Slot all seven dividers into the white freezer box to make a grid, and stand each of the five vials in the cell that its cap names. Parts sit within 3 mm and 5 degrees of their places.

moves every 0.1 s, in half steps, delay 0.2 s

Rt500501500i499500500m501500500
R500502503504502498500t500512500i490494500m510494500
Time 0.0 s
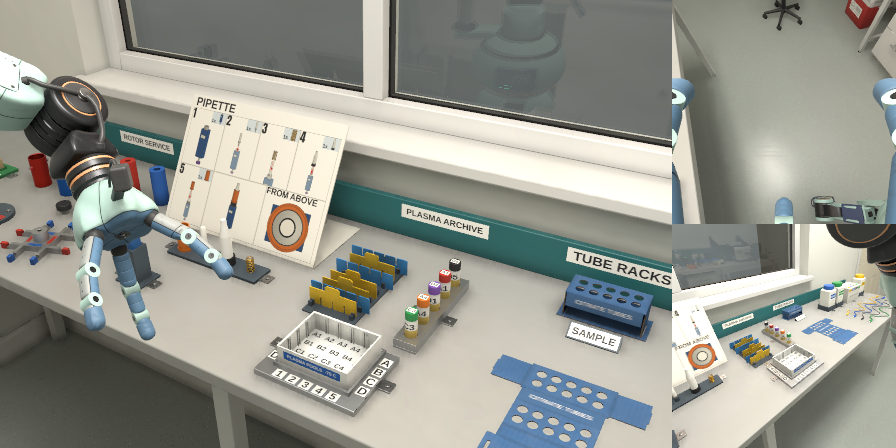C529 R447609404547563438412539473142t500418647i571541647m429541647e354528403

R499506507508504496500
R497508513513508493500t500511499i491495499m509495499
R496510517518510491500t500507499i491495499m509495499
R498514522520512491500t500506500i490495500m510495500
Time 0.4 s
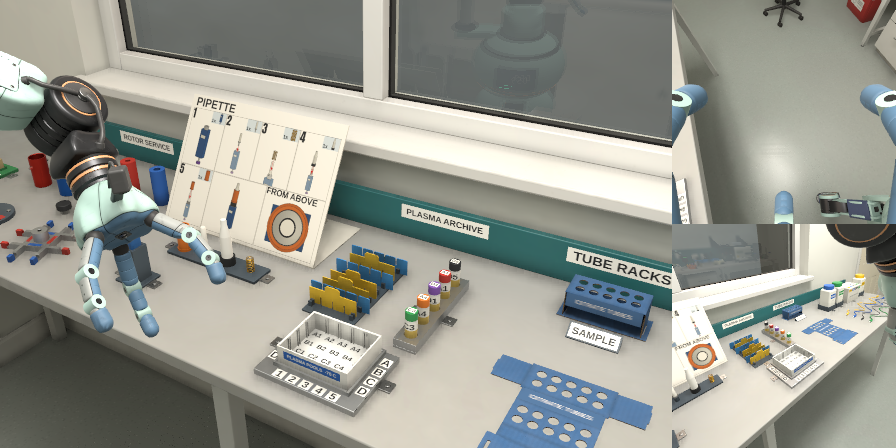C529 R447611406547565441413544480122t500431647i560534647m440534647e354528403

R498514524523514490500t500505500i490494500m510494500
R497516529527518489500t500506500i489494500m511494500
R496516530531520487500t500507500i490494500m510494500
R495516535534522486500t500508500i490494500m510494500
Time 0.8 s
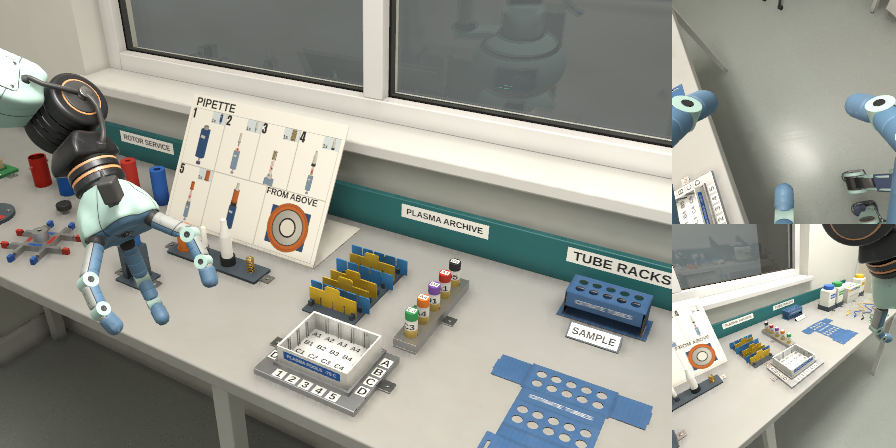C529 R446614411546571447415552496101t500438647i549529647m451529647e354528403

R496516537536522488500t500508500i490494500m510494500
R496514540538524487500t500508500i490494500m510494500
R495514545541528487500t500509500i490494500m510494500
R494514546540530489500t500510500i490494500m510494500
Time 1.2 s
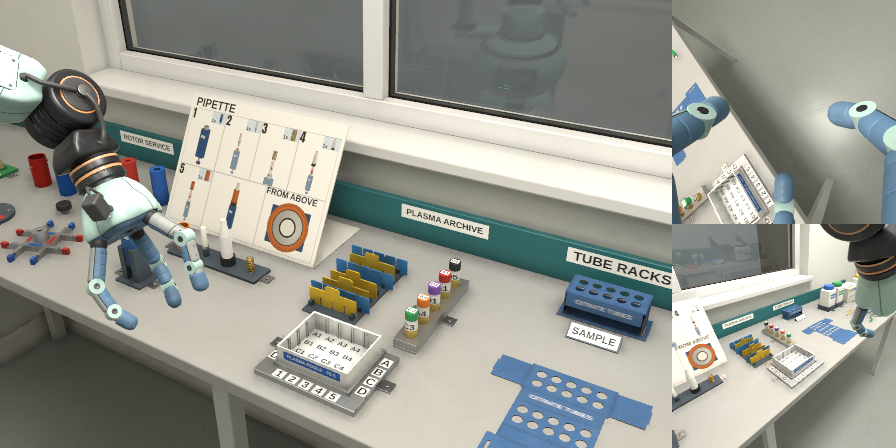C529 R445618421545580461424558530074t500448647i536521647m464521647e354528402

R495512547542532490500t500512500i490494500m510494500
R495510550544534490500t500512500i489494500m511494500
R494506552546536491500t500512500i489494500m511494500
R496504553545538492500t500512500i489494500m511494500
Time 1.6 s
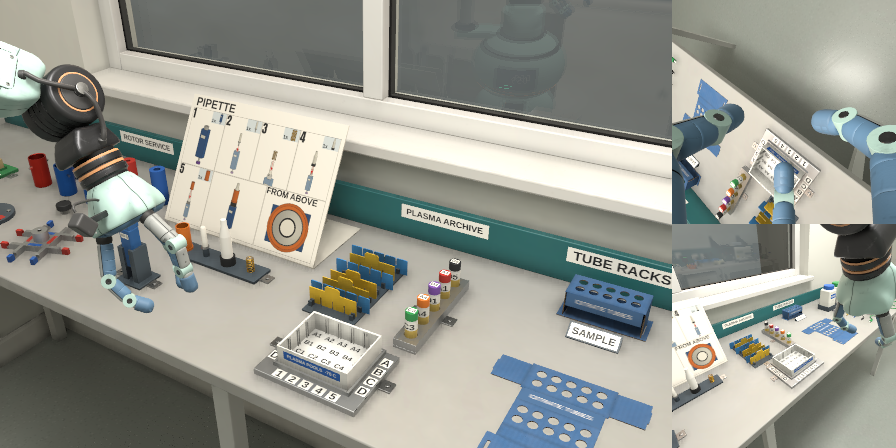C529 R444620430545586474438550561050t500461647i526515647m474515647e354528401

R496502553545538495500t500512500i489494500m511494500
R496500556547538496500t500512500i495497500m505497500
R495496555547538496500t500512500i495497500m505497500
R496494553545540498500t500505500i498498499m502498499
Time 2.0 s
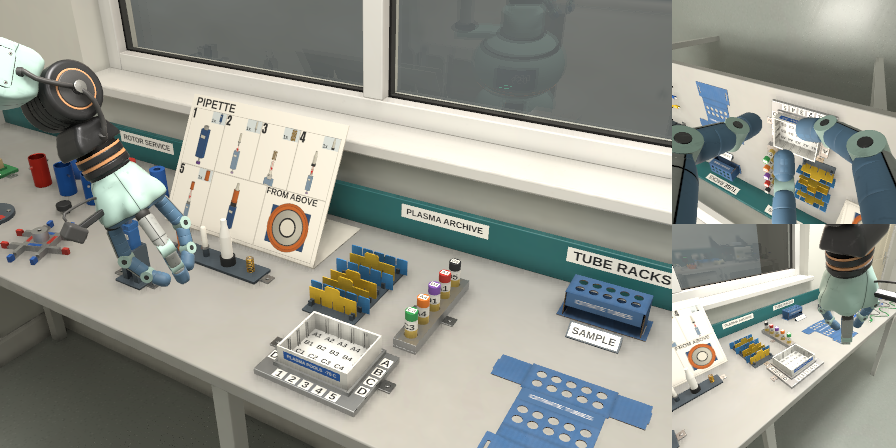C529 R443621443544589492463527589023t500475647i514509647m486509647e354528401

R497492552546540501500t500503498i493495497m507495497
R498492550544538502500t500505500i499499500m501499500
R498488550543538504500t500503499i497498499m503498499
R498486547542538505500t500505498i495497497m505497497
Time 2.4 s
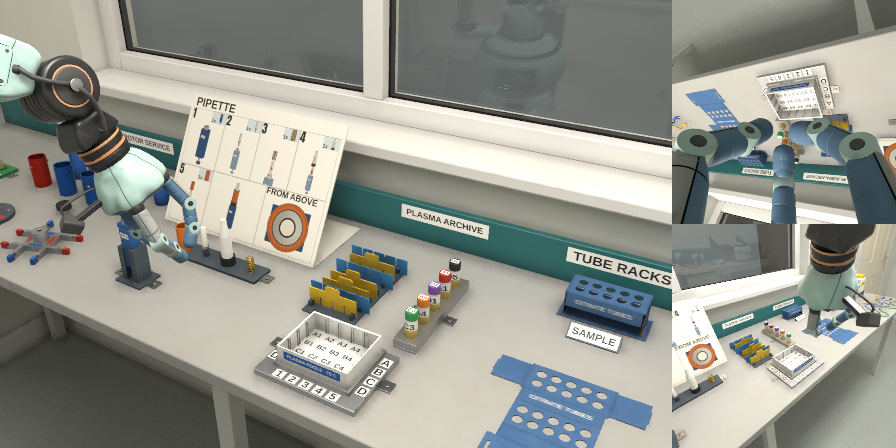C529 R443619455544589509492494600010t500482646i510505645m490505645e353528400

R498486544542536505500t500500501i501501500m499501500
R499484543541534507500t500501501i503502501m497502501
R499482540538532507500
R501482537535532508500
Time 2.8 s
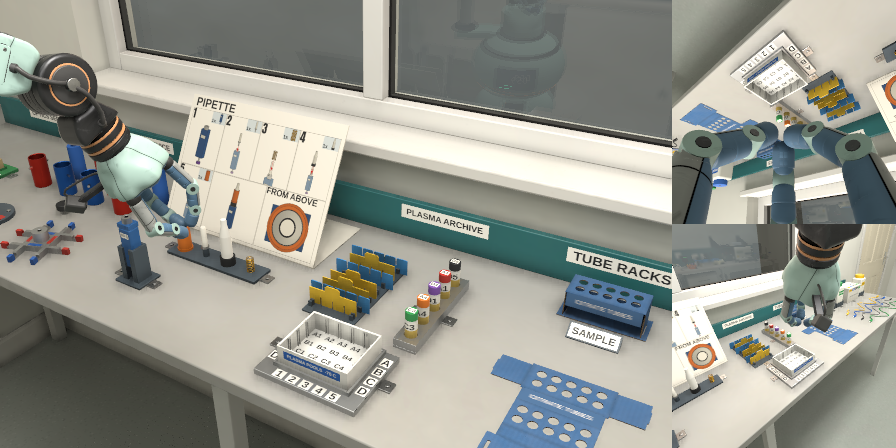C529 R442616465545586524520464591008t500485646i510505645m490505645e353528400

R501484534532530508500i501501501m499501501
R499484530531526509500
R500484526529524508500
R501484524525520507500
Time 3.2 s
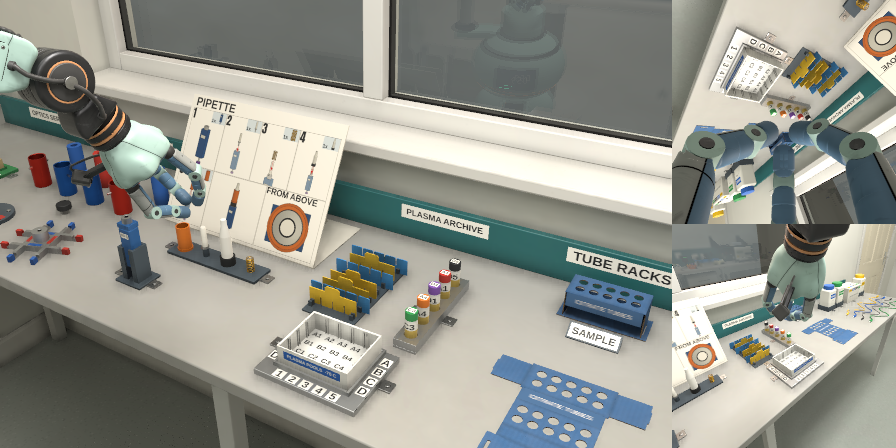C529 R443612474547581535544444570012t500486646i512507647m488507647e353528399

R501486521522518508500
R500490516518516507500
R500490513515512504500
R501494508510508503500
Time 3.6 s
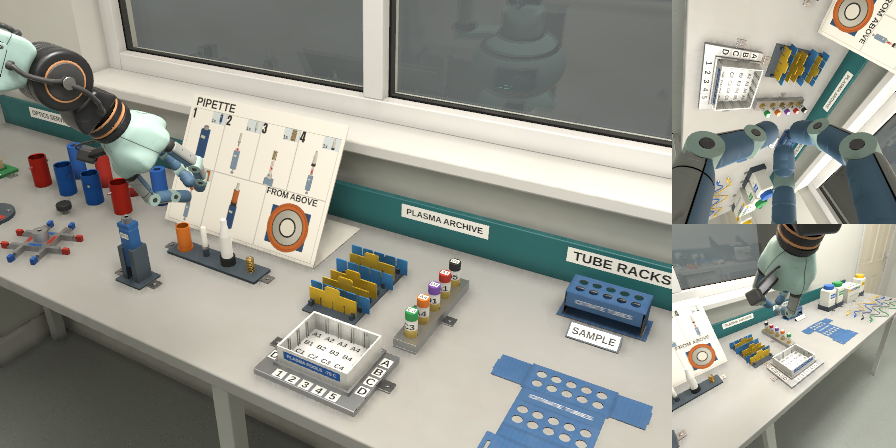C529 R443609478548578541555437555012t500486646i512507647m488507647e353528399

hold
hold
hold
B501499501
B509495506
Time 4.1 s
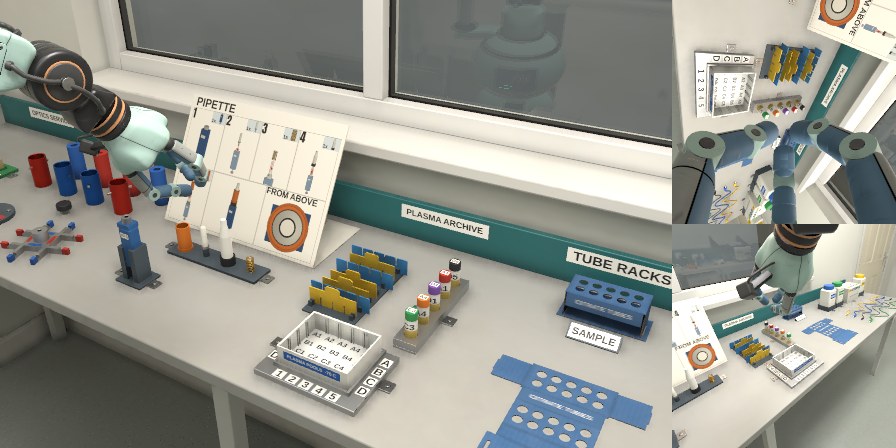C529 R443608479548577543558436550012t500486646i512507647m488507647e353528399

B521488515
B534482524
B544477531
R506502502 B548475534
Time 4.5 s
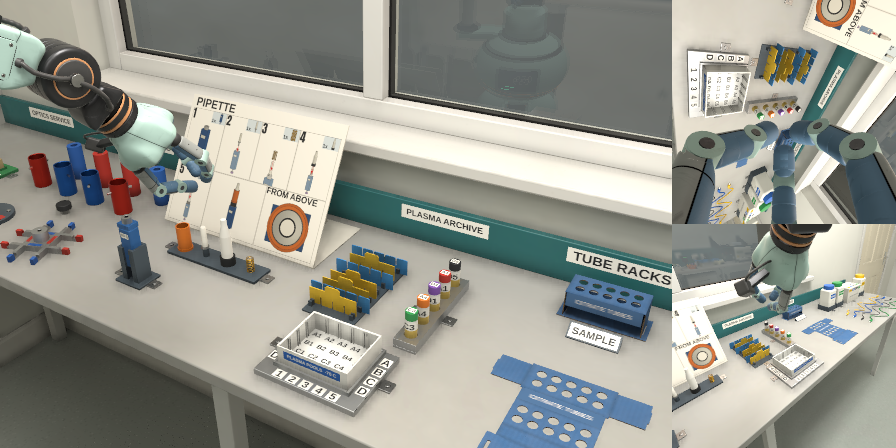C529 R448608484547576545555435553012t500486646i512507647m488507647e362528401

B546475532
B540479528
B529484521
B514492511
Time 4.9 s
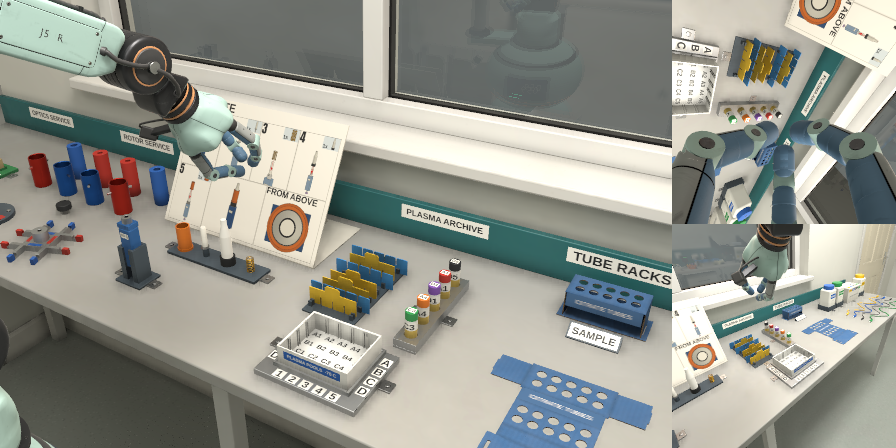C529 R463608498542577549550436558012t500486646i512507647m488507647e385528406

hold
B499501500
B500500500
B502499501
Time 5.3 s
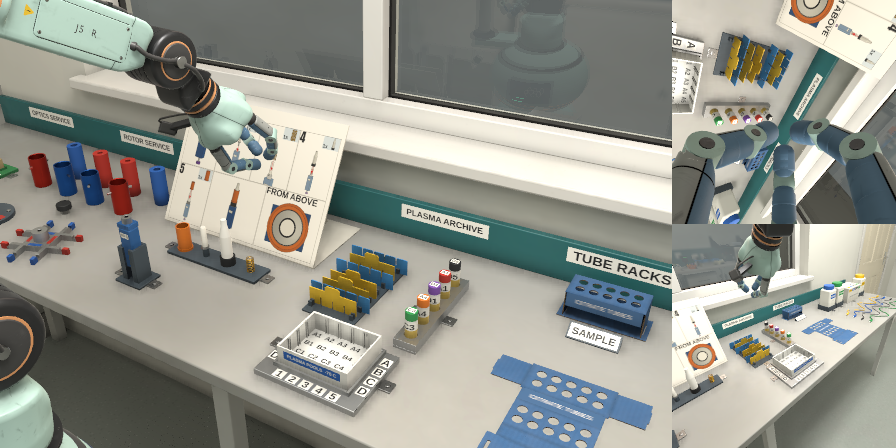C529 R465608501541577550549436559012t500486646i512507647m488507647e389528408

B504498502
B505497503
B505497504
B506497504
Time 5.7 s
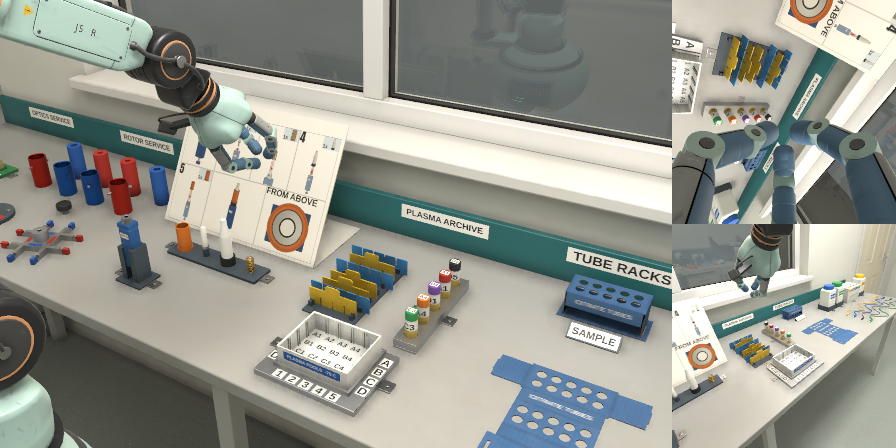C529 R466608502541577550549436559012t500486646i512507647m488507647e390528408

B507496505
B507496505
B507496505
B507496505
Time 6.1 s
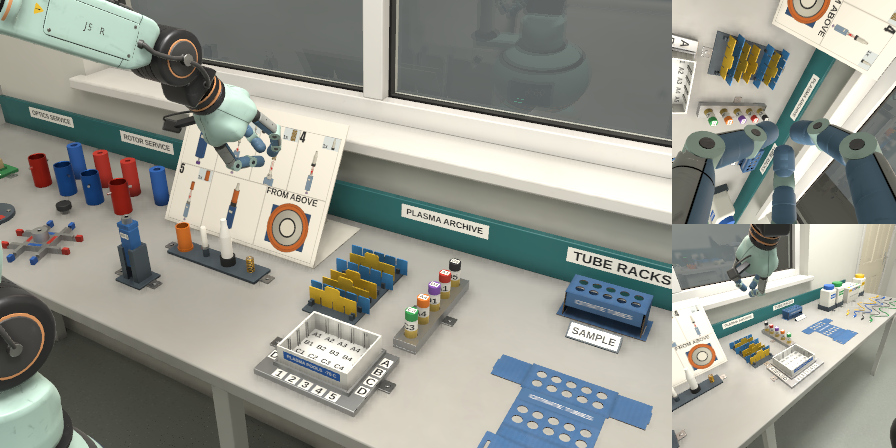C529 R468608504540577550548436560012t500486646i512507647m488507647e393528409

B508495506
B509495506
B509495506
B509495507
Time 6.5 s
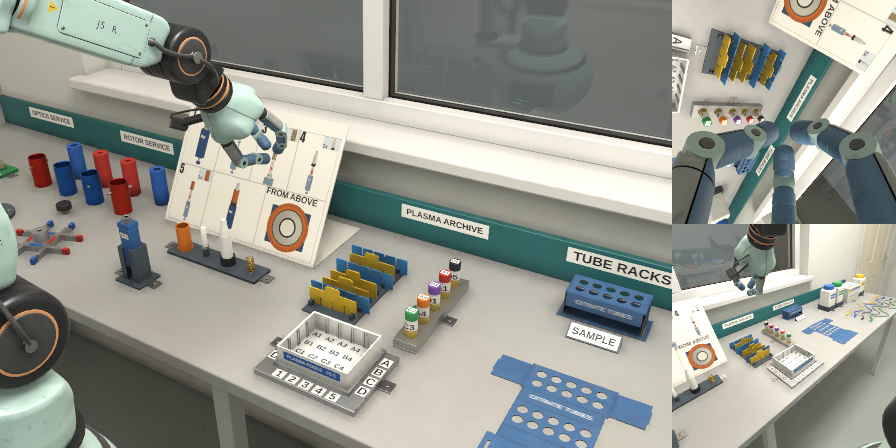C529 R470608507539577551547436561012t500486646i512507647m488507647e397528411

B509495507
B509495507
B509495506
B509495506
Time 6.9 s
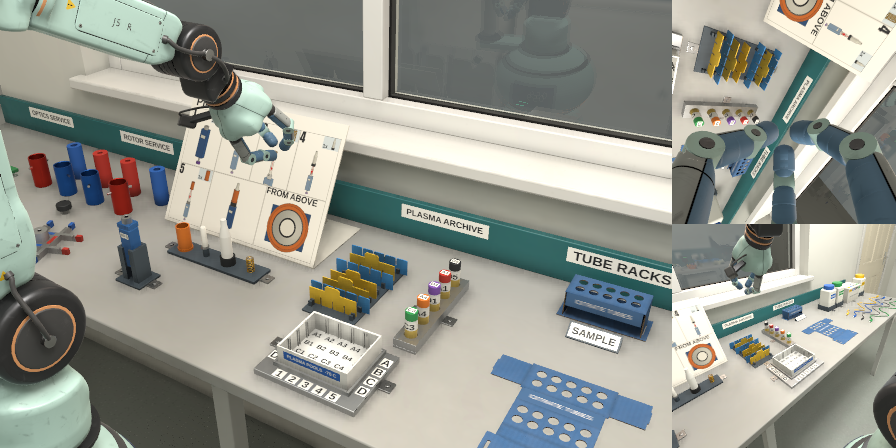C529 R472608510538577552545436562012t500486646i512507647m488507647e401528412

B509495507
B509495507
B509495506
B509495506
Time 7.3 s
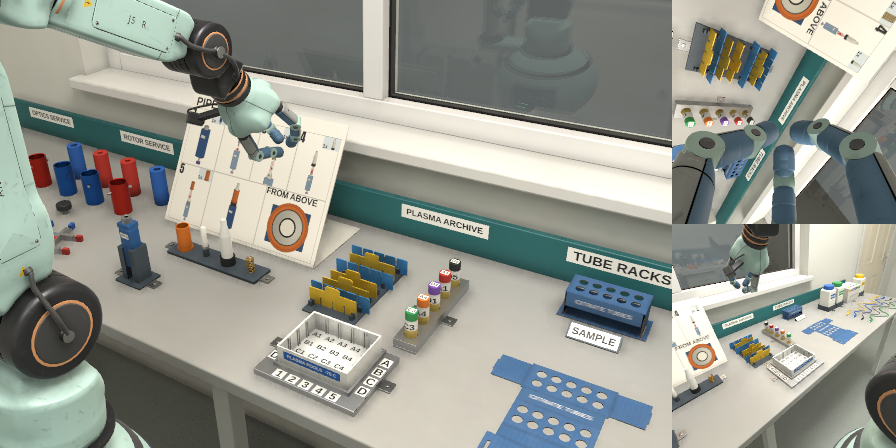C529 R475608513537577553544436563012t500486646i512507647m488507647e406528414

B508495506
B508496505
B507496505
B506496505
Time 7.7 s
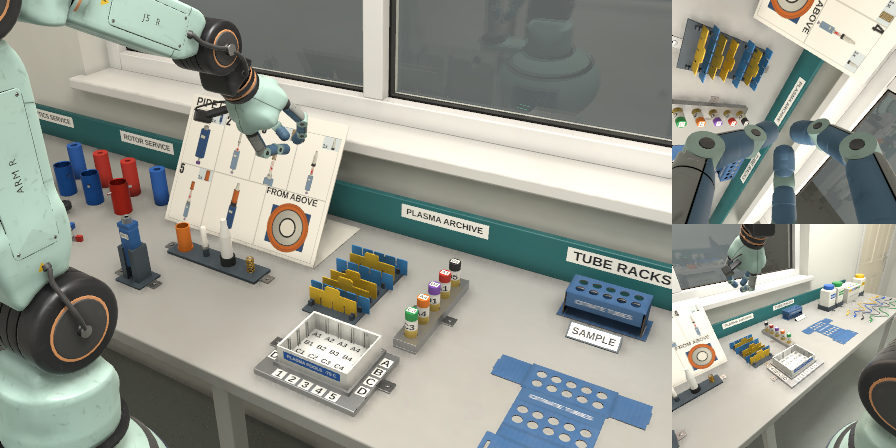C529 R477608516536577553543436563012t500486646i512507647m488507647e410528416

B506497504
B505497503
B504498503
B504498503
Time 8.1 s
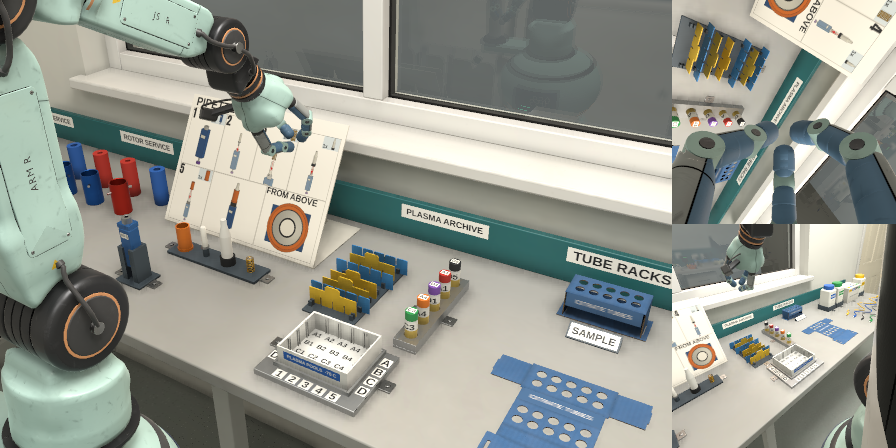C529 R479608518535577554542436564012t500486646i512507647m488507647e412528417

B503498502
B502499502
hold
hold
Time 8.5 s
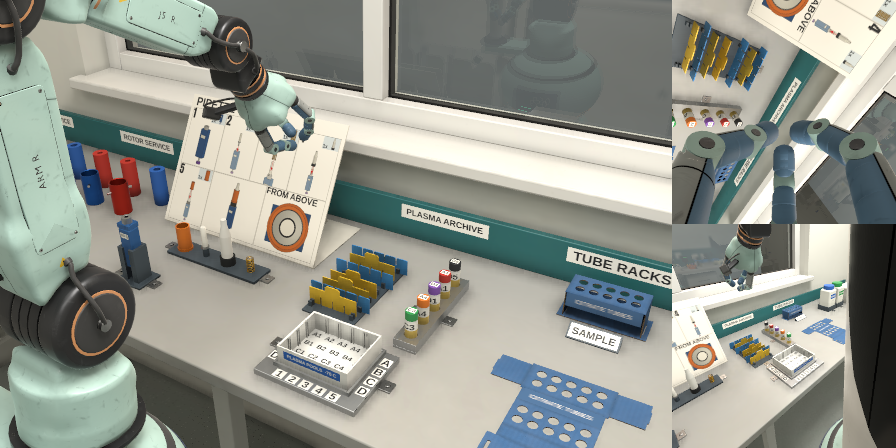C529 R479608519535577554542436564012t500486646i512507647m488507647e414528418

hold
hold
hold
hold
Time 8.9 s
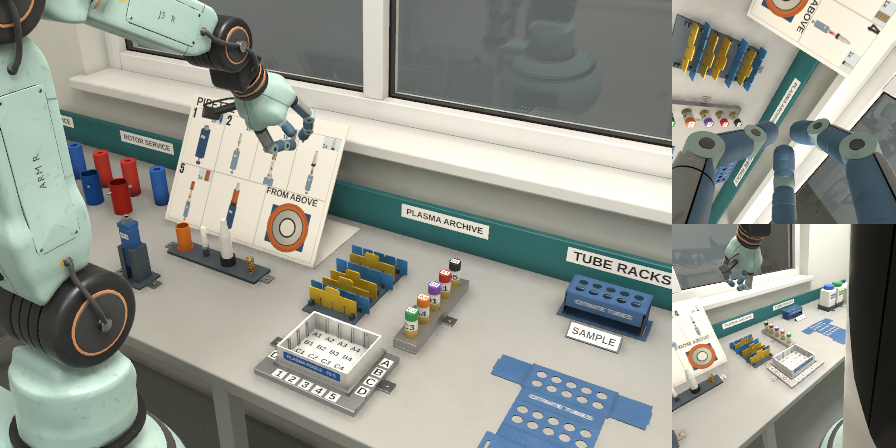C529 R479608519535577554542436564012t500486646i512507647m488507647e414528418

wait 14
R505508504499500502500
R511520509496500502500
R522540515491500505500
R531556522485500509500
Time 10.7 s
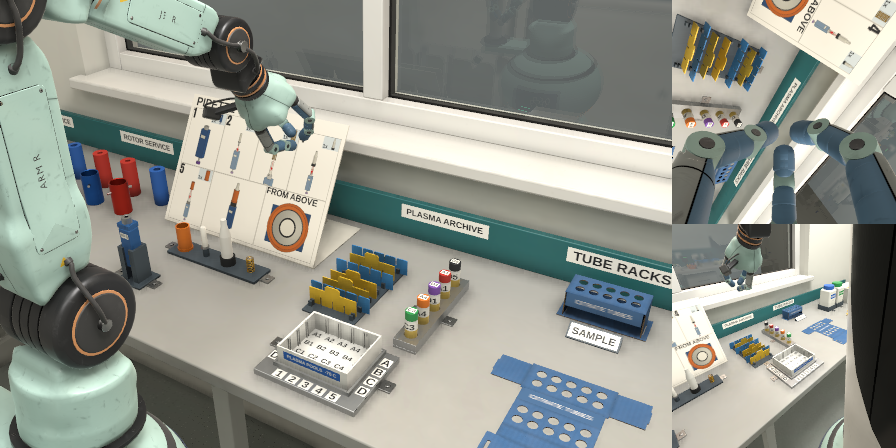C529 R480609520534577553542436565012t500486646i512507647m488507647e415528420

R540574530480500512500
R548584533477500515500
R549588535473500517500
R548588536469500519500
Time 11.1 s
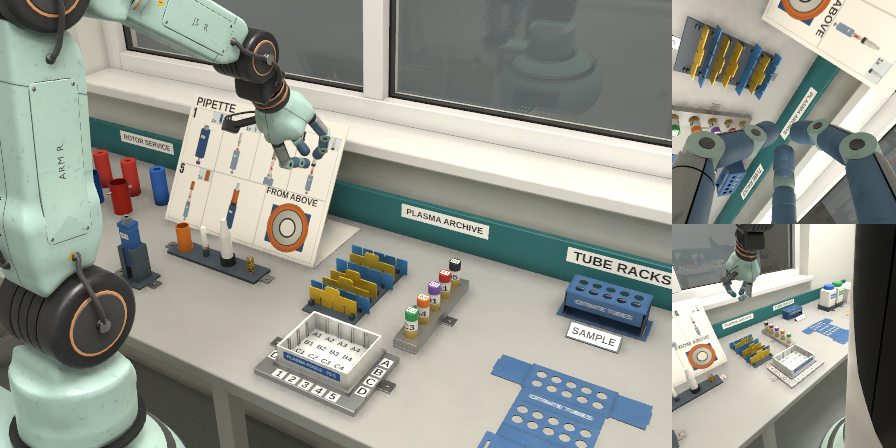C529 R487623525528586543547448572012t500486646i512507647m488507647e427530438

R548588536469500519500
R549590535471498520500
R548590533472498519500
R543590532475500516500
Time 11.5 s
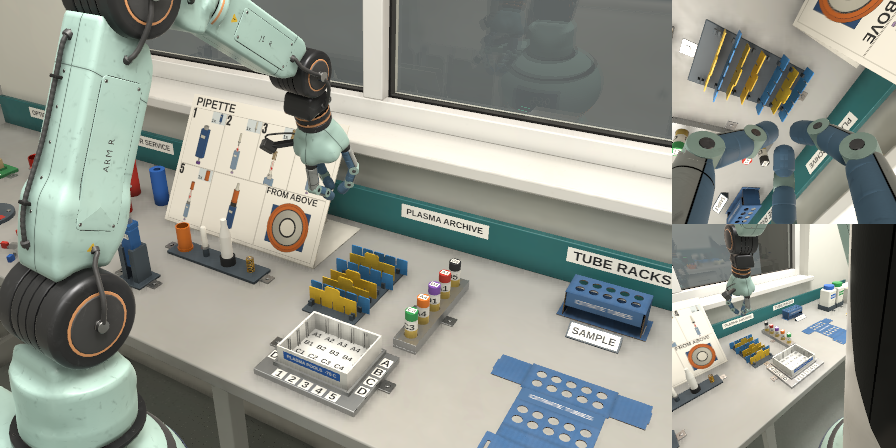C529 R497643532514596522552473581012t500486646i512507647m488507647e445542461

R536590526477500512500
R528584520481500511500
R517570514489500507500
R508558506496500502500
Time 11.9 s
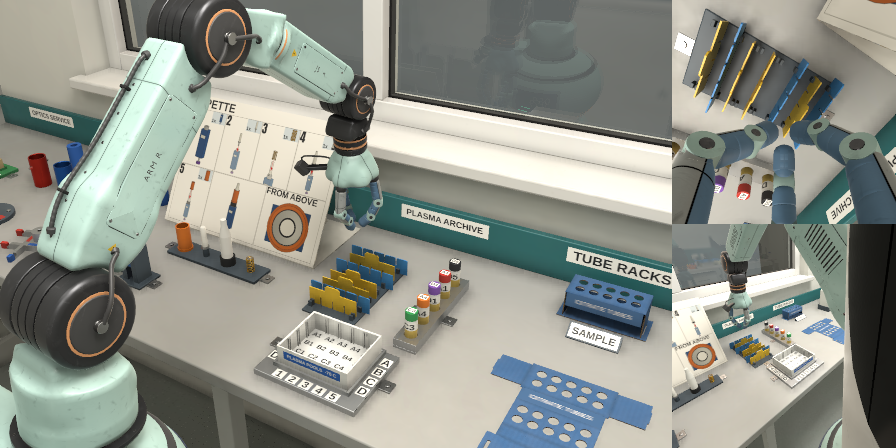C529 R506662538502600503554496584012t500486646i512507647m488507647e458560477

R502538501
R498524499
hold
R500502500
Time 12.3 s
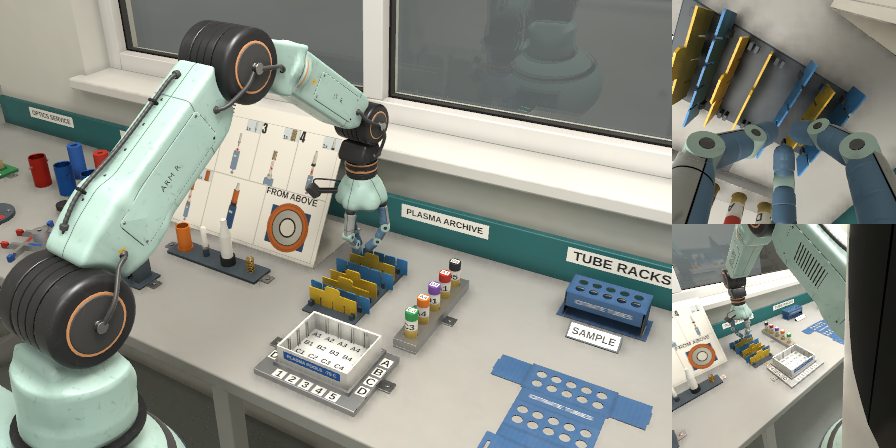C529 R507673539500600500554500584012t500486646i512507647m488507647e461566481

hold
hold
R503506500
R504516501
R507528501
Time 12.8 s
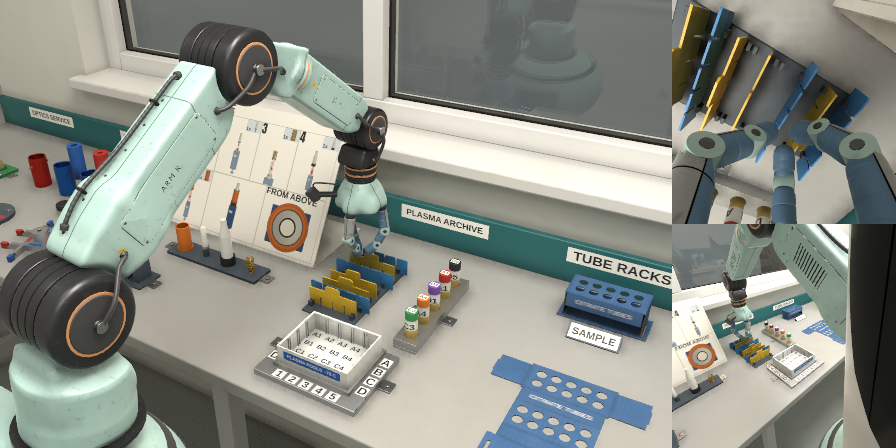C529 R508675539500600500554500584012t500486646i512507647m488507647e461567481

R510536500
R507534501
R503530500
R500522500
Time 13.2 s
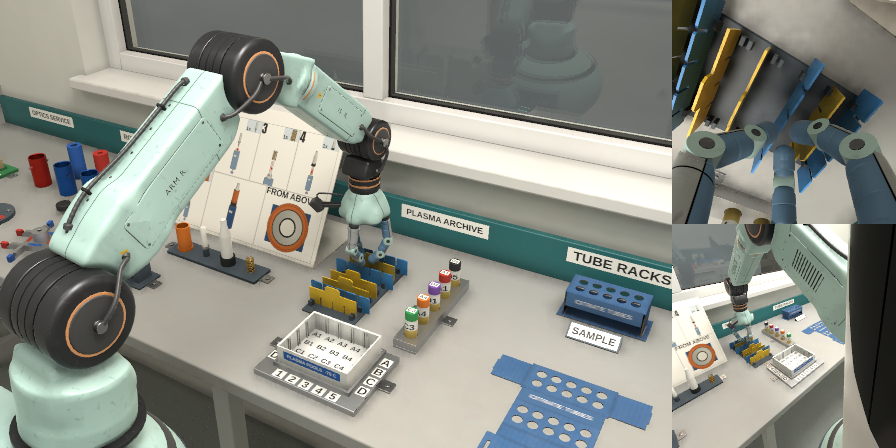C529 R509682539500600500554500584012t500486646i512507647m488507647e464571483

R500514500
hold
hold
hold
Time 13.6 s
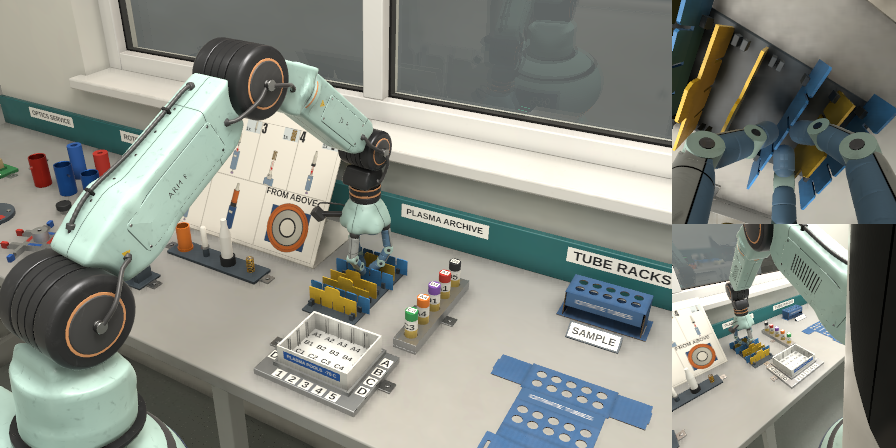C529 R509685539500600500554500584012t500486646i512507647m488507647e464572484

Rt500504500i495497500m505497500
R500500500499500502500
Rt500504501
Rt500501500i495497499m505497499
Rt500502499i497498498m503498498
Rt500505497i494496496m506496496
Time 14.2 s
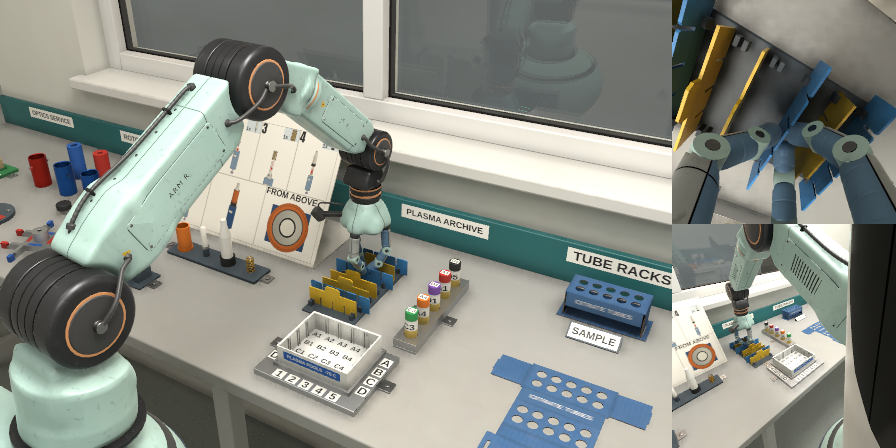C529 R509685539500600499554501584004t500489647i508505647m492505647e464573484

Rt500509495i491494494m509494494
Rt500509495i490494494m510494494
Ri490494494m510494494
hold
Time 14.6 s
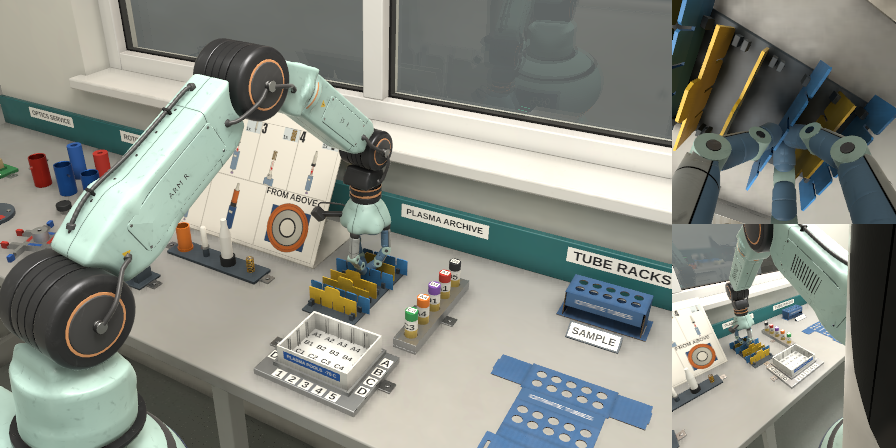C529 R509685539500600500554501584001t500490646i506504646m494504646e464573484

hold
R500490500
R500476500
R500454500
R498438493
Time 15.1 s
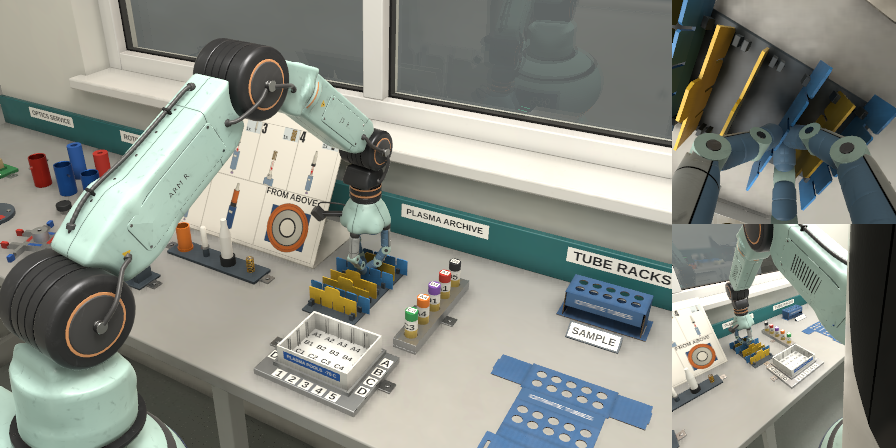C529 R509682539500600500554500584000t500490646i506504646m494504646e464571484

R492440468
R486452435
R481472412502500501500
R478488400502500504500
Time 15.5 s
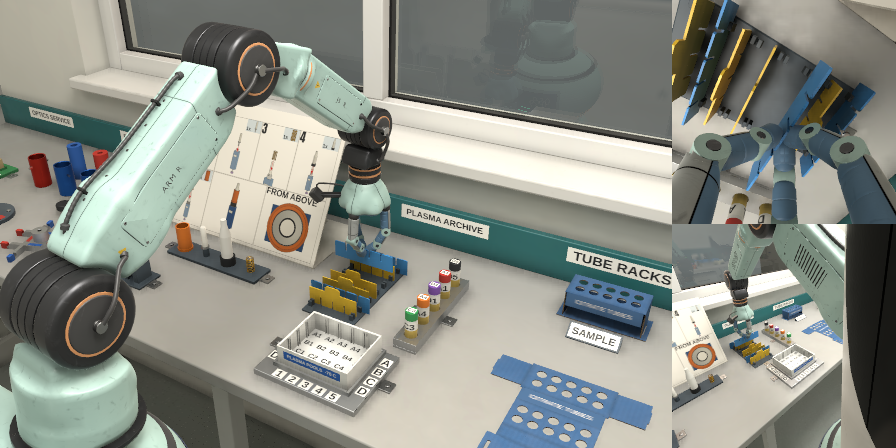C529 R507670532500600500554500584000t500490646i506504646m494504646e460561477

R476496396502500504500
R479498396502500504500
R479498398502500504500
R478498403502500504500
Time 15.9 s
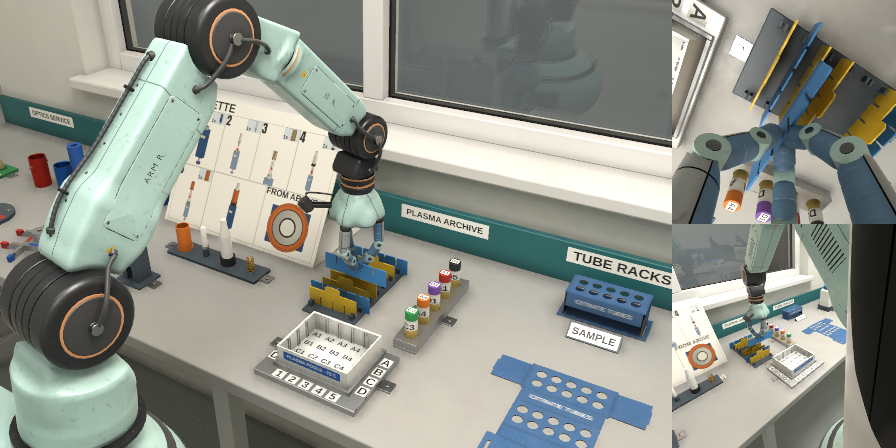C529 R503669512498600502554499584000t500490646i506504646m494504646e456549464

R481498412
R483500425499500504500
R487502443
R491506457
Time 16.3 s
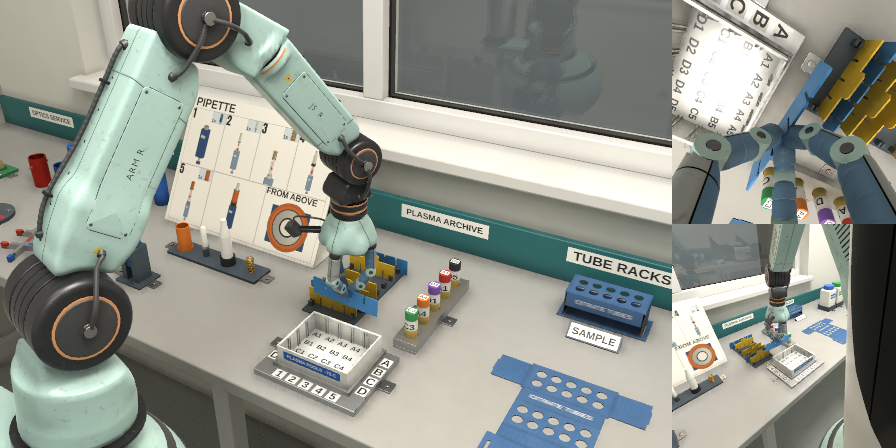C529 R498669490495600504554499584000t500490646i506504646m494504646e453542455

R494508472
R497508485
hold
hold
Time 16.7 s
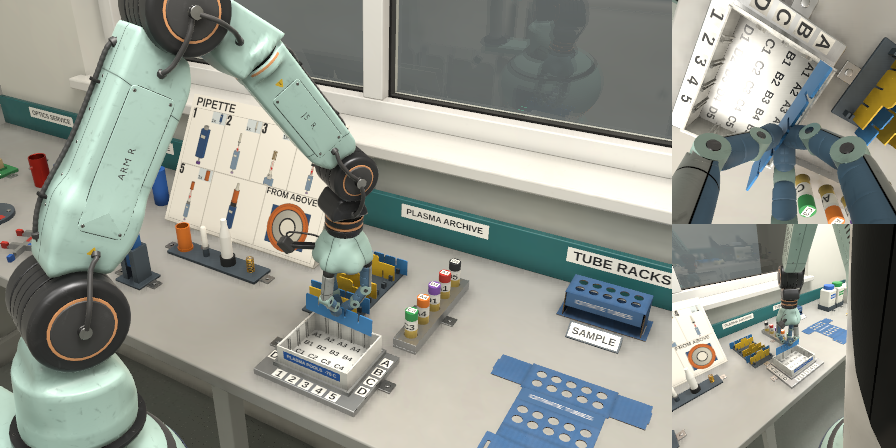C529 R496670484495600504554500584000t500490646i506504646m494504646e452541452

R500500500
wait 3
R500502500
R500506503497500500500
R500510503
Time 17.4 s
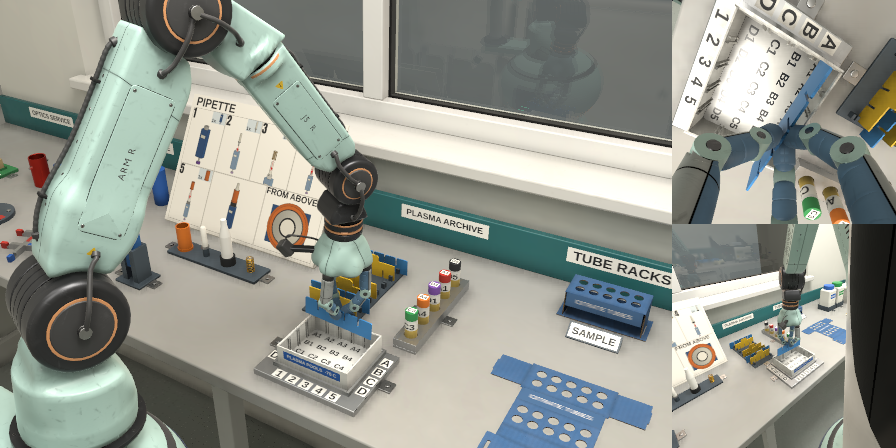C529 R496670483494600503554500584000t500490646i506504646m494504646e452541452

R499510502
R500510500
R501510498
R501510498
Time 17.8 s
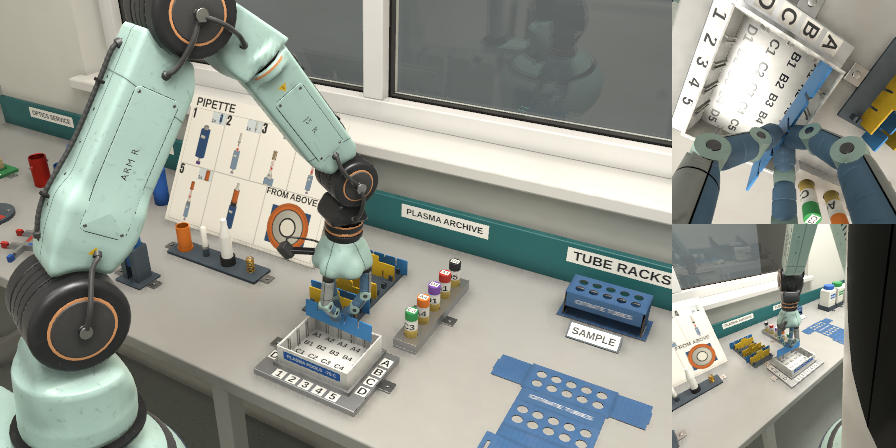C529 R496672484494600502554501584000t500490646i506504646m494504646e454542454

R501510498
R501510498498500499500
R500510500497500497500
R499512502497500495500
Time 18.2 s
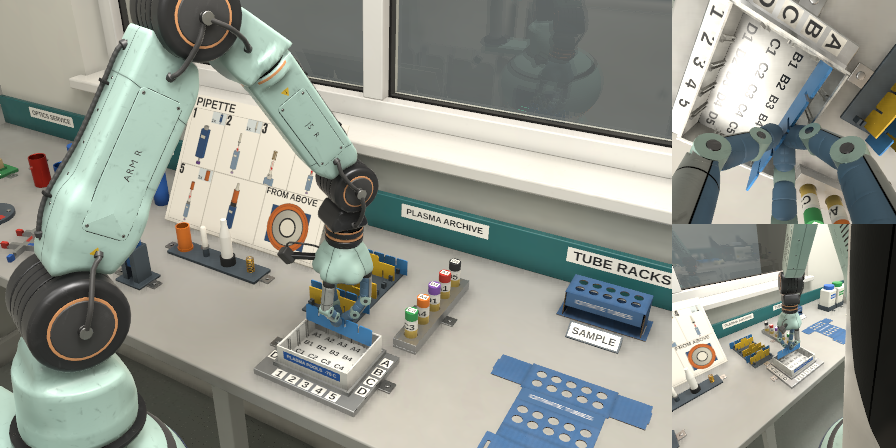C529 R497674483494600502554501584000t500490646i506504646m494504646e455544455

R499512502
R497510503498500496500
R499510502498498496500
R499510502
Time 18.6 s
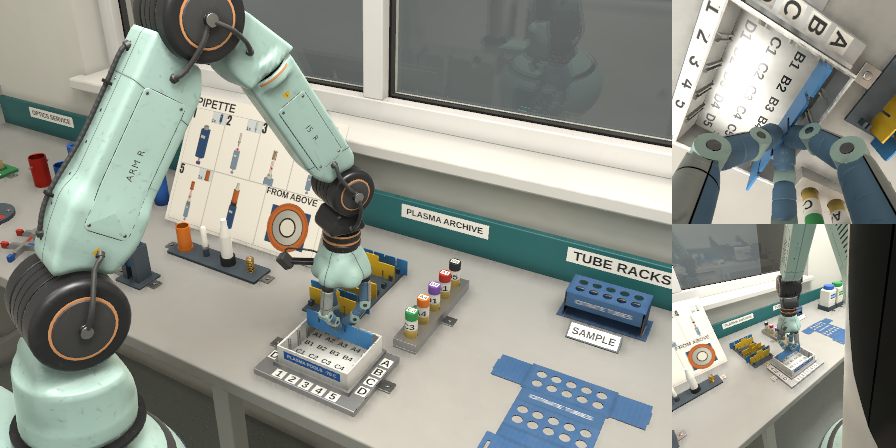C529 R496677484497600500554502584000t500490646i506504646m494504646e455544456

R498510499498500499500
R500510500
R500510500
R500510500
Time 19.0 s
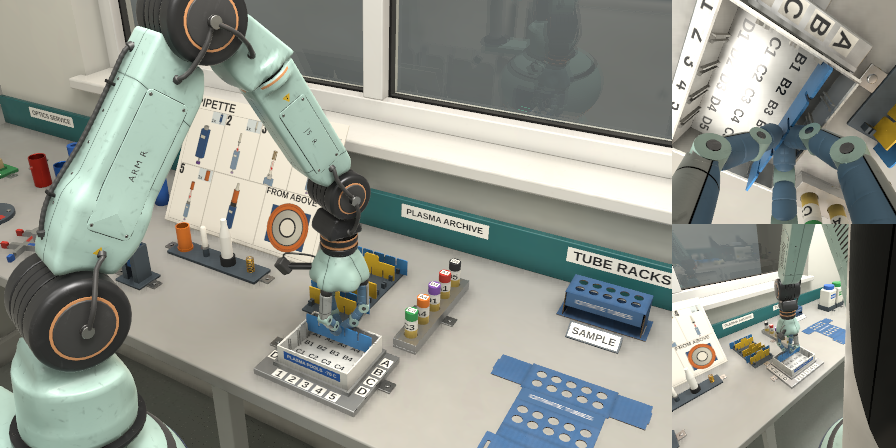C529 R496679484499600499553502585000t500490646i506504646m494504646e456545457

R500512500
R500512500
R500510500
R500508500
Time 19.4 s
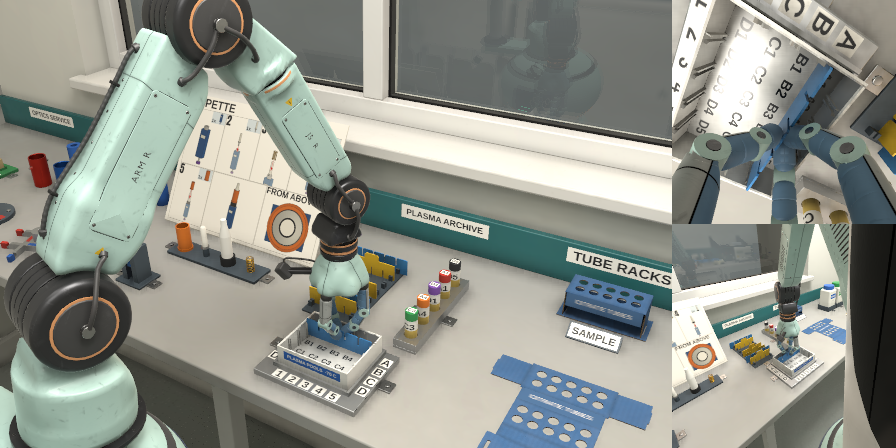C529 R496682484499600499553502585000t500490646i506504646m494504646e458547458

hold
hold
Rt500506497i493495495m507495495
Rt500502499i497498499m503498499
Rt500499500i501501500m499501500
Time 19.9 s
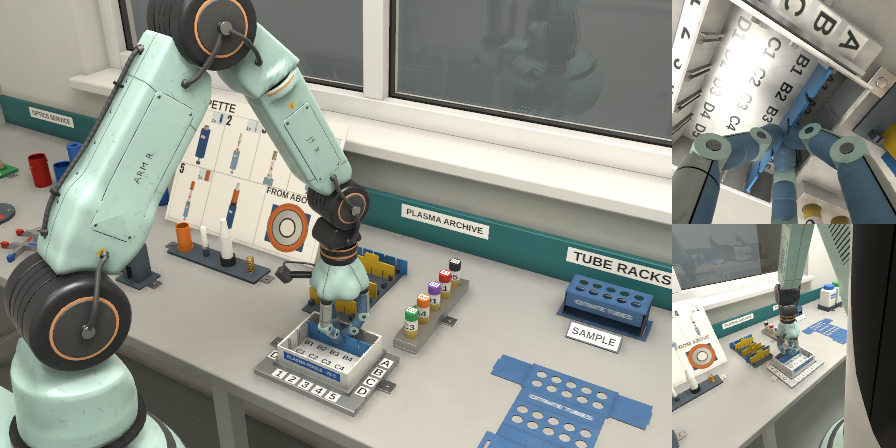C529 R496683484499600499553502585001t500489646i506504646m493504646e458547459

Rt500497500i503502500m497502500
Rt500497500
hold
Ri503501500m497501500
hold
Ri503501501
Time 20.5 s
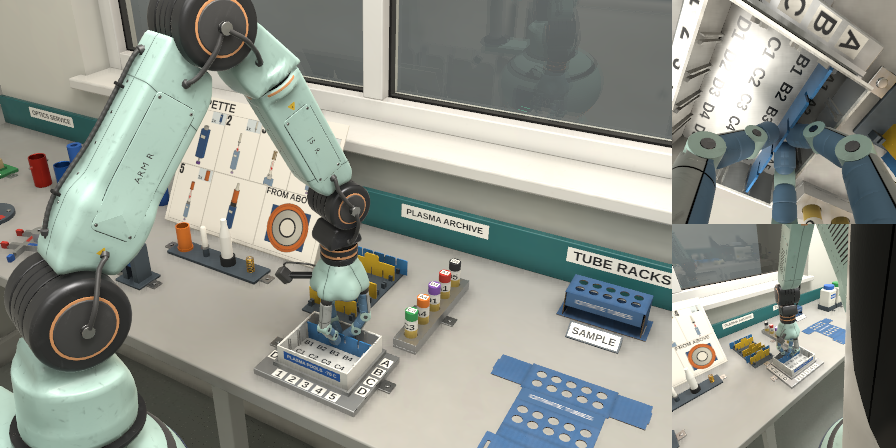C529 R496683484499600499553502585007t500487646i509506646m491506646e458547459

Rm498501501
hold
R500498500
R500490500
R500480503
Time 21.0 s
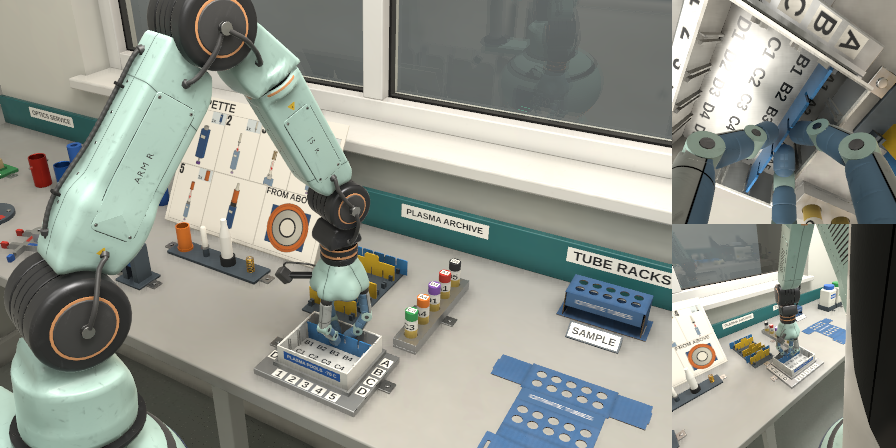C529 R496683484499600499553502585011t500486646i512507647m488507647e458547459

R503466513
R505458529
R512470558
R518486583
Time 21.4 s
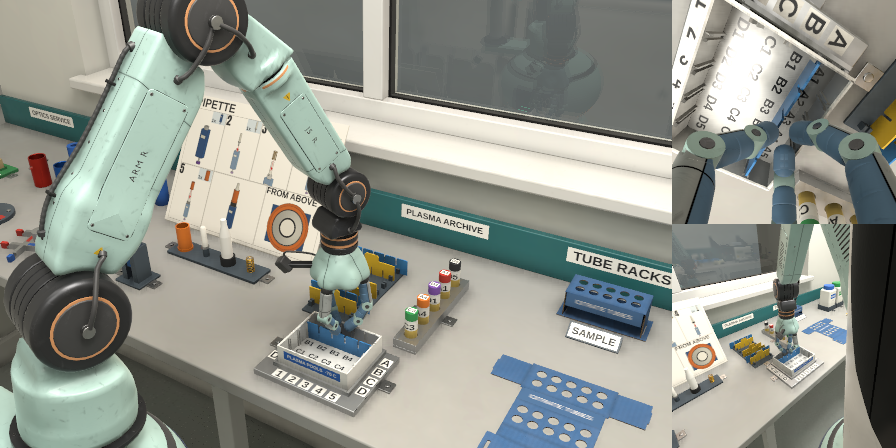C529 R497676487499600499553501585011t500486646i512507647m488507647e455545457

R522498597
R521502599
R519504598501500498500
R519504598
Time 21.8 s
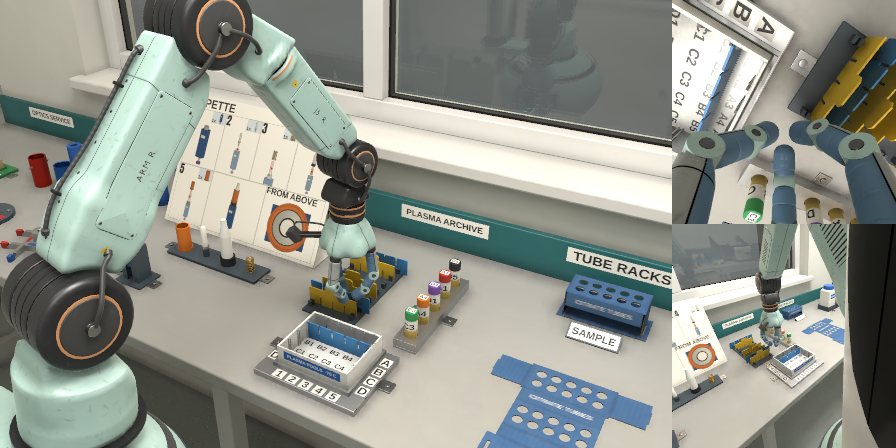C529 R501674506499600498553502585011t500486646i512507647m488507647e457550466

R521502599
R522502597503500500500
R522504597
R520504596
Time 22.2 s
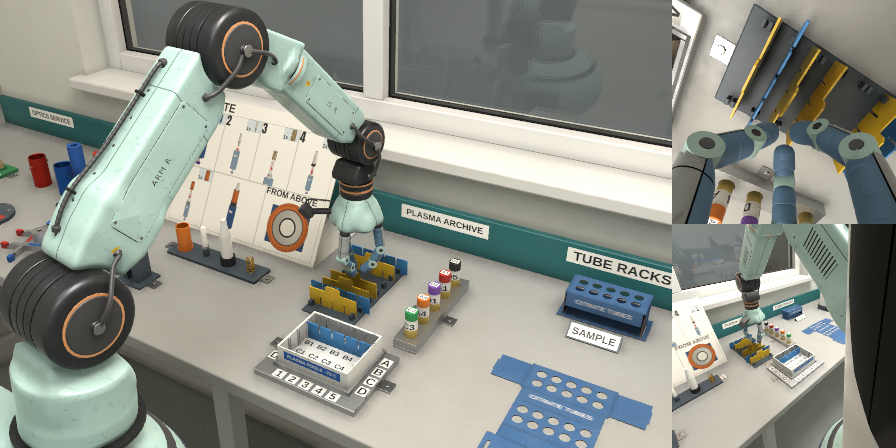C529 R506675528499600499553501585011t500486646i512507647m488507647e460561476

R518504589
R516504579
R514506563
R511508547
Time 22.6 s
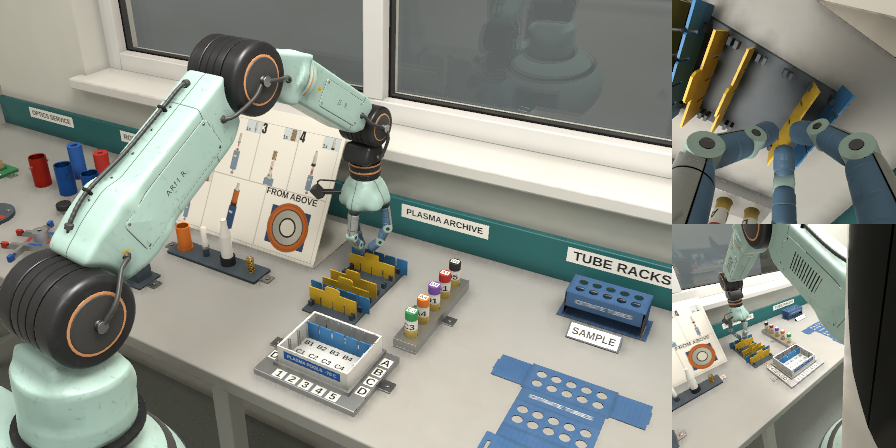C529 R510676549499600499553501585011t500486646i512507647m488507647e463575486

R506510531
R503510515
R502506507
R502502501501500498500
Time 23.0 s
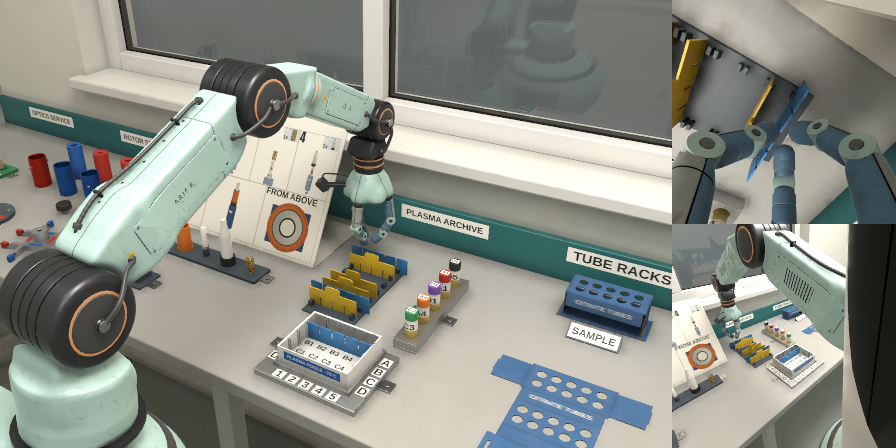C529 R511677555500600499553501585011t500486646i512507647m488507647e464582490

R500500500
hold
hold
hold
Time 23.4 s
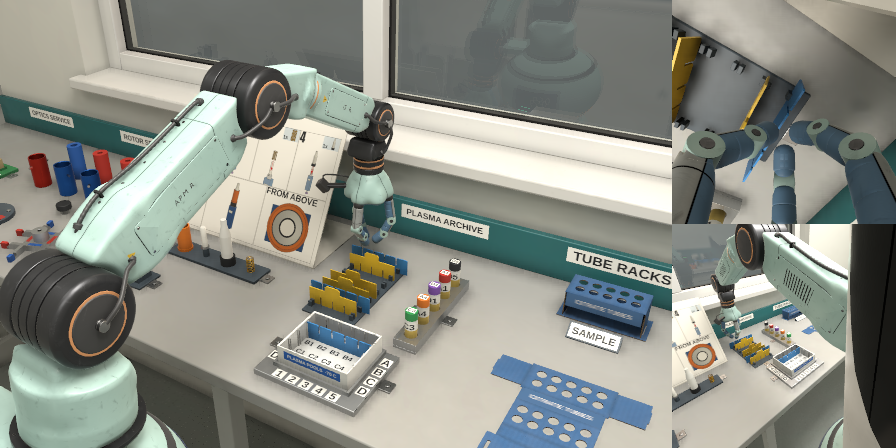C529 R511678555500600500553500585011t500486646i512507647m488507647e464582490

R500508500
R500518500502500501500
R500526500
R500530500
R500524500
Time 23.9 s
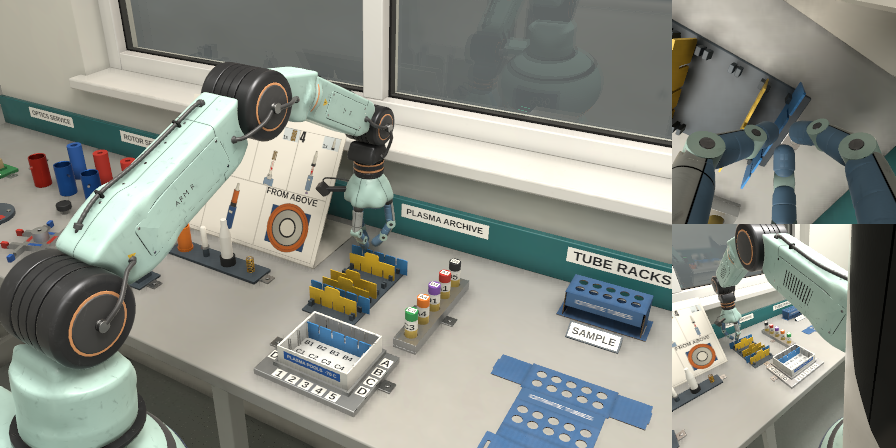C529 R511682555500600500553500585011t500486646i512507647m488507647e465584491

R500516500
hold
hold
hold
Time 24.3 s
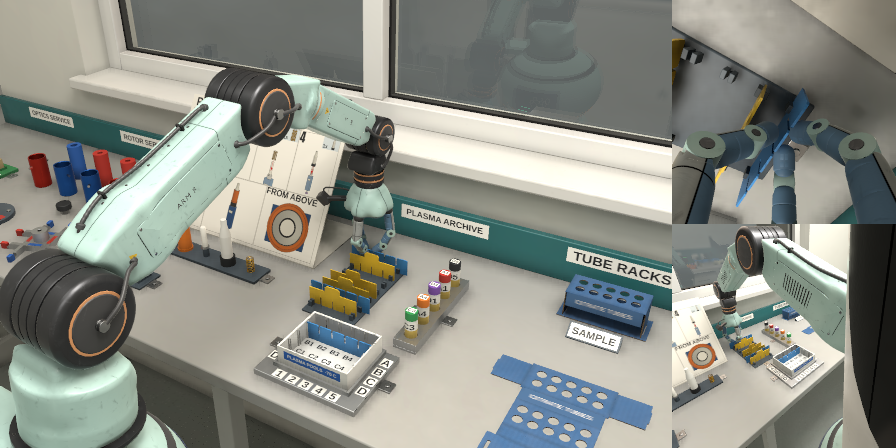C529 R511685555500600500553500585011t500486646i512507647m488507647e465586492

Rt500504501i496497500m504497500
hold
Rt500505500i495497500m505497500
Rt500501500i495497500m505497500
Rt500502499i496498499m501499499
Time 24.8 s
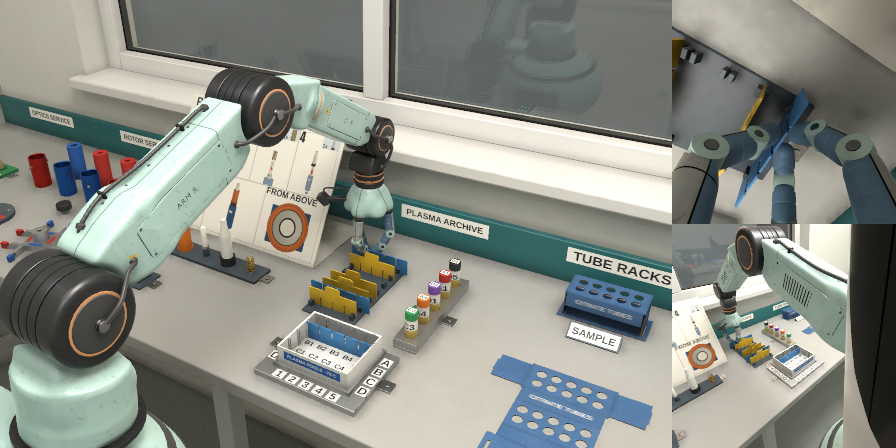C529 R511685555500600500553500585005t500489647i509505647m491505647e465585492

Rt500505498i495497497m505497497
Rt500509495i492495494m508495494
Rt500511494i490493492m511493492
Rt500510495m511493493
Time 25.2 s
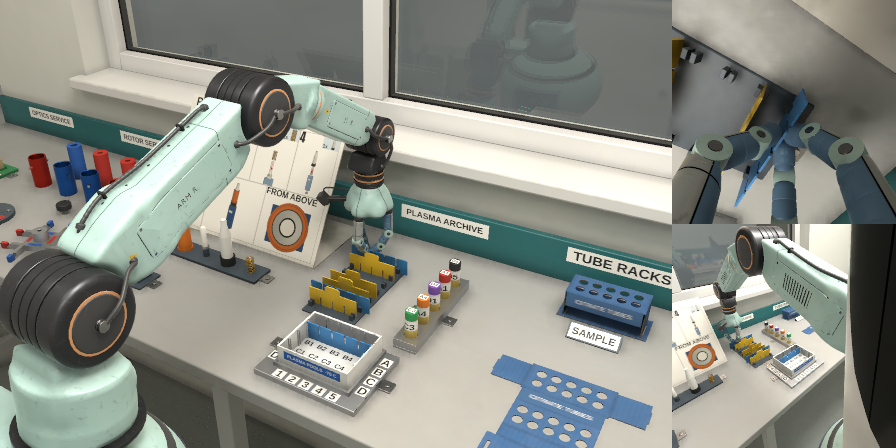C529 R511685555500600500553500585002t500490647i506505647m493505647e465586492

hold
hold
R500490500
R500476500
R500456500
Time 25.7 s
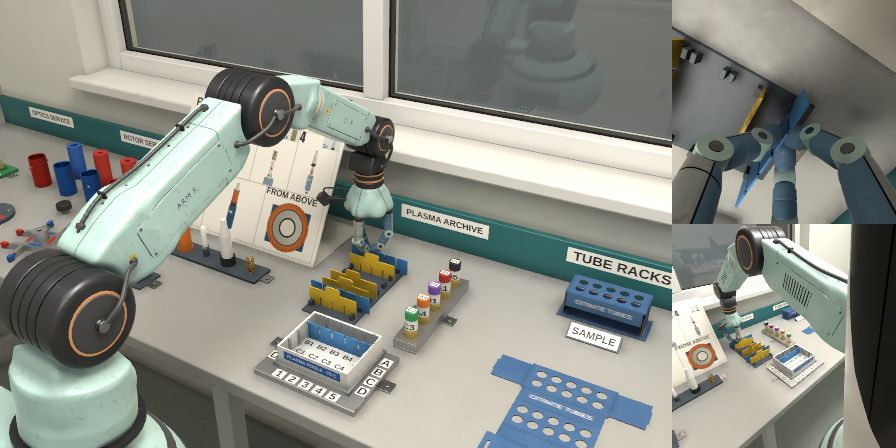C529 R511684555500600500553500585000t500491647i506504646m494504646e465585491

R498440496
R491438472
R482450442
R473470419
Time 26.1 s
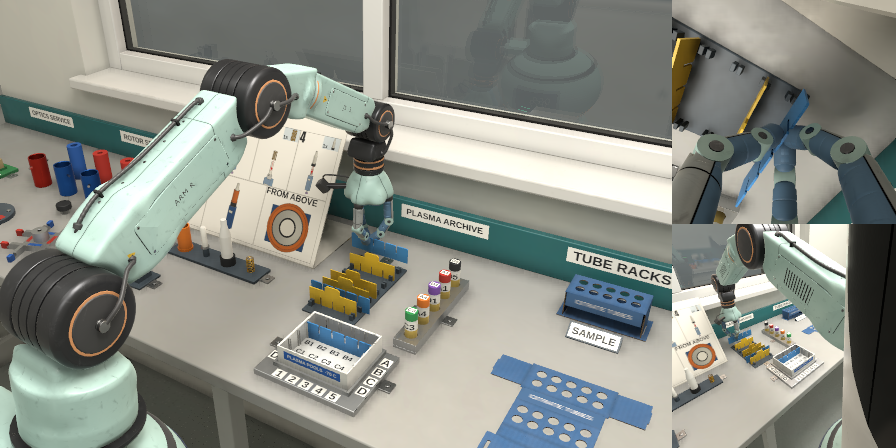C529 R511674554500600501553500585000t500491647i506504646m494504646e463577488

R468488405
R467498401500500503500
R468500402
R468500400500502503500
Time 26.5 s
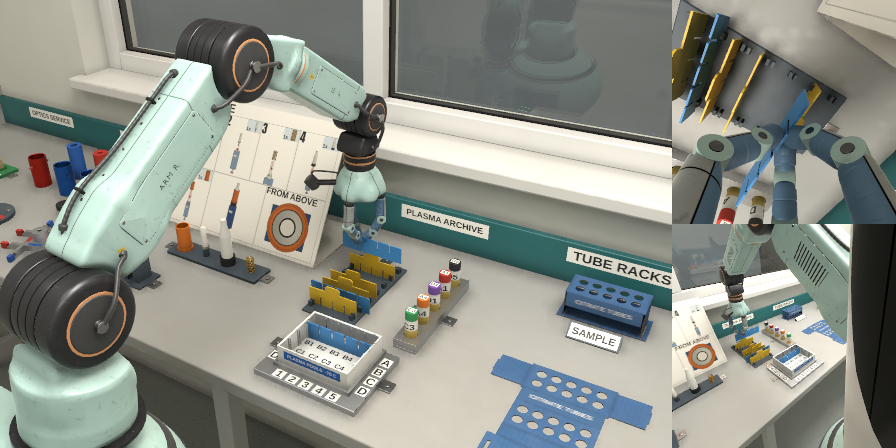C529 R504669533500600501553499585000t500491647i506504646m494504646e458559476

R468500400499500504500
R467500401499500504500
R468500402500500503500
R468498405500500503500
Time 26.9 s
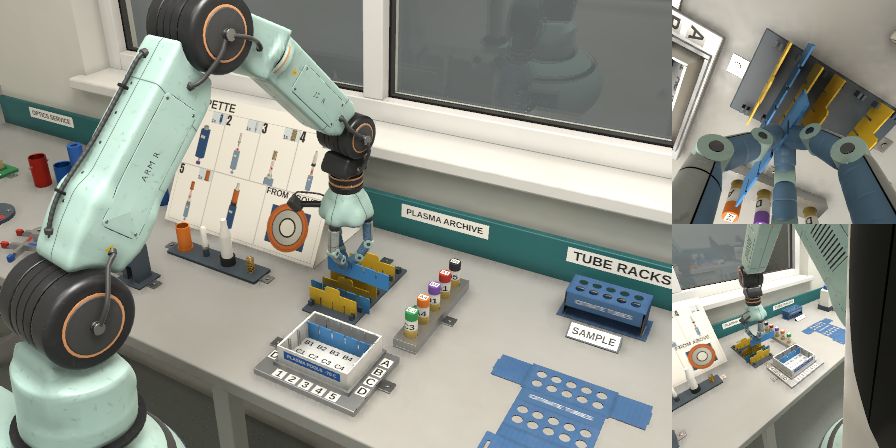C529 R498669514498600502554499584000t500491647i506504646m494504646e454548465

R469498408500500503500
R473500419500500503500
R477502430
R483504445
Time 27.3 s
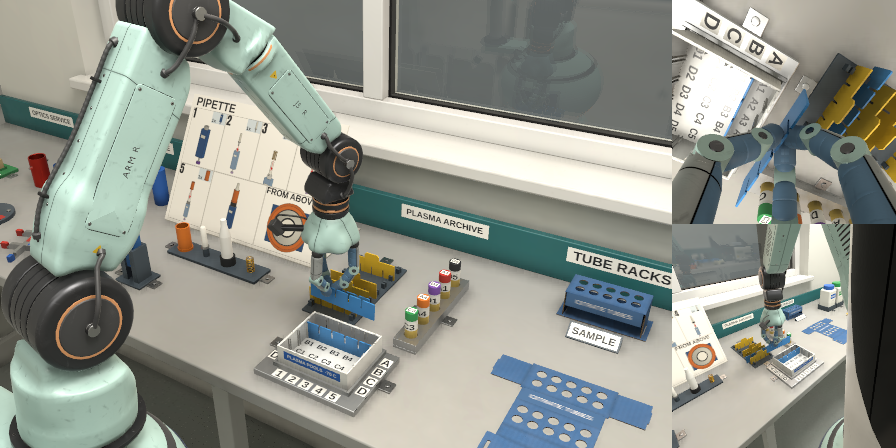C529 R491669494496600504554499584000t500491647i506504646m494504646e449541454

R487506459
R493508474
R496508486
R497506495
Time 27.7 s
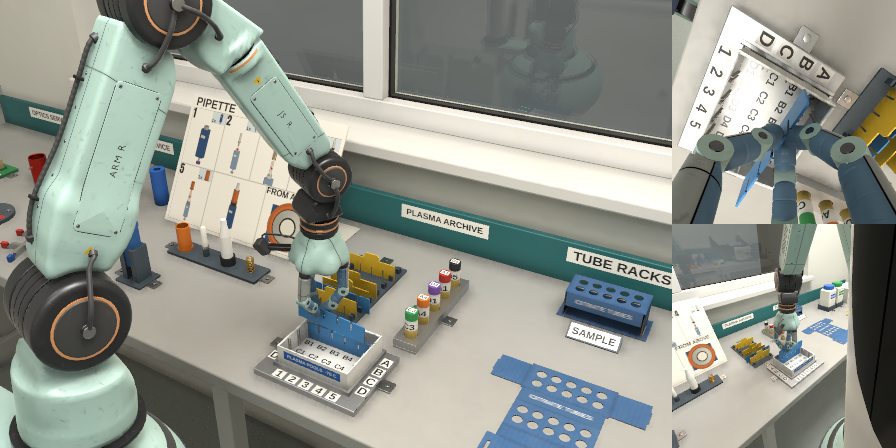C529 R487670483496600504554499584000t500491647i506504646m494504646e447538451

hold
hold
hold
hold
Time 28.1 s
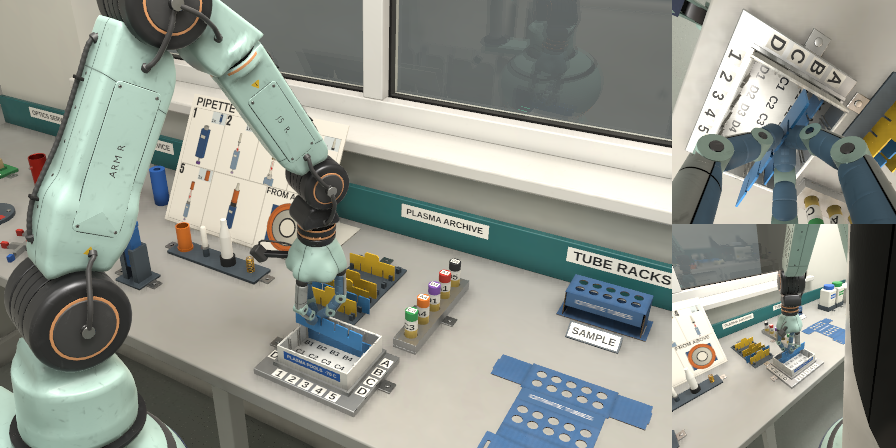C529 R486671481495600503554500584000t500491647i506504646m494504646e447538451

R502500501497500500500
R503500503493500502500
R505502504490502502500
R503506503
R500510500
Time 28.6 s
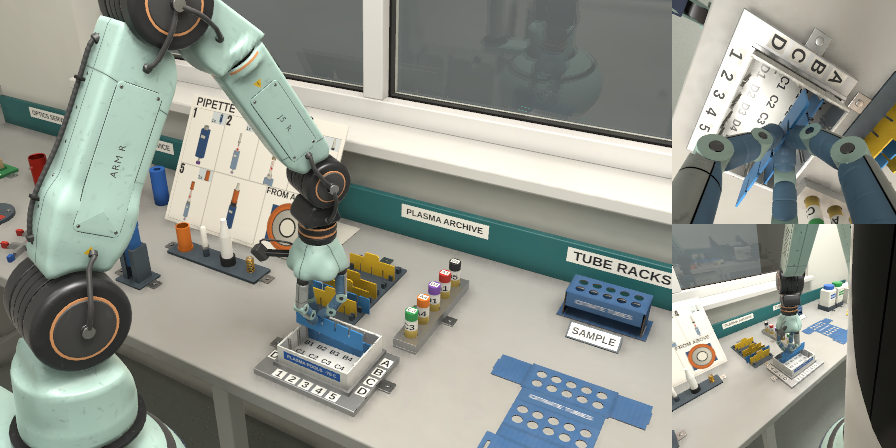C529 R487671482495600500554503584000t500491647i506504646m494504646e448539452

R501512498
R503510497
R501510498501500498500
R500510500500500497500
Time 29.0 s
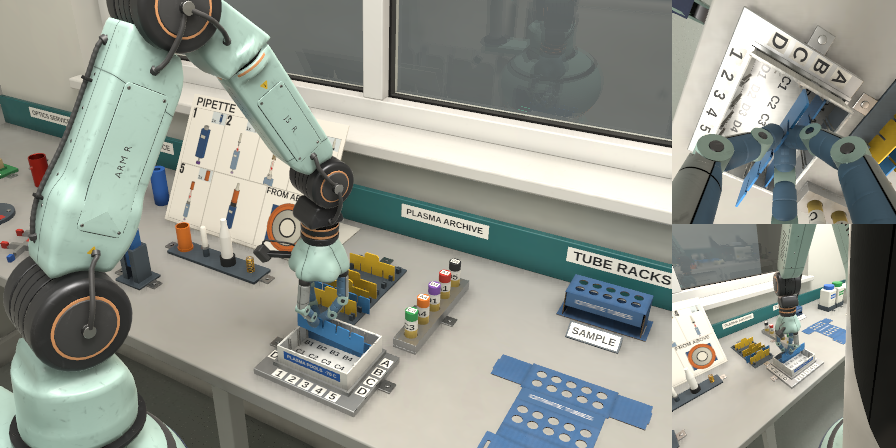C529 R487673482494600498554505584000t500491647i506504646m494504646e450541453

R499512502498500496500
R499512502498500496500
R499510502498500496500
R499510502498500496500
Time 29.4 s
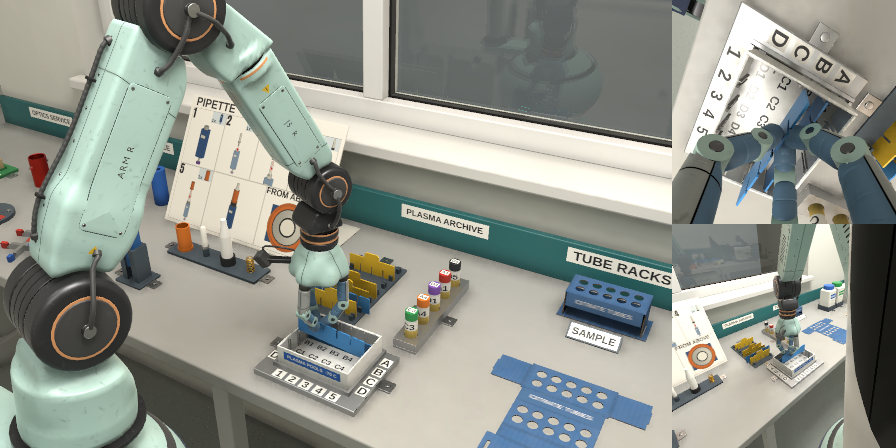C529 R487676482497600498554504584000t500491647i506504646m494504646e450541455

R500510500497500497500
R500510500497500497500
R499512502
R500512500
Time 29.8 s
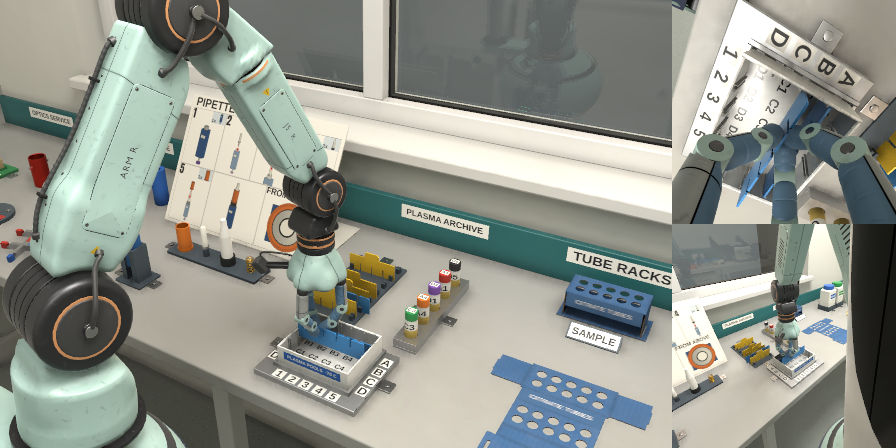C529 R487678482499600496555504584000t500491647i506504646m494504646e451542456

R500512500
R500510500
R500510500
R500512500
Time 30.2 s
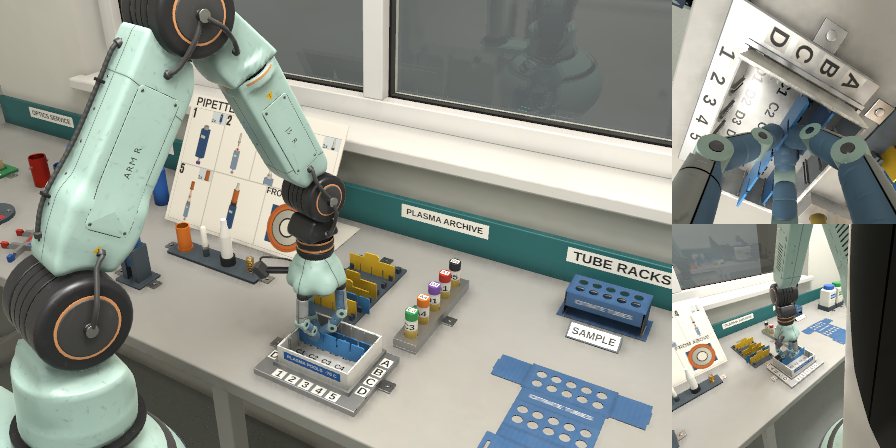C529 R487680482499600495555504584000t500491647i506504646m494504646e452544458

R500512500
R500508500
hold
hold
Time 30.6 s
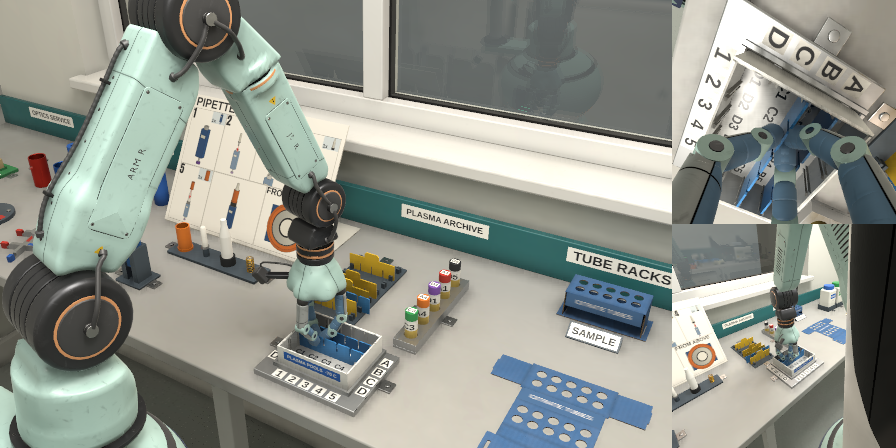C529 R487683482499600495554504584000t500491647i506504646m494504646e454545459

R500502500t500505498i495497497m505497497
Rt500499500i499500500m501500500
Rt500498500i502501500m498501500
Rt500496500i504502500m496502500
hold
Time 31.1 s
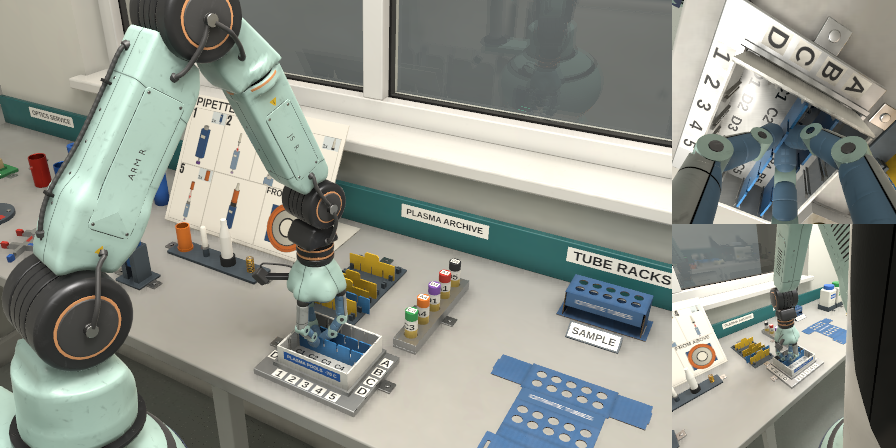C529 R487683482499600495554504584003t500489647i507505646m493505646e454545459

hold
Ri502501500m498501500
hold
Ri502500501m498500501
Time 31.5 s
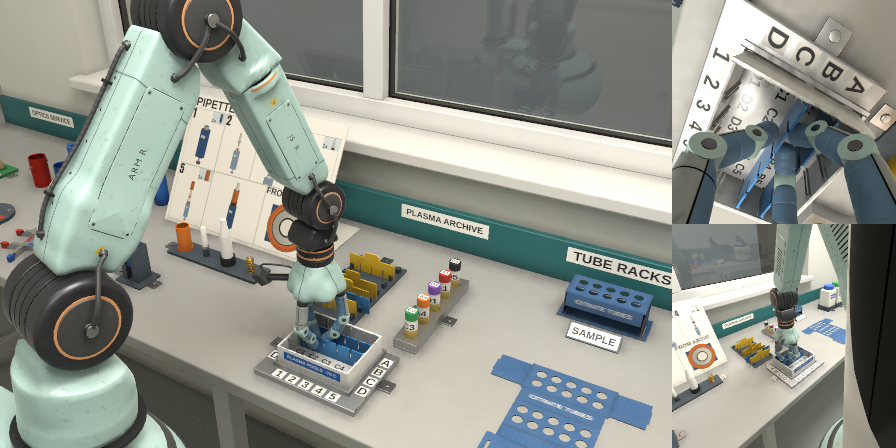C529 R487683482499600495554504584009t500487647i510507646m490507646e454545459

hold
hold
R500492500
R500482500
R502468507
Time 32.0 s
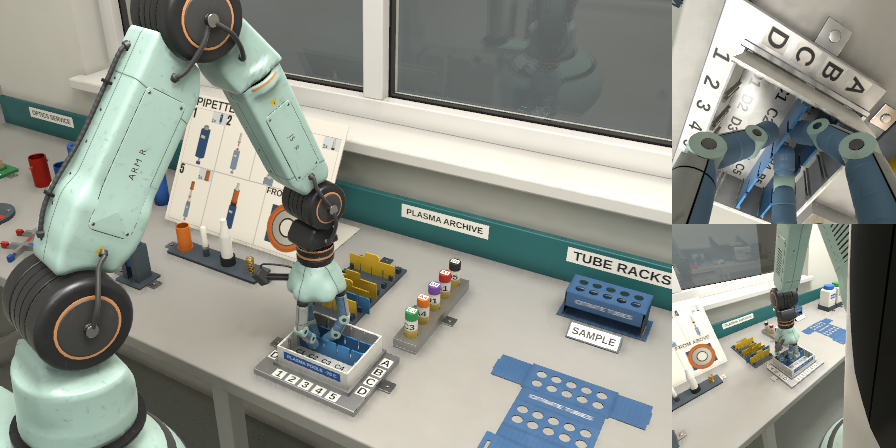C529 R487682482499600495554504584012t500487647i512507647m488507647e453545459

R502458520
R508464548501498498500
R514478573503498500500
R517488588504500501500
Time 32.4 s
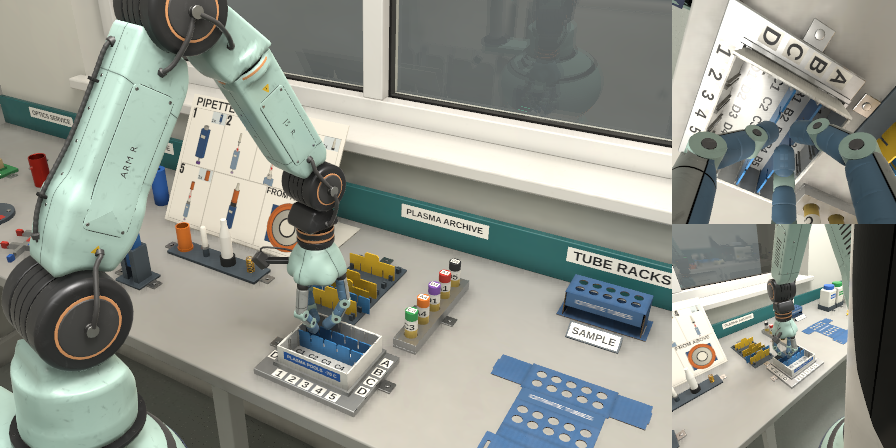C529 R488675487500600496554503584012t500487647i512507647m488507647e449542457

R518494589506500499500
R516498579
R512500568503498500500
R510502557
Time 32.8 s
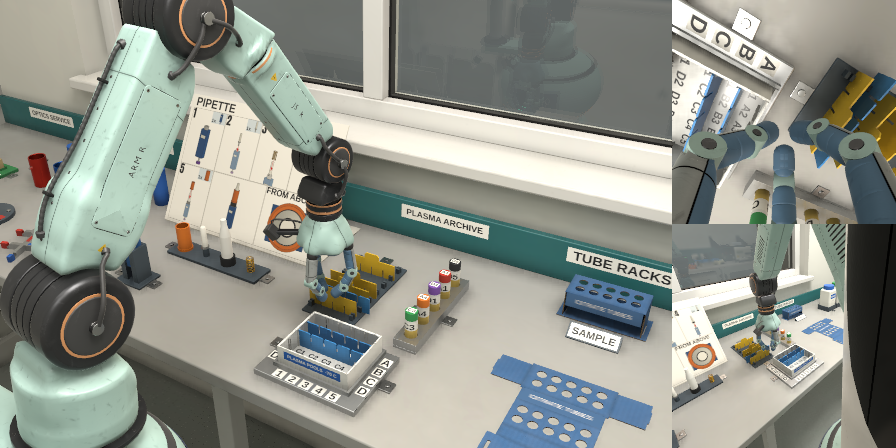C529 R492673505500600498554501584012t500487647i512507647m488507647e451546464

R508504545503500500500
R504506527
R503508513
R501506506
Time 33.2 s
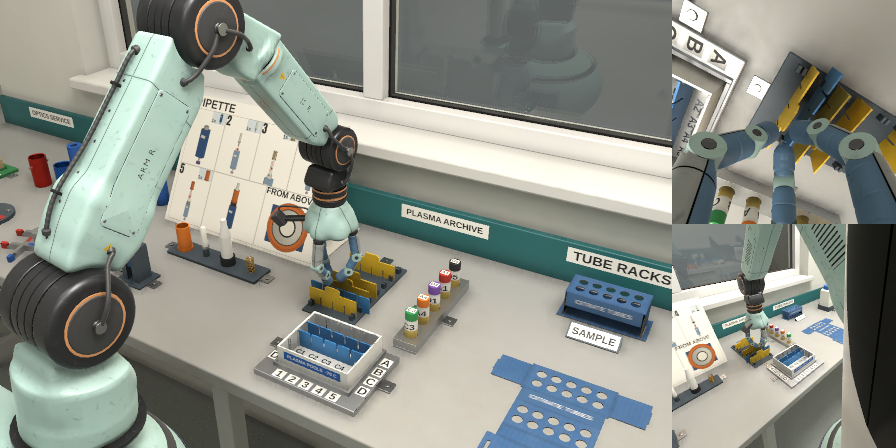C529 R493674515500600499553500585012t500487647i512507647m488507647e453550469

R500502503
hold
hold
R500508500
R500516500
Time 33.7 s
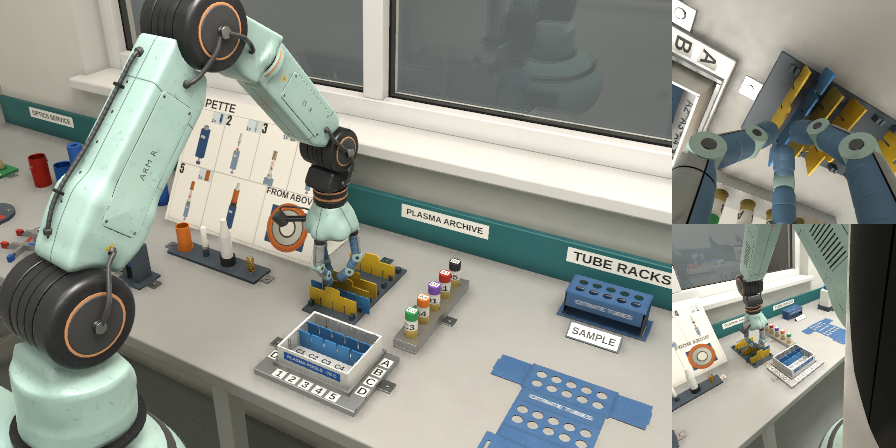C529 R493675516500600500553500585012t500487647i512507647m488507647e453551469

R500524500
R500530500
R500524500502500501500
R500514500
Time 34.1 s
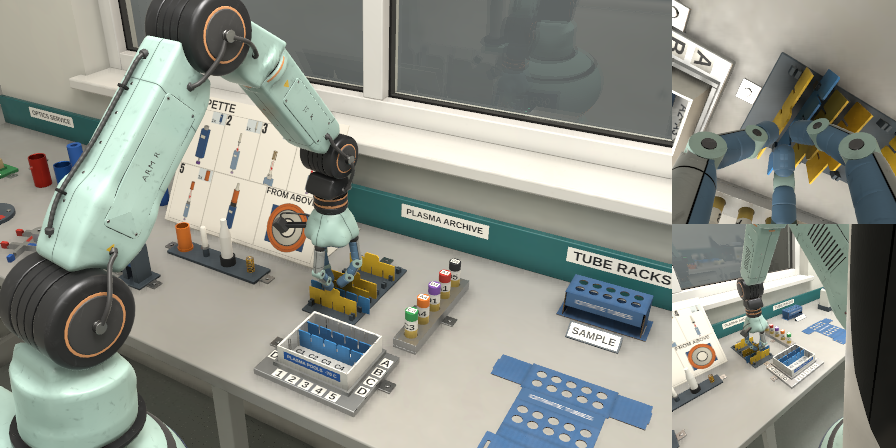C529 R493680516500600500553500585012t500487647i512507647m488507647e455553471

R500506500
hold
R500500500
hold
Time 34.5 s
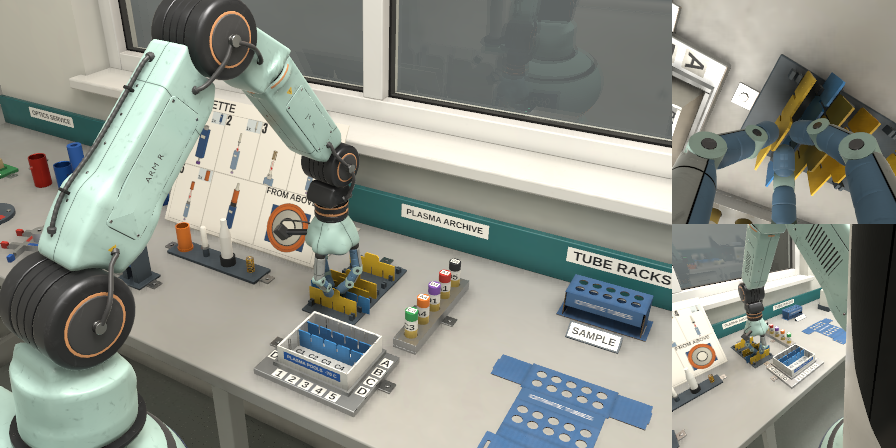C529 R493681516500600500553500585012t500487647i512507647m488507647e456554472

Rt500505500i495497500m505497500
hold
Rt500506500i495497500m505497500
Rt500500499i499499499m506497499
Rt500504498i496497497m504497497
Rt500507496i492494495m507494495
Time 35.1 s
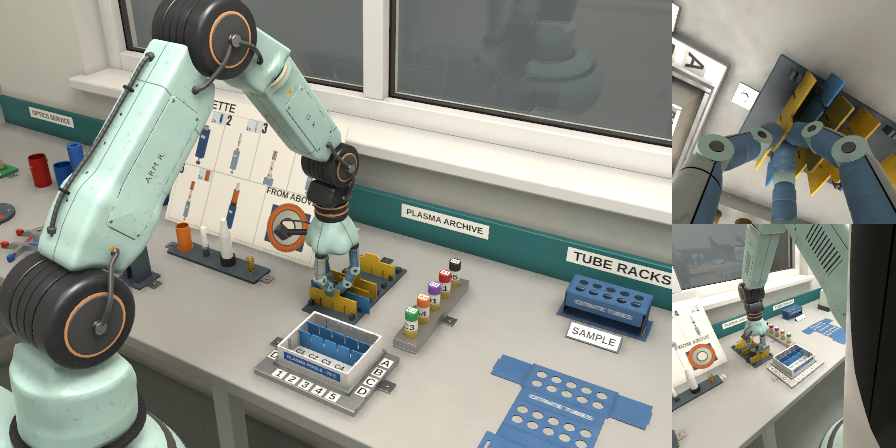C529 R493681516500600500553500585003t500489647i508505647m493505648e456554472

Rt500511495i488493493m509493493
Ri490493494
hold
hold
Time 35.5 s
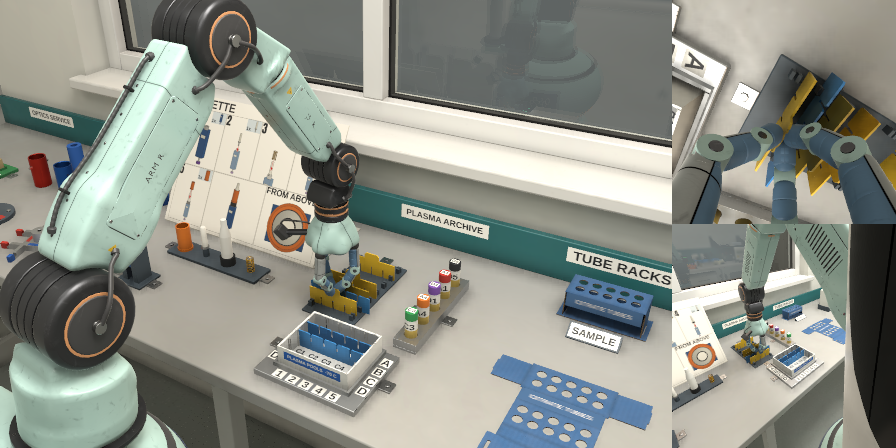C529 R493681516500600500553500585000t500491647i506504646m494504646e456554472

R500498500497500500500
R500494497
R501496496496500502500
R501500493496500502500
R499504494496500502500
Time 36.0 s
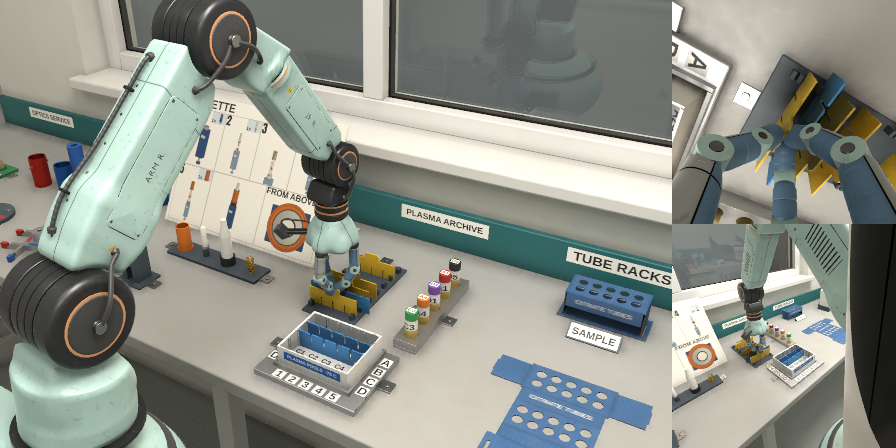C529 R493680516499600499553501585000t500491647i506504646m494504646e456554472

R500506497i492492494m508492494
R500506500
R500504500
Ri490494494m510494494
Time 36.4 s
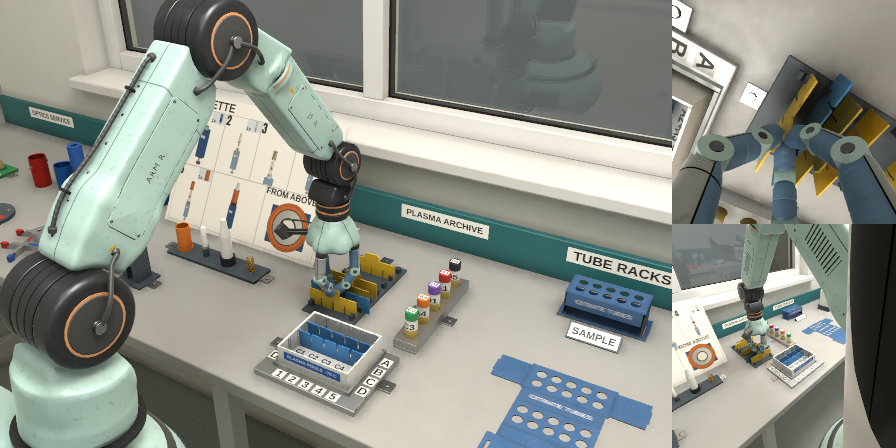C529 R493681515498600497553504585000t500491647i506504646m494504646e456555473

hold
hold
Rt500505498i495497497m505497497
Rt500499500i500499500m500499500
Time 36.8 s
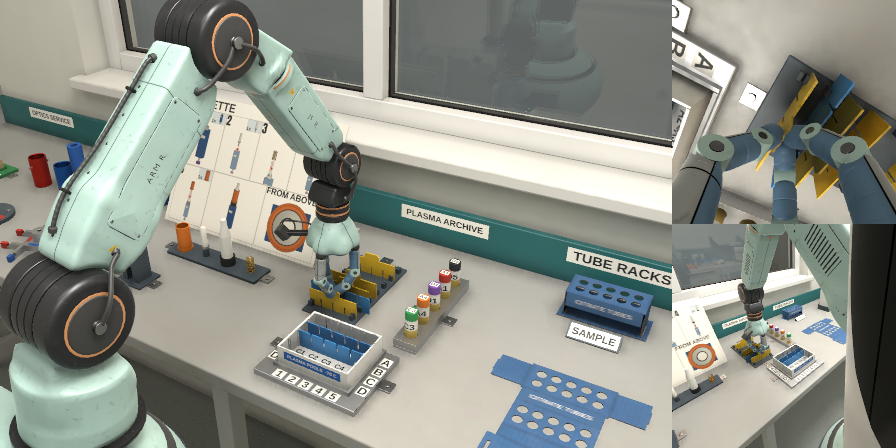C529 R493682515498600497553504585000t500491647i506504646m494504646e456555473

Rt500498500i502501500m498501500
Rt500496500i504502500m496502500
Rt500497500
hold
Rt500499500i502501500m498501500
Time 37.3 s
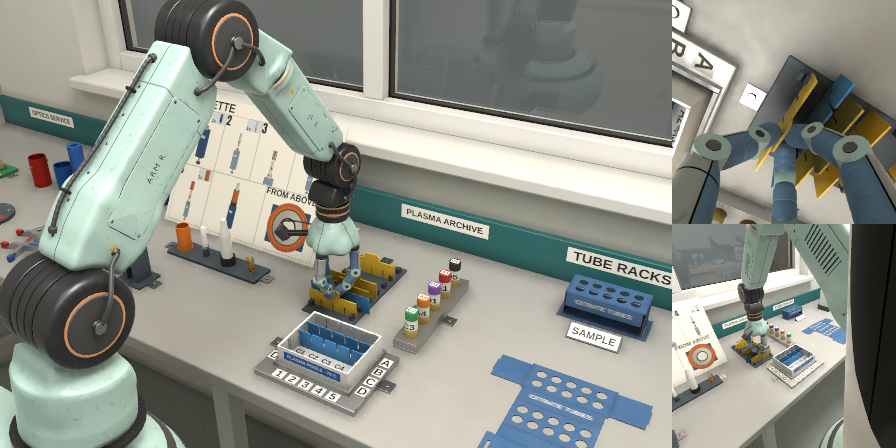C529 R493682515498600497553504585006t500488647i509506646m492506646e456555473

Rm498500500
Ri502500500m498500500
hold
hold
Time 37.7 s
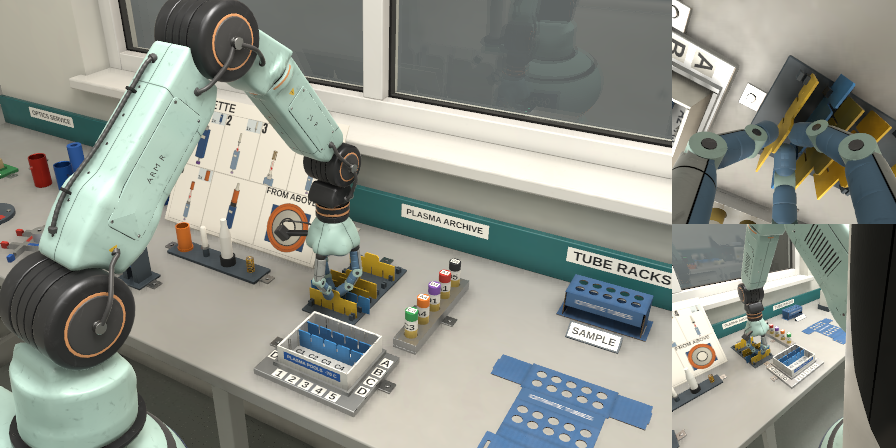C529 R493682515498600497553504585011t500486647i512507646m488507646e456555473

R500490500
R502478501
R508464512503500500500
R516458525504500498500
R524470537505502497500
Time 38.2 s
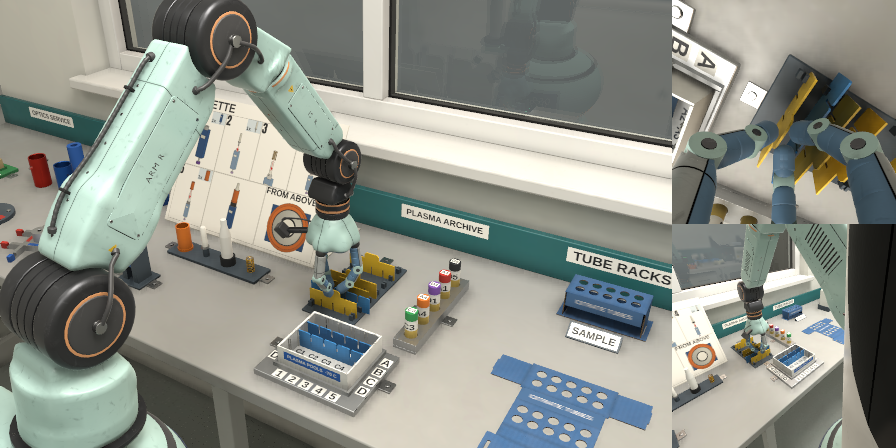C529 R494678515498600497553504585011t500486647i512507646m488507646e455553471

R525490538
R519504528
R510508516
R504506508
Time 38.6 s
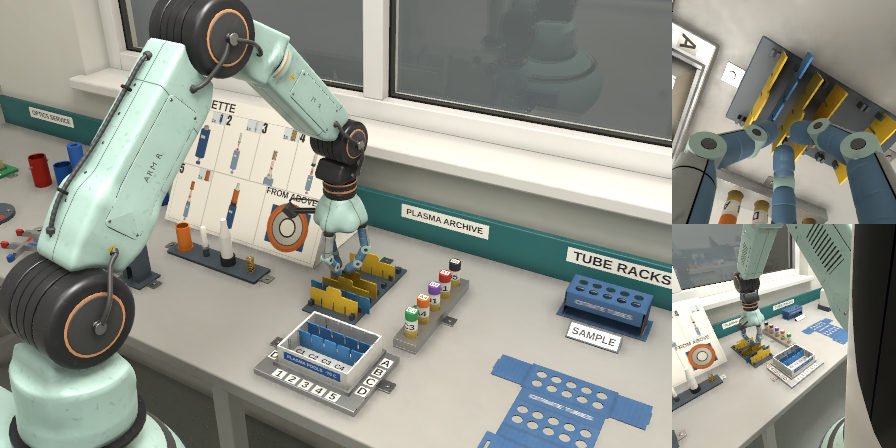C529 R499673523500600499554501584011t500486647i512507646m488507646e456555473

hold
R500500500
hold
hold
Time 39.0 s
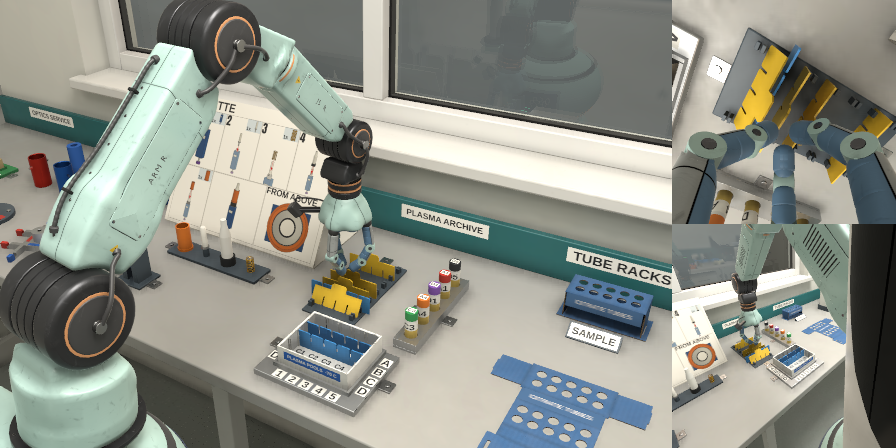C529 R499674524500600500554500584011t500486647i512507646m488507646e457556474

R500508500
R500516500503498500500
R500526500
R500528500
R500524500
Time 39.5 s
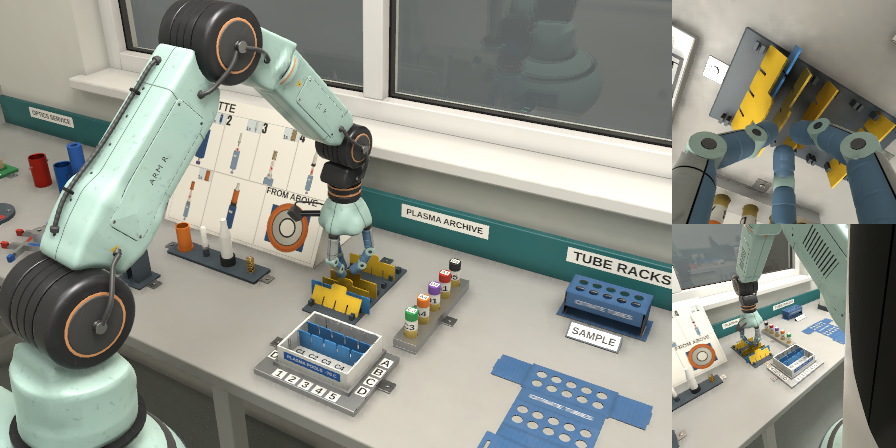C529 R499678524500600501553499585012t500486647i512507646m488507646e458557475

R500516500
hold
hold
hold
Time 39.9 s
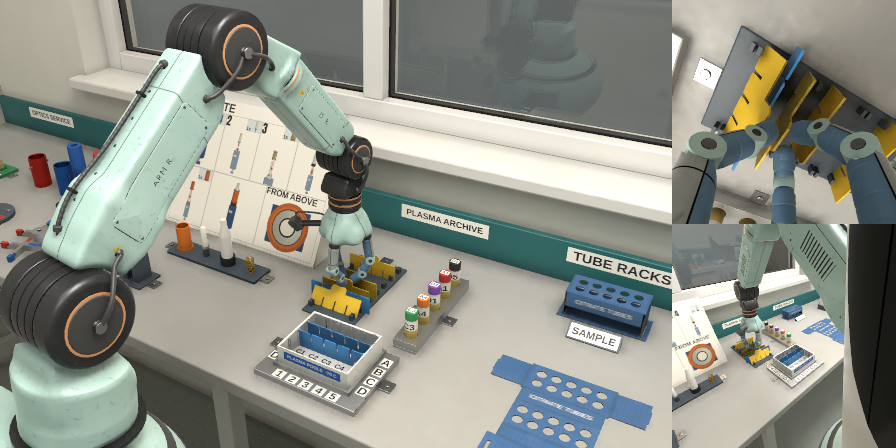C529 R500681524500600501553499585011t500486647i512507646m488507646e459559476

Rt500503500i499500501m502499501
Rt500506500i497498501m504498501
Ri496498500m504498500
Rt500506500i495497500m506497500
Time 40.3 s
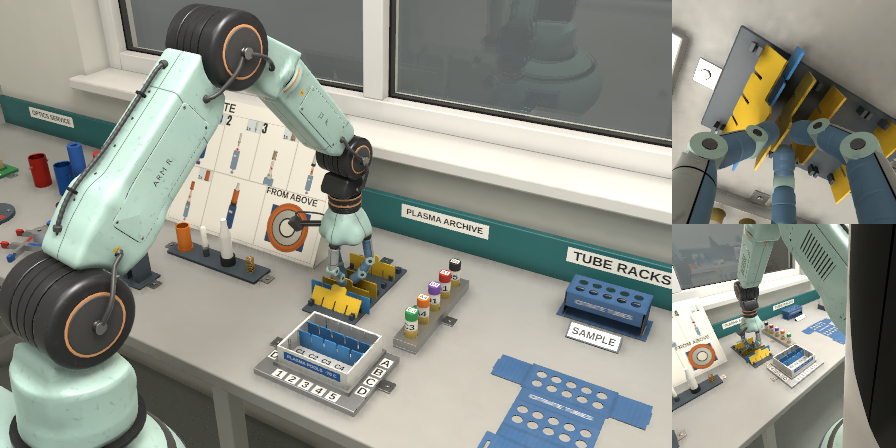C529 R500681524500600501553499585009t500489647i512507647m489506647e459559476

Rt500500499i495497499m501499499
Ri495496499
Rt500505498i497497498m504496498
Rt500510497i495496497m508494496
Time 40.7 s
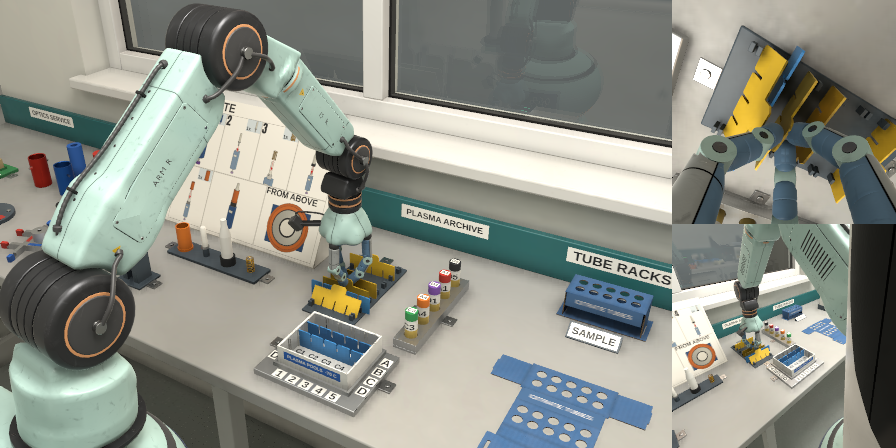C529 R500681524500600501553499585003t500489647i507505647m492506647e459559476

Rt500513495i492495495m512492494
Rt500512494i490493493m512491492
Ri490492493
Rm510491493
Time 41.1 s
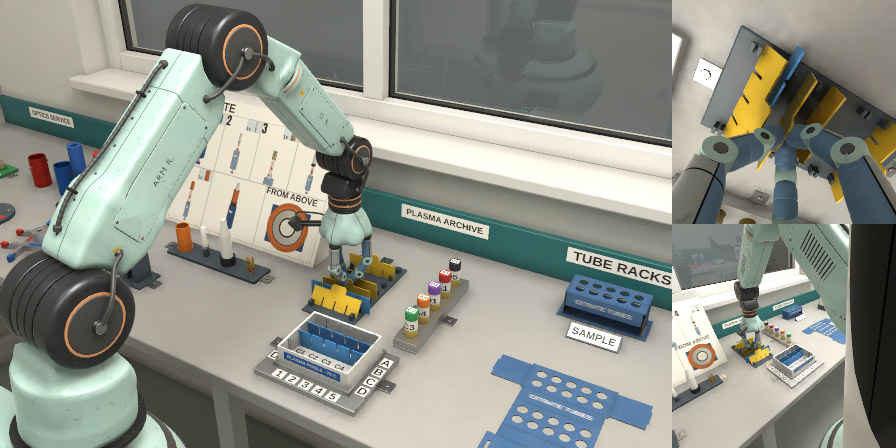C529 R500681524500600501553499585000t500492647i507505647m494505647e459559476

Ri491492493
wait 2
R500492500
R500482500
R500466500
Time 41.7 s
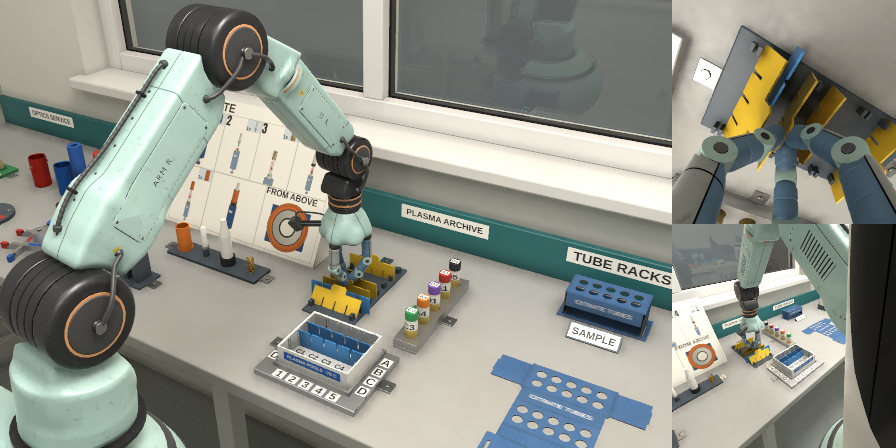C529 R500681524500600501553499585000t500492647i506505646m494505647e459559476

R500454500m509490493
R503448505
R507452513501500498500
R517472529503500497500i492491494
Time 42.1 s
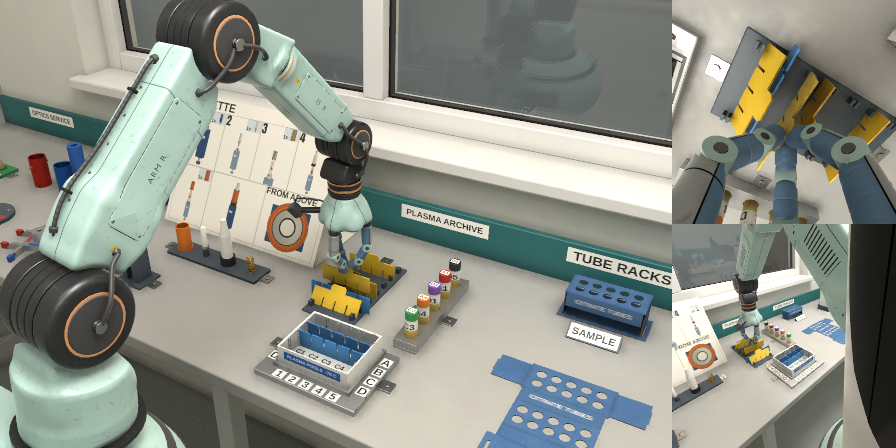C529 R500670525500600501553499585000t500492647i506505646m494505647e456555473

R526494541
R527504543501500498500
R524504537
R516502525
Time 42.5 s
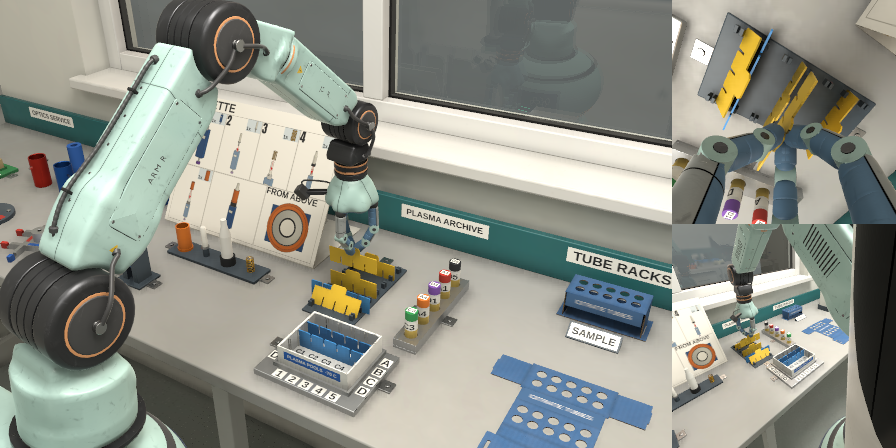C529 R505668532502600502553497585000t500492647i507505646m494505647e458558475

R509502515
R505502507
hold
Rt500512494m508490494
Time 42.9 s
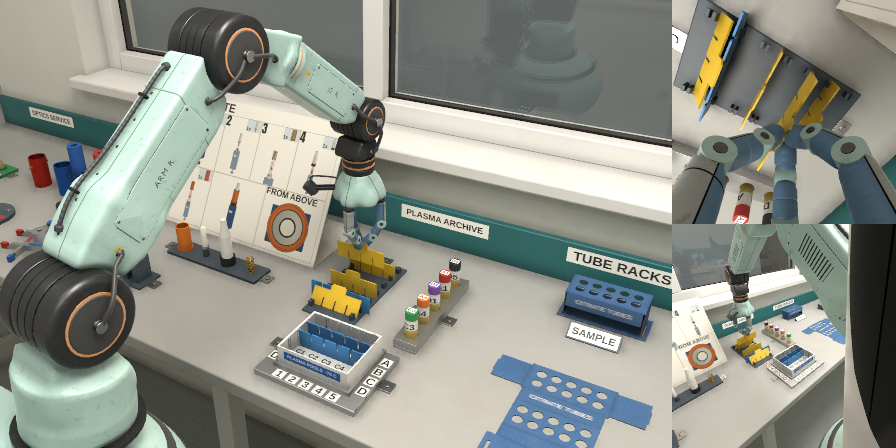C529 R507669536502600502553497585000t500492647i507505646m494505647e459561477

hold
hold
R499504502
R500508503499500502500i493492495
R502514501496502502500
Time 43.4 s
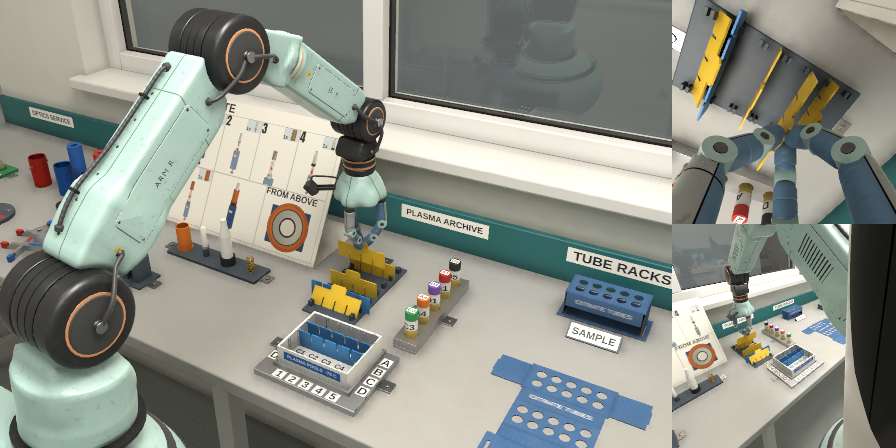C529 R507669536502600503553497585000t500492647i507505646m494505647e459561478

R500518500494502501500
R500520500496502502500
R500518500
R500518500
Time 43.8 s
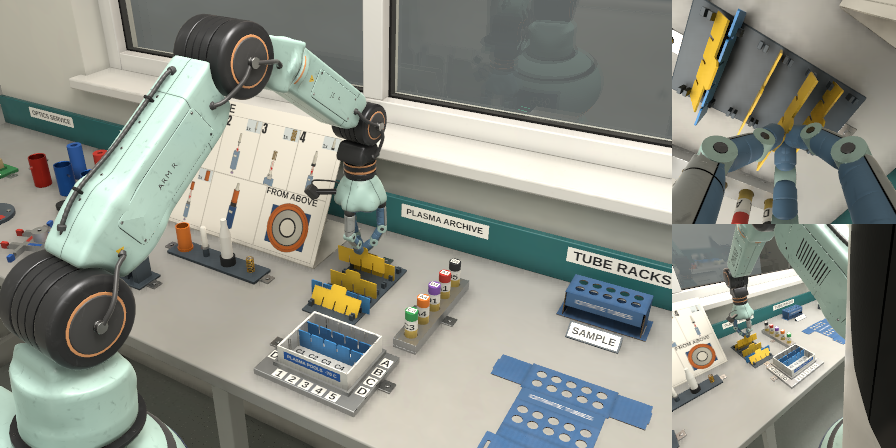C529 R507673536501600499554500584000t500492647i507505646m494505647e461564480

R500520500
R500520500
R500518500
R500516500t500512493i494491495m507489494
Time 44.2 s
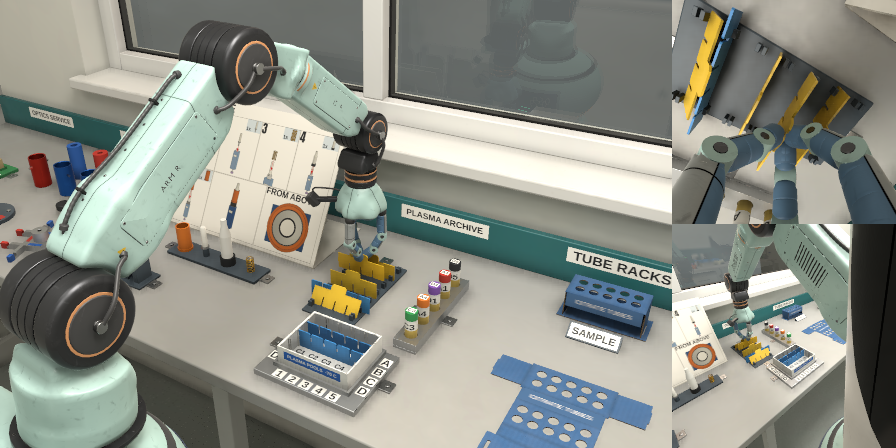C529 R507677536500600499555500584000t500492647i507505646m494505647e462566481

R500516500
R502512504
R505506507
R505504507
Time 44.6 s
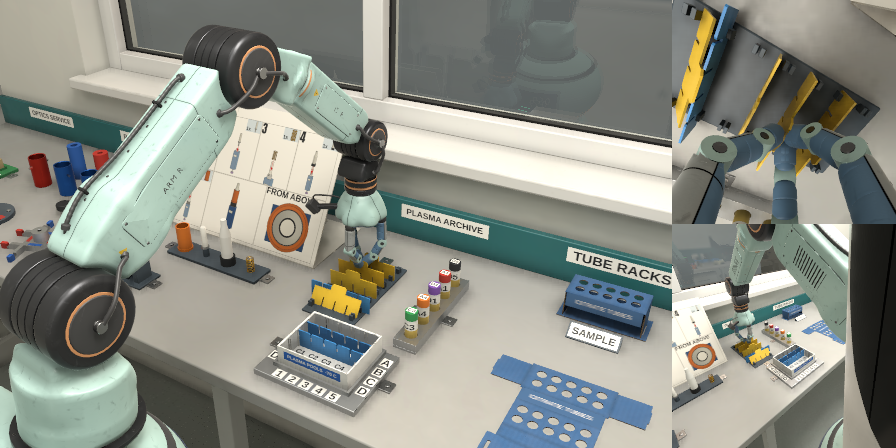C529 R507680537500600499555500584000t500492647i507505646m494504647e462568482

R502506504
hold
R500504500
hold
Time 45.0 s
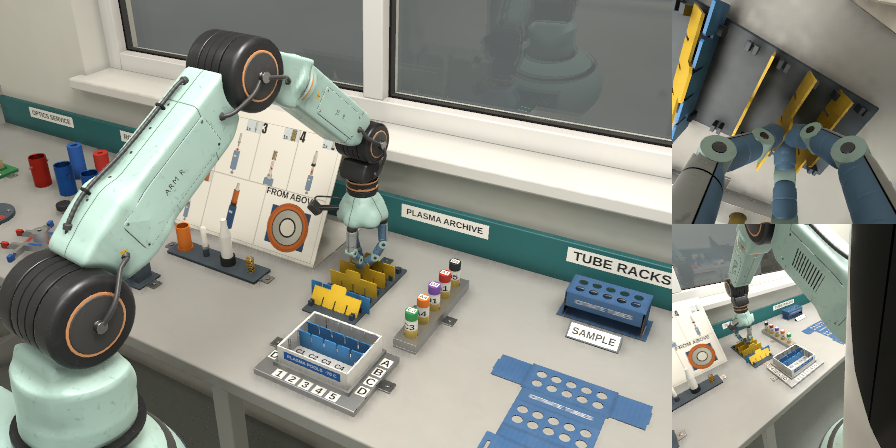C529 R508681538500600499555500584000t500492647i507504646m494504647e463569483

hold
hold
Rt500507497i497496498m503495498
Rt500501500i499500500m501500500
Rt500498500i502501500m498501500
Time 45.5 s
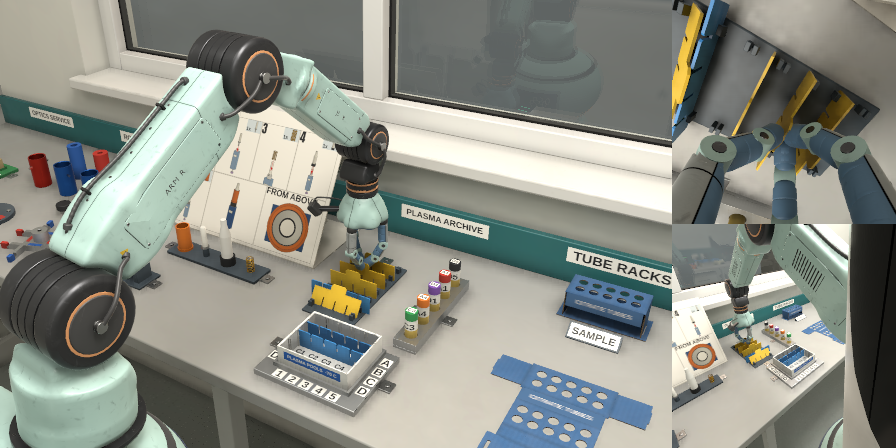C529 R508681538500600499555500584000t500491647i507505646m494505647e463569483

Rt500496500i504502500m496502500
Rt500494499i506502499m494502499
Rt500495499
Rt500498499i502501500m497501500
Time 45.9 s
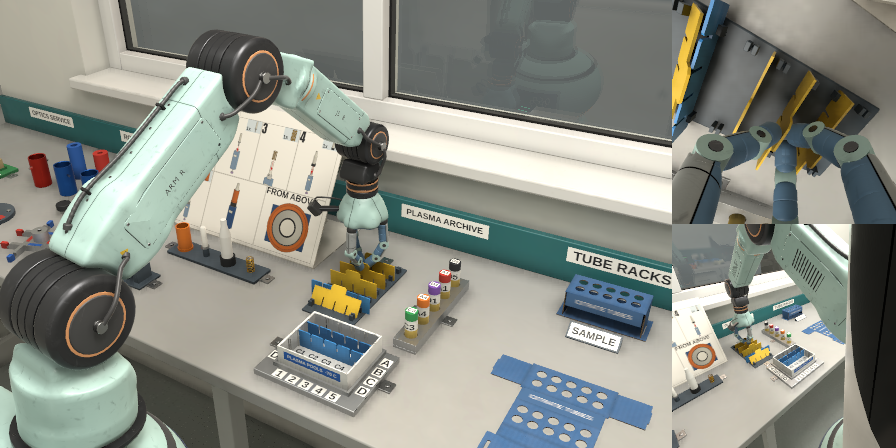C529 R508681538500600499555500584010t500486647i511507646m490507647e463569483

Rm499500500
Rt500501500
Rt500501500
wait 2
R500494500t500497500i502501500m497501500
R500488500
R500480500i502501500m498501500
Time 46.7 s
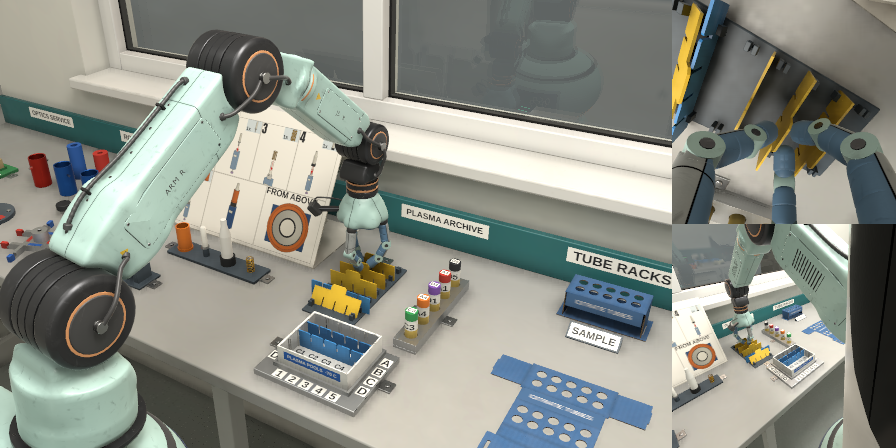C529 R508681538500600499555500584012t500486647i512507646m488507647e463569483

R500476500
R498476499
R495480493
R486486476
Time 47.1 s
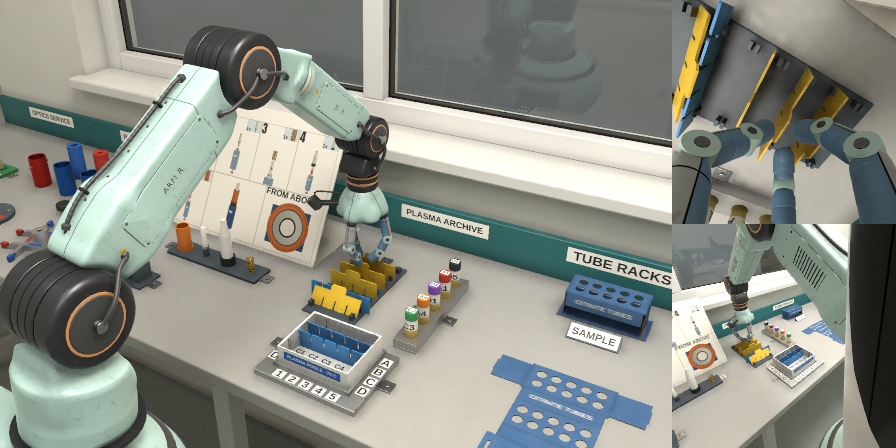C529 R508676538501600500555500584017t500483647i514509646m486508646e462567481

R474492459
R466496447
R464500446500498500500
R468502451
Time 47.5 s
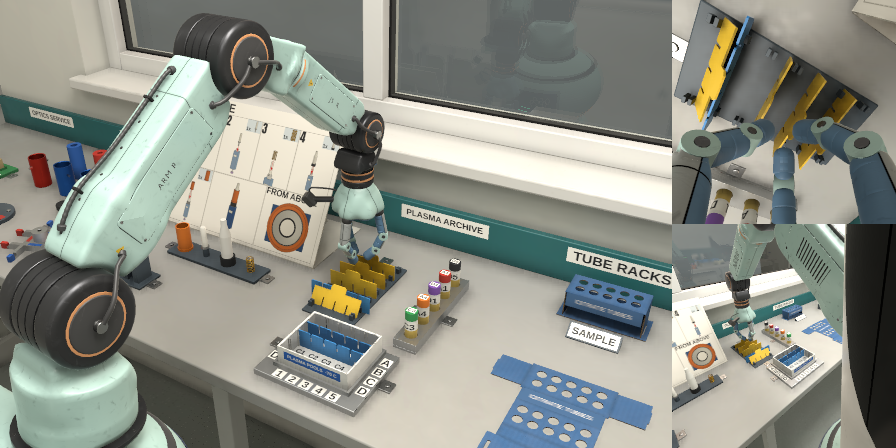C529 R504674531501600500554500584017t500483647i514509646m486508646e458560476

R475504462
R486506476499500502500
R493508489
hold
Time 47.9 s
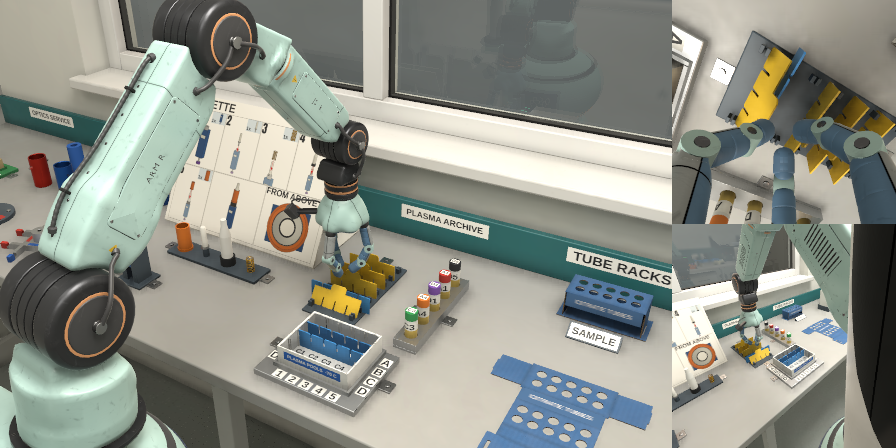C529 R497675522501600500554500584017t500483647i514509646m486508646e456554472

R500502500
hold
hold
R500508500
R500516500
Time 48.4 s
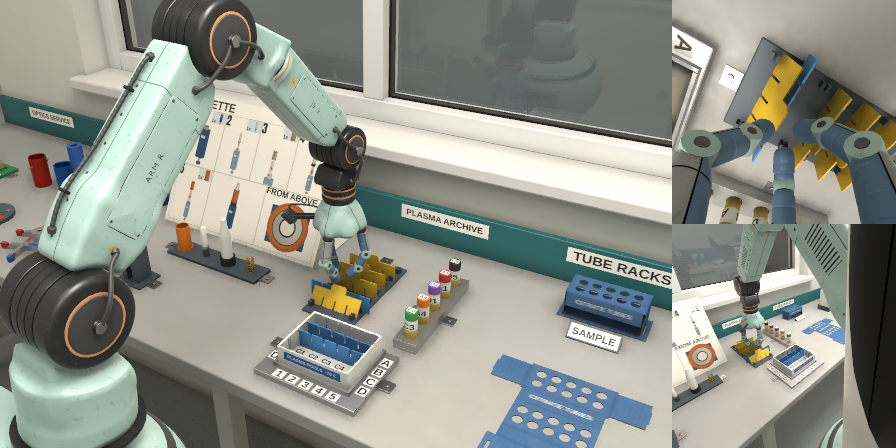C529 R497676521500600500554500584017t500483647i514509646m486508646e456554472

R498522499
R500524497502500501500
R501522498
R500518500
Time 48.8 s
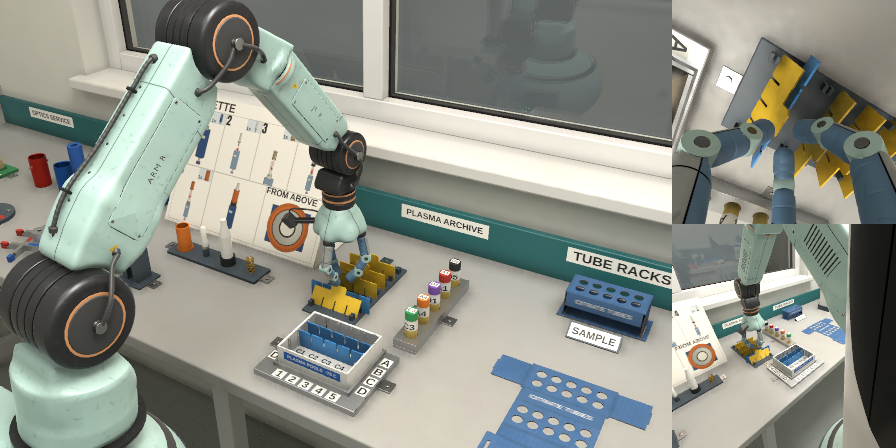C529 R497679521500600500554500584017t500483647i514509646m486508646e457556474

R500512500
R498508499
R498502496
R497498495
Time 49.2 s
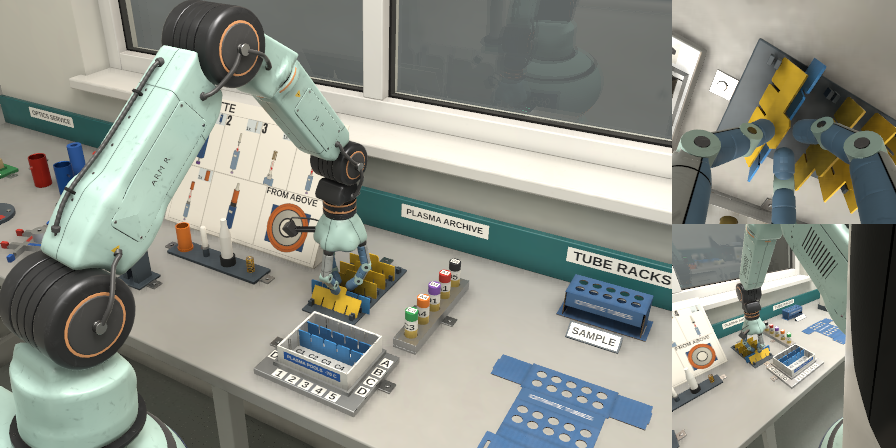C529 R497683520500600500554500584017t500483647i514509646m486508646e458558475

R495496493
R495496493
R497494495
R496496492
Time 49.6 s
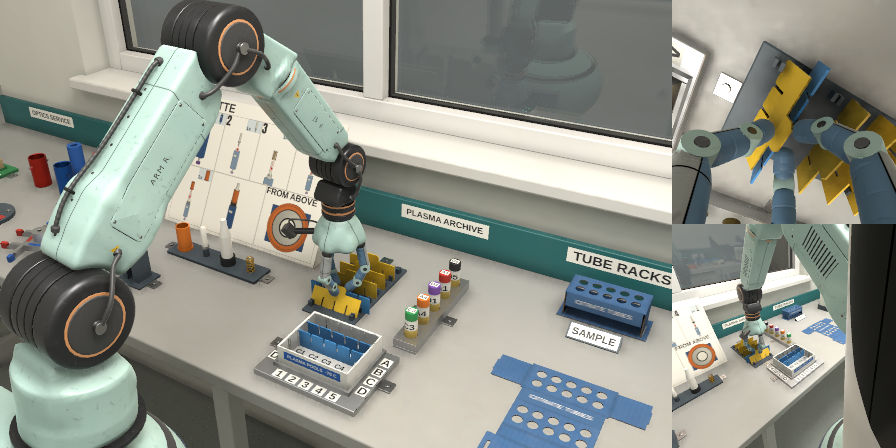C529 R496683519500600500554500584017t500483647i514509646m486508646e458557474

R496498492
R495500491
R495500491
R493500489i500496500m499496500
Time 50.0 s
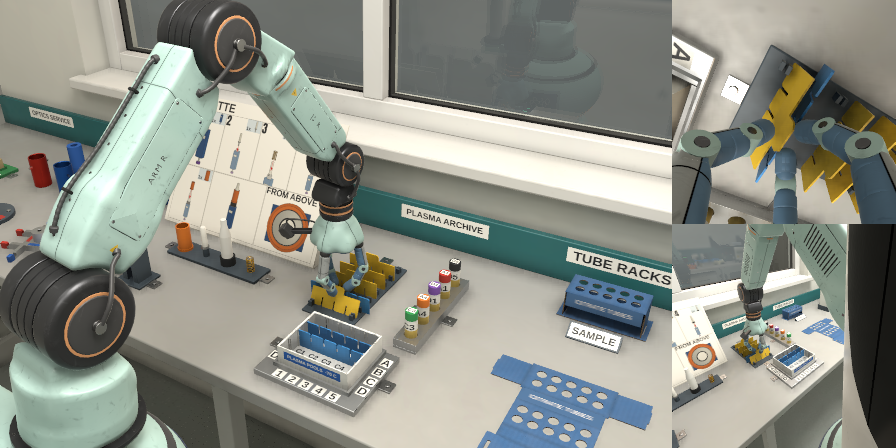C529 R495682518500600500554500584019t500483647i514511647m486511647e457556473

R492500488
R493500487i500494499
R491500485m500493499
R491502485i499492498m499492498
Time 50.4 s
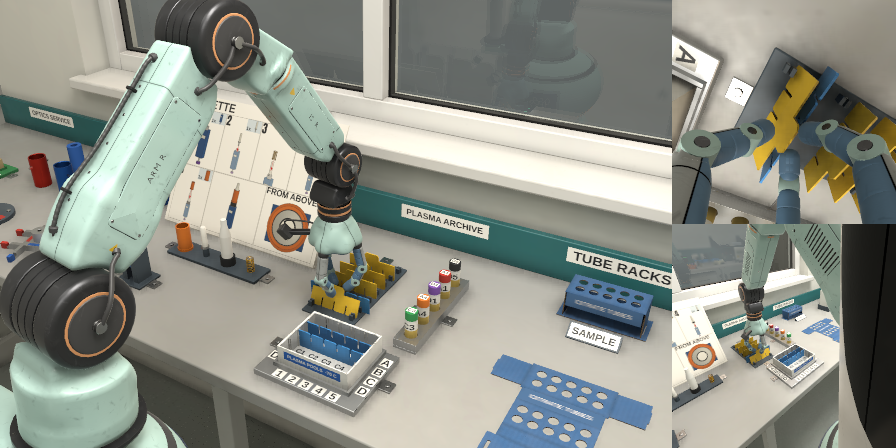C529 R495682517500600501554499584023t500483647i514515648m486515648e456555472

R493502489i498488497m500499499
Ri498485497
Ri498482497
Ri497480496
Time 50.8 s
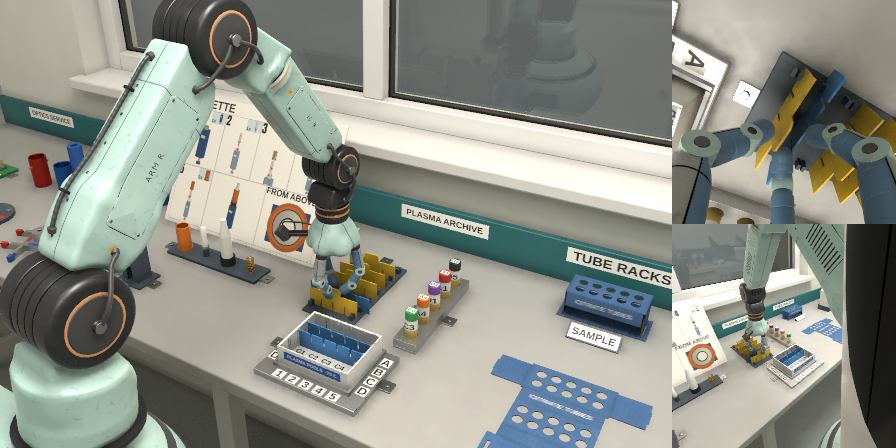C529 R494681516500600501554499584023t500483647i515521648m485507646e456554472

Ri497479495
Ri497478495
R497500495i496476494
R497498497i496475493
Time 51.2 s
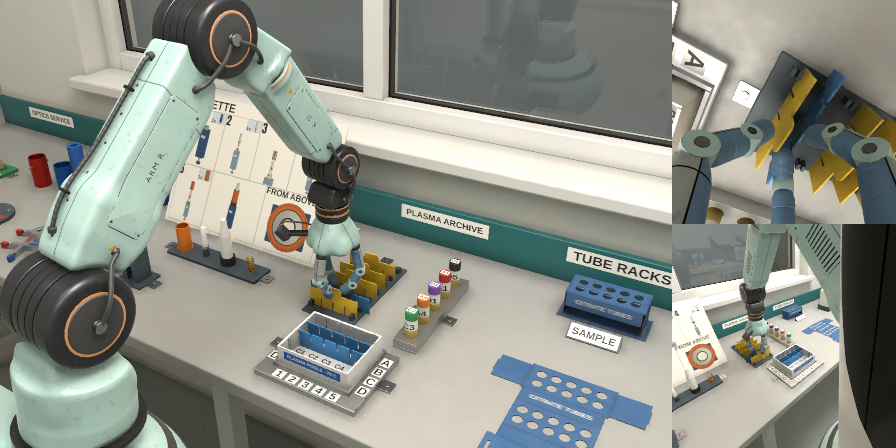C529 R494681516500600501554499584023t500483647i515519648m485508646e456554472

Ri499493498
R502498504i503505503
Rt500501500i504508504
Ri502509503
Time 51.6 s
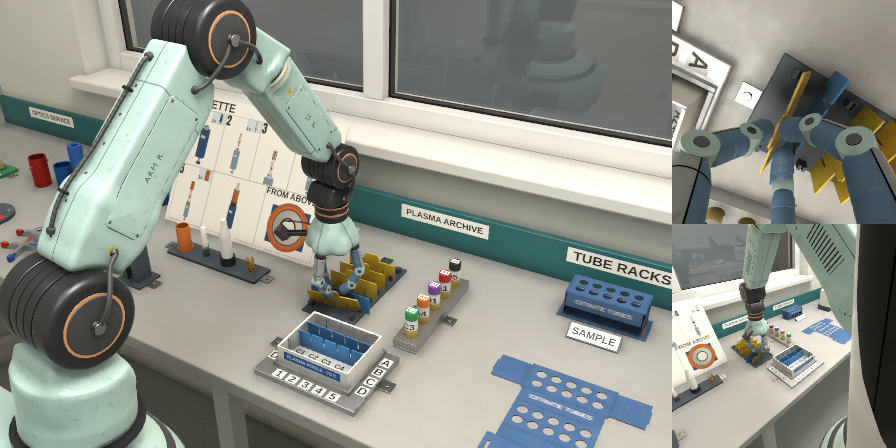C529 R494681515500600500554500584015t500482647i512498643m485508646e456554472

hold
hold
R500502497
R498502496
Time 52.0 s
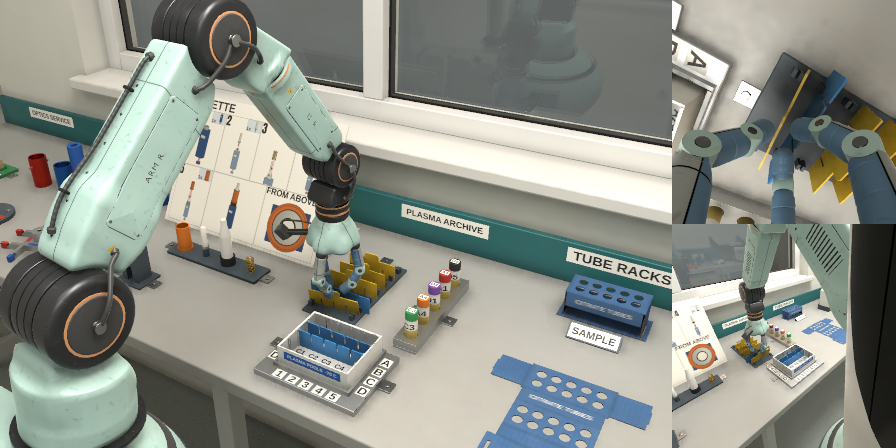C529 R494681516500600500554500584017t500483647i514508647m485508646e456554472

R498502496
R498504496
hold
hold
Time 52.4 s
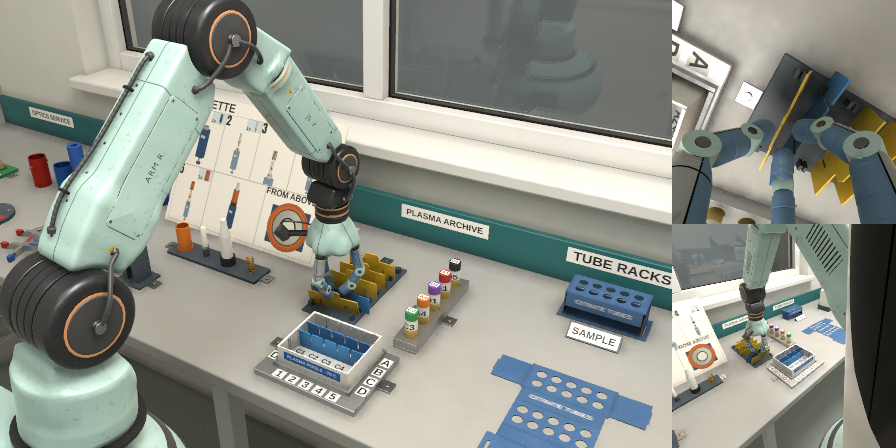C529 R494681515500600500554500584017t500483647i514508647m485508646e456554472

hold
hold
hold
hold
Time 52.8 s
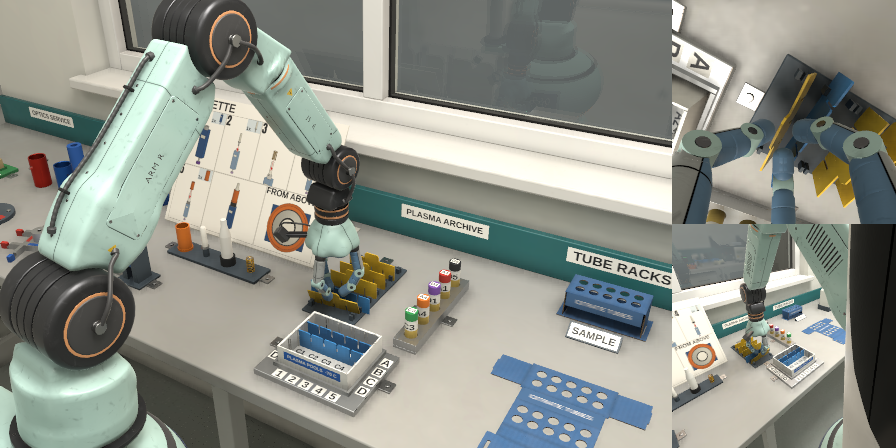C529 R493682515500600500554500584017t500483647i514508647m485508646e456554472

hold
R498500499505496497500
R498500499513492493500
R497500500519490489500
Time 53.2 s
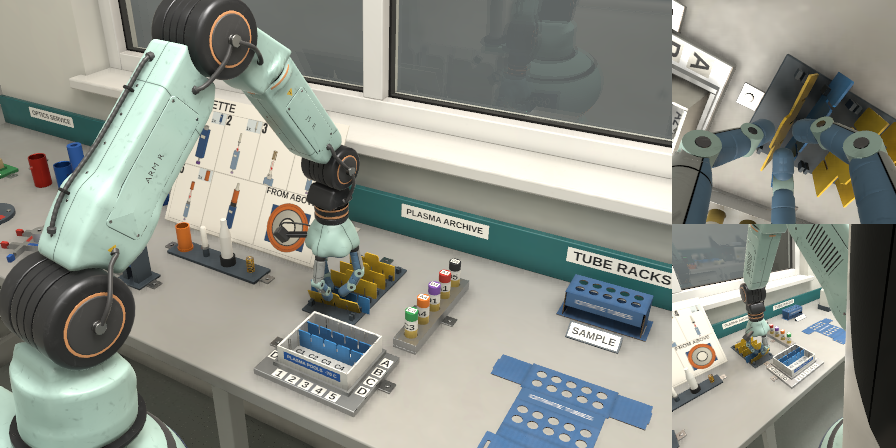C529 R493682515500600501553499585017t500483647i514508647m485508646e456554471

R497500500520490488500
R497500497519490489500
R498500499515492491500
R500500500509496495500
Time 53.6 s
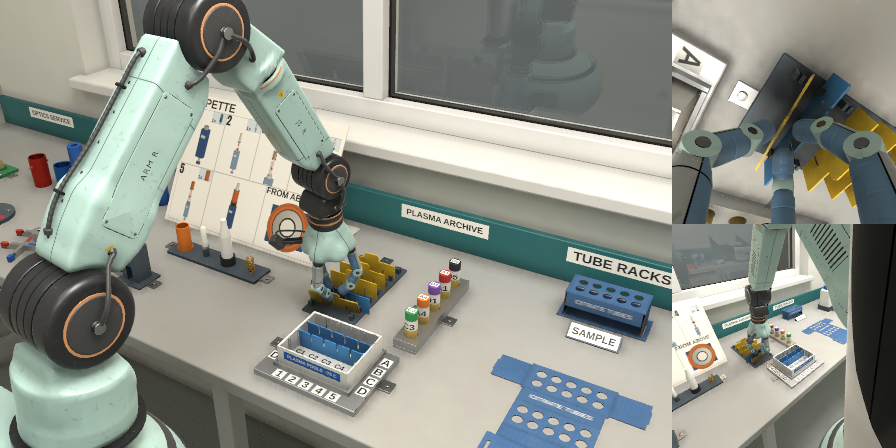C529 R493682515507599514546484587017t500483647i514508647m485508646e454550468

hold
R500500500
hold
Rt500506500i496497500m504499501
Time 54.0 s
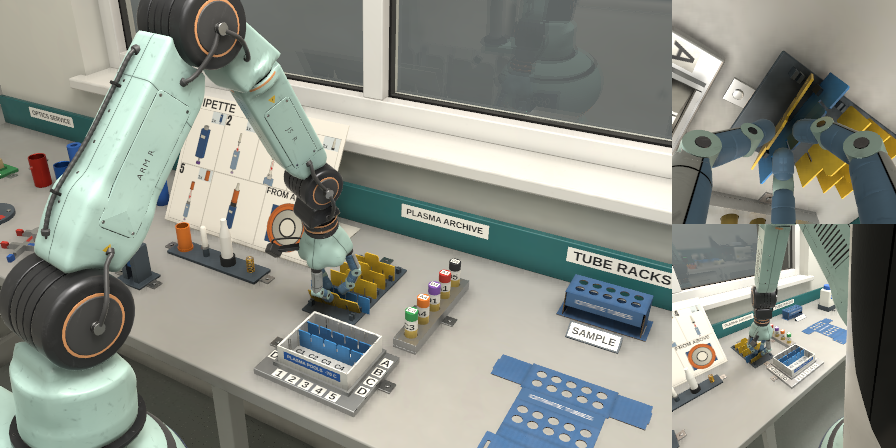C529 R493682515510597520543477587017t500483647i514508647m485508646e453549467

hold
Rt500506500i495497500m504498500
Rt500506500i495497500m505497500
Rt500506500i495497500m505497500
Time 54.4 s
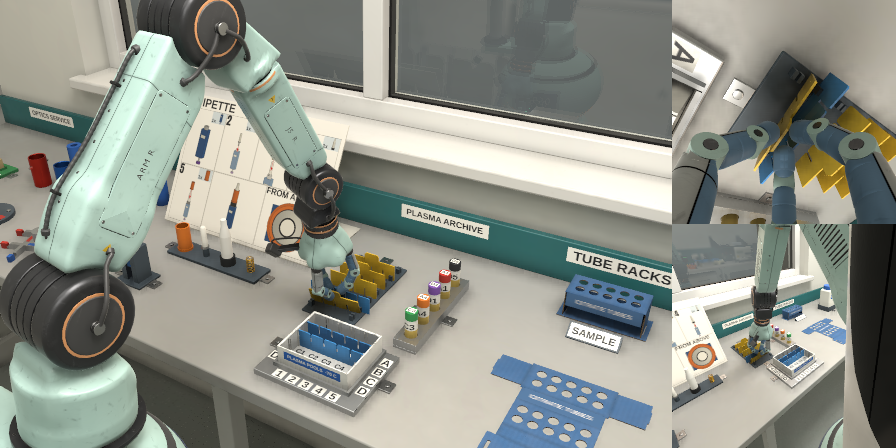C529 R493682515510597520543478587008t500489647i511506647m489507647e453549467

Rt500500499i495497500m505497500
Rt500503499i497498499m502498499
Rt500507496i494495495m505496496
Rt500511495i492494494m508495494
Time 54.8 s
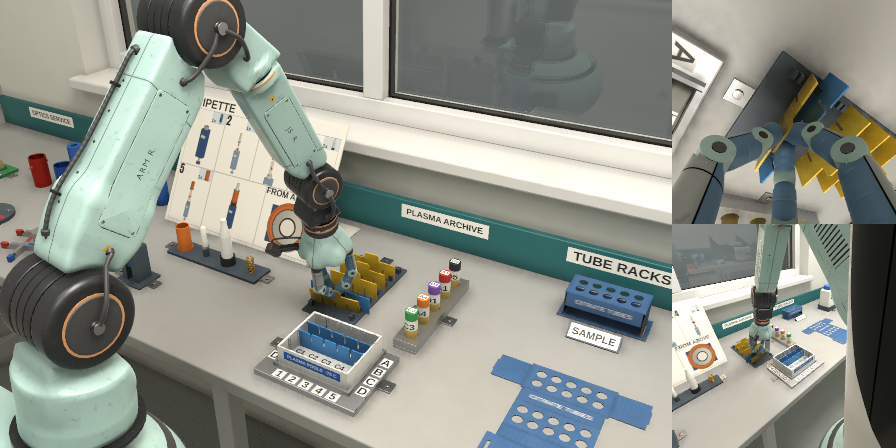C529 R493682515510597520543478587003t500489648i507505648m492505648e453549467

Rt500512494i490492493m510493493
Rm509493494
Rt500510495
hold
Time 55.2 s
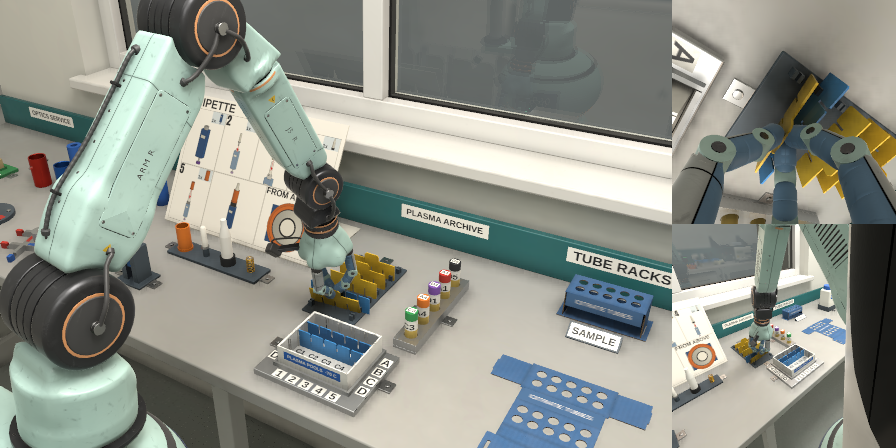C529 R493682515510597520543478587000t500492647i506505646m494505646e453549467

hold
R500490500
R500480500499500502500i492491494m507492495
R498476499491504505500
R497476495481508511500
R495486491477510512500
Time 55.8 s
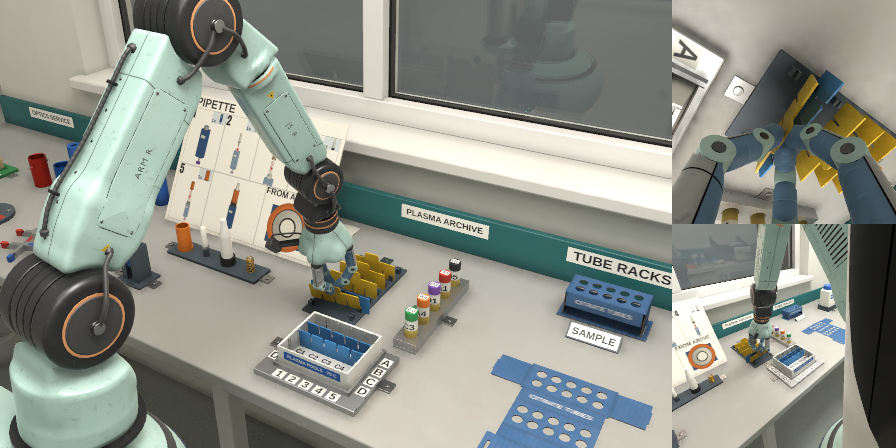C529 R493678515507599515546483587000t500492647i506505646m493505646e452548466

R494498488477510512500
R496502486483508512500
R496502489489504507500
R498502493
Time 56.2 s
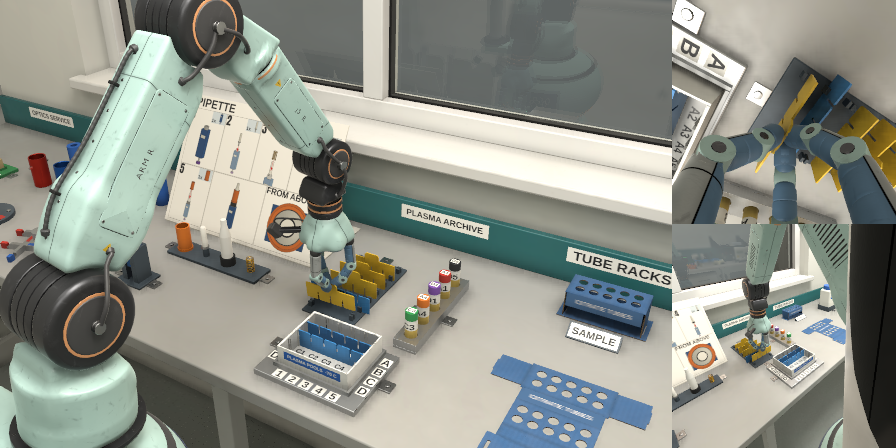C529 R491677512500600502552498586000t500492647i506505646m493505646e453550468

hold
hold
hold
R499504502499502502500t500511494i493490494m506492495
R499510502
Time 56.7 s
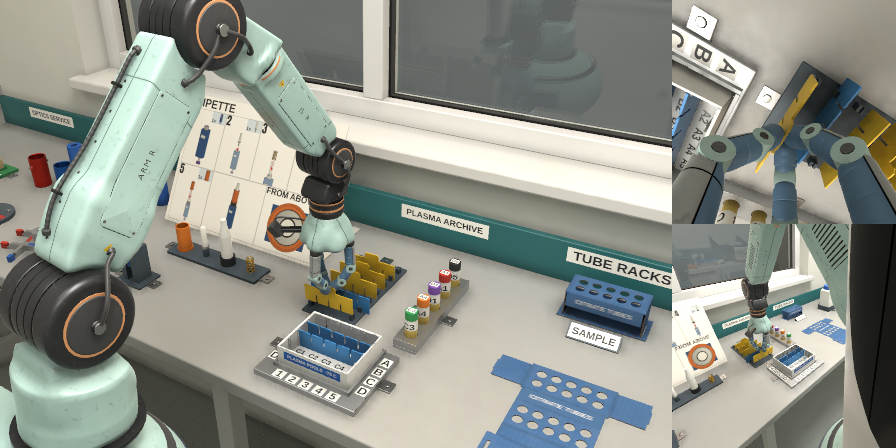C529 R491677511499600500552501585000t500492647i506505646m493505646e453550468

R500514500
R502516501t500510495i490493493m510494494
R502512504
R503508505
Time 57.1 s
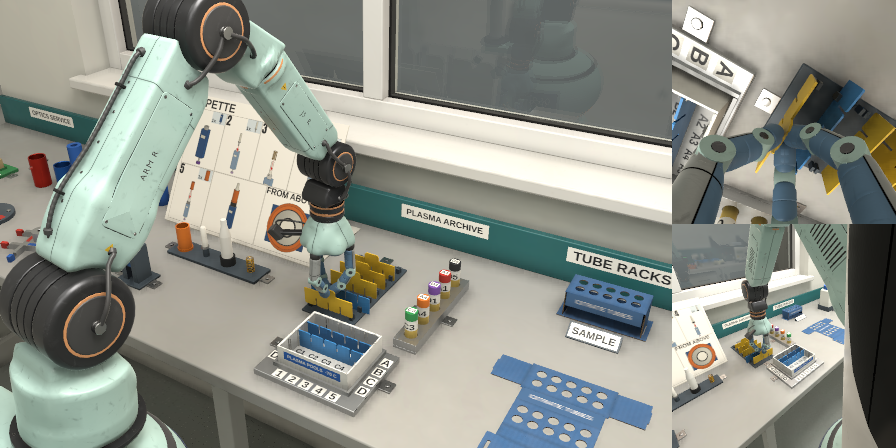C529 R491680511498600499553502585000t500492647i506505646m494505646e455552469

R503504505
R502504504
R500504503
R500504500
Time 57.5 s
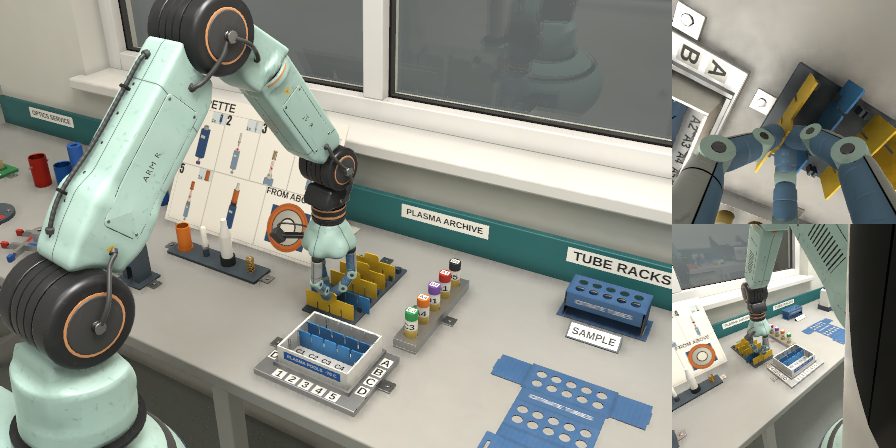C529 R492681512498600499553502585000t500492647i506505646m494505646e455553471

hold
hold
hold
Rt500505497i495496497m505497497
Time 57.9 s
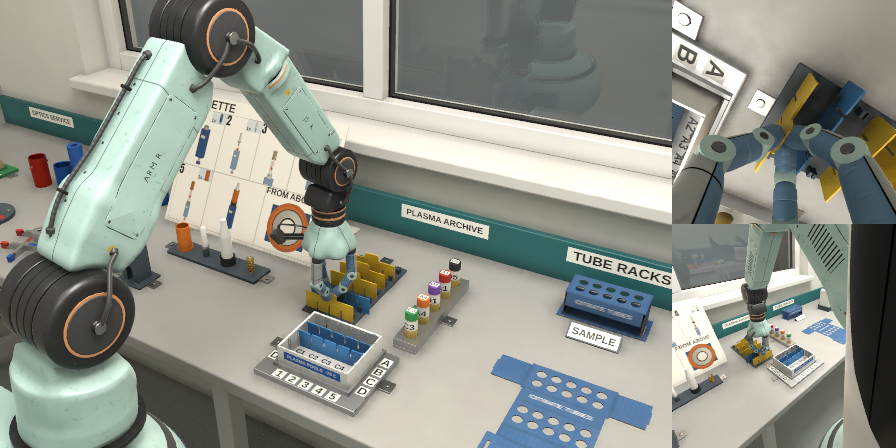C529 R492682512498600499553502585000t500492647i506505646m494505646e456553471

Rt500499500i499500500m501500500
Rt500498500i502501500m498501500
Rt500496500i504502500m496502500
Rt500496500
Rm498501500
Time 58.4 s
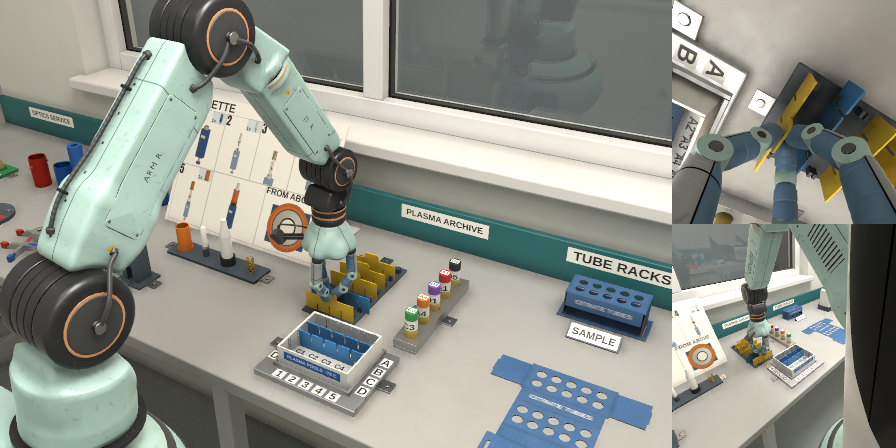C529 R492682512498600499553502585005t500489647i508506646m492506646e456553471

Rt500498500i502501500m498500500
Ri502500500
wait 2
R502498501t500499499i502501500m497501500
R502492501
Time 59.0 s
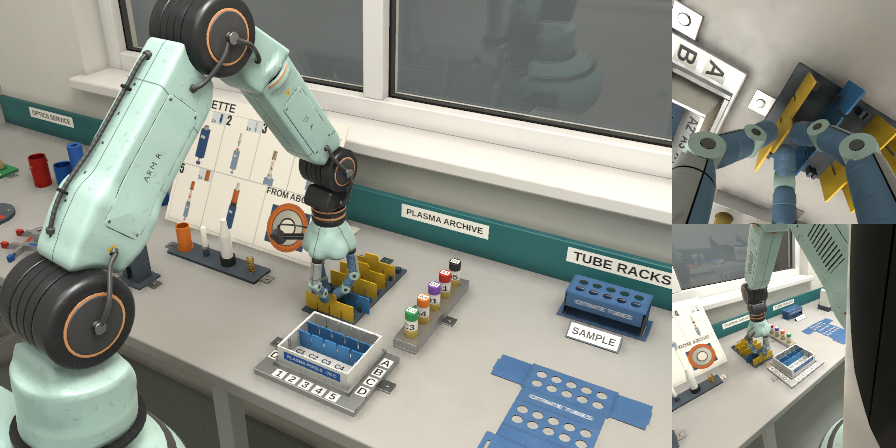C529 R492682512498600499553502585011t500486647i511507646m489507646e456553471

R502482501t500499500m498501501
R500476500i501500500
R500476500
R499478504
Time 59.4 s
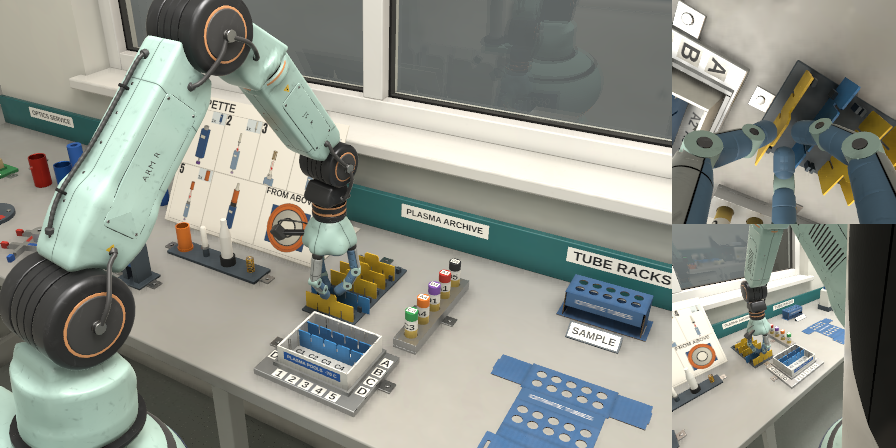C529 R492677513498600499553501585015t500484647i513508646m486508647e454551469

R499484527
R498490547498502499500
R497504549500502497500
R496516543
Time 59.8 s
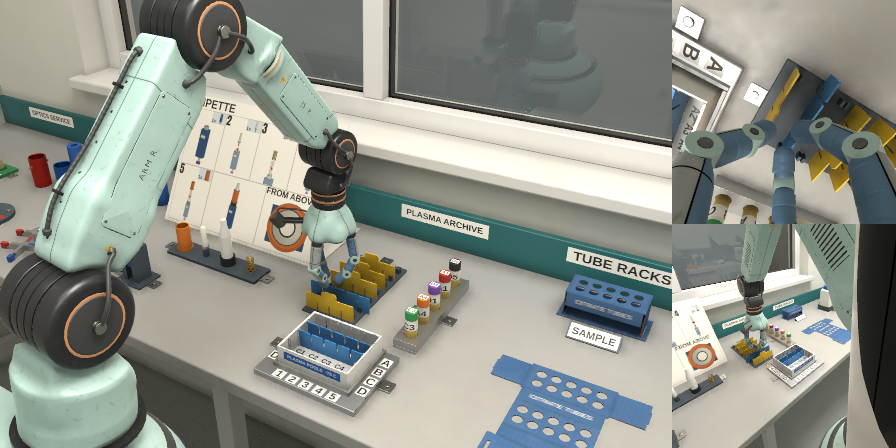C529 R492674519499600499554502584015t500484647i513508646m486508647e453552470

R498520524
R499516507
R500508500
hold
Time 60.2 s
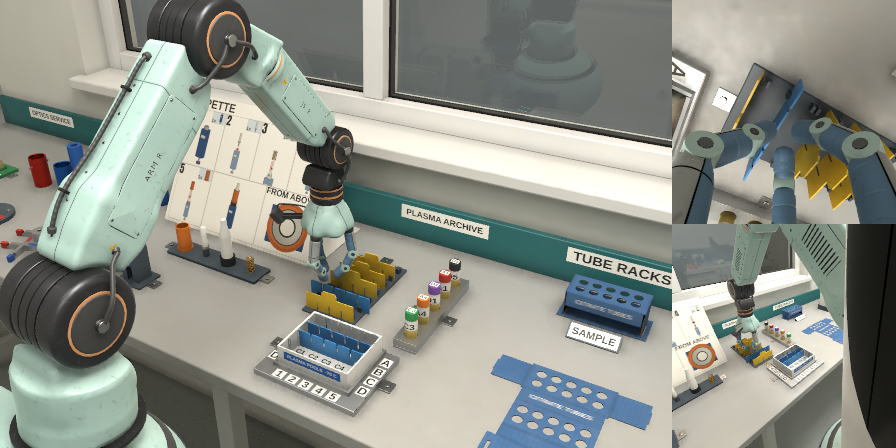C529 R491678524499600499554501584015t500484647i513508646m486508647e454555475

R500502500
hold
hold
hold
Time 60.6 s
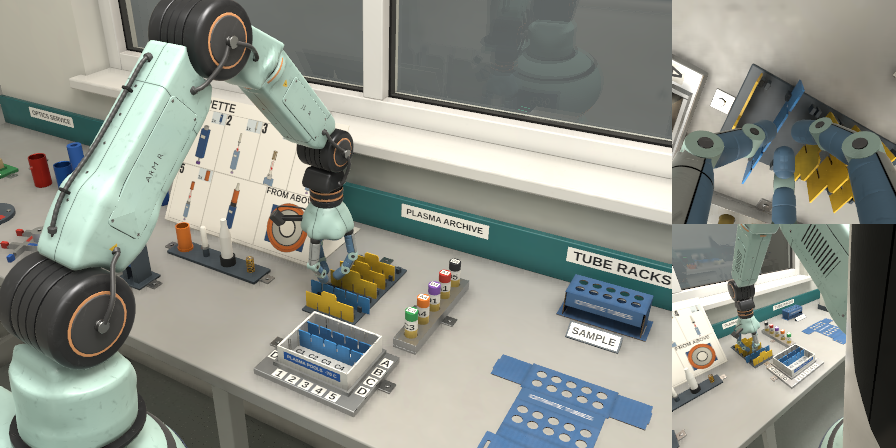C529 R491678524500600499554501584015t500484647i513508646m486508647e454555475

R500506500
R500516500
R500524500
R500528500501500498500
R500522500
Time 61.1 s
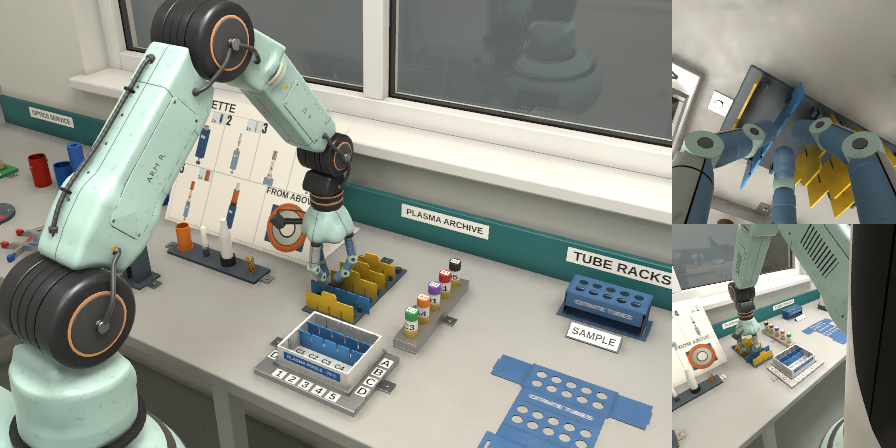C529 R491682524500600499554501584015t500484647i513508646m486508647e455557476

R498514499
R500508500
hold
hold
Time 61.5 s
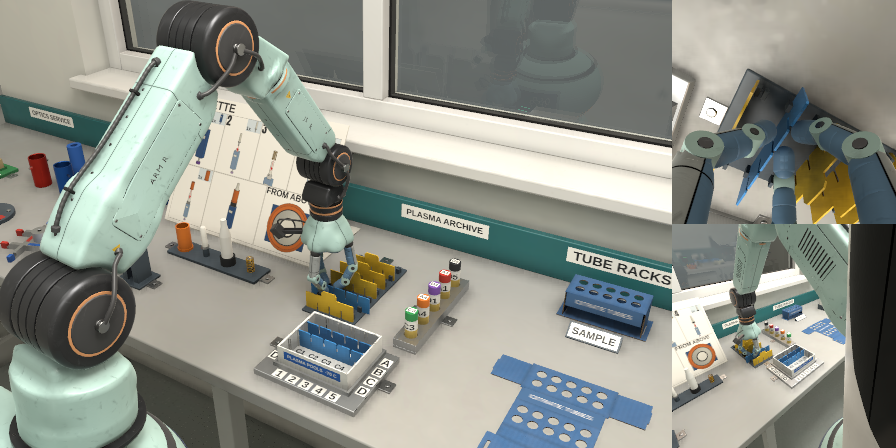C529 R491685524500600500554500584015t500484647i513508646m486508647e456559477

hold
Rt500506500i496498500m505497500
hold
Rt500506499i496498500m505497499
Rt500506499i496497500m505497499
Rt500501500i496497500m501499500
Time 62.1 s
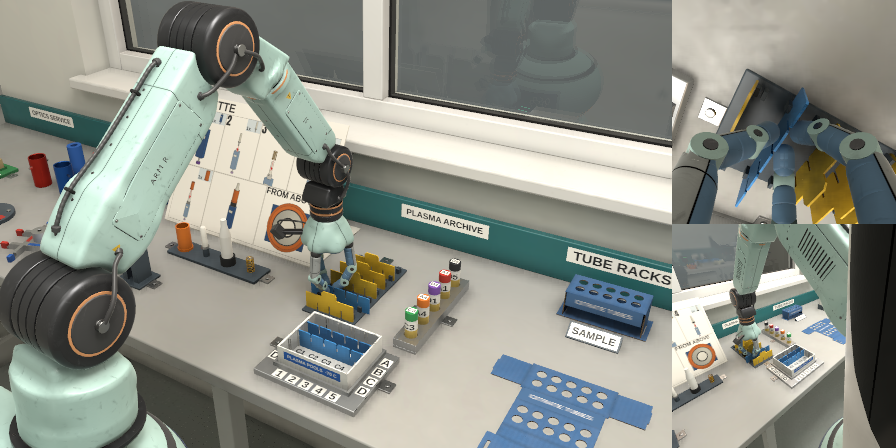C529 R491685524500600500554500584007t500489647i510506647m490506647e456559477

Ri496497500
Rt500503498i497498498m503497498
Rt500508496i495496496m507495496
Rt500511495i492494494m511493493
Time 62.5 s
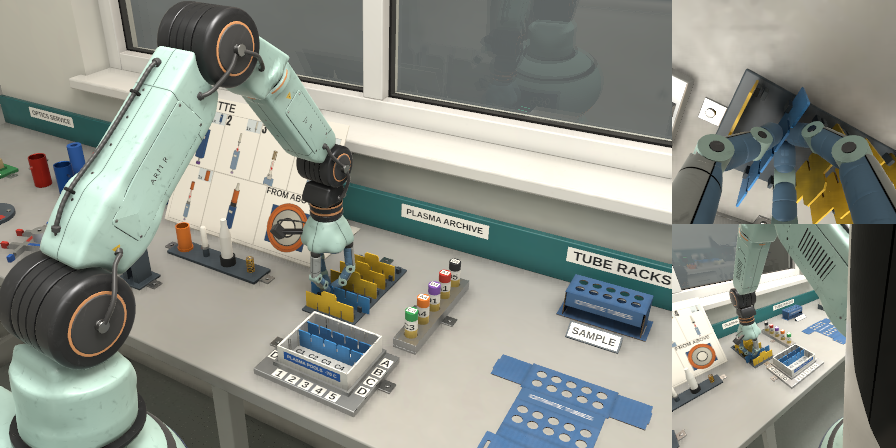C529 R491685524500600500554500584004t500489648i508505647m491506647e456559477

Rt500511495i491494494
Rt500510495m509493494
Rt500509495i492493494
hold
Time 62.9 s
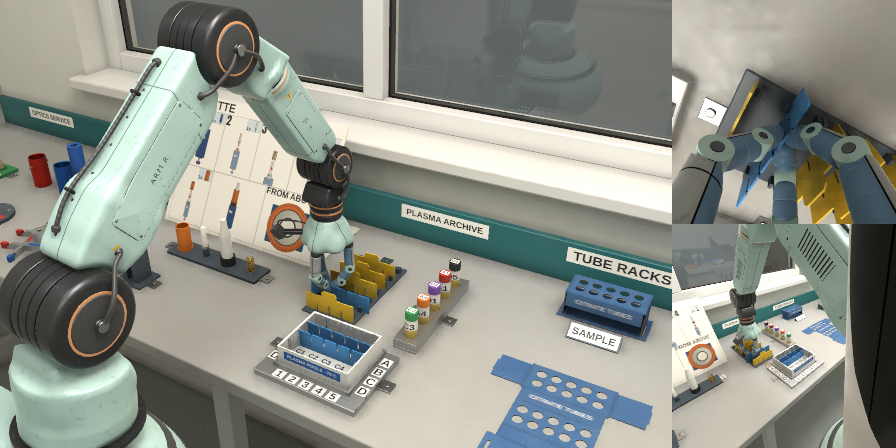C529 R491685524500600500554500584000t500492647i506505646m494505646e456559477

hold
R500490500
R500478500
R500460500
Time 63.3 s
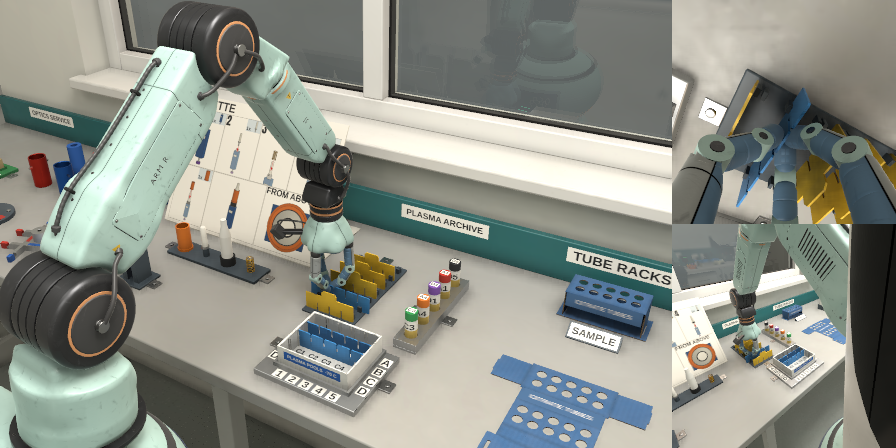C529 R491684524500600500554500584000t500491647i506505646m494505646e456558477

R501446496i493493495m508492494
R498438478
R492442455
R488464432500500503500
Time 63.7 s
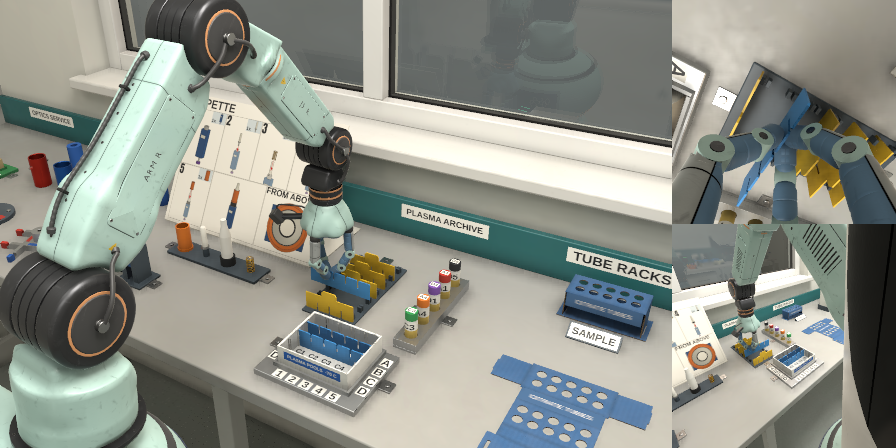C529 R491674522500600500554500584000t500491647i506505646m494505646e452552471

R486488412502500504500
R485498403502500504500
R485500403502500504500i493492495m507492495
R486500409502500504500
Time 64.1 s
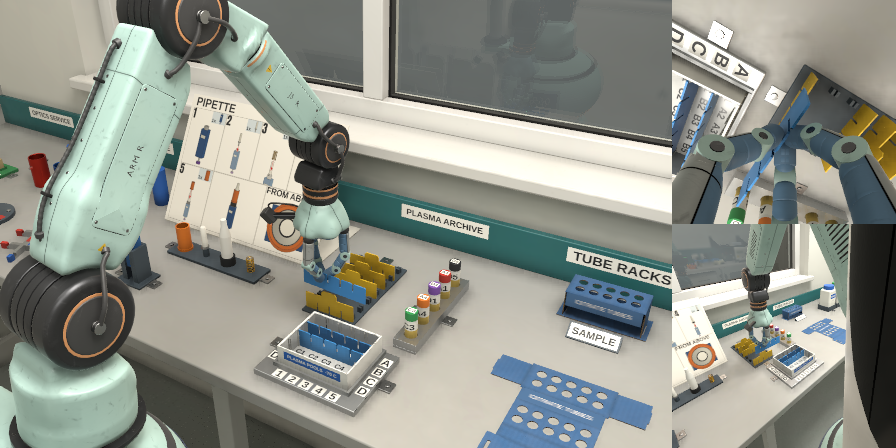C529 R488669501498600502554499584000t500491647i506505646m494505646e448543460

R487500415
R487500423500500503500
R490502436
R493504448499500502500
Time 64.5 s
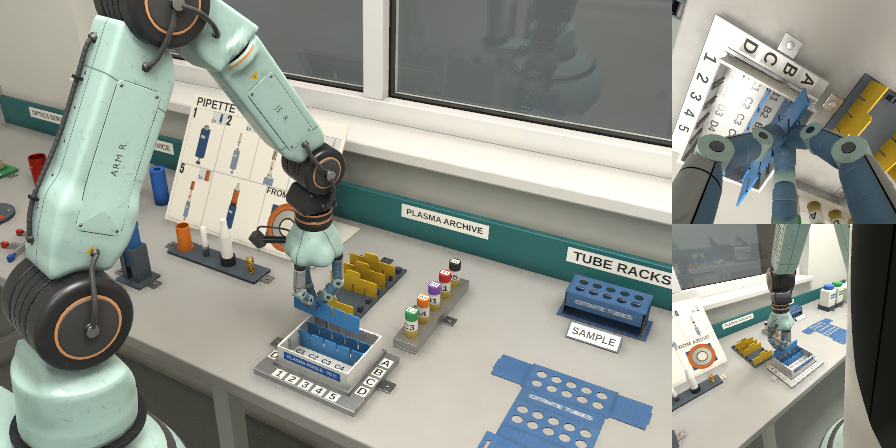C529 R485669485496600504554499584000t500491647i507504646m494504646e445538451

R494506462
R496508476
R497508487
R499506494t500510494i494493495m506491495
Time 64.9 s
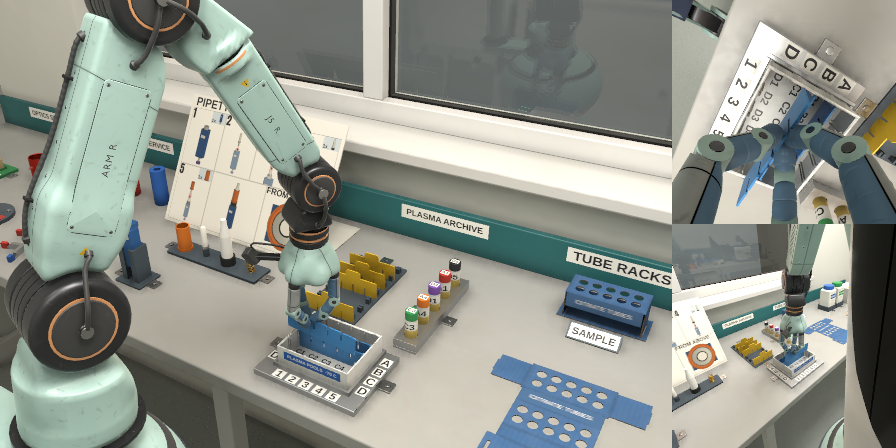C529 R483670476495600503554500584000t500491647i507504646m494504646e445537448

hold
hold
hold
hold
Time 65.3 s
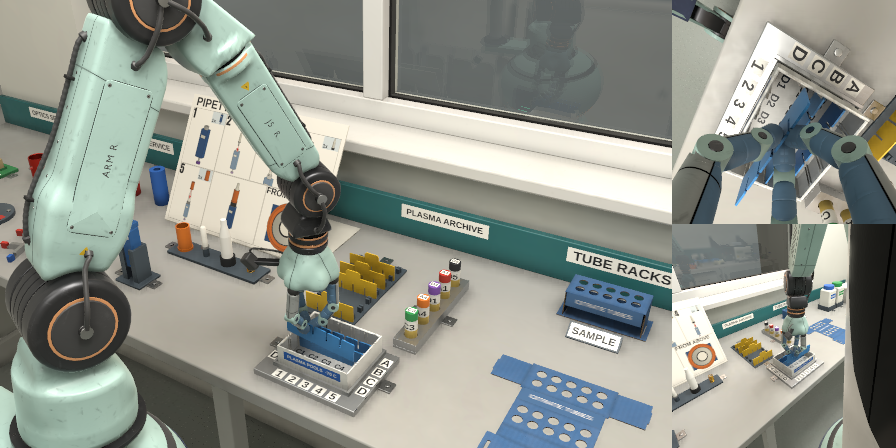C529 R483671476495600503554500584000t500491646i506504646m494504646e445537448

R500500503498500499500
R501502506495500496500t500511495i495493496
R501504506495498496500
R500508503
R501510498
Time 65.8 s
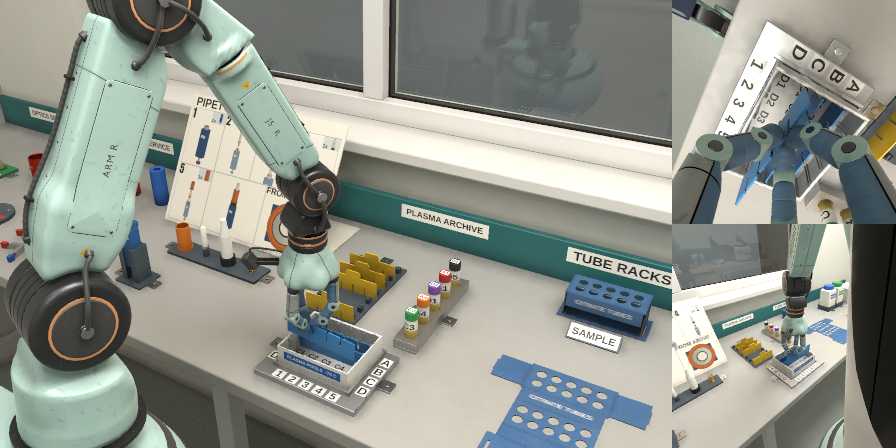C529 R483671476497600501553501585000t500491646i507504646m494504646e445537449

R501510498
R501510498
R501510498498500499500
R501510498
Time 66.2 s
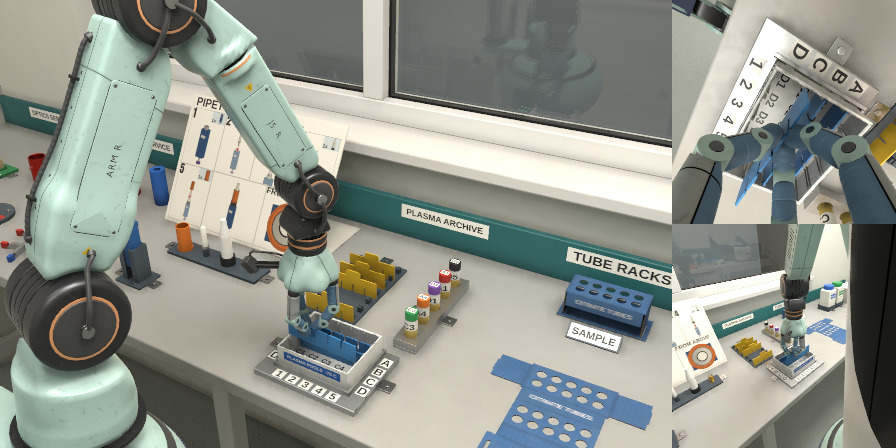C529 R484673476497600501553501585000t500491647i507504646m494504646e447538450

R499510502497500497500
R499512502498500496500
R499512502498500496500t500511494i496493496m505492496
R499510502498500496500
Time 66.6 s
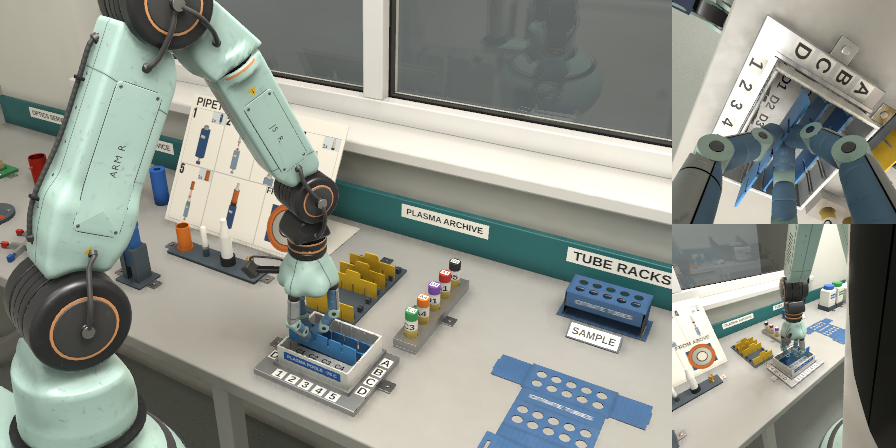C529 R484676476499600499553502585000t500491647i507504646m494504646e448539452

R497510500498500496500
R497512500
R499512502498500499500
R500510500
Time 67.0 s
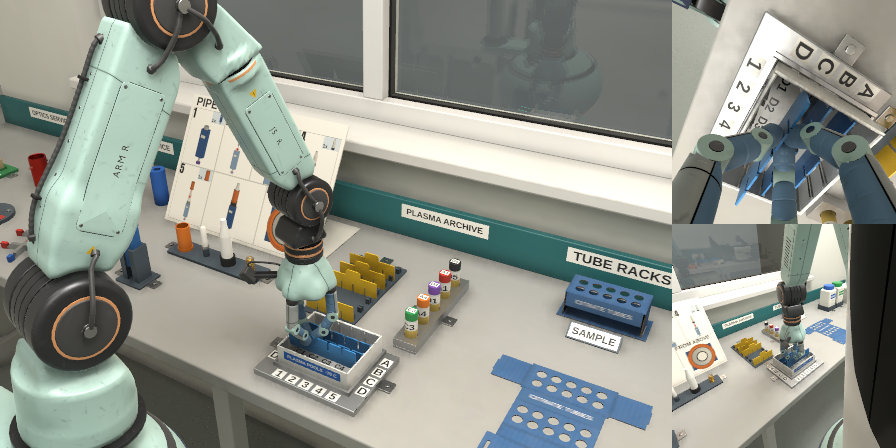C529 R483678476502600498553501585000t500491647i507504646m494504646e448540453

R500510500
R500512500
R500512500
R500510500
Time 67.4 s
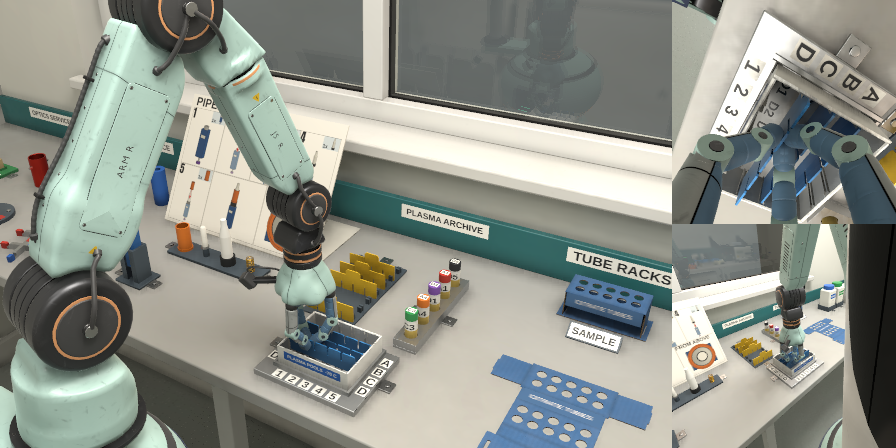C529 R483681476502600497553501585000t500491647i507504646m494504646e450541455

R500510500
R500508500
hold
R500502500
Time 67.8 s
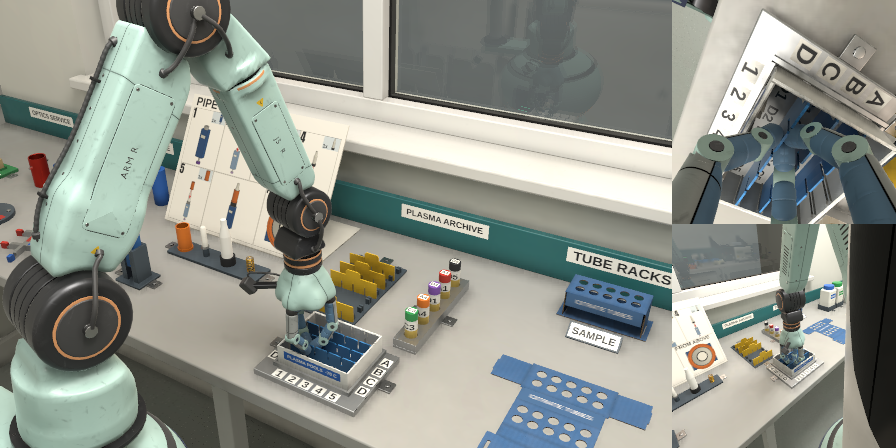C529 R483683476502600497553501585000t500491647i507504646m494504646e451542456

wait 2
Rt500506497i498496499m502496498
Rt500500501i499500500m501500500
Rt500498500i502501500m498501500
Rt500496500i504502500m496502500
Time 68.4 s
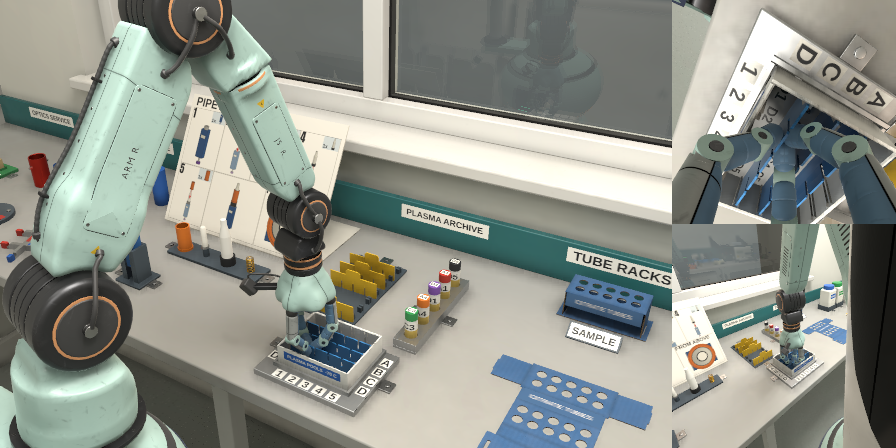C529 R483683476502600497553501585002t500490647i507505646m493505646e451542456

Rt500497499
hold
Rm498501500
hold
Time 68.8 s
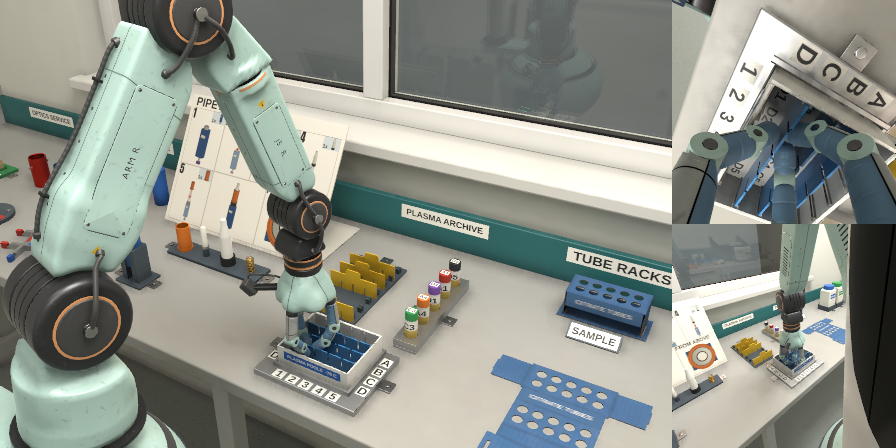C529 R483683476502600497553501585009t500487647i510506646m490506646e452543456

Ri501500500m498500500
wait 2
R500492500
R502482501
R502466510
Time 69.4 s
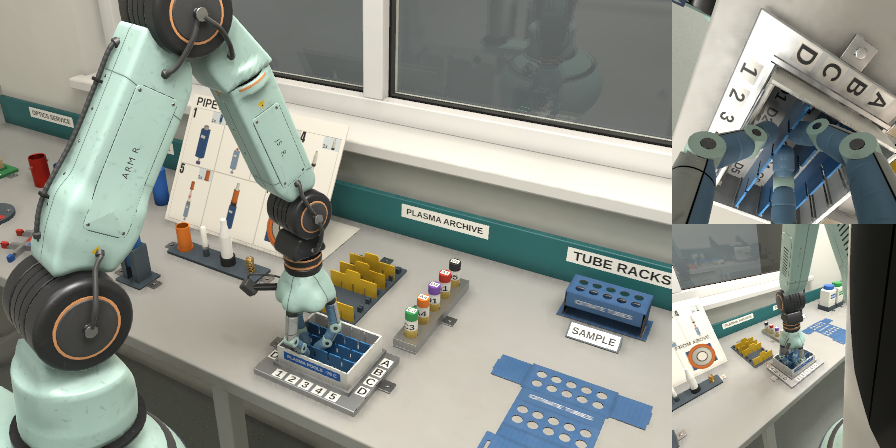C529 R483682476502600497553501585011t500486647i512507646m488506646e451542456

R505456522
R511466550
R518480576502500501500
R521490589503500503500
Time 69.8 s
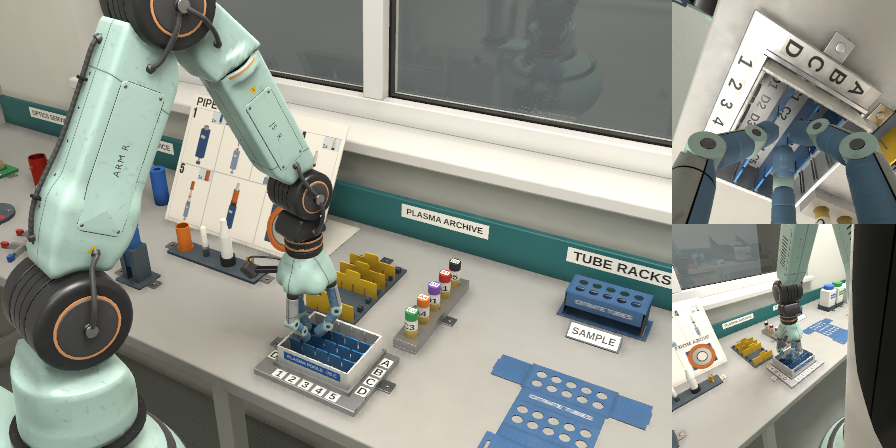C529 R485675482502600497553501585011t500486647i512506646m488506646e447540454

R521494592503500503500
R519498585
R516500572502500501500
R514502560
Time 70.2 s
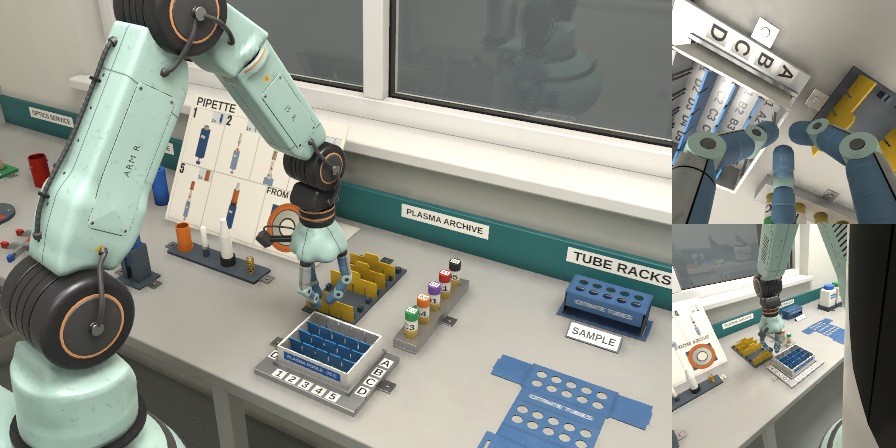C529 R489673501501600498553501585011t500486647i512506646m488506646e450545462

R510504544503500500500
R506506528
R504508514
hold
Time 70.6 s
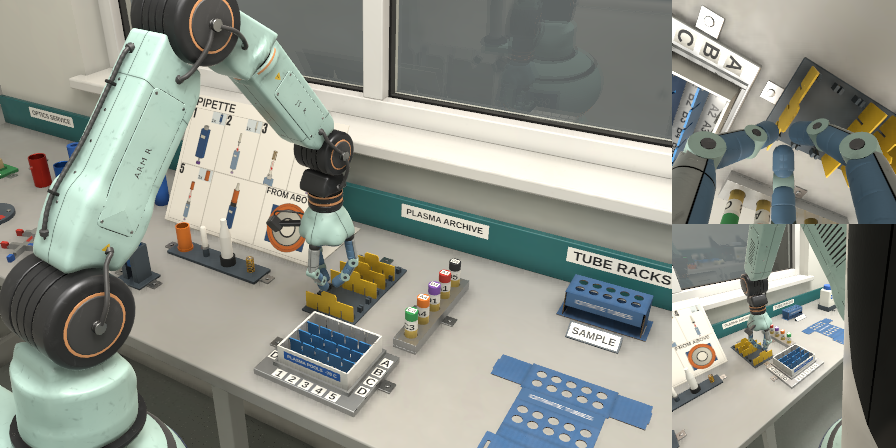C529 R492674511500600499553500585011t500486647i512506646m488506646e452549467

hold
R500500500
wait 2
R500508500
R500518500502500501500
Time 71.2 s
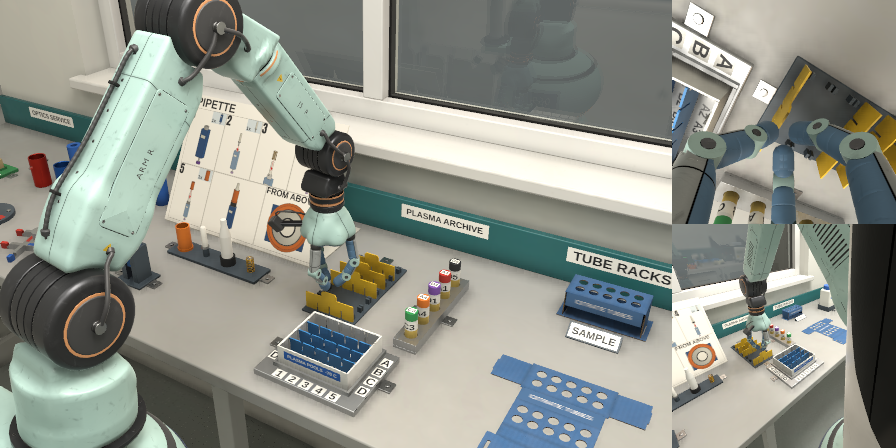C529 R492675512501600500553500585011t500486647i512506646m488506646e453549468

R499526502
R499528502
R497524500
R500516500
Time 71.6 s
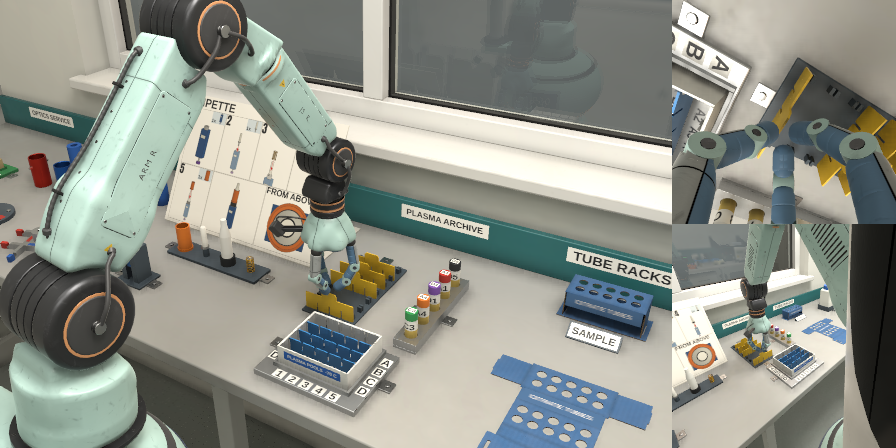C529 R492679512500600500553500585011t500486647i512506646m488506646e454552470

R500506500
hold
R500500500
hold
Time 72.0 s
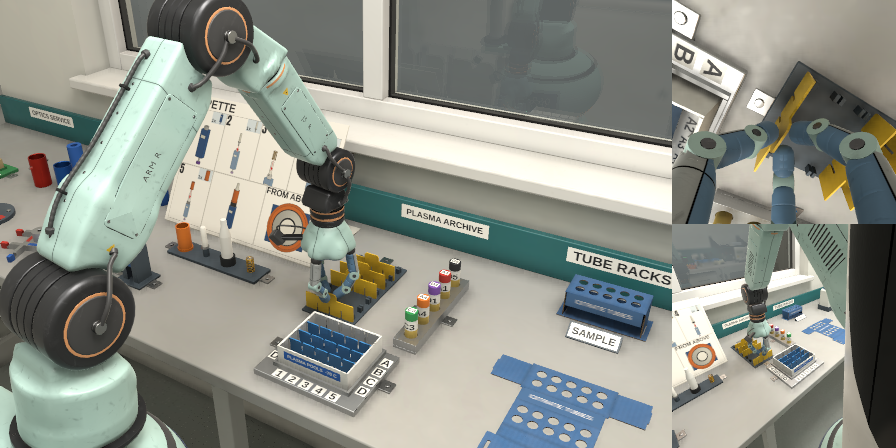C529 R492682513500600500553500585011t500486647i512506646m488506646e455553471

Rt500505500i497498501m504498501
hold
Rt500505500i496498500m504498500
Rt500500499i495497500m503498500
Rt500500499i494497499m501500499
Rt500502499i496497499m502499499
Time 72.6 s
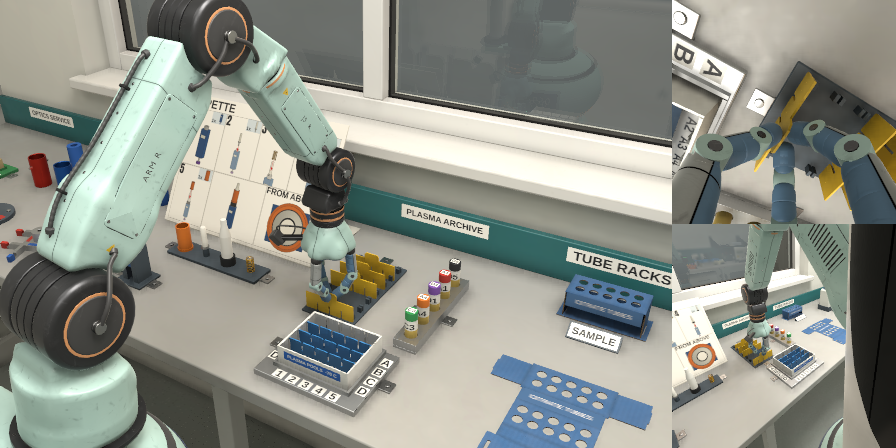C529 R492682513500600500553500585005t500490647i509506647m491506647e455553471

Rt500506498i497498497m505497497
Rt500510496i494495495m509494495
Rt500511495i491493493m512493493
Rm510493493
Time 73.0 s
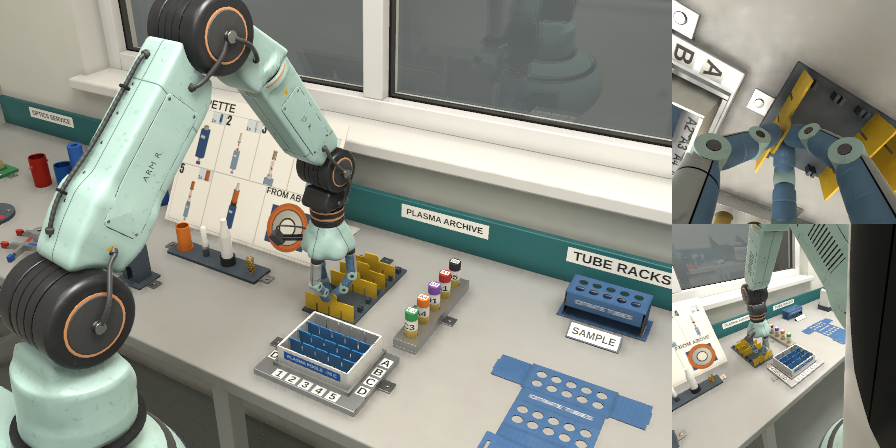C529 R492682513500600500553500585002t500490647i506505647m492505647e455553471

Rm509493494
Rt500509496
Ri490493494m510493494
R500498500
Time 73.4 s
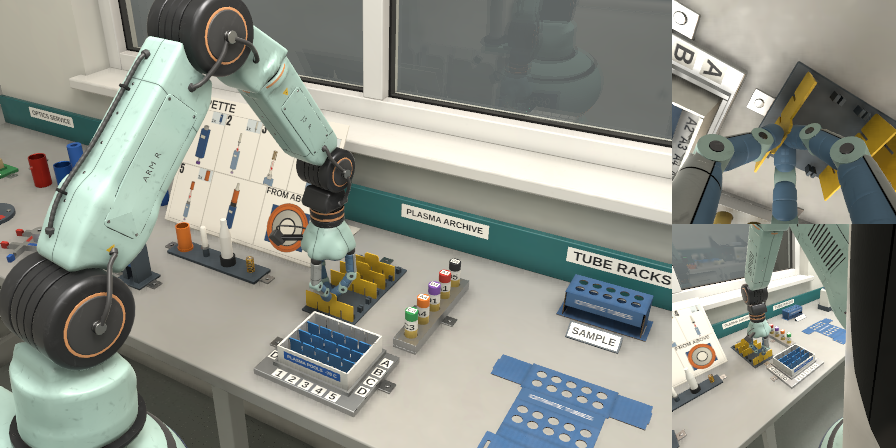C529 R492682513500600500553500585000t500491647i506504646m494505646e455553471

R500490500
R500478500
R500460500
R500444497499498502500
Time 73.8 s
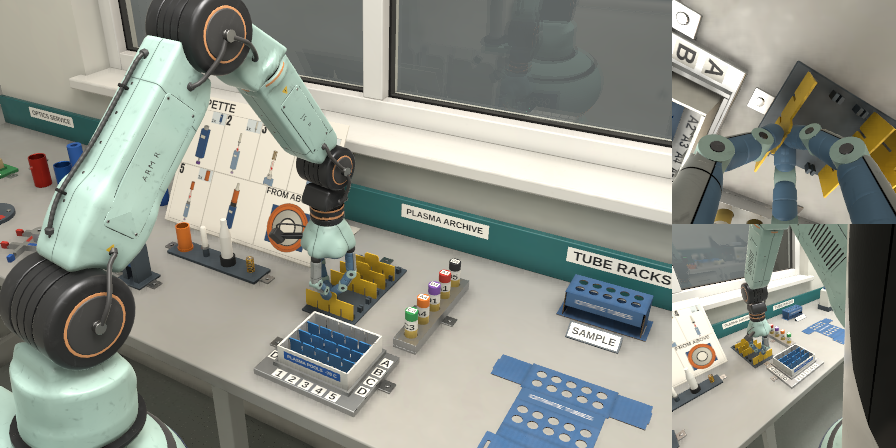C529 R492678512500600500553500585000t500491647i506505646m494505646e454551469

R498442490499484502500
R495452481500468503500
R493470471500456503500
R492488468499448502500
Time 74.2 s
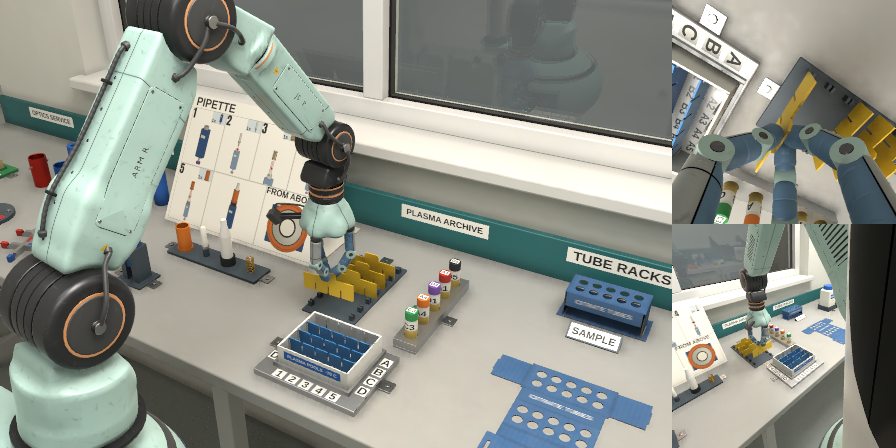C529 R491667510499600500539500592000t500491647i506505646m494505646e450545463

R491496470497444503500
R491500472497444503500
R493500474500444503500
R493500471499444504500
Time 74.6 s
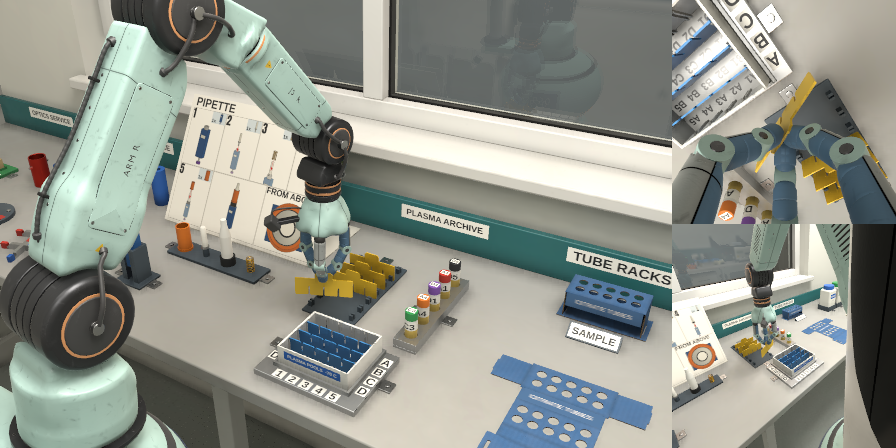C529 R489666504497600499503502600000t500491647i506505646m494505646e448543460

R493500474497444503500
R493500474499444502500
R491500472500444503500
R493500471499444504500
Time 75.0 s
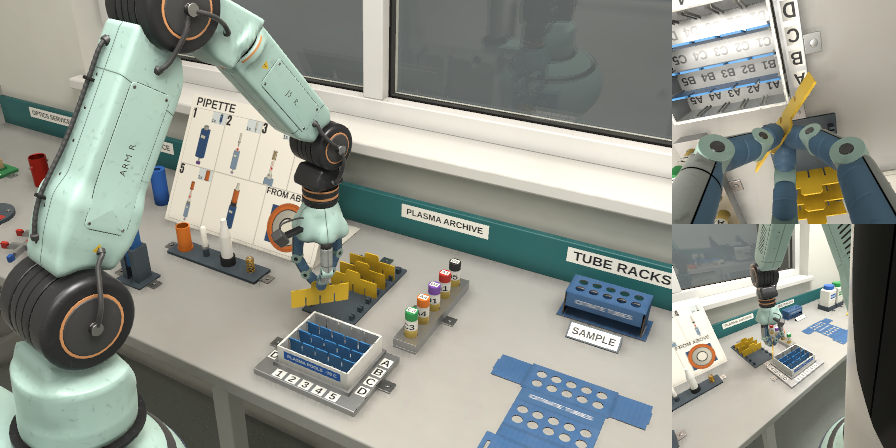C529 R488666498496600497461502592000t500491647i506505646m494505646e447541457

R493500471497446503500
R491500472499450502500
R491500472499456502500
R493502474499462502500
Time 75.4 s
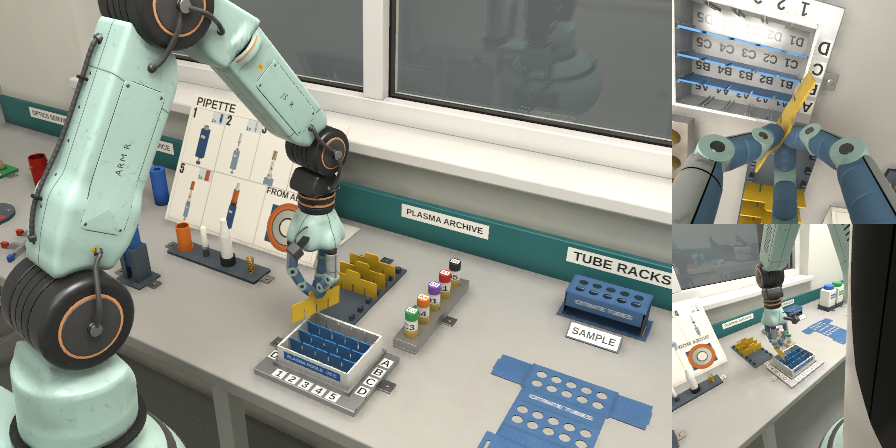C529 R486666491496600494428501569000t500491647i506505646m494505646e446540455

R493504471499474502500
R493506471500488500500
R495508478
R497508487
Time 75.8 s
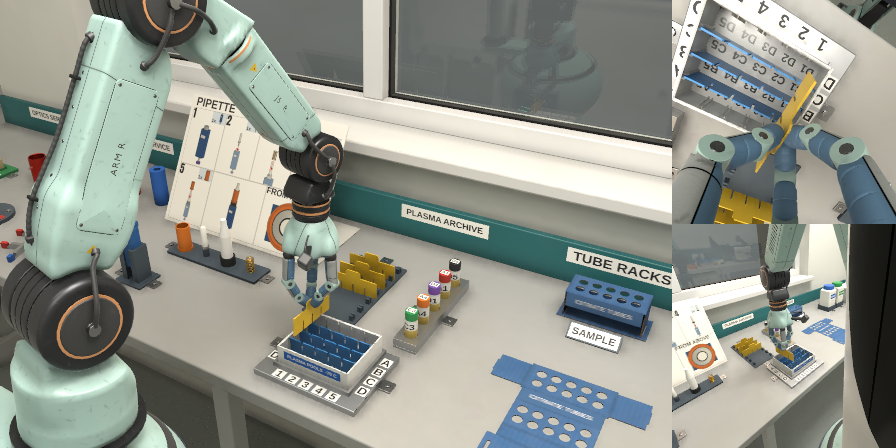C529 R484667484497600493415501553000t500491647i506505646m494505646e444538453

hold
hold
hold
hold
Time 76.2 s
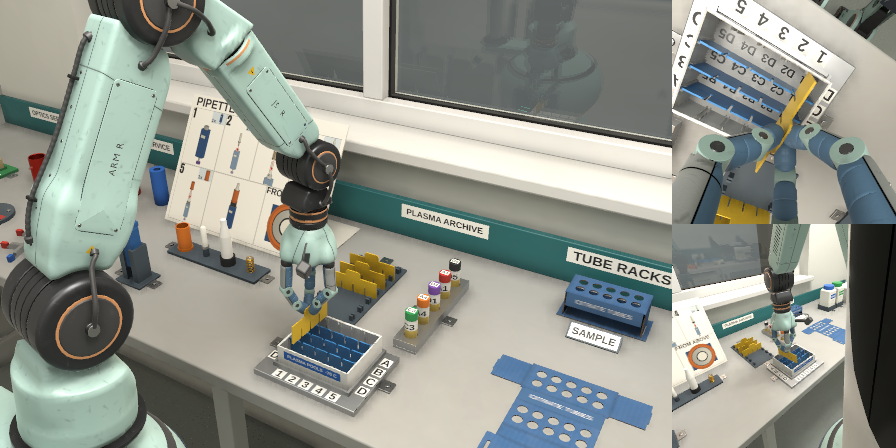C529 R484668483497600493416501554000t500491647i506505646m494505646e445538452

hold
R500504500
R499508502500502500500
R499510502
R499510502
R500510503
R502510501
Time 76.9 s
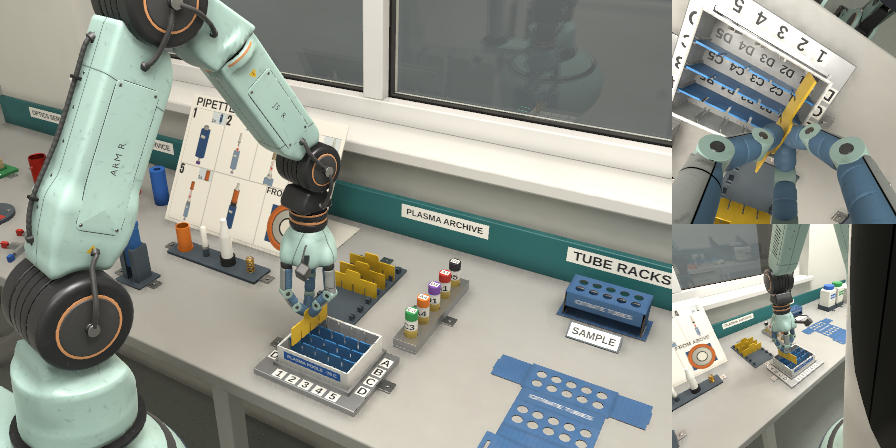C529 R484670484496600493416501554000t500491647i506505646m494505646e446539453

R502510501503500500500
R500510500504500498500
R500510497504500498500
R498510496505500497500
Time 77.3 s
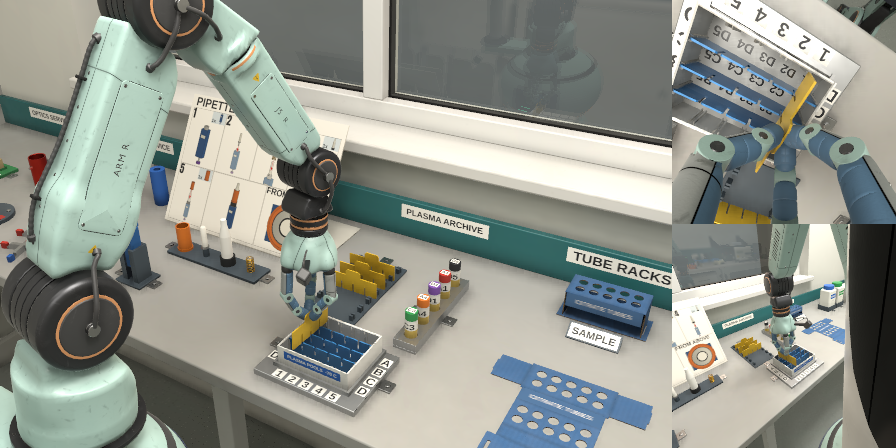C529 R484672484497600494416500554000t500491647i506505646m494505646e447540454

R498510496505500497500
R497508497505500497500
R497510497
R498510499501500498500
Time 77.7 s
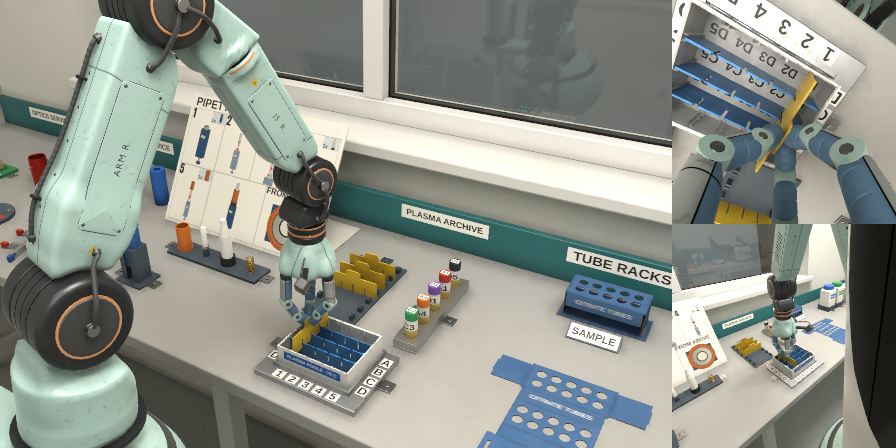C529 R483674483499600498416500554000t500491647i506505646m494505646e447540454

R501512498501500498500
R500510500
R498510499
R500510500
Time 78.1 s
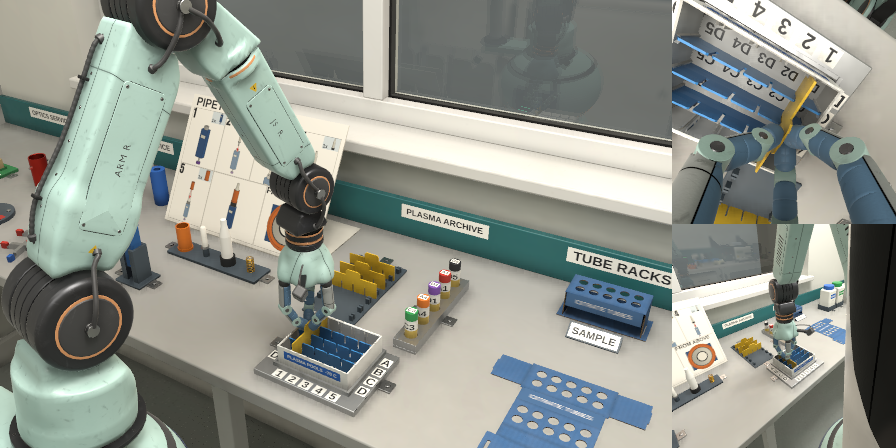C529 R483676483500600499416500554000t500491647i506505646m494505646e448540455

R500510500
R500510500
R500510500
hold
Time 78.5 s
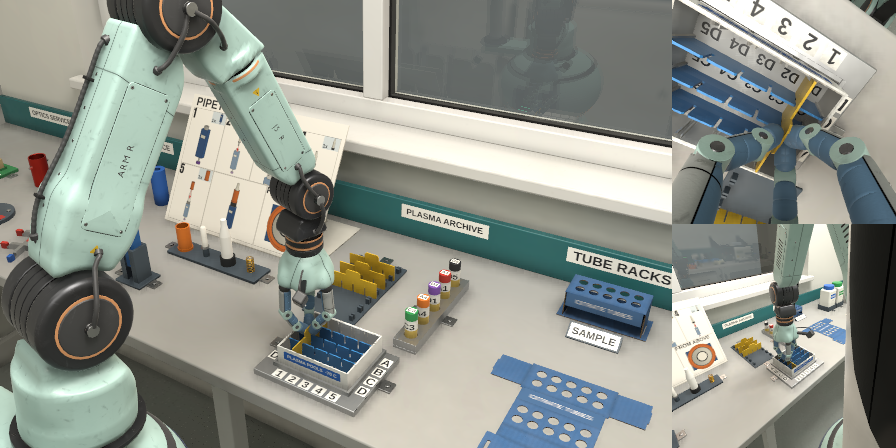C529 R483679483500600499416500554000t500491647i506505646m494505646e449541456

R500500500
hold
hold
hold
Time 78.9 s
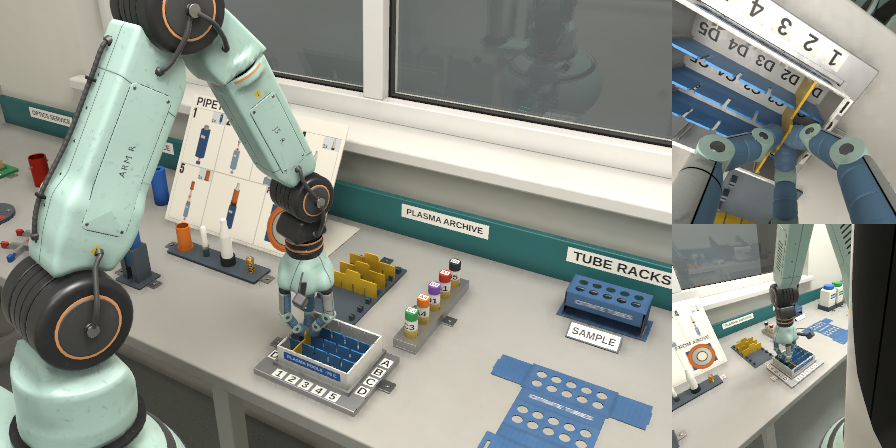C529 R483679483500600499416501554000t500491647i506505647m494505646e449541456

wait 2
Rt500506497i494496496m506495496
Rt500501499i498499499m502499499
Rt500498500i501501500m499501500
Rt500496500i503502500m497502500
Rt500495500i505503500m495502500
Rt500495500i505502500
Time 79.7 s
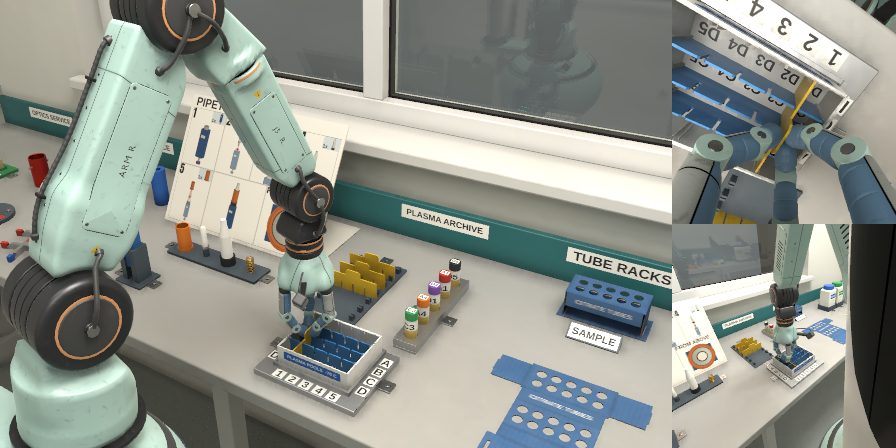C529 R483679483500600499416501554004t500489647i507506647m492506647e449541456

Rt500495500i504501500m496501500
Rm498500500
hold
hold
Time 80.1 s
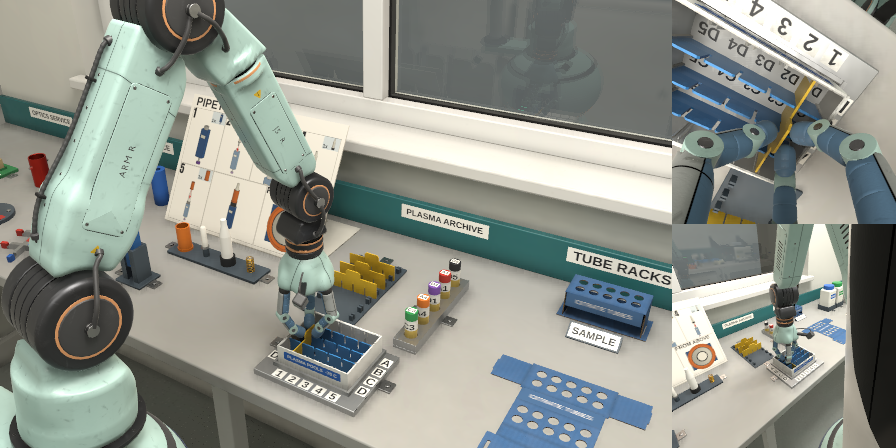C529 R483679483500600499416501554014t500484646i512508647m488508646e449542456

hold
R500490500
R500480503t500501500
R507470516500504500500t500502500
R515466533500510500500
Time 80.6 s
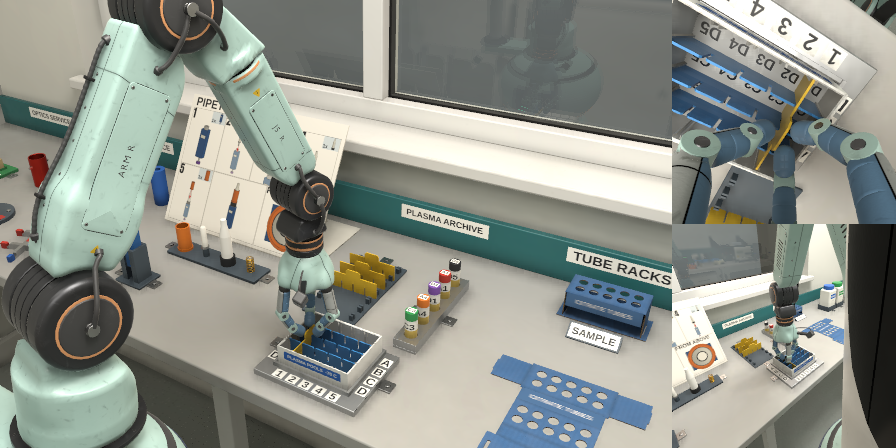C529 R483676484500600499416501555014t500484646i512508647m488507646e448540455

R521474548500528500500
R522490556502546501500
R522498556502556501500
R521502550500558500500
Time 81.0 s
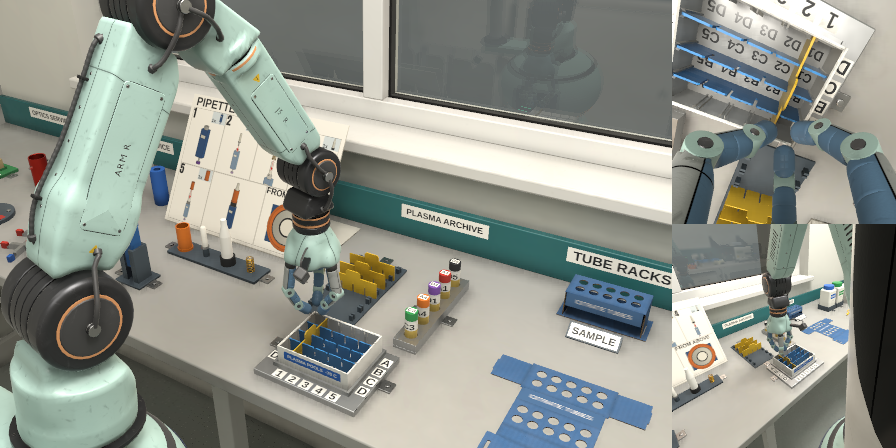C529 R488672494500600500433500574013t500485646i512508647m488507646e448541457

R519502546500556500500
R519502543500556500500
R519500543500556500500
R519500543501558498500
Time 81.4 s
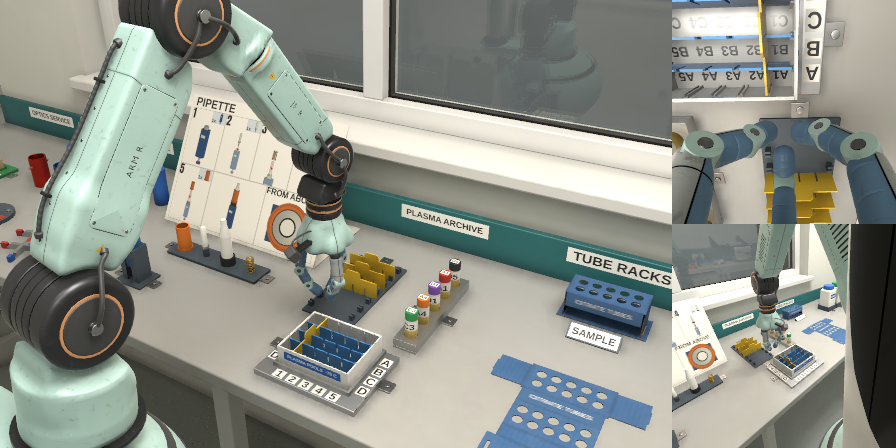C529 R492672503500600499465500594013t500485646i512508647m488507646e451545462

R517502542501558498500
R519502543502556501500
R519502546502556501500
R520500549501556498500
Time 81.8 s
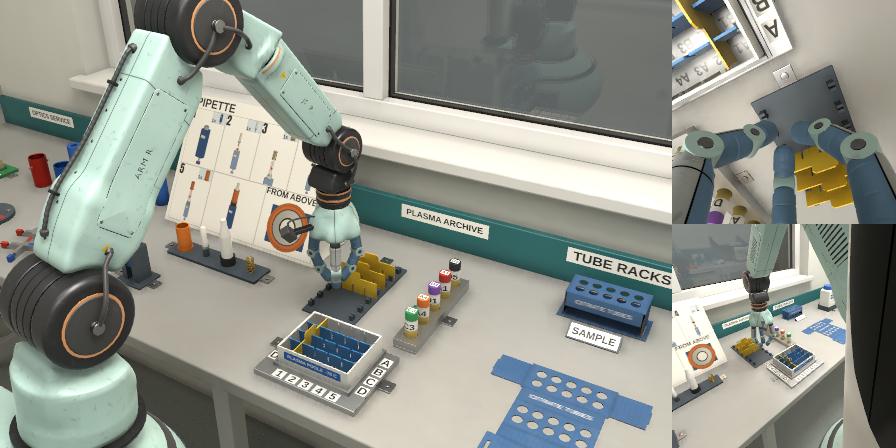C529 R496672513500600500508500600013t500485646i512508647m488507646e454550467

R520500549500554500500
R520502549500548500500
R520506545500534500500
R517508539501520498500
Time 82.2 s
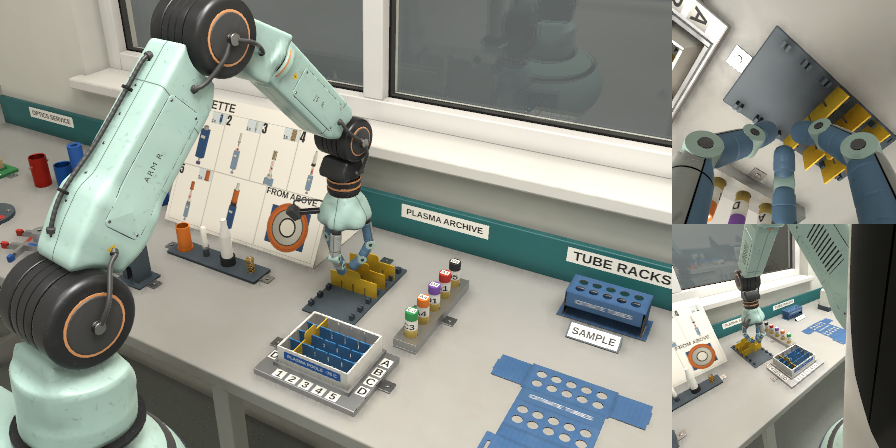C529 R500672524500600500546500589013t500485646i512508647m488507646e457555473

R511510527
R506510515
R504504508
hold
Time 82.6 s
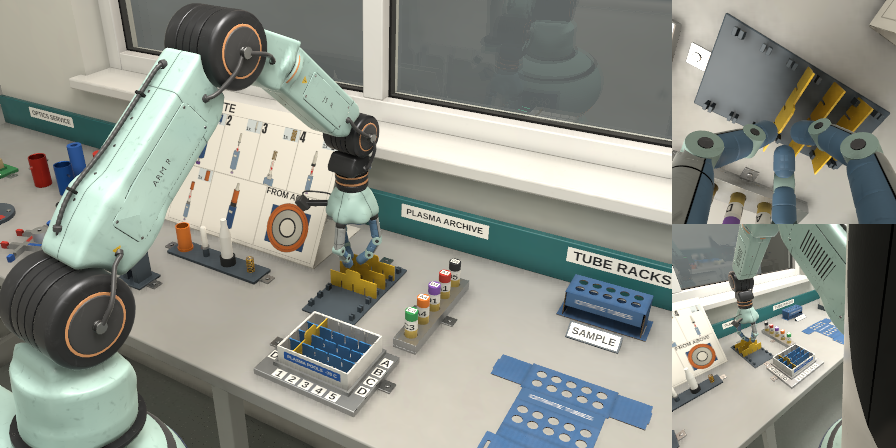C529 R503674530500600500554500584013t500485646i512508647m488507646e459560476

hold
hold
R500506500
R500512500
R498520499499500502500
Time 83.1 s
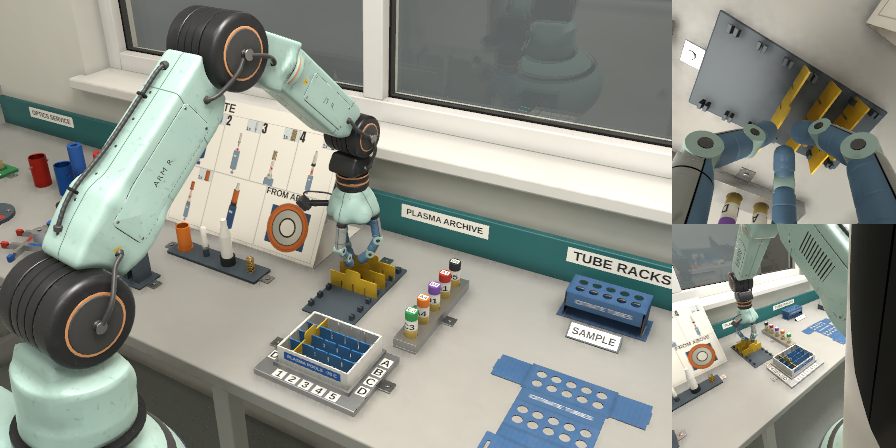C529 R503675530500600500554499584013t500485646i512508647m488507646e459560477

R500524500
R500524500
R500520500
R500514500
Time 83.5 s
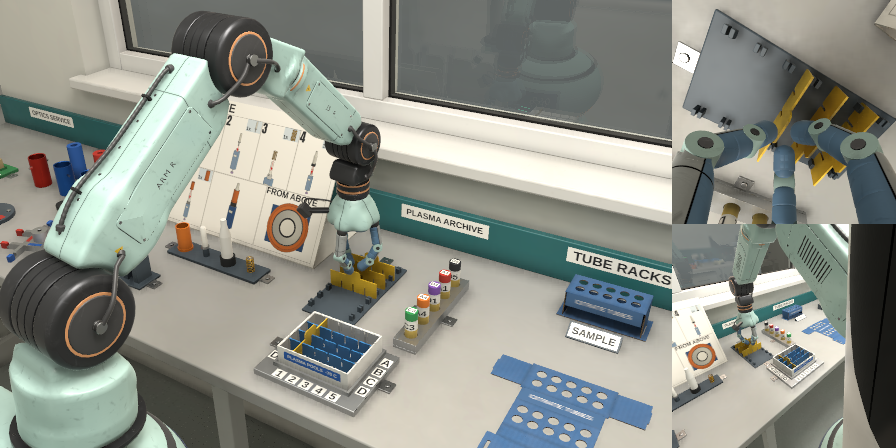C529 R503679530500600500554500584013t500485646i512508647m488507646e460563478

R500508500
R500504500
hold
hold
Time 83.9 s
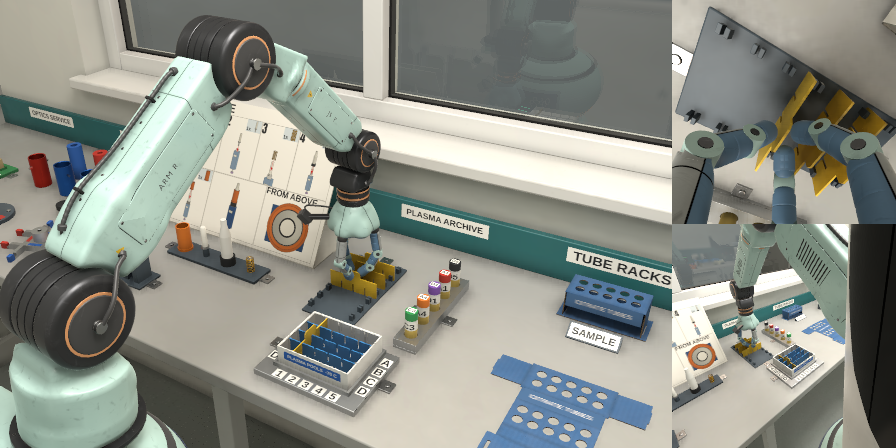C529 R503682530500600500554500584013t500485646i512508647m488507646e461564479

Rt500505500i496497500m504498500
hold
Rt500505500i496497500m504497500
Rt500505500i495497500m504497500
Rt500499500i497498500m504497500
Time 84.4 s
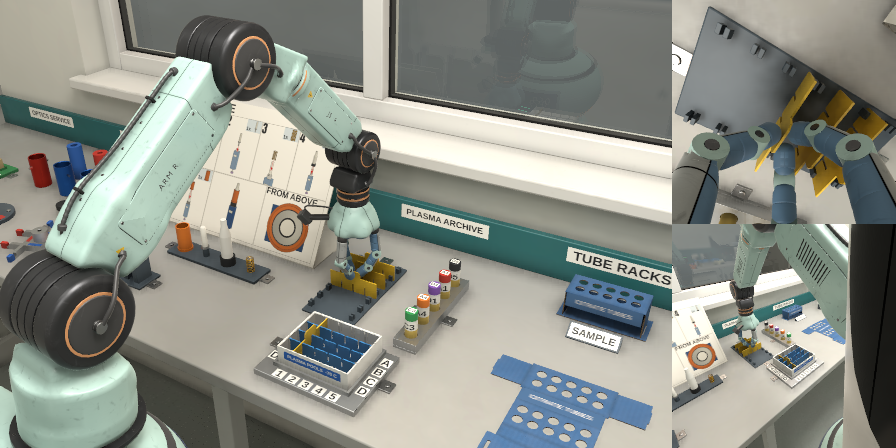C529 R503682530500600500554500584006t500489647i509506647m491506647e461564479

Rt500499500i500499500m505497500
Rt500504498i496497498m503497498
Rt500509497i492495495m507496495
Rt500512495i488493492m510494492
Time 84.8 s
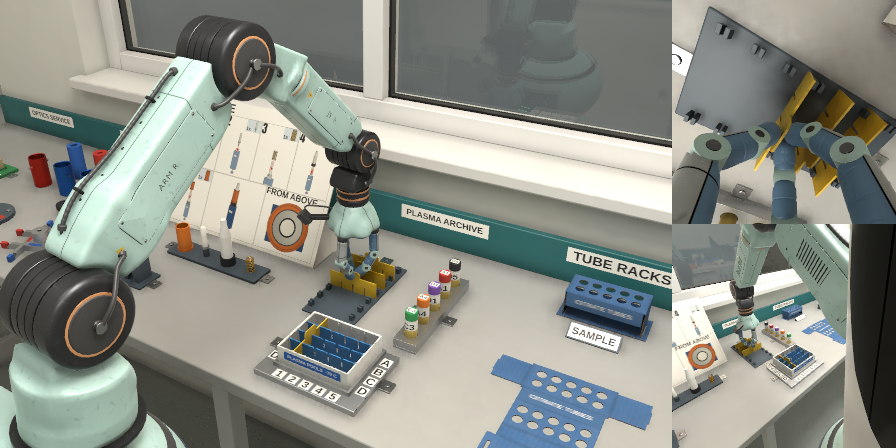C529 R503682530500600500554500584003t500489647i508505647m494504648e461564479

Ri488493492m511493492
Rt500509495
Rm510493493
Rt500509495
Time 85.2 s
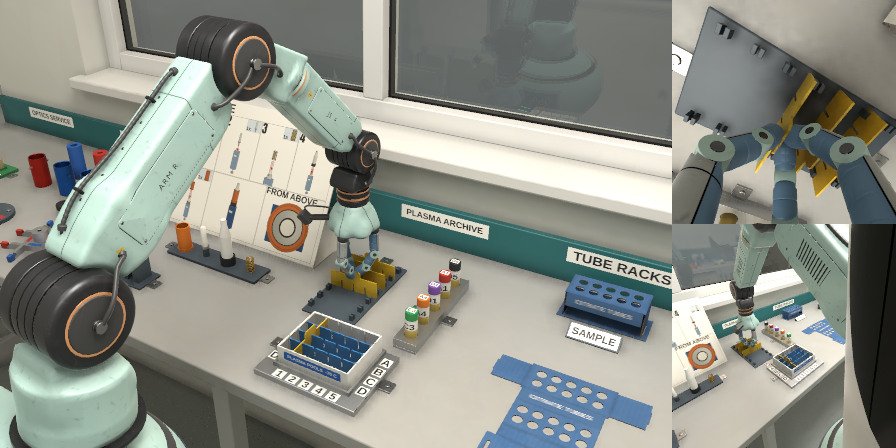C529 R503682530500600500554500584000t500491647i506504646m494504646e461564479

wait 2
R500492500
R500478500
R500458500
R500442497
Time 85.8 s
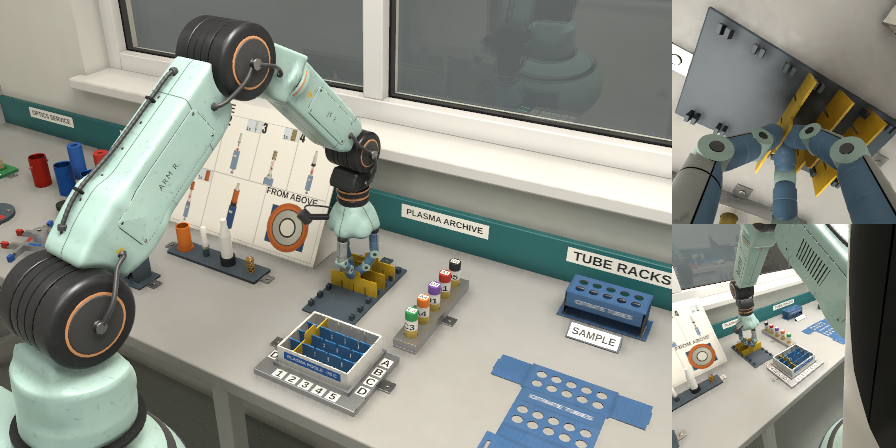C529 R503680530500600500554500584000t500491647i506504646m494505646e460563478

R497432485
R491434470500496500500
R488458452500478503500
R485486442499458504500
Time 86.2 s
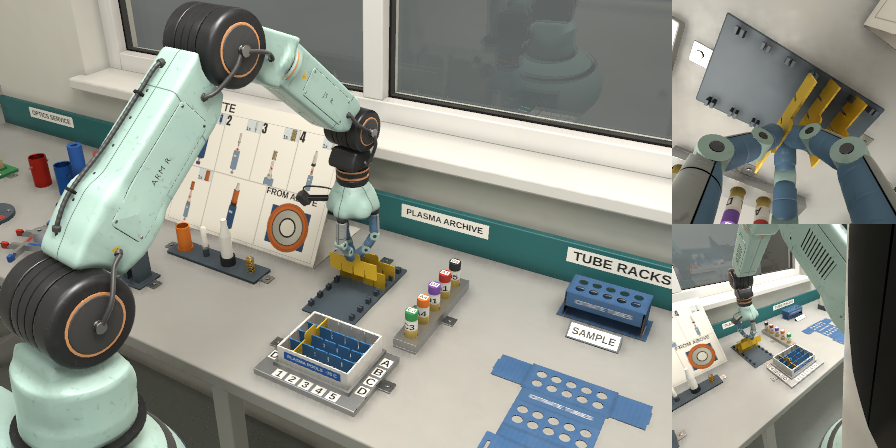C529 R503667528500600500553500585000t500491647i506504646m494505646e456554472

R485498442497446503500
R486502450499444502500
R488502454500444503500
R490502456499444504500
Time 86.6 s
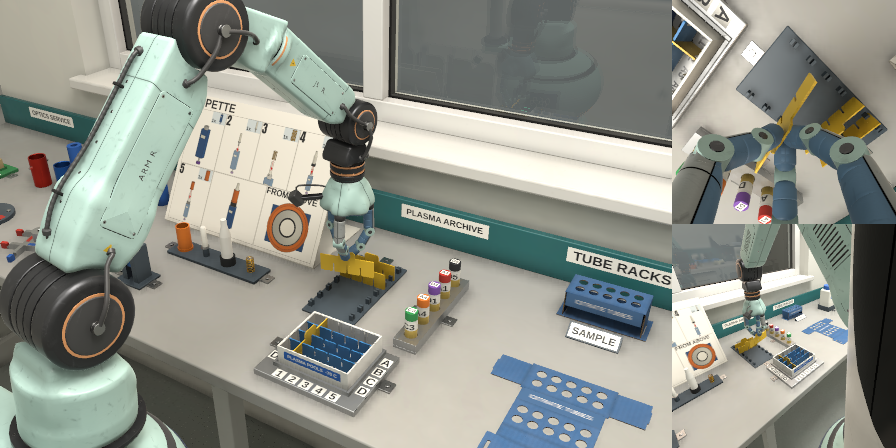C529 R499664516498600499523501597000t500491647i506504646m494505646e453548465

R488502457497444503500
R489500460499446502500
R489502460499444502500
R488502457499444502500
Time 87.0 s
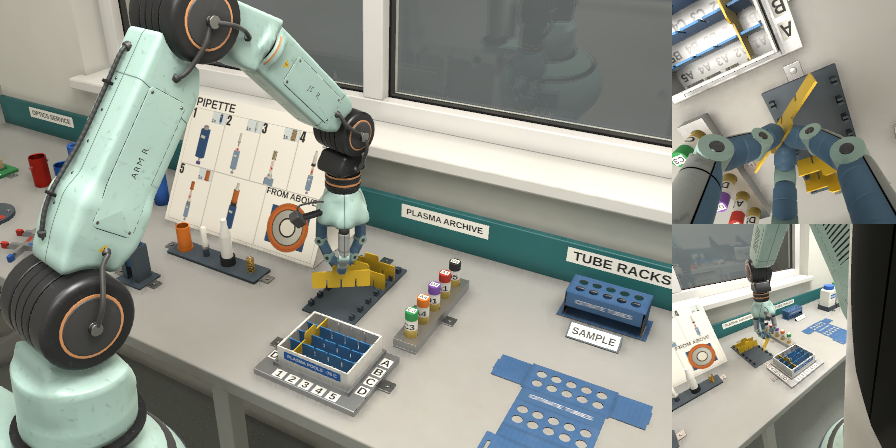C529 R497664506497600498482501598000t500491647i506504646m494505646e452545461

R488502457497444503500
R488502457499446504500
R488502454500448503500
R488502452499450502500
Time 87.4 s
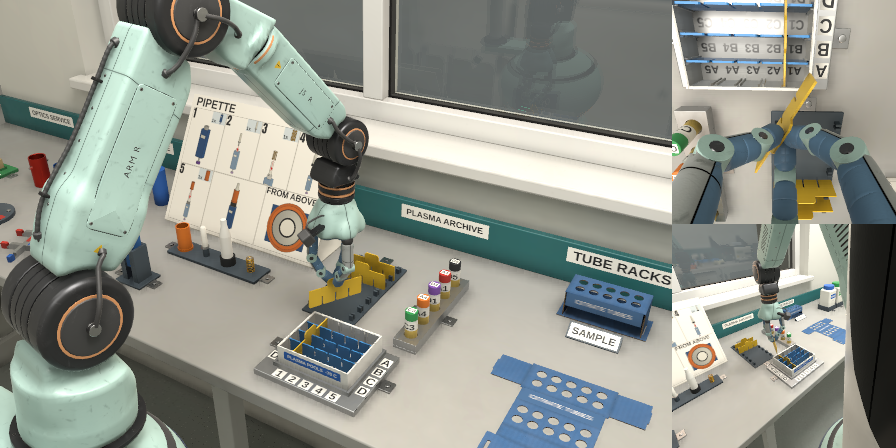C529 R494665496496600496439501579000t500491647i506504646m494505646e450542457

R486502453499458502500
R486504453499468502500
R488506457499482502500
R490510464
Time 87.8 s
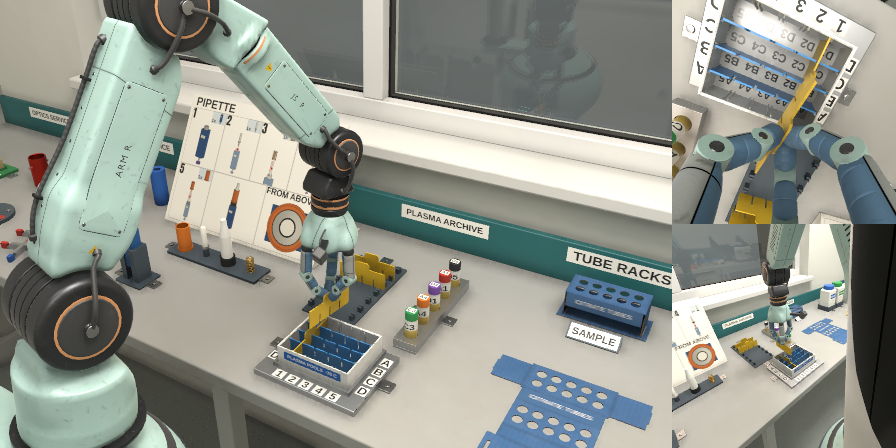C529 R491665487496600494418500558000t500491647i506504646m494505646e447539453

R494512479
R498510490
hold
hold
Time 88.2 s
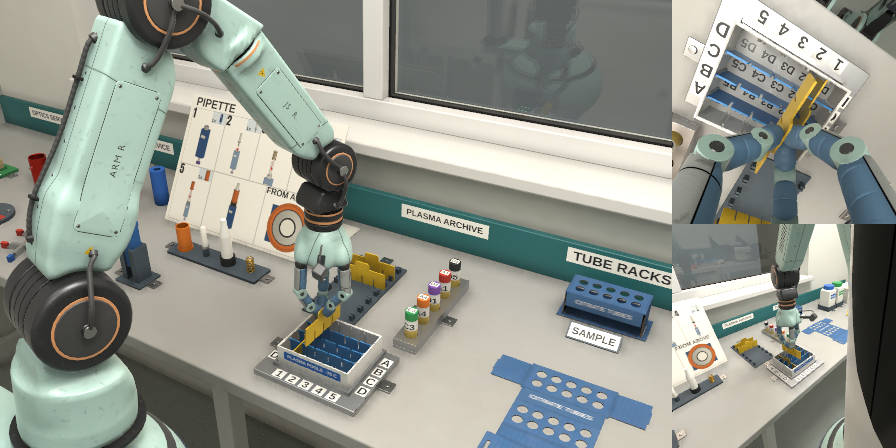C529 R489668480496600494415500553000t500491647i506504646m494505646e447539451

hold
R500502500
hold
R500500500
hold
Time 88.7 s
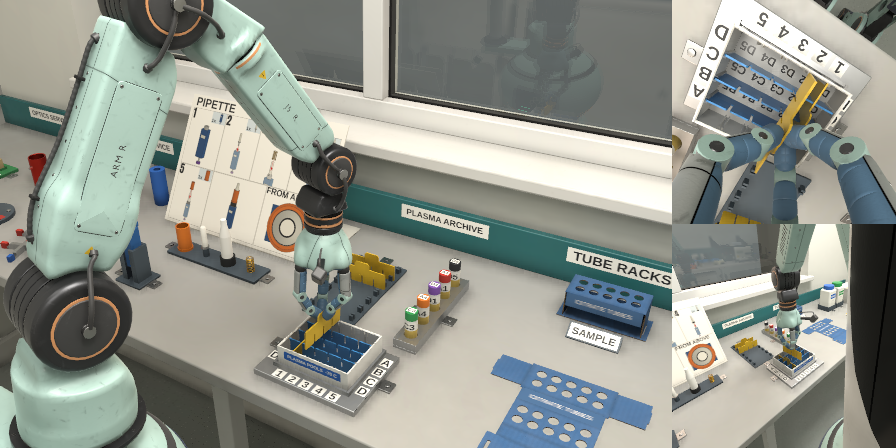C529 R489668480496600494416500554000t500491647i506504646m494505646e447539452

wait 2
R499500502497500497500
R497500503493500497500
R497504503
R499508502
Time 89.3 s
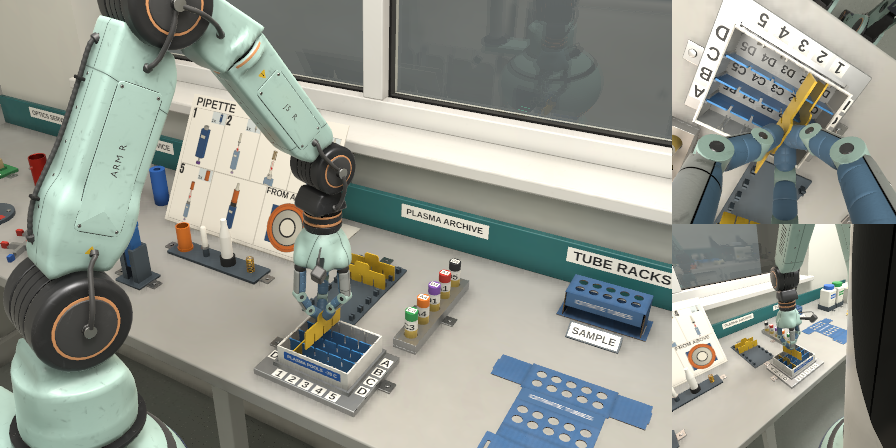C529 R489668480497600491416503554000t500491647i506504646m494505646e447539452

R500510500
R502510501
R502510501
R502510501501500498500
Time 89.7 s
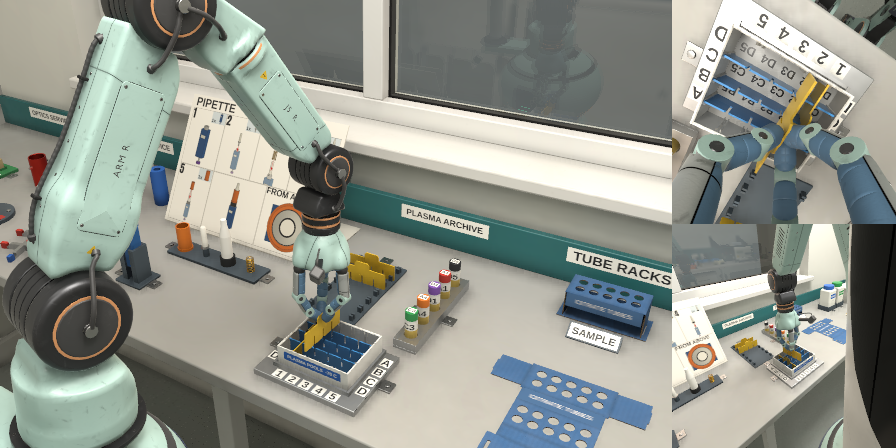C529 R489670480497599490416503554000t500491647i506504646m494505646e448540453

R500510500503500497500
R498510499504500498500
R498510499505500497500
R500510497505500497500
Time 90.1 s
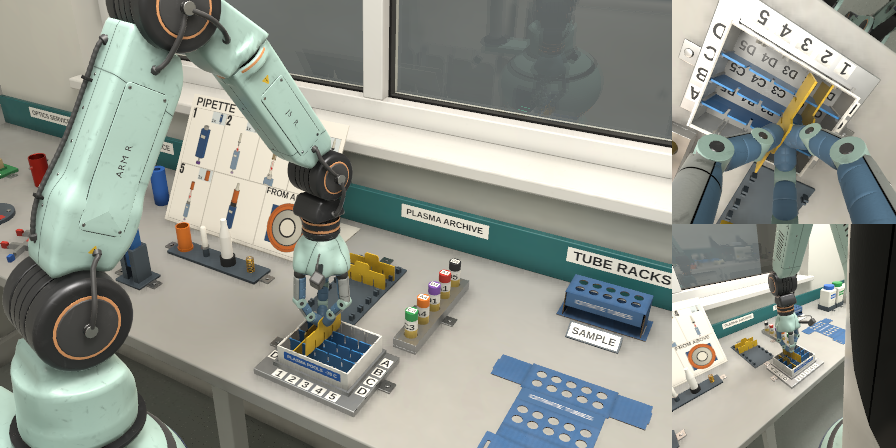C529 R489673481499600493416503554000t500491647i506504646m494505646e449540454

R498510496505500497500
R498510496
R498510499503500497500
R498510499
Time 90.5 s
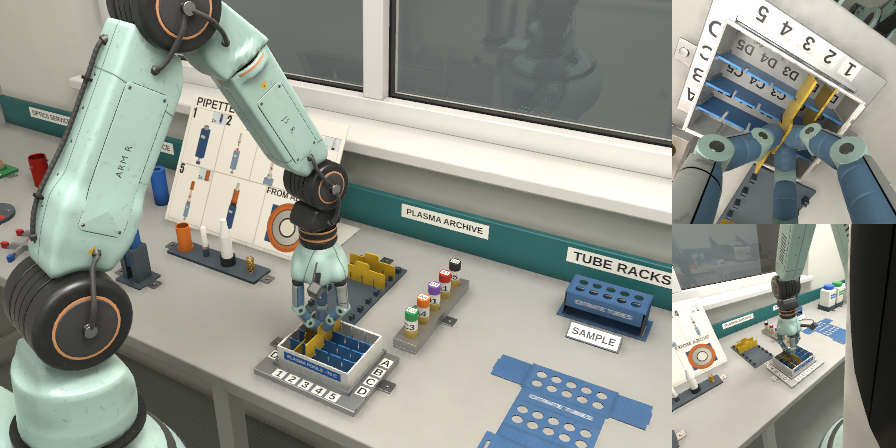C529 R489674480501600495416503554000t500491647i506504646m494505646e449540454

R498510499
R500510500
R500512500
R500512500
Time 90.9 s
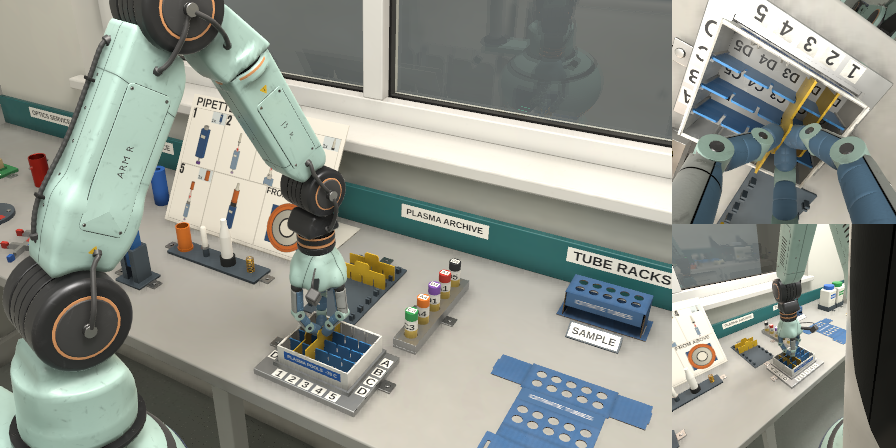C529 R489677480502600496416504554000t500491647i506504646m494505646e450541455

R500510500503500500500
R500508500
R501506498500500500500
hold
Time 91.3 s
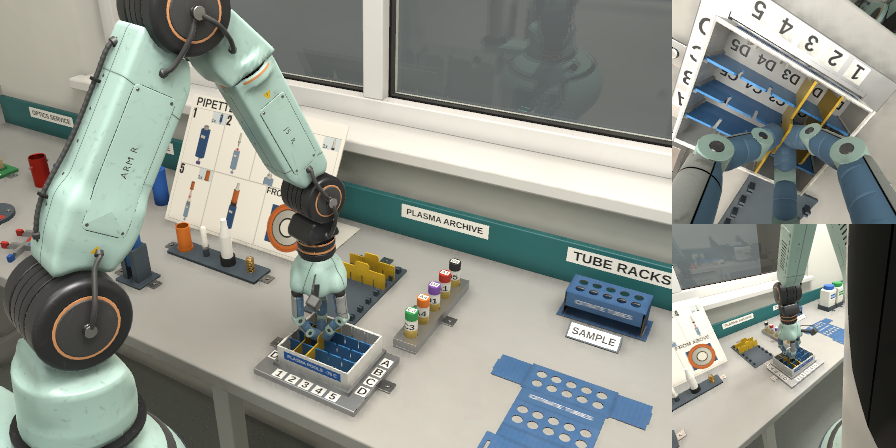C529 R489679480502600497416503554000t500491647i506504646m494505646e451542455

R500502500
hold
Rt500506497i492494495m507495495
Rt500502499i497498499m503498499
Rt500499500i501501500m499500500
Rt500497500i503501500m497501500
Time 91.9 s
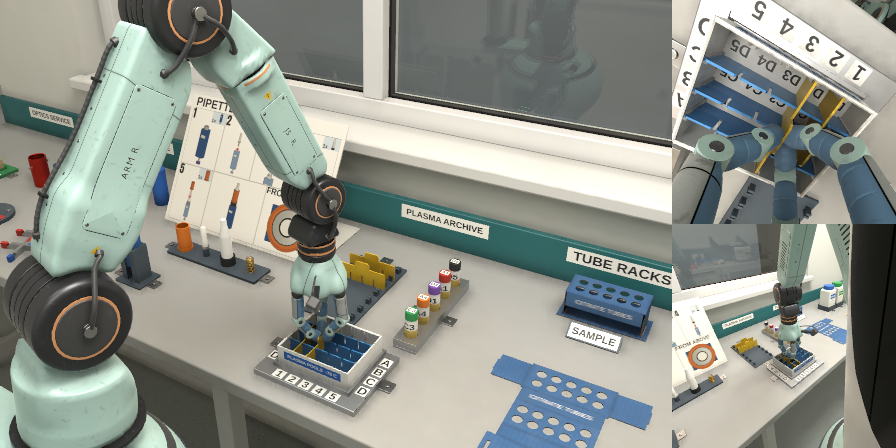C529 R489679480502600497416503554000t500491646i506505647m494505646e451542456

Rt500495500i504502500m496502500
Rt500494500i505502500m495502500
Rt500494500m495501500
Rt500495501
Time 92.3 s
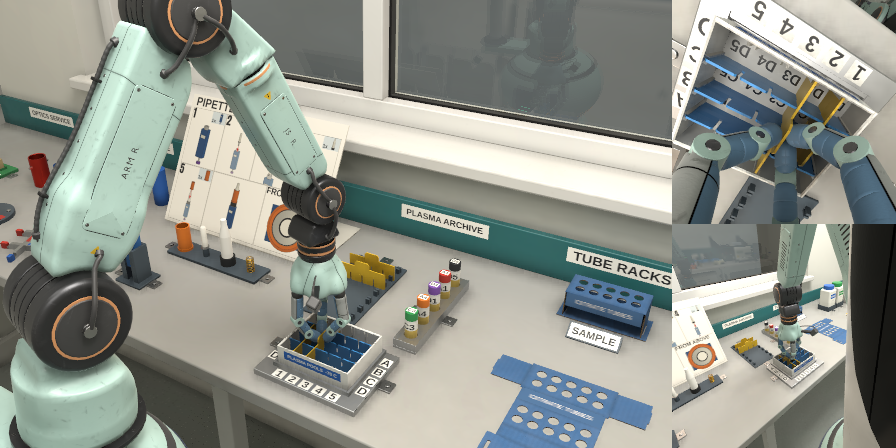C529 R489679480502600497416503554007t500488646i509507647m491507646e452542456

Rt500496501i502500500
hold
Rt500498501
Rt500499501
hold
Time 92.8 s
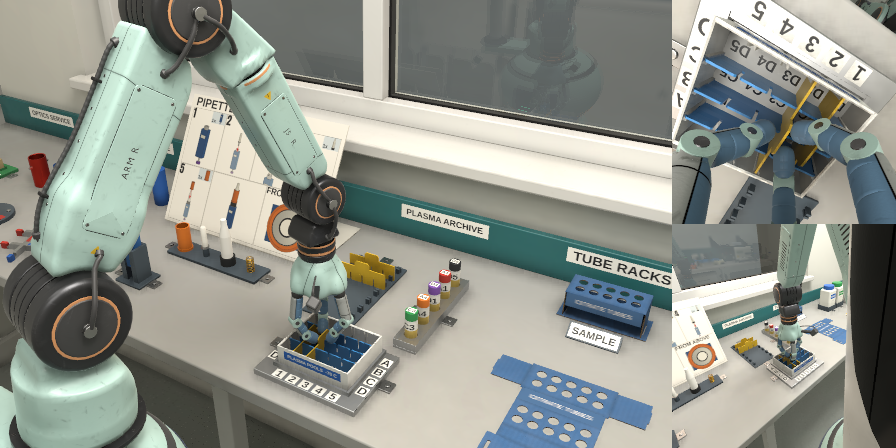C529 R489679480502600497416504554015t500483647i513508647m487507646e452542456

R500500500t500500501
R500492500
R500480503
R506468521t500502500
R514464540500506500500t500502499
R519476559500526500500
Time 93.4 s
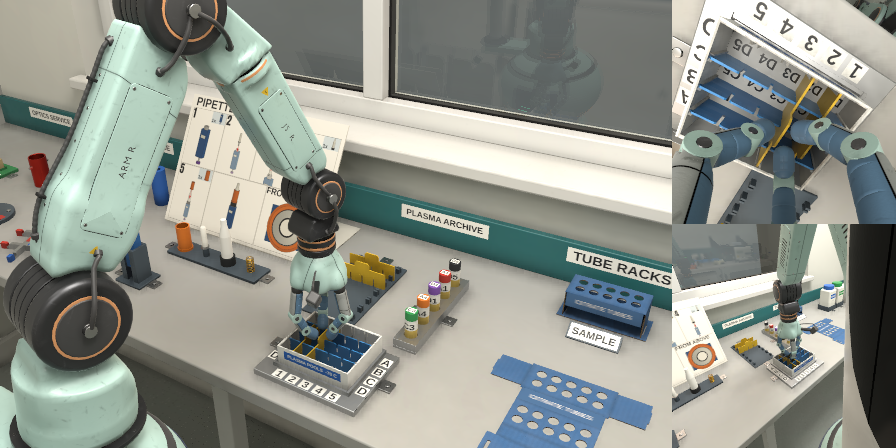C529 R489675481502600497416503554015t500483647i513508647m487507646e449541454

R523490570500546500500
R523500570502556501500
R521502563503558500500
R518502558503558500500
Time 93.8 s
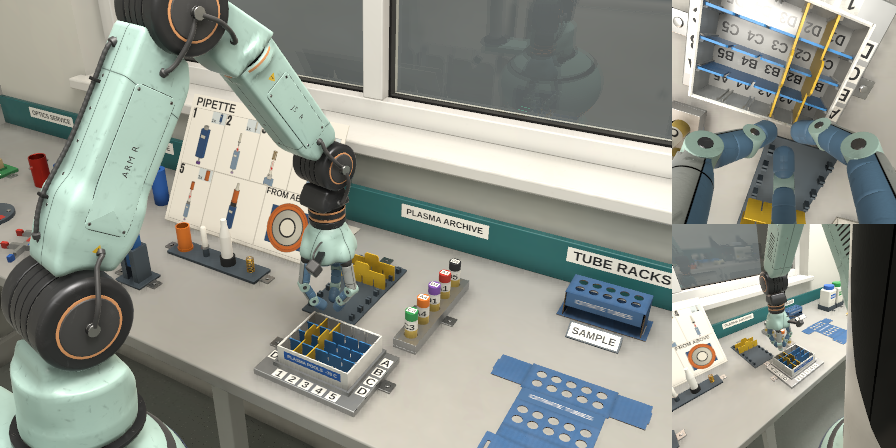C529 R494672495501600496435503576014t500485646i513508647m487507646e451544459

R517500555503558500500
R517502555501558498500
R517502552501558498500
R519502553503560500500
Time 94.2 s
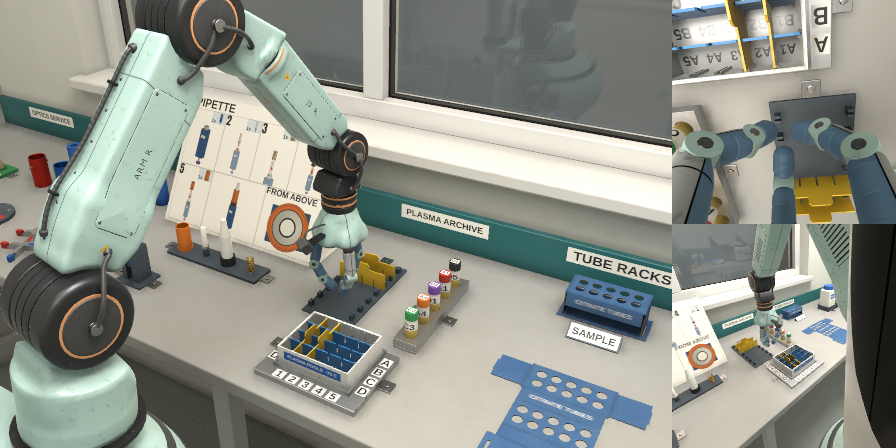C529 R498672508500600497474503597014t500485646i513508647m487507646e454549466

R519502553503558500500
R517502555503558500500
R519500559501558498500
R519502562501554498500
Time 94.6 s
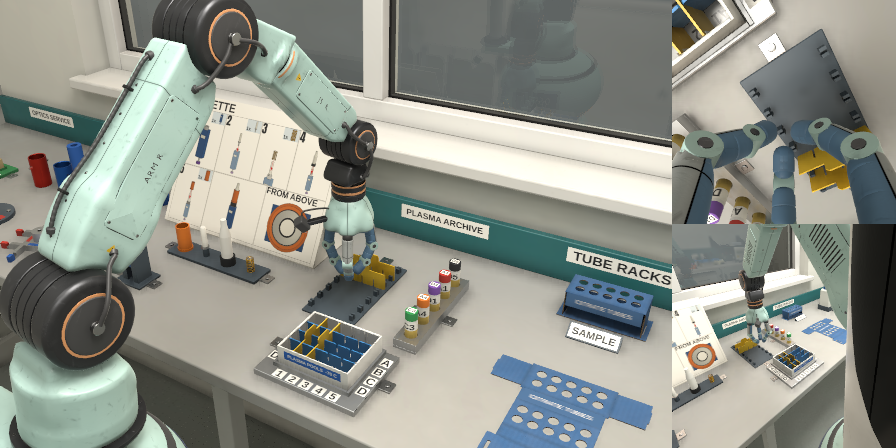C529 R502672520500600499518501598014t500485646i513508647m487507646e457555471

R519504562503548500500
R519506556503534500500
R516508547501518498500
R509508533
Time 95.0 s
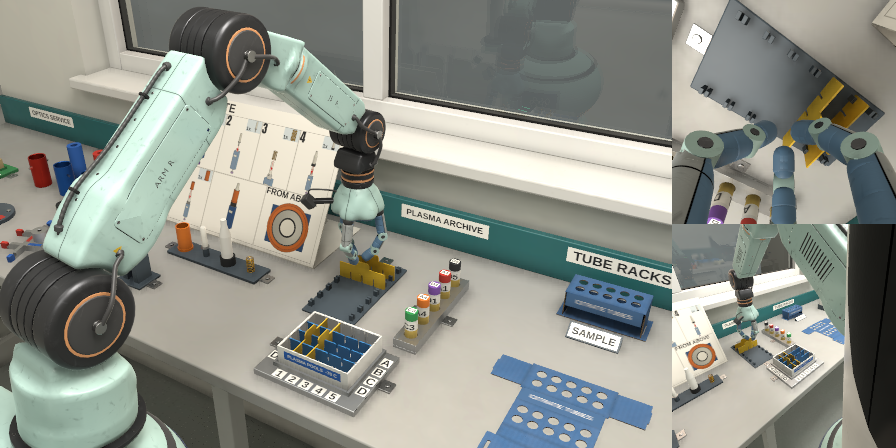C529 R506673533500600500551501586014t500485646i513508647m487507646e460562478

R505508519
R502506507
hold
hold
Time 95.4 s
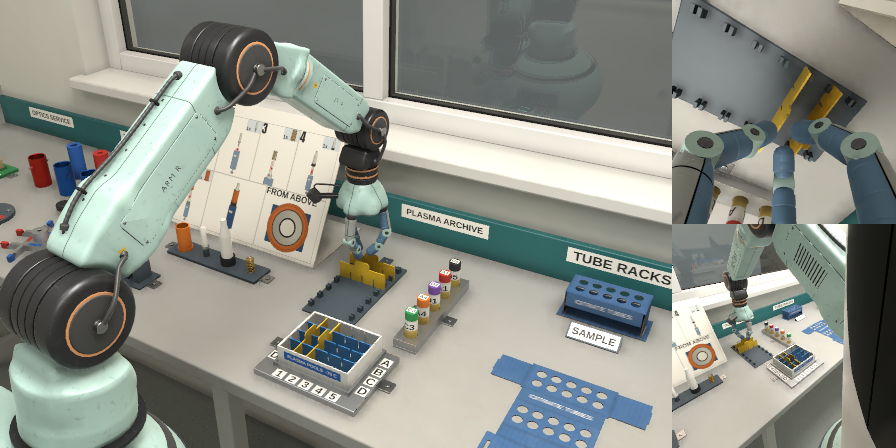C529 R508675538500600500553500585014t500485646i513508647m487507646e462566481

R501508498
R501516498502502501500
R500526500
R500530500
R500524500
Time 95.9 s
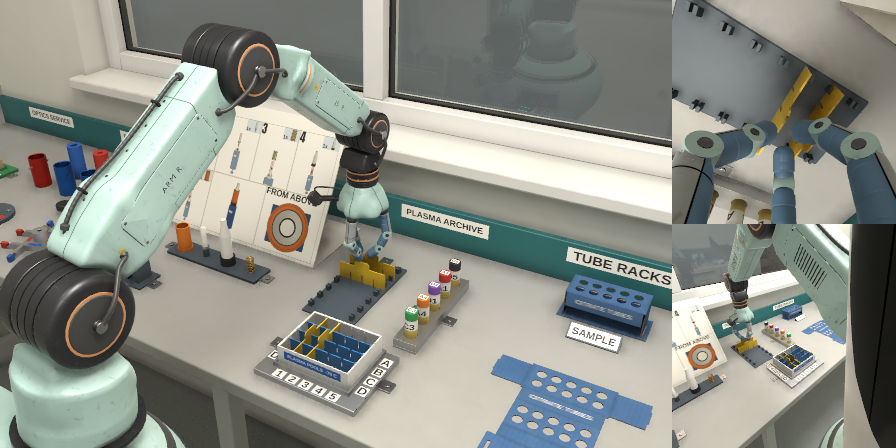C529 R508678538500600500554500584014t500485646i513508647m487507646e462568482

R500514500
hold
R500502500
hold
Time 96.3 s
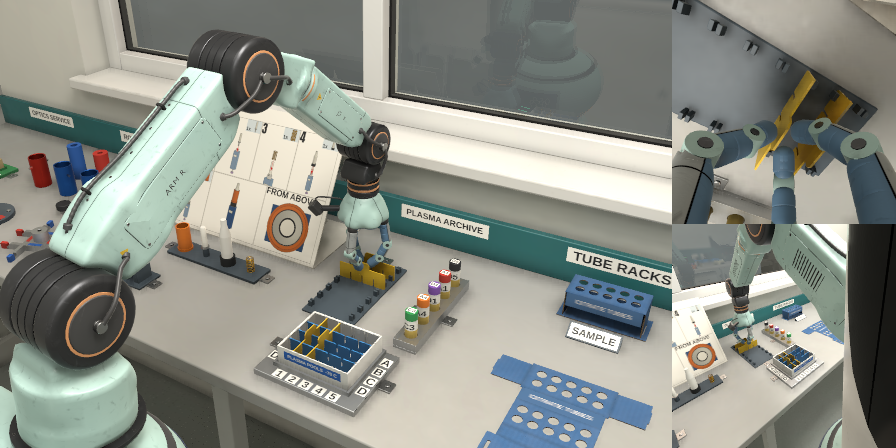C529 R508681538500600500554500584014t500485646i513508647m487507646e463570482

hold
Rt500505500i495497500m504498500
hold
Rm504498500
Rt500505500i495497499m504498500
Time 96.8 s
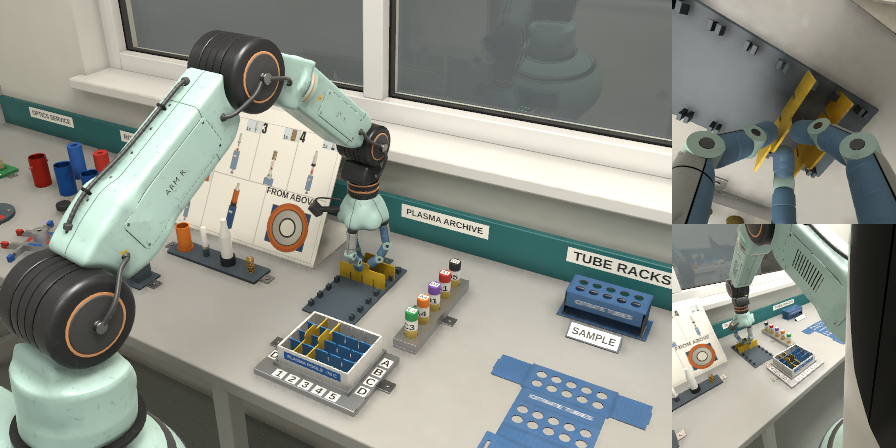C529 R508682538500600501554500584008t500488647i510506647m489506647e463570483

Rt500499500i499499500m504497500
Rt500499500m504497500
Rm505497499
Rt500506498i495497497m504497497
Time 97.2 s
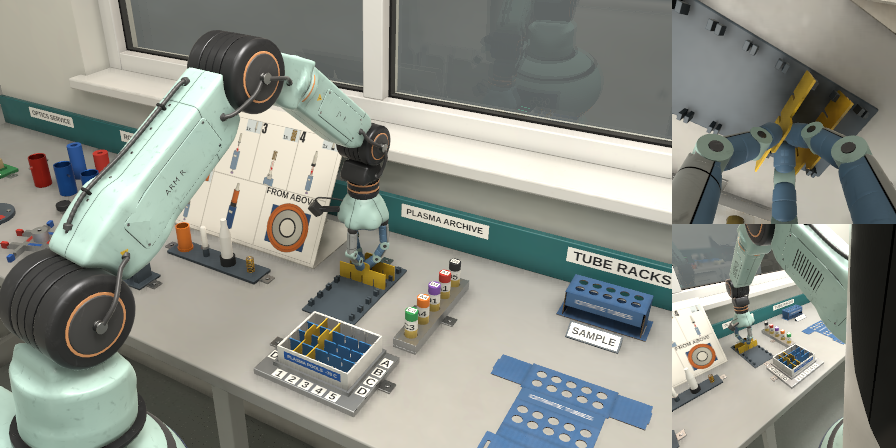C529 R508681538500600501554500584004t500488647i508505647m493505647e463570482

Rt500510496i490494495m507496495
Rt500512495i487493493m509494493
Ri489493493
hold
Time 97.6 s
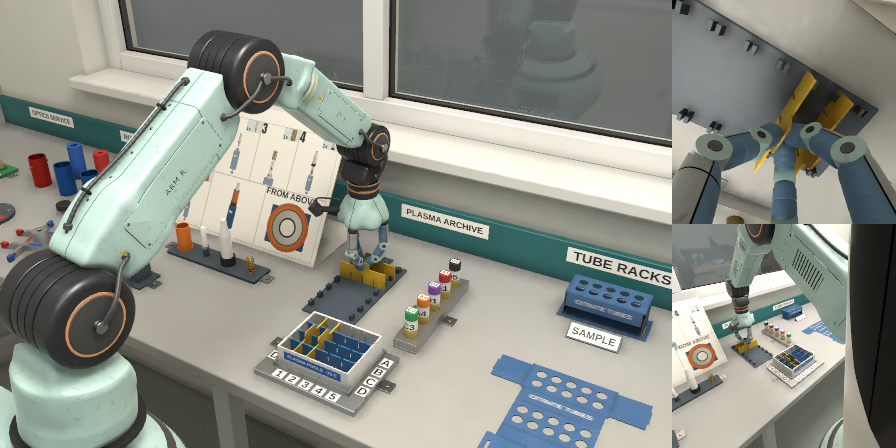C529 R508682538500600501554500584000t500491647i506504647m494504646e463570483

hold
R500490500t500509495
R500476500
R500456500
R500438497
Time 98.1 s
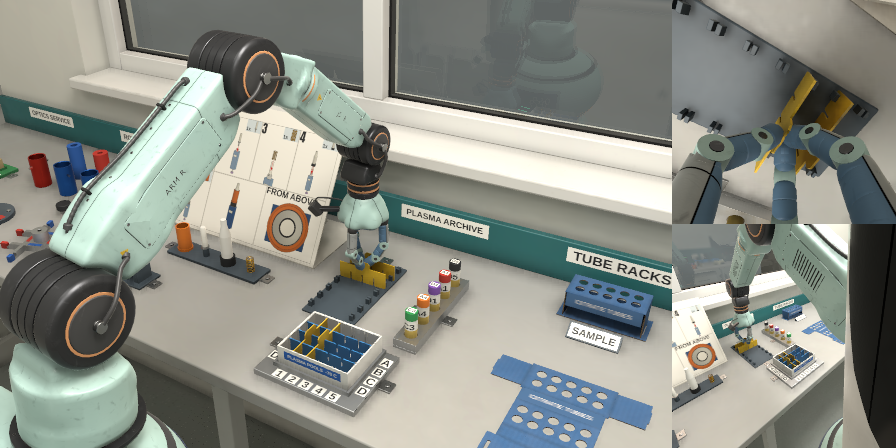C529 R508680538500600500554500584000t500491647i506504646m494504646e463568482

R495430481
R491434460499496502500
R488460439499480502500
R485486426499464502500
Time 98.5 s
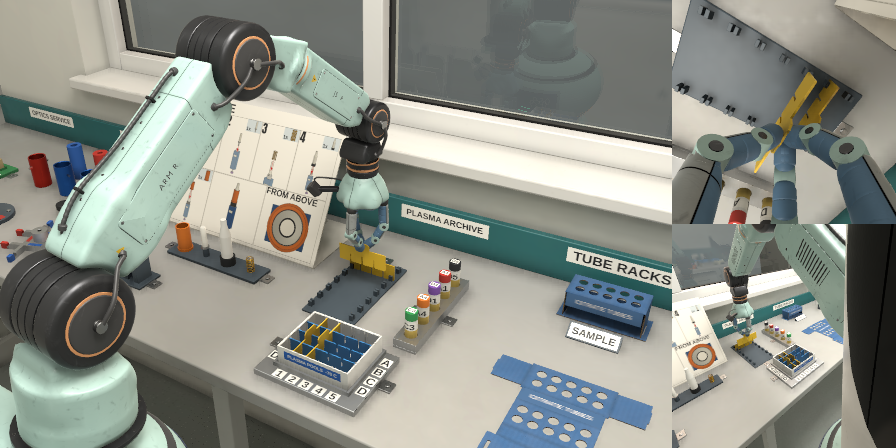C529 R507667535500600501554500584000t500491647i506504646m494504646e459559476

R485500426497452503500
R487502436497446503500
R488502444497444503500
R489502447499442504500
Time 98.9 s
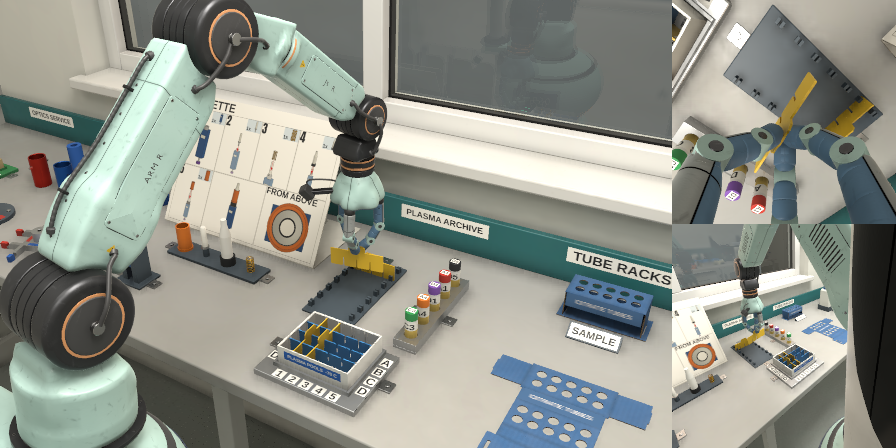C529 R504664520498600500527501596000t500491647i506504646m494504646e456551468

R490502448499442504500
R489502450497442503500
R490500451499442502500
R490500451499442502500
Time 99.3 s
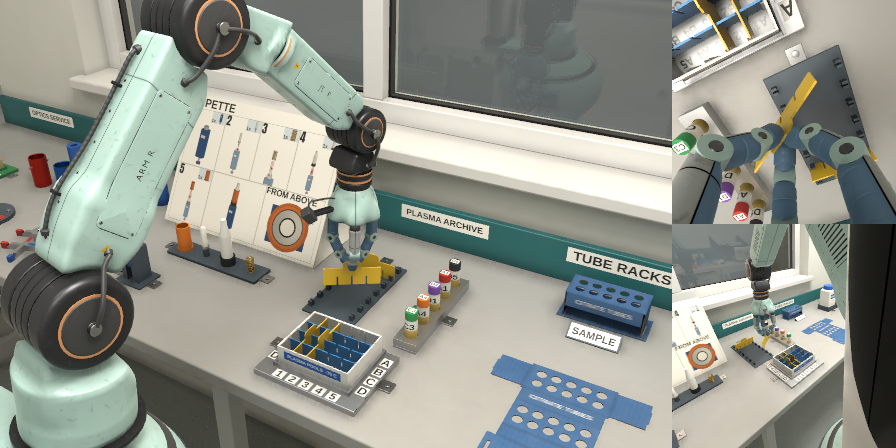C529 R502664508496600498484502599000t500491647i506504646m494504646e454547463

R487500449497442503500
R487502446497442503500
R488502444500444503500
R488502442500448503500
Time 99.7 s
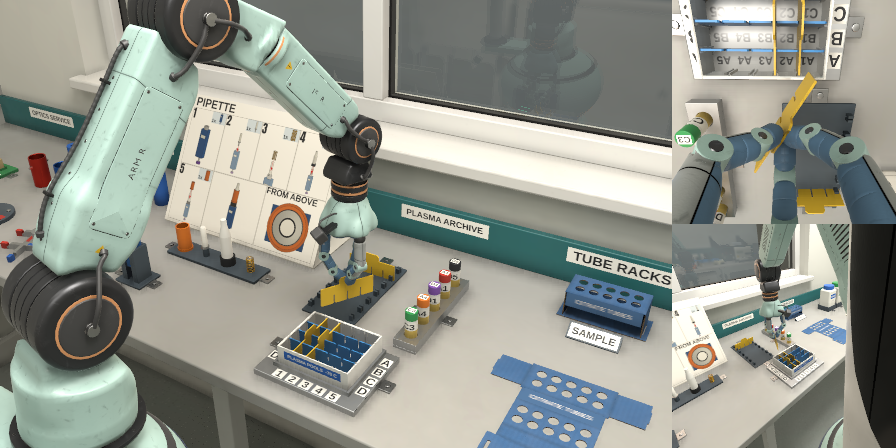C529 R499664495496600495439502579000t500491647i506504646m494504646e452543458

R488502442499458502500
R488504444497468500500
R490506451499484502500
R491508460499496502500
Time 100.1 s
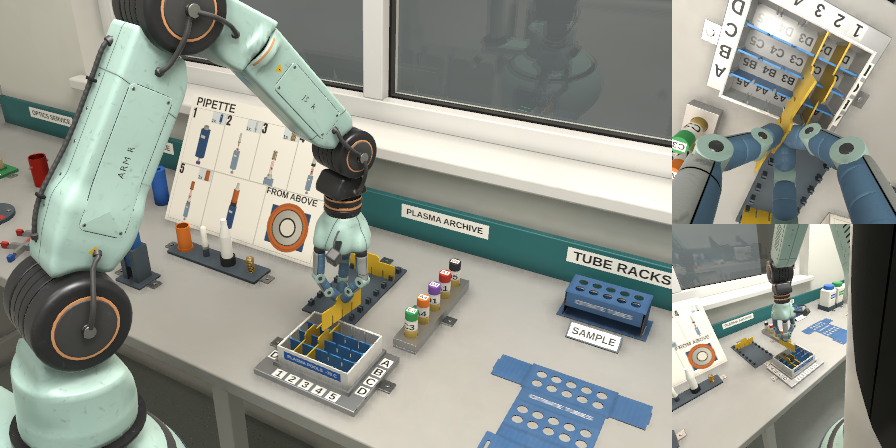C529 R496665484497600494418501557000t500491647i506504646m494504646e449540452

R494512475
R497512487
hold
hold
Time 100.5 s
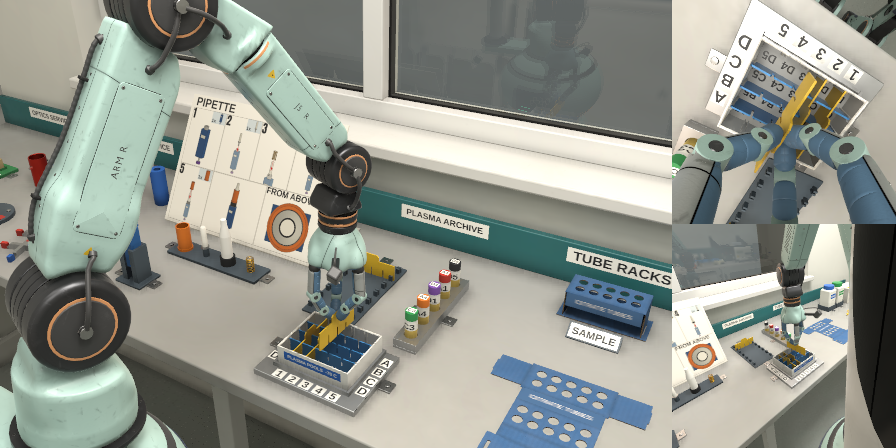C529 R495667476496600493415500553000t500491647i506504646m494504646e449539451

hold
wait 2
R500504503
R500508503497500500500
R500510503496498502500
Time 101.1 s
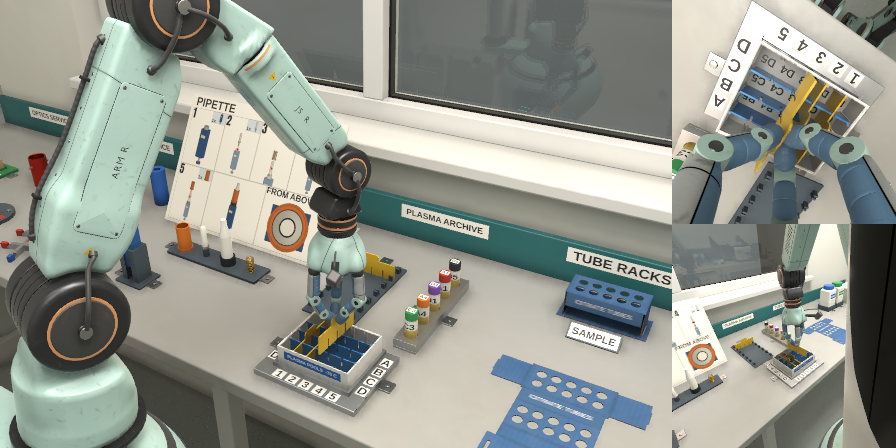C529 R495668476496600493416501554000t500491647i506504646m494504646e450540451

R500510503
R500510503
R500510503
R500510503501500498500
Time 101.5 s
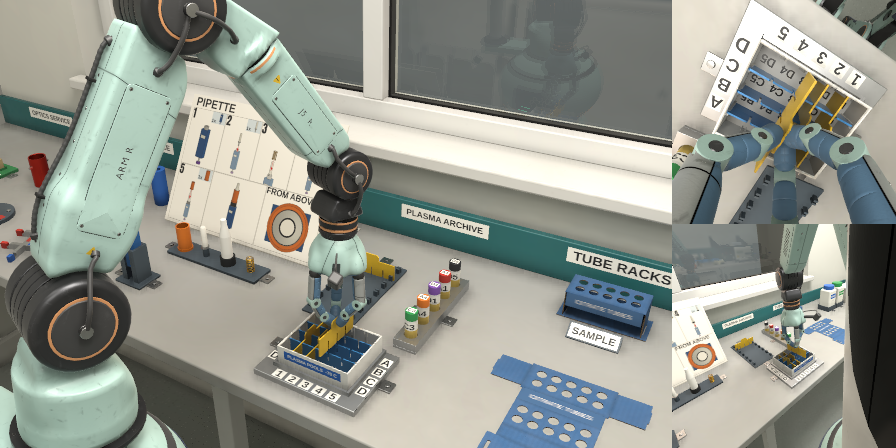C529 R495670477495600491415501553000t500491647i506504646m494504646e451541453

R502508501503500497500
R500508497504500498500
R498510496505500497500
R498510496505500497500
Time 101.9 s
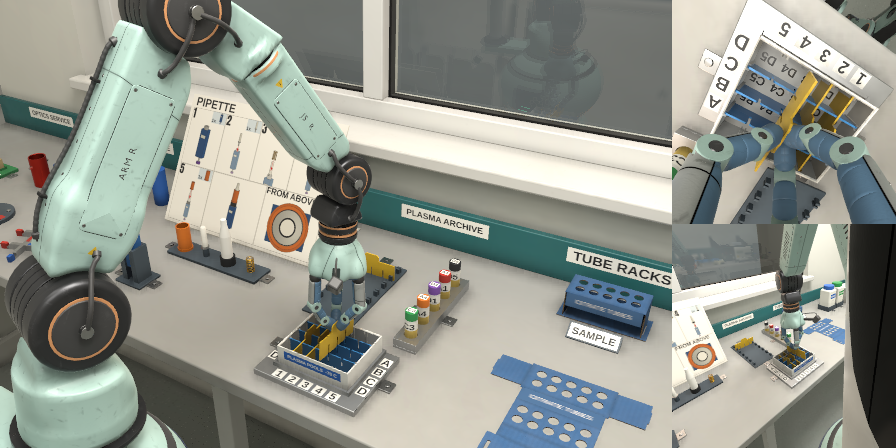C529 R495672477497600492415501553000t500491647i506504646m494504646e452541453

R498510496505500497500
R498510496504500498500
R498510499504500498500
R500510500
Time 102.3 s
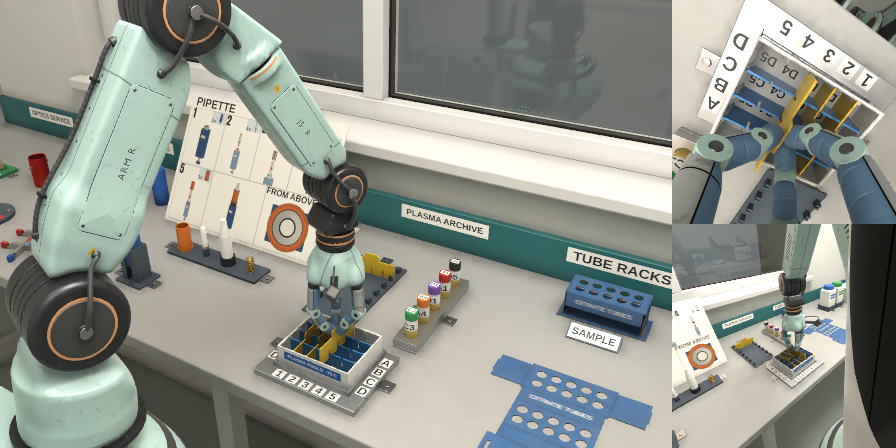C529 R494674477499600496415501553000t500491647i506504646m494504646e452541453

R498510499
R498512499
R500512500
R500510500
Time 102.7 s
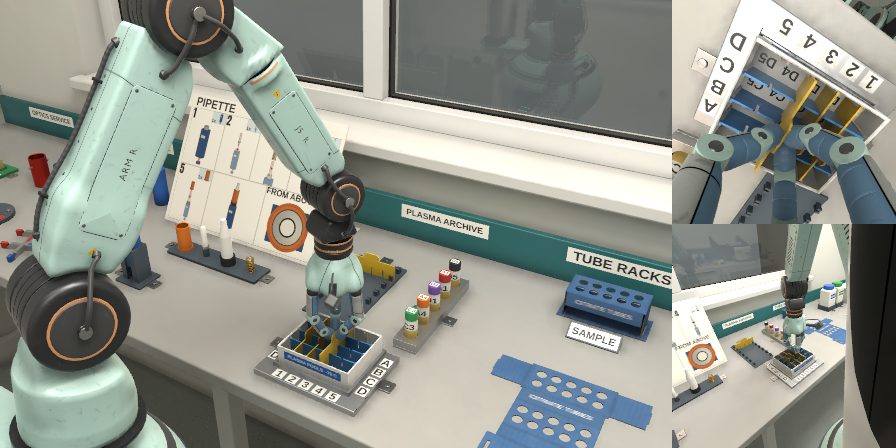C529 R494676476500600498415501553000t500491647i506504646m494504646e453542453

R500510500
R500510500
hold
hold
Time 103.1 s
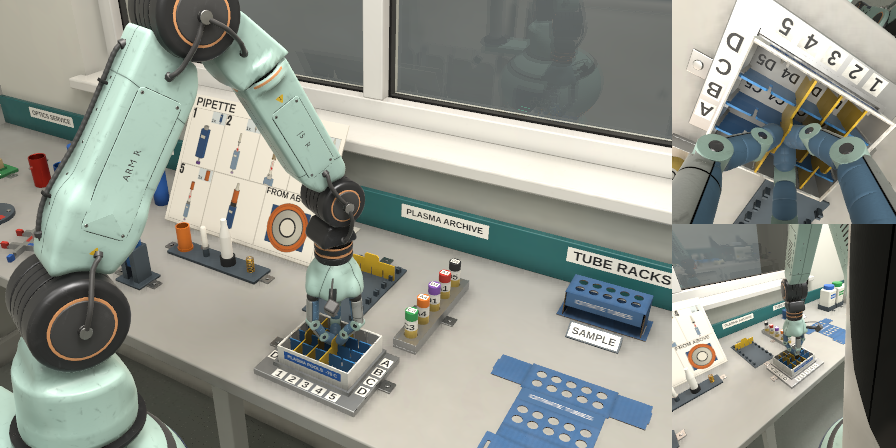C529 R494679476499600498415501553000t500491647i506504646m494504646e455543454

hold
Rt500504498i495497497m504497497
Rt500499500i501500500m499500500
Rt500498500i502501500m498501500
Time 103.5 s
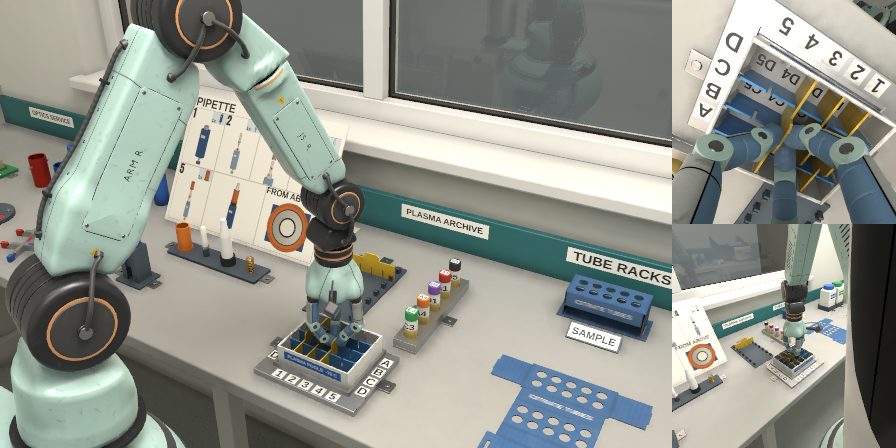C529 R494679476500600498415501553000t500491646i506505646m494504646e455543454

Rt500496500i504502500m496502500
Rt500496500i504502500
hold
Rt500497500
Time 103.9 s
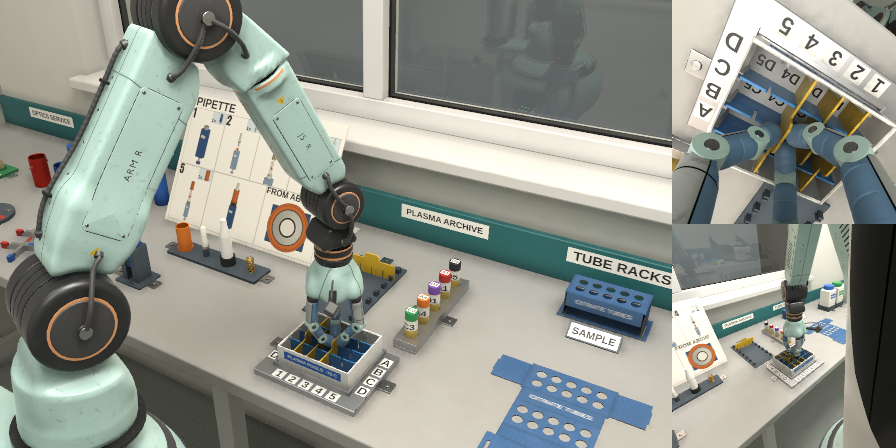C529 R494679476500600498415501553007t500488646i509507646m491506646e455543454

Rt500497500
hold
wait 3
R500492500t500500501
R502482501
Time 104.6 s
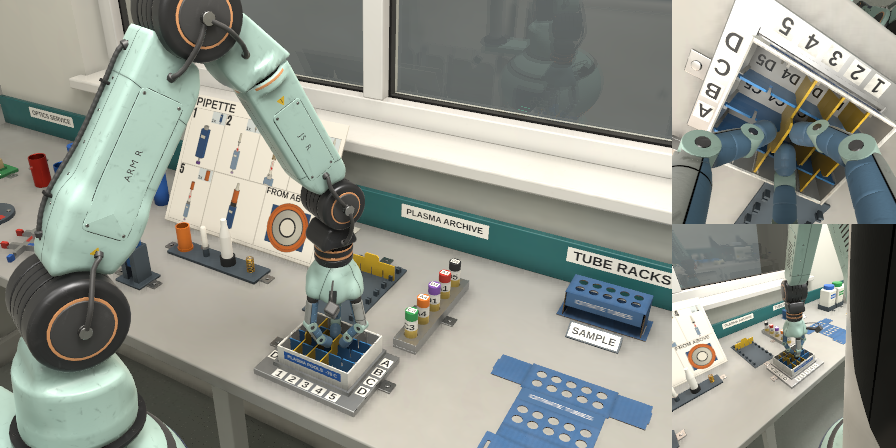C529 R494679476500600498415501553012t500484646i511507647m490507646e455543454

R504470514t500501500i501500500m499500500
R508464532500504500500m498500500
R516474559500518500500t500501500i502500500
R521488579500534500500i501500500
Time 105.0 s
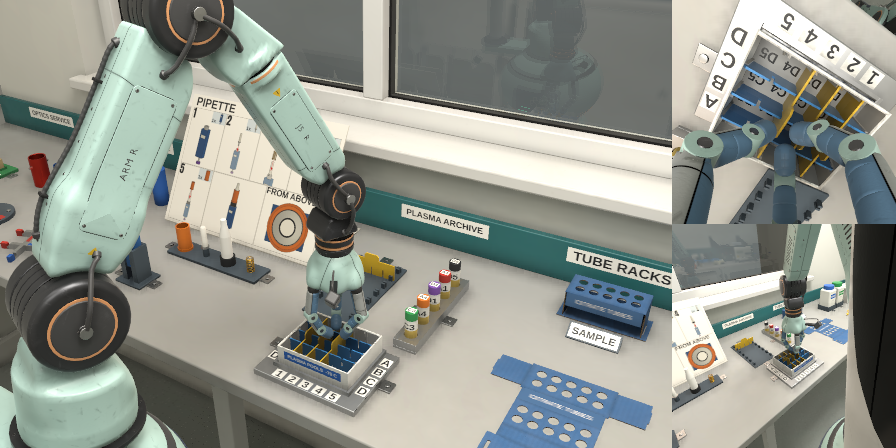C529 R495673480500600498416501554012t500485647i511507647m489507646e452541453

R522498582501546498500
R519502575501552498500
R517502565501554498500
R517502562503554500500
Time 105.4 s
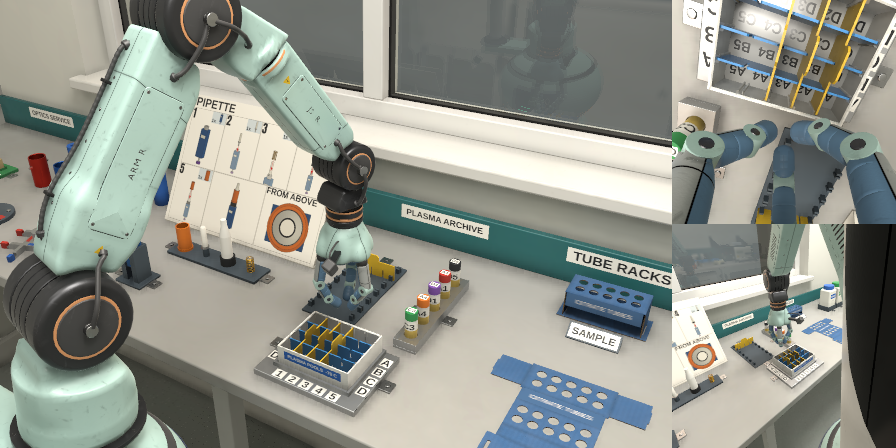C529 R500672497500600498437502578013t500485647i512507647m488507646e455546460

R517500562503556500500
R515500558500556500500
R515502555500554500500
R515502558501554498500
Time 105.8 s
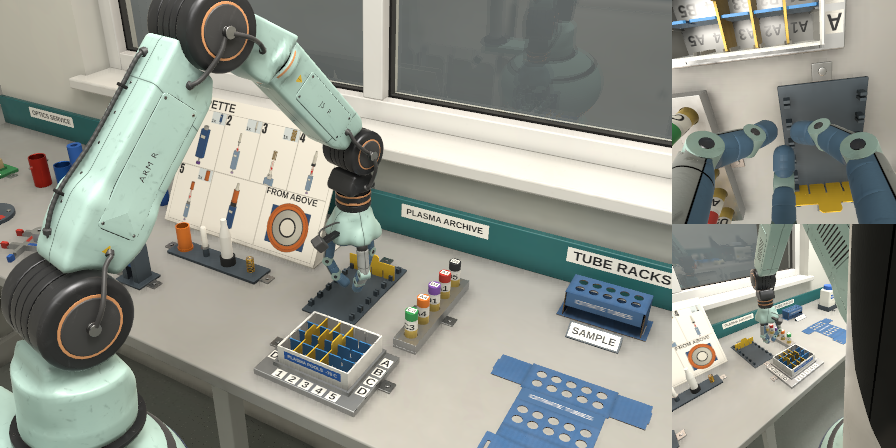C529 R503672510499600498474501597013t500485647i512507647m488507646e457551467

R516502559501556498500
R516500559501556498500
R517500565503554500500
R517502568503552500500
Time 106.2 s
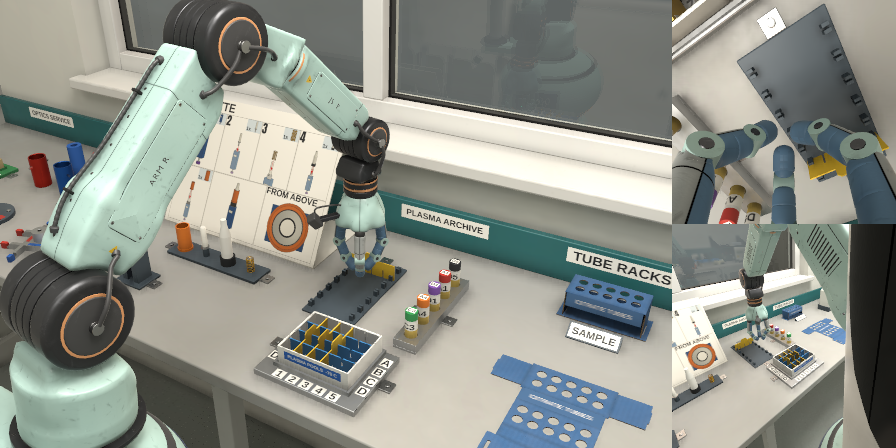C529 R507672523500600499516501599013t500485647i512507647m488507646e460558473

R519502569501550498500
R519502566501542498500
R515506558501526498500
R512508546501510498500
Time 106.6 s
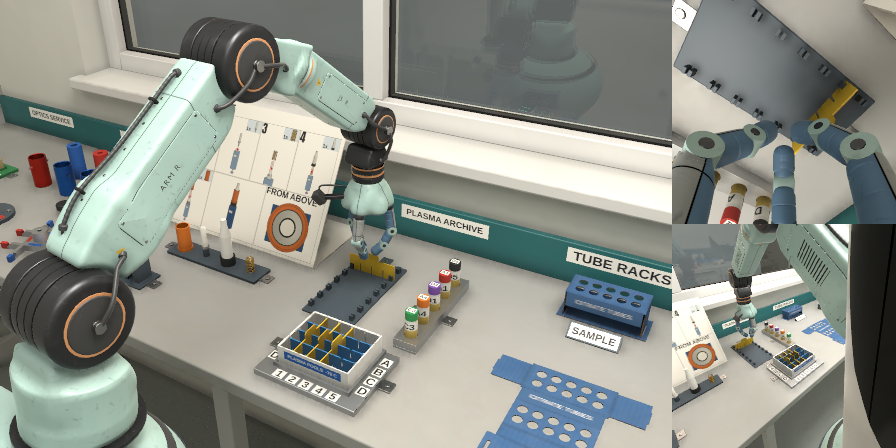C529 R511672538500600500550500587013t500485647i512507647m488507646e463567480

R509508530
R505508517
R501506506
hold
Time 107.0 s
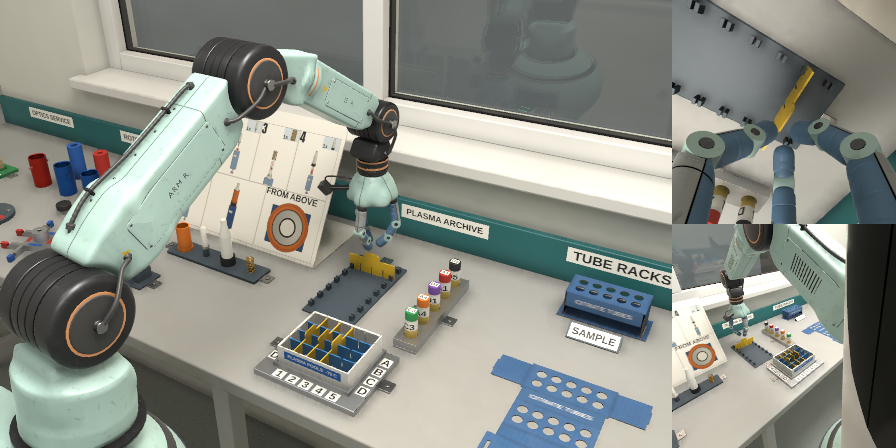C529 R513674545500600500554500584013t500485647i512507647m488507646e464573485

hold
R503508500
R503518500499500502500
R502526501
R500530500
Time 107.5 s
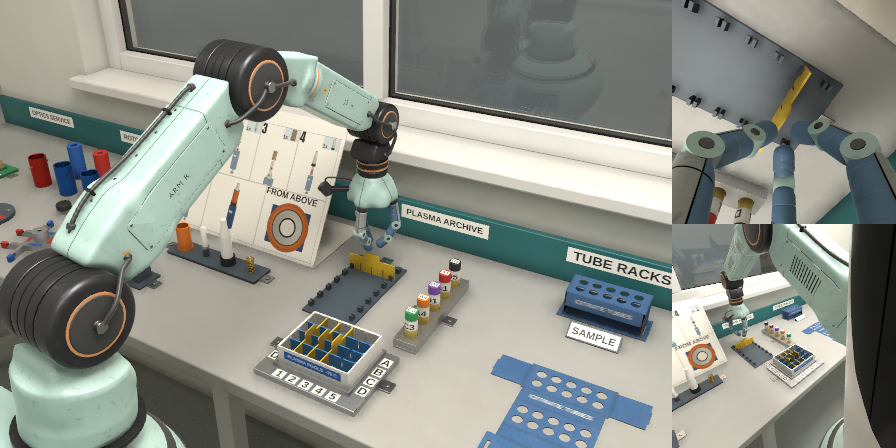C529 R513676545500600500554500584013t500485647i512507647m488507646e465574485

R500524500
R500514500
R500508500
hold
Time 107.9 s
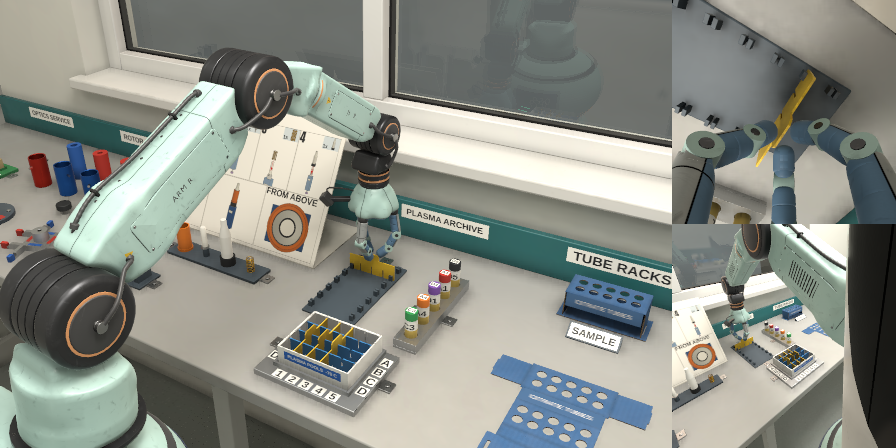C529 R513681545500600500554500584013t500485647i512507647m488507646e466577486

hold
hold
Rt500505500i496497500m504498500
hold
Rt500506500i496497500
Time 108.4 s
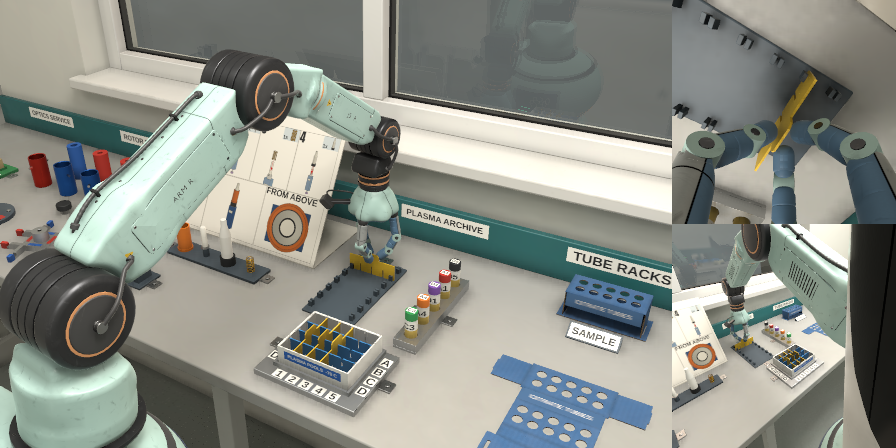C529 R513682545500600500554500584009t500487647i511506647m489506646e466577486

Rt500506500i495497500m504498500
Rt500500499i499500499m504497500
Rm504497500
Rt500504498i497497498m502498498
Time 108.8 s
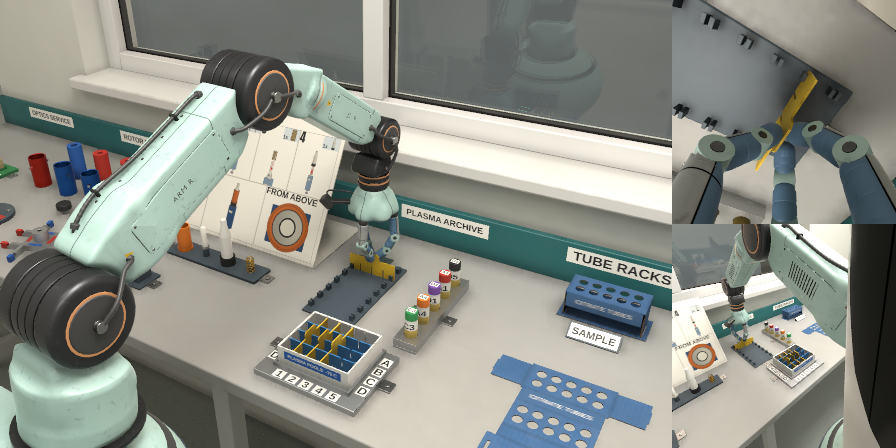C529 R513681545500600500554500584004t500490648i508506648m492506647e466577486

Rt500509497i493495497m504497497
Rt500512495i489493494m507495494
Rt500512495i488492493m510493493
Rm510492493
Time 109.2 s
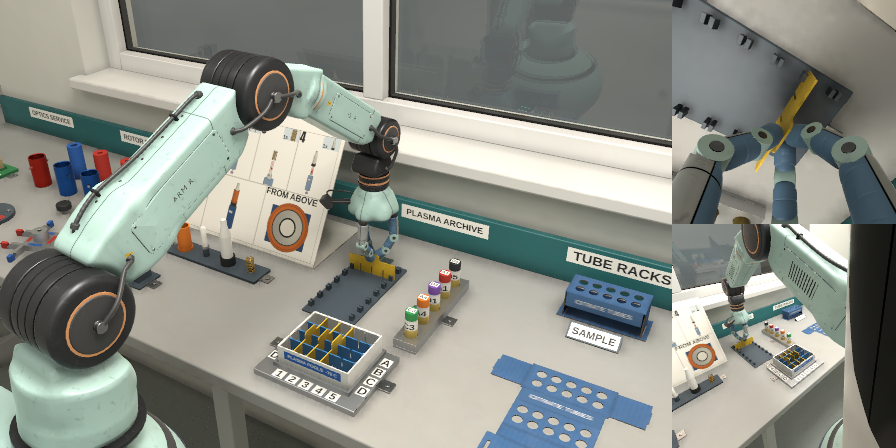C529 R513682545500600500554500584001t500492647i506505646m493505646e466577486

Rt500510495
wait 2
R500490500
R500474500i490491493
R500452500
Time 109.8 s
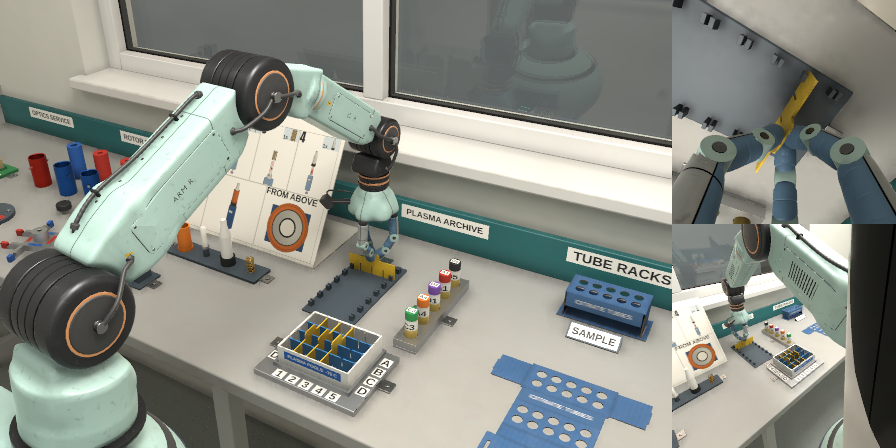C529 R513681545500600500554500584000t500492647i506505646m493505646e466577486

R500436497
R496430476
R492438452502498501500
R486462427500486503500
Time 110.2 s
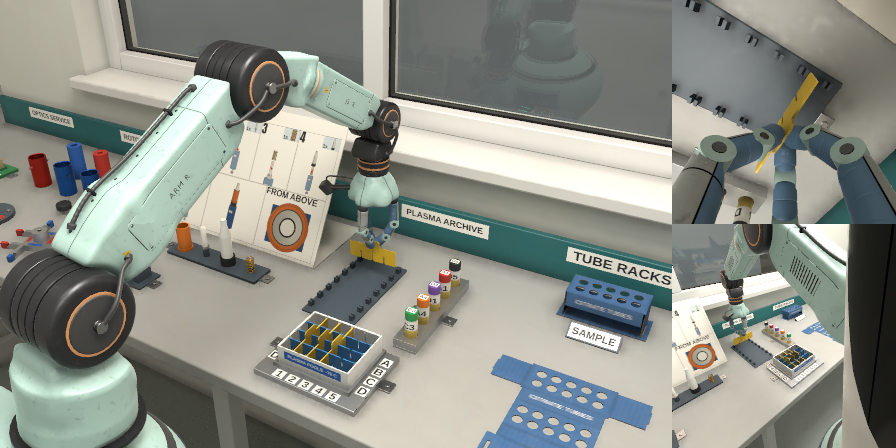C529 R513670544500600500554500584000t500492647i506505646m493505646e463569482

R483488412499470502500
R485500413499456502500i491490493m509492494
R487504423497446503500
R488504432497440503500i489492493m510493493
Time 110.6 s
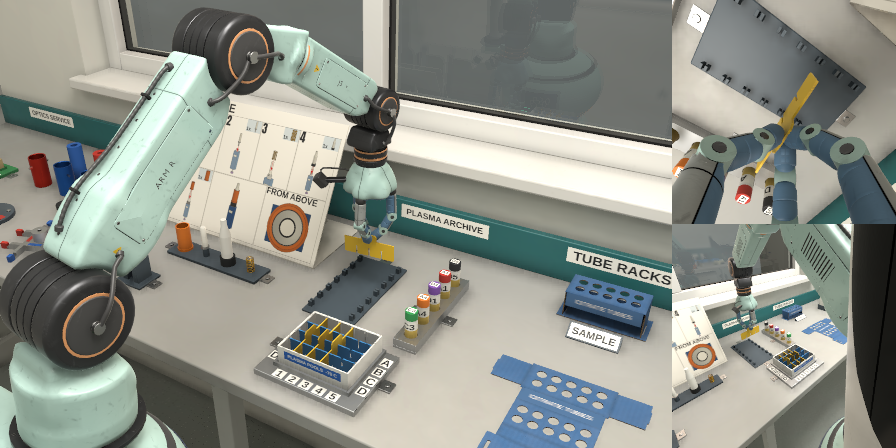C529 R510664528499600500540500592000t500492647i506505646m493505646e459556472

R489502437497440503500
R489500440499440504500
R491500441499442504500
R491502441499442502500
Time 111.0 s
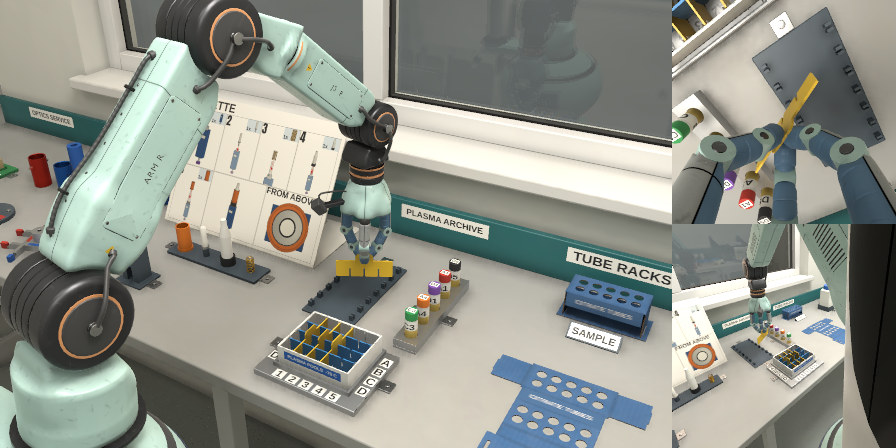C529 R507664513497600499497501600000t500492647i506505646m494505646e458551465

R491502441499440502500
R489502440497440503500
R489502437497440503500
R489502434500442503500
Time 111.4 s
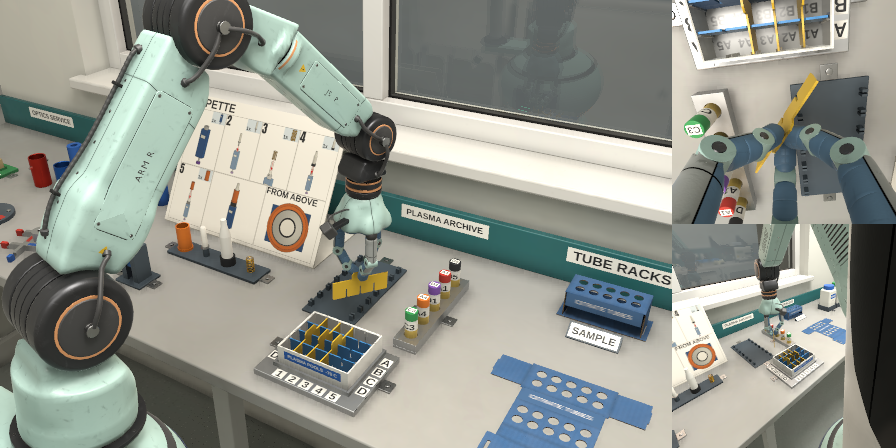C529 R505665500496600497453501588000t500492647i506505646m494505646e456546460

R488502432500446503500
R487502430499456502500
R489504434499470502500
R490508443499484502500
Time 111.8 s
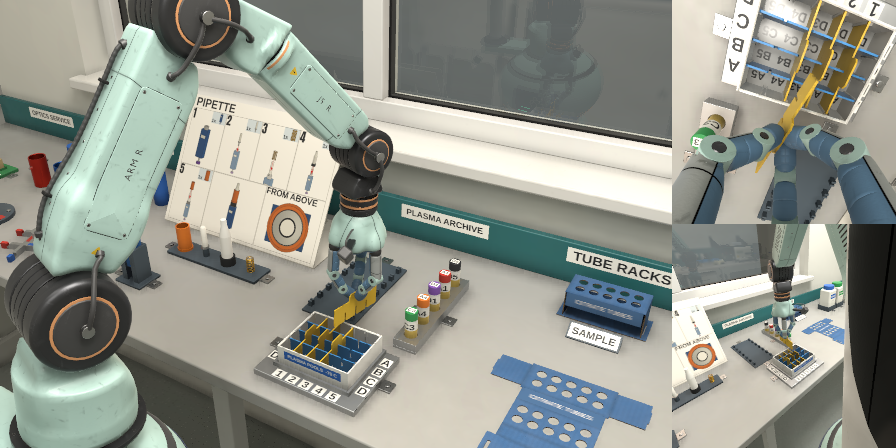C529 R502665485496600495422500562000t500492647i506505646m494505646e453542453

R492510455
R496510473
R499510489498500499500
hold
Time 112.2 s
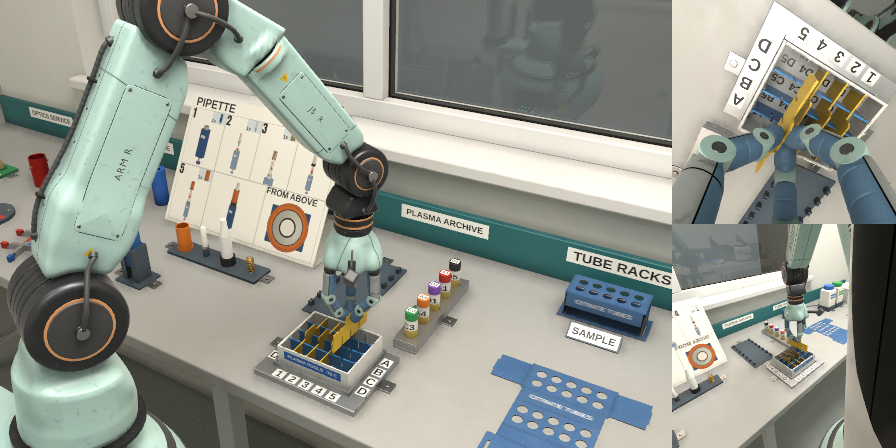C529 R500667474496600495416500553000t500492647i506505646m494505646e452540450

hold
R500500500
hold
hold
R500500500497500500500
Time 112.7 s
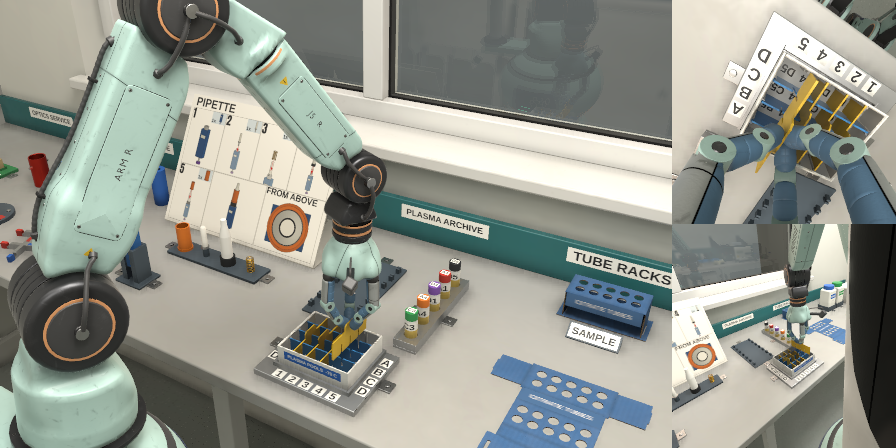C529 R500668473497600494415500553000t500492647i506505646m494505646e452540450

R500500500496500499500
R499500502494500498500
R499500502494500498500
R500502503496500499500
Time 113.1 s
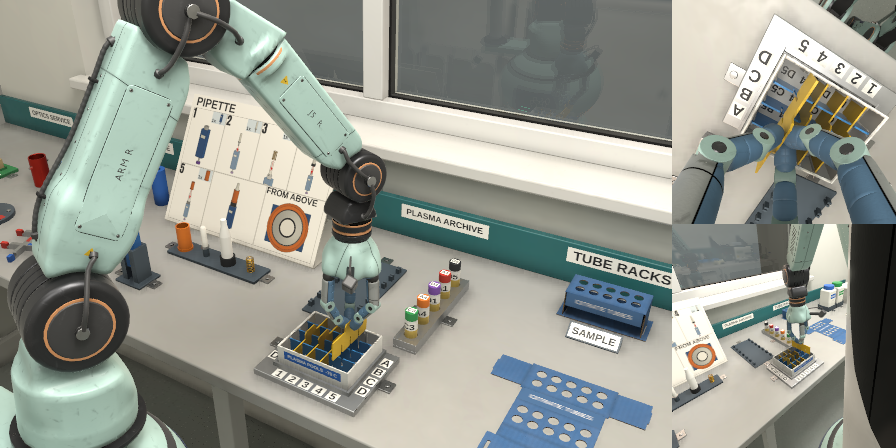C529 R500668473498600491416503553000t500492647i506505646m494505646e452541451

R500506500
R500510500
R500510500
R500510503
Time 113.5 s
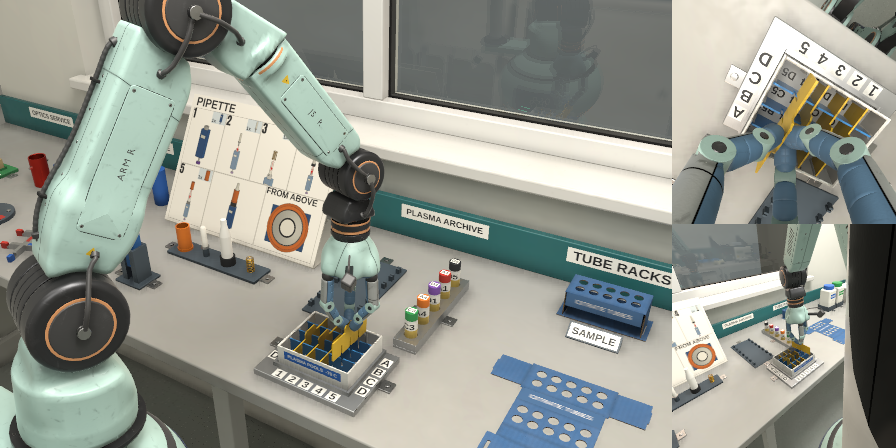C529 R500669473498599489416504553000t500492647i506505646m494505646e453541452

R502510504
R503510503501498498500
R500510500504498498500
R498510496505500497500
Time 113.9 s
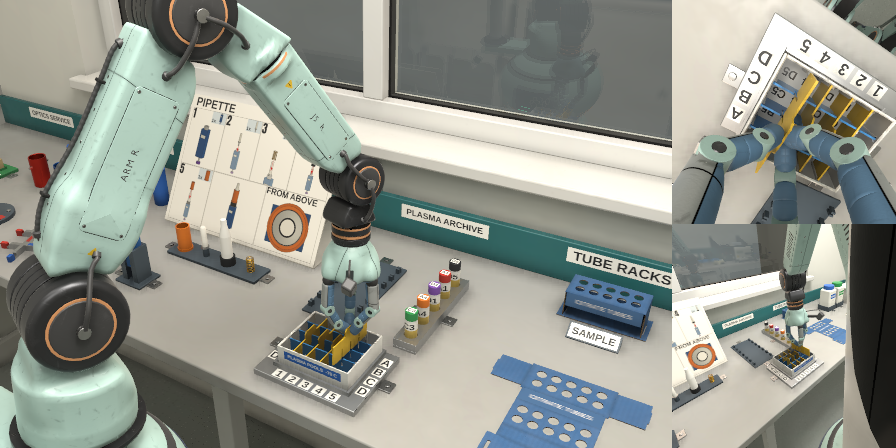C529 R501671474498599489415504553000t500492647i506505646m494505646e454542453

R498510496505502497500
R498508496505500497500
R498510496505500497500
R497510497
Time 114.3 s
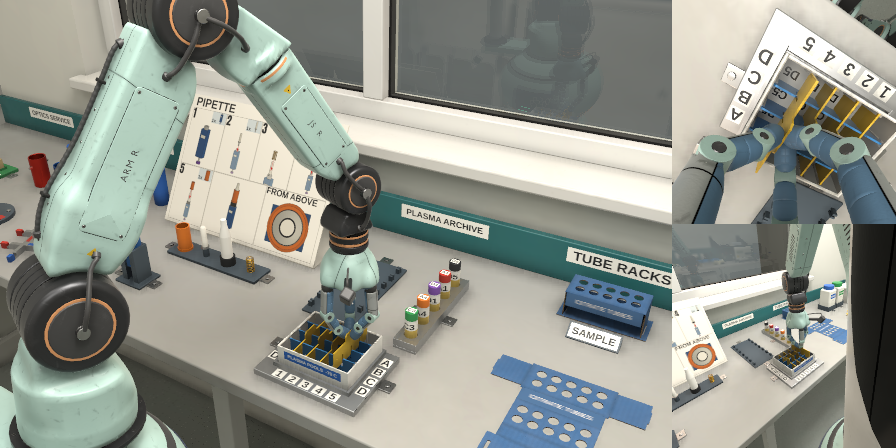C529 R500674473501600494415504553000t500492647i506505646m494505646e454542452

R498510499501500498500
R498510499
R498512499501500498500
R500512500
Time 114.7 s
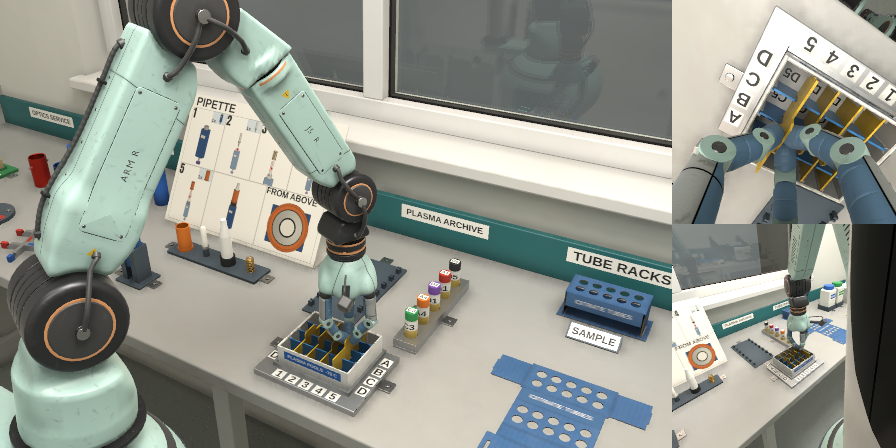C529 R500676473502600495416504553000t500492647i506505646m494505646e455542452

R500510500
R500510500
R500510500
R500508500
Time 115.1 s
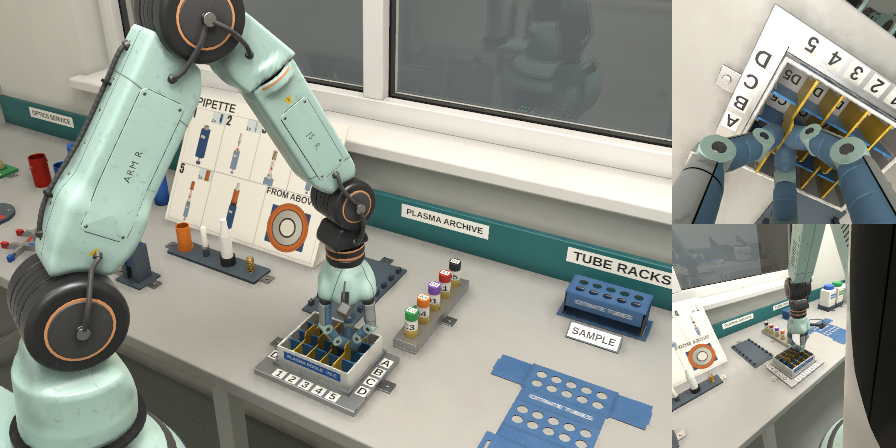C529 R500678473502600496416504553000t500492647i506505646m494505646e456544453

hold
hold
Rt500505498i495496497m505496497
Rt500500501i499500500m501500500
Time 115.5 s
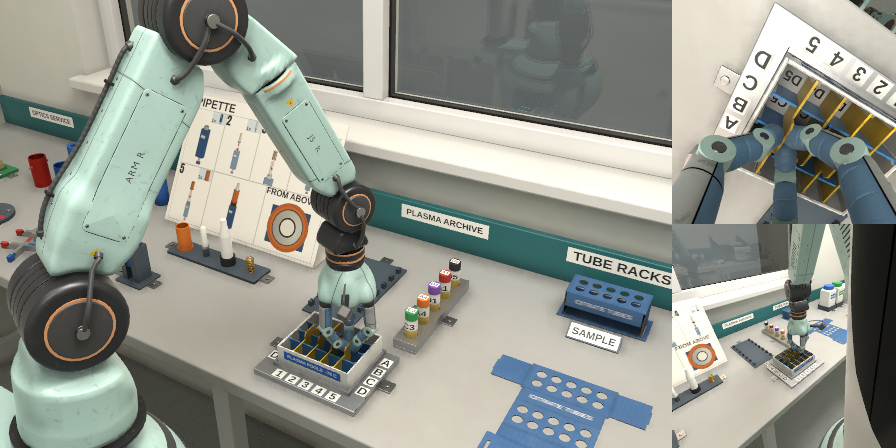C529 R500679473503600496416505553000t500492647i506505646m494505646e457544453

Rt500498500i502501500m498501500
Rt500495500i504502500m496502500
Rt500493499i505502499m496501499
Ri506501500m496501500
Rt500494500
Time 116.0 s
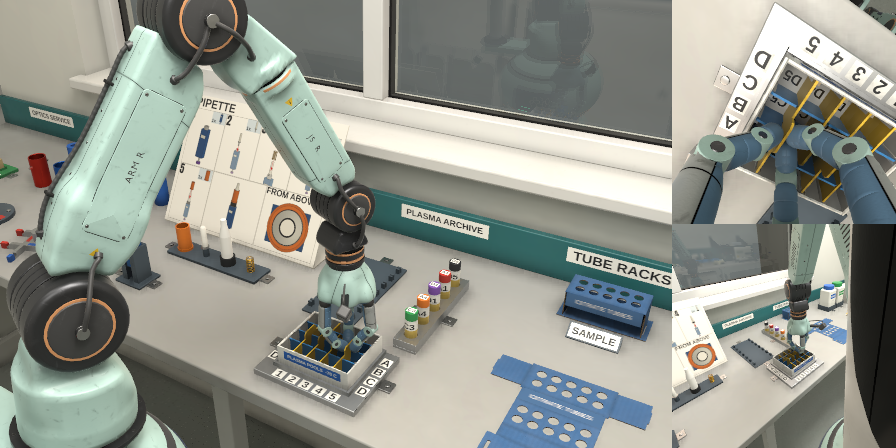C529 R500679473503600496416505553007t500488647i509507646m490507646e457544453

hold
Ri501500500
hold
hold
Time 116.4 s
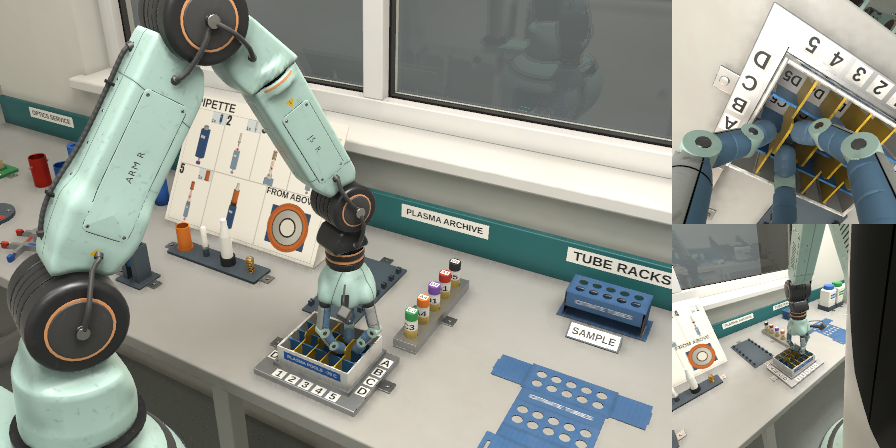C529 R500679473502600496416504553015t500483646i513508646m488508646e457544453

Rt500501500
Rt500497500i503502500m496502500
R500494500t500491500i508504500m492504500
R500484500t500489500i507504500m492504500
R503472503502504501500t500495500
R507460503502512501500t500500501
R517462511500528500500t500503500
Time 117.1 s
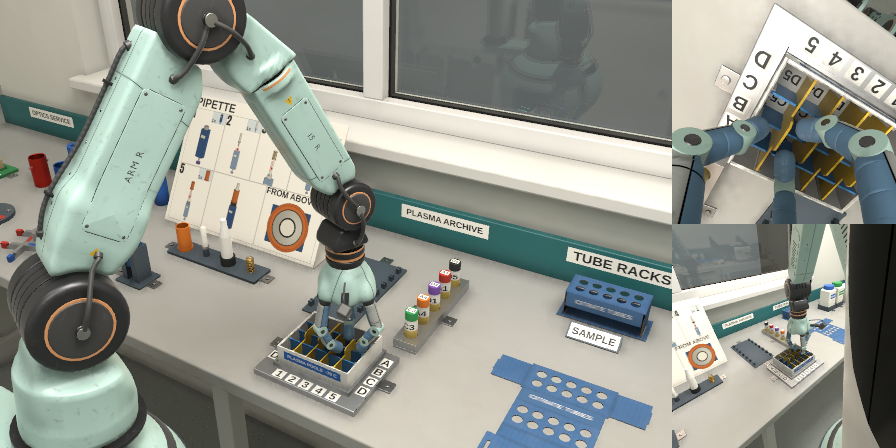C529 R500677473502600496416504554030t500474646i519511646m481511646e455542452

R526474519500544500500t500502500
R532486521500552500500
R532494521503556500500
R529498518503556500500
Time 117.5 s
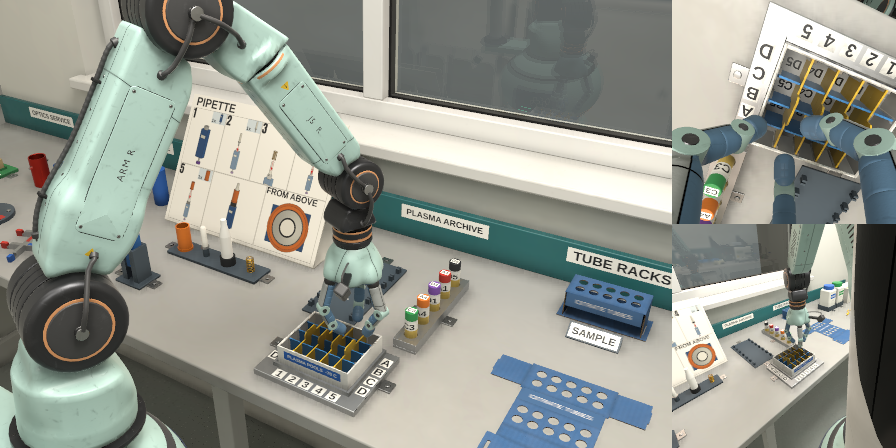C529 R504670476501600496432504573031t500476647i520512646m480512646e454542452

R529498518501556498500
R528498520501554498500
R526500519501554498500
R527500517503556500500
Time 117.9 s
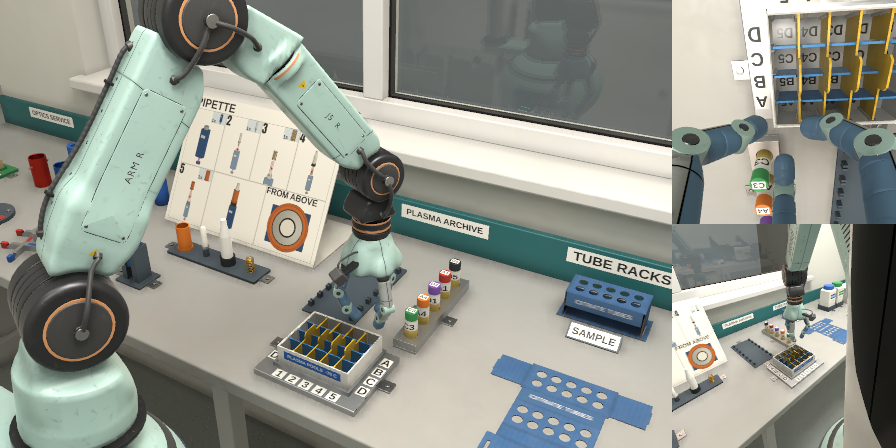C529 R511669480500600497468503595031t500476647i520512646m480512646e458545453

R527500517503556500500
R529500518501556498500
R529500521500554500500
R529500521502550501500
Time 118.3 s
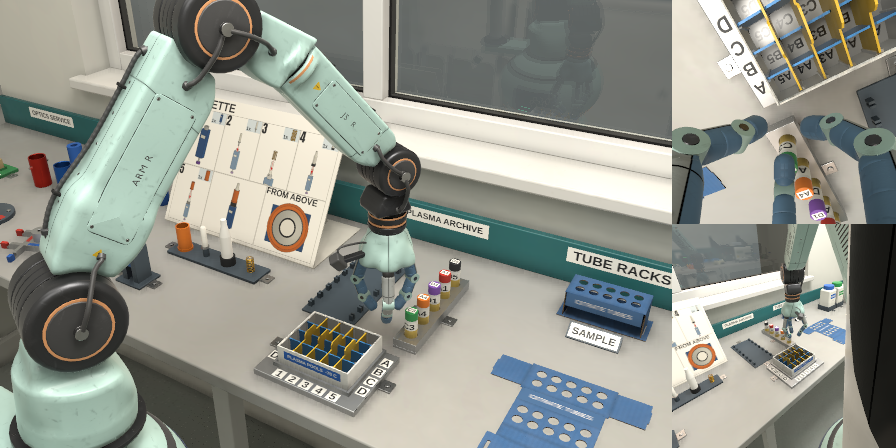C529 R517669484500600499510501600031t500476647i520512646m480512646e462548455

R531500519503546500500
R529502518501538498500
R526504519501526498500
R522508515501514498500
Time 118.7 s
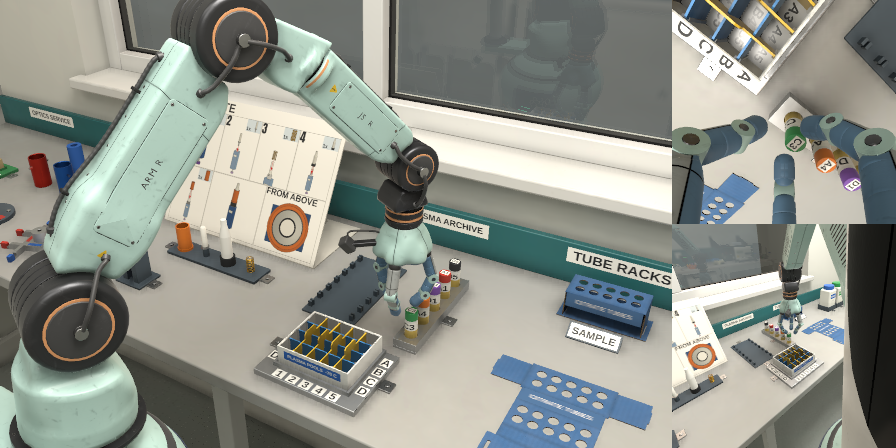C529 R524669489499600500548501588031t500476647i520512646m480512646e466551457

R515510510
hold
R502502501
hold
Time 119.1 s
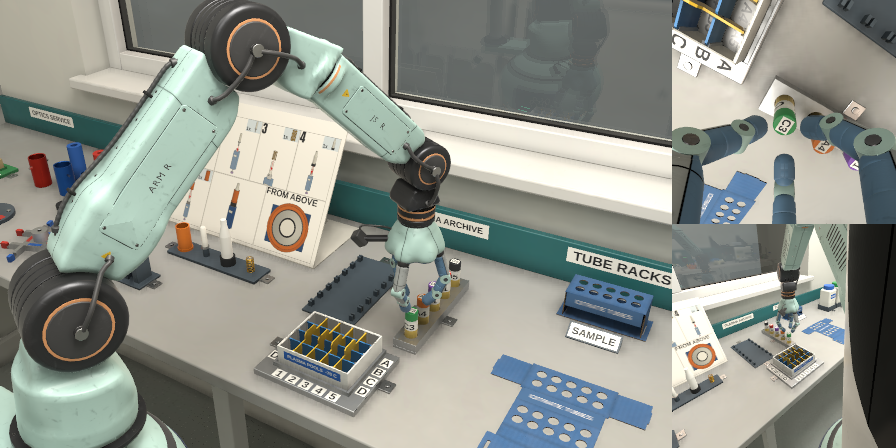C529 R527671491500600500553500585031t500476647i520512646m480512646e468554459

hold
R497508500
R496516499
R496524499
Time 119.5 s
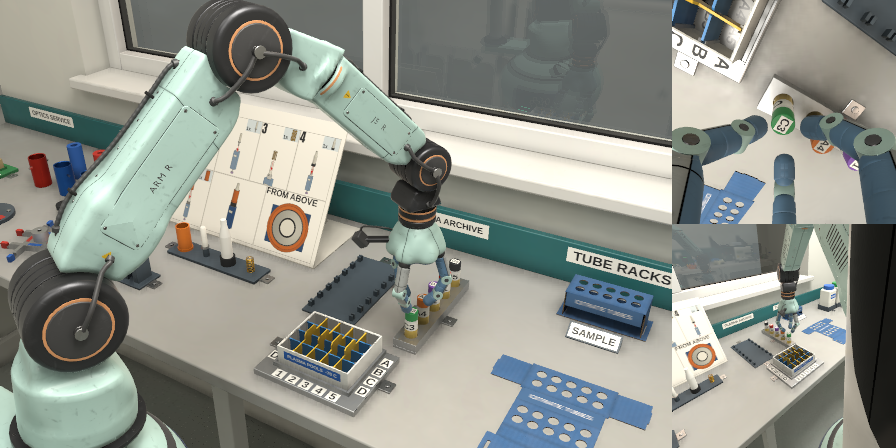C529 R527672491500600500553500585031t500476647i520512646m480512646e469554459

R498528499
R500524500
R500514500
R500506500
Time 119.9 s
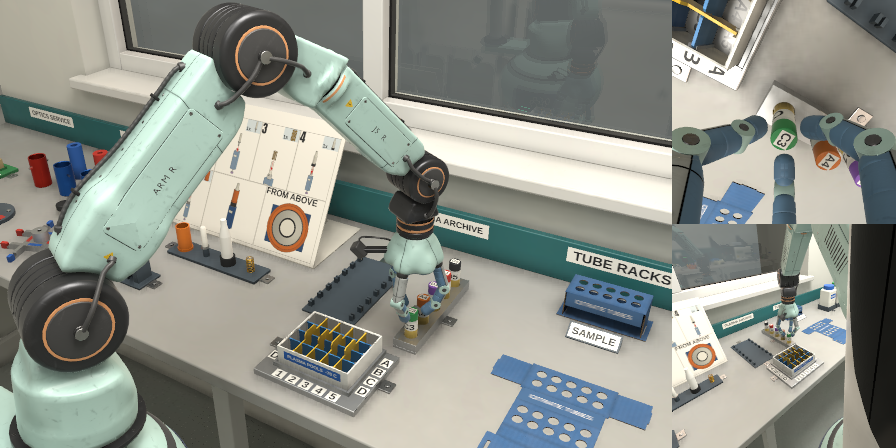C529 R527677491500600500553500585031t500476647i520512646m480512646e470556460

hold
hold
Rt500505500i496498500m504497500
hold
Rt500505500i496498500
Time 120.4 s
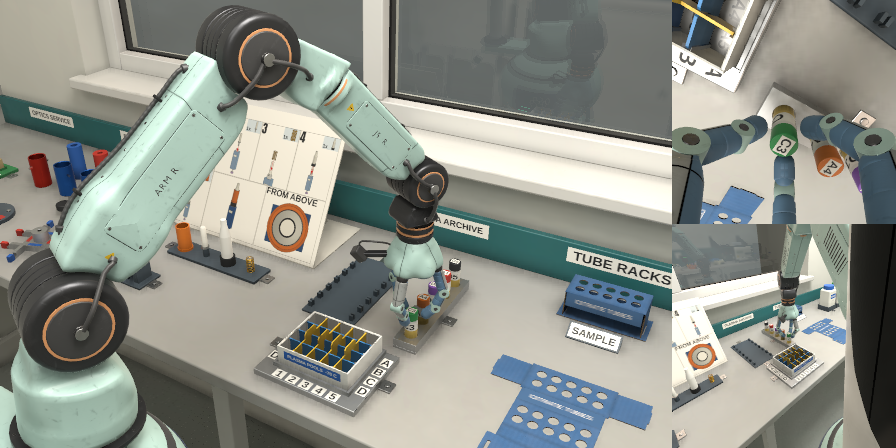C529 R527677491500600500553500585030t500477647i520512646m480512646e471557460

Rt500505500i496497500m504498500
Rt500505500i496497500m504498500
Rt500505500i496497500m504498500
Rt500502498i497498498m503498498
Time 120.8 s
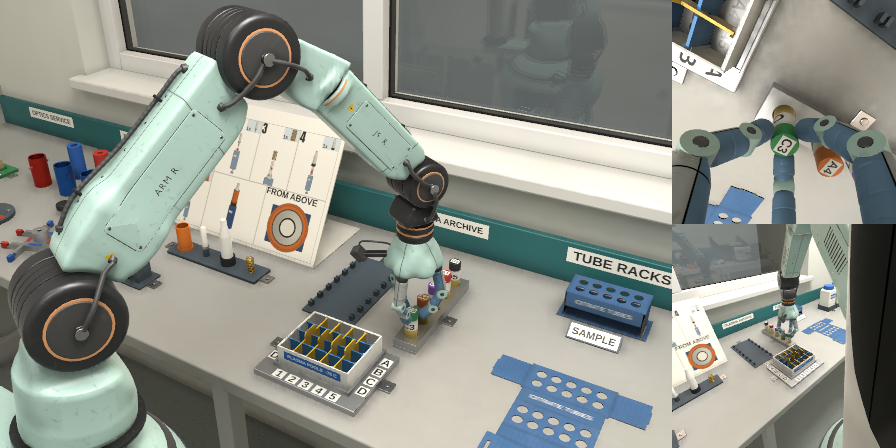C529 R527677491500600500553500585019t500483647i516509647m484509647e471557460

Rt500505497i493496496m507495496
R500502500t500508495i489493493m511493493
Ri489494494m511494494
hold
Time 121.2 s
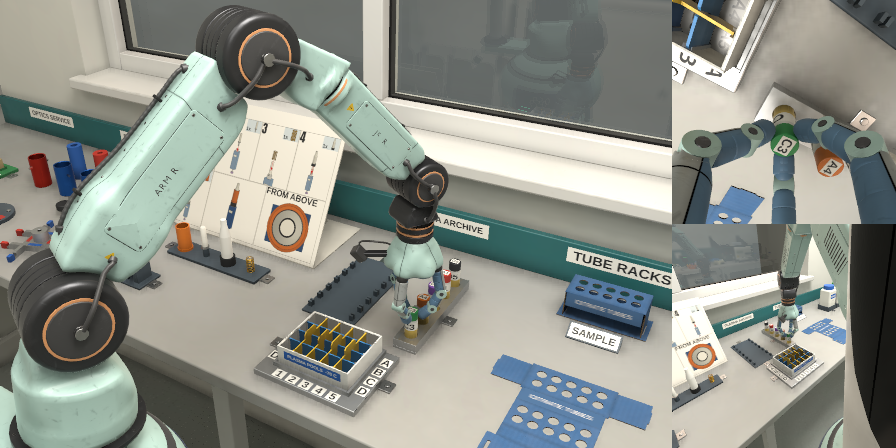C529 R527678491500600500553500585017t500484646i515508646m485508646e471557460

hold
R500490500
R500476500
R500456500
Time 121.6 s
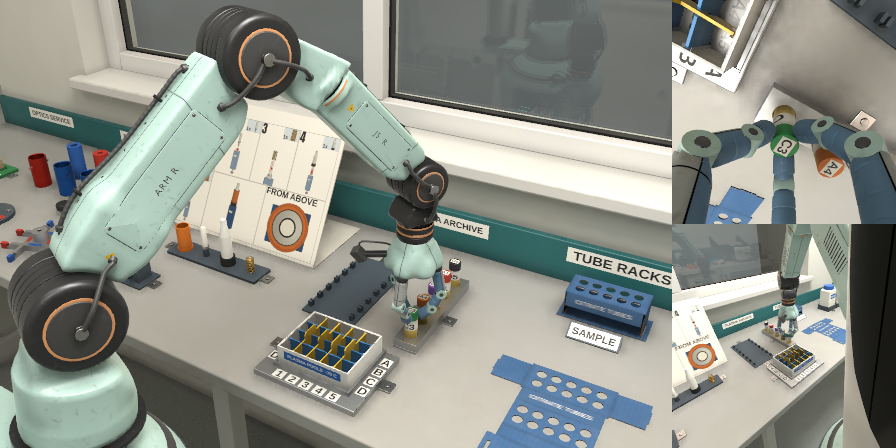C529 R527676491500600500553500585017t500484646i514508646m485508646e470556460

R498438499
R483430492
R463432483
R434456473
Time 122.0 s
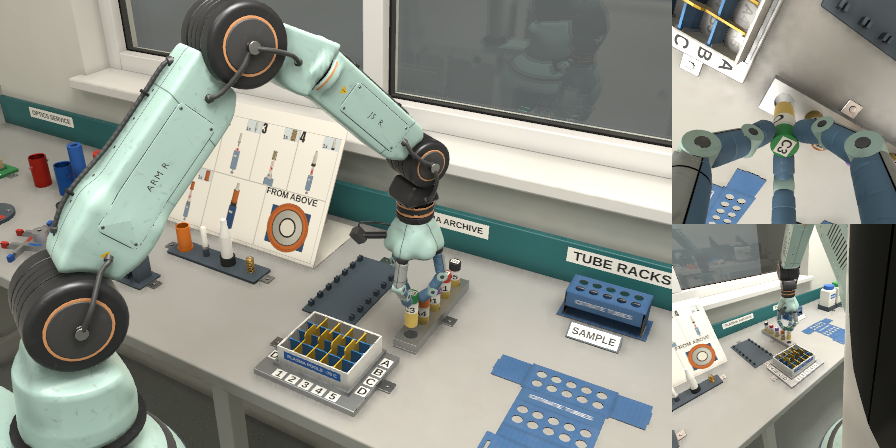C529 R525665490500600500553500585017t500484646i514508646m485508646e465550457

R415484465
R409500460499502502500
R413502461
R424502467499500502500
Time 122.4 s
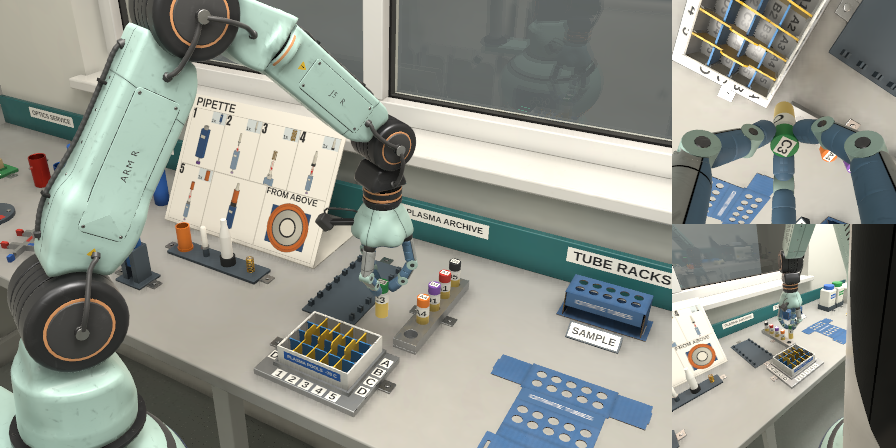C529 R509659483500600500554500584017t500484646i514508646m485508646e452540450

R436502471
R449504477
R460508483
R473510489
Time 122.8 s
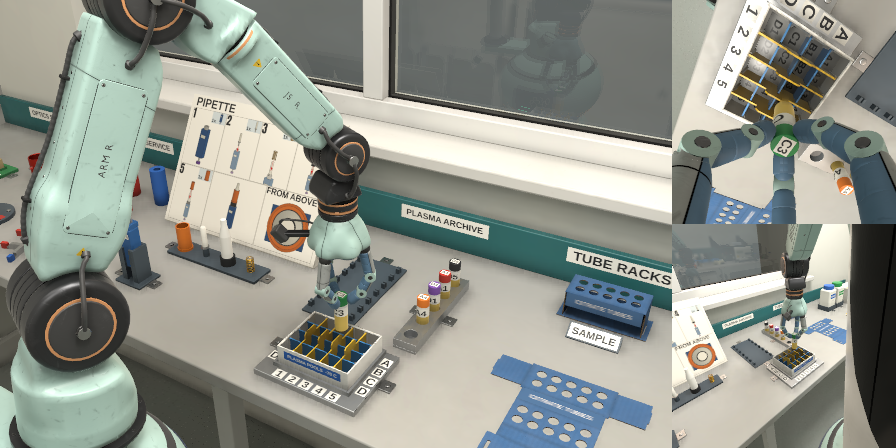C529 R494660477500600500554500584017t500484646i514508646m485508646e443535445

R487508494
hold
hold
R500500500
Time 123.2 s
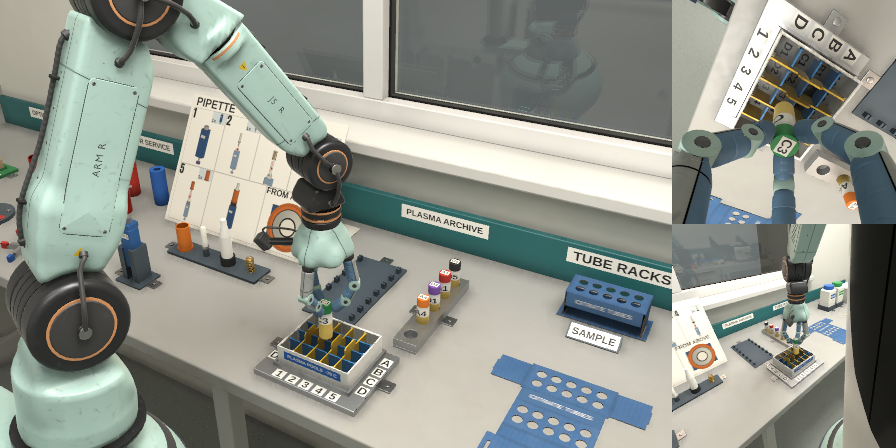C529 R490662475500600500554500584017t500484646i514508646m485508646e441535445

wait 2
R500504500
R498508499501500498500
R497510497
R498510499501500498500
R500510500
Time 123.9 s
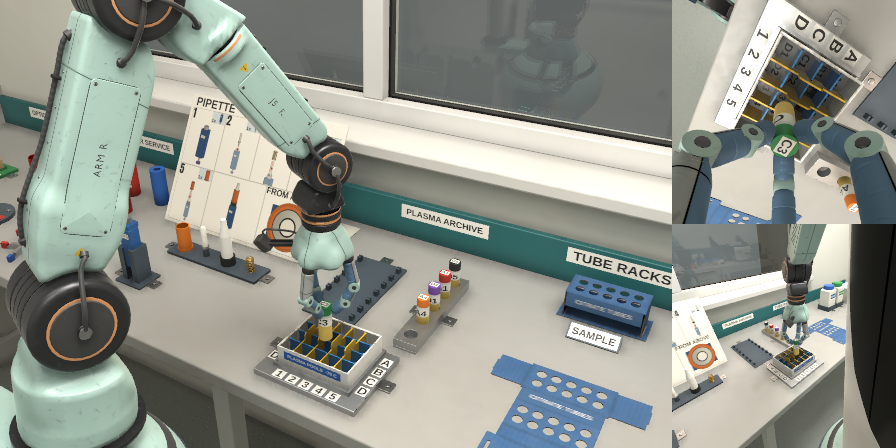C529 R490663475500600500554500584017t500484646i514508646m485508646e442535445

R500510500
R500510500
R500510500
R500510500
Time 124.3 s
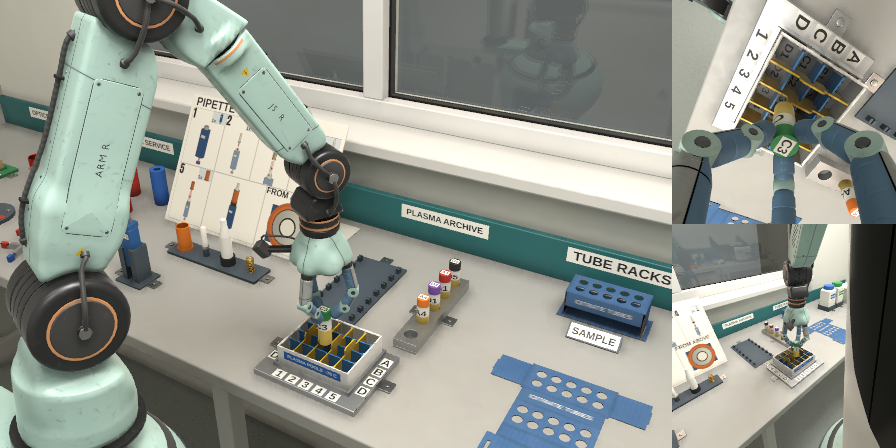C529 R490665475501600501554499584017t500484646i514508646m485508646e443535446

R501510498
R501510498
R500510500
R500510500
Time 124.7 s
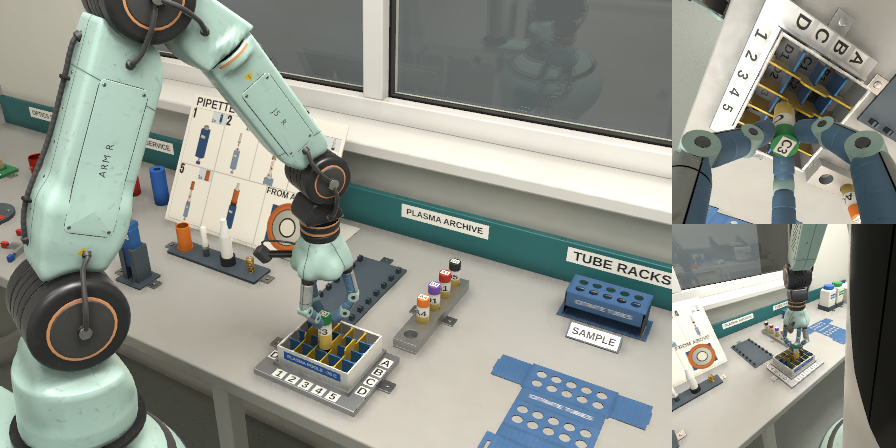C529 R490668475501600501554499584017t500484646i514508646m485508646e445536447

R498512499
R498512499
R500510500
R502510501
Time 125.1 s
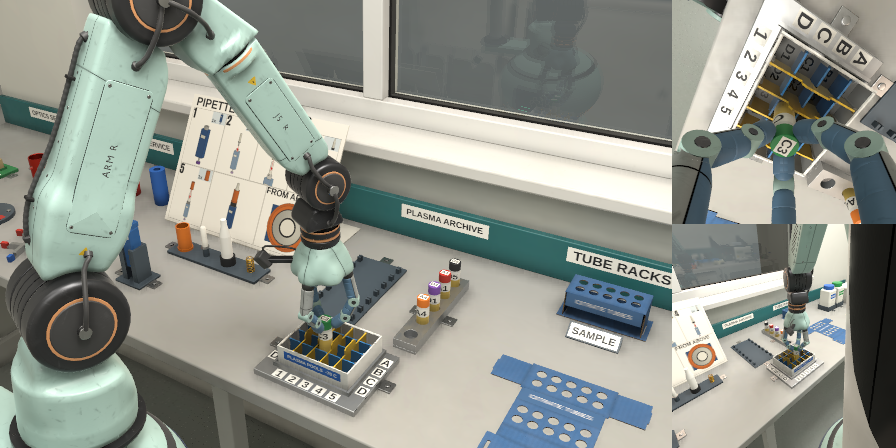C529 R490670474501600501554499584017t500484646i514508646m485508646e446537448

R500510500
R500510500
R500510500
R500510500
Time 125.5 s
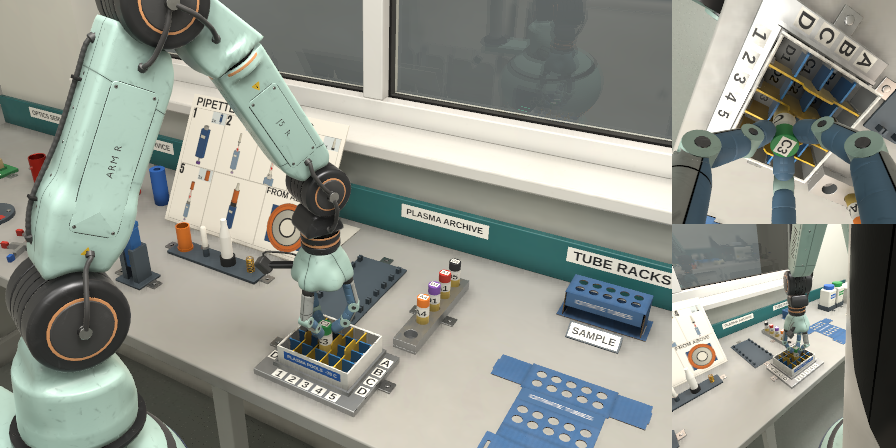C529 R490672475501600501554499584017t500484646i514508646m485508646e448538449

R500510500
R500510500
R500510500
R500510500
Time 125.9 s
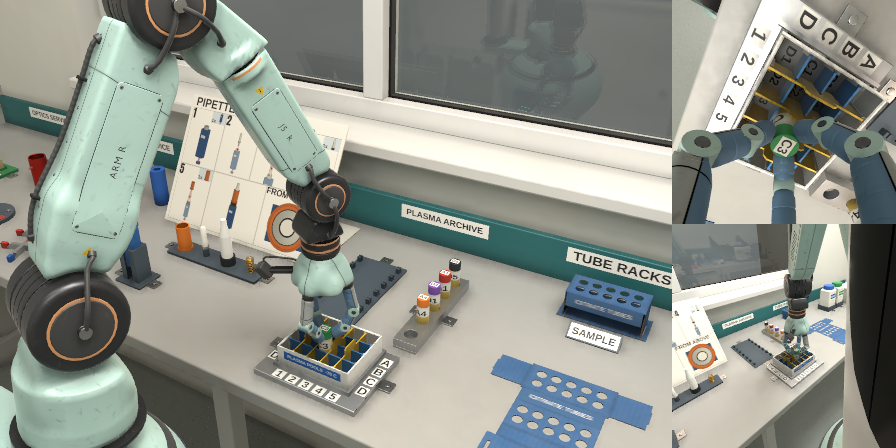C529 R490674475501600501554499584017t500484646i514508646m485508646e449539450

hold
R500500500
hold
hold
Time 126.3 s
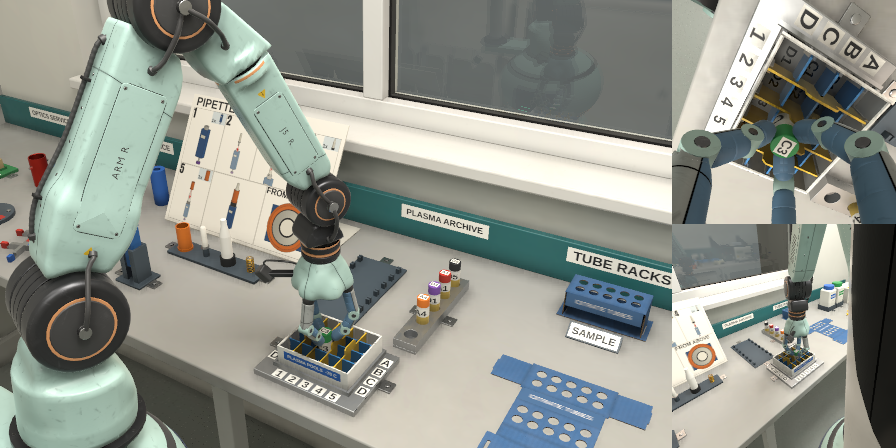C529 R490675475501600501554499584017t500484646i514508646m485508646e450539451

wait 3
Rt500506498i491495496m508495496
Rt500503499i496498498m504498498
Rt500499500i501500500m499500500
Rt500497500i502501500m498502500
Rt500495500i504502500m496502500
Rm497502500
Ri503502500
Rt500498500
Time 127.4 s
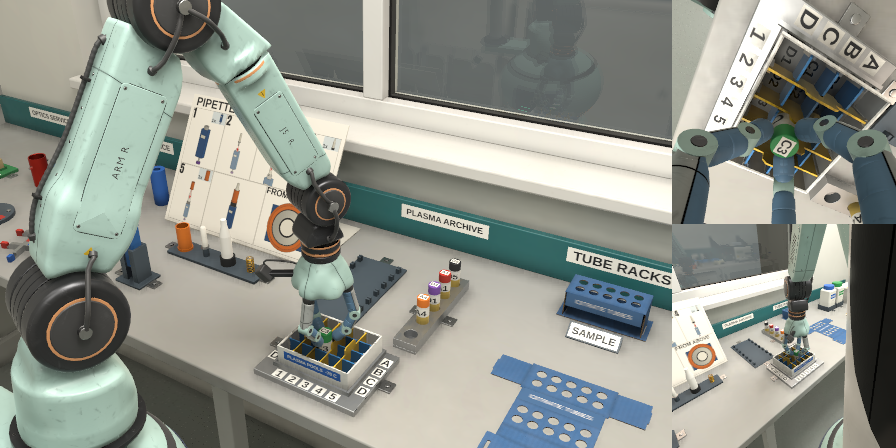C529 R490675475501600501554499584025t500479646i518510646m482510646e450540451

Rm499501500
Ri501501500
Rt500499500
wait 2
R500490500
R502480501
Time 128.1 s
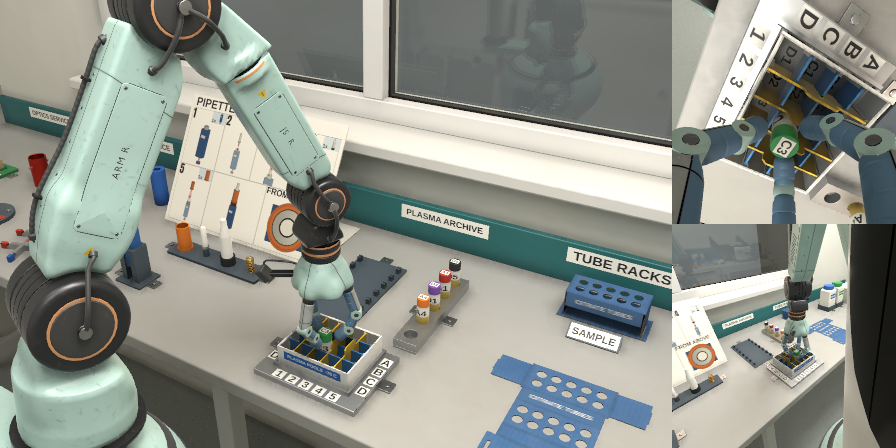C529 R490675475501600501554499584030t500477646i520512646m480511646e450539451

R511468506
R524460514
R549472529
R572488545
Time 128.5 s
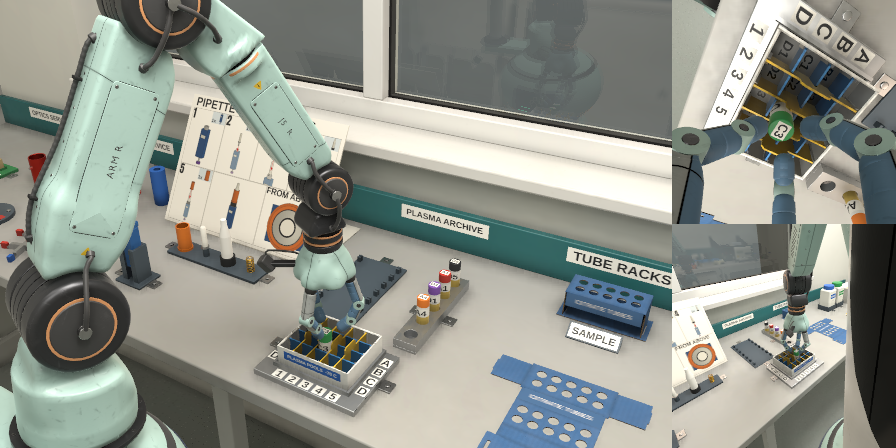C529 R493669476501600501554499584030t500477646i520512646m480511646e447538448

R584500552
R585504551
R584504549500500500500
R581502550
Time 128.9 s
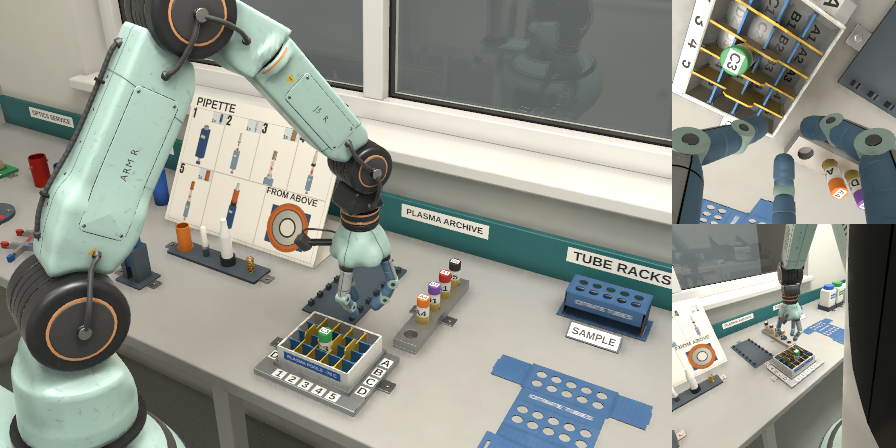C529 R510667486500600500554500584030t500477646i520512646m480511646e457544454

R576504546
R568506540
R556506532
R541508525
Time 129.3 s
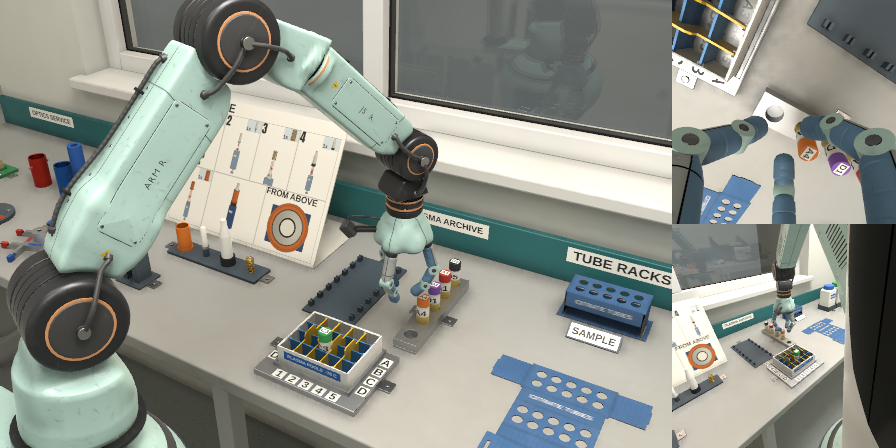C529 R526668496500600500554500584030t500477646i520512646m480512646e467554460

R524510514
R512510507
R505506504
hold
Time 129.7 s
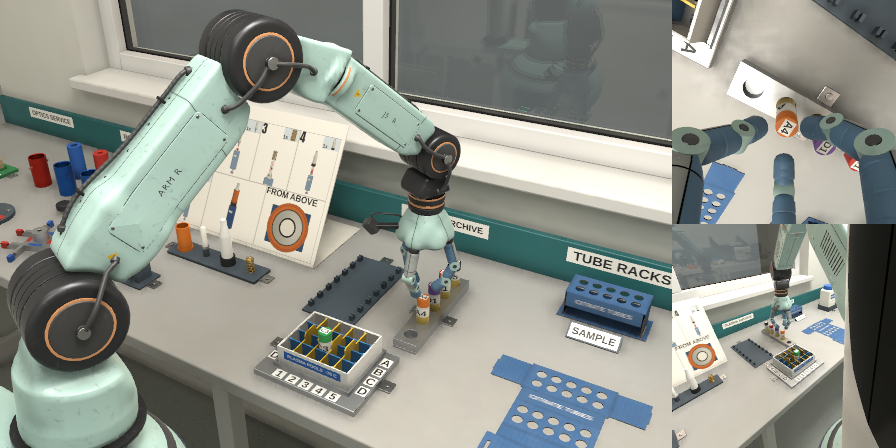C529 R533670500500600500554500584030t500477646i520512646m480512646e471559463

hold
hold
R500508500
R500516500
R500526500499500502500
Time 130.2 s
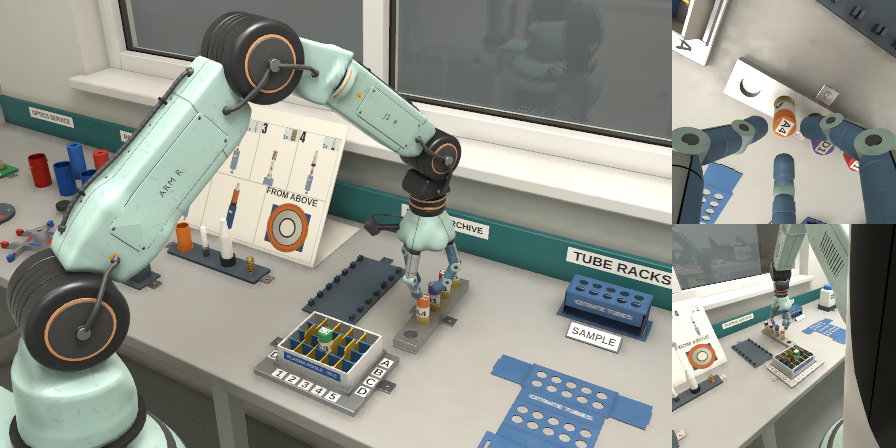C529 R533671500500600500554500584030t500477646i520512646m480512646e472559463

R500530500
R502524501
R500516500
hold
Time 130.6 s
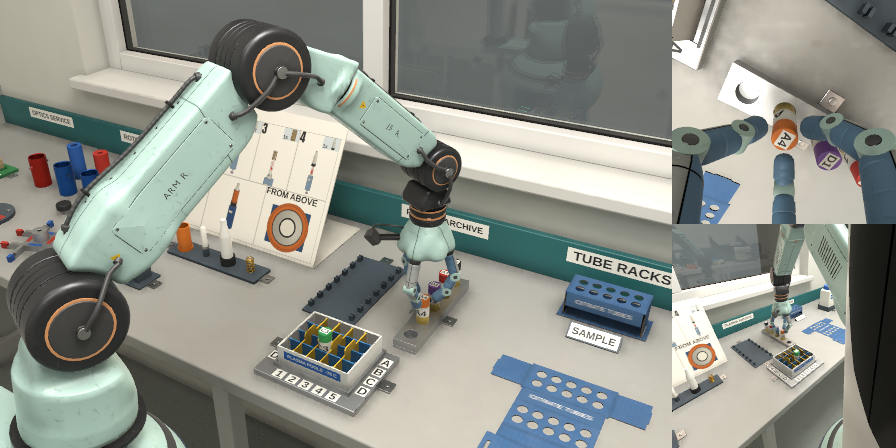C529 R533677500499600500554501584030t500477646i520512646m480512646e474562464

hold
hold
Rt500504500i497498500m503498500
hold
Rt500504500i497498500m504498500
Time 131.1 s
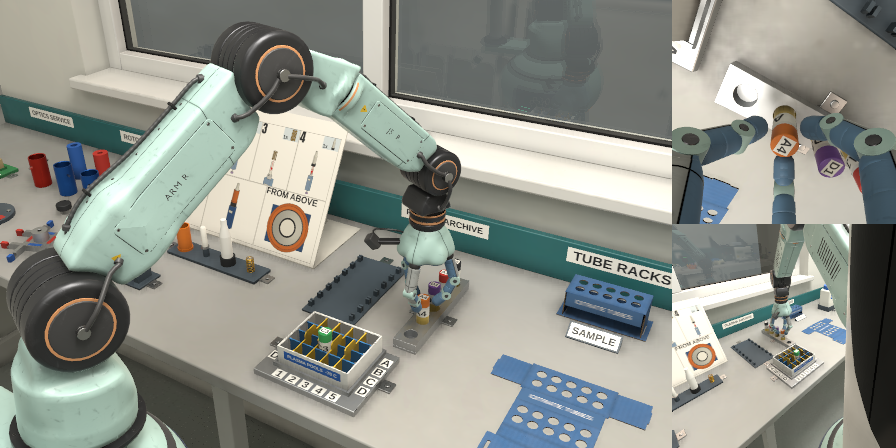C529 R533677500500600500554500584030t500477646i520512646m480511646e474563464

Rt500504500i497498500m504498500
Rt500504500i497498500m504498500
Rt500504500i497498500m504498500
Rt500501500i499499500m501499500
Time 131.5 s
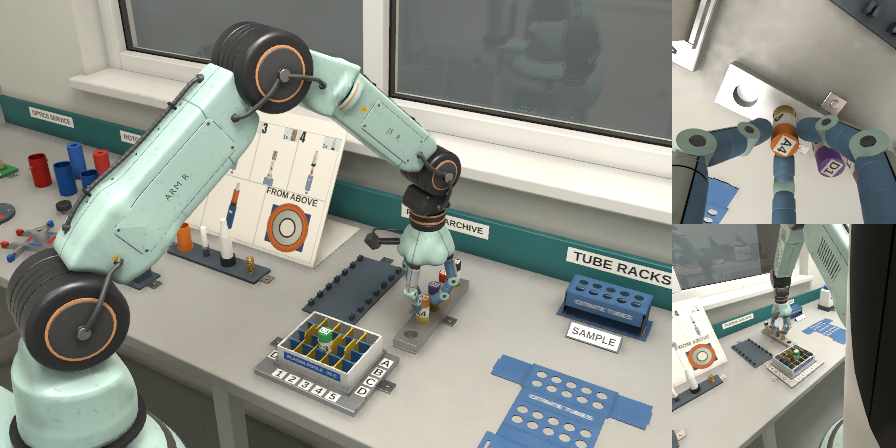C529 R533677500500600500554500584021t500482646i517510646m484509646e474563464

Rt500503498i495497497m505497497
Rt500506497i491495495m509495495
Rt500508496i489494494m511494494
Ri490495495m510494495
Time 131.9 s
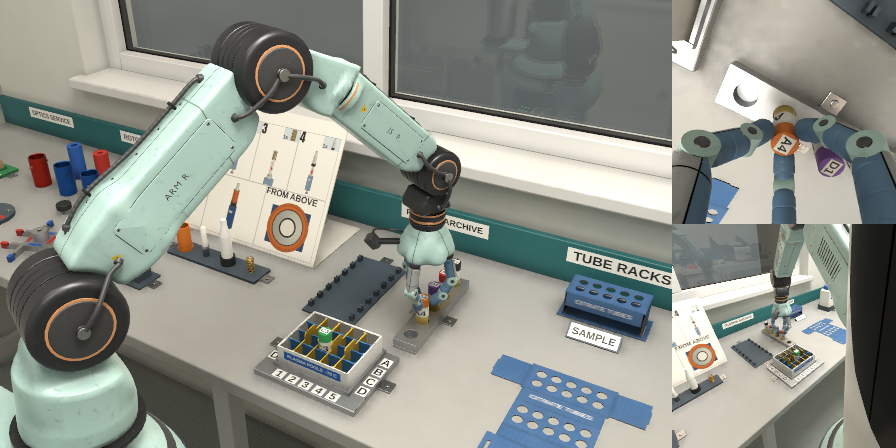C529 R533677500500600500554500584018t500483646i515509646m486508646e474563464

hold
hold
R500492500
R502480501
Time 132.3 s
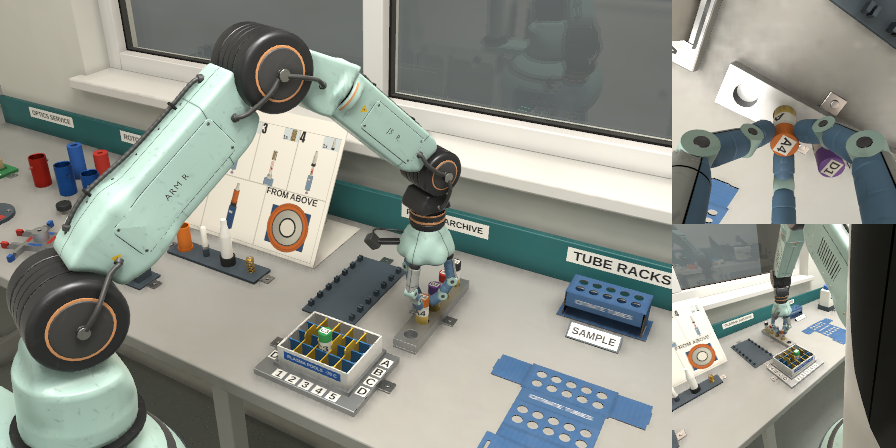C529 R533677500500600500554500584017t500484646i515509646m486508646e474563464

R502462501
R497448497
R483442489
R466446478
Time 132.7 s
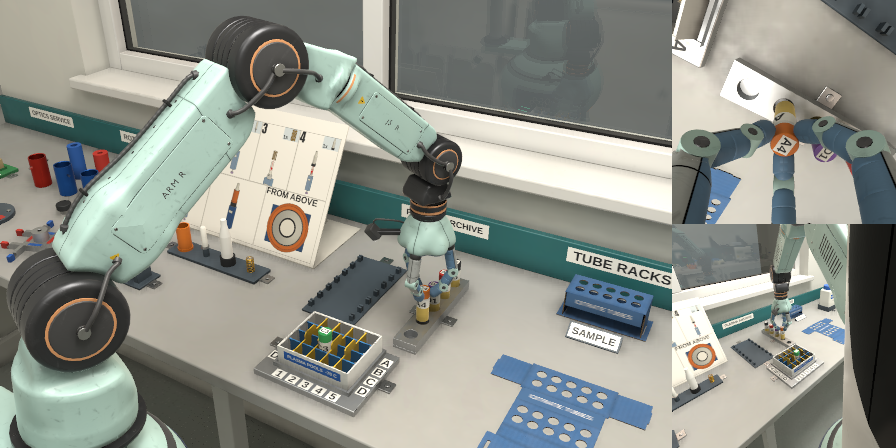C529 R533670500500600500554500584017t500484646i515509646m486508646e471559463

R444464465
R427488457
R424500454
R429502458
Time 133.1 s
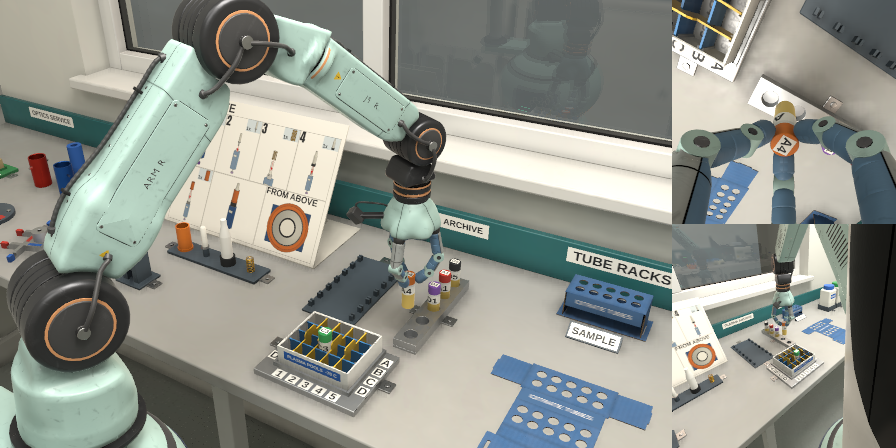C529 R519662492500600500554500584017t500484646i515509646m486508646e462548457

R439502464i491494496m510495495
R448502469
R459506475
R469508481
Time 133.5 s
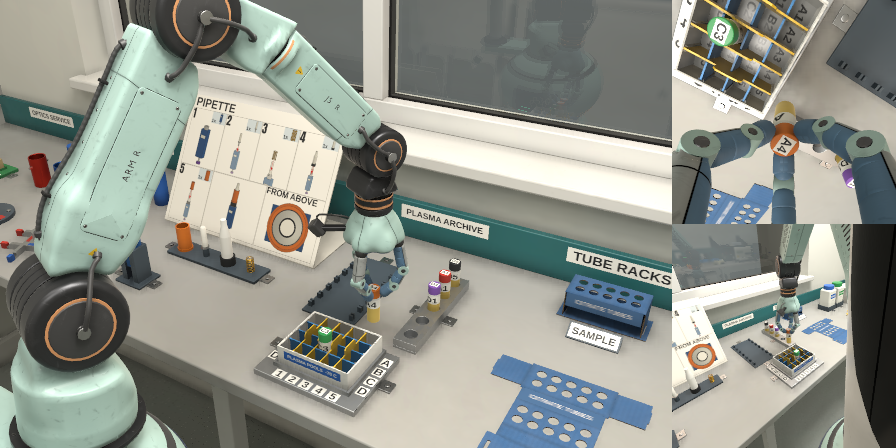C529 R508663485500600500554500584017t500484646i515509646m486508646e453542452

R482508488
R491508495
hold
hold
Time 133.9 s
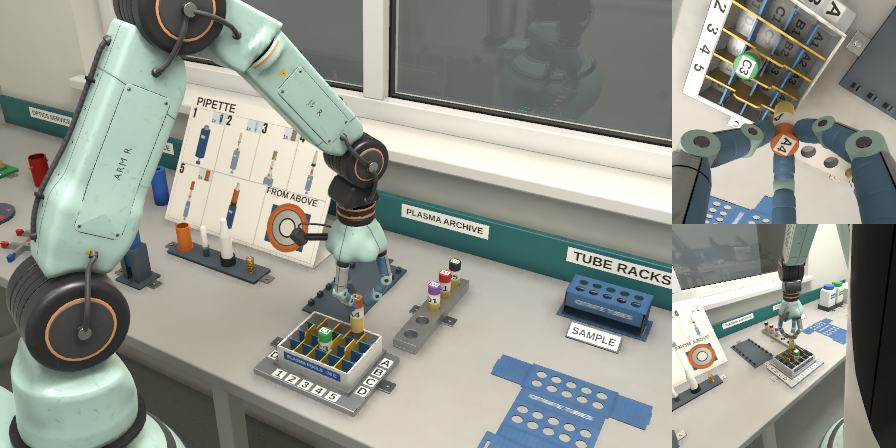C529 R503665482500600500554500584017t500484646i515509646m486508646e451540451

R500500500
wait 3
R500502500
R500504500503500500500
R500508500
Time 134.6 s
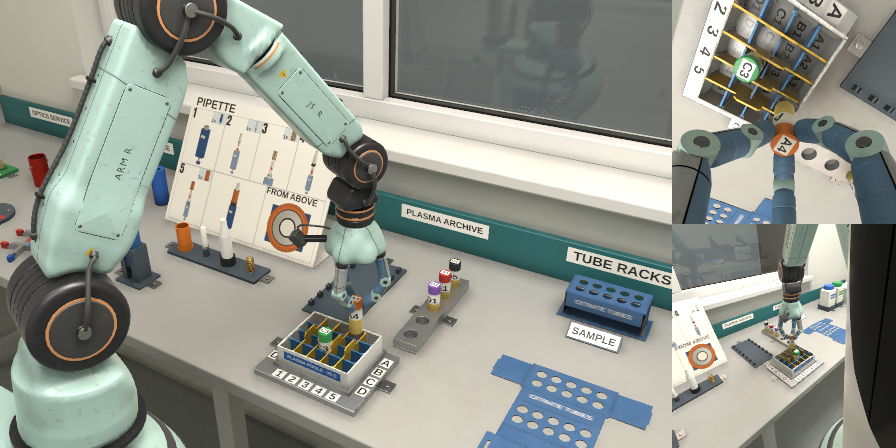C529 R503665482500600500554500584017t500484646i515509646m486508646e451540451

R500510500
R500510500
R500510500
R500512500
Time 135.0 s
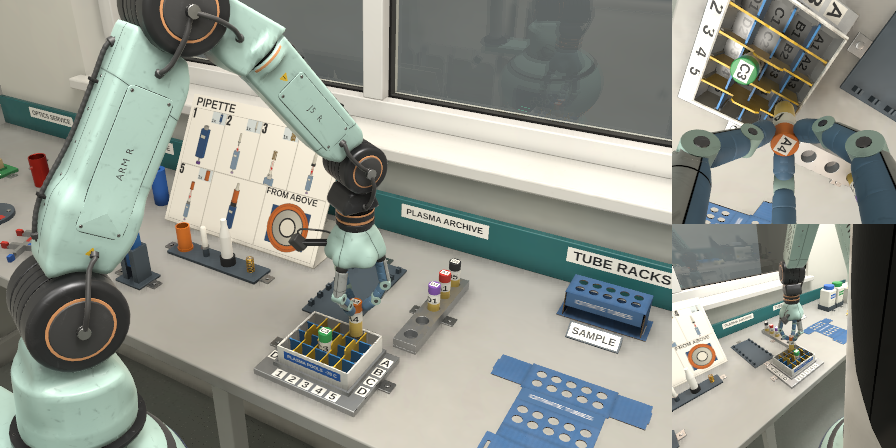C529 R503667482500600501554499584017t500484646i515509646m486508646e452541451

R500512500
R500510500
R498510499
R498512499
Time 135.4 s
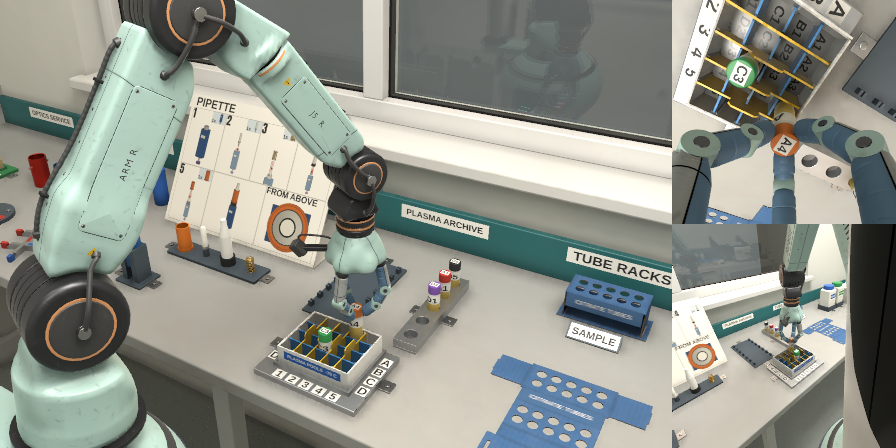C529 R503669482500600501554499584017t500484646i515509646m486508646e454542452

R500512500
R500510500
R500510500
R500512500
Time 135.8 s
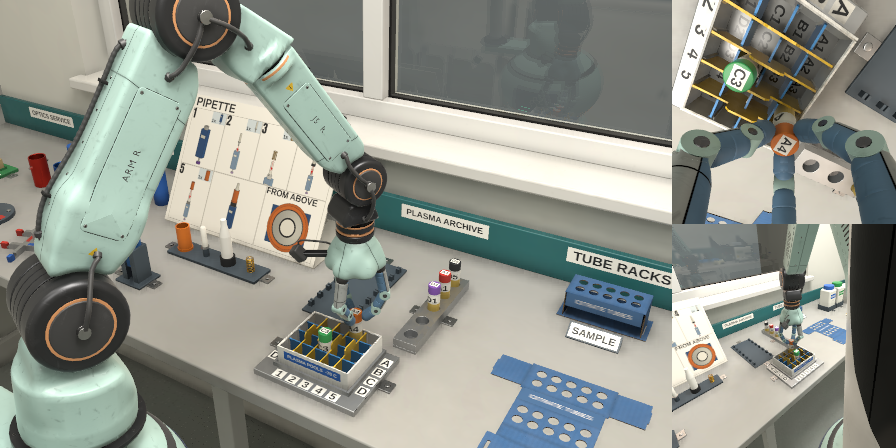C529 R503672482500600501554499584017t500484646i515509646m486508646e455543453

R500512500
R500510500
R500510500
R500508500
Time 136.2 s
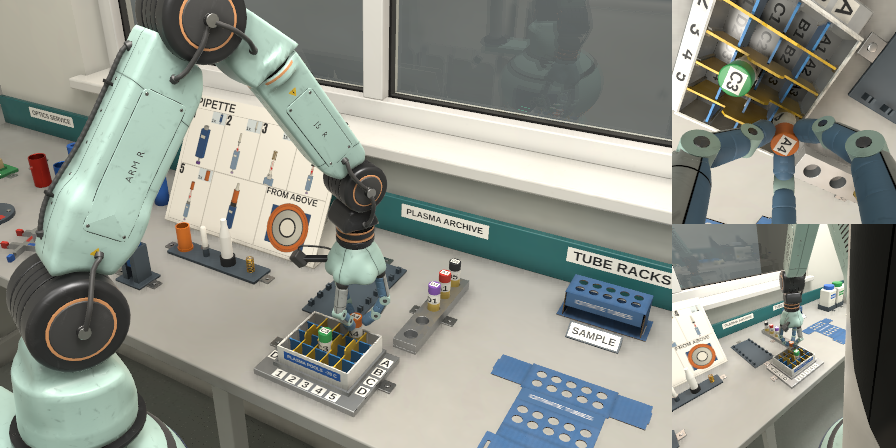C529 R503675482500600501554499584017t500484646i515509646m486508646e456544454

R500504500
hold
hold
R500500500
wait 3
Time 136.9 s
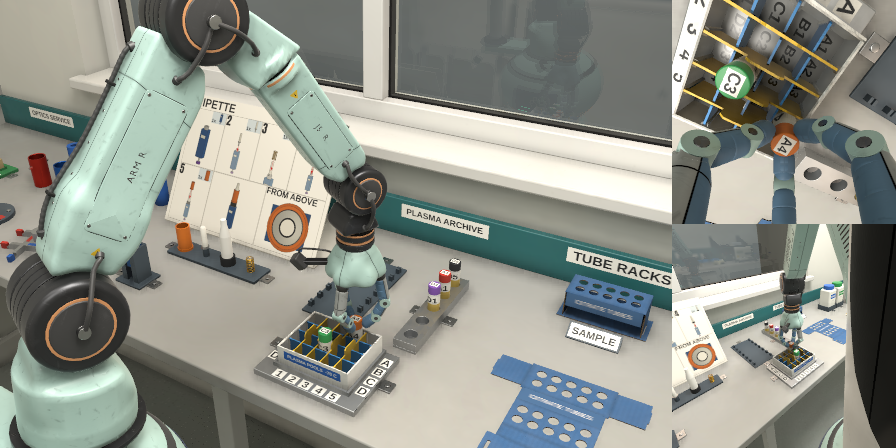C529 R503675482500600501554499584019t500483646i516509646m485508646e457544454

Rt500504498i494496497m506497497
Rt500501500i499499500m501499500
Rt500498500i502501500m498501500
Rt500496500i503502500m497502500
Rt500496500i504502500m496502500
hold
Rt500498500m497502500
Rt500498500i501501500
hold
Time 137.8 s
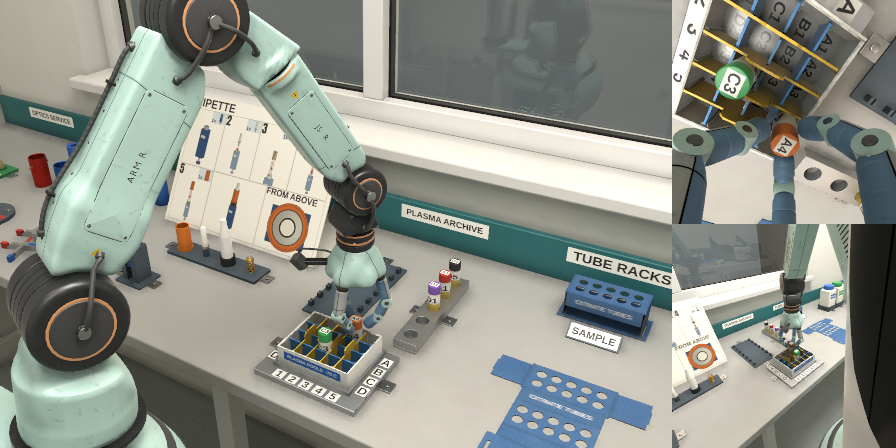C529 R503675482500600501554499584028t500478646i520511647m481511646e457544455

hold
Rt500499500
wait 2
R500490500
R503480503
R516468513
R533464526
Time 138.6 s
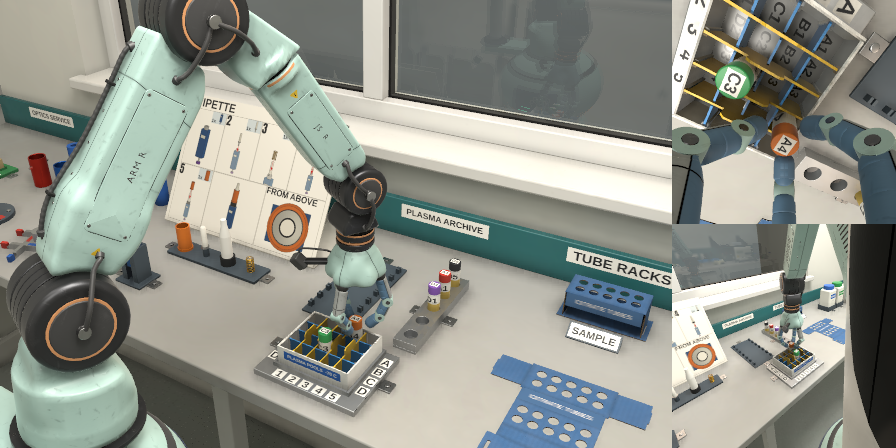C529 R503673482500600501554499584030t500477646i520511646m480512646e456544454

R557474544
R574492557
R584502565
R585504566
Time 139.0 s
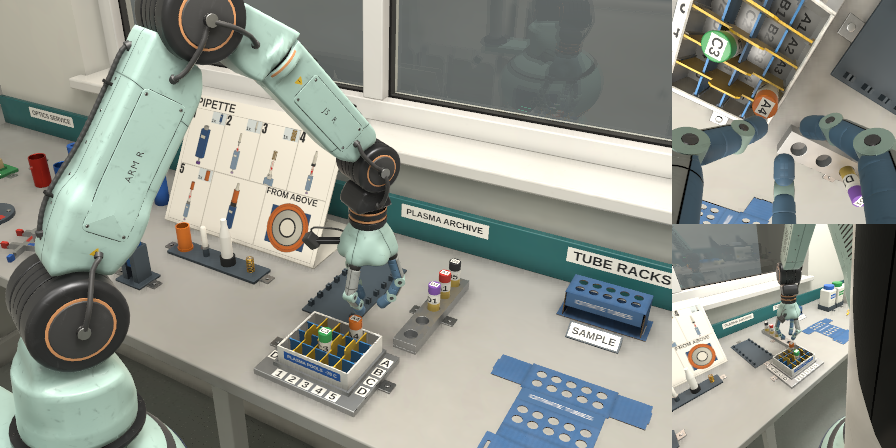C529 R512667489500600501554499584030t500477646i520511646m480512646e460547457

R578504560
R570506556498500499500
R558508546
R545510536
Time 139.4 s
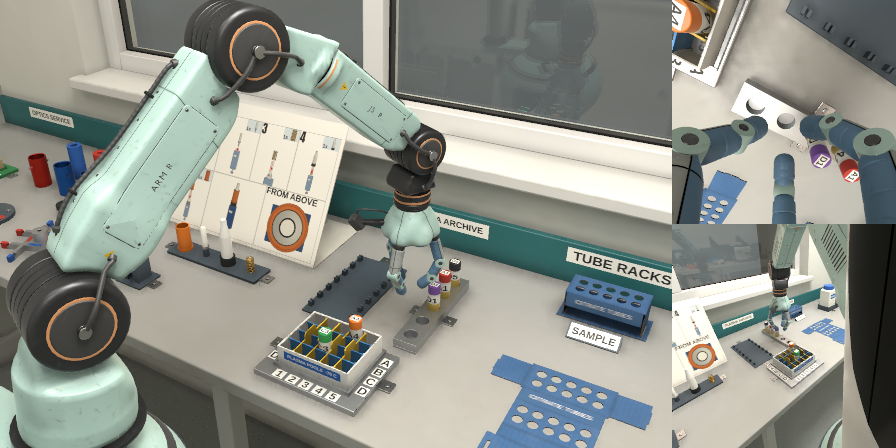C529 R530668503499600500554500584030t500477646i520511646m480512646e471560464

R529510521
R515512510
hold
R502502501
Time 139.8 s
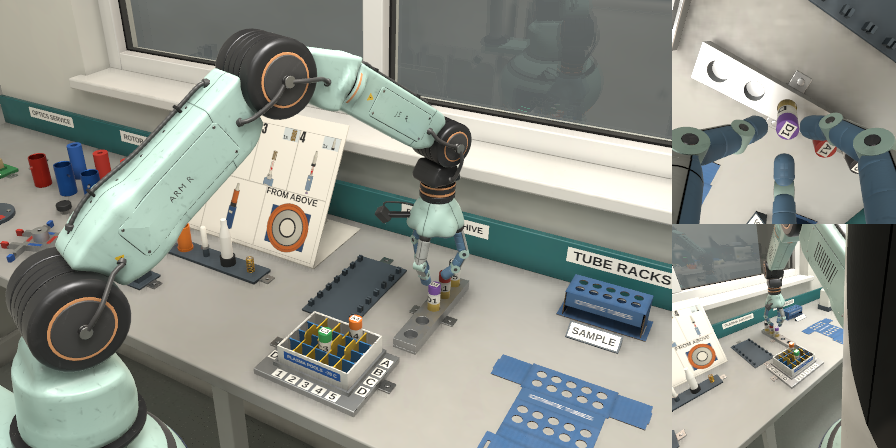C529 R539670510499600499554501584030t500477646i520512646m480512646e476567468

hold
hold
R500508500
R500516500
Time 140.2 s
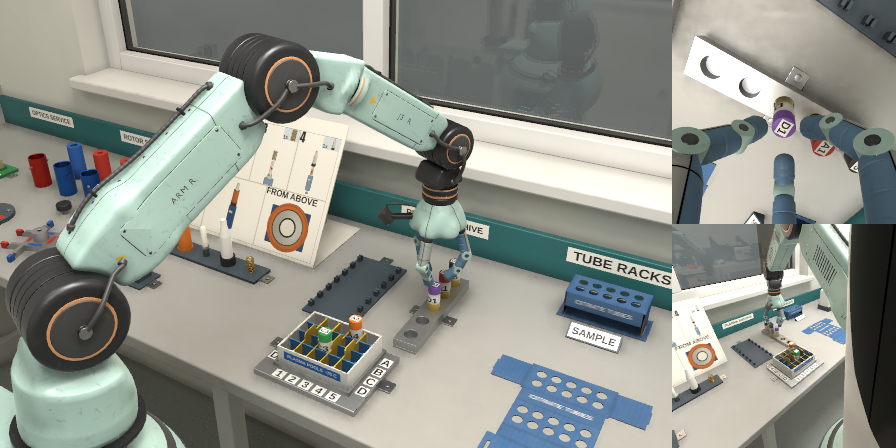C529 R539671510500600500554500584030t500477646i520512646m480512646e476567468

R500524500
R500528500
R500524500
R500514500
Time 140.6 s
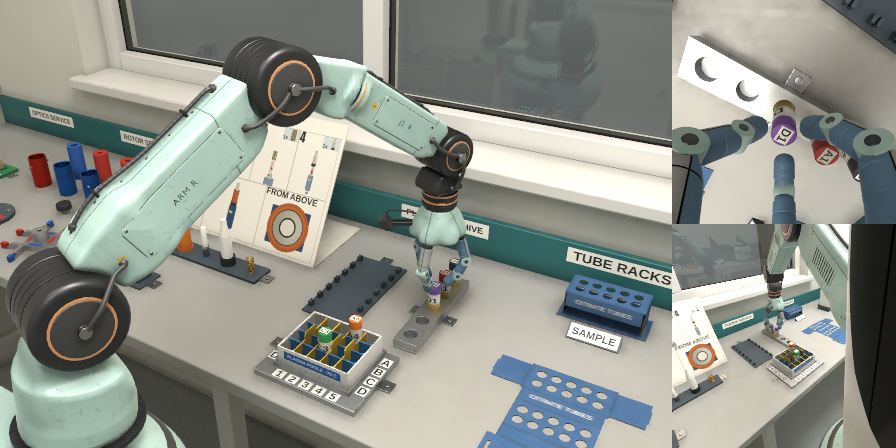C529 R539676510500600500554500584030t500477646i520512646m480512646e477569469

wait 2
R500500500
hold
Rt500504500i496498500m503498500
hold
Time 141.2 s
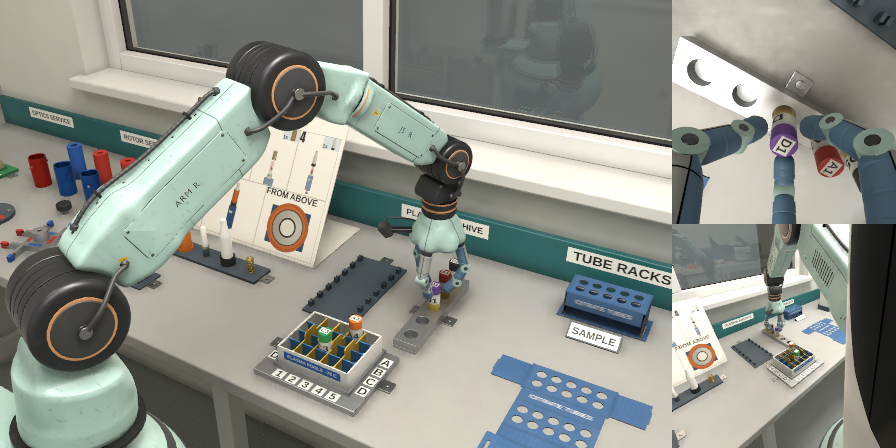C529 R539678510500600500554500584030t500477646i520512646m480512646e477570469

Rt500504500i496498500
Rt500504500i496498500m503498500
Rt500504500i496498500m503498500
Rt500504500i496497500m503498500
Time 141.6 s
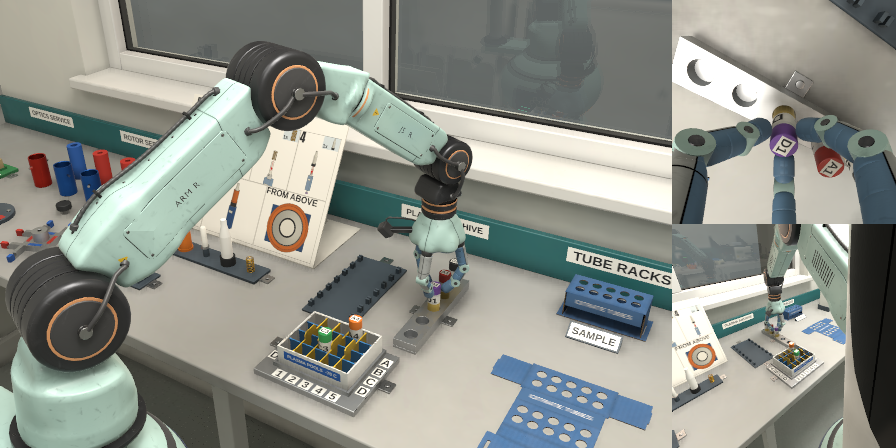C529 R539677510500600500554500584022t500481646i516509647m483510646e477570469

Rt500501500i498499499m501499500
Rt500503498i494497497m505497497
Rt500507496i490494494m509495495
Rt500508496i489494494m511494494
hold
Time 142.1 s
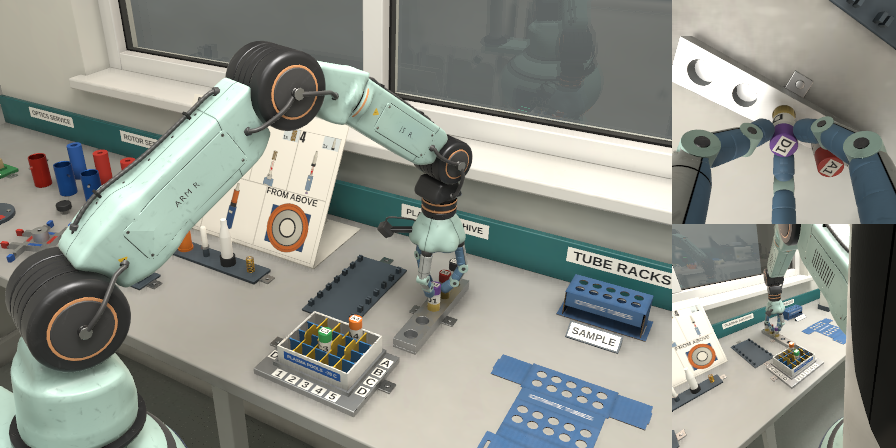C529 R539677510500600500554500584018t500483646i514508647m484509646e477570469

Ri490494495m510495495
hold
hold
R500490500
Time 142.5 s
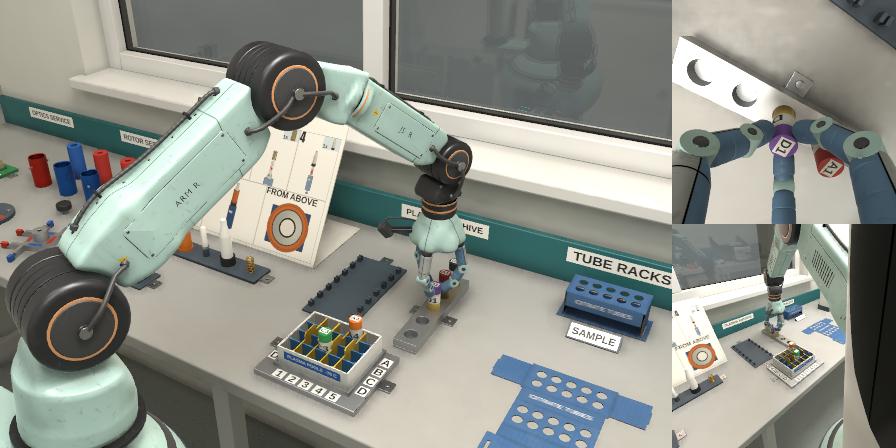C529 R539677510500600500554500584017t500483646i514508646m485509646e477570469

R500478500
R500458500
R500440500
R500420500
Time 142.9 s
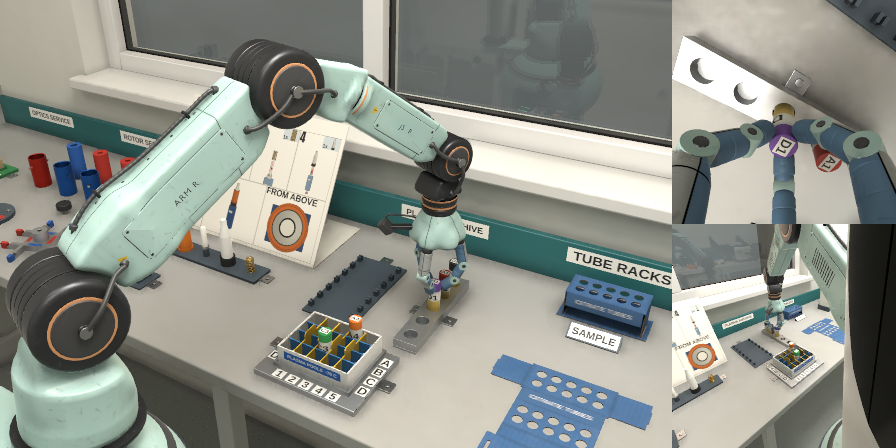C529 R539674510500600500554500584017t500483646i514508646m485509646e476568468

R494412495
R464434478
R430468462
R414490454
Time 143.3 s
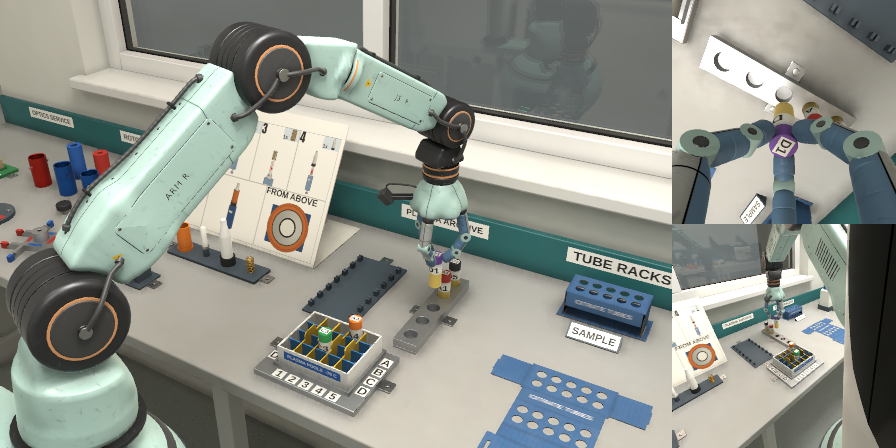C529 R538657509500600500554500584017t500483646i514508646m485509646e470558464

R412498453
R412502453
R411504451
R411502451
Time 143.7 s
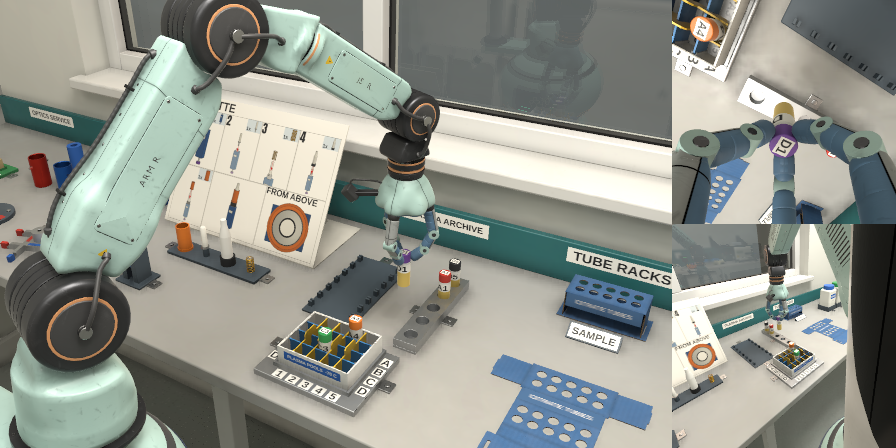C529 R519655499500600500554500584017t500483646i514508646m485509646e457545456

R411502451
R412502453i490495495m509494496
R412502453
R414502454
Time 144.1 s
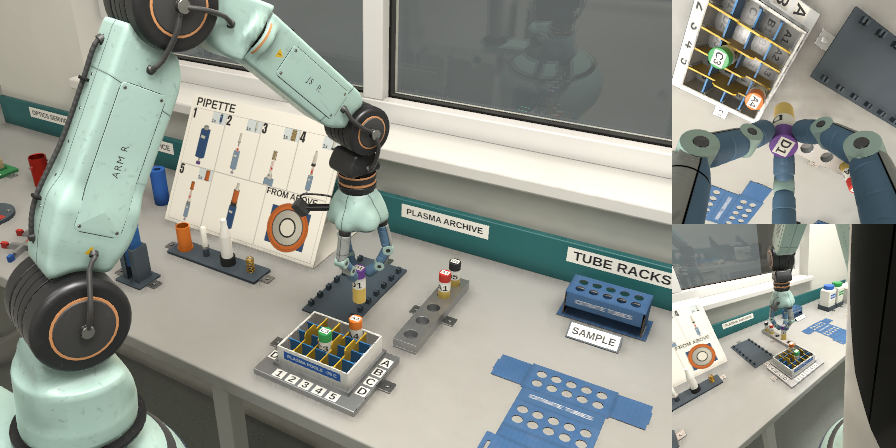C529 R499656488500600500554500584017t500483646i514508646m485509646e444537448

R420506456
R432512463
R447520473
R471530485
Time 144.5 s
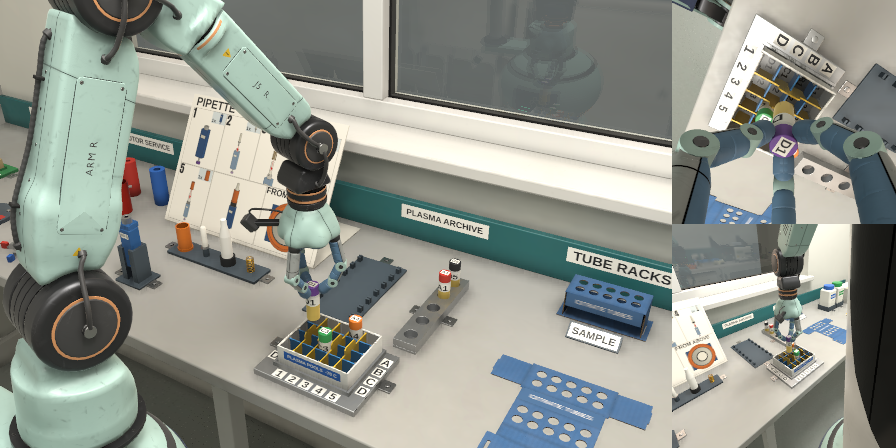C529 R481657479500600500554500584017t500483646i514508646m485508646e433532441

R491536495
R500528500
R502516501
R500508500
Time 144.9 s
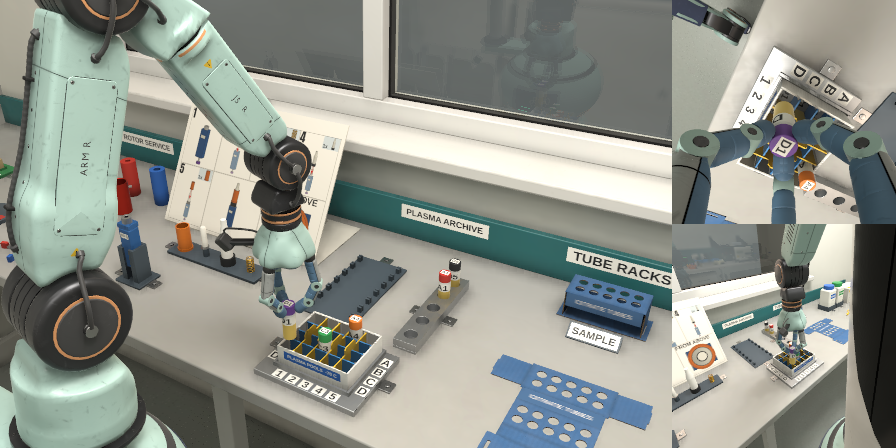C529 R476664476500600500554500584017t500483646i514508646m485508646e435533443

hold
hold
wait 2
R502498501501500498500
R499496504501500496500
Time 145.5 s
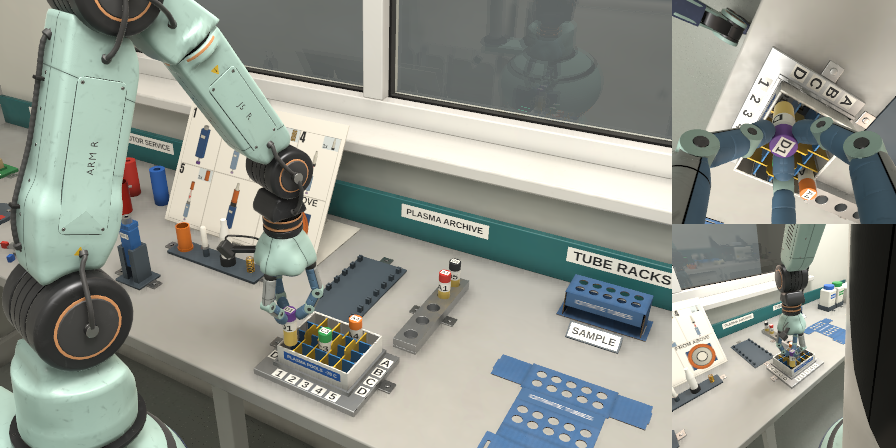C529 R476665476500600500554500584017t500483646i514508646m485508646e436533444

R496500505
R497506503
R500510500
R500512500
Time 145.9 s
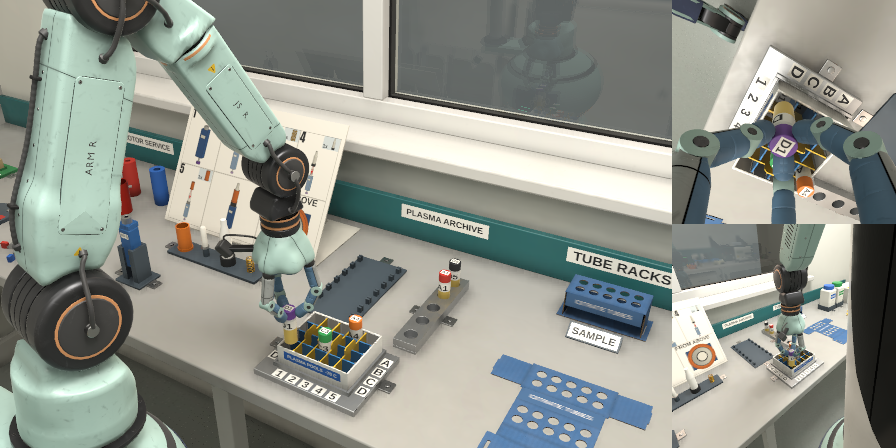C529 R476665477502600500553499584017t500483646i514508646m485508646e435533444

R500512500
R500510500
R500510500
R500512500
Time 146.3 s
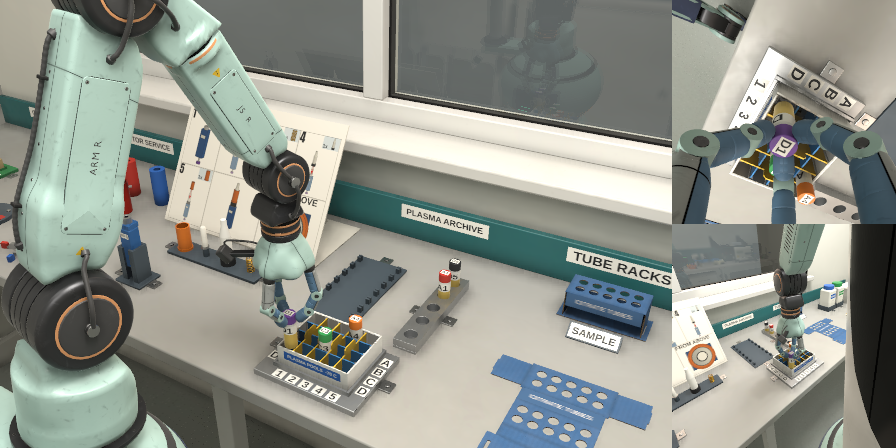C529 R476668477502600500554499584017t500483646i514508646m485508646e437534445

R500512500
R500510500
R500510500
R500512500
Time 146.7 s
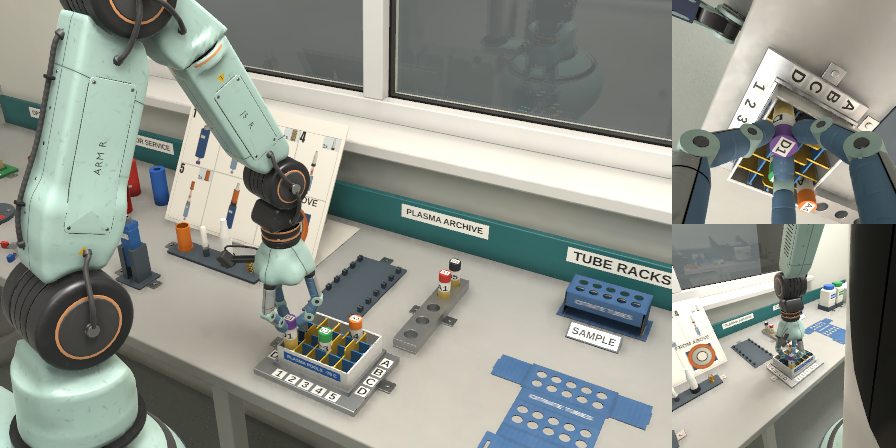C529 R476670477502600500554499584017t500483646i514508646m485508646e439535447

R500512500
R500510500m510494495
R500510500
R500512500
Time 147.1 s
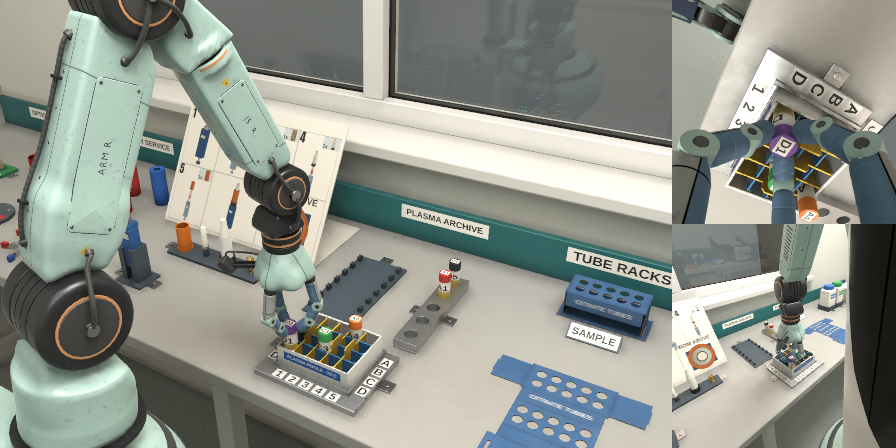C529 R476673477502600500554499584017t500483646i514508646m485508646e441536448

R500512500
R500510500
R500508500
hold
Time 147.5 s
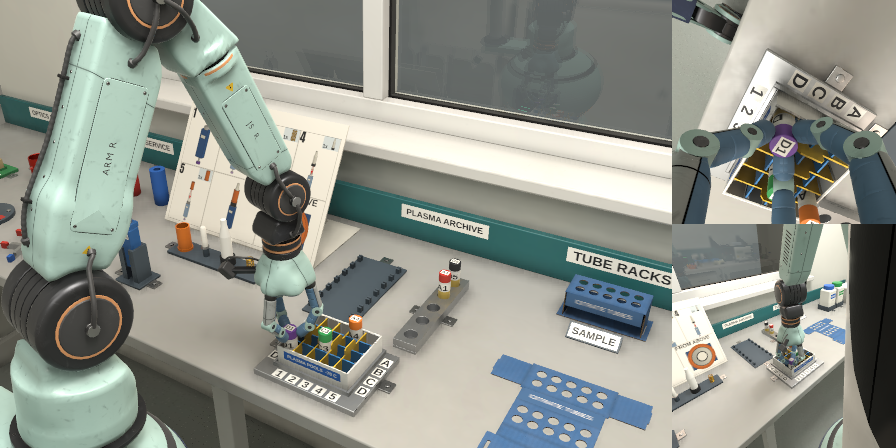C529 R476675477502600500554499584017t500483646i514508646m485508646e442537450

hold
R500500500
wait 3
Rt500504498i495497497m506497497
Rt500501500i499499500m501499500
Rt500498500i501501500m498501500
Rt500496500i503502500m497502500
Rt500496500i504502500m496502500
hold
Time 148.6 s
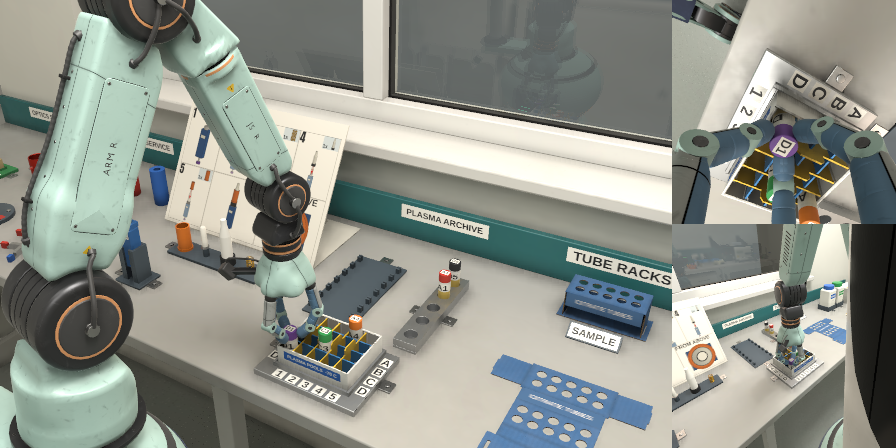C529 R476675477502600500554499584020t500482646i515509646m483509646e442537450

Rt500498500i503502500m498501500
Rt500498500m499501500
Ri502501500
hold
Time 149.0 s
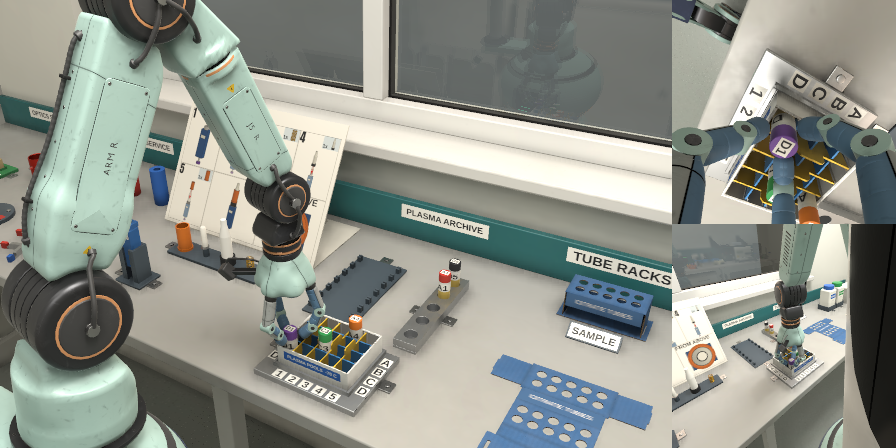C529 R476675477502600500554499584030t500477646i520511646m480511646e443537450

hold
R500492500
R502482501
R511468506
R524460514
R547472530
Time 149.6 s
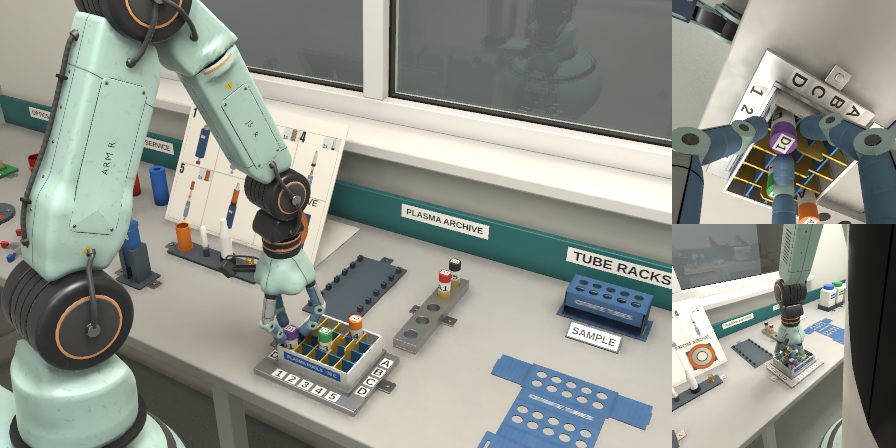C529 R477671477502600500554499584030t500477646i520512646m480511646e440535448

R569488545
R581498552
R584500552
R584502549
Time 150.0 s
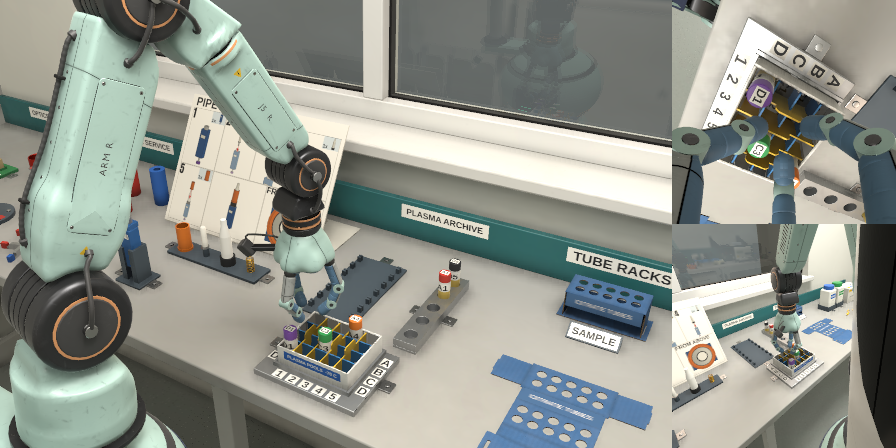C529 R488667484501600500554499584030t500477646i520512646m480511646e446538452

R582502551500498500500
R584502552
R585504553
R582504551
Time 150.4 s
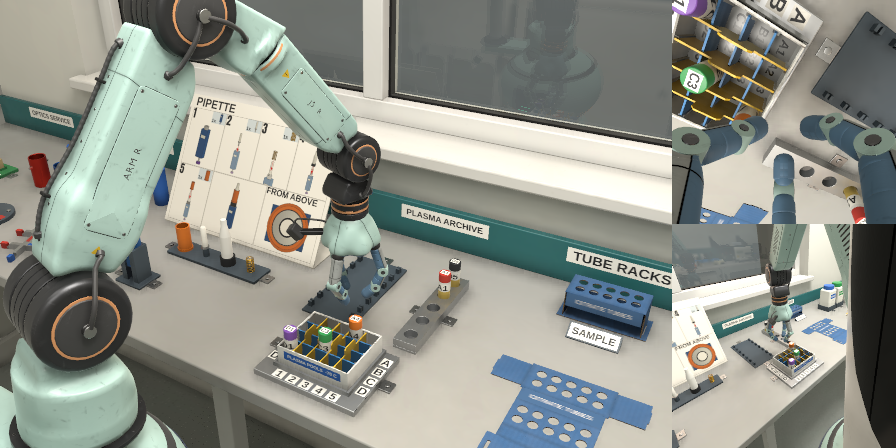C529 R506667496501600500553500585030t500477646i520512646m480511646e457547459

R581502552502500501500
R581502552
R581504550
R575504545
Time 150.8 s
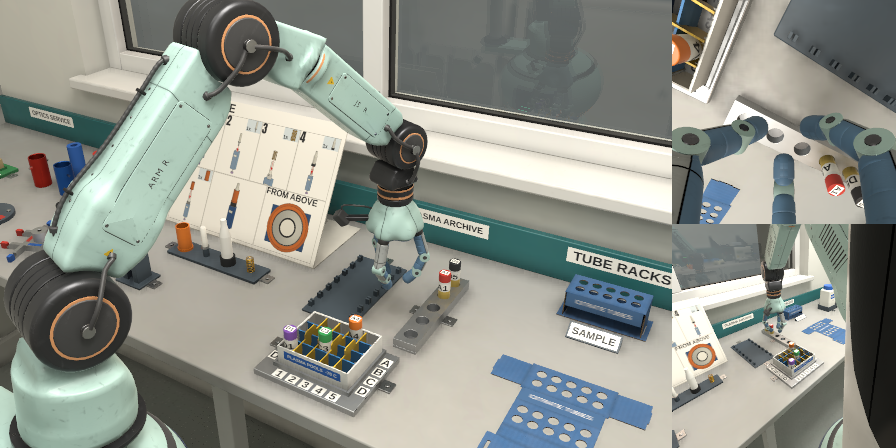C529 R525668507499600500553501585030t500477646i520512646m480512646e468559466

R567504541
R553506533
R540508524
R525510517
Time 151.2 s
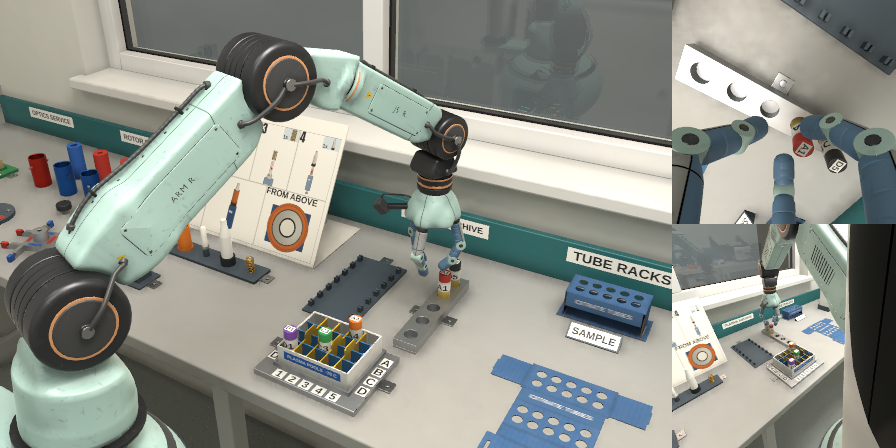C529 R540669516499600500553501585030t500477646i520512646m480512646e477572471

R512510510
R505506504
hold
hold
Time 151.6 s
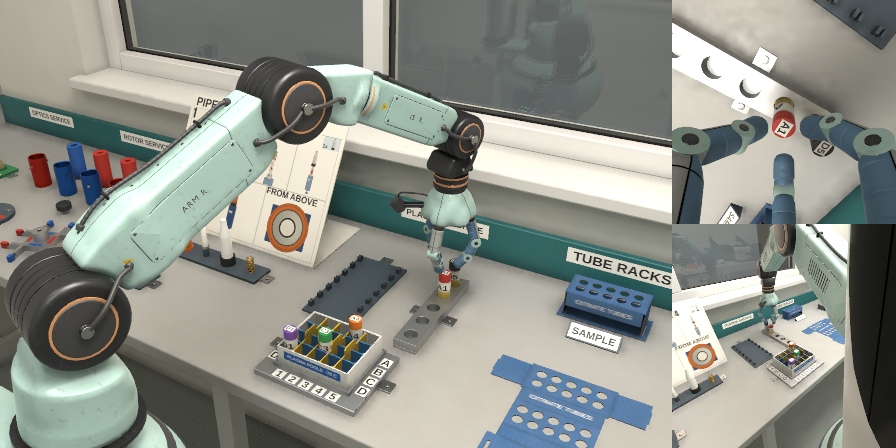C529 R545671520500600500553500585030t500477646i520512646m480512646e480577472

R500506500
R500516500
R500524497
R501526498
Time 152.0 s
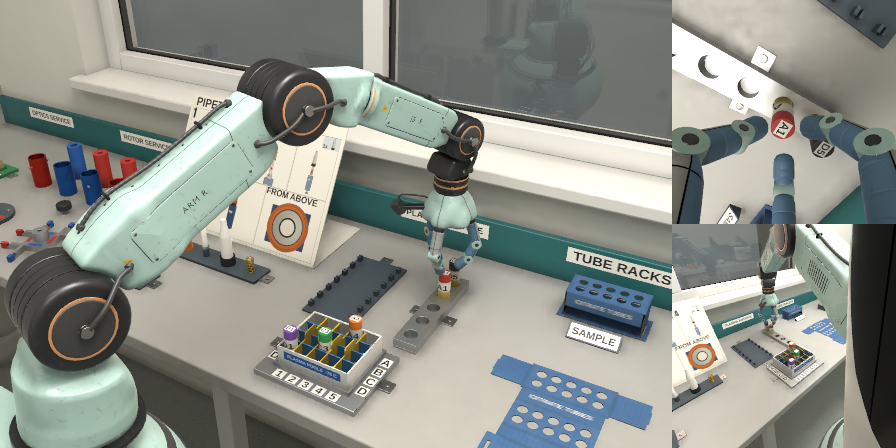C529 R545673520500600500553500585030t500477646i520512646m480512646e480578473

R501522498
R500516500
hold
hold
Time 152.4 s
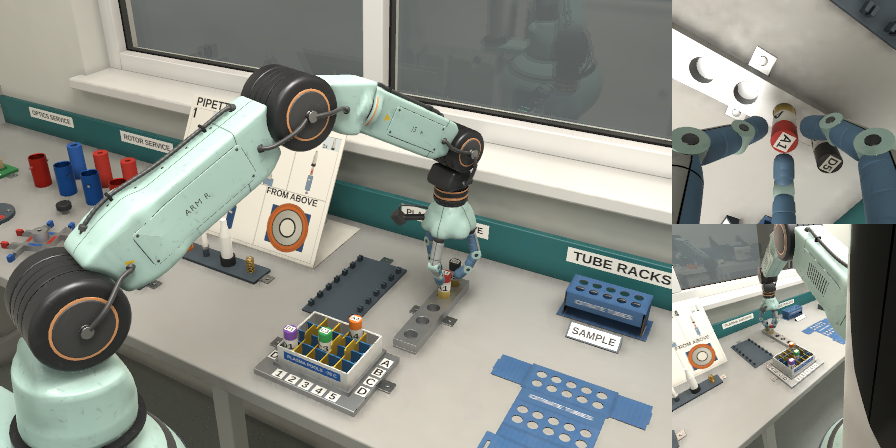C529 R545677519500600500553500585030t500477646i520512646m480512646e481580473

hold
Rt500504500i496498500m504498500
hold
Ri496498500m504498500
Rt500504500i496498500m504498500
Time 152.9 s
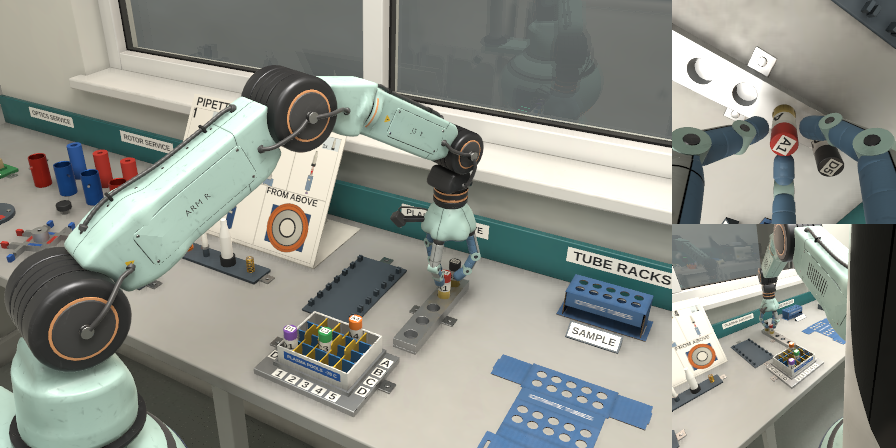C529 R545677519500600500553500585025t500480646i518510646m482510646e481580473

Ri496498500m504498500
Rt500504500i496498500m504498500
Rt500501499i497498498m503498498
Rt500504498i493496496m507496496
Rt500507496i489494494m510494494
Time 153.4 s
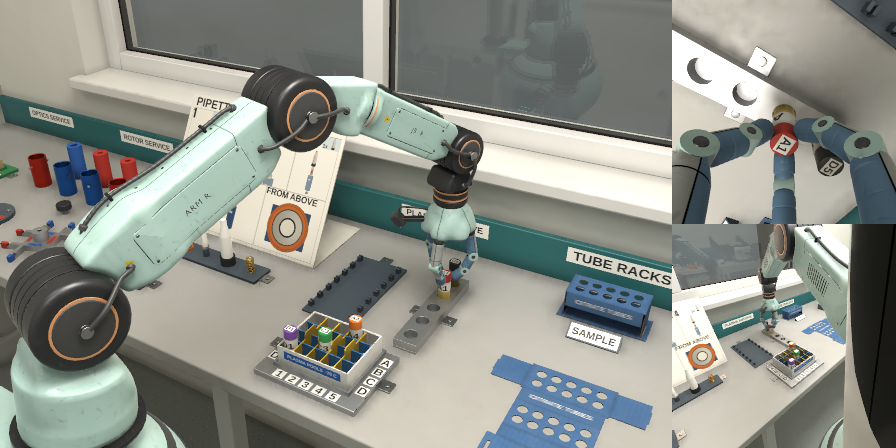C529 R545677519500600500553500585019t500482646i515509647m485509647e481580473

Rt500508496
hold
Rt500507497
hold
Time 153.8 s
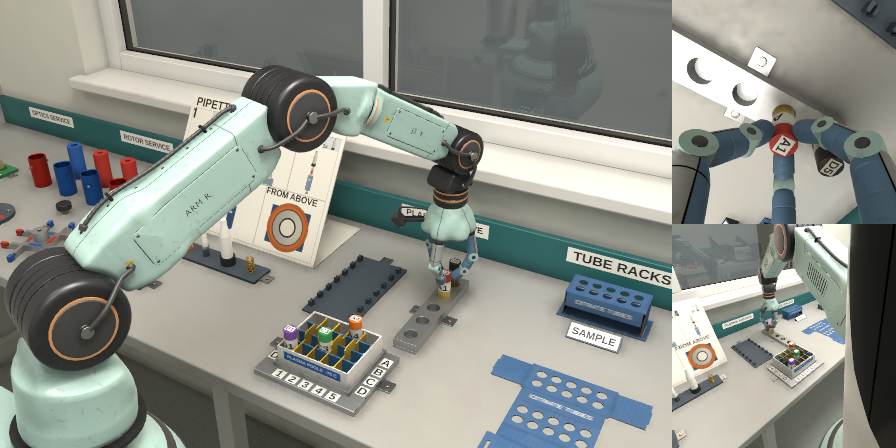C529 R545677519500600500553500585017t500483646i514508646m486508646e481580473

Rm510495495
hold
R500494500
R500486500
R500468500
R500448500
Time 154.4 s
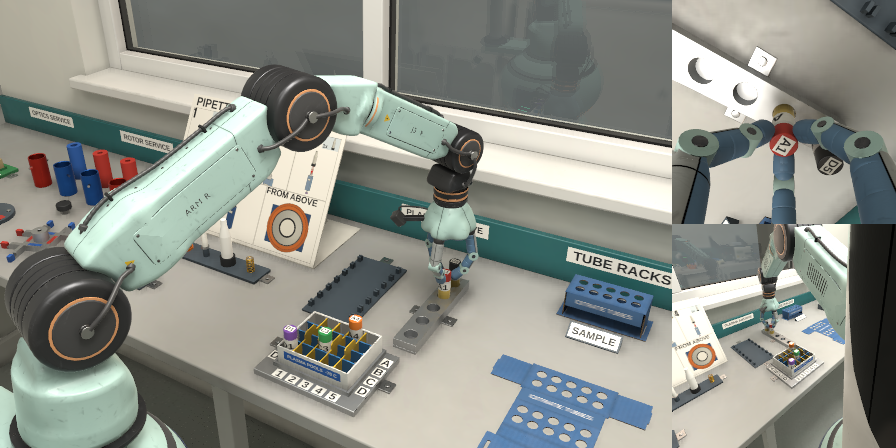C529 R545676519500600500553500585017t500483646i514508646m486508646e481579473

R485440493
R458444482
R434460470
R416482464
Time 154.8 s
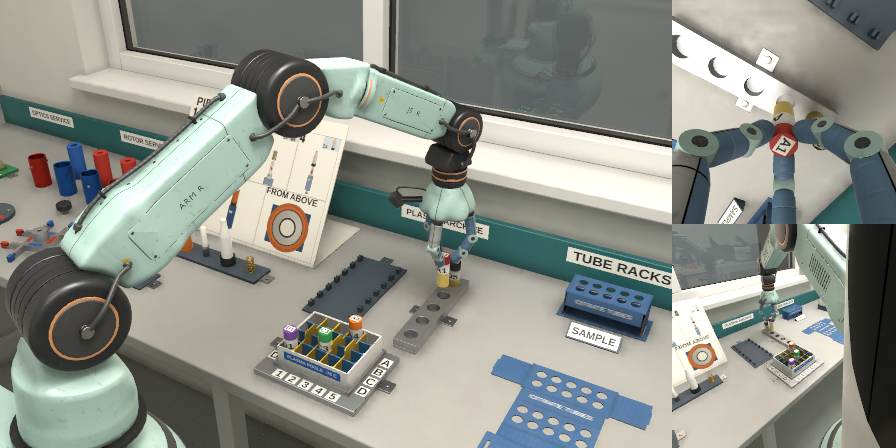C529 R541665517500600500553500585017t500483646i514508646m486508646e476570470

R407496459
R406500458
R407500459
R407500459
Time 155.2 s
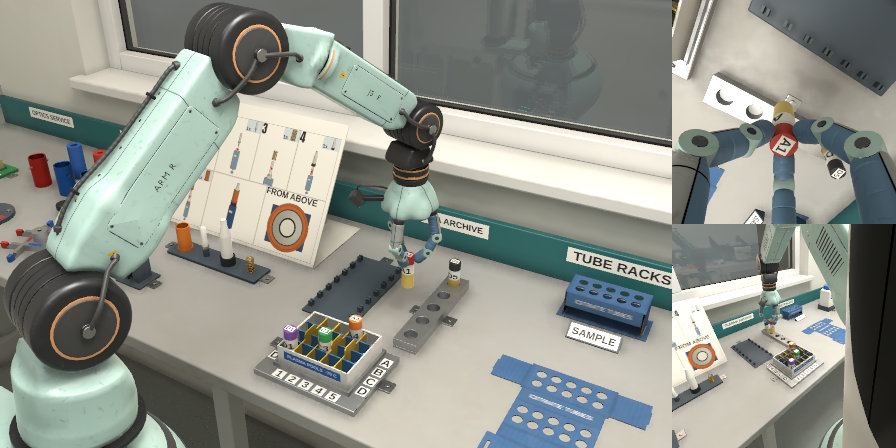C529 R522662509501600501553499585017t500483646i514508646m486508646e463554464

R410500458499502502500
R410500458
R419502463i491493495
R430502469
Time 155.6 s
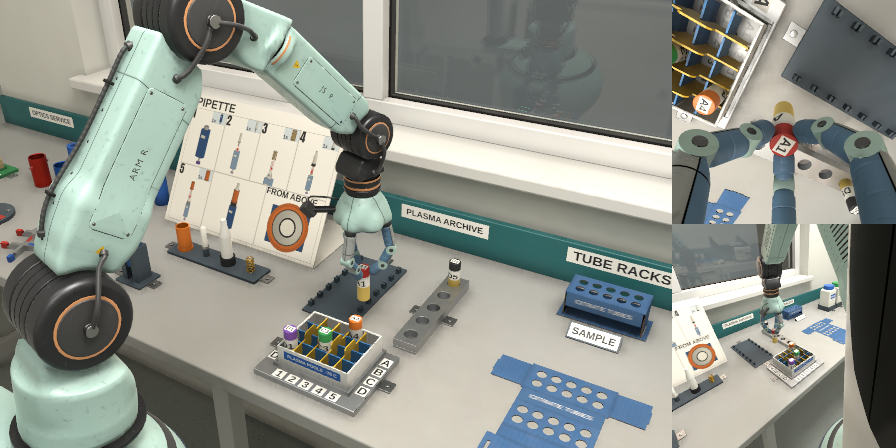C529 R499663499501600500554499584017t500483646i514508646m486508646e451543457

R443504475
R455506479
R467506486
R482508493
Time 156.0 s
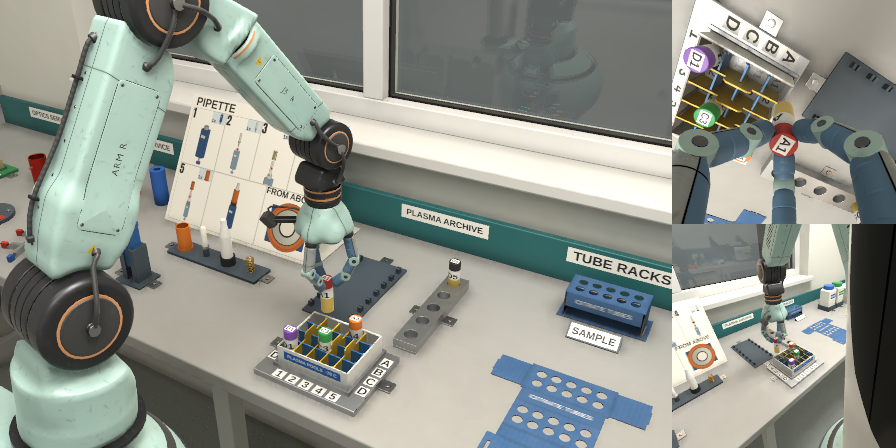C529 R489664494500600500554499584017t500483646i515508646m486508646e444538453

R493508497
hold
hold
Ri490495495m509494495
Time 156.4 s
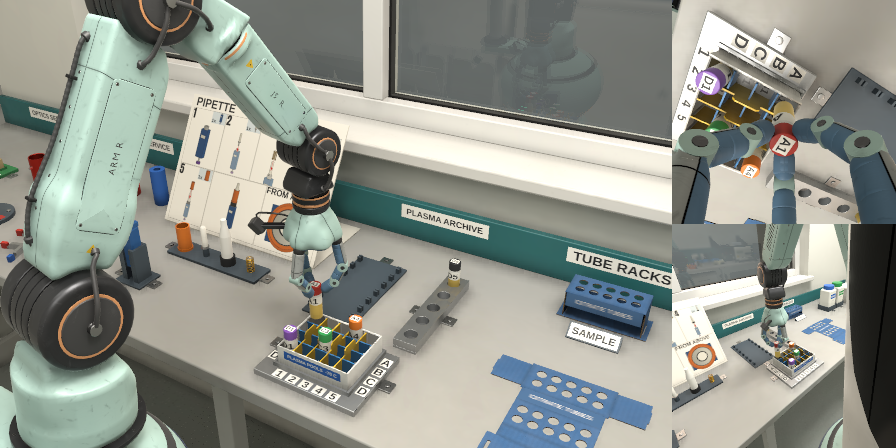C529 R486665493500600500554500584017t500483646i515508646m486508646e444538453

hold
hold
R500502500
R503506500499500502500
R503508500
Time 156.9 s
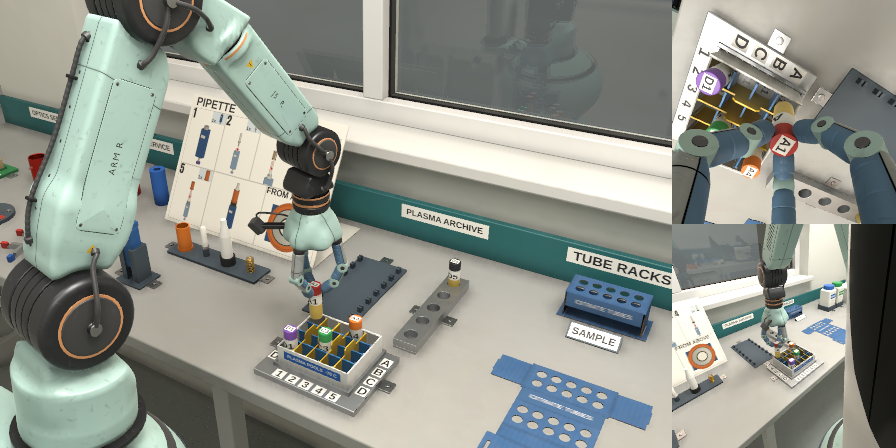C529 R486665493500600500554500584017t500483646i514508646m486508646e444538453

R503510500
R500510500
R500510500
R500512500
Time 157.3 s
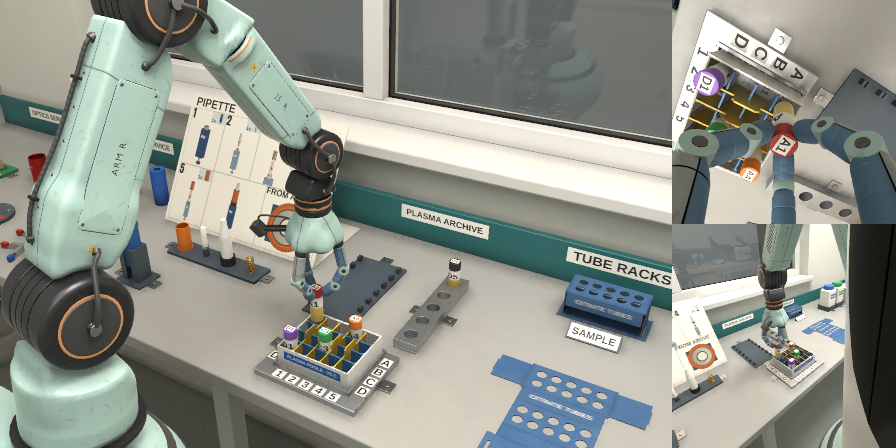C529 R486667493499600500554501584017t500483646i514508646m486508646e445539454

R500512500
R500510500
R500510500
R500512500
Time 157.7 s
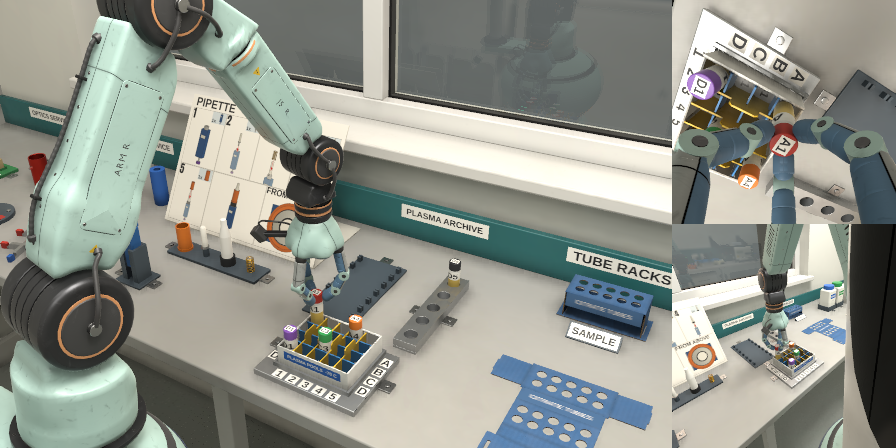C529 R486670493499600500554501584017t500483646i514508646m486508646e447540456

R500512500
R500510500
R500510500
R498512499
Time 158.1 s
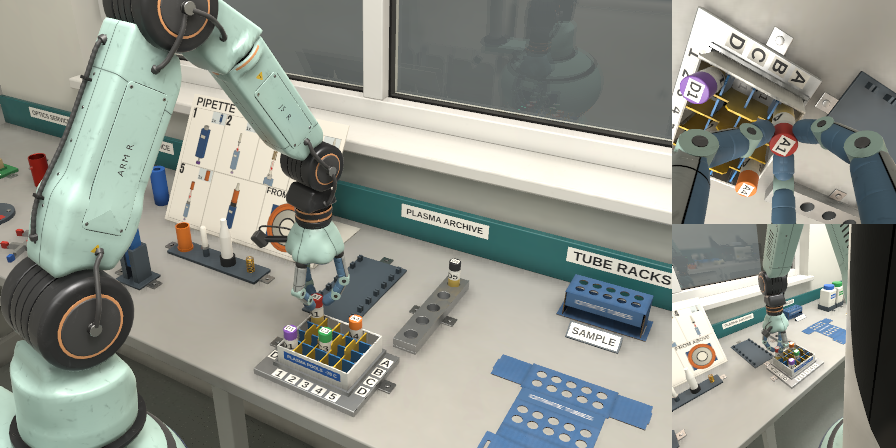C529 R486672493499600500554501584017t500483646i514508646m486508646e448541457

R498512499
R500510500
R502510501
R500508500
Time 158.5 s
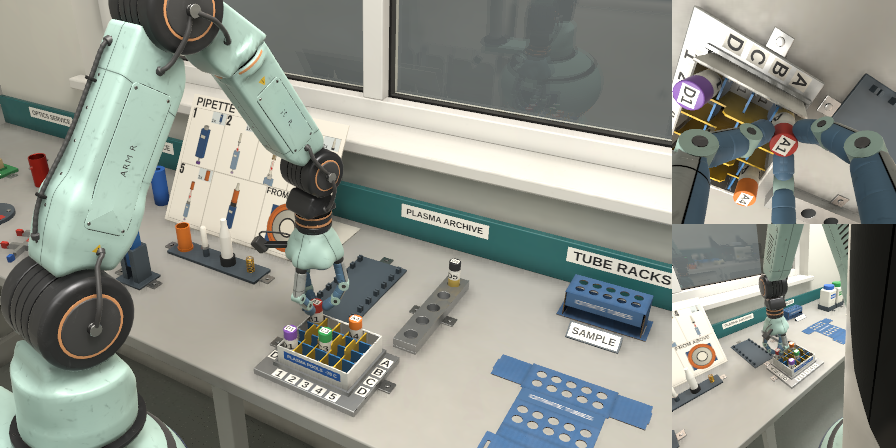C529 R486674493499600500554501584017t500483646i514508646m486508646e449542458

R500504500
hold
hold
R500500500
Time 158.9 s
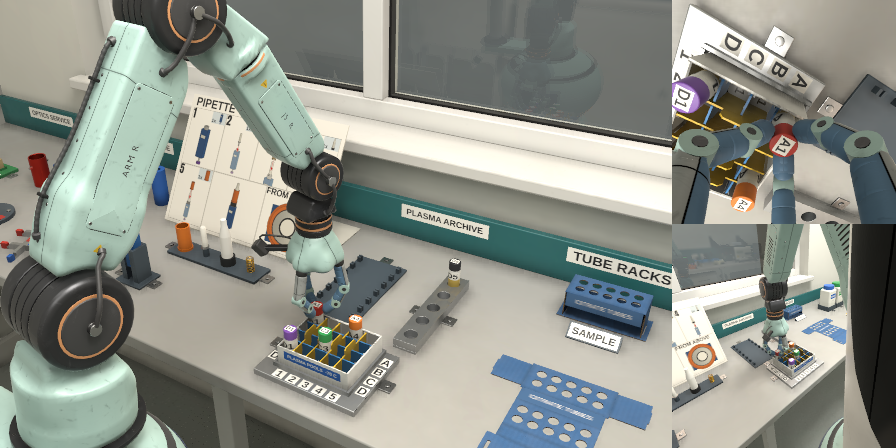C529 R486675493499600500554501584017t500483646i514508646m485508646e449543459

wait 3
Rt500506498i492495496m508496497
Rt500503499i497498499m503498499
Rt500499500i501500500m499500500
Rt500497500i502501500m498501500
Rt500496500i504502500m496502500
Ri503502500
Ri503502500m497502500
Rt500499500
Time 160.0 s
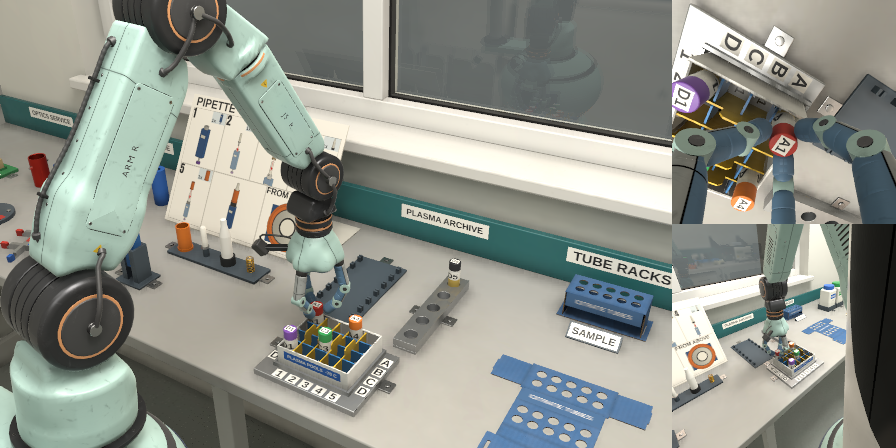C529 R486675493499600500554501584025t500479646i518510646m482510646e449543459

Rt500499500i502501500
Rt500498500m499501500
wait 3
R500492500
R502482501
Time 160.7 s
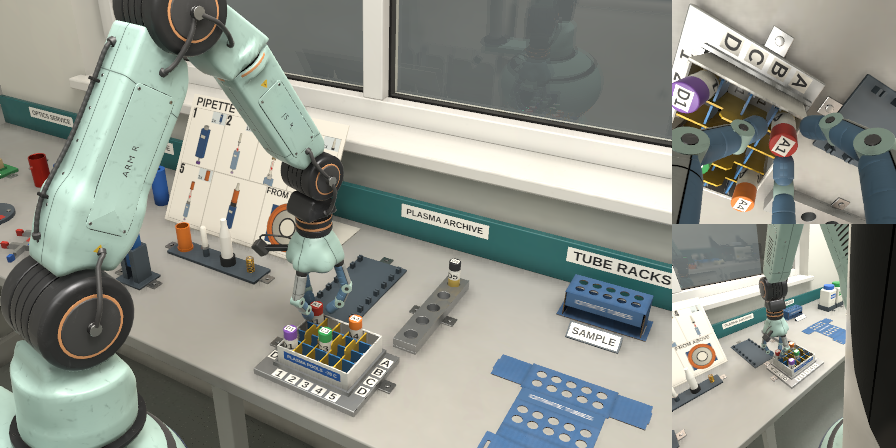C529 R486675493499600500554501584030t500476646i520511646m480511646e449543458

R512468507
R529460515
R555470531
R576488543
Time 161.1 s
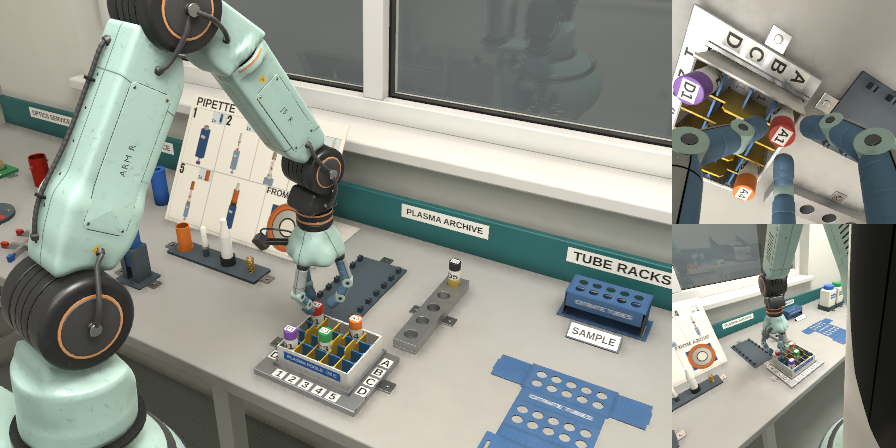C529 R488670494499600500554501584030t500476646i520511646m480511646e448541456

R586500549
R589502549
R588502547501500498500
R586504549
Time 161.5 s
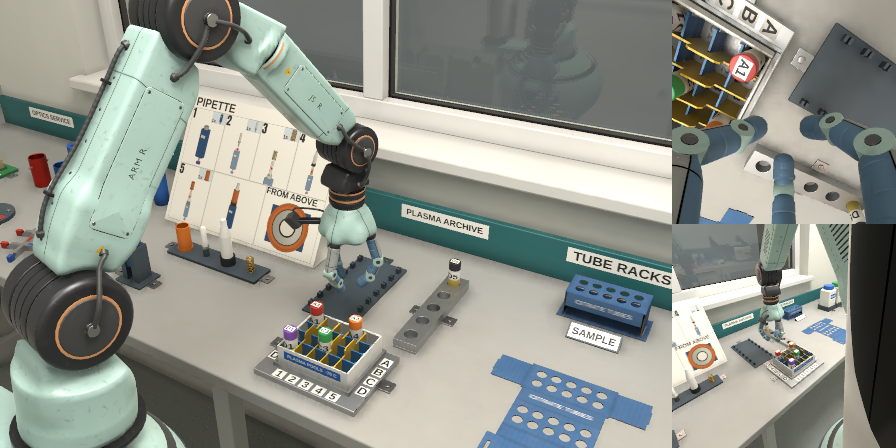C529 R507667504499600499554501584030t500476646i520511646m480511646e457549462

R586504549
R589502549
R588502550
R586504549503498497500
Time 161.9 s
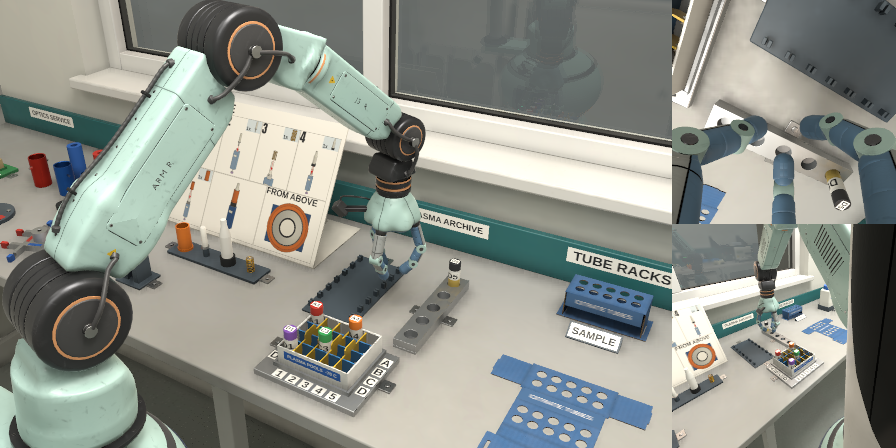C529 R527668515499600499554501584031t500476646i520511646m480511646e469561469

R582504545
R573502541
R559504535
R544508525
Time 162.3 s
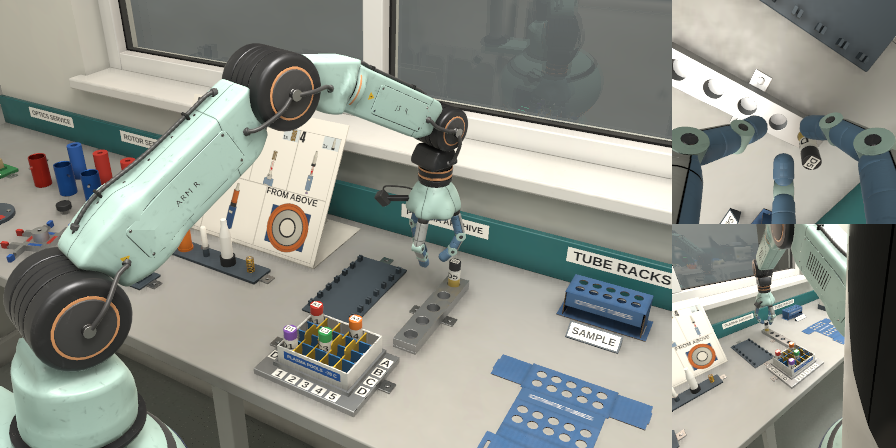C529 R544668525499600500553501585031t500476646i520511646m480511646e479579475

R529510515
R514510508
R505506504
R502502501
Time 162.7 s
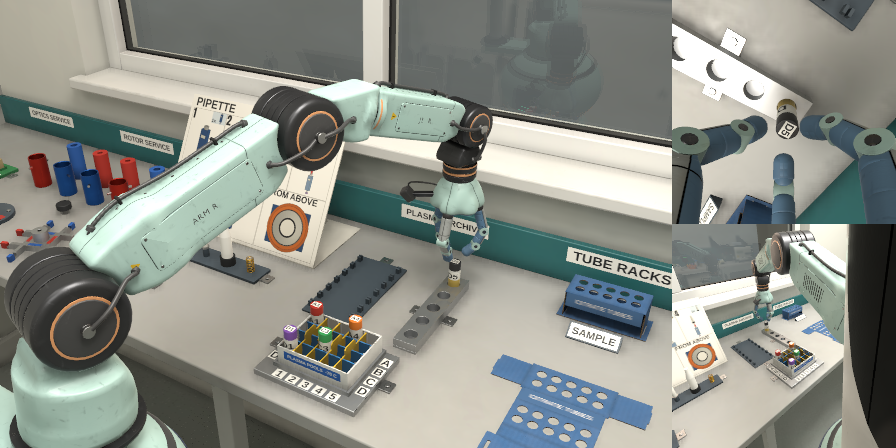C529 R551670529500600500553500585031t500476646i520511646m480511646e484590477

hold
hold
R500508500
R500516500
R500526500499502502500
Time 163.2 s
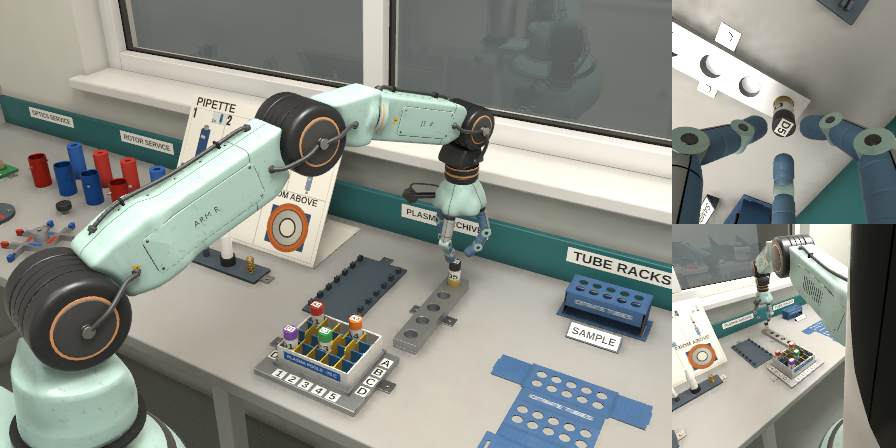C529 R551672529500600500553500585031t500476646i520511646m480511646e484591477

R502528501
R502524501
R500514500
R500506500
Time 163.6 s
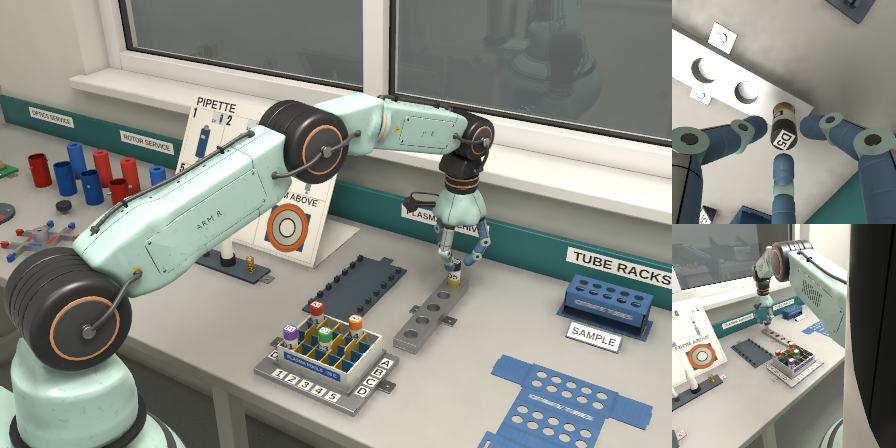C529 R551677529499600500554501584031t500476646i520511646m480511646e485594478

hold
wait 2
Rt500504500i496498500m504498500
hold
hold
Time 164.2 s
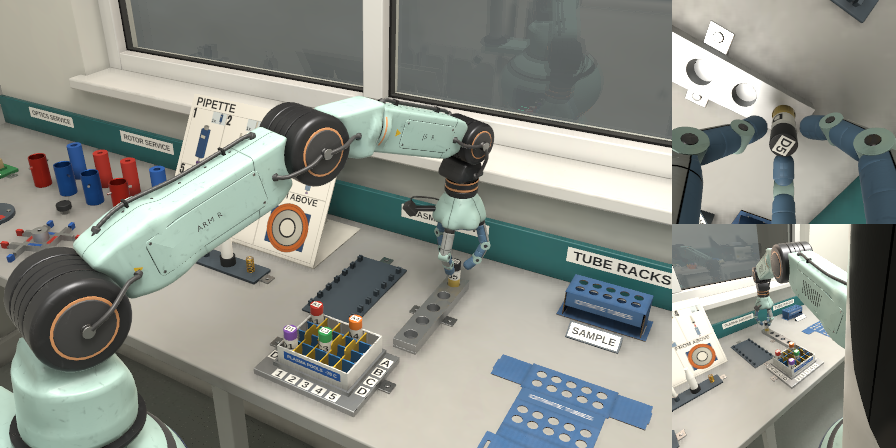C529 R551678529500600500554500584030t500476646i520511646m480511646e485594478

Rt500504500i496498500m504498500
Rt500504500i496498500m504498500
Ri496498500m504498500
Rt500501500i498499499m502499499
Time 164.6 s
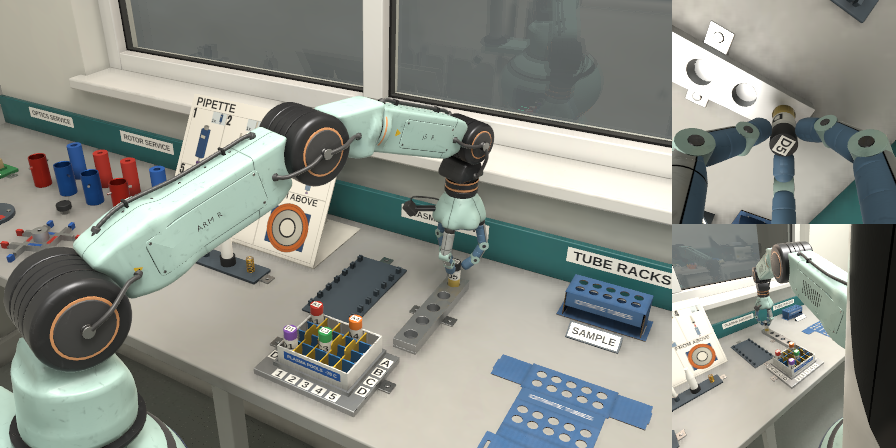C529 R551677529500600500554500584020t500482646i515509647m485509647e485594478

Rt500504498i494496497m506497497
Rt500507496i490494494m510494494
Rt500508496i489494494m511494494
hold
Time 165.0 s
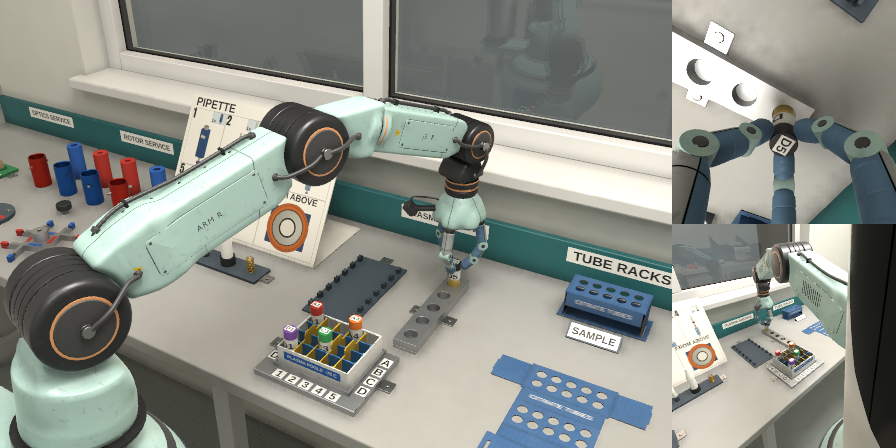C529 R551678529500600500554500584018t500483646i515508646m486508646e485594478

hold
R500490500
R500476500m510494495
R501454498
R498436496
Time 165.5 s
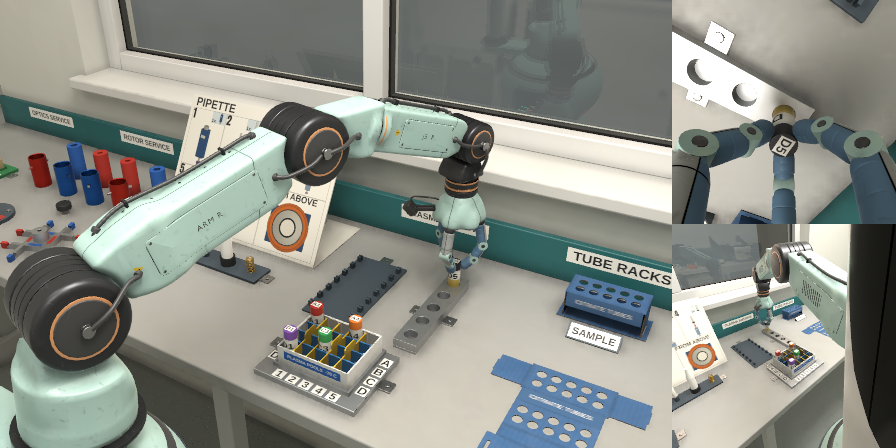C529 R551676529499600500554500584017t500483646i514508646m486508646e485593478

R487430484
R475434467
R457460445
R442486425
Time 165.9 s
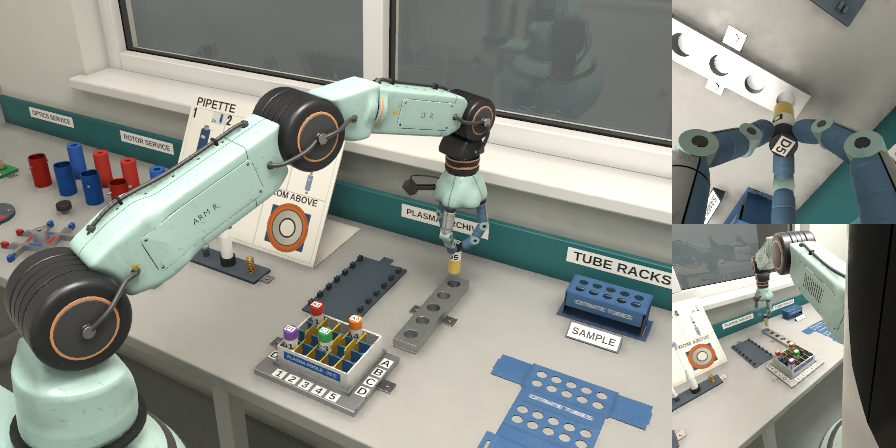C529 R549661525500600500554500584017t500483646i514508646m486508646e481581474

R434498416
R433502418
R434504419
R434504419
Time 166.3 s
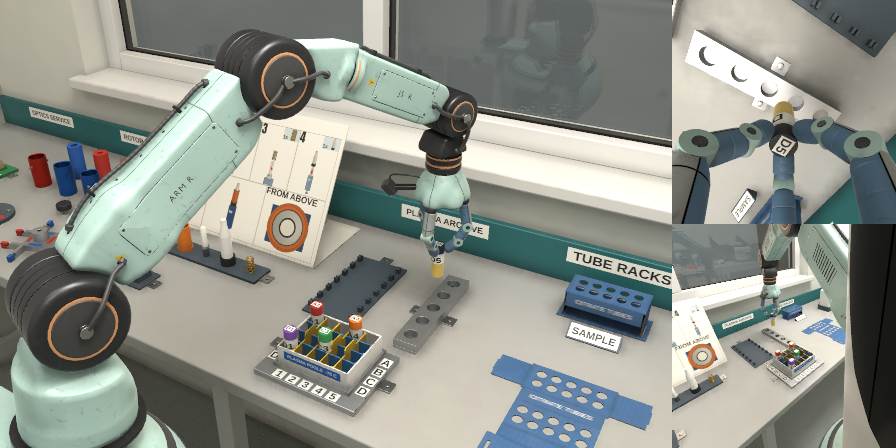C529 R537659511500600500554499584017t500483646i514508646m486508646e470559464

R433502418
R436502417
R436502417
R436502420
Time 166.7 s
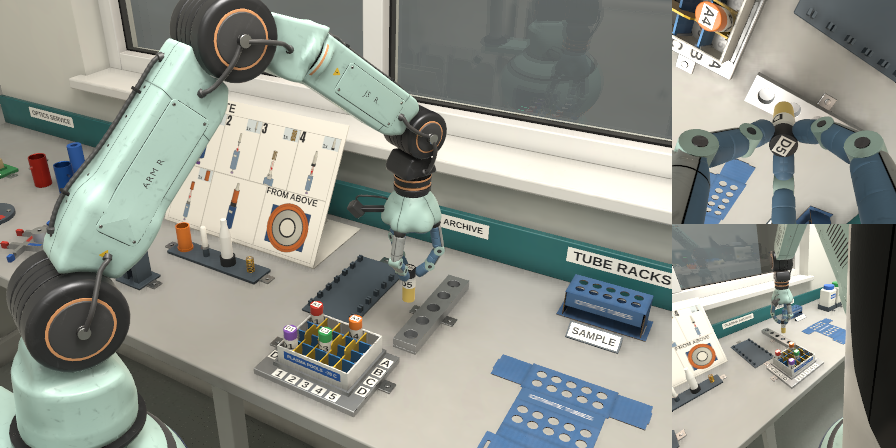C529 R522660493500600501554499584017t500483646i514508646m486508646e460547455

R437502421
R441502424500500500500
R447502432
R454504442
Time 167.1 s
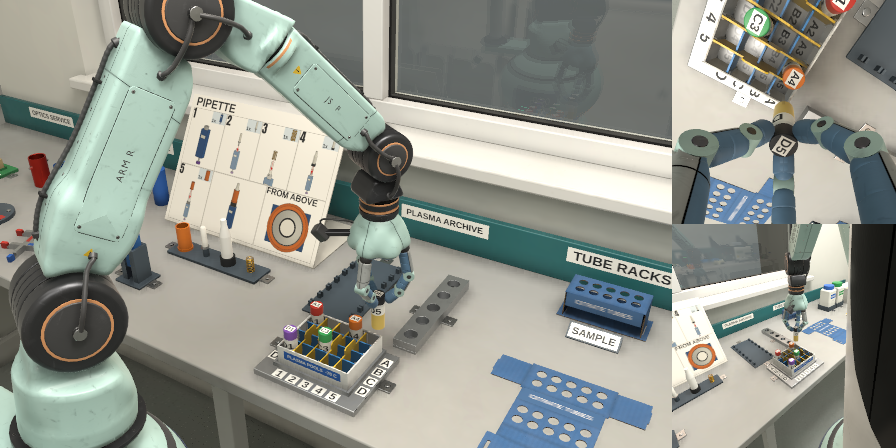C529 R509661475500600501554499584017t500483646i514508646m486508646e450538446

R465510457
R474514469
R485514483
R497514495
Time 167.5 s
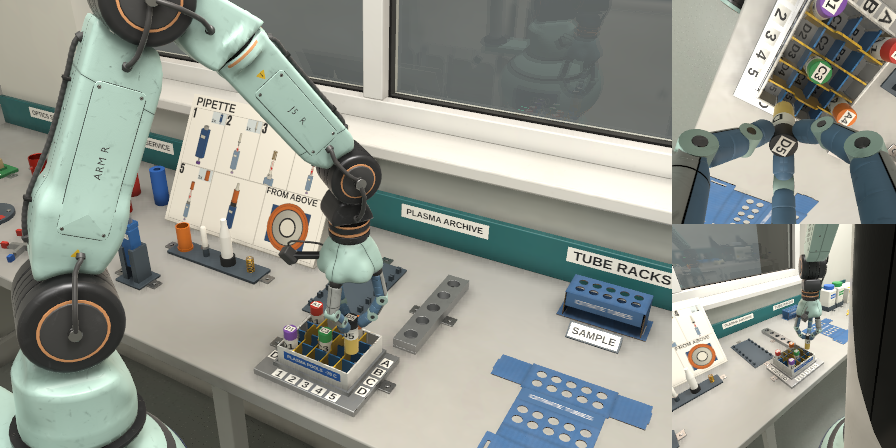C529 R499662463500600501554499584017t500483646i514508646m486508646e445535442

hold
hold
R500500500
hold
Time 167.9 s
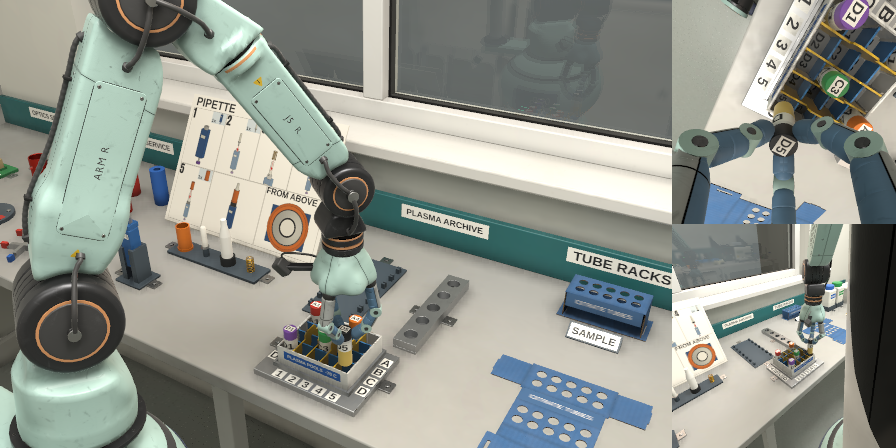C529 R498665462500600501554500584017t500483646i514508646m486508646e446536443

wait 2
R499498502
R496498502498500499500
R496502502
R499508502
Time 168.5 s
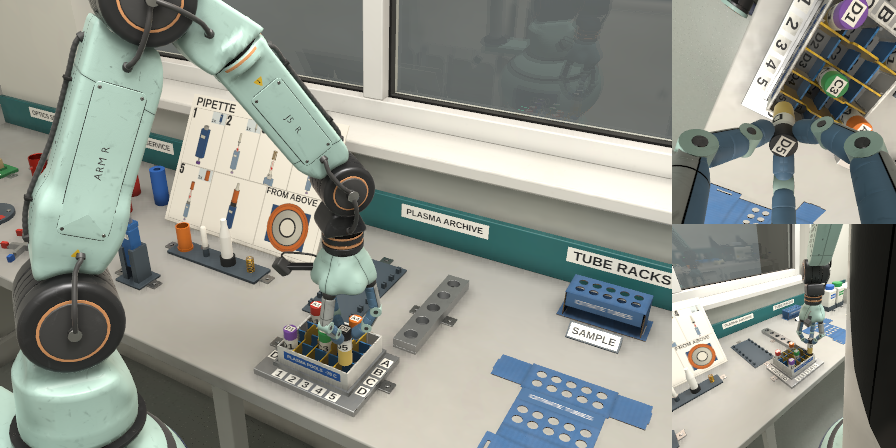C529 R498665462501600500554500584017t500483646i514508646m486508646e446535443

R500510500
R500510500
R500510500
R499512502
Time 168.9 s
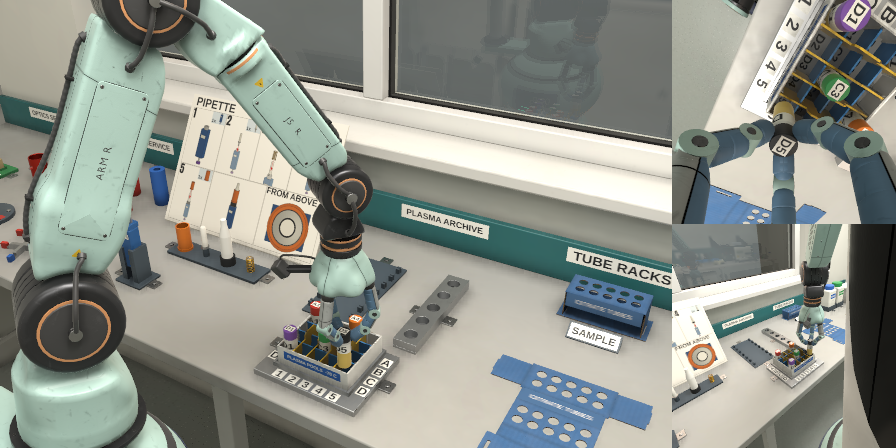C529 R498666462501600500554500584017t500483646i514508646m486508646e447536443

R500512500
R500512500
R500510500
R498510499
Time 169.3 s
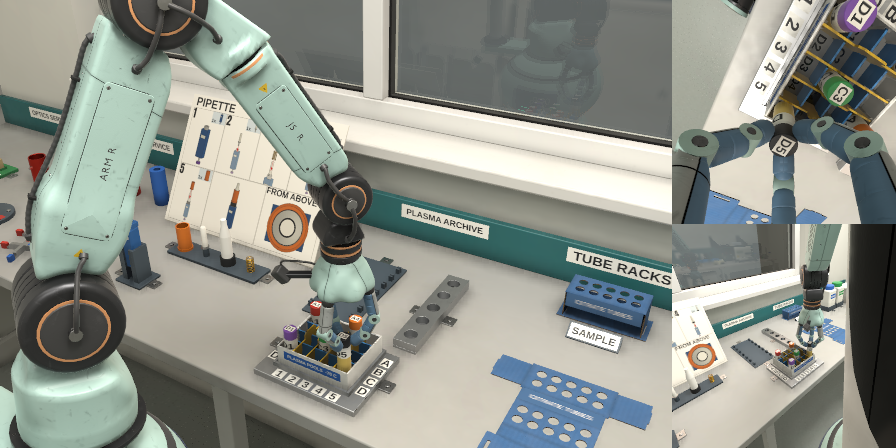C529 R498669463500600500554500584017t500483646i514508646m486508646e449537444

R498512499
R500512500
R500510500
R500510500
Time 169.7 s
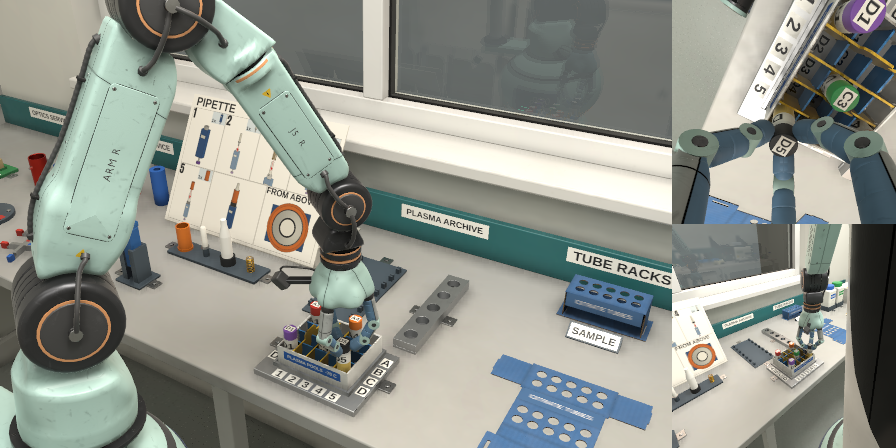C529 R497671462500600500554500584017t500483646i514508646m486508646e450538445

R500510500
R500512500
R500512500i491494495m510495495
R500510500
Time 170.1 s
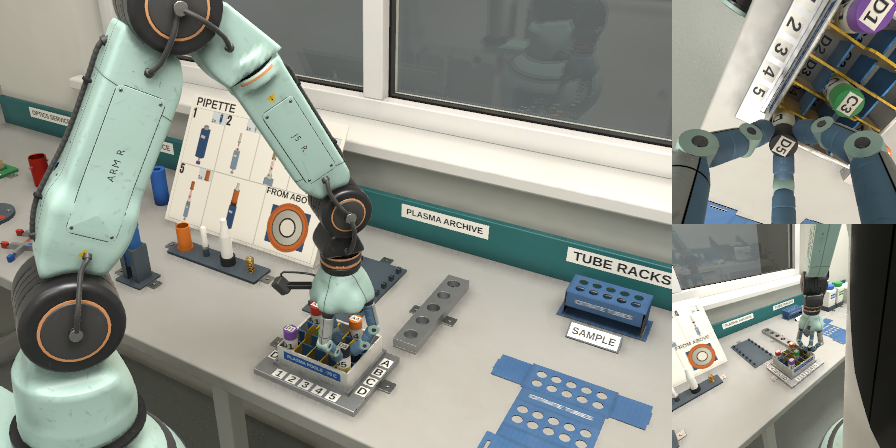C529 R497674462500600500554500584017t500483646i514508646m486508646e452539446

R500508500
hold
hold
Rt500505498i493496497m507496497
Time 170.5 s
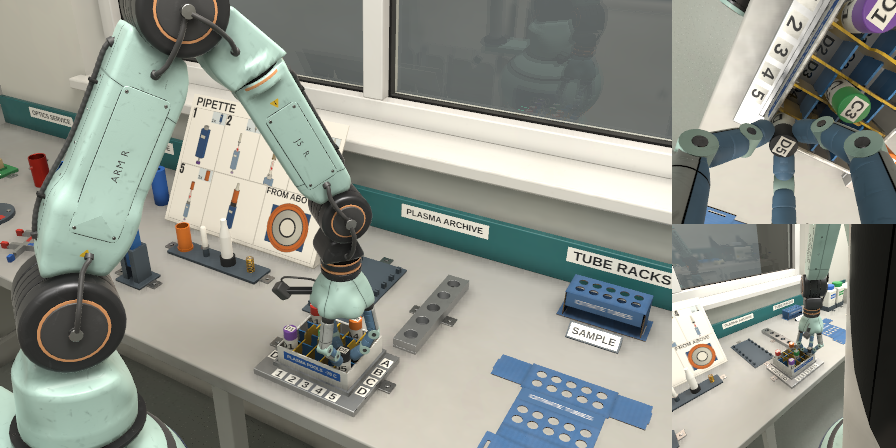C529 R497675462501600500554500584019t500482646i515508646m485509646e453540447

Rt500502499i498498499m503499499
Rt500499500i501500500m499501500
Rt500497500i503502500m497502500
Rt500496500i503502500m496502500
hold
Ri503502500m497501500
Rt500499500m498501500
Rt500499500
hold
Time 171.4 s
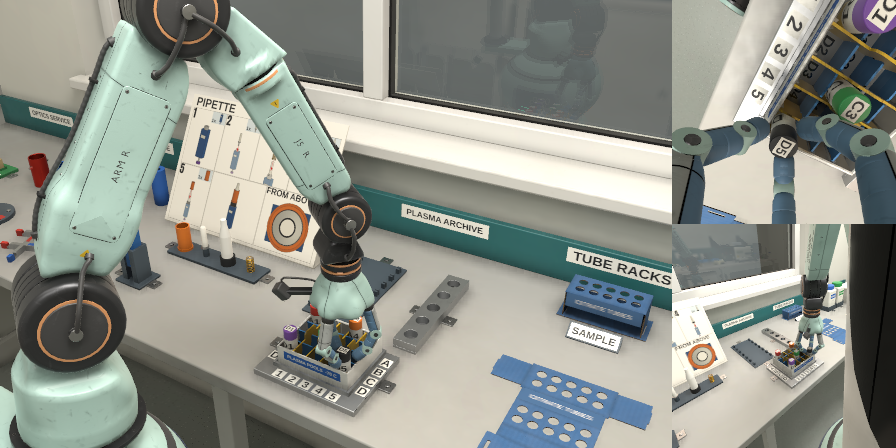C529 R497676462500600500554500584028t500478646i519511646m481511646e453540447

Rt500499500
Rm499501500
hold
R500498500t500493500i506504500m494504500
R500492500
R500480500
R500462500
R497444503
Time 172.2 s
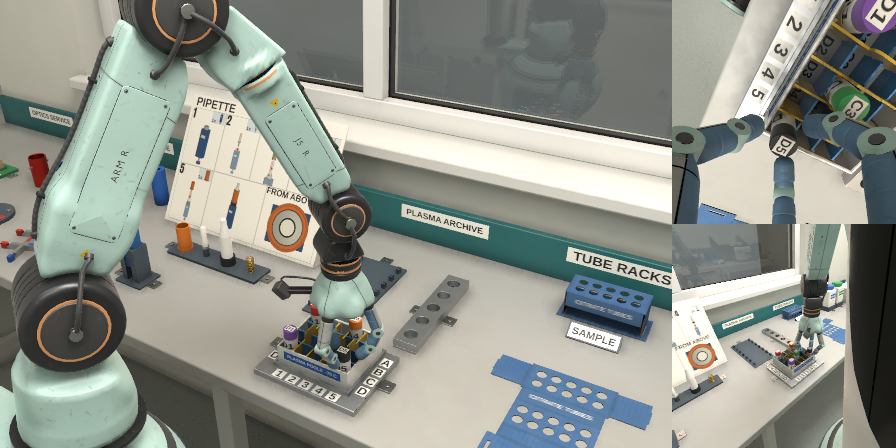C529 R497674462501600500554500584041t500471646i524514646m475514646e452539446

R486428514501500498500
R474420526505500497500
R461424535513500493500
R453428542520500488500
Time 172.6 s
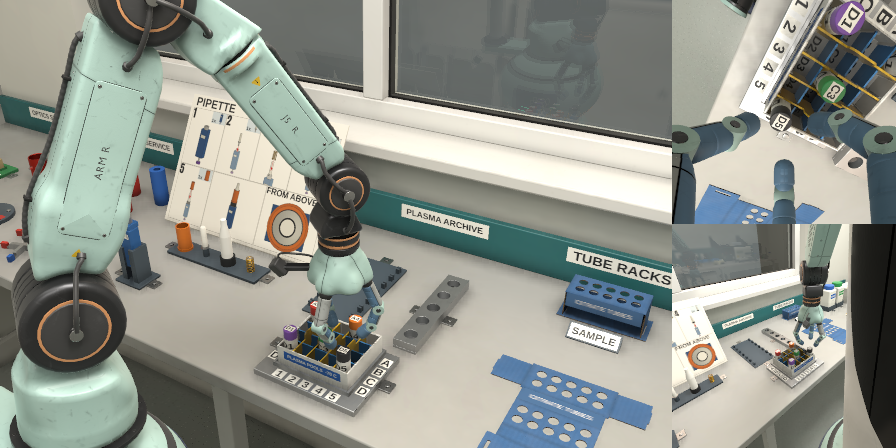C529 R495659465502600502554497584044t500470646i526515646m474515646e439533440

R451430545525500484500
R448434545529500483500
R450436547529500483500
R450438547529500483500
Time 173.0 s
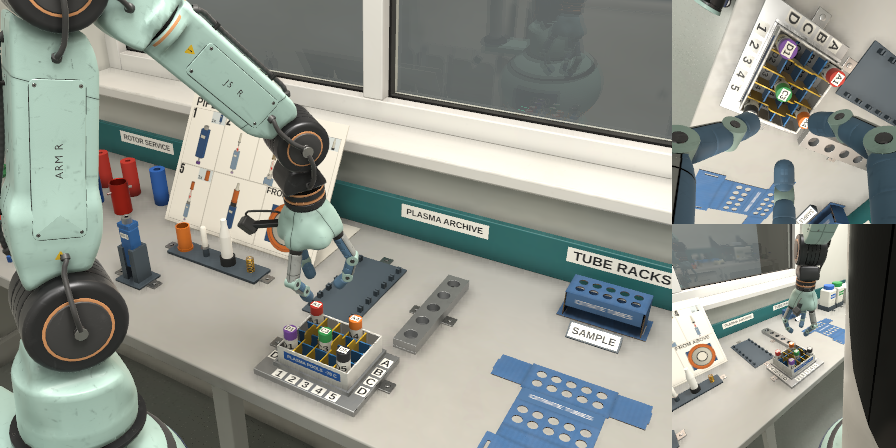C529 R486645474512598517553479583044t500470646i526515646m474515646e418528429

R450438547529498483500
R450438547528498484500
R452440544524500486500
R457448537520500488500
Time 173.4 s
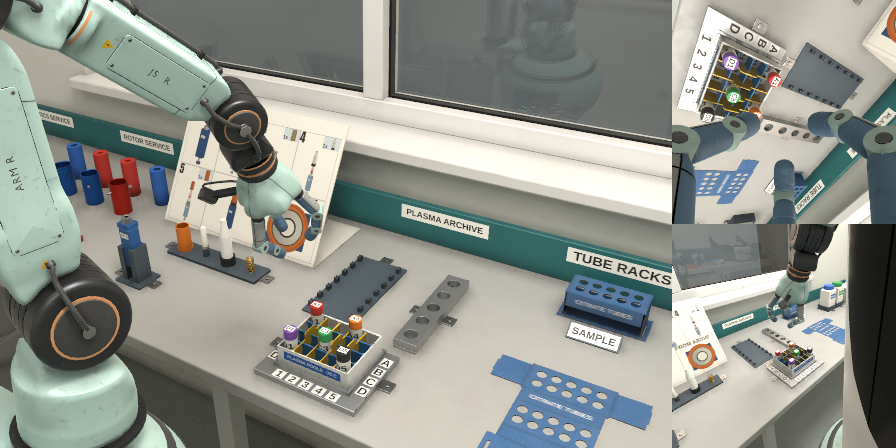C529 R475631485525589537548455576044t500470646i526515646m474515646e402529412

R466458532518500491500
R474468526512498494500
R482478519505498497500
R488486511504500498500
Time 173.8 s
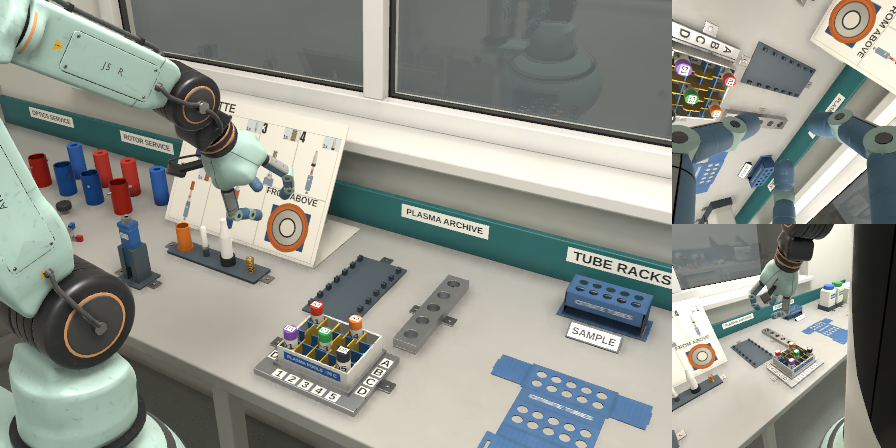C529 R467620493533581549543441568044t500470646i526515646m474515646e399531400

R493494505
hold
hold
hold
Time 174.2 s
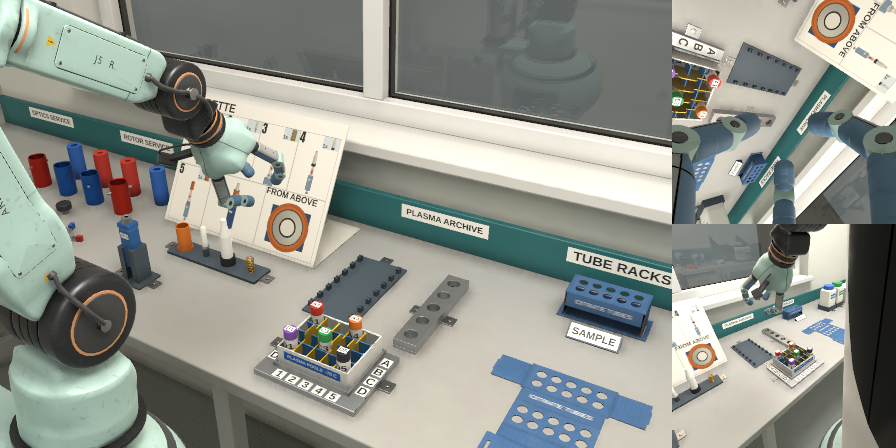C529 R465618495534579551542439567044t500470646i526515646m474515646e400532398

hold
hold
hold
hold
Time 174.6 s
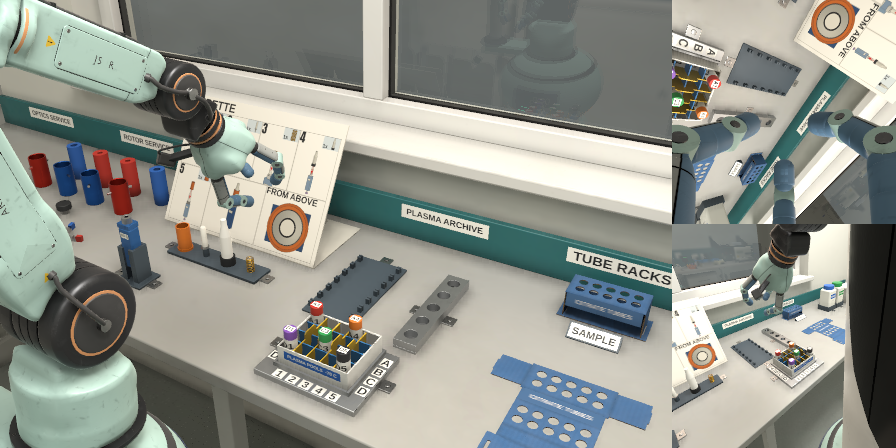C529 R465618495534579551542439567044t500470646i526515646m474515646e400532398

hold
hold
hold
hold
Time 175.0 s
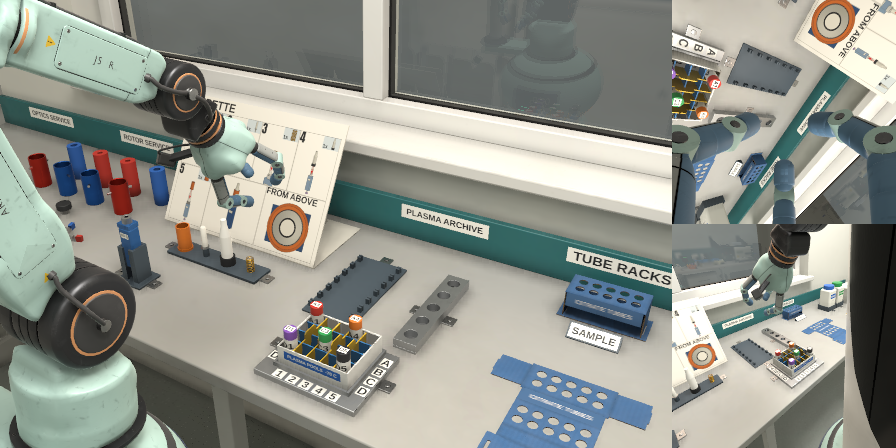C529 R465618495534579551542439567044t500470646i526515646m474515646e400532398

done
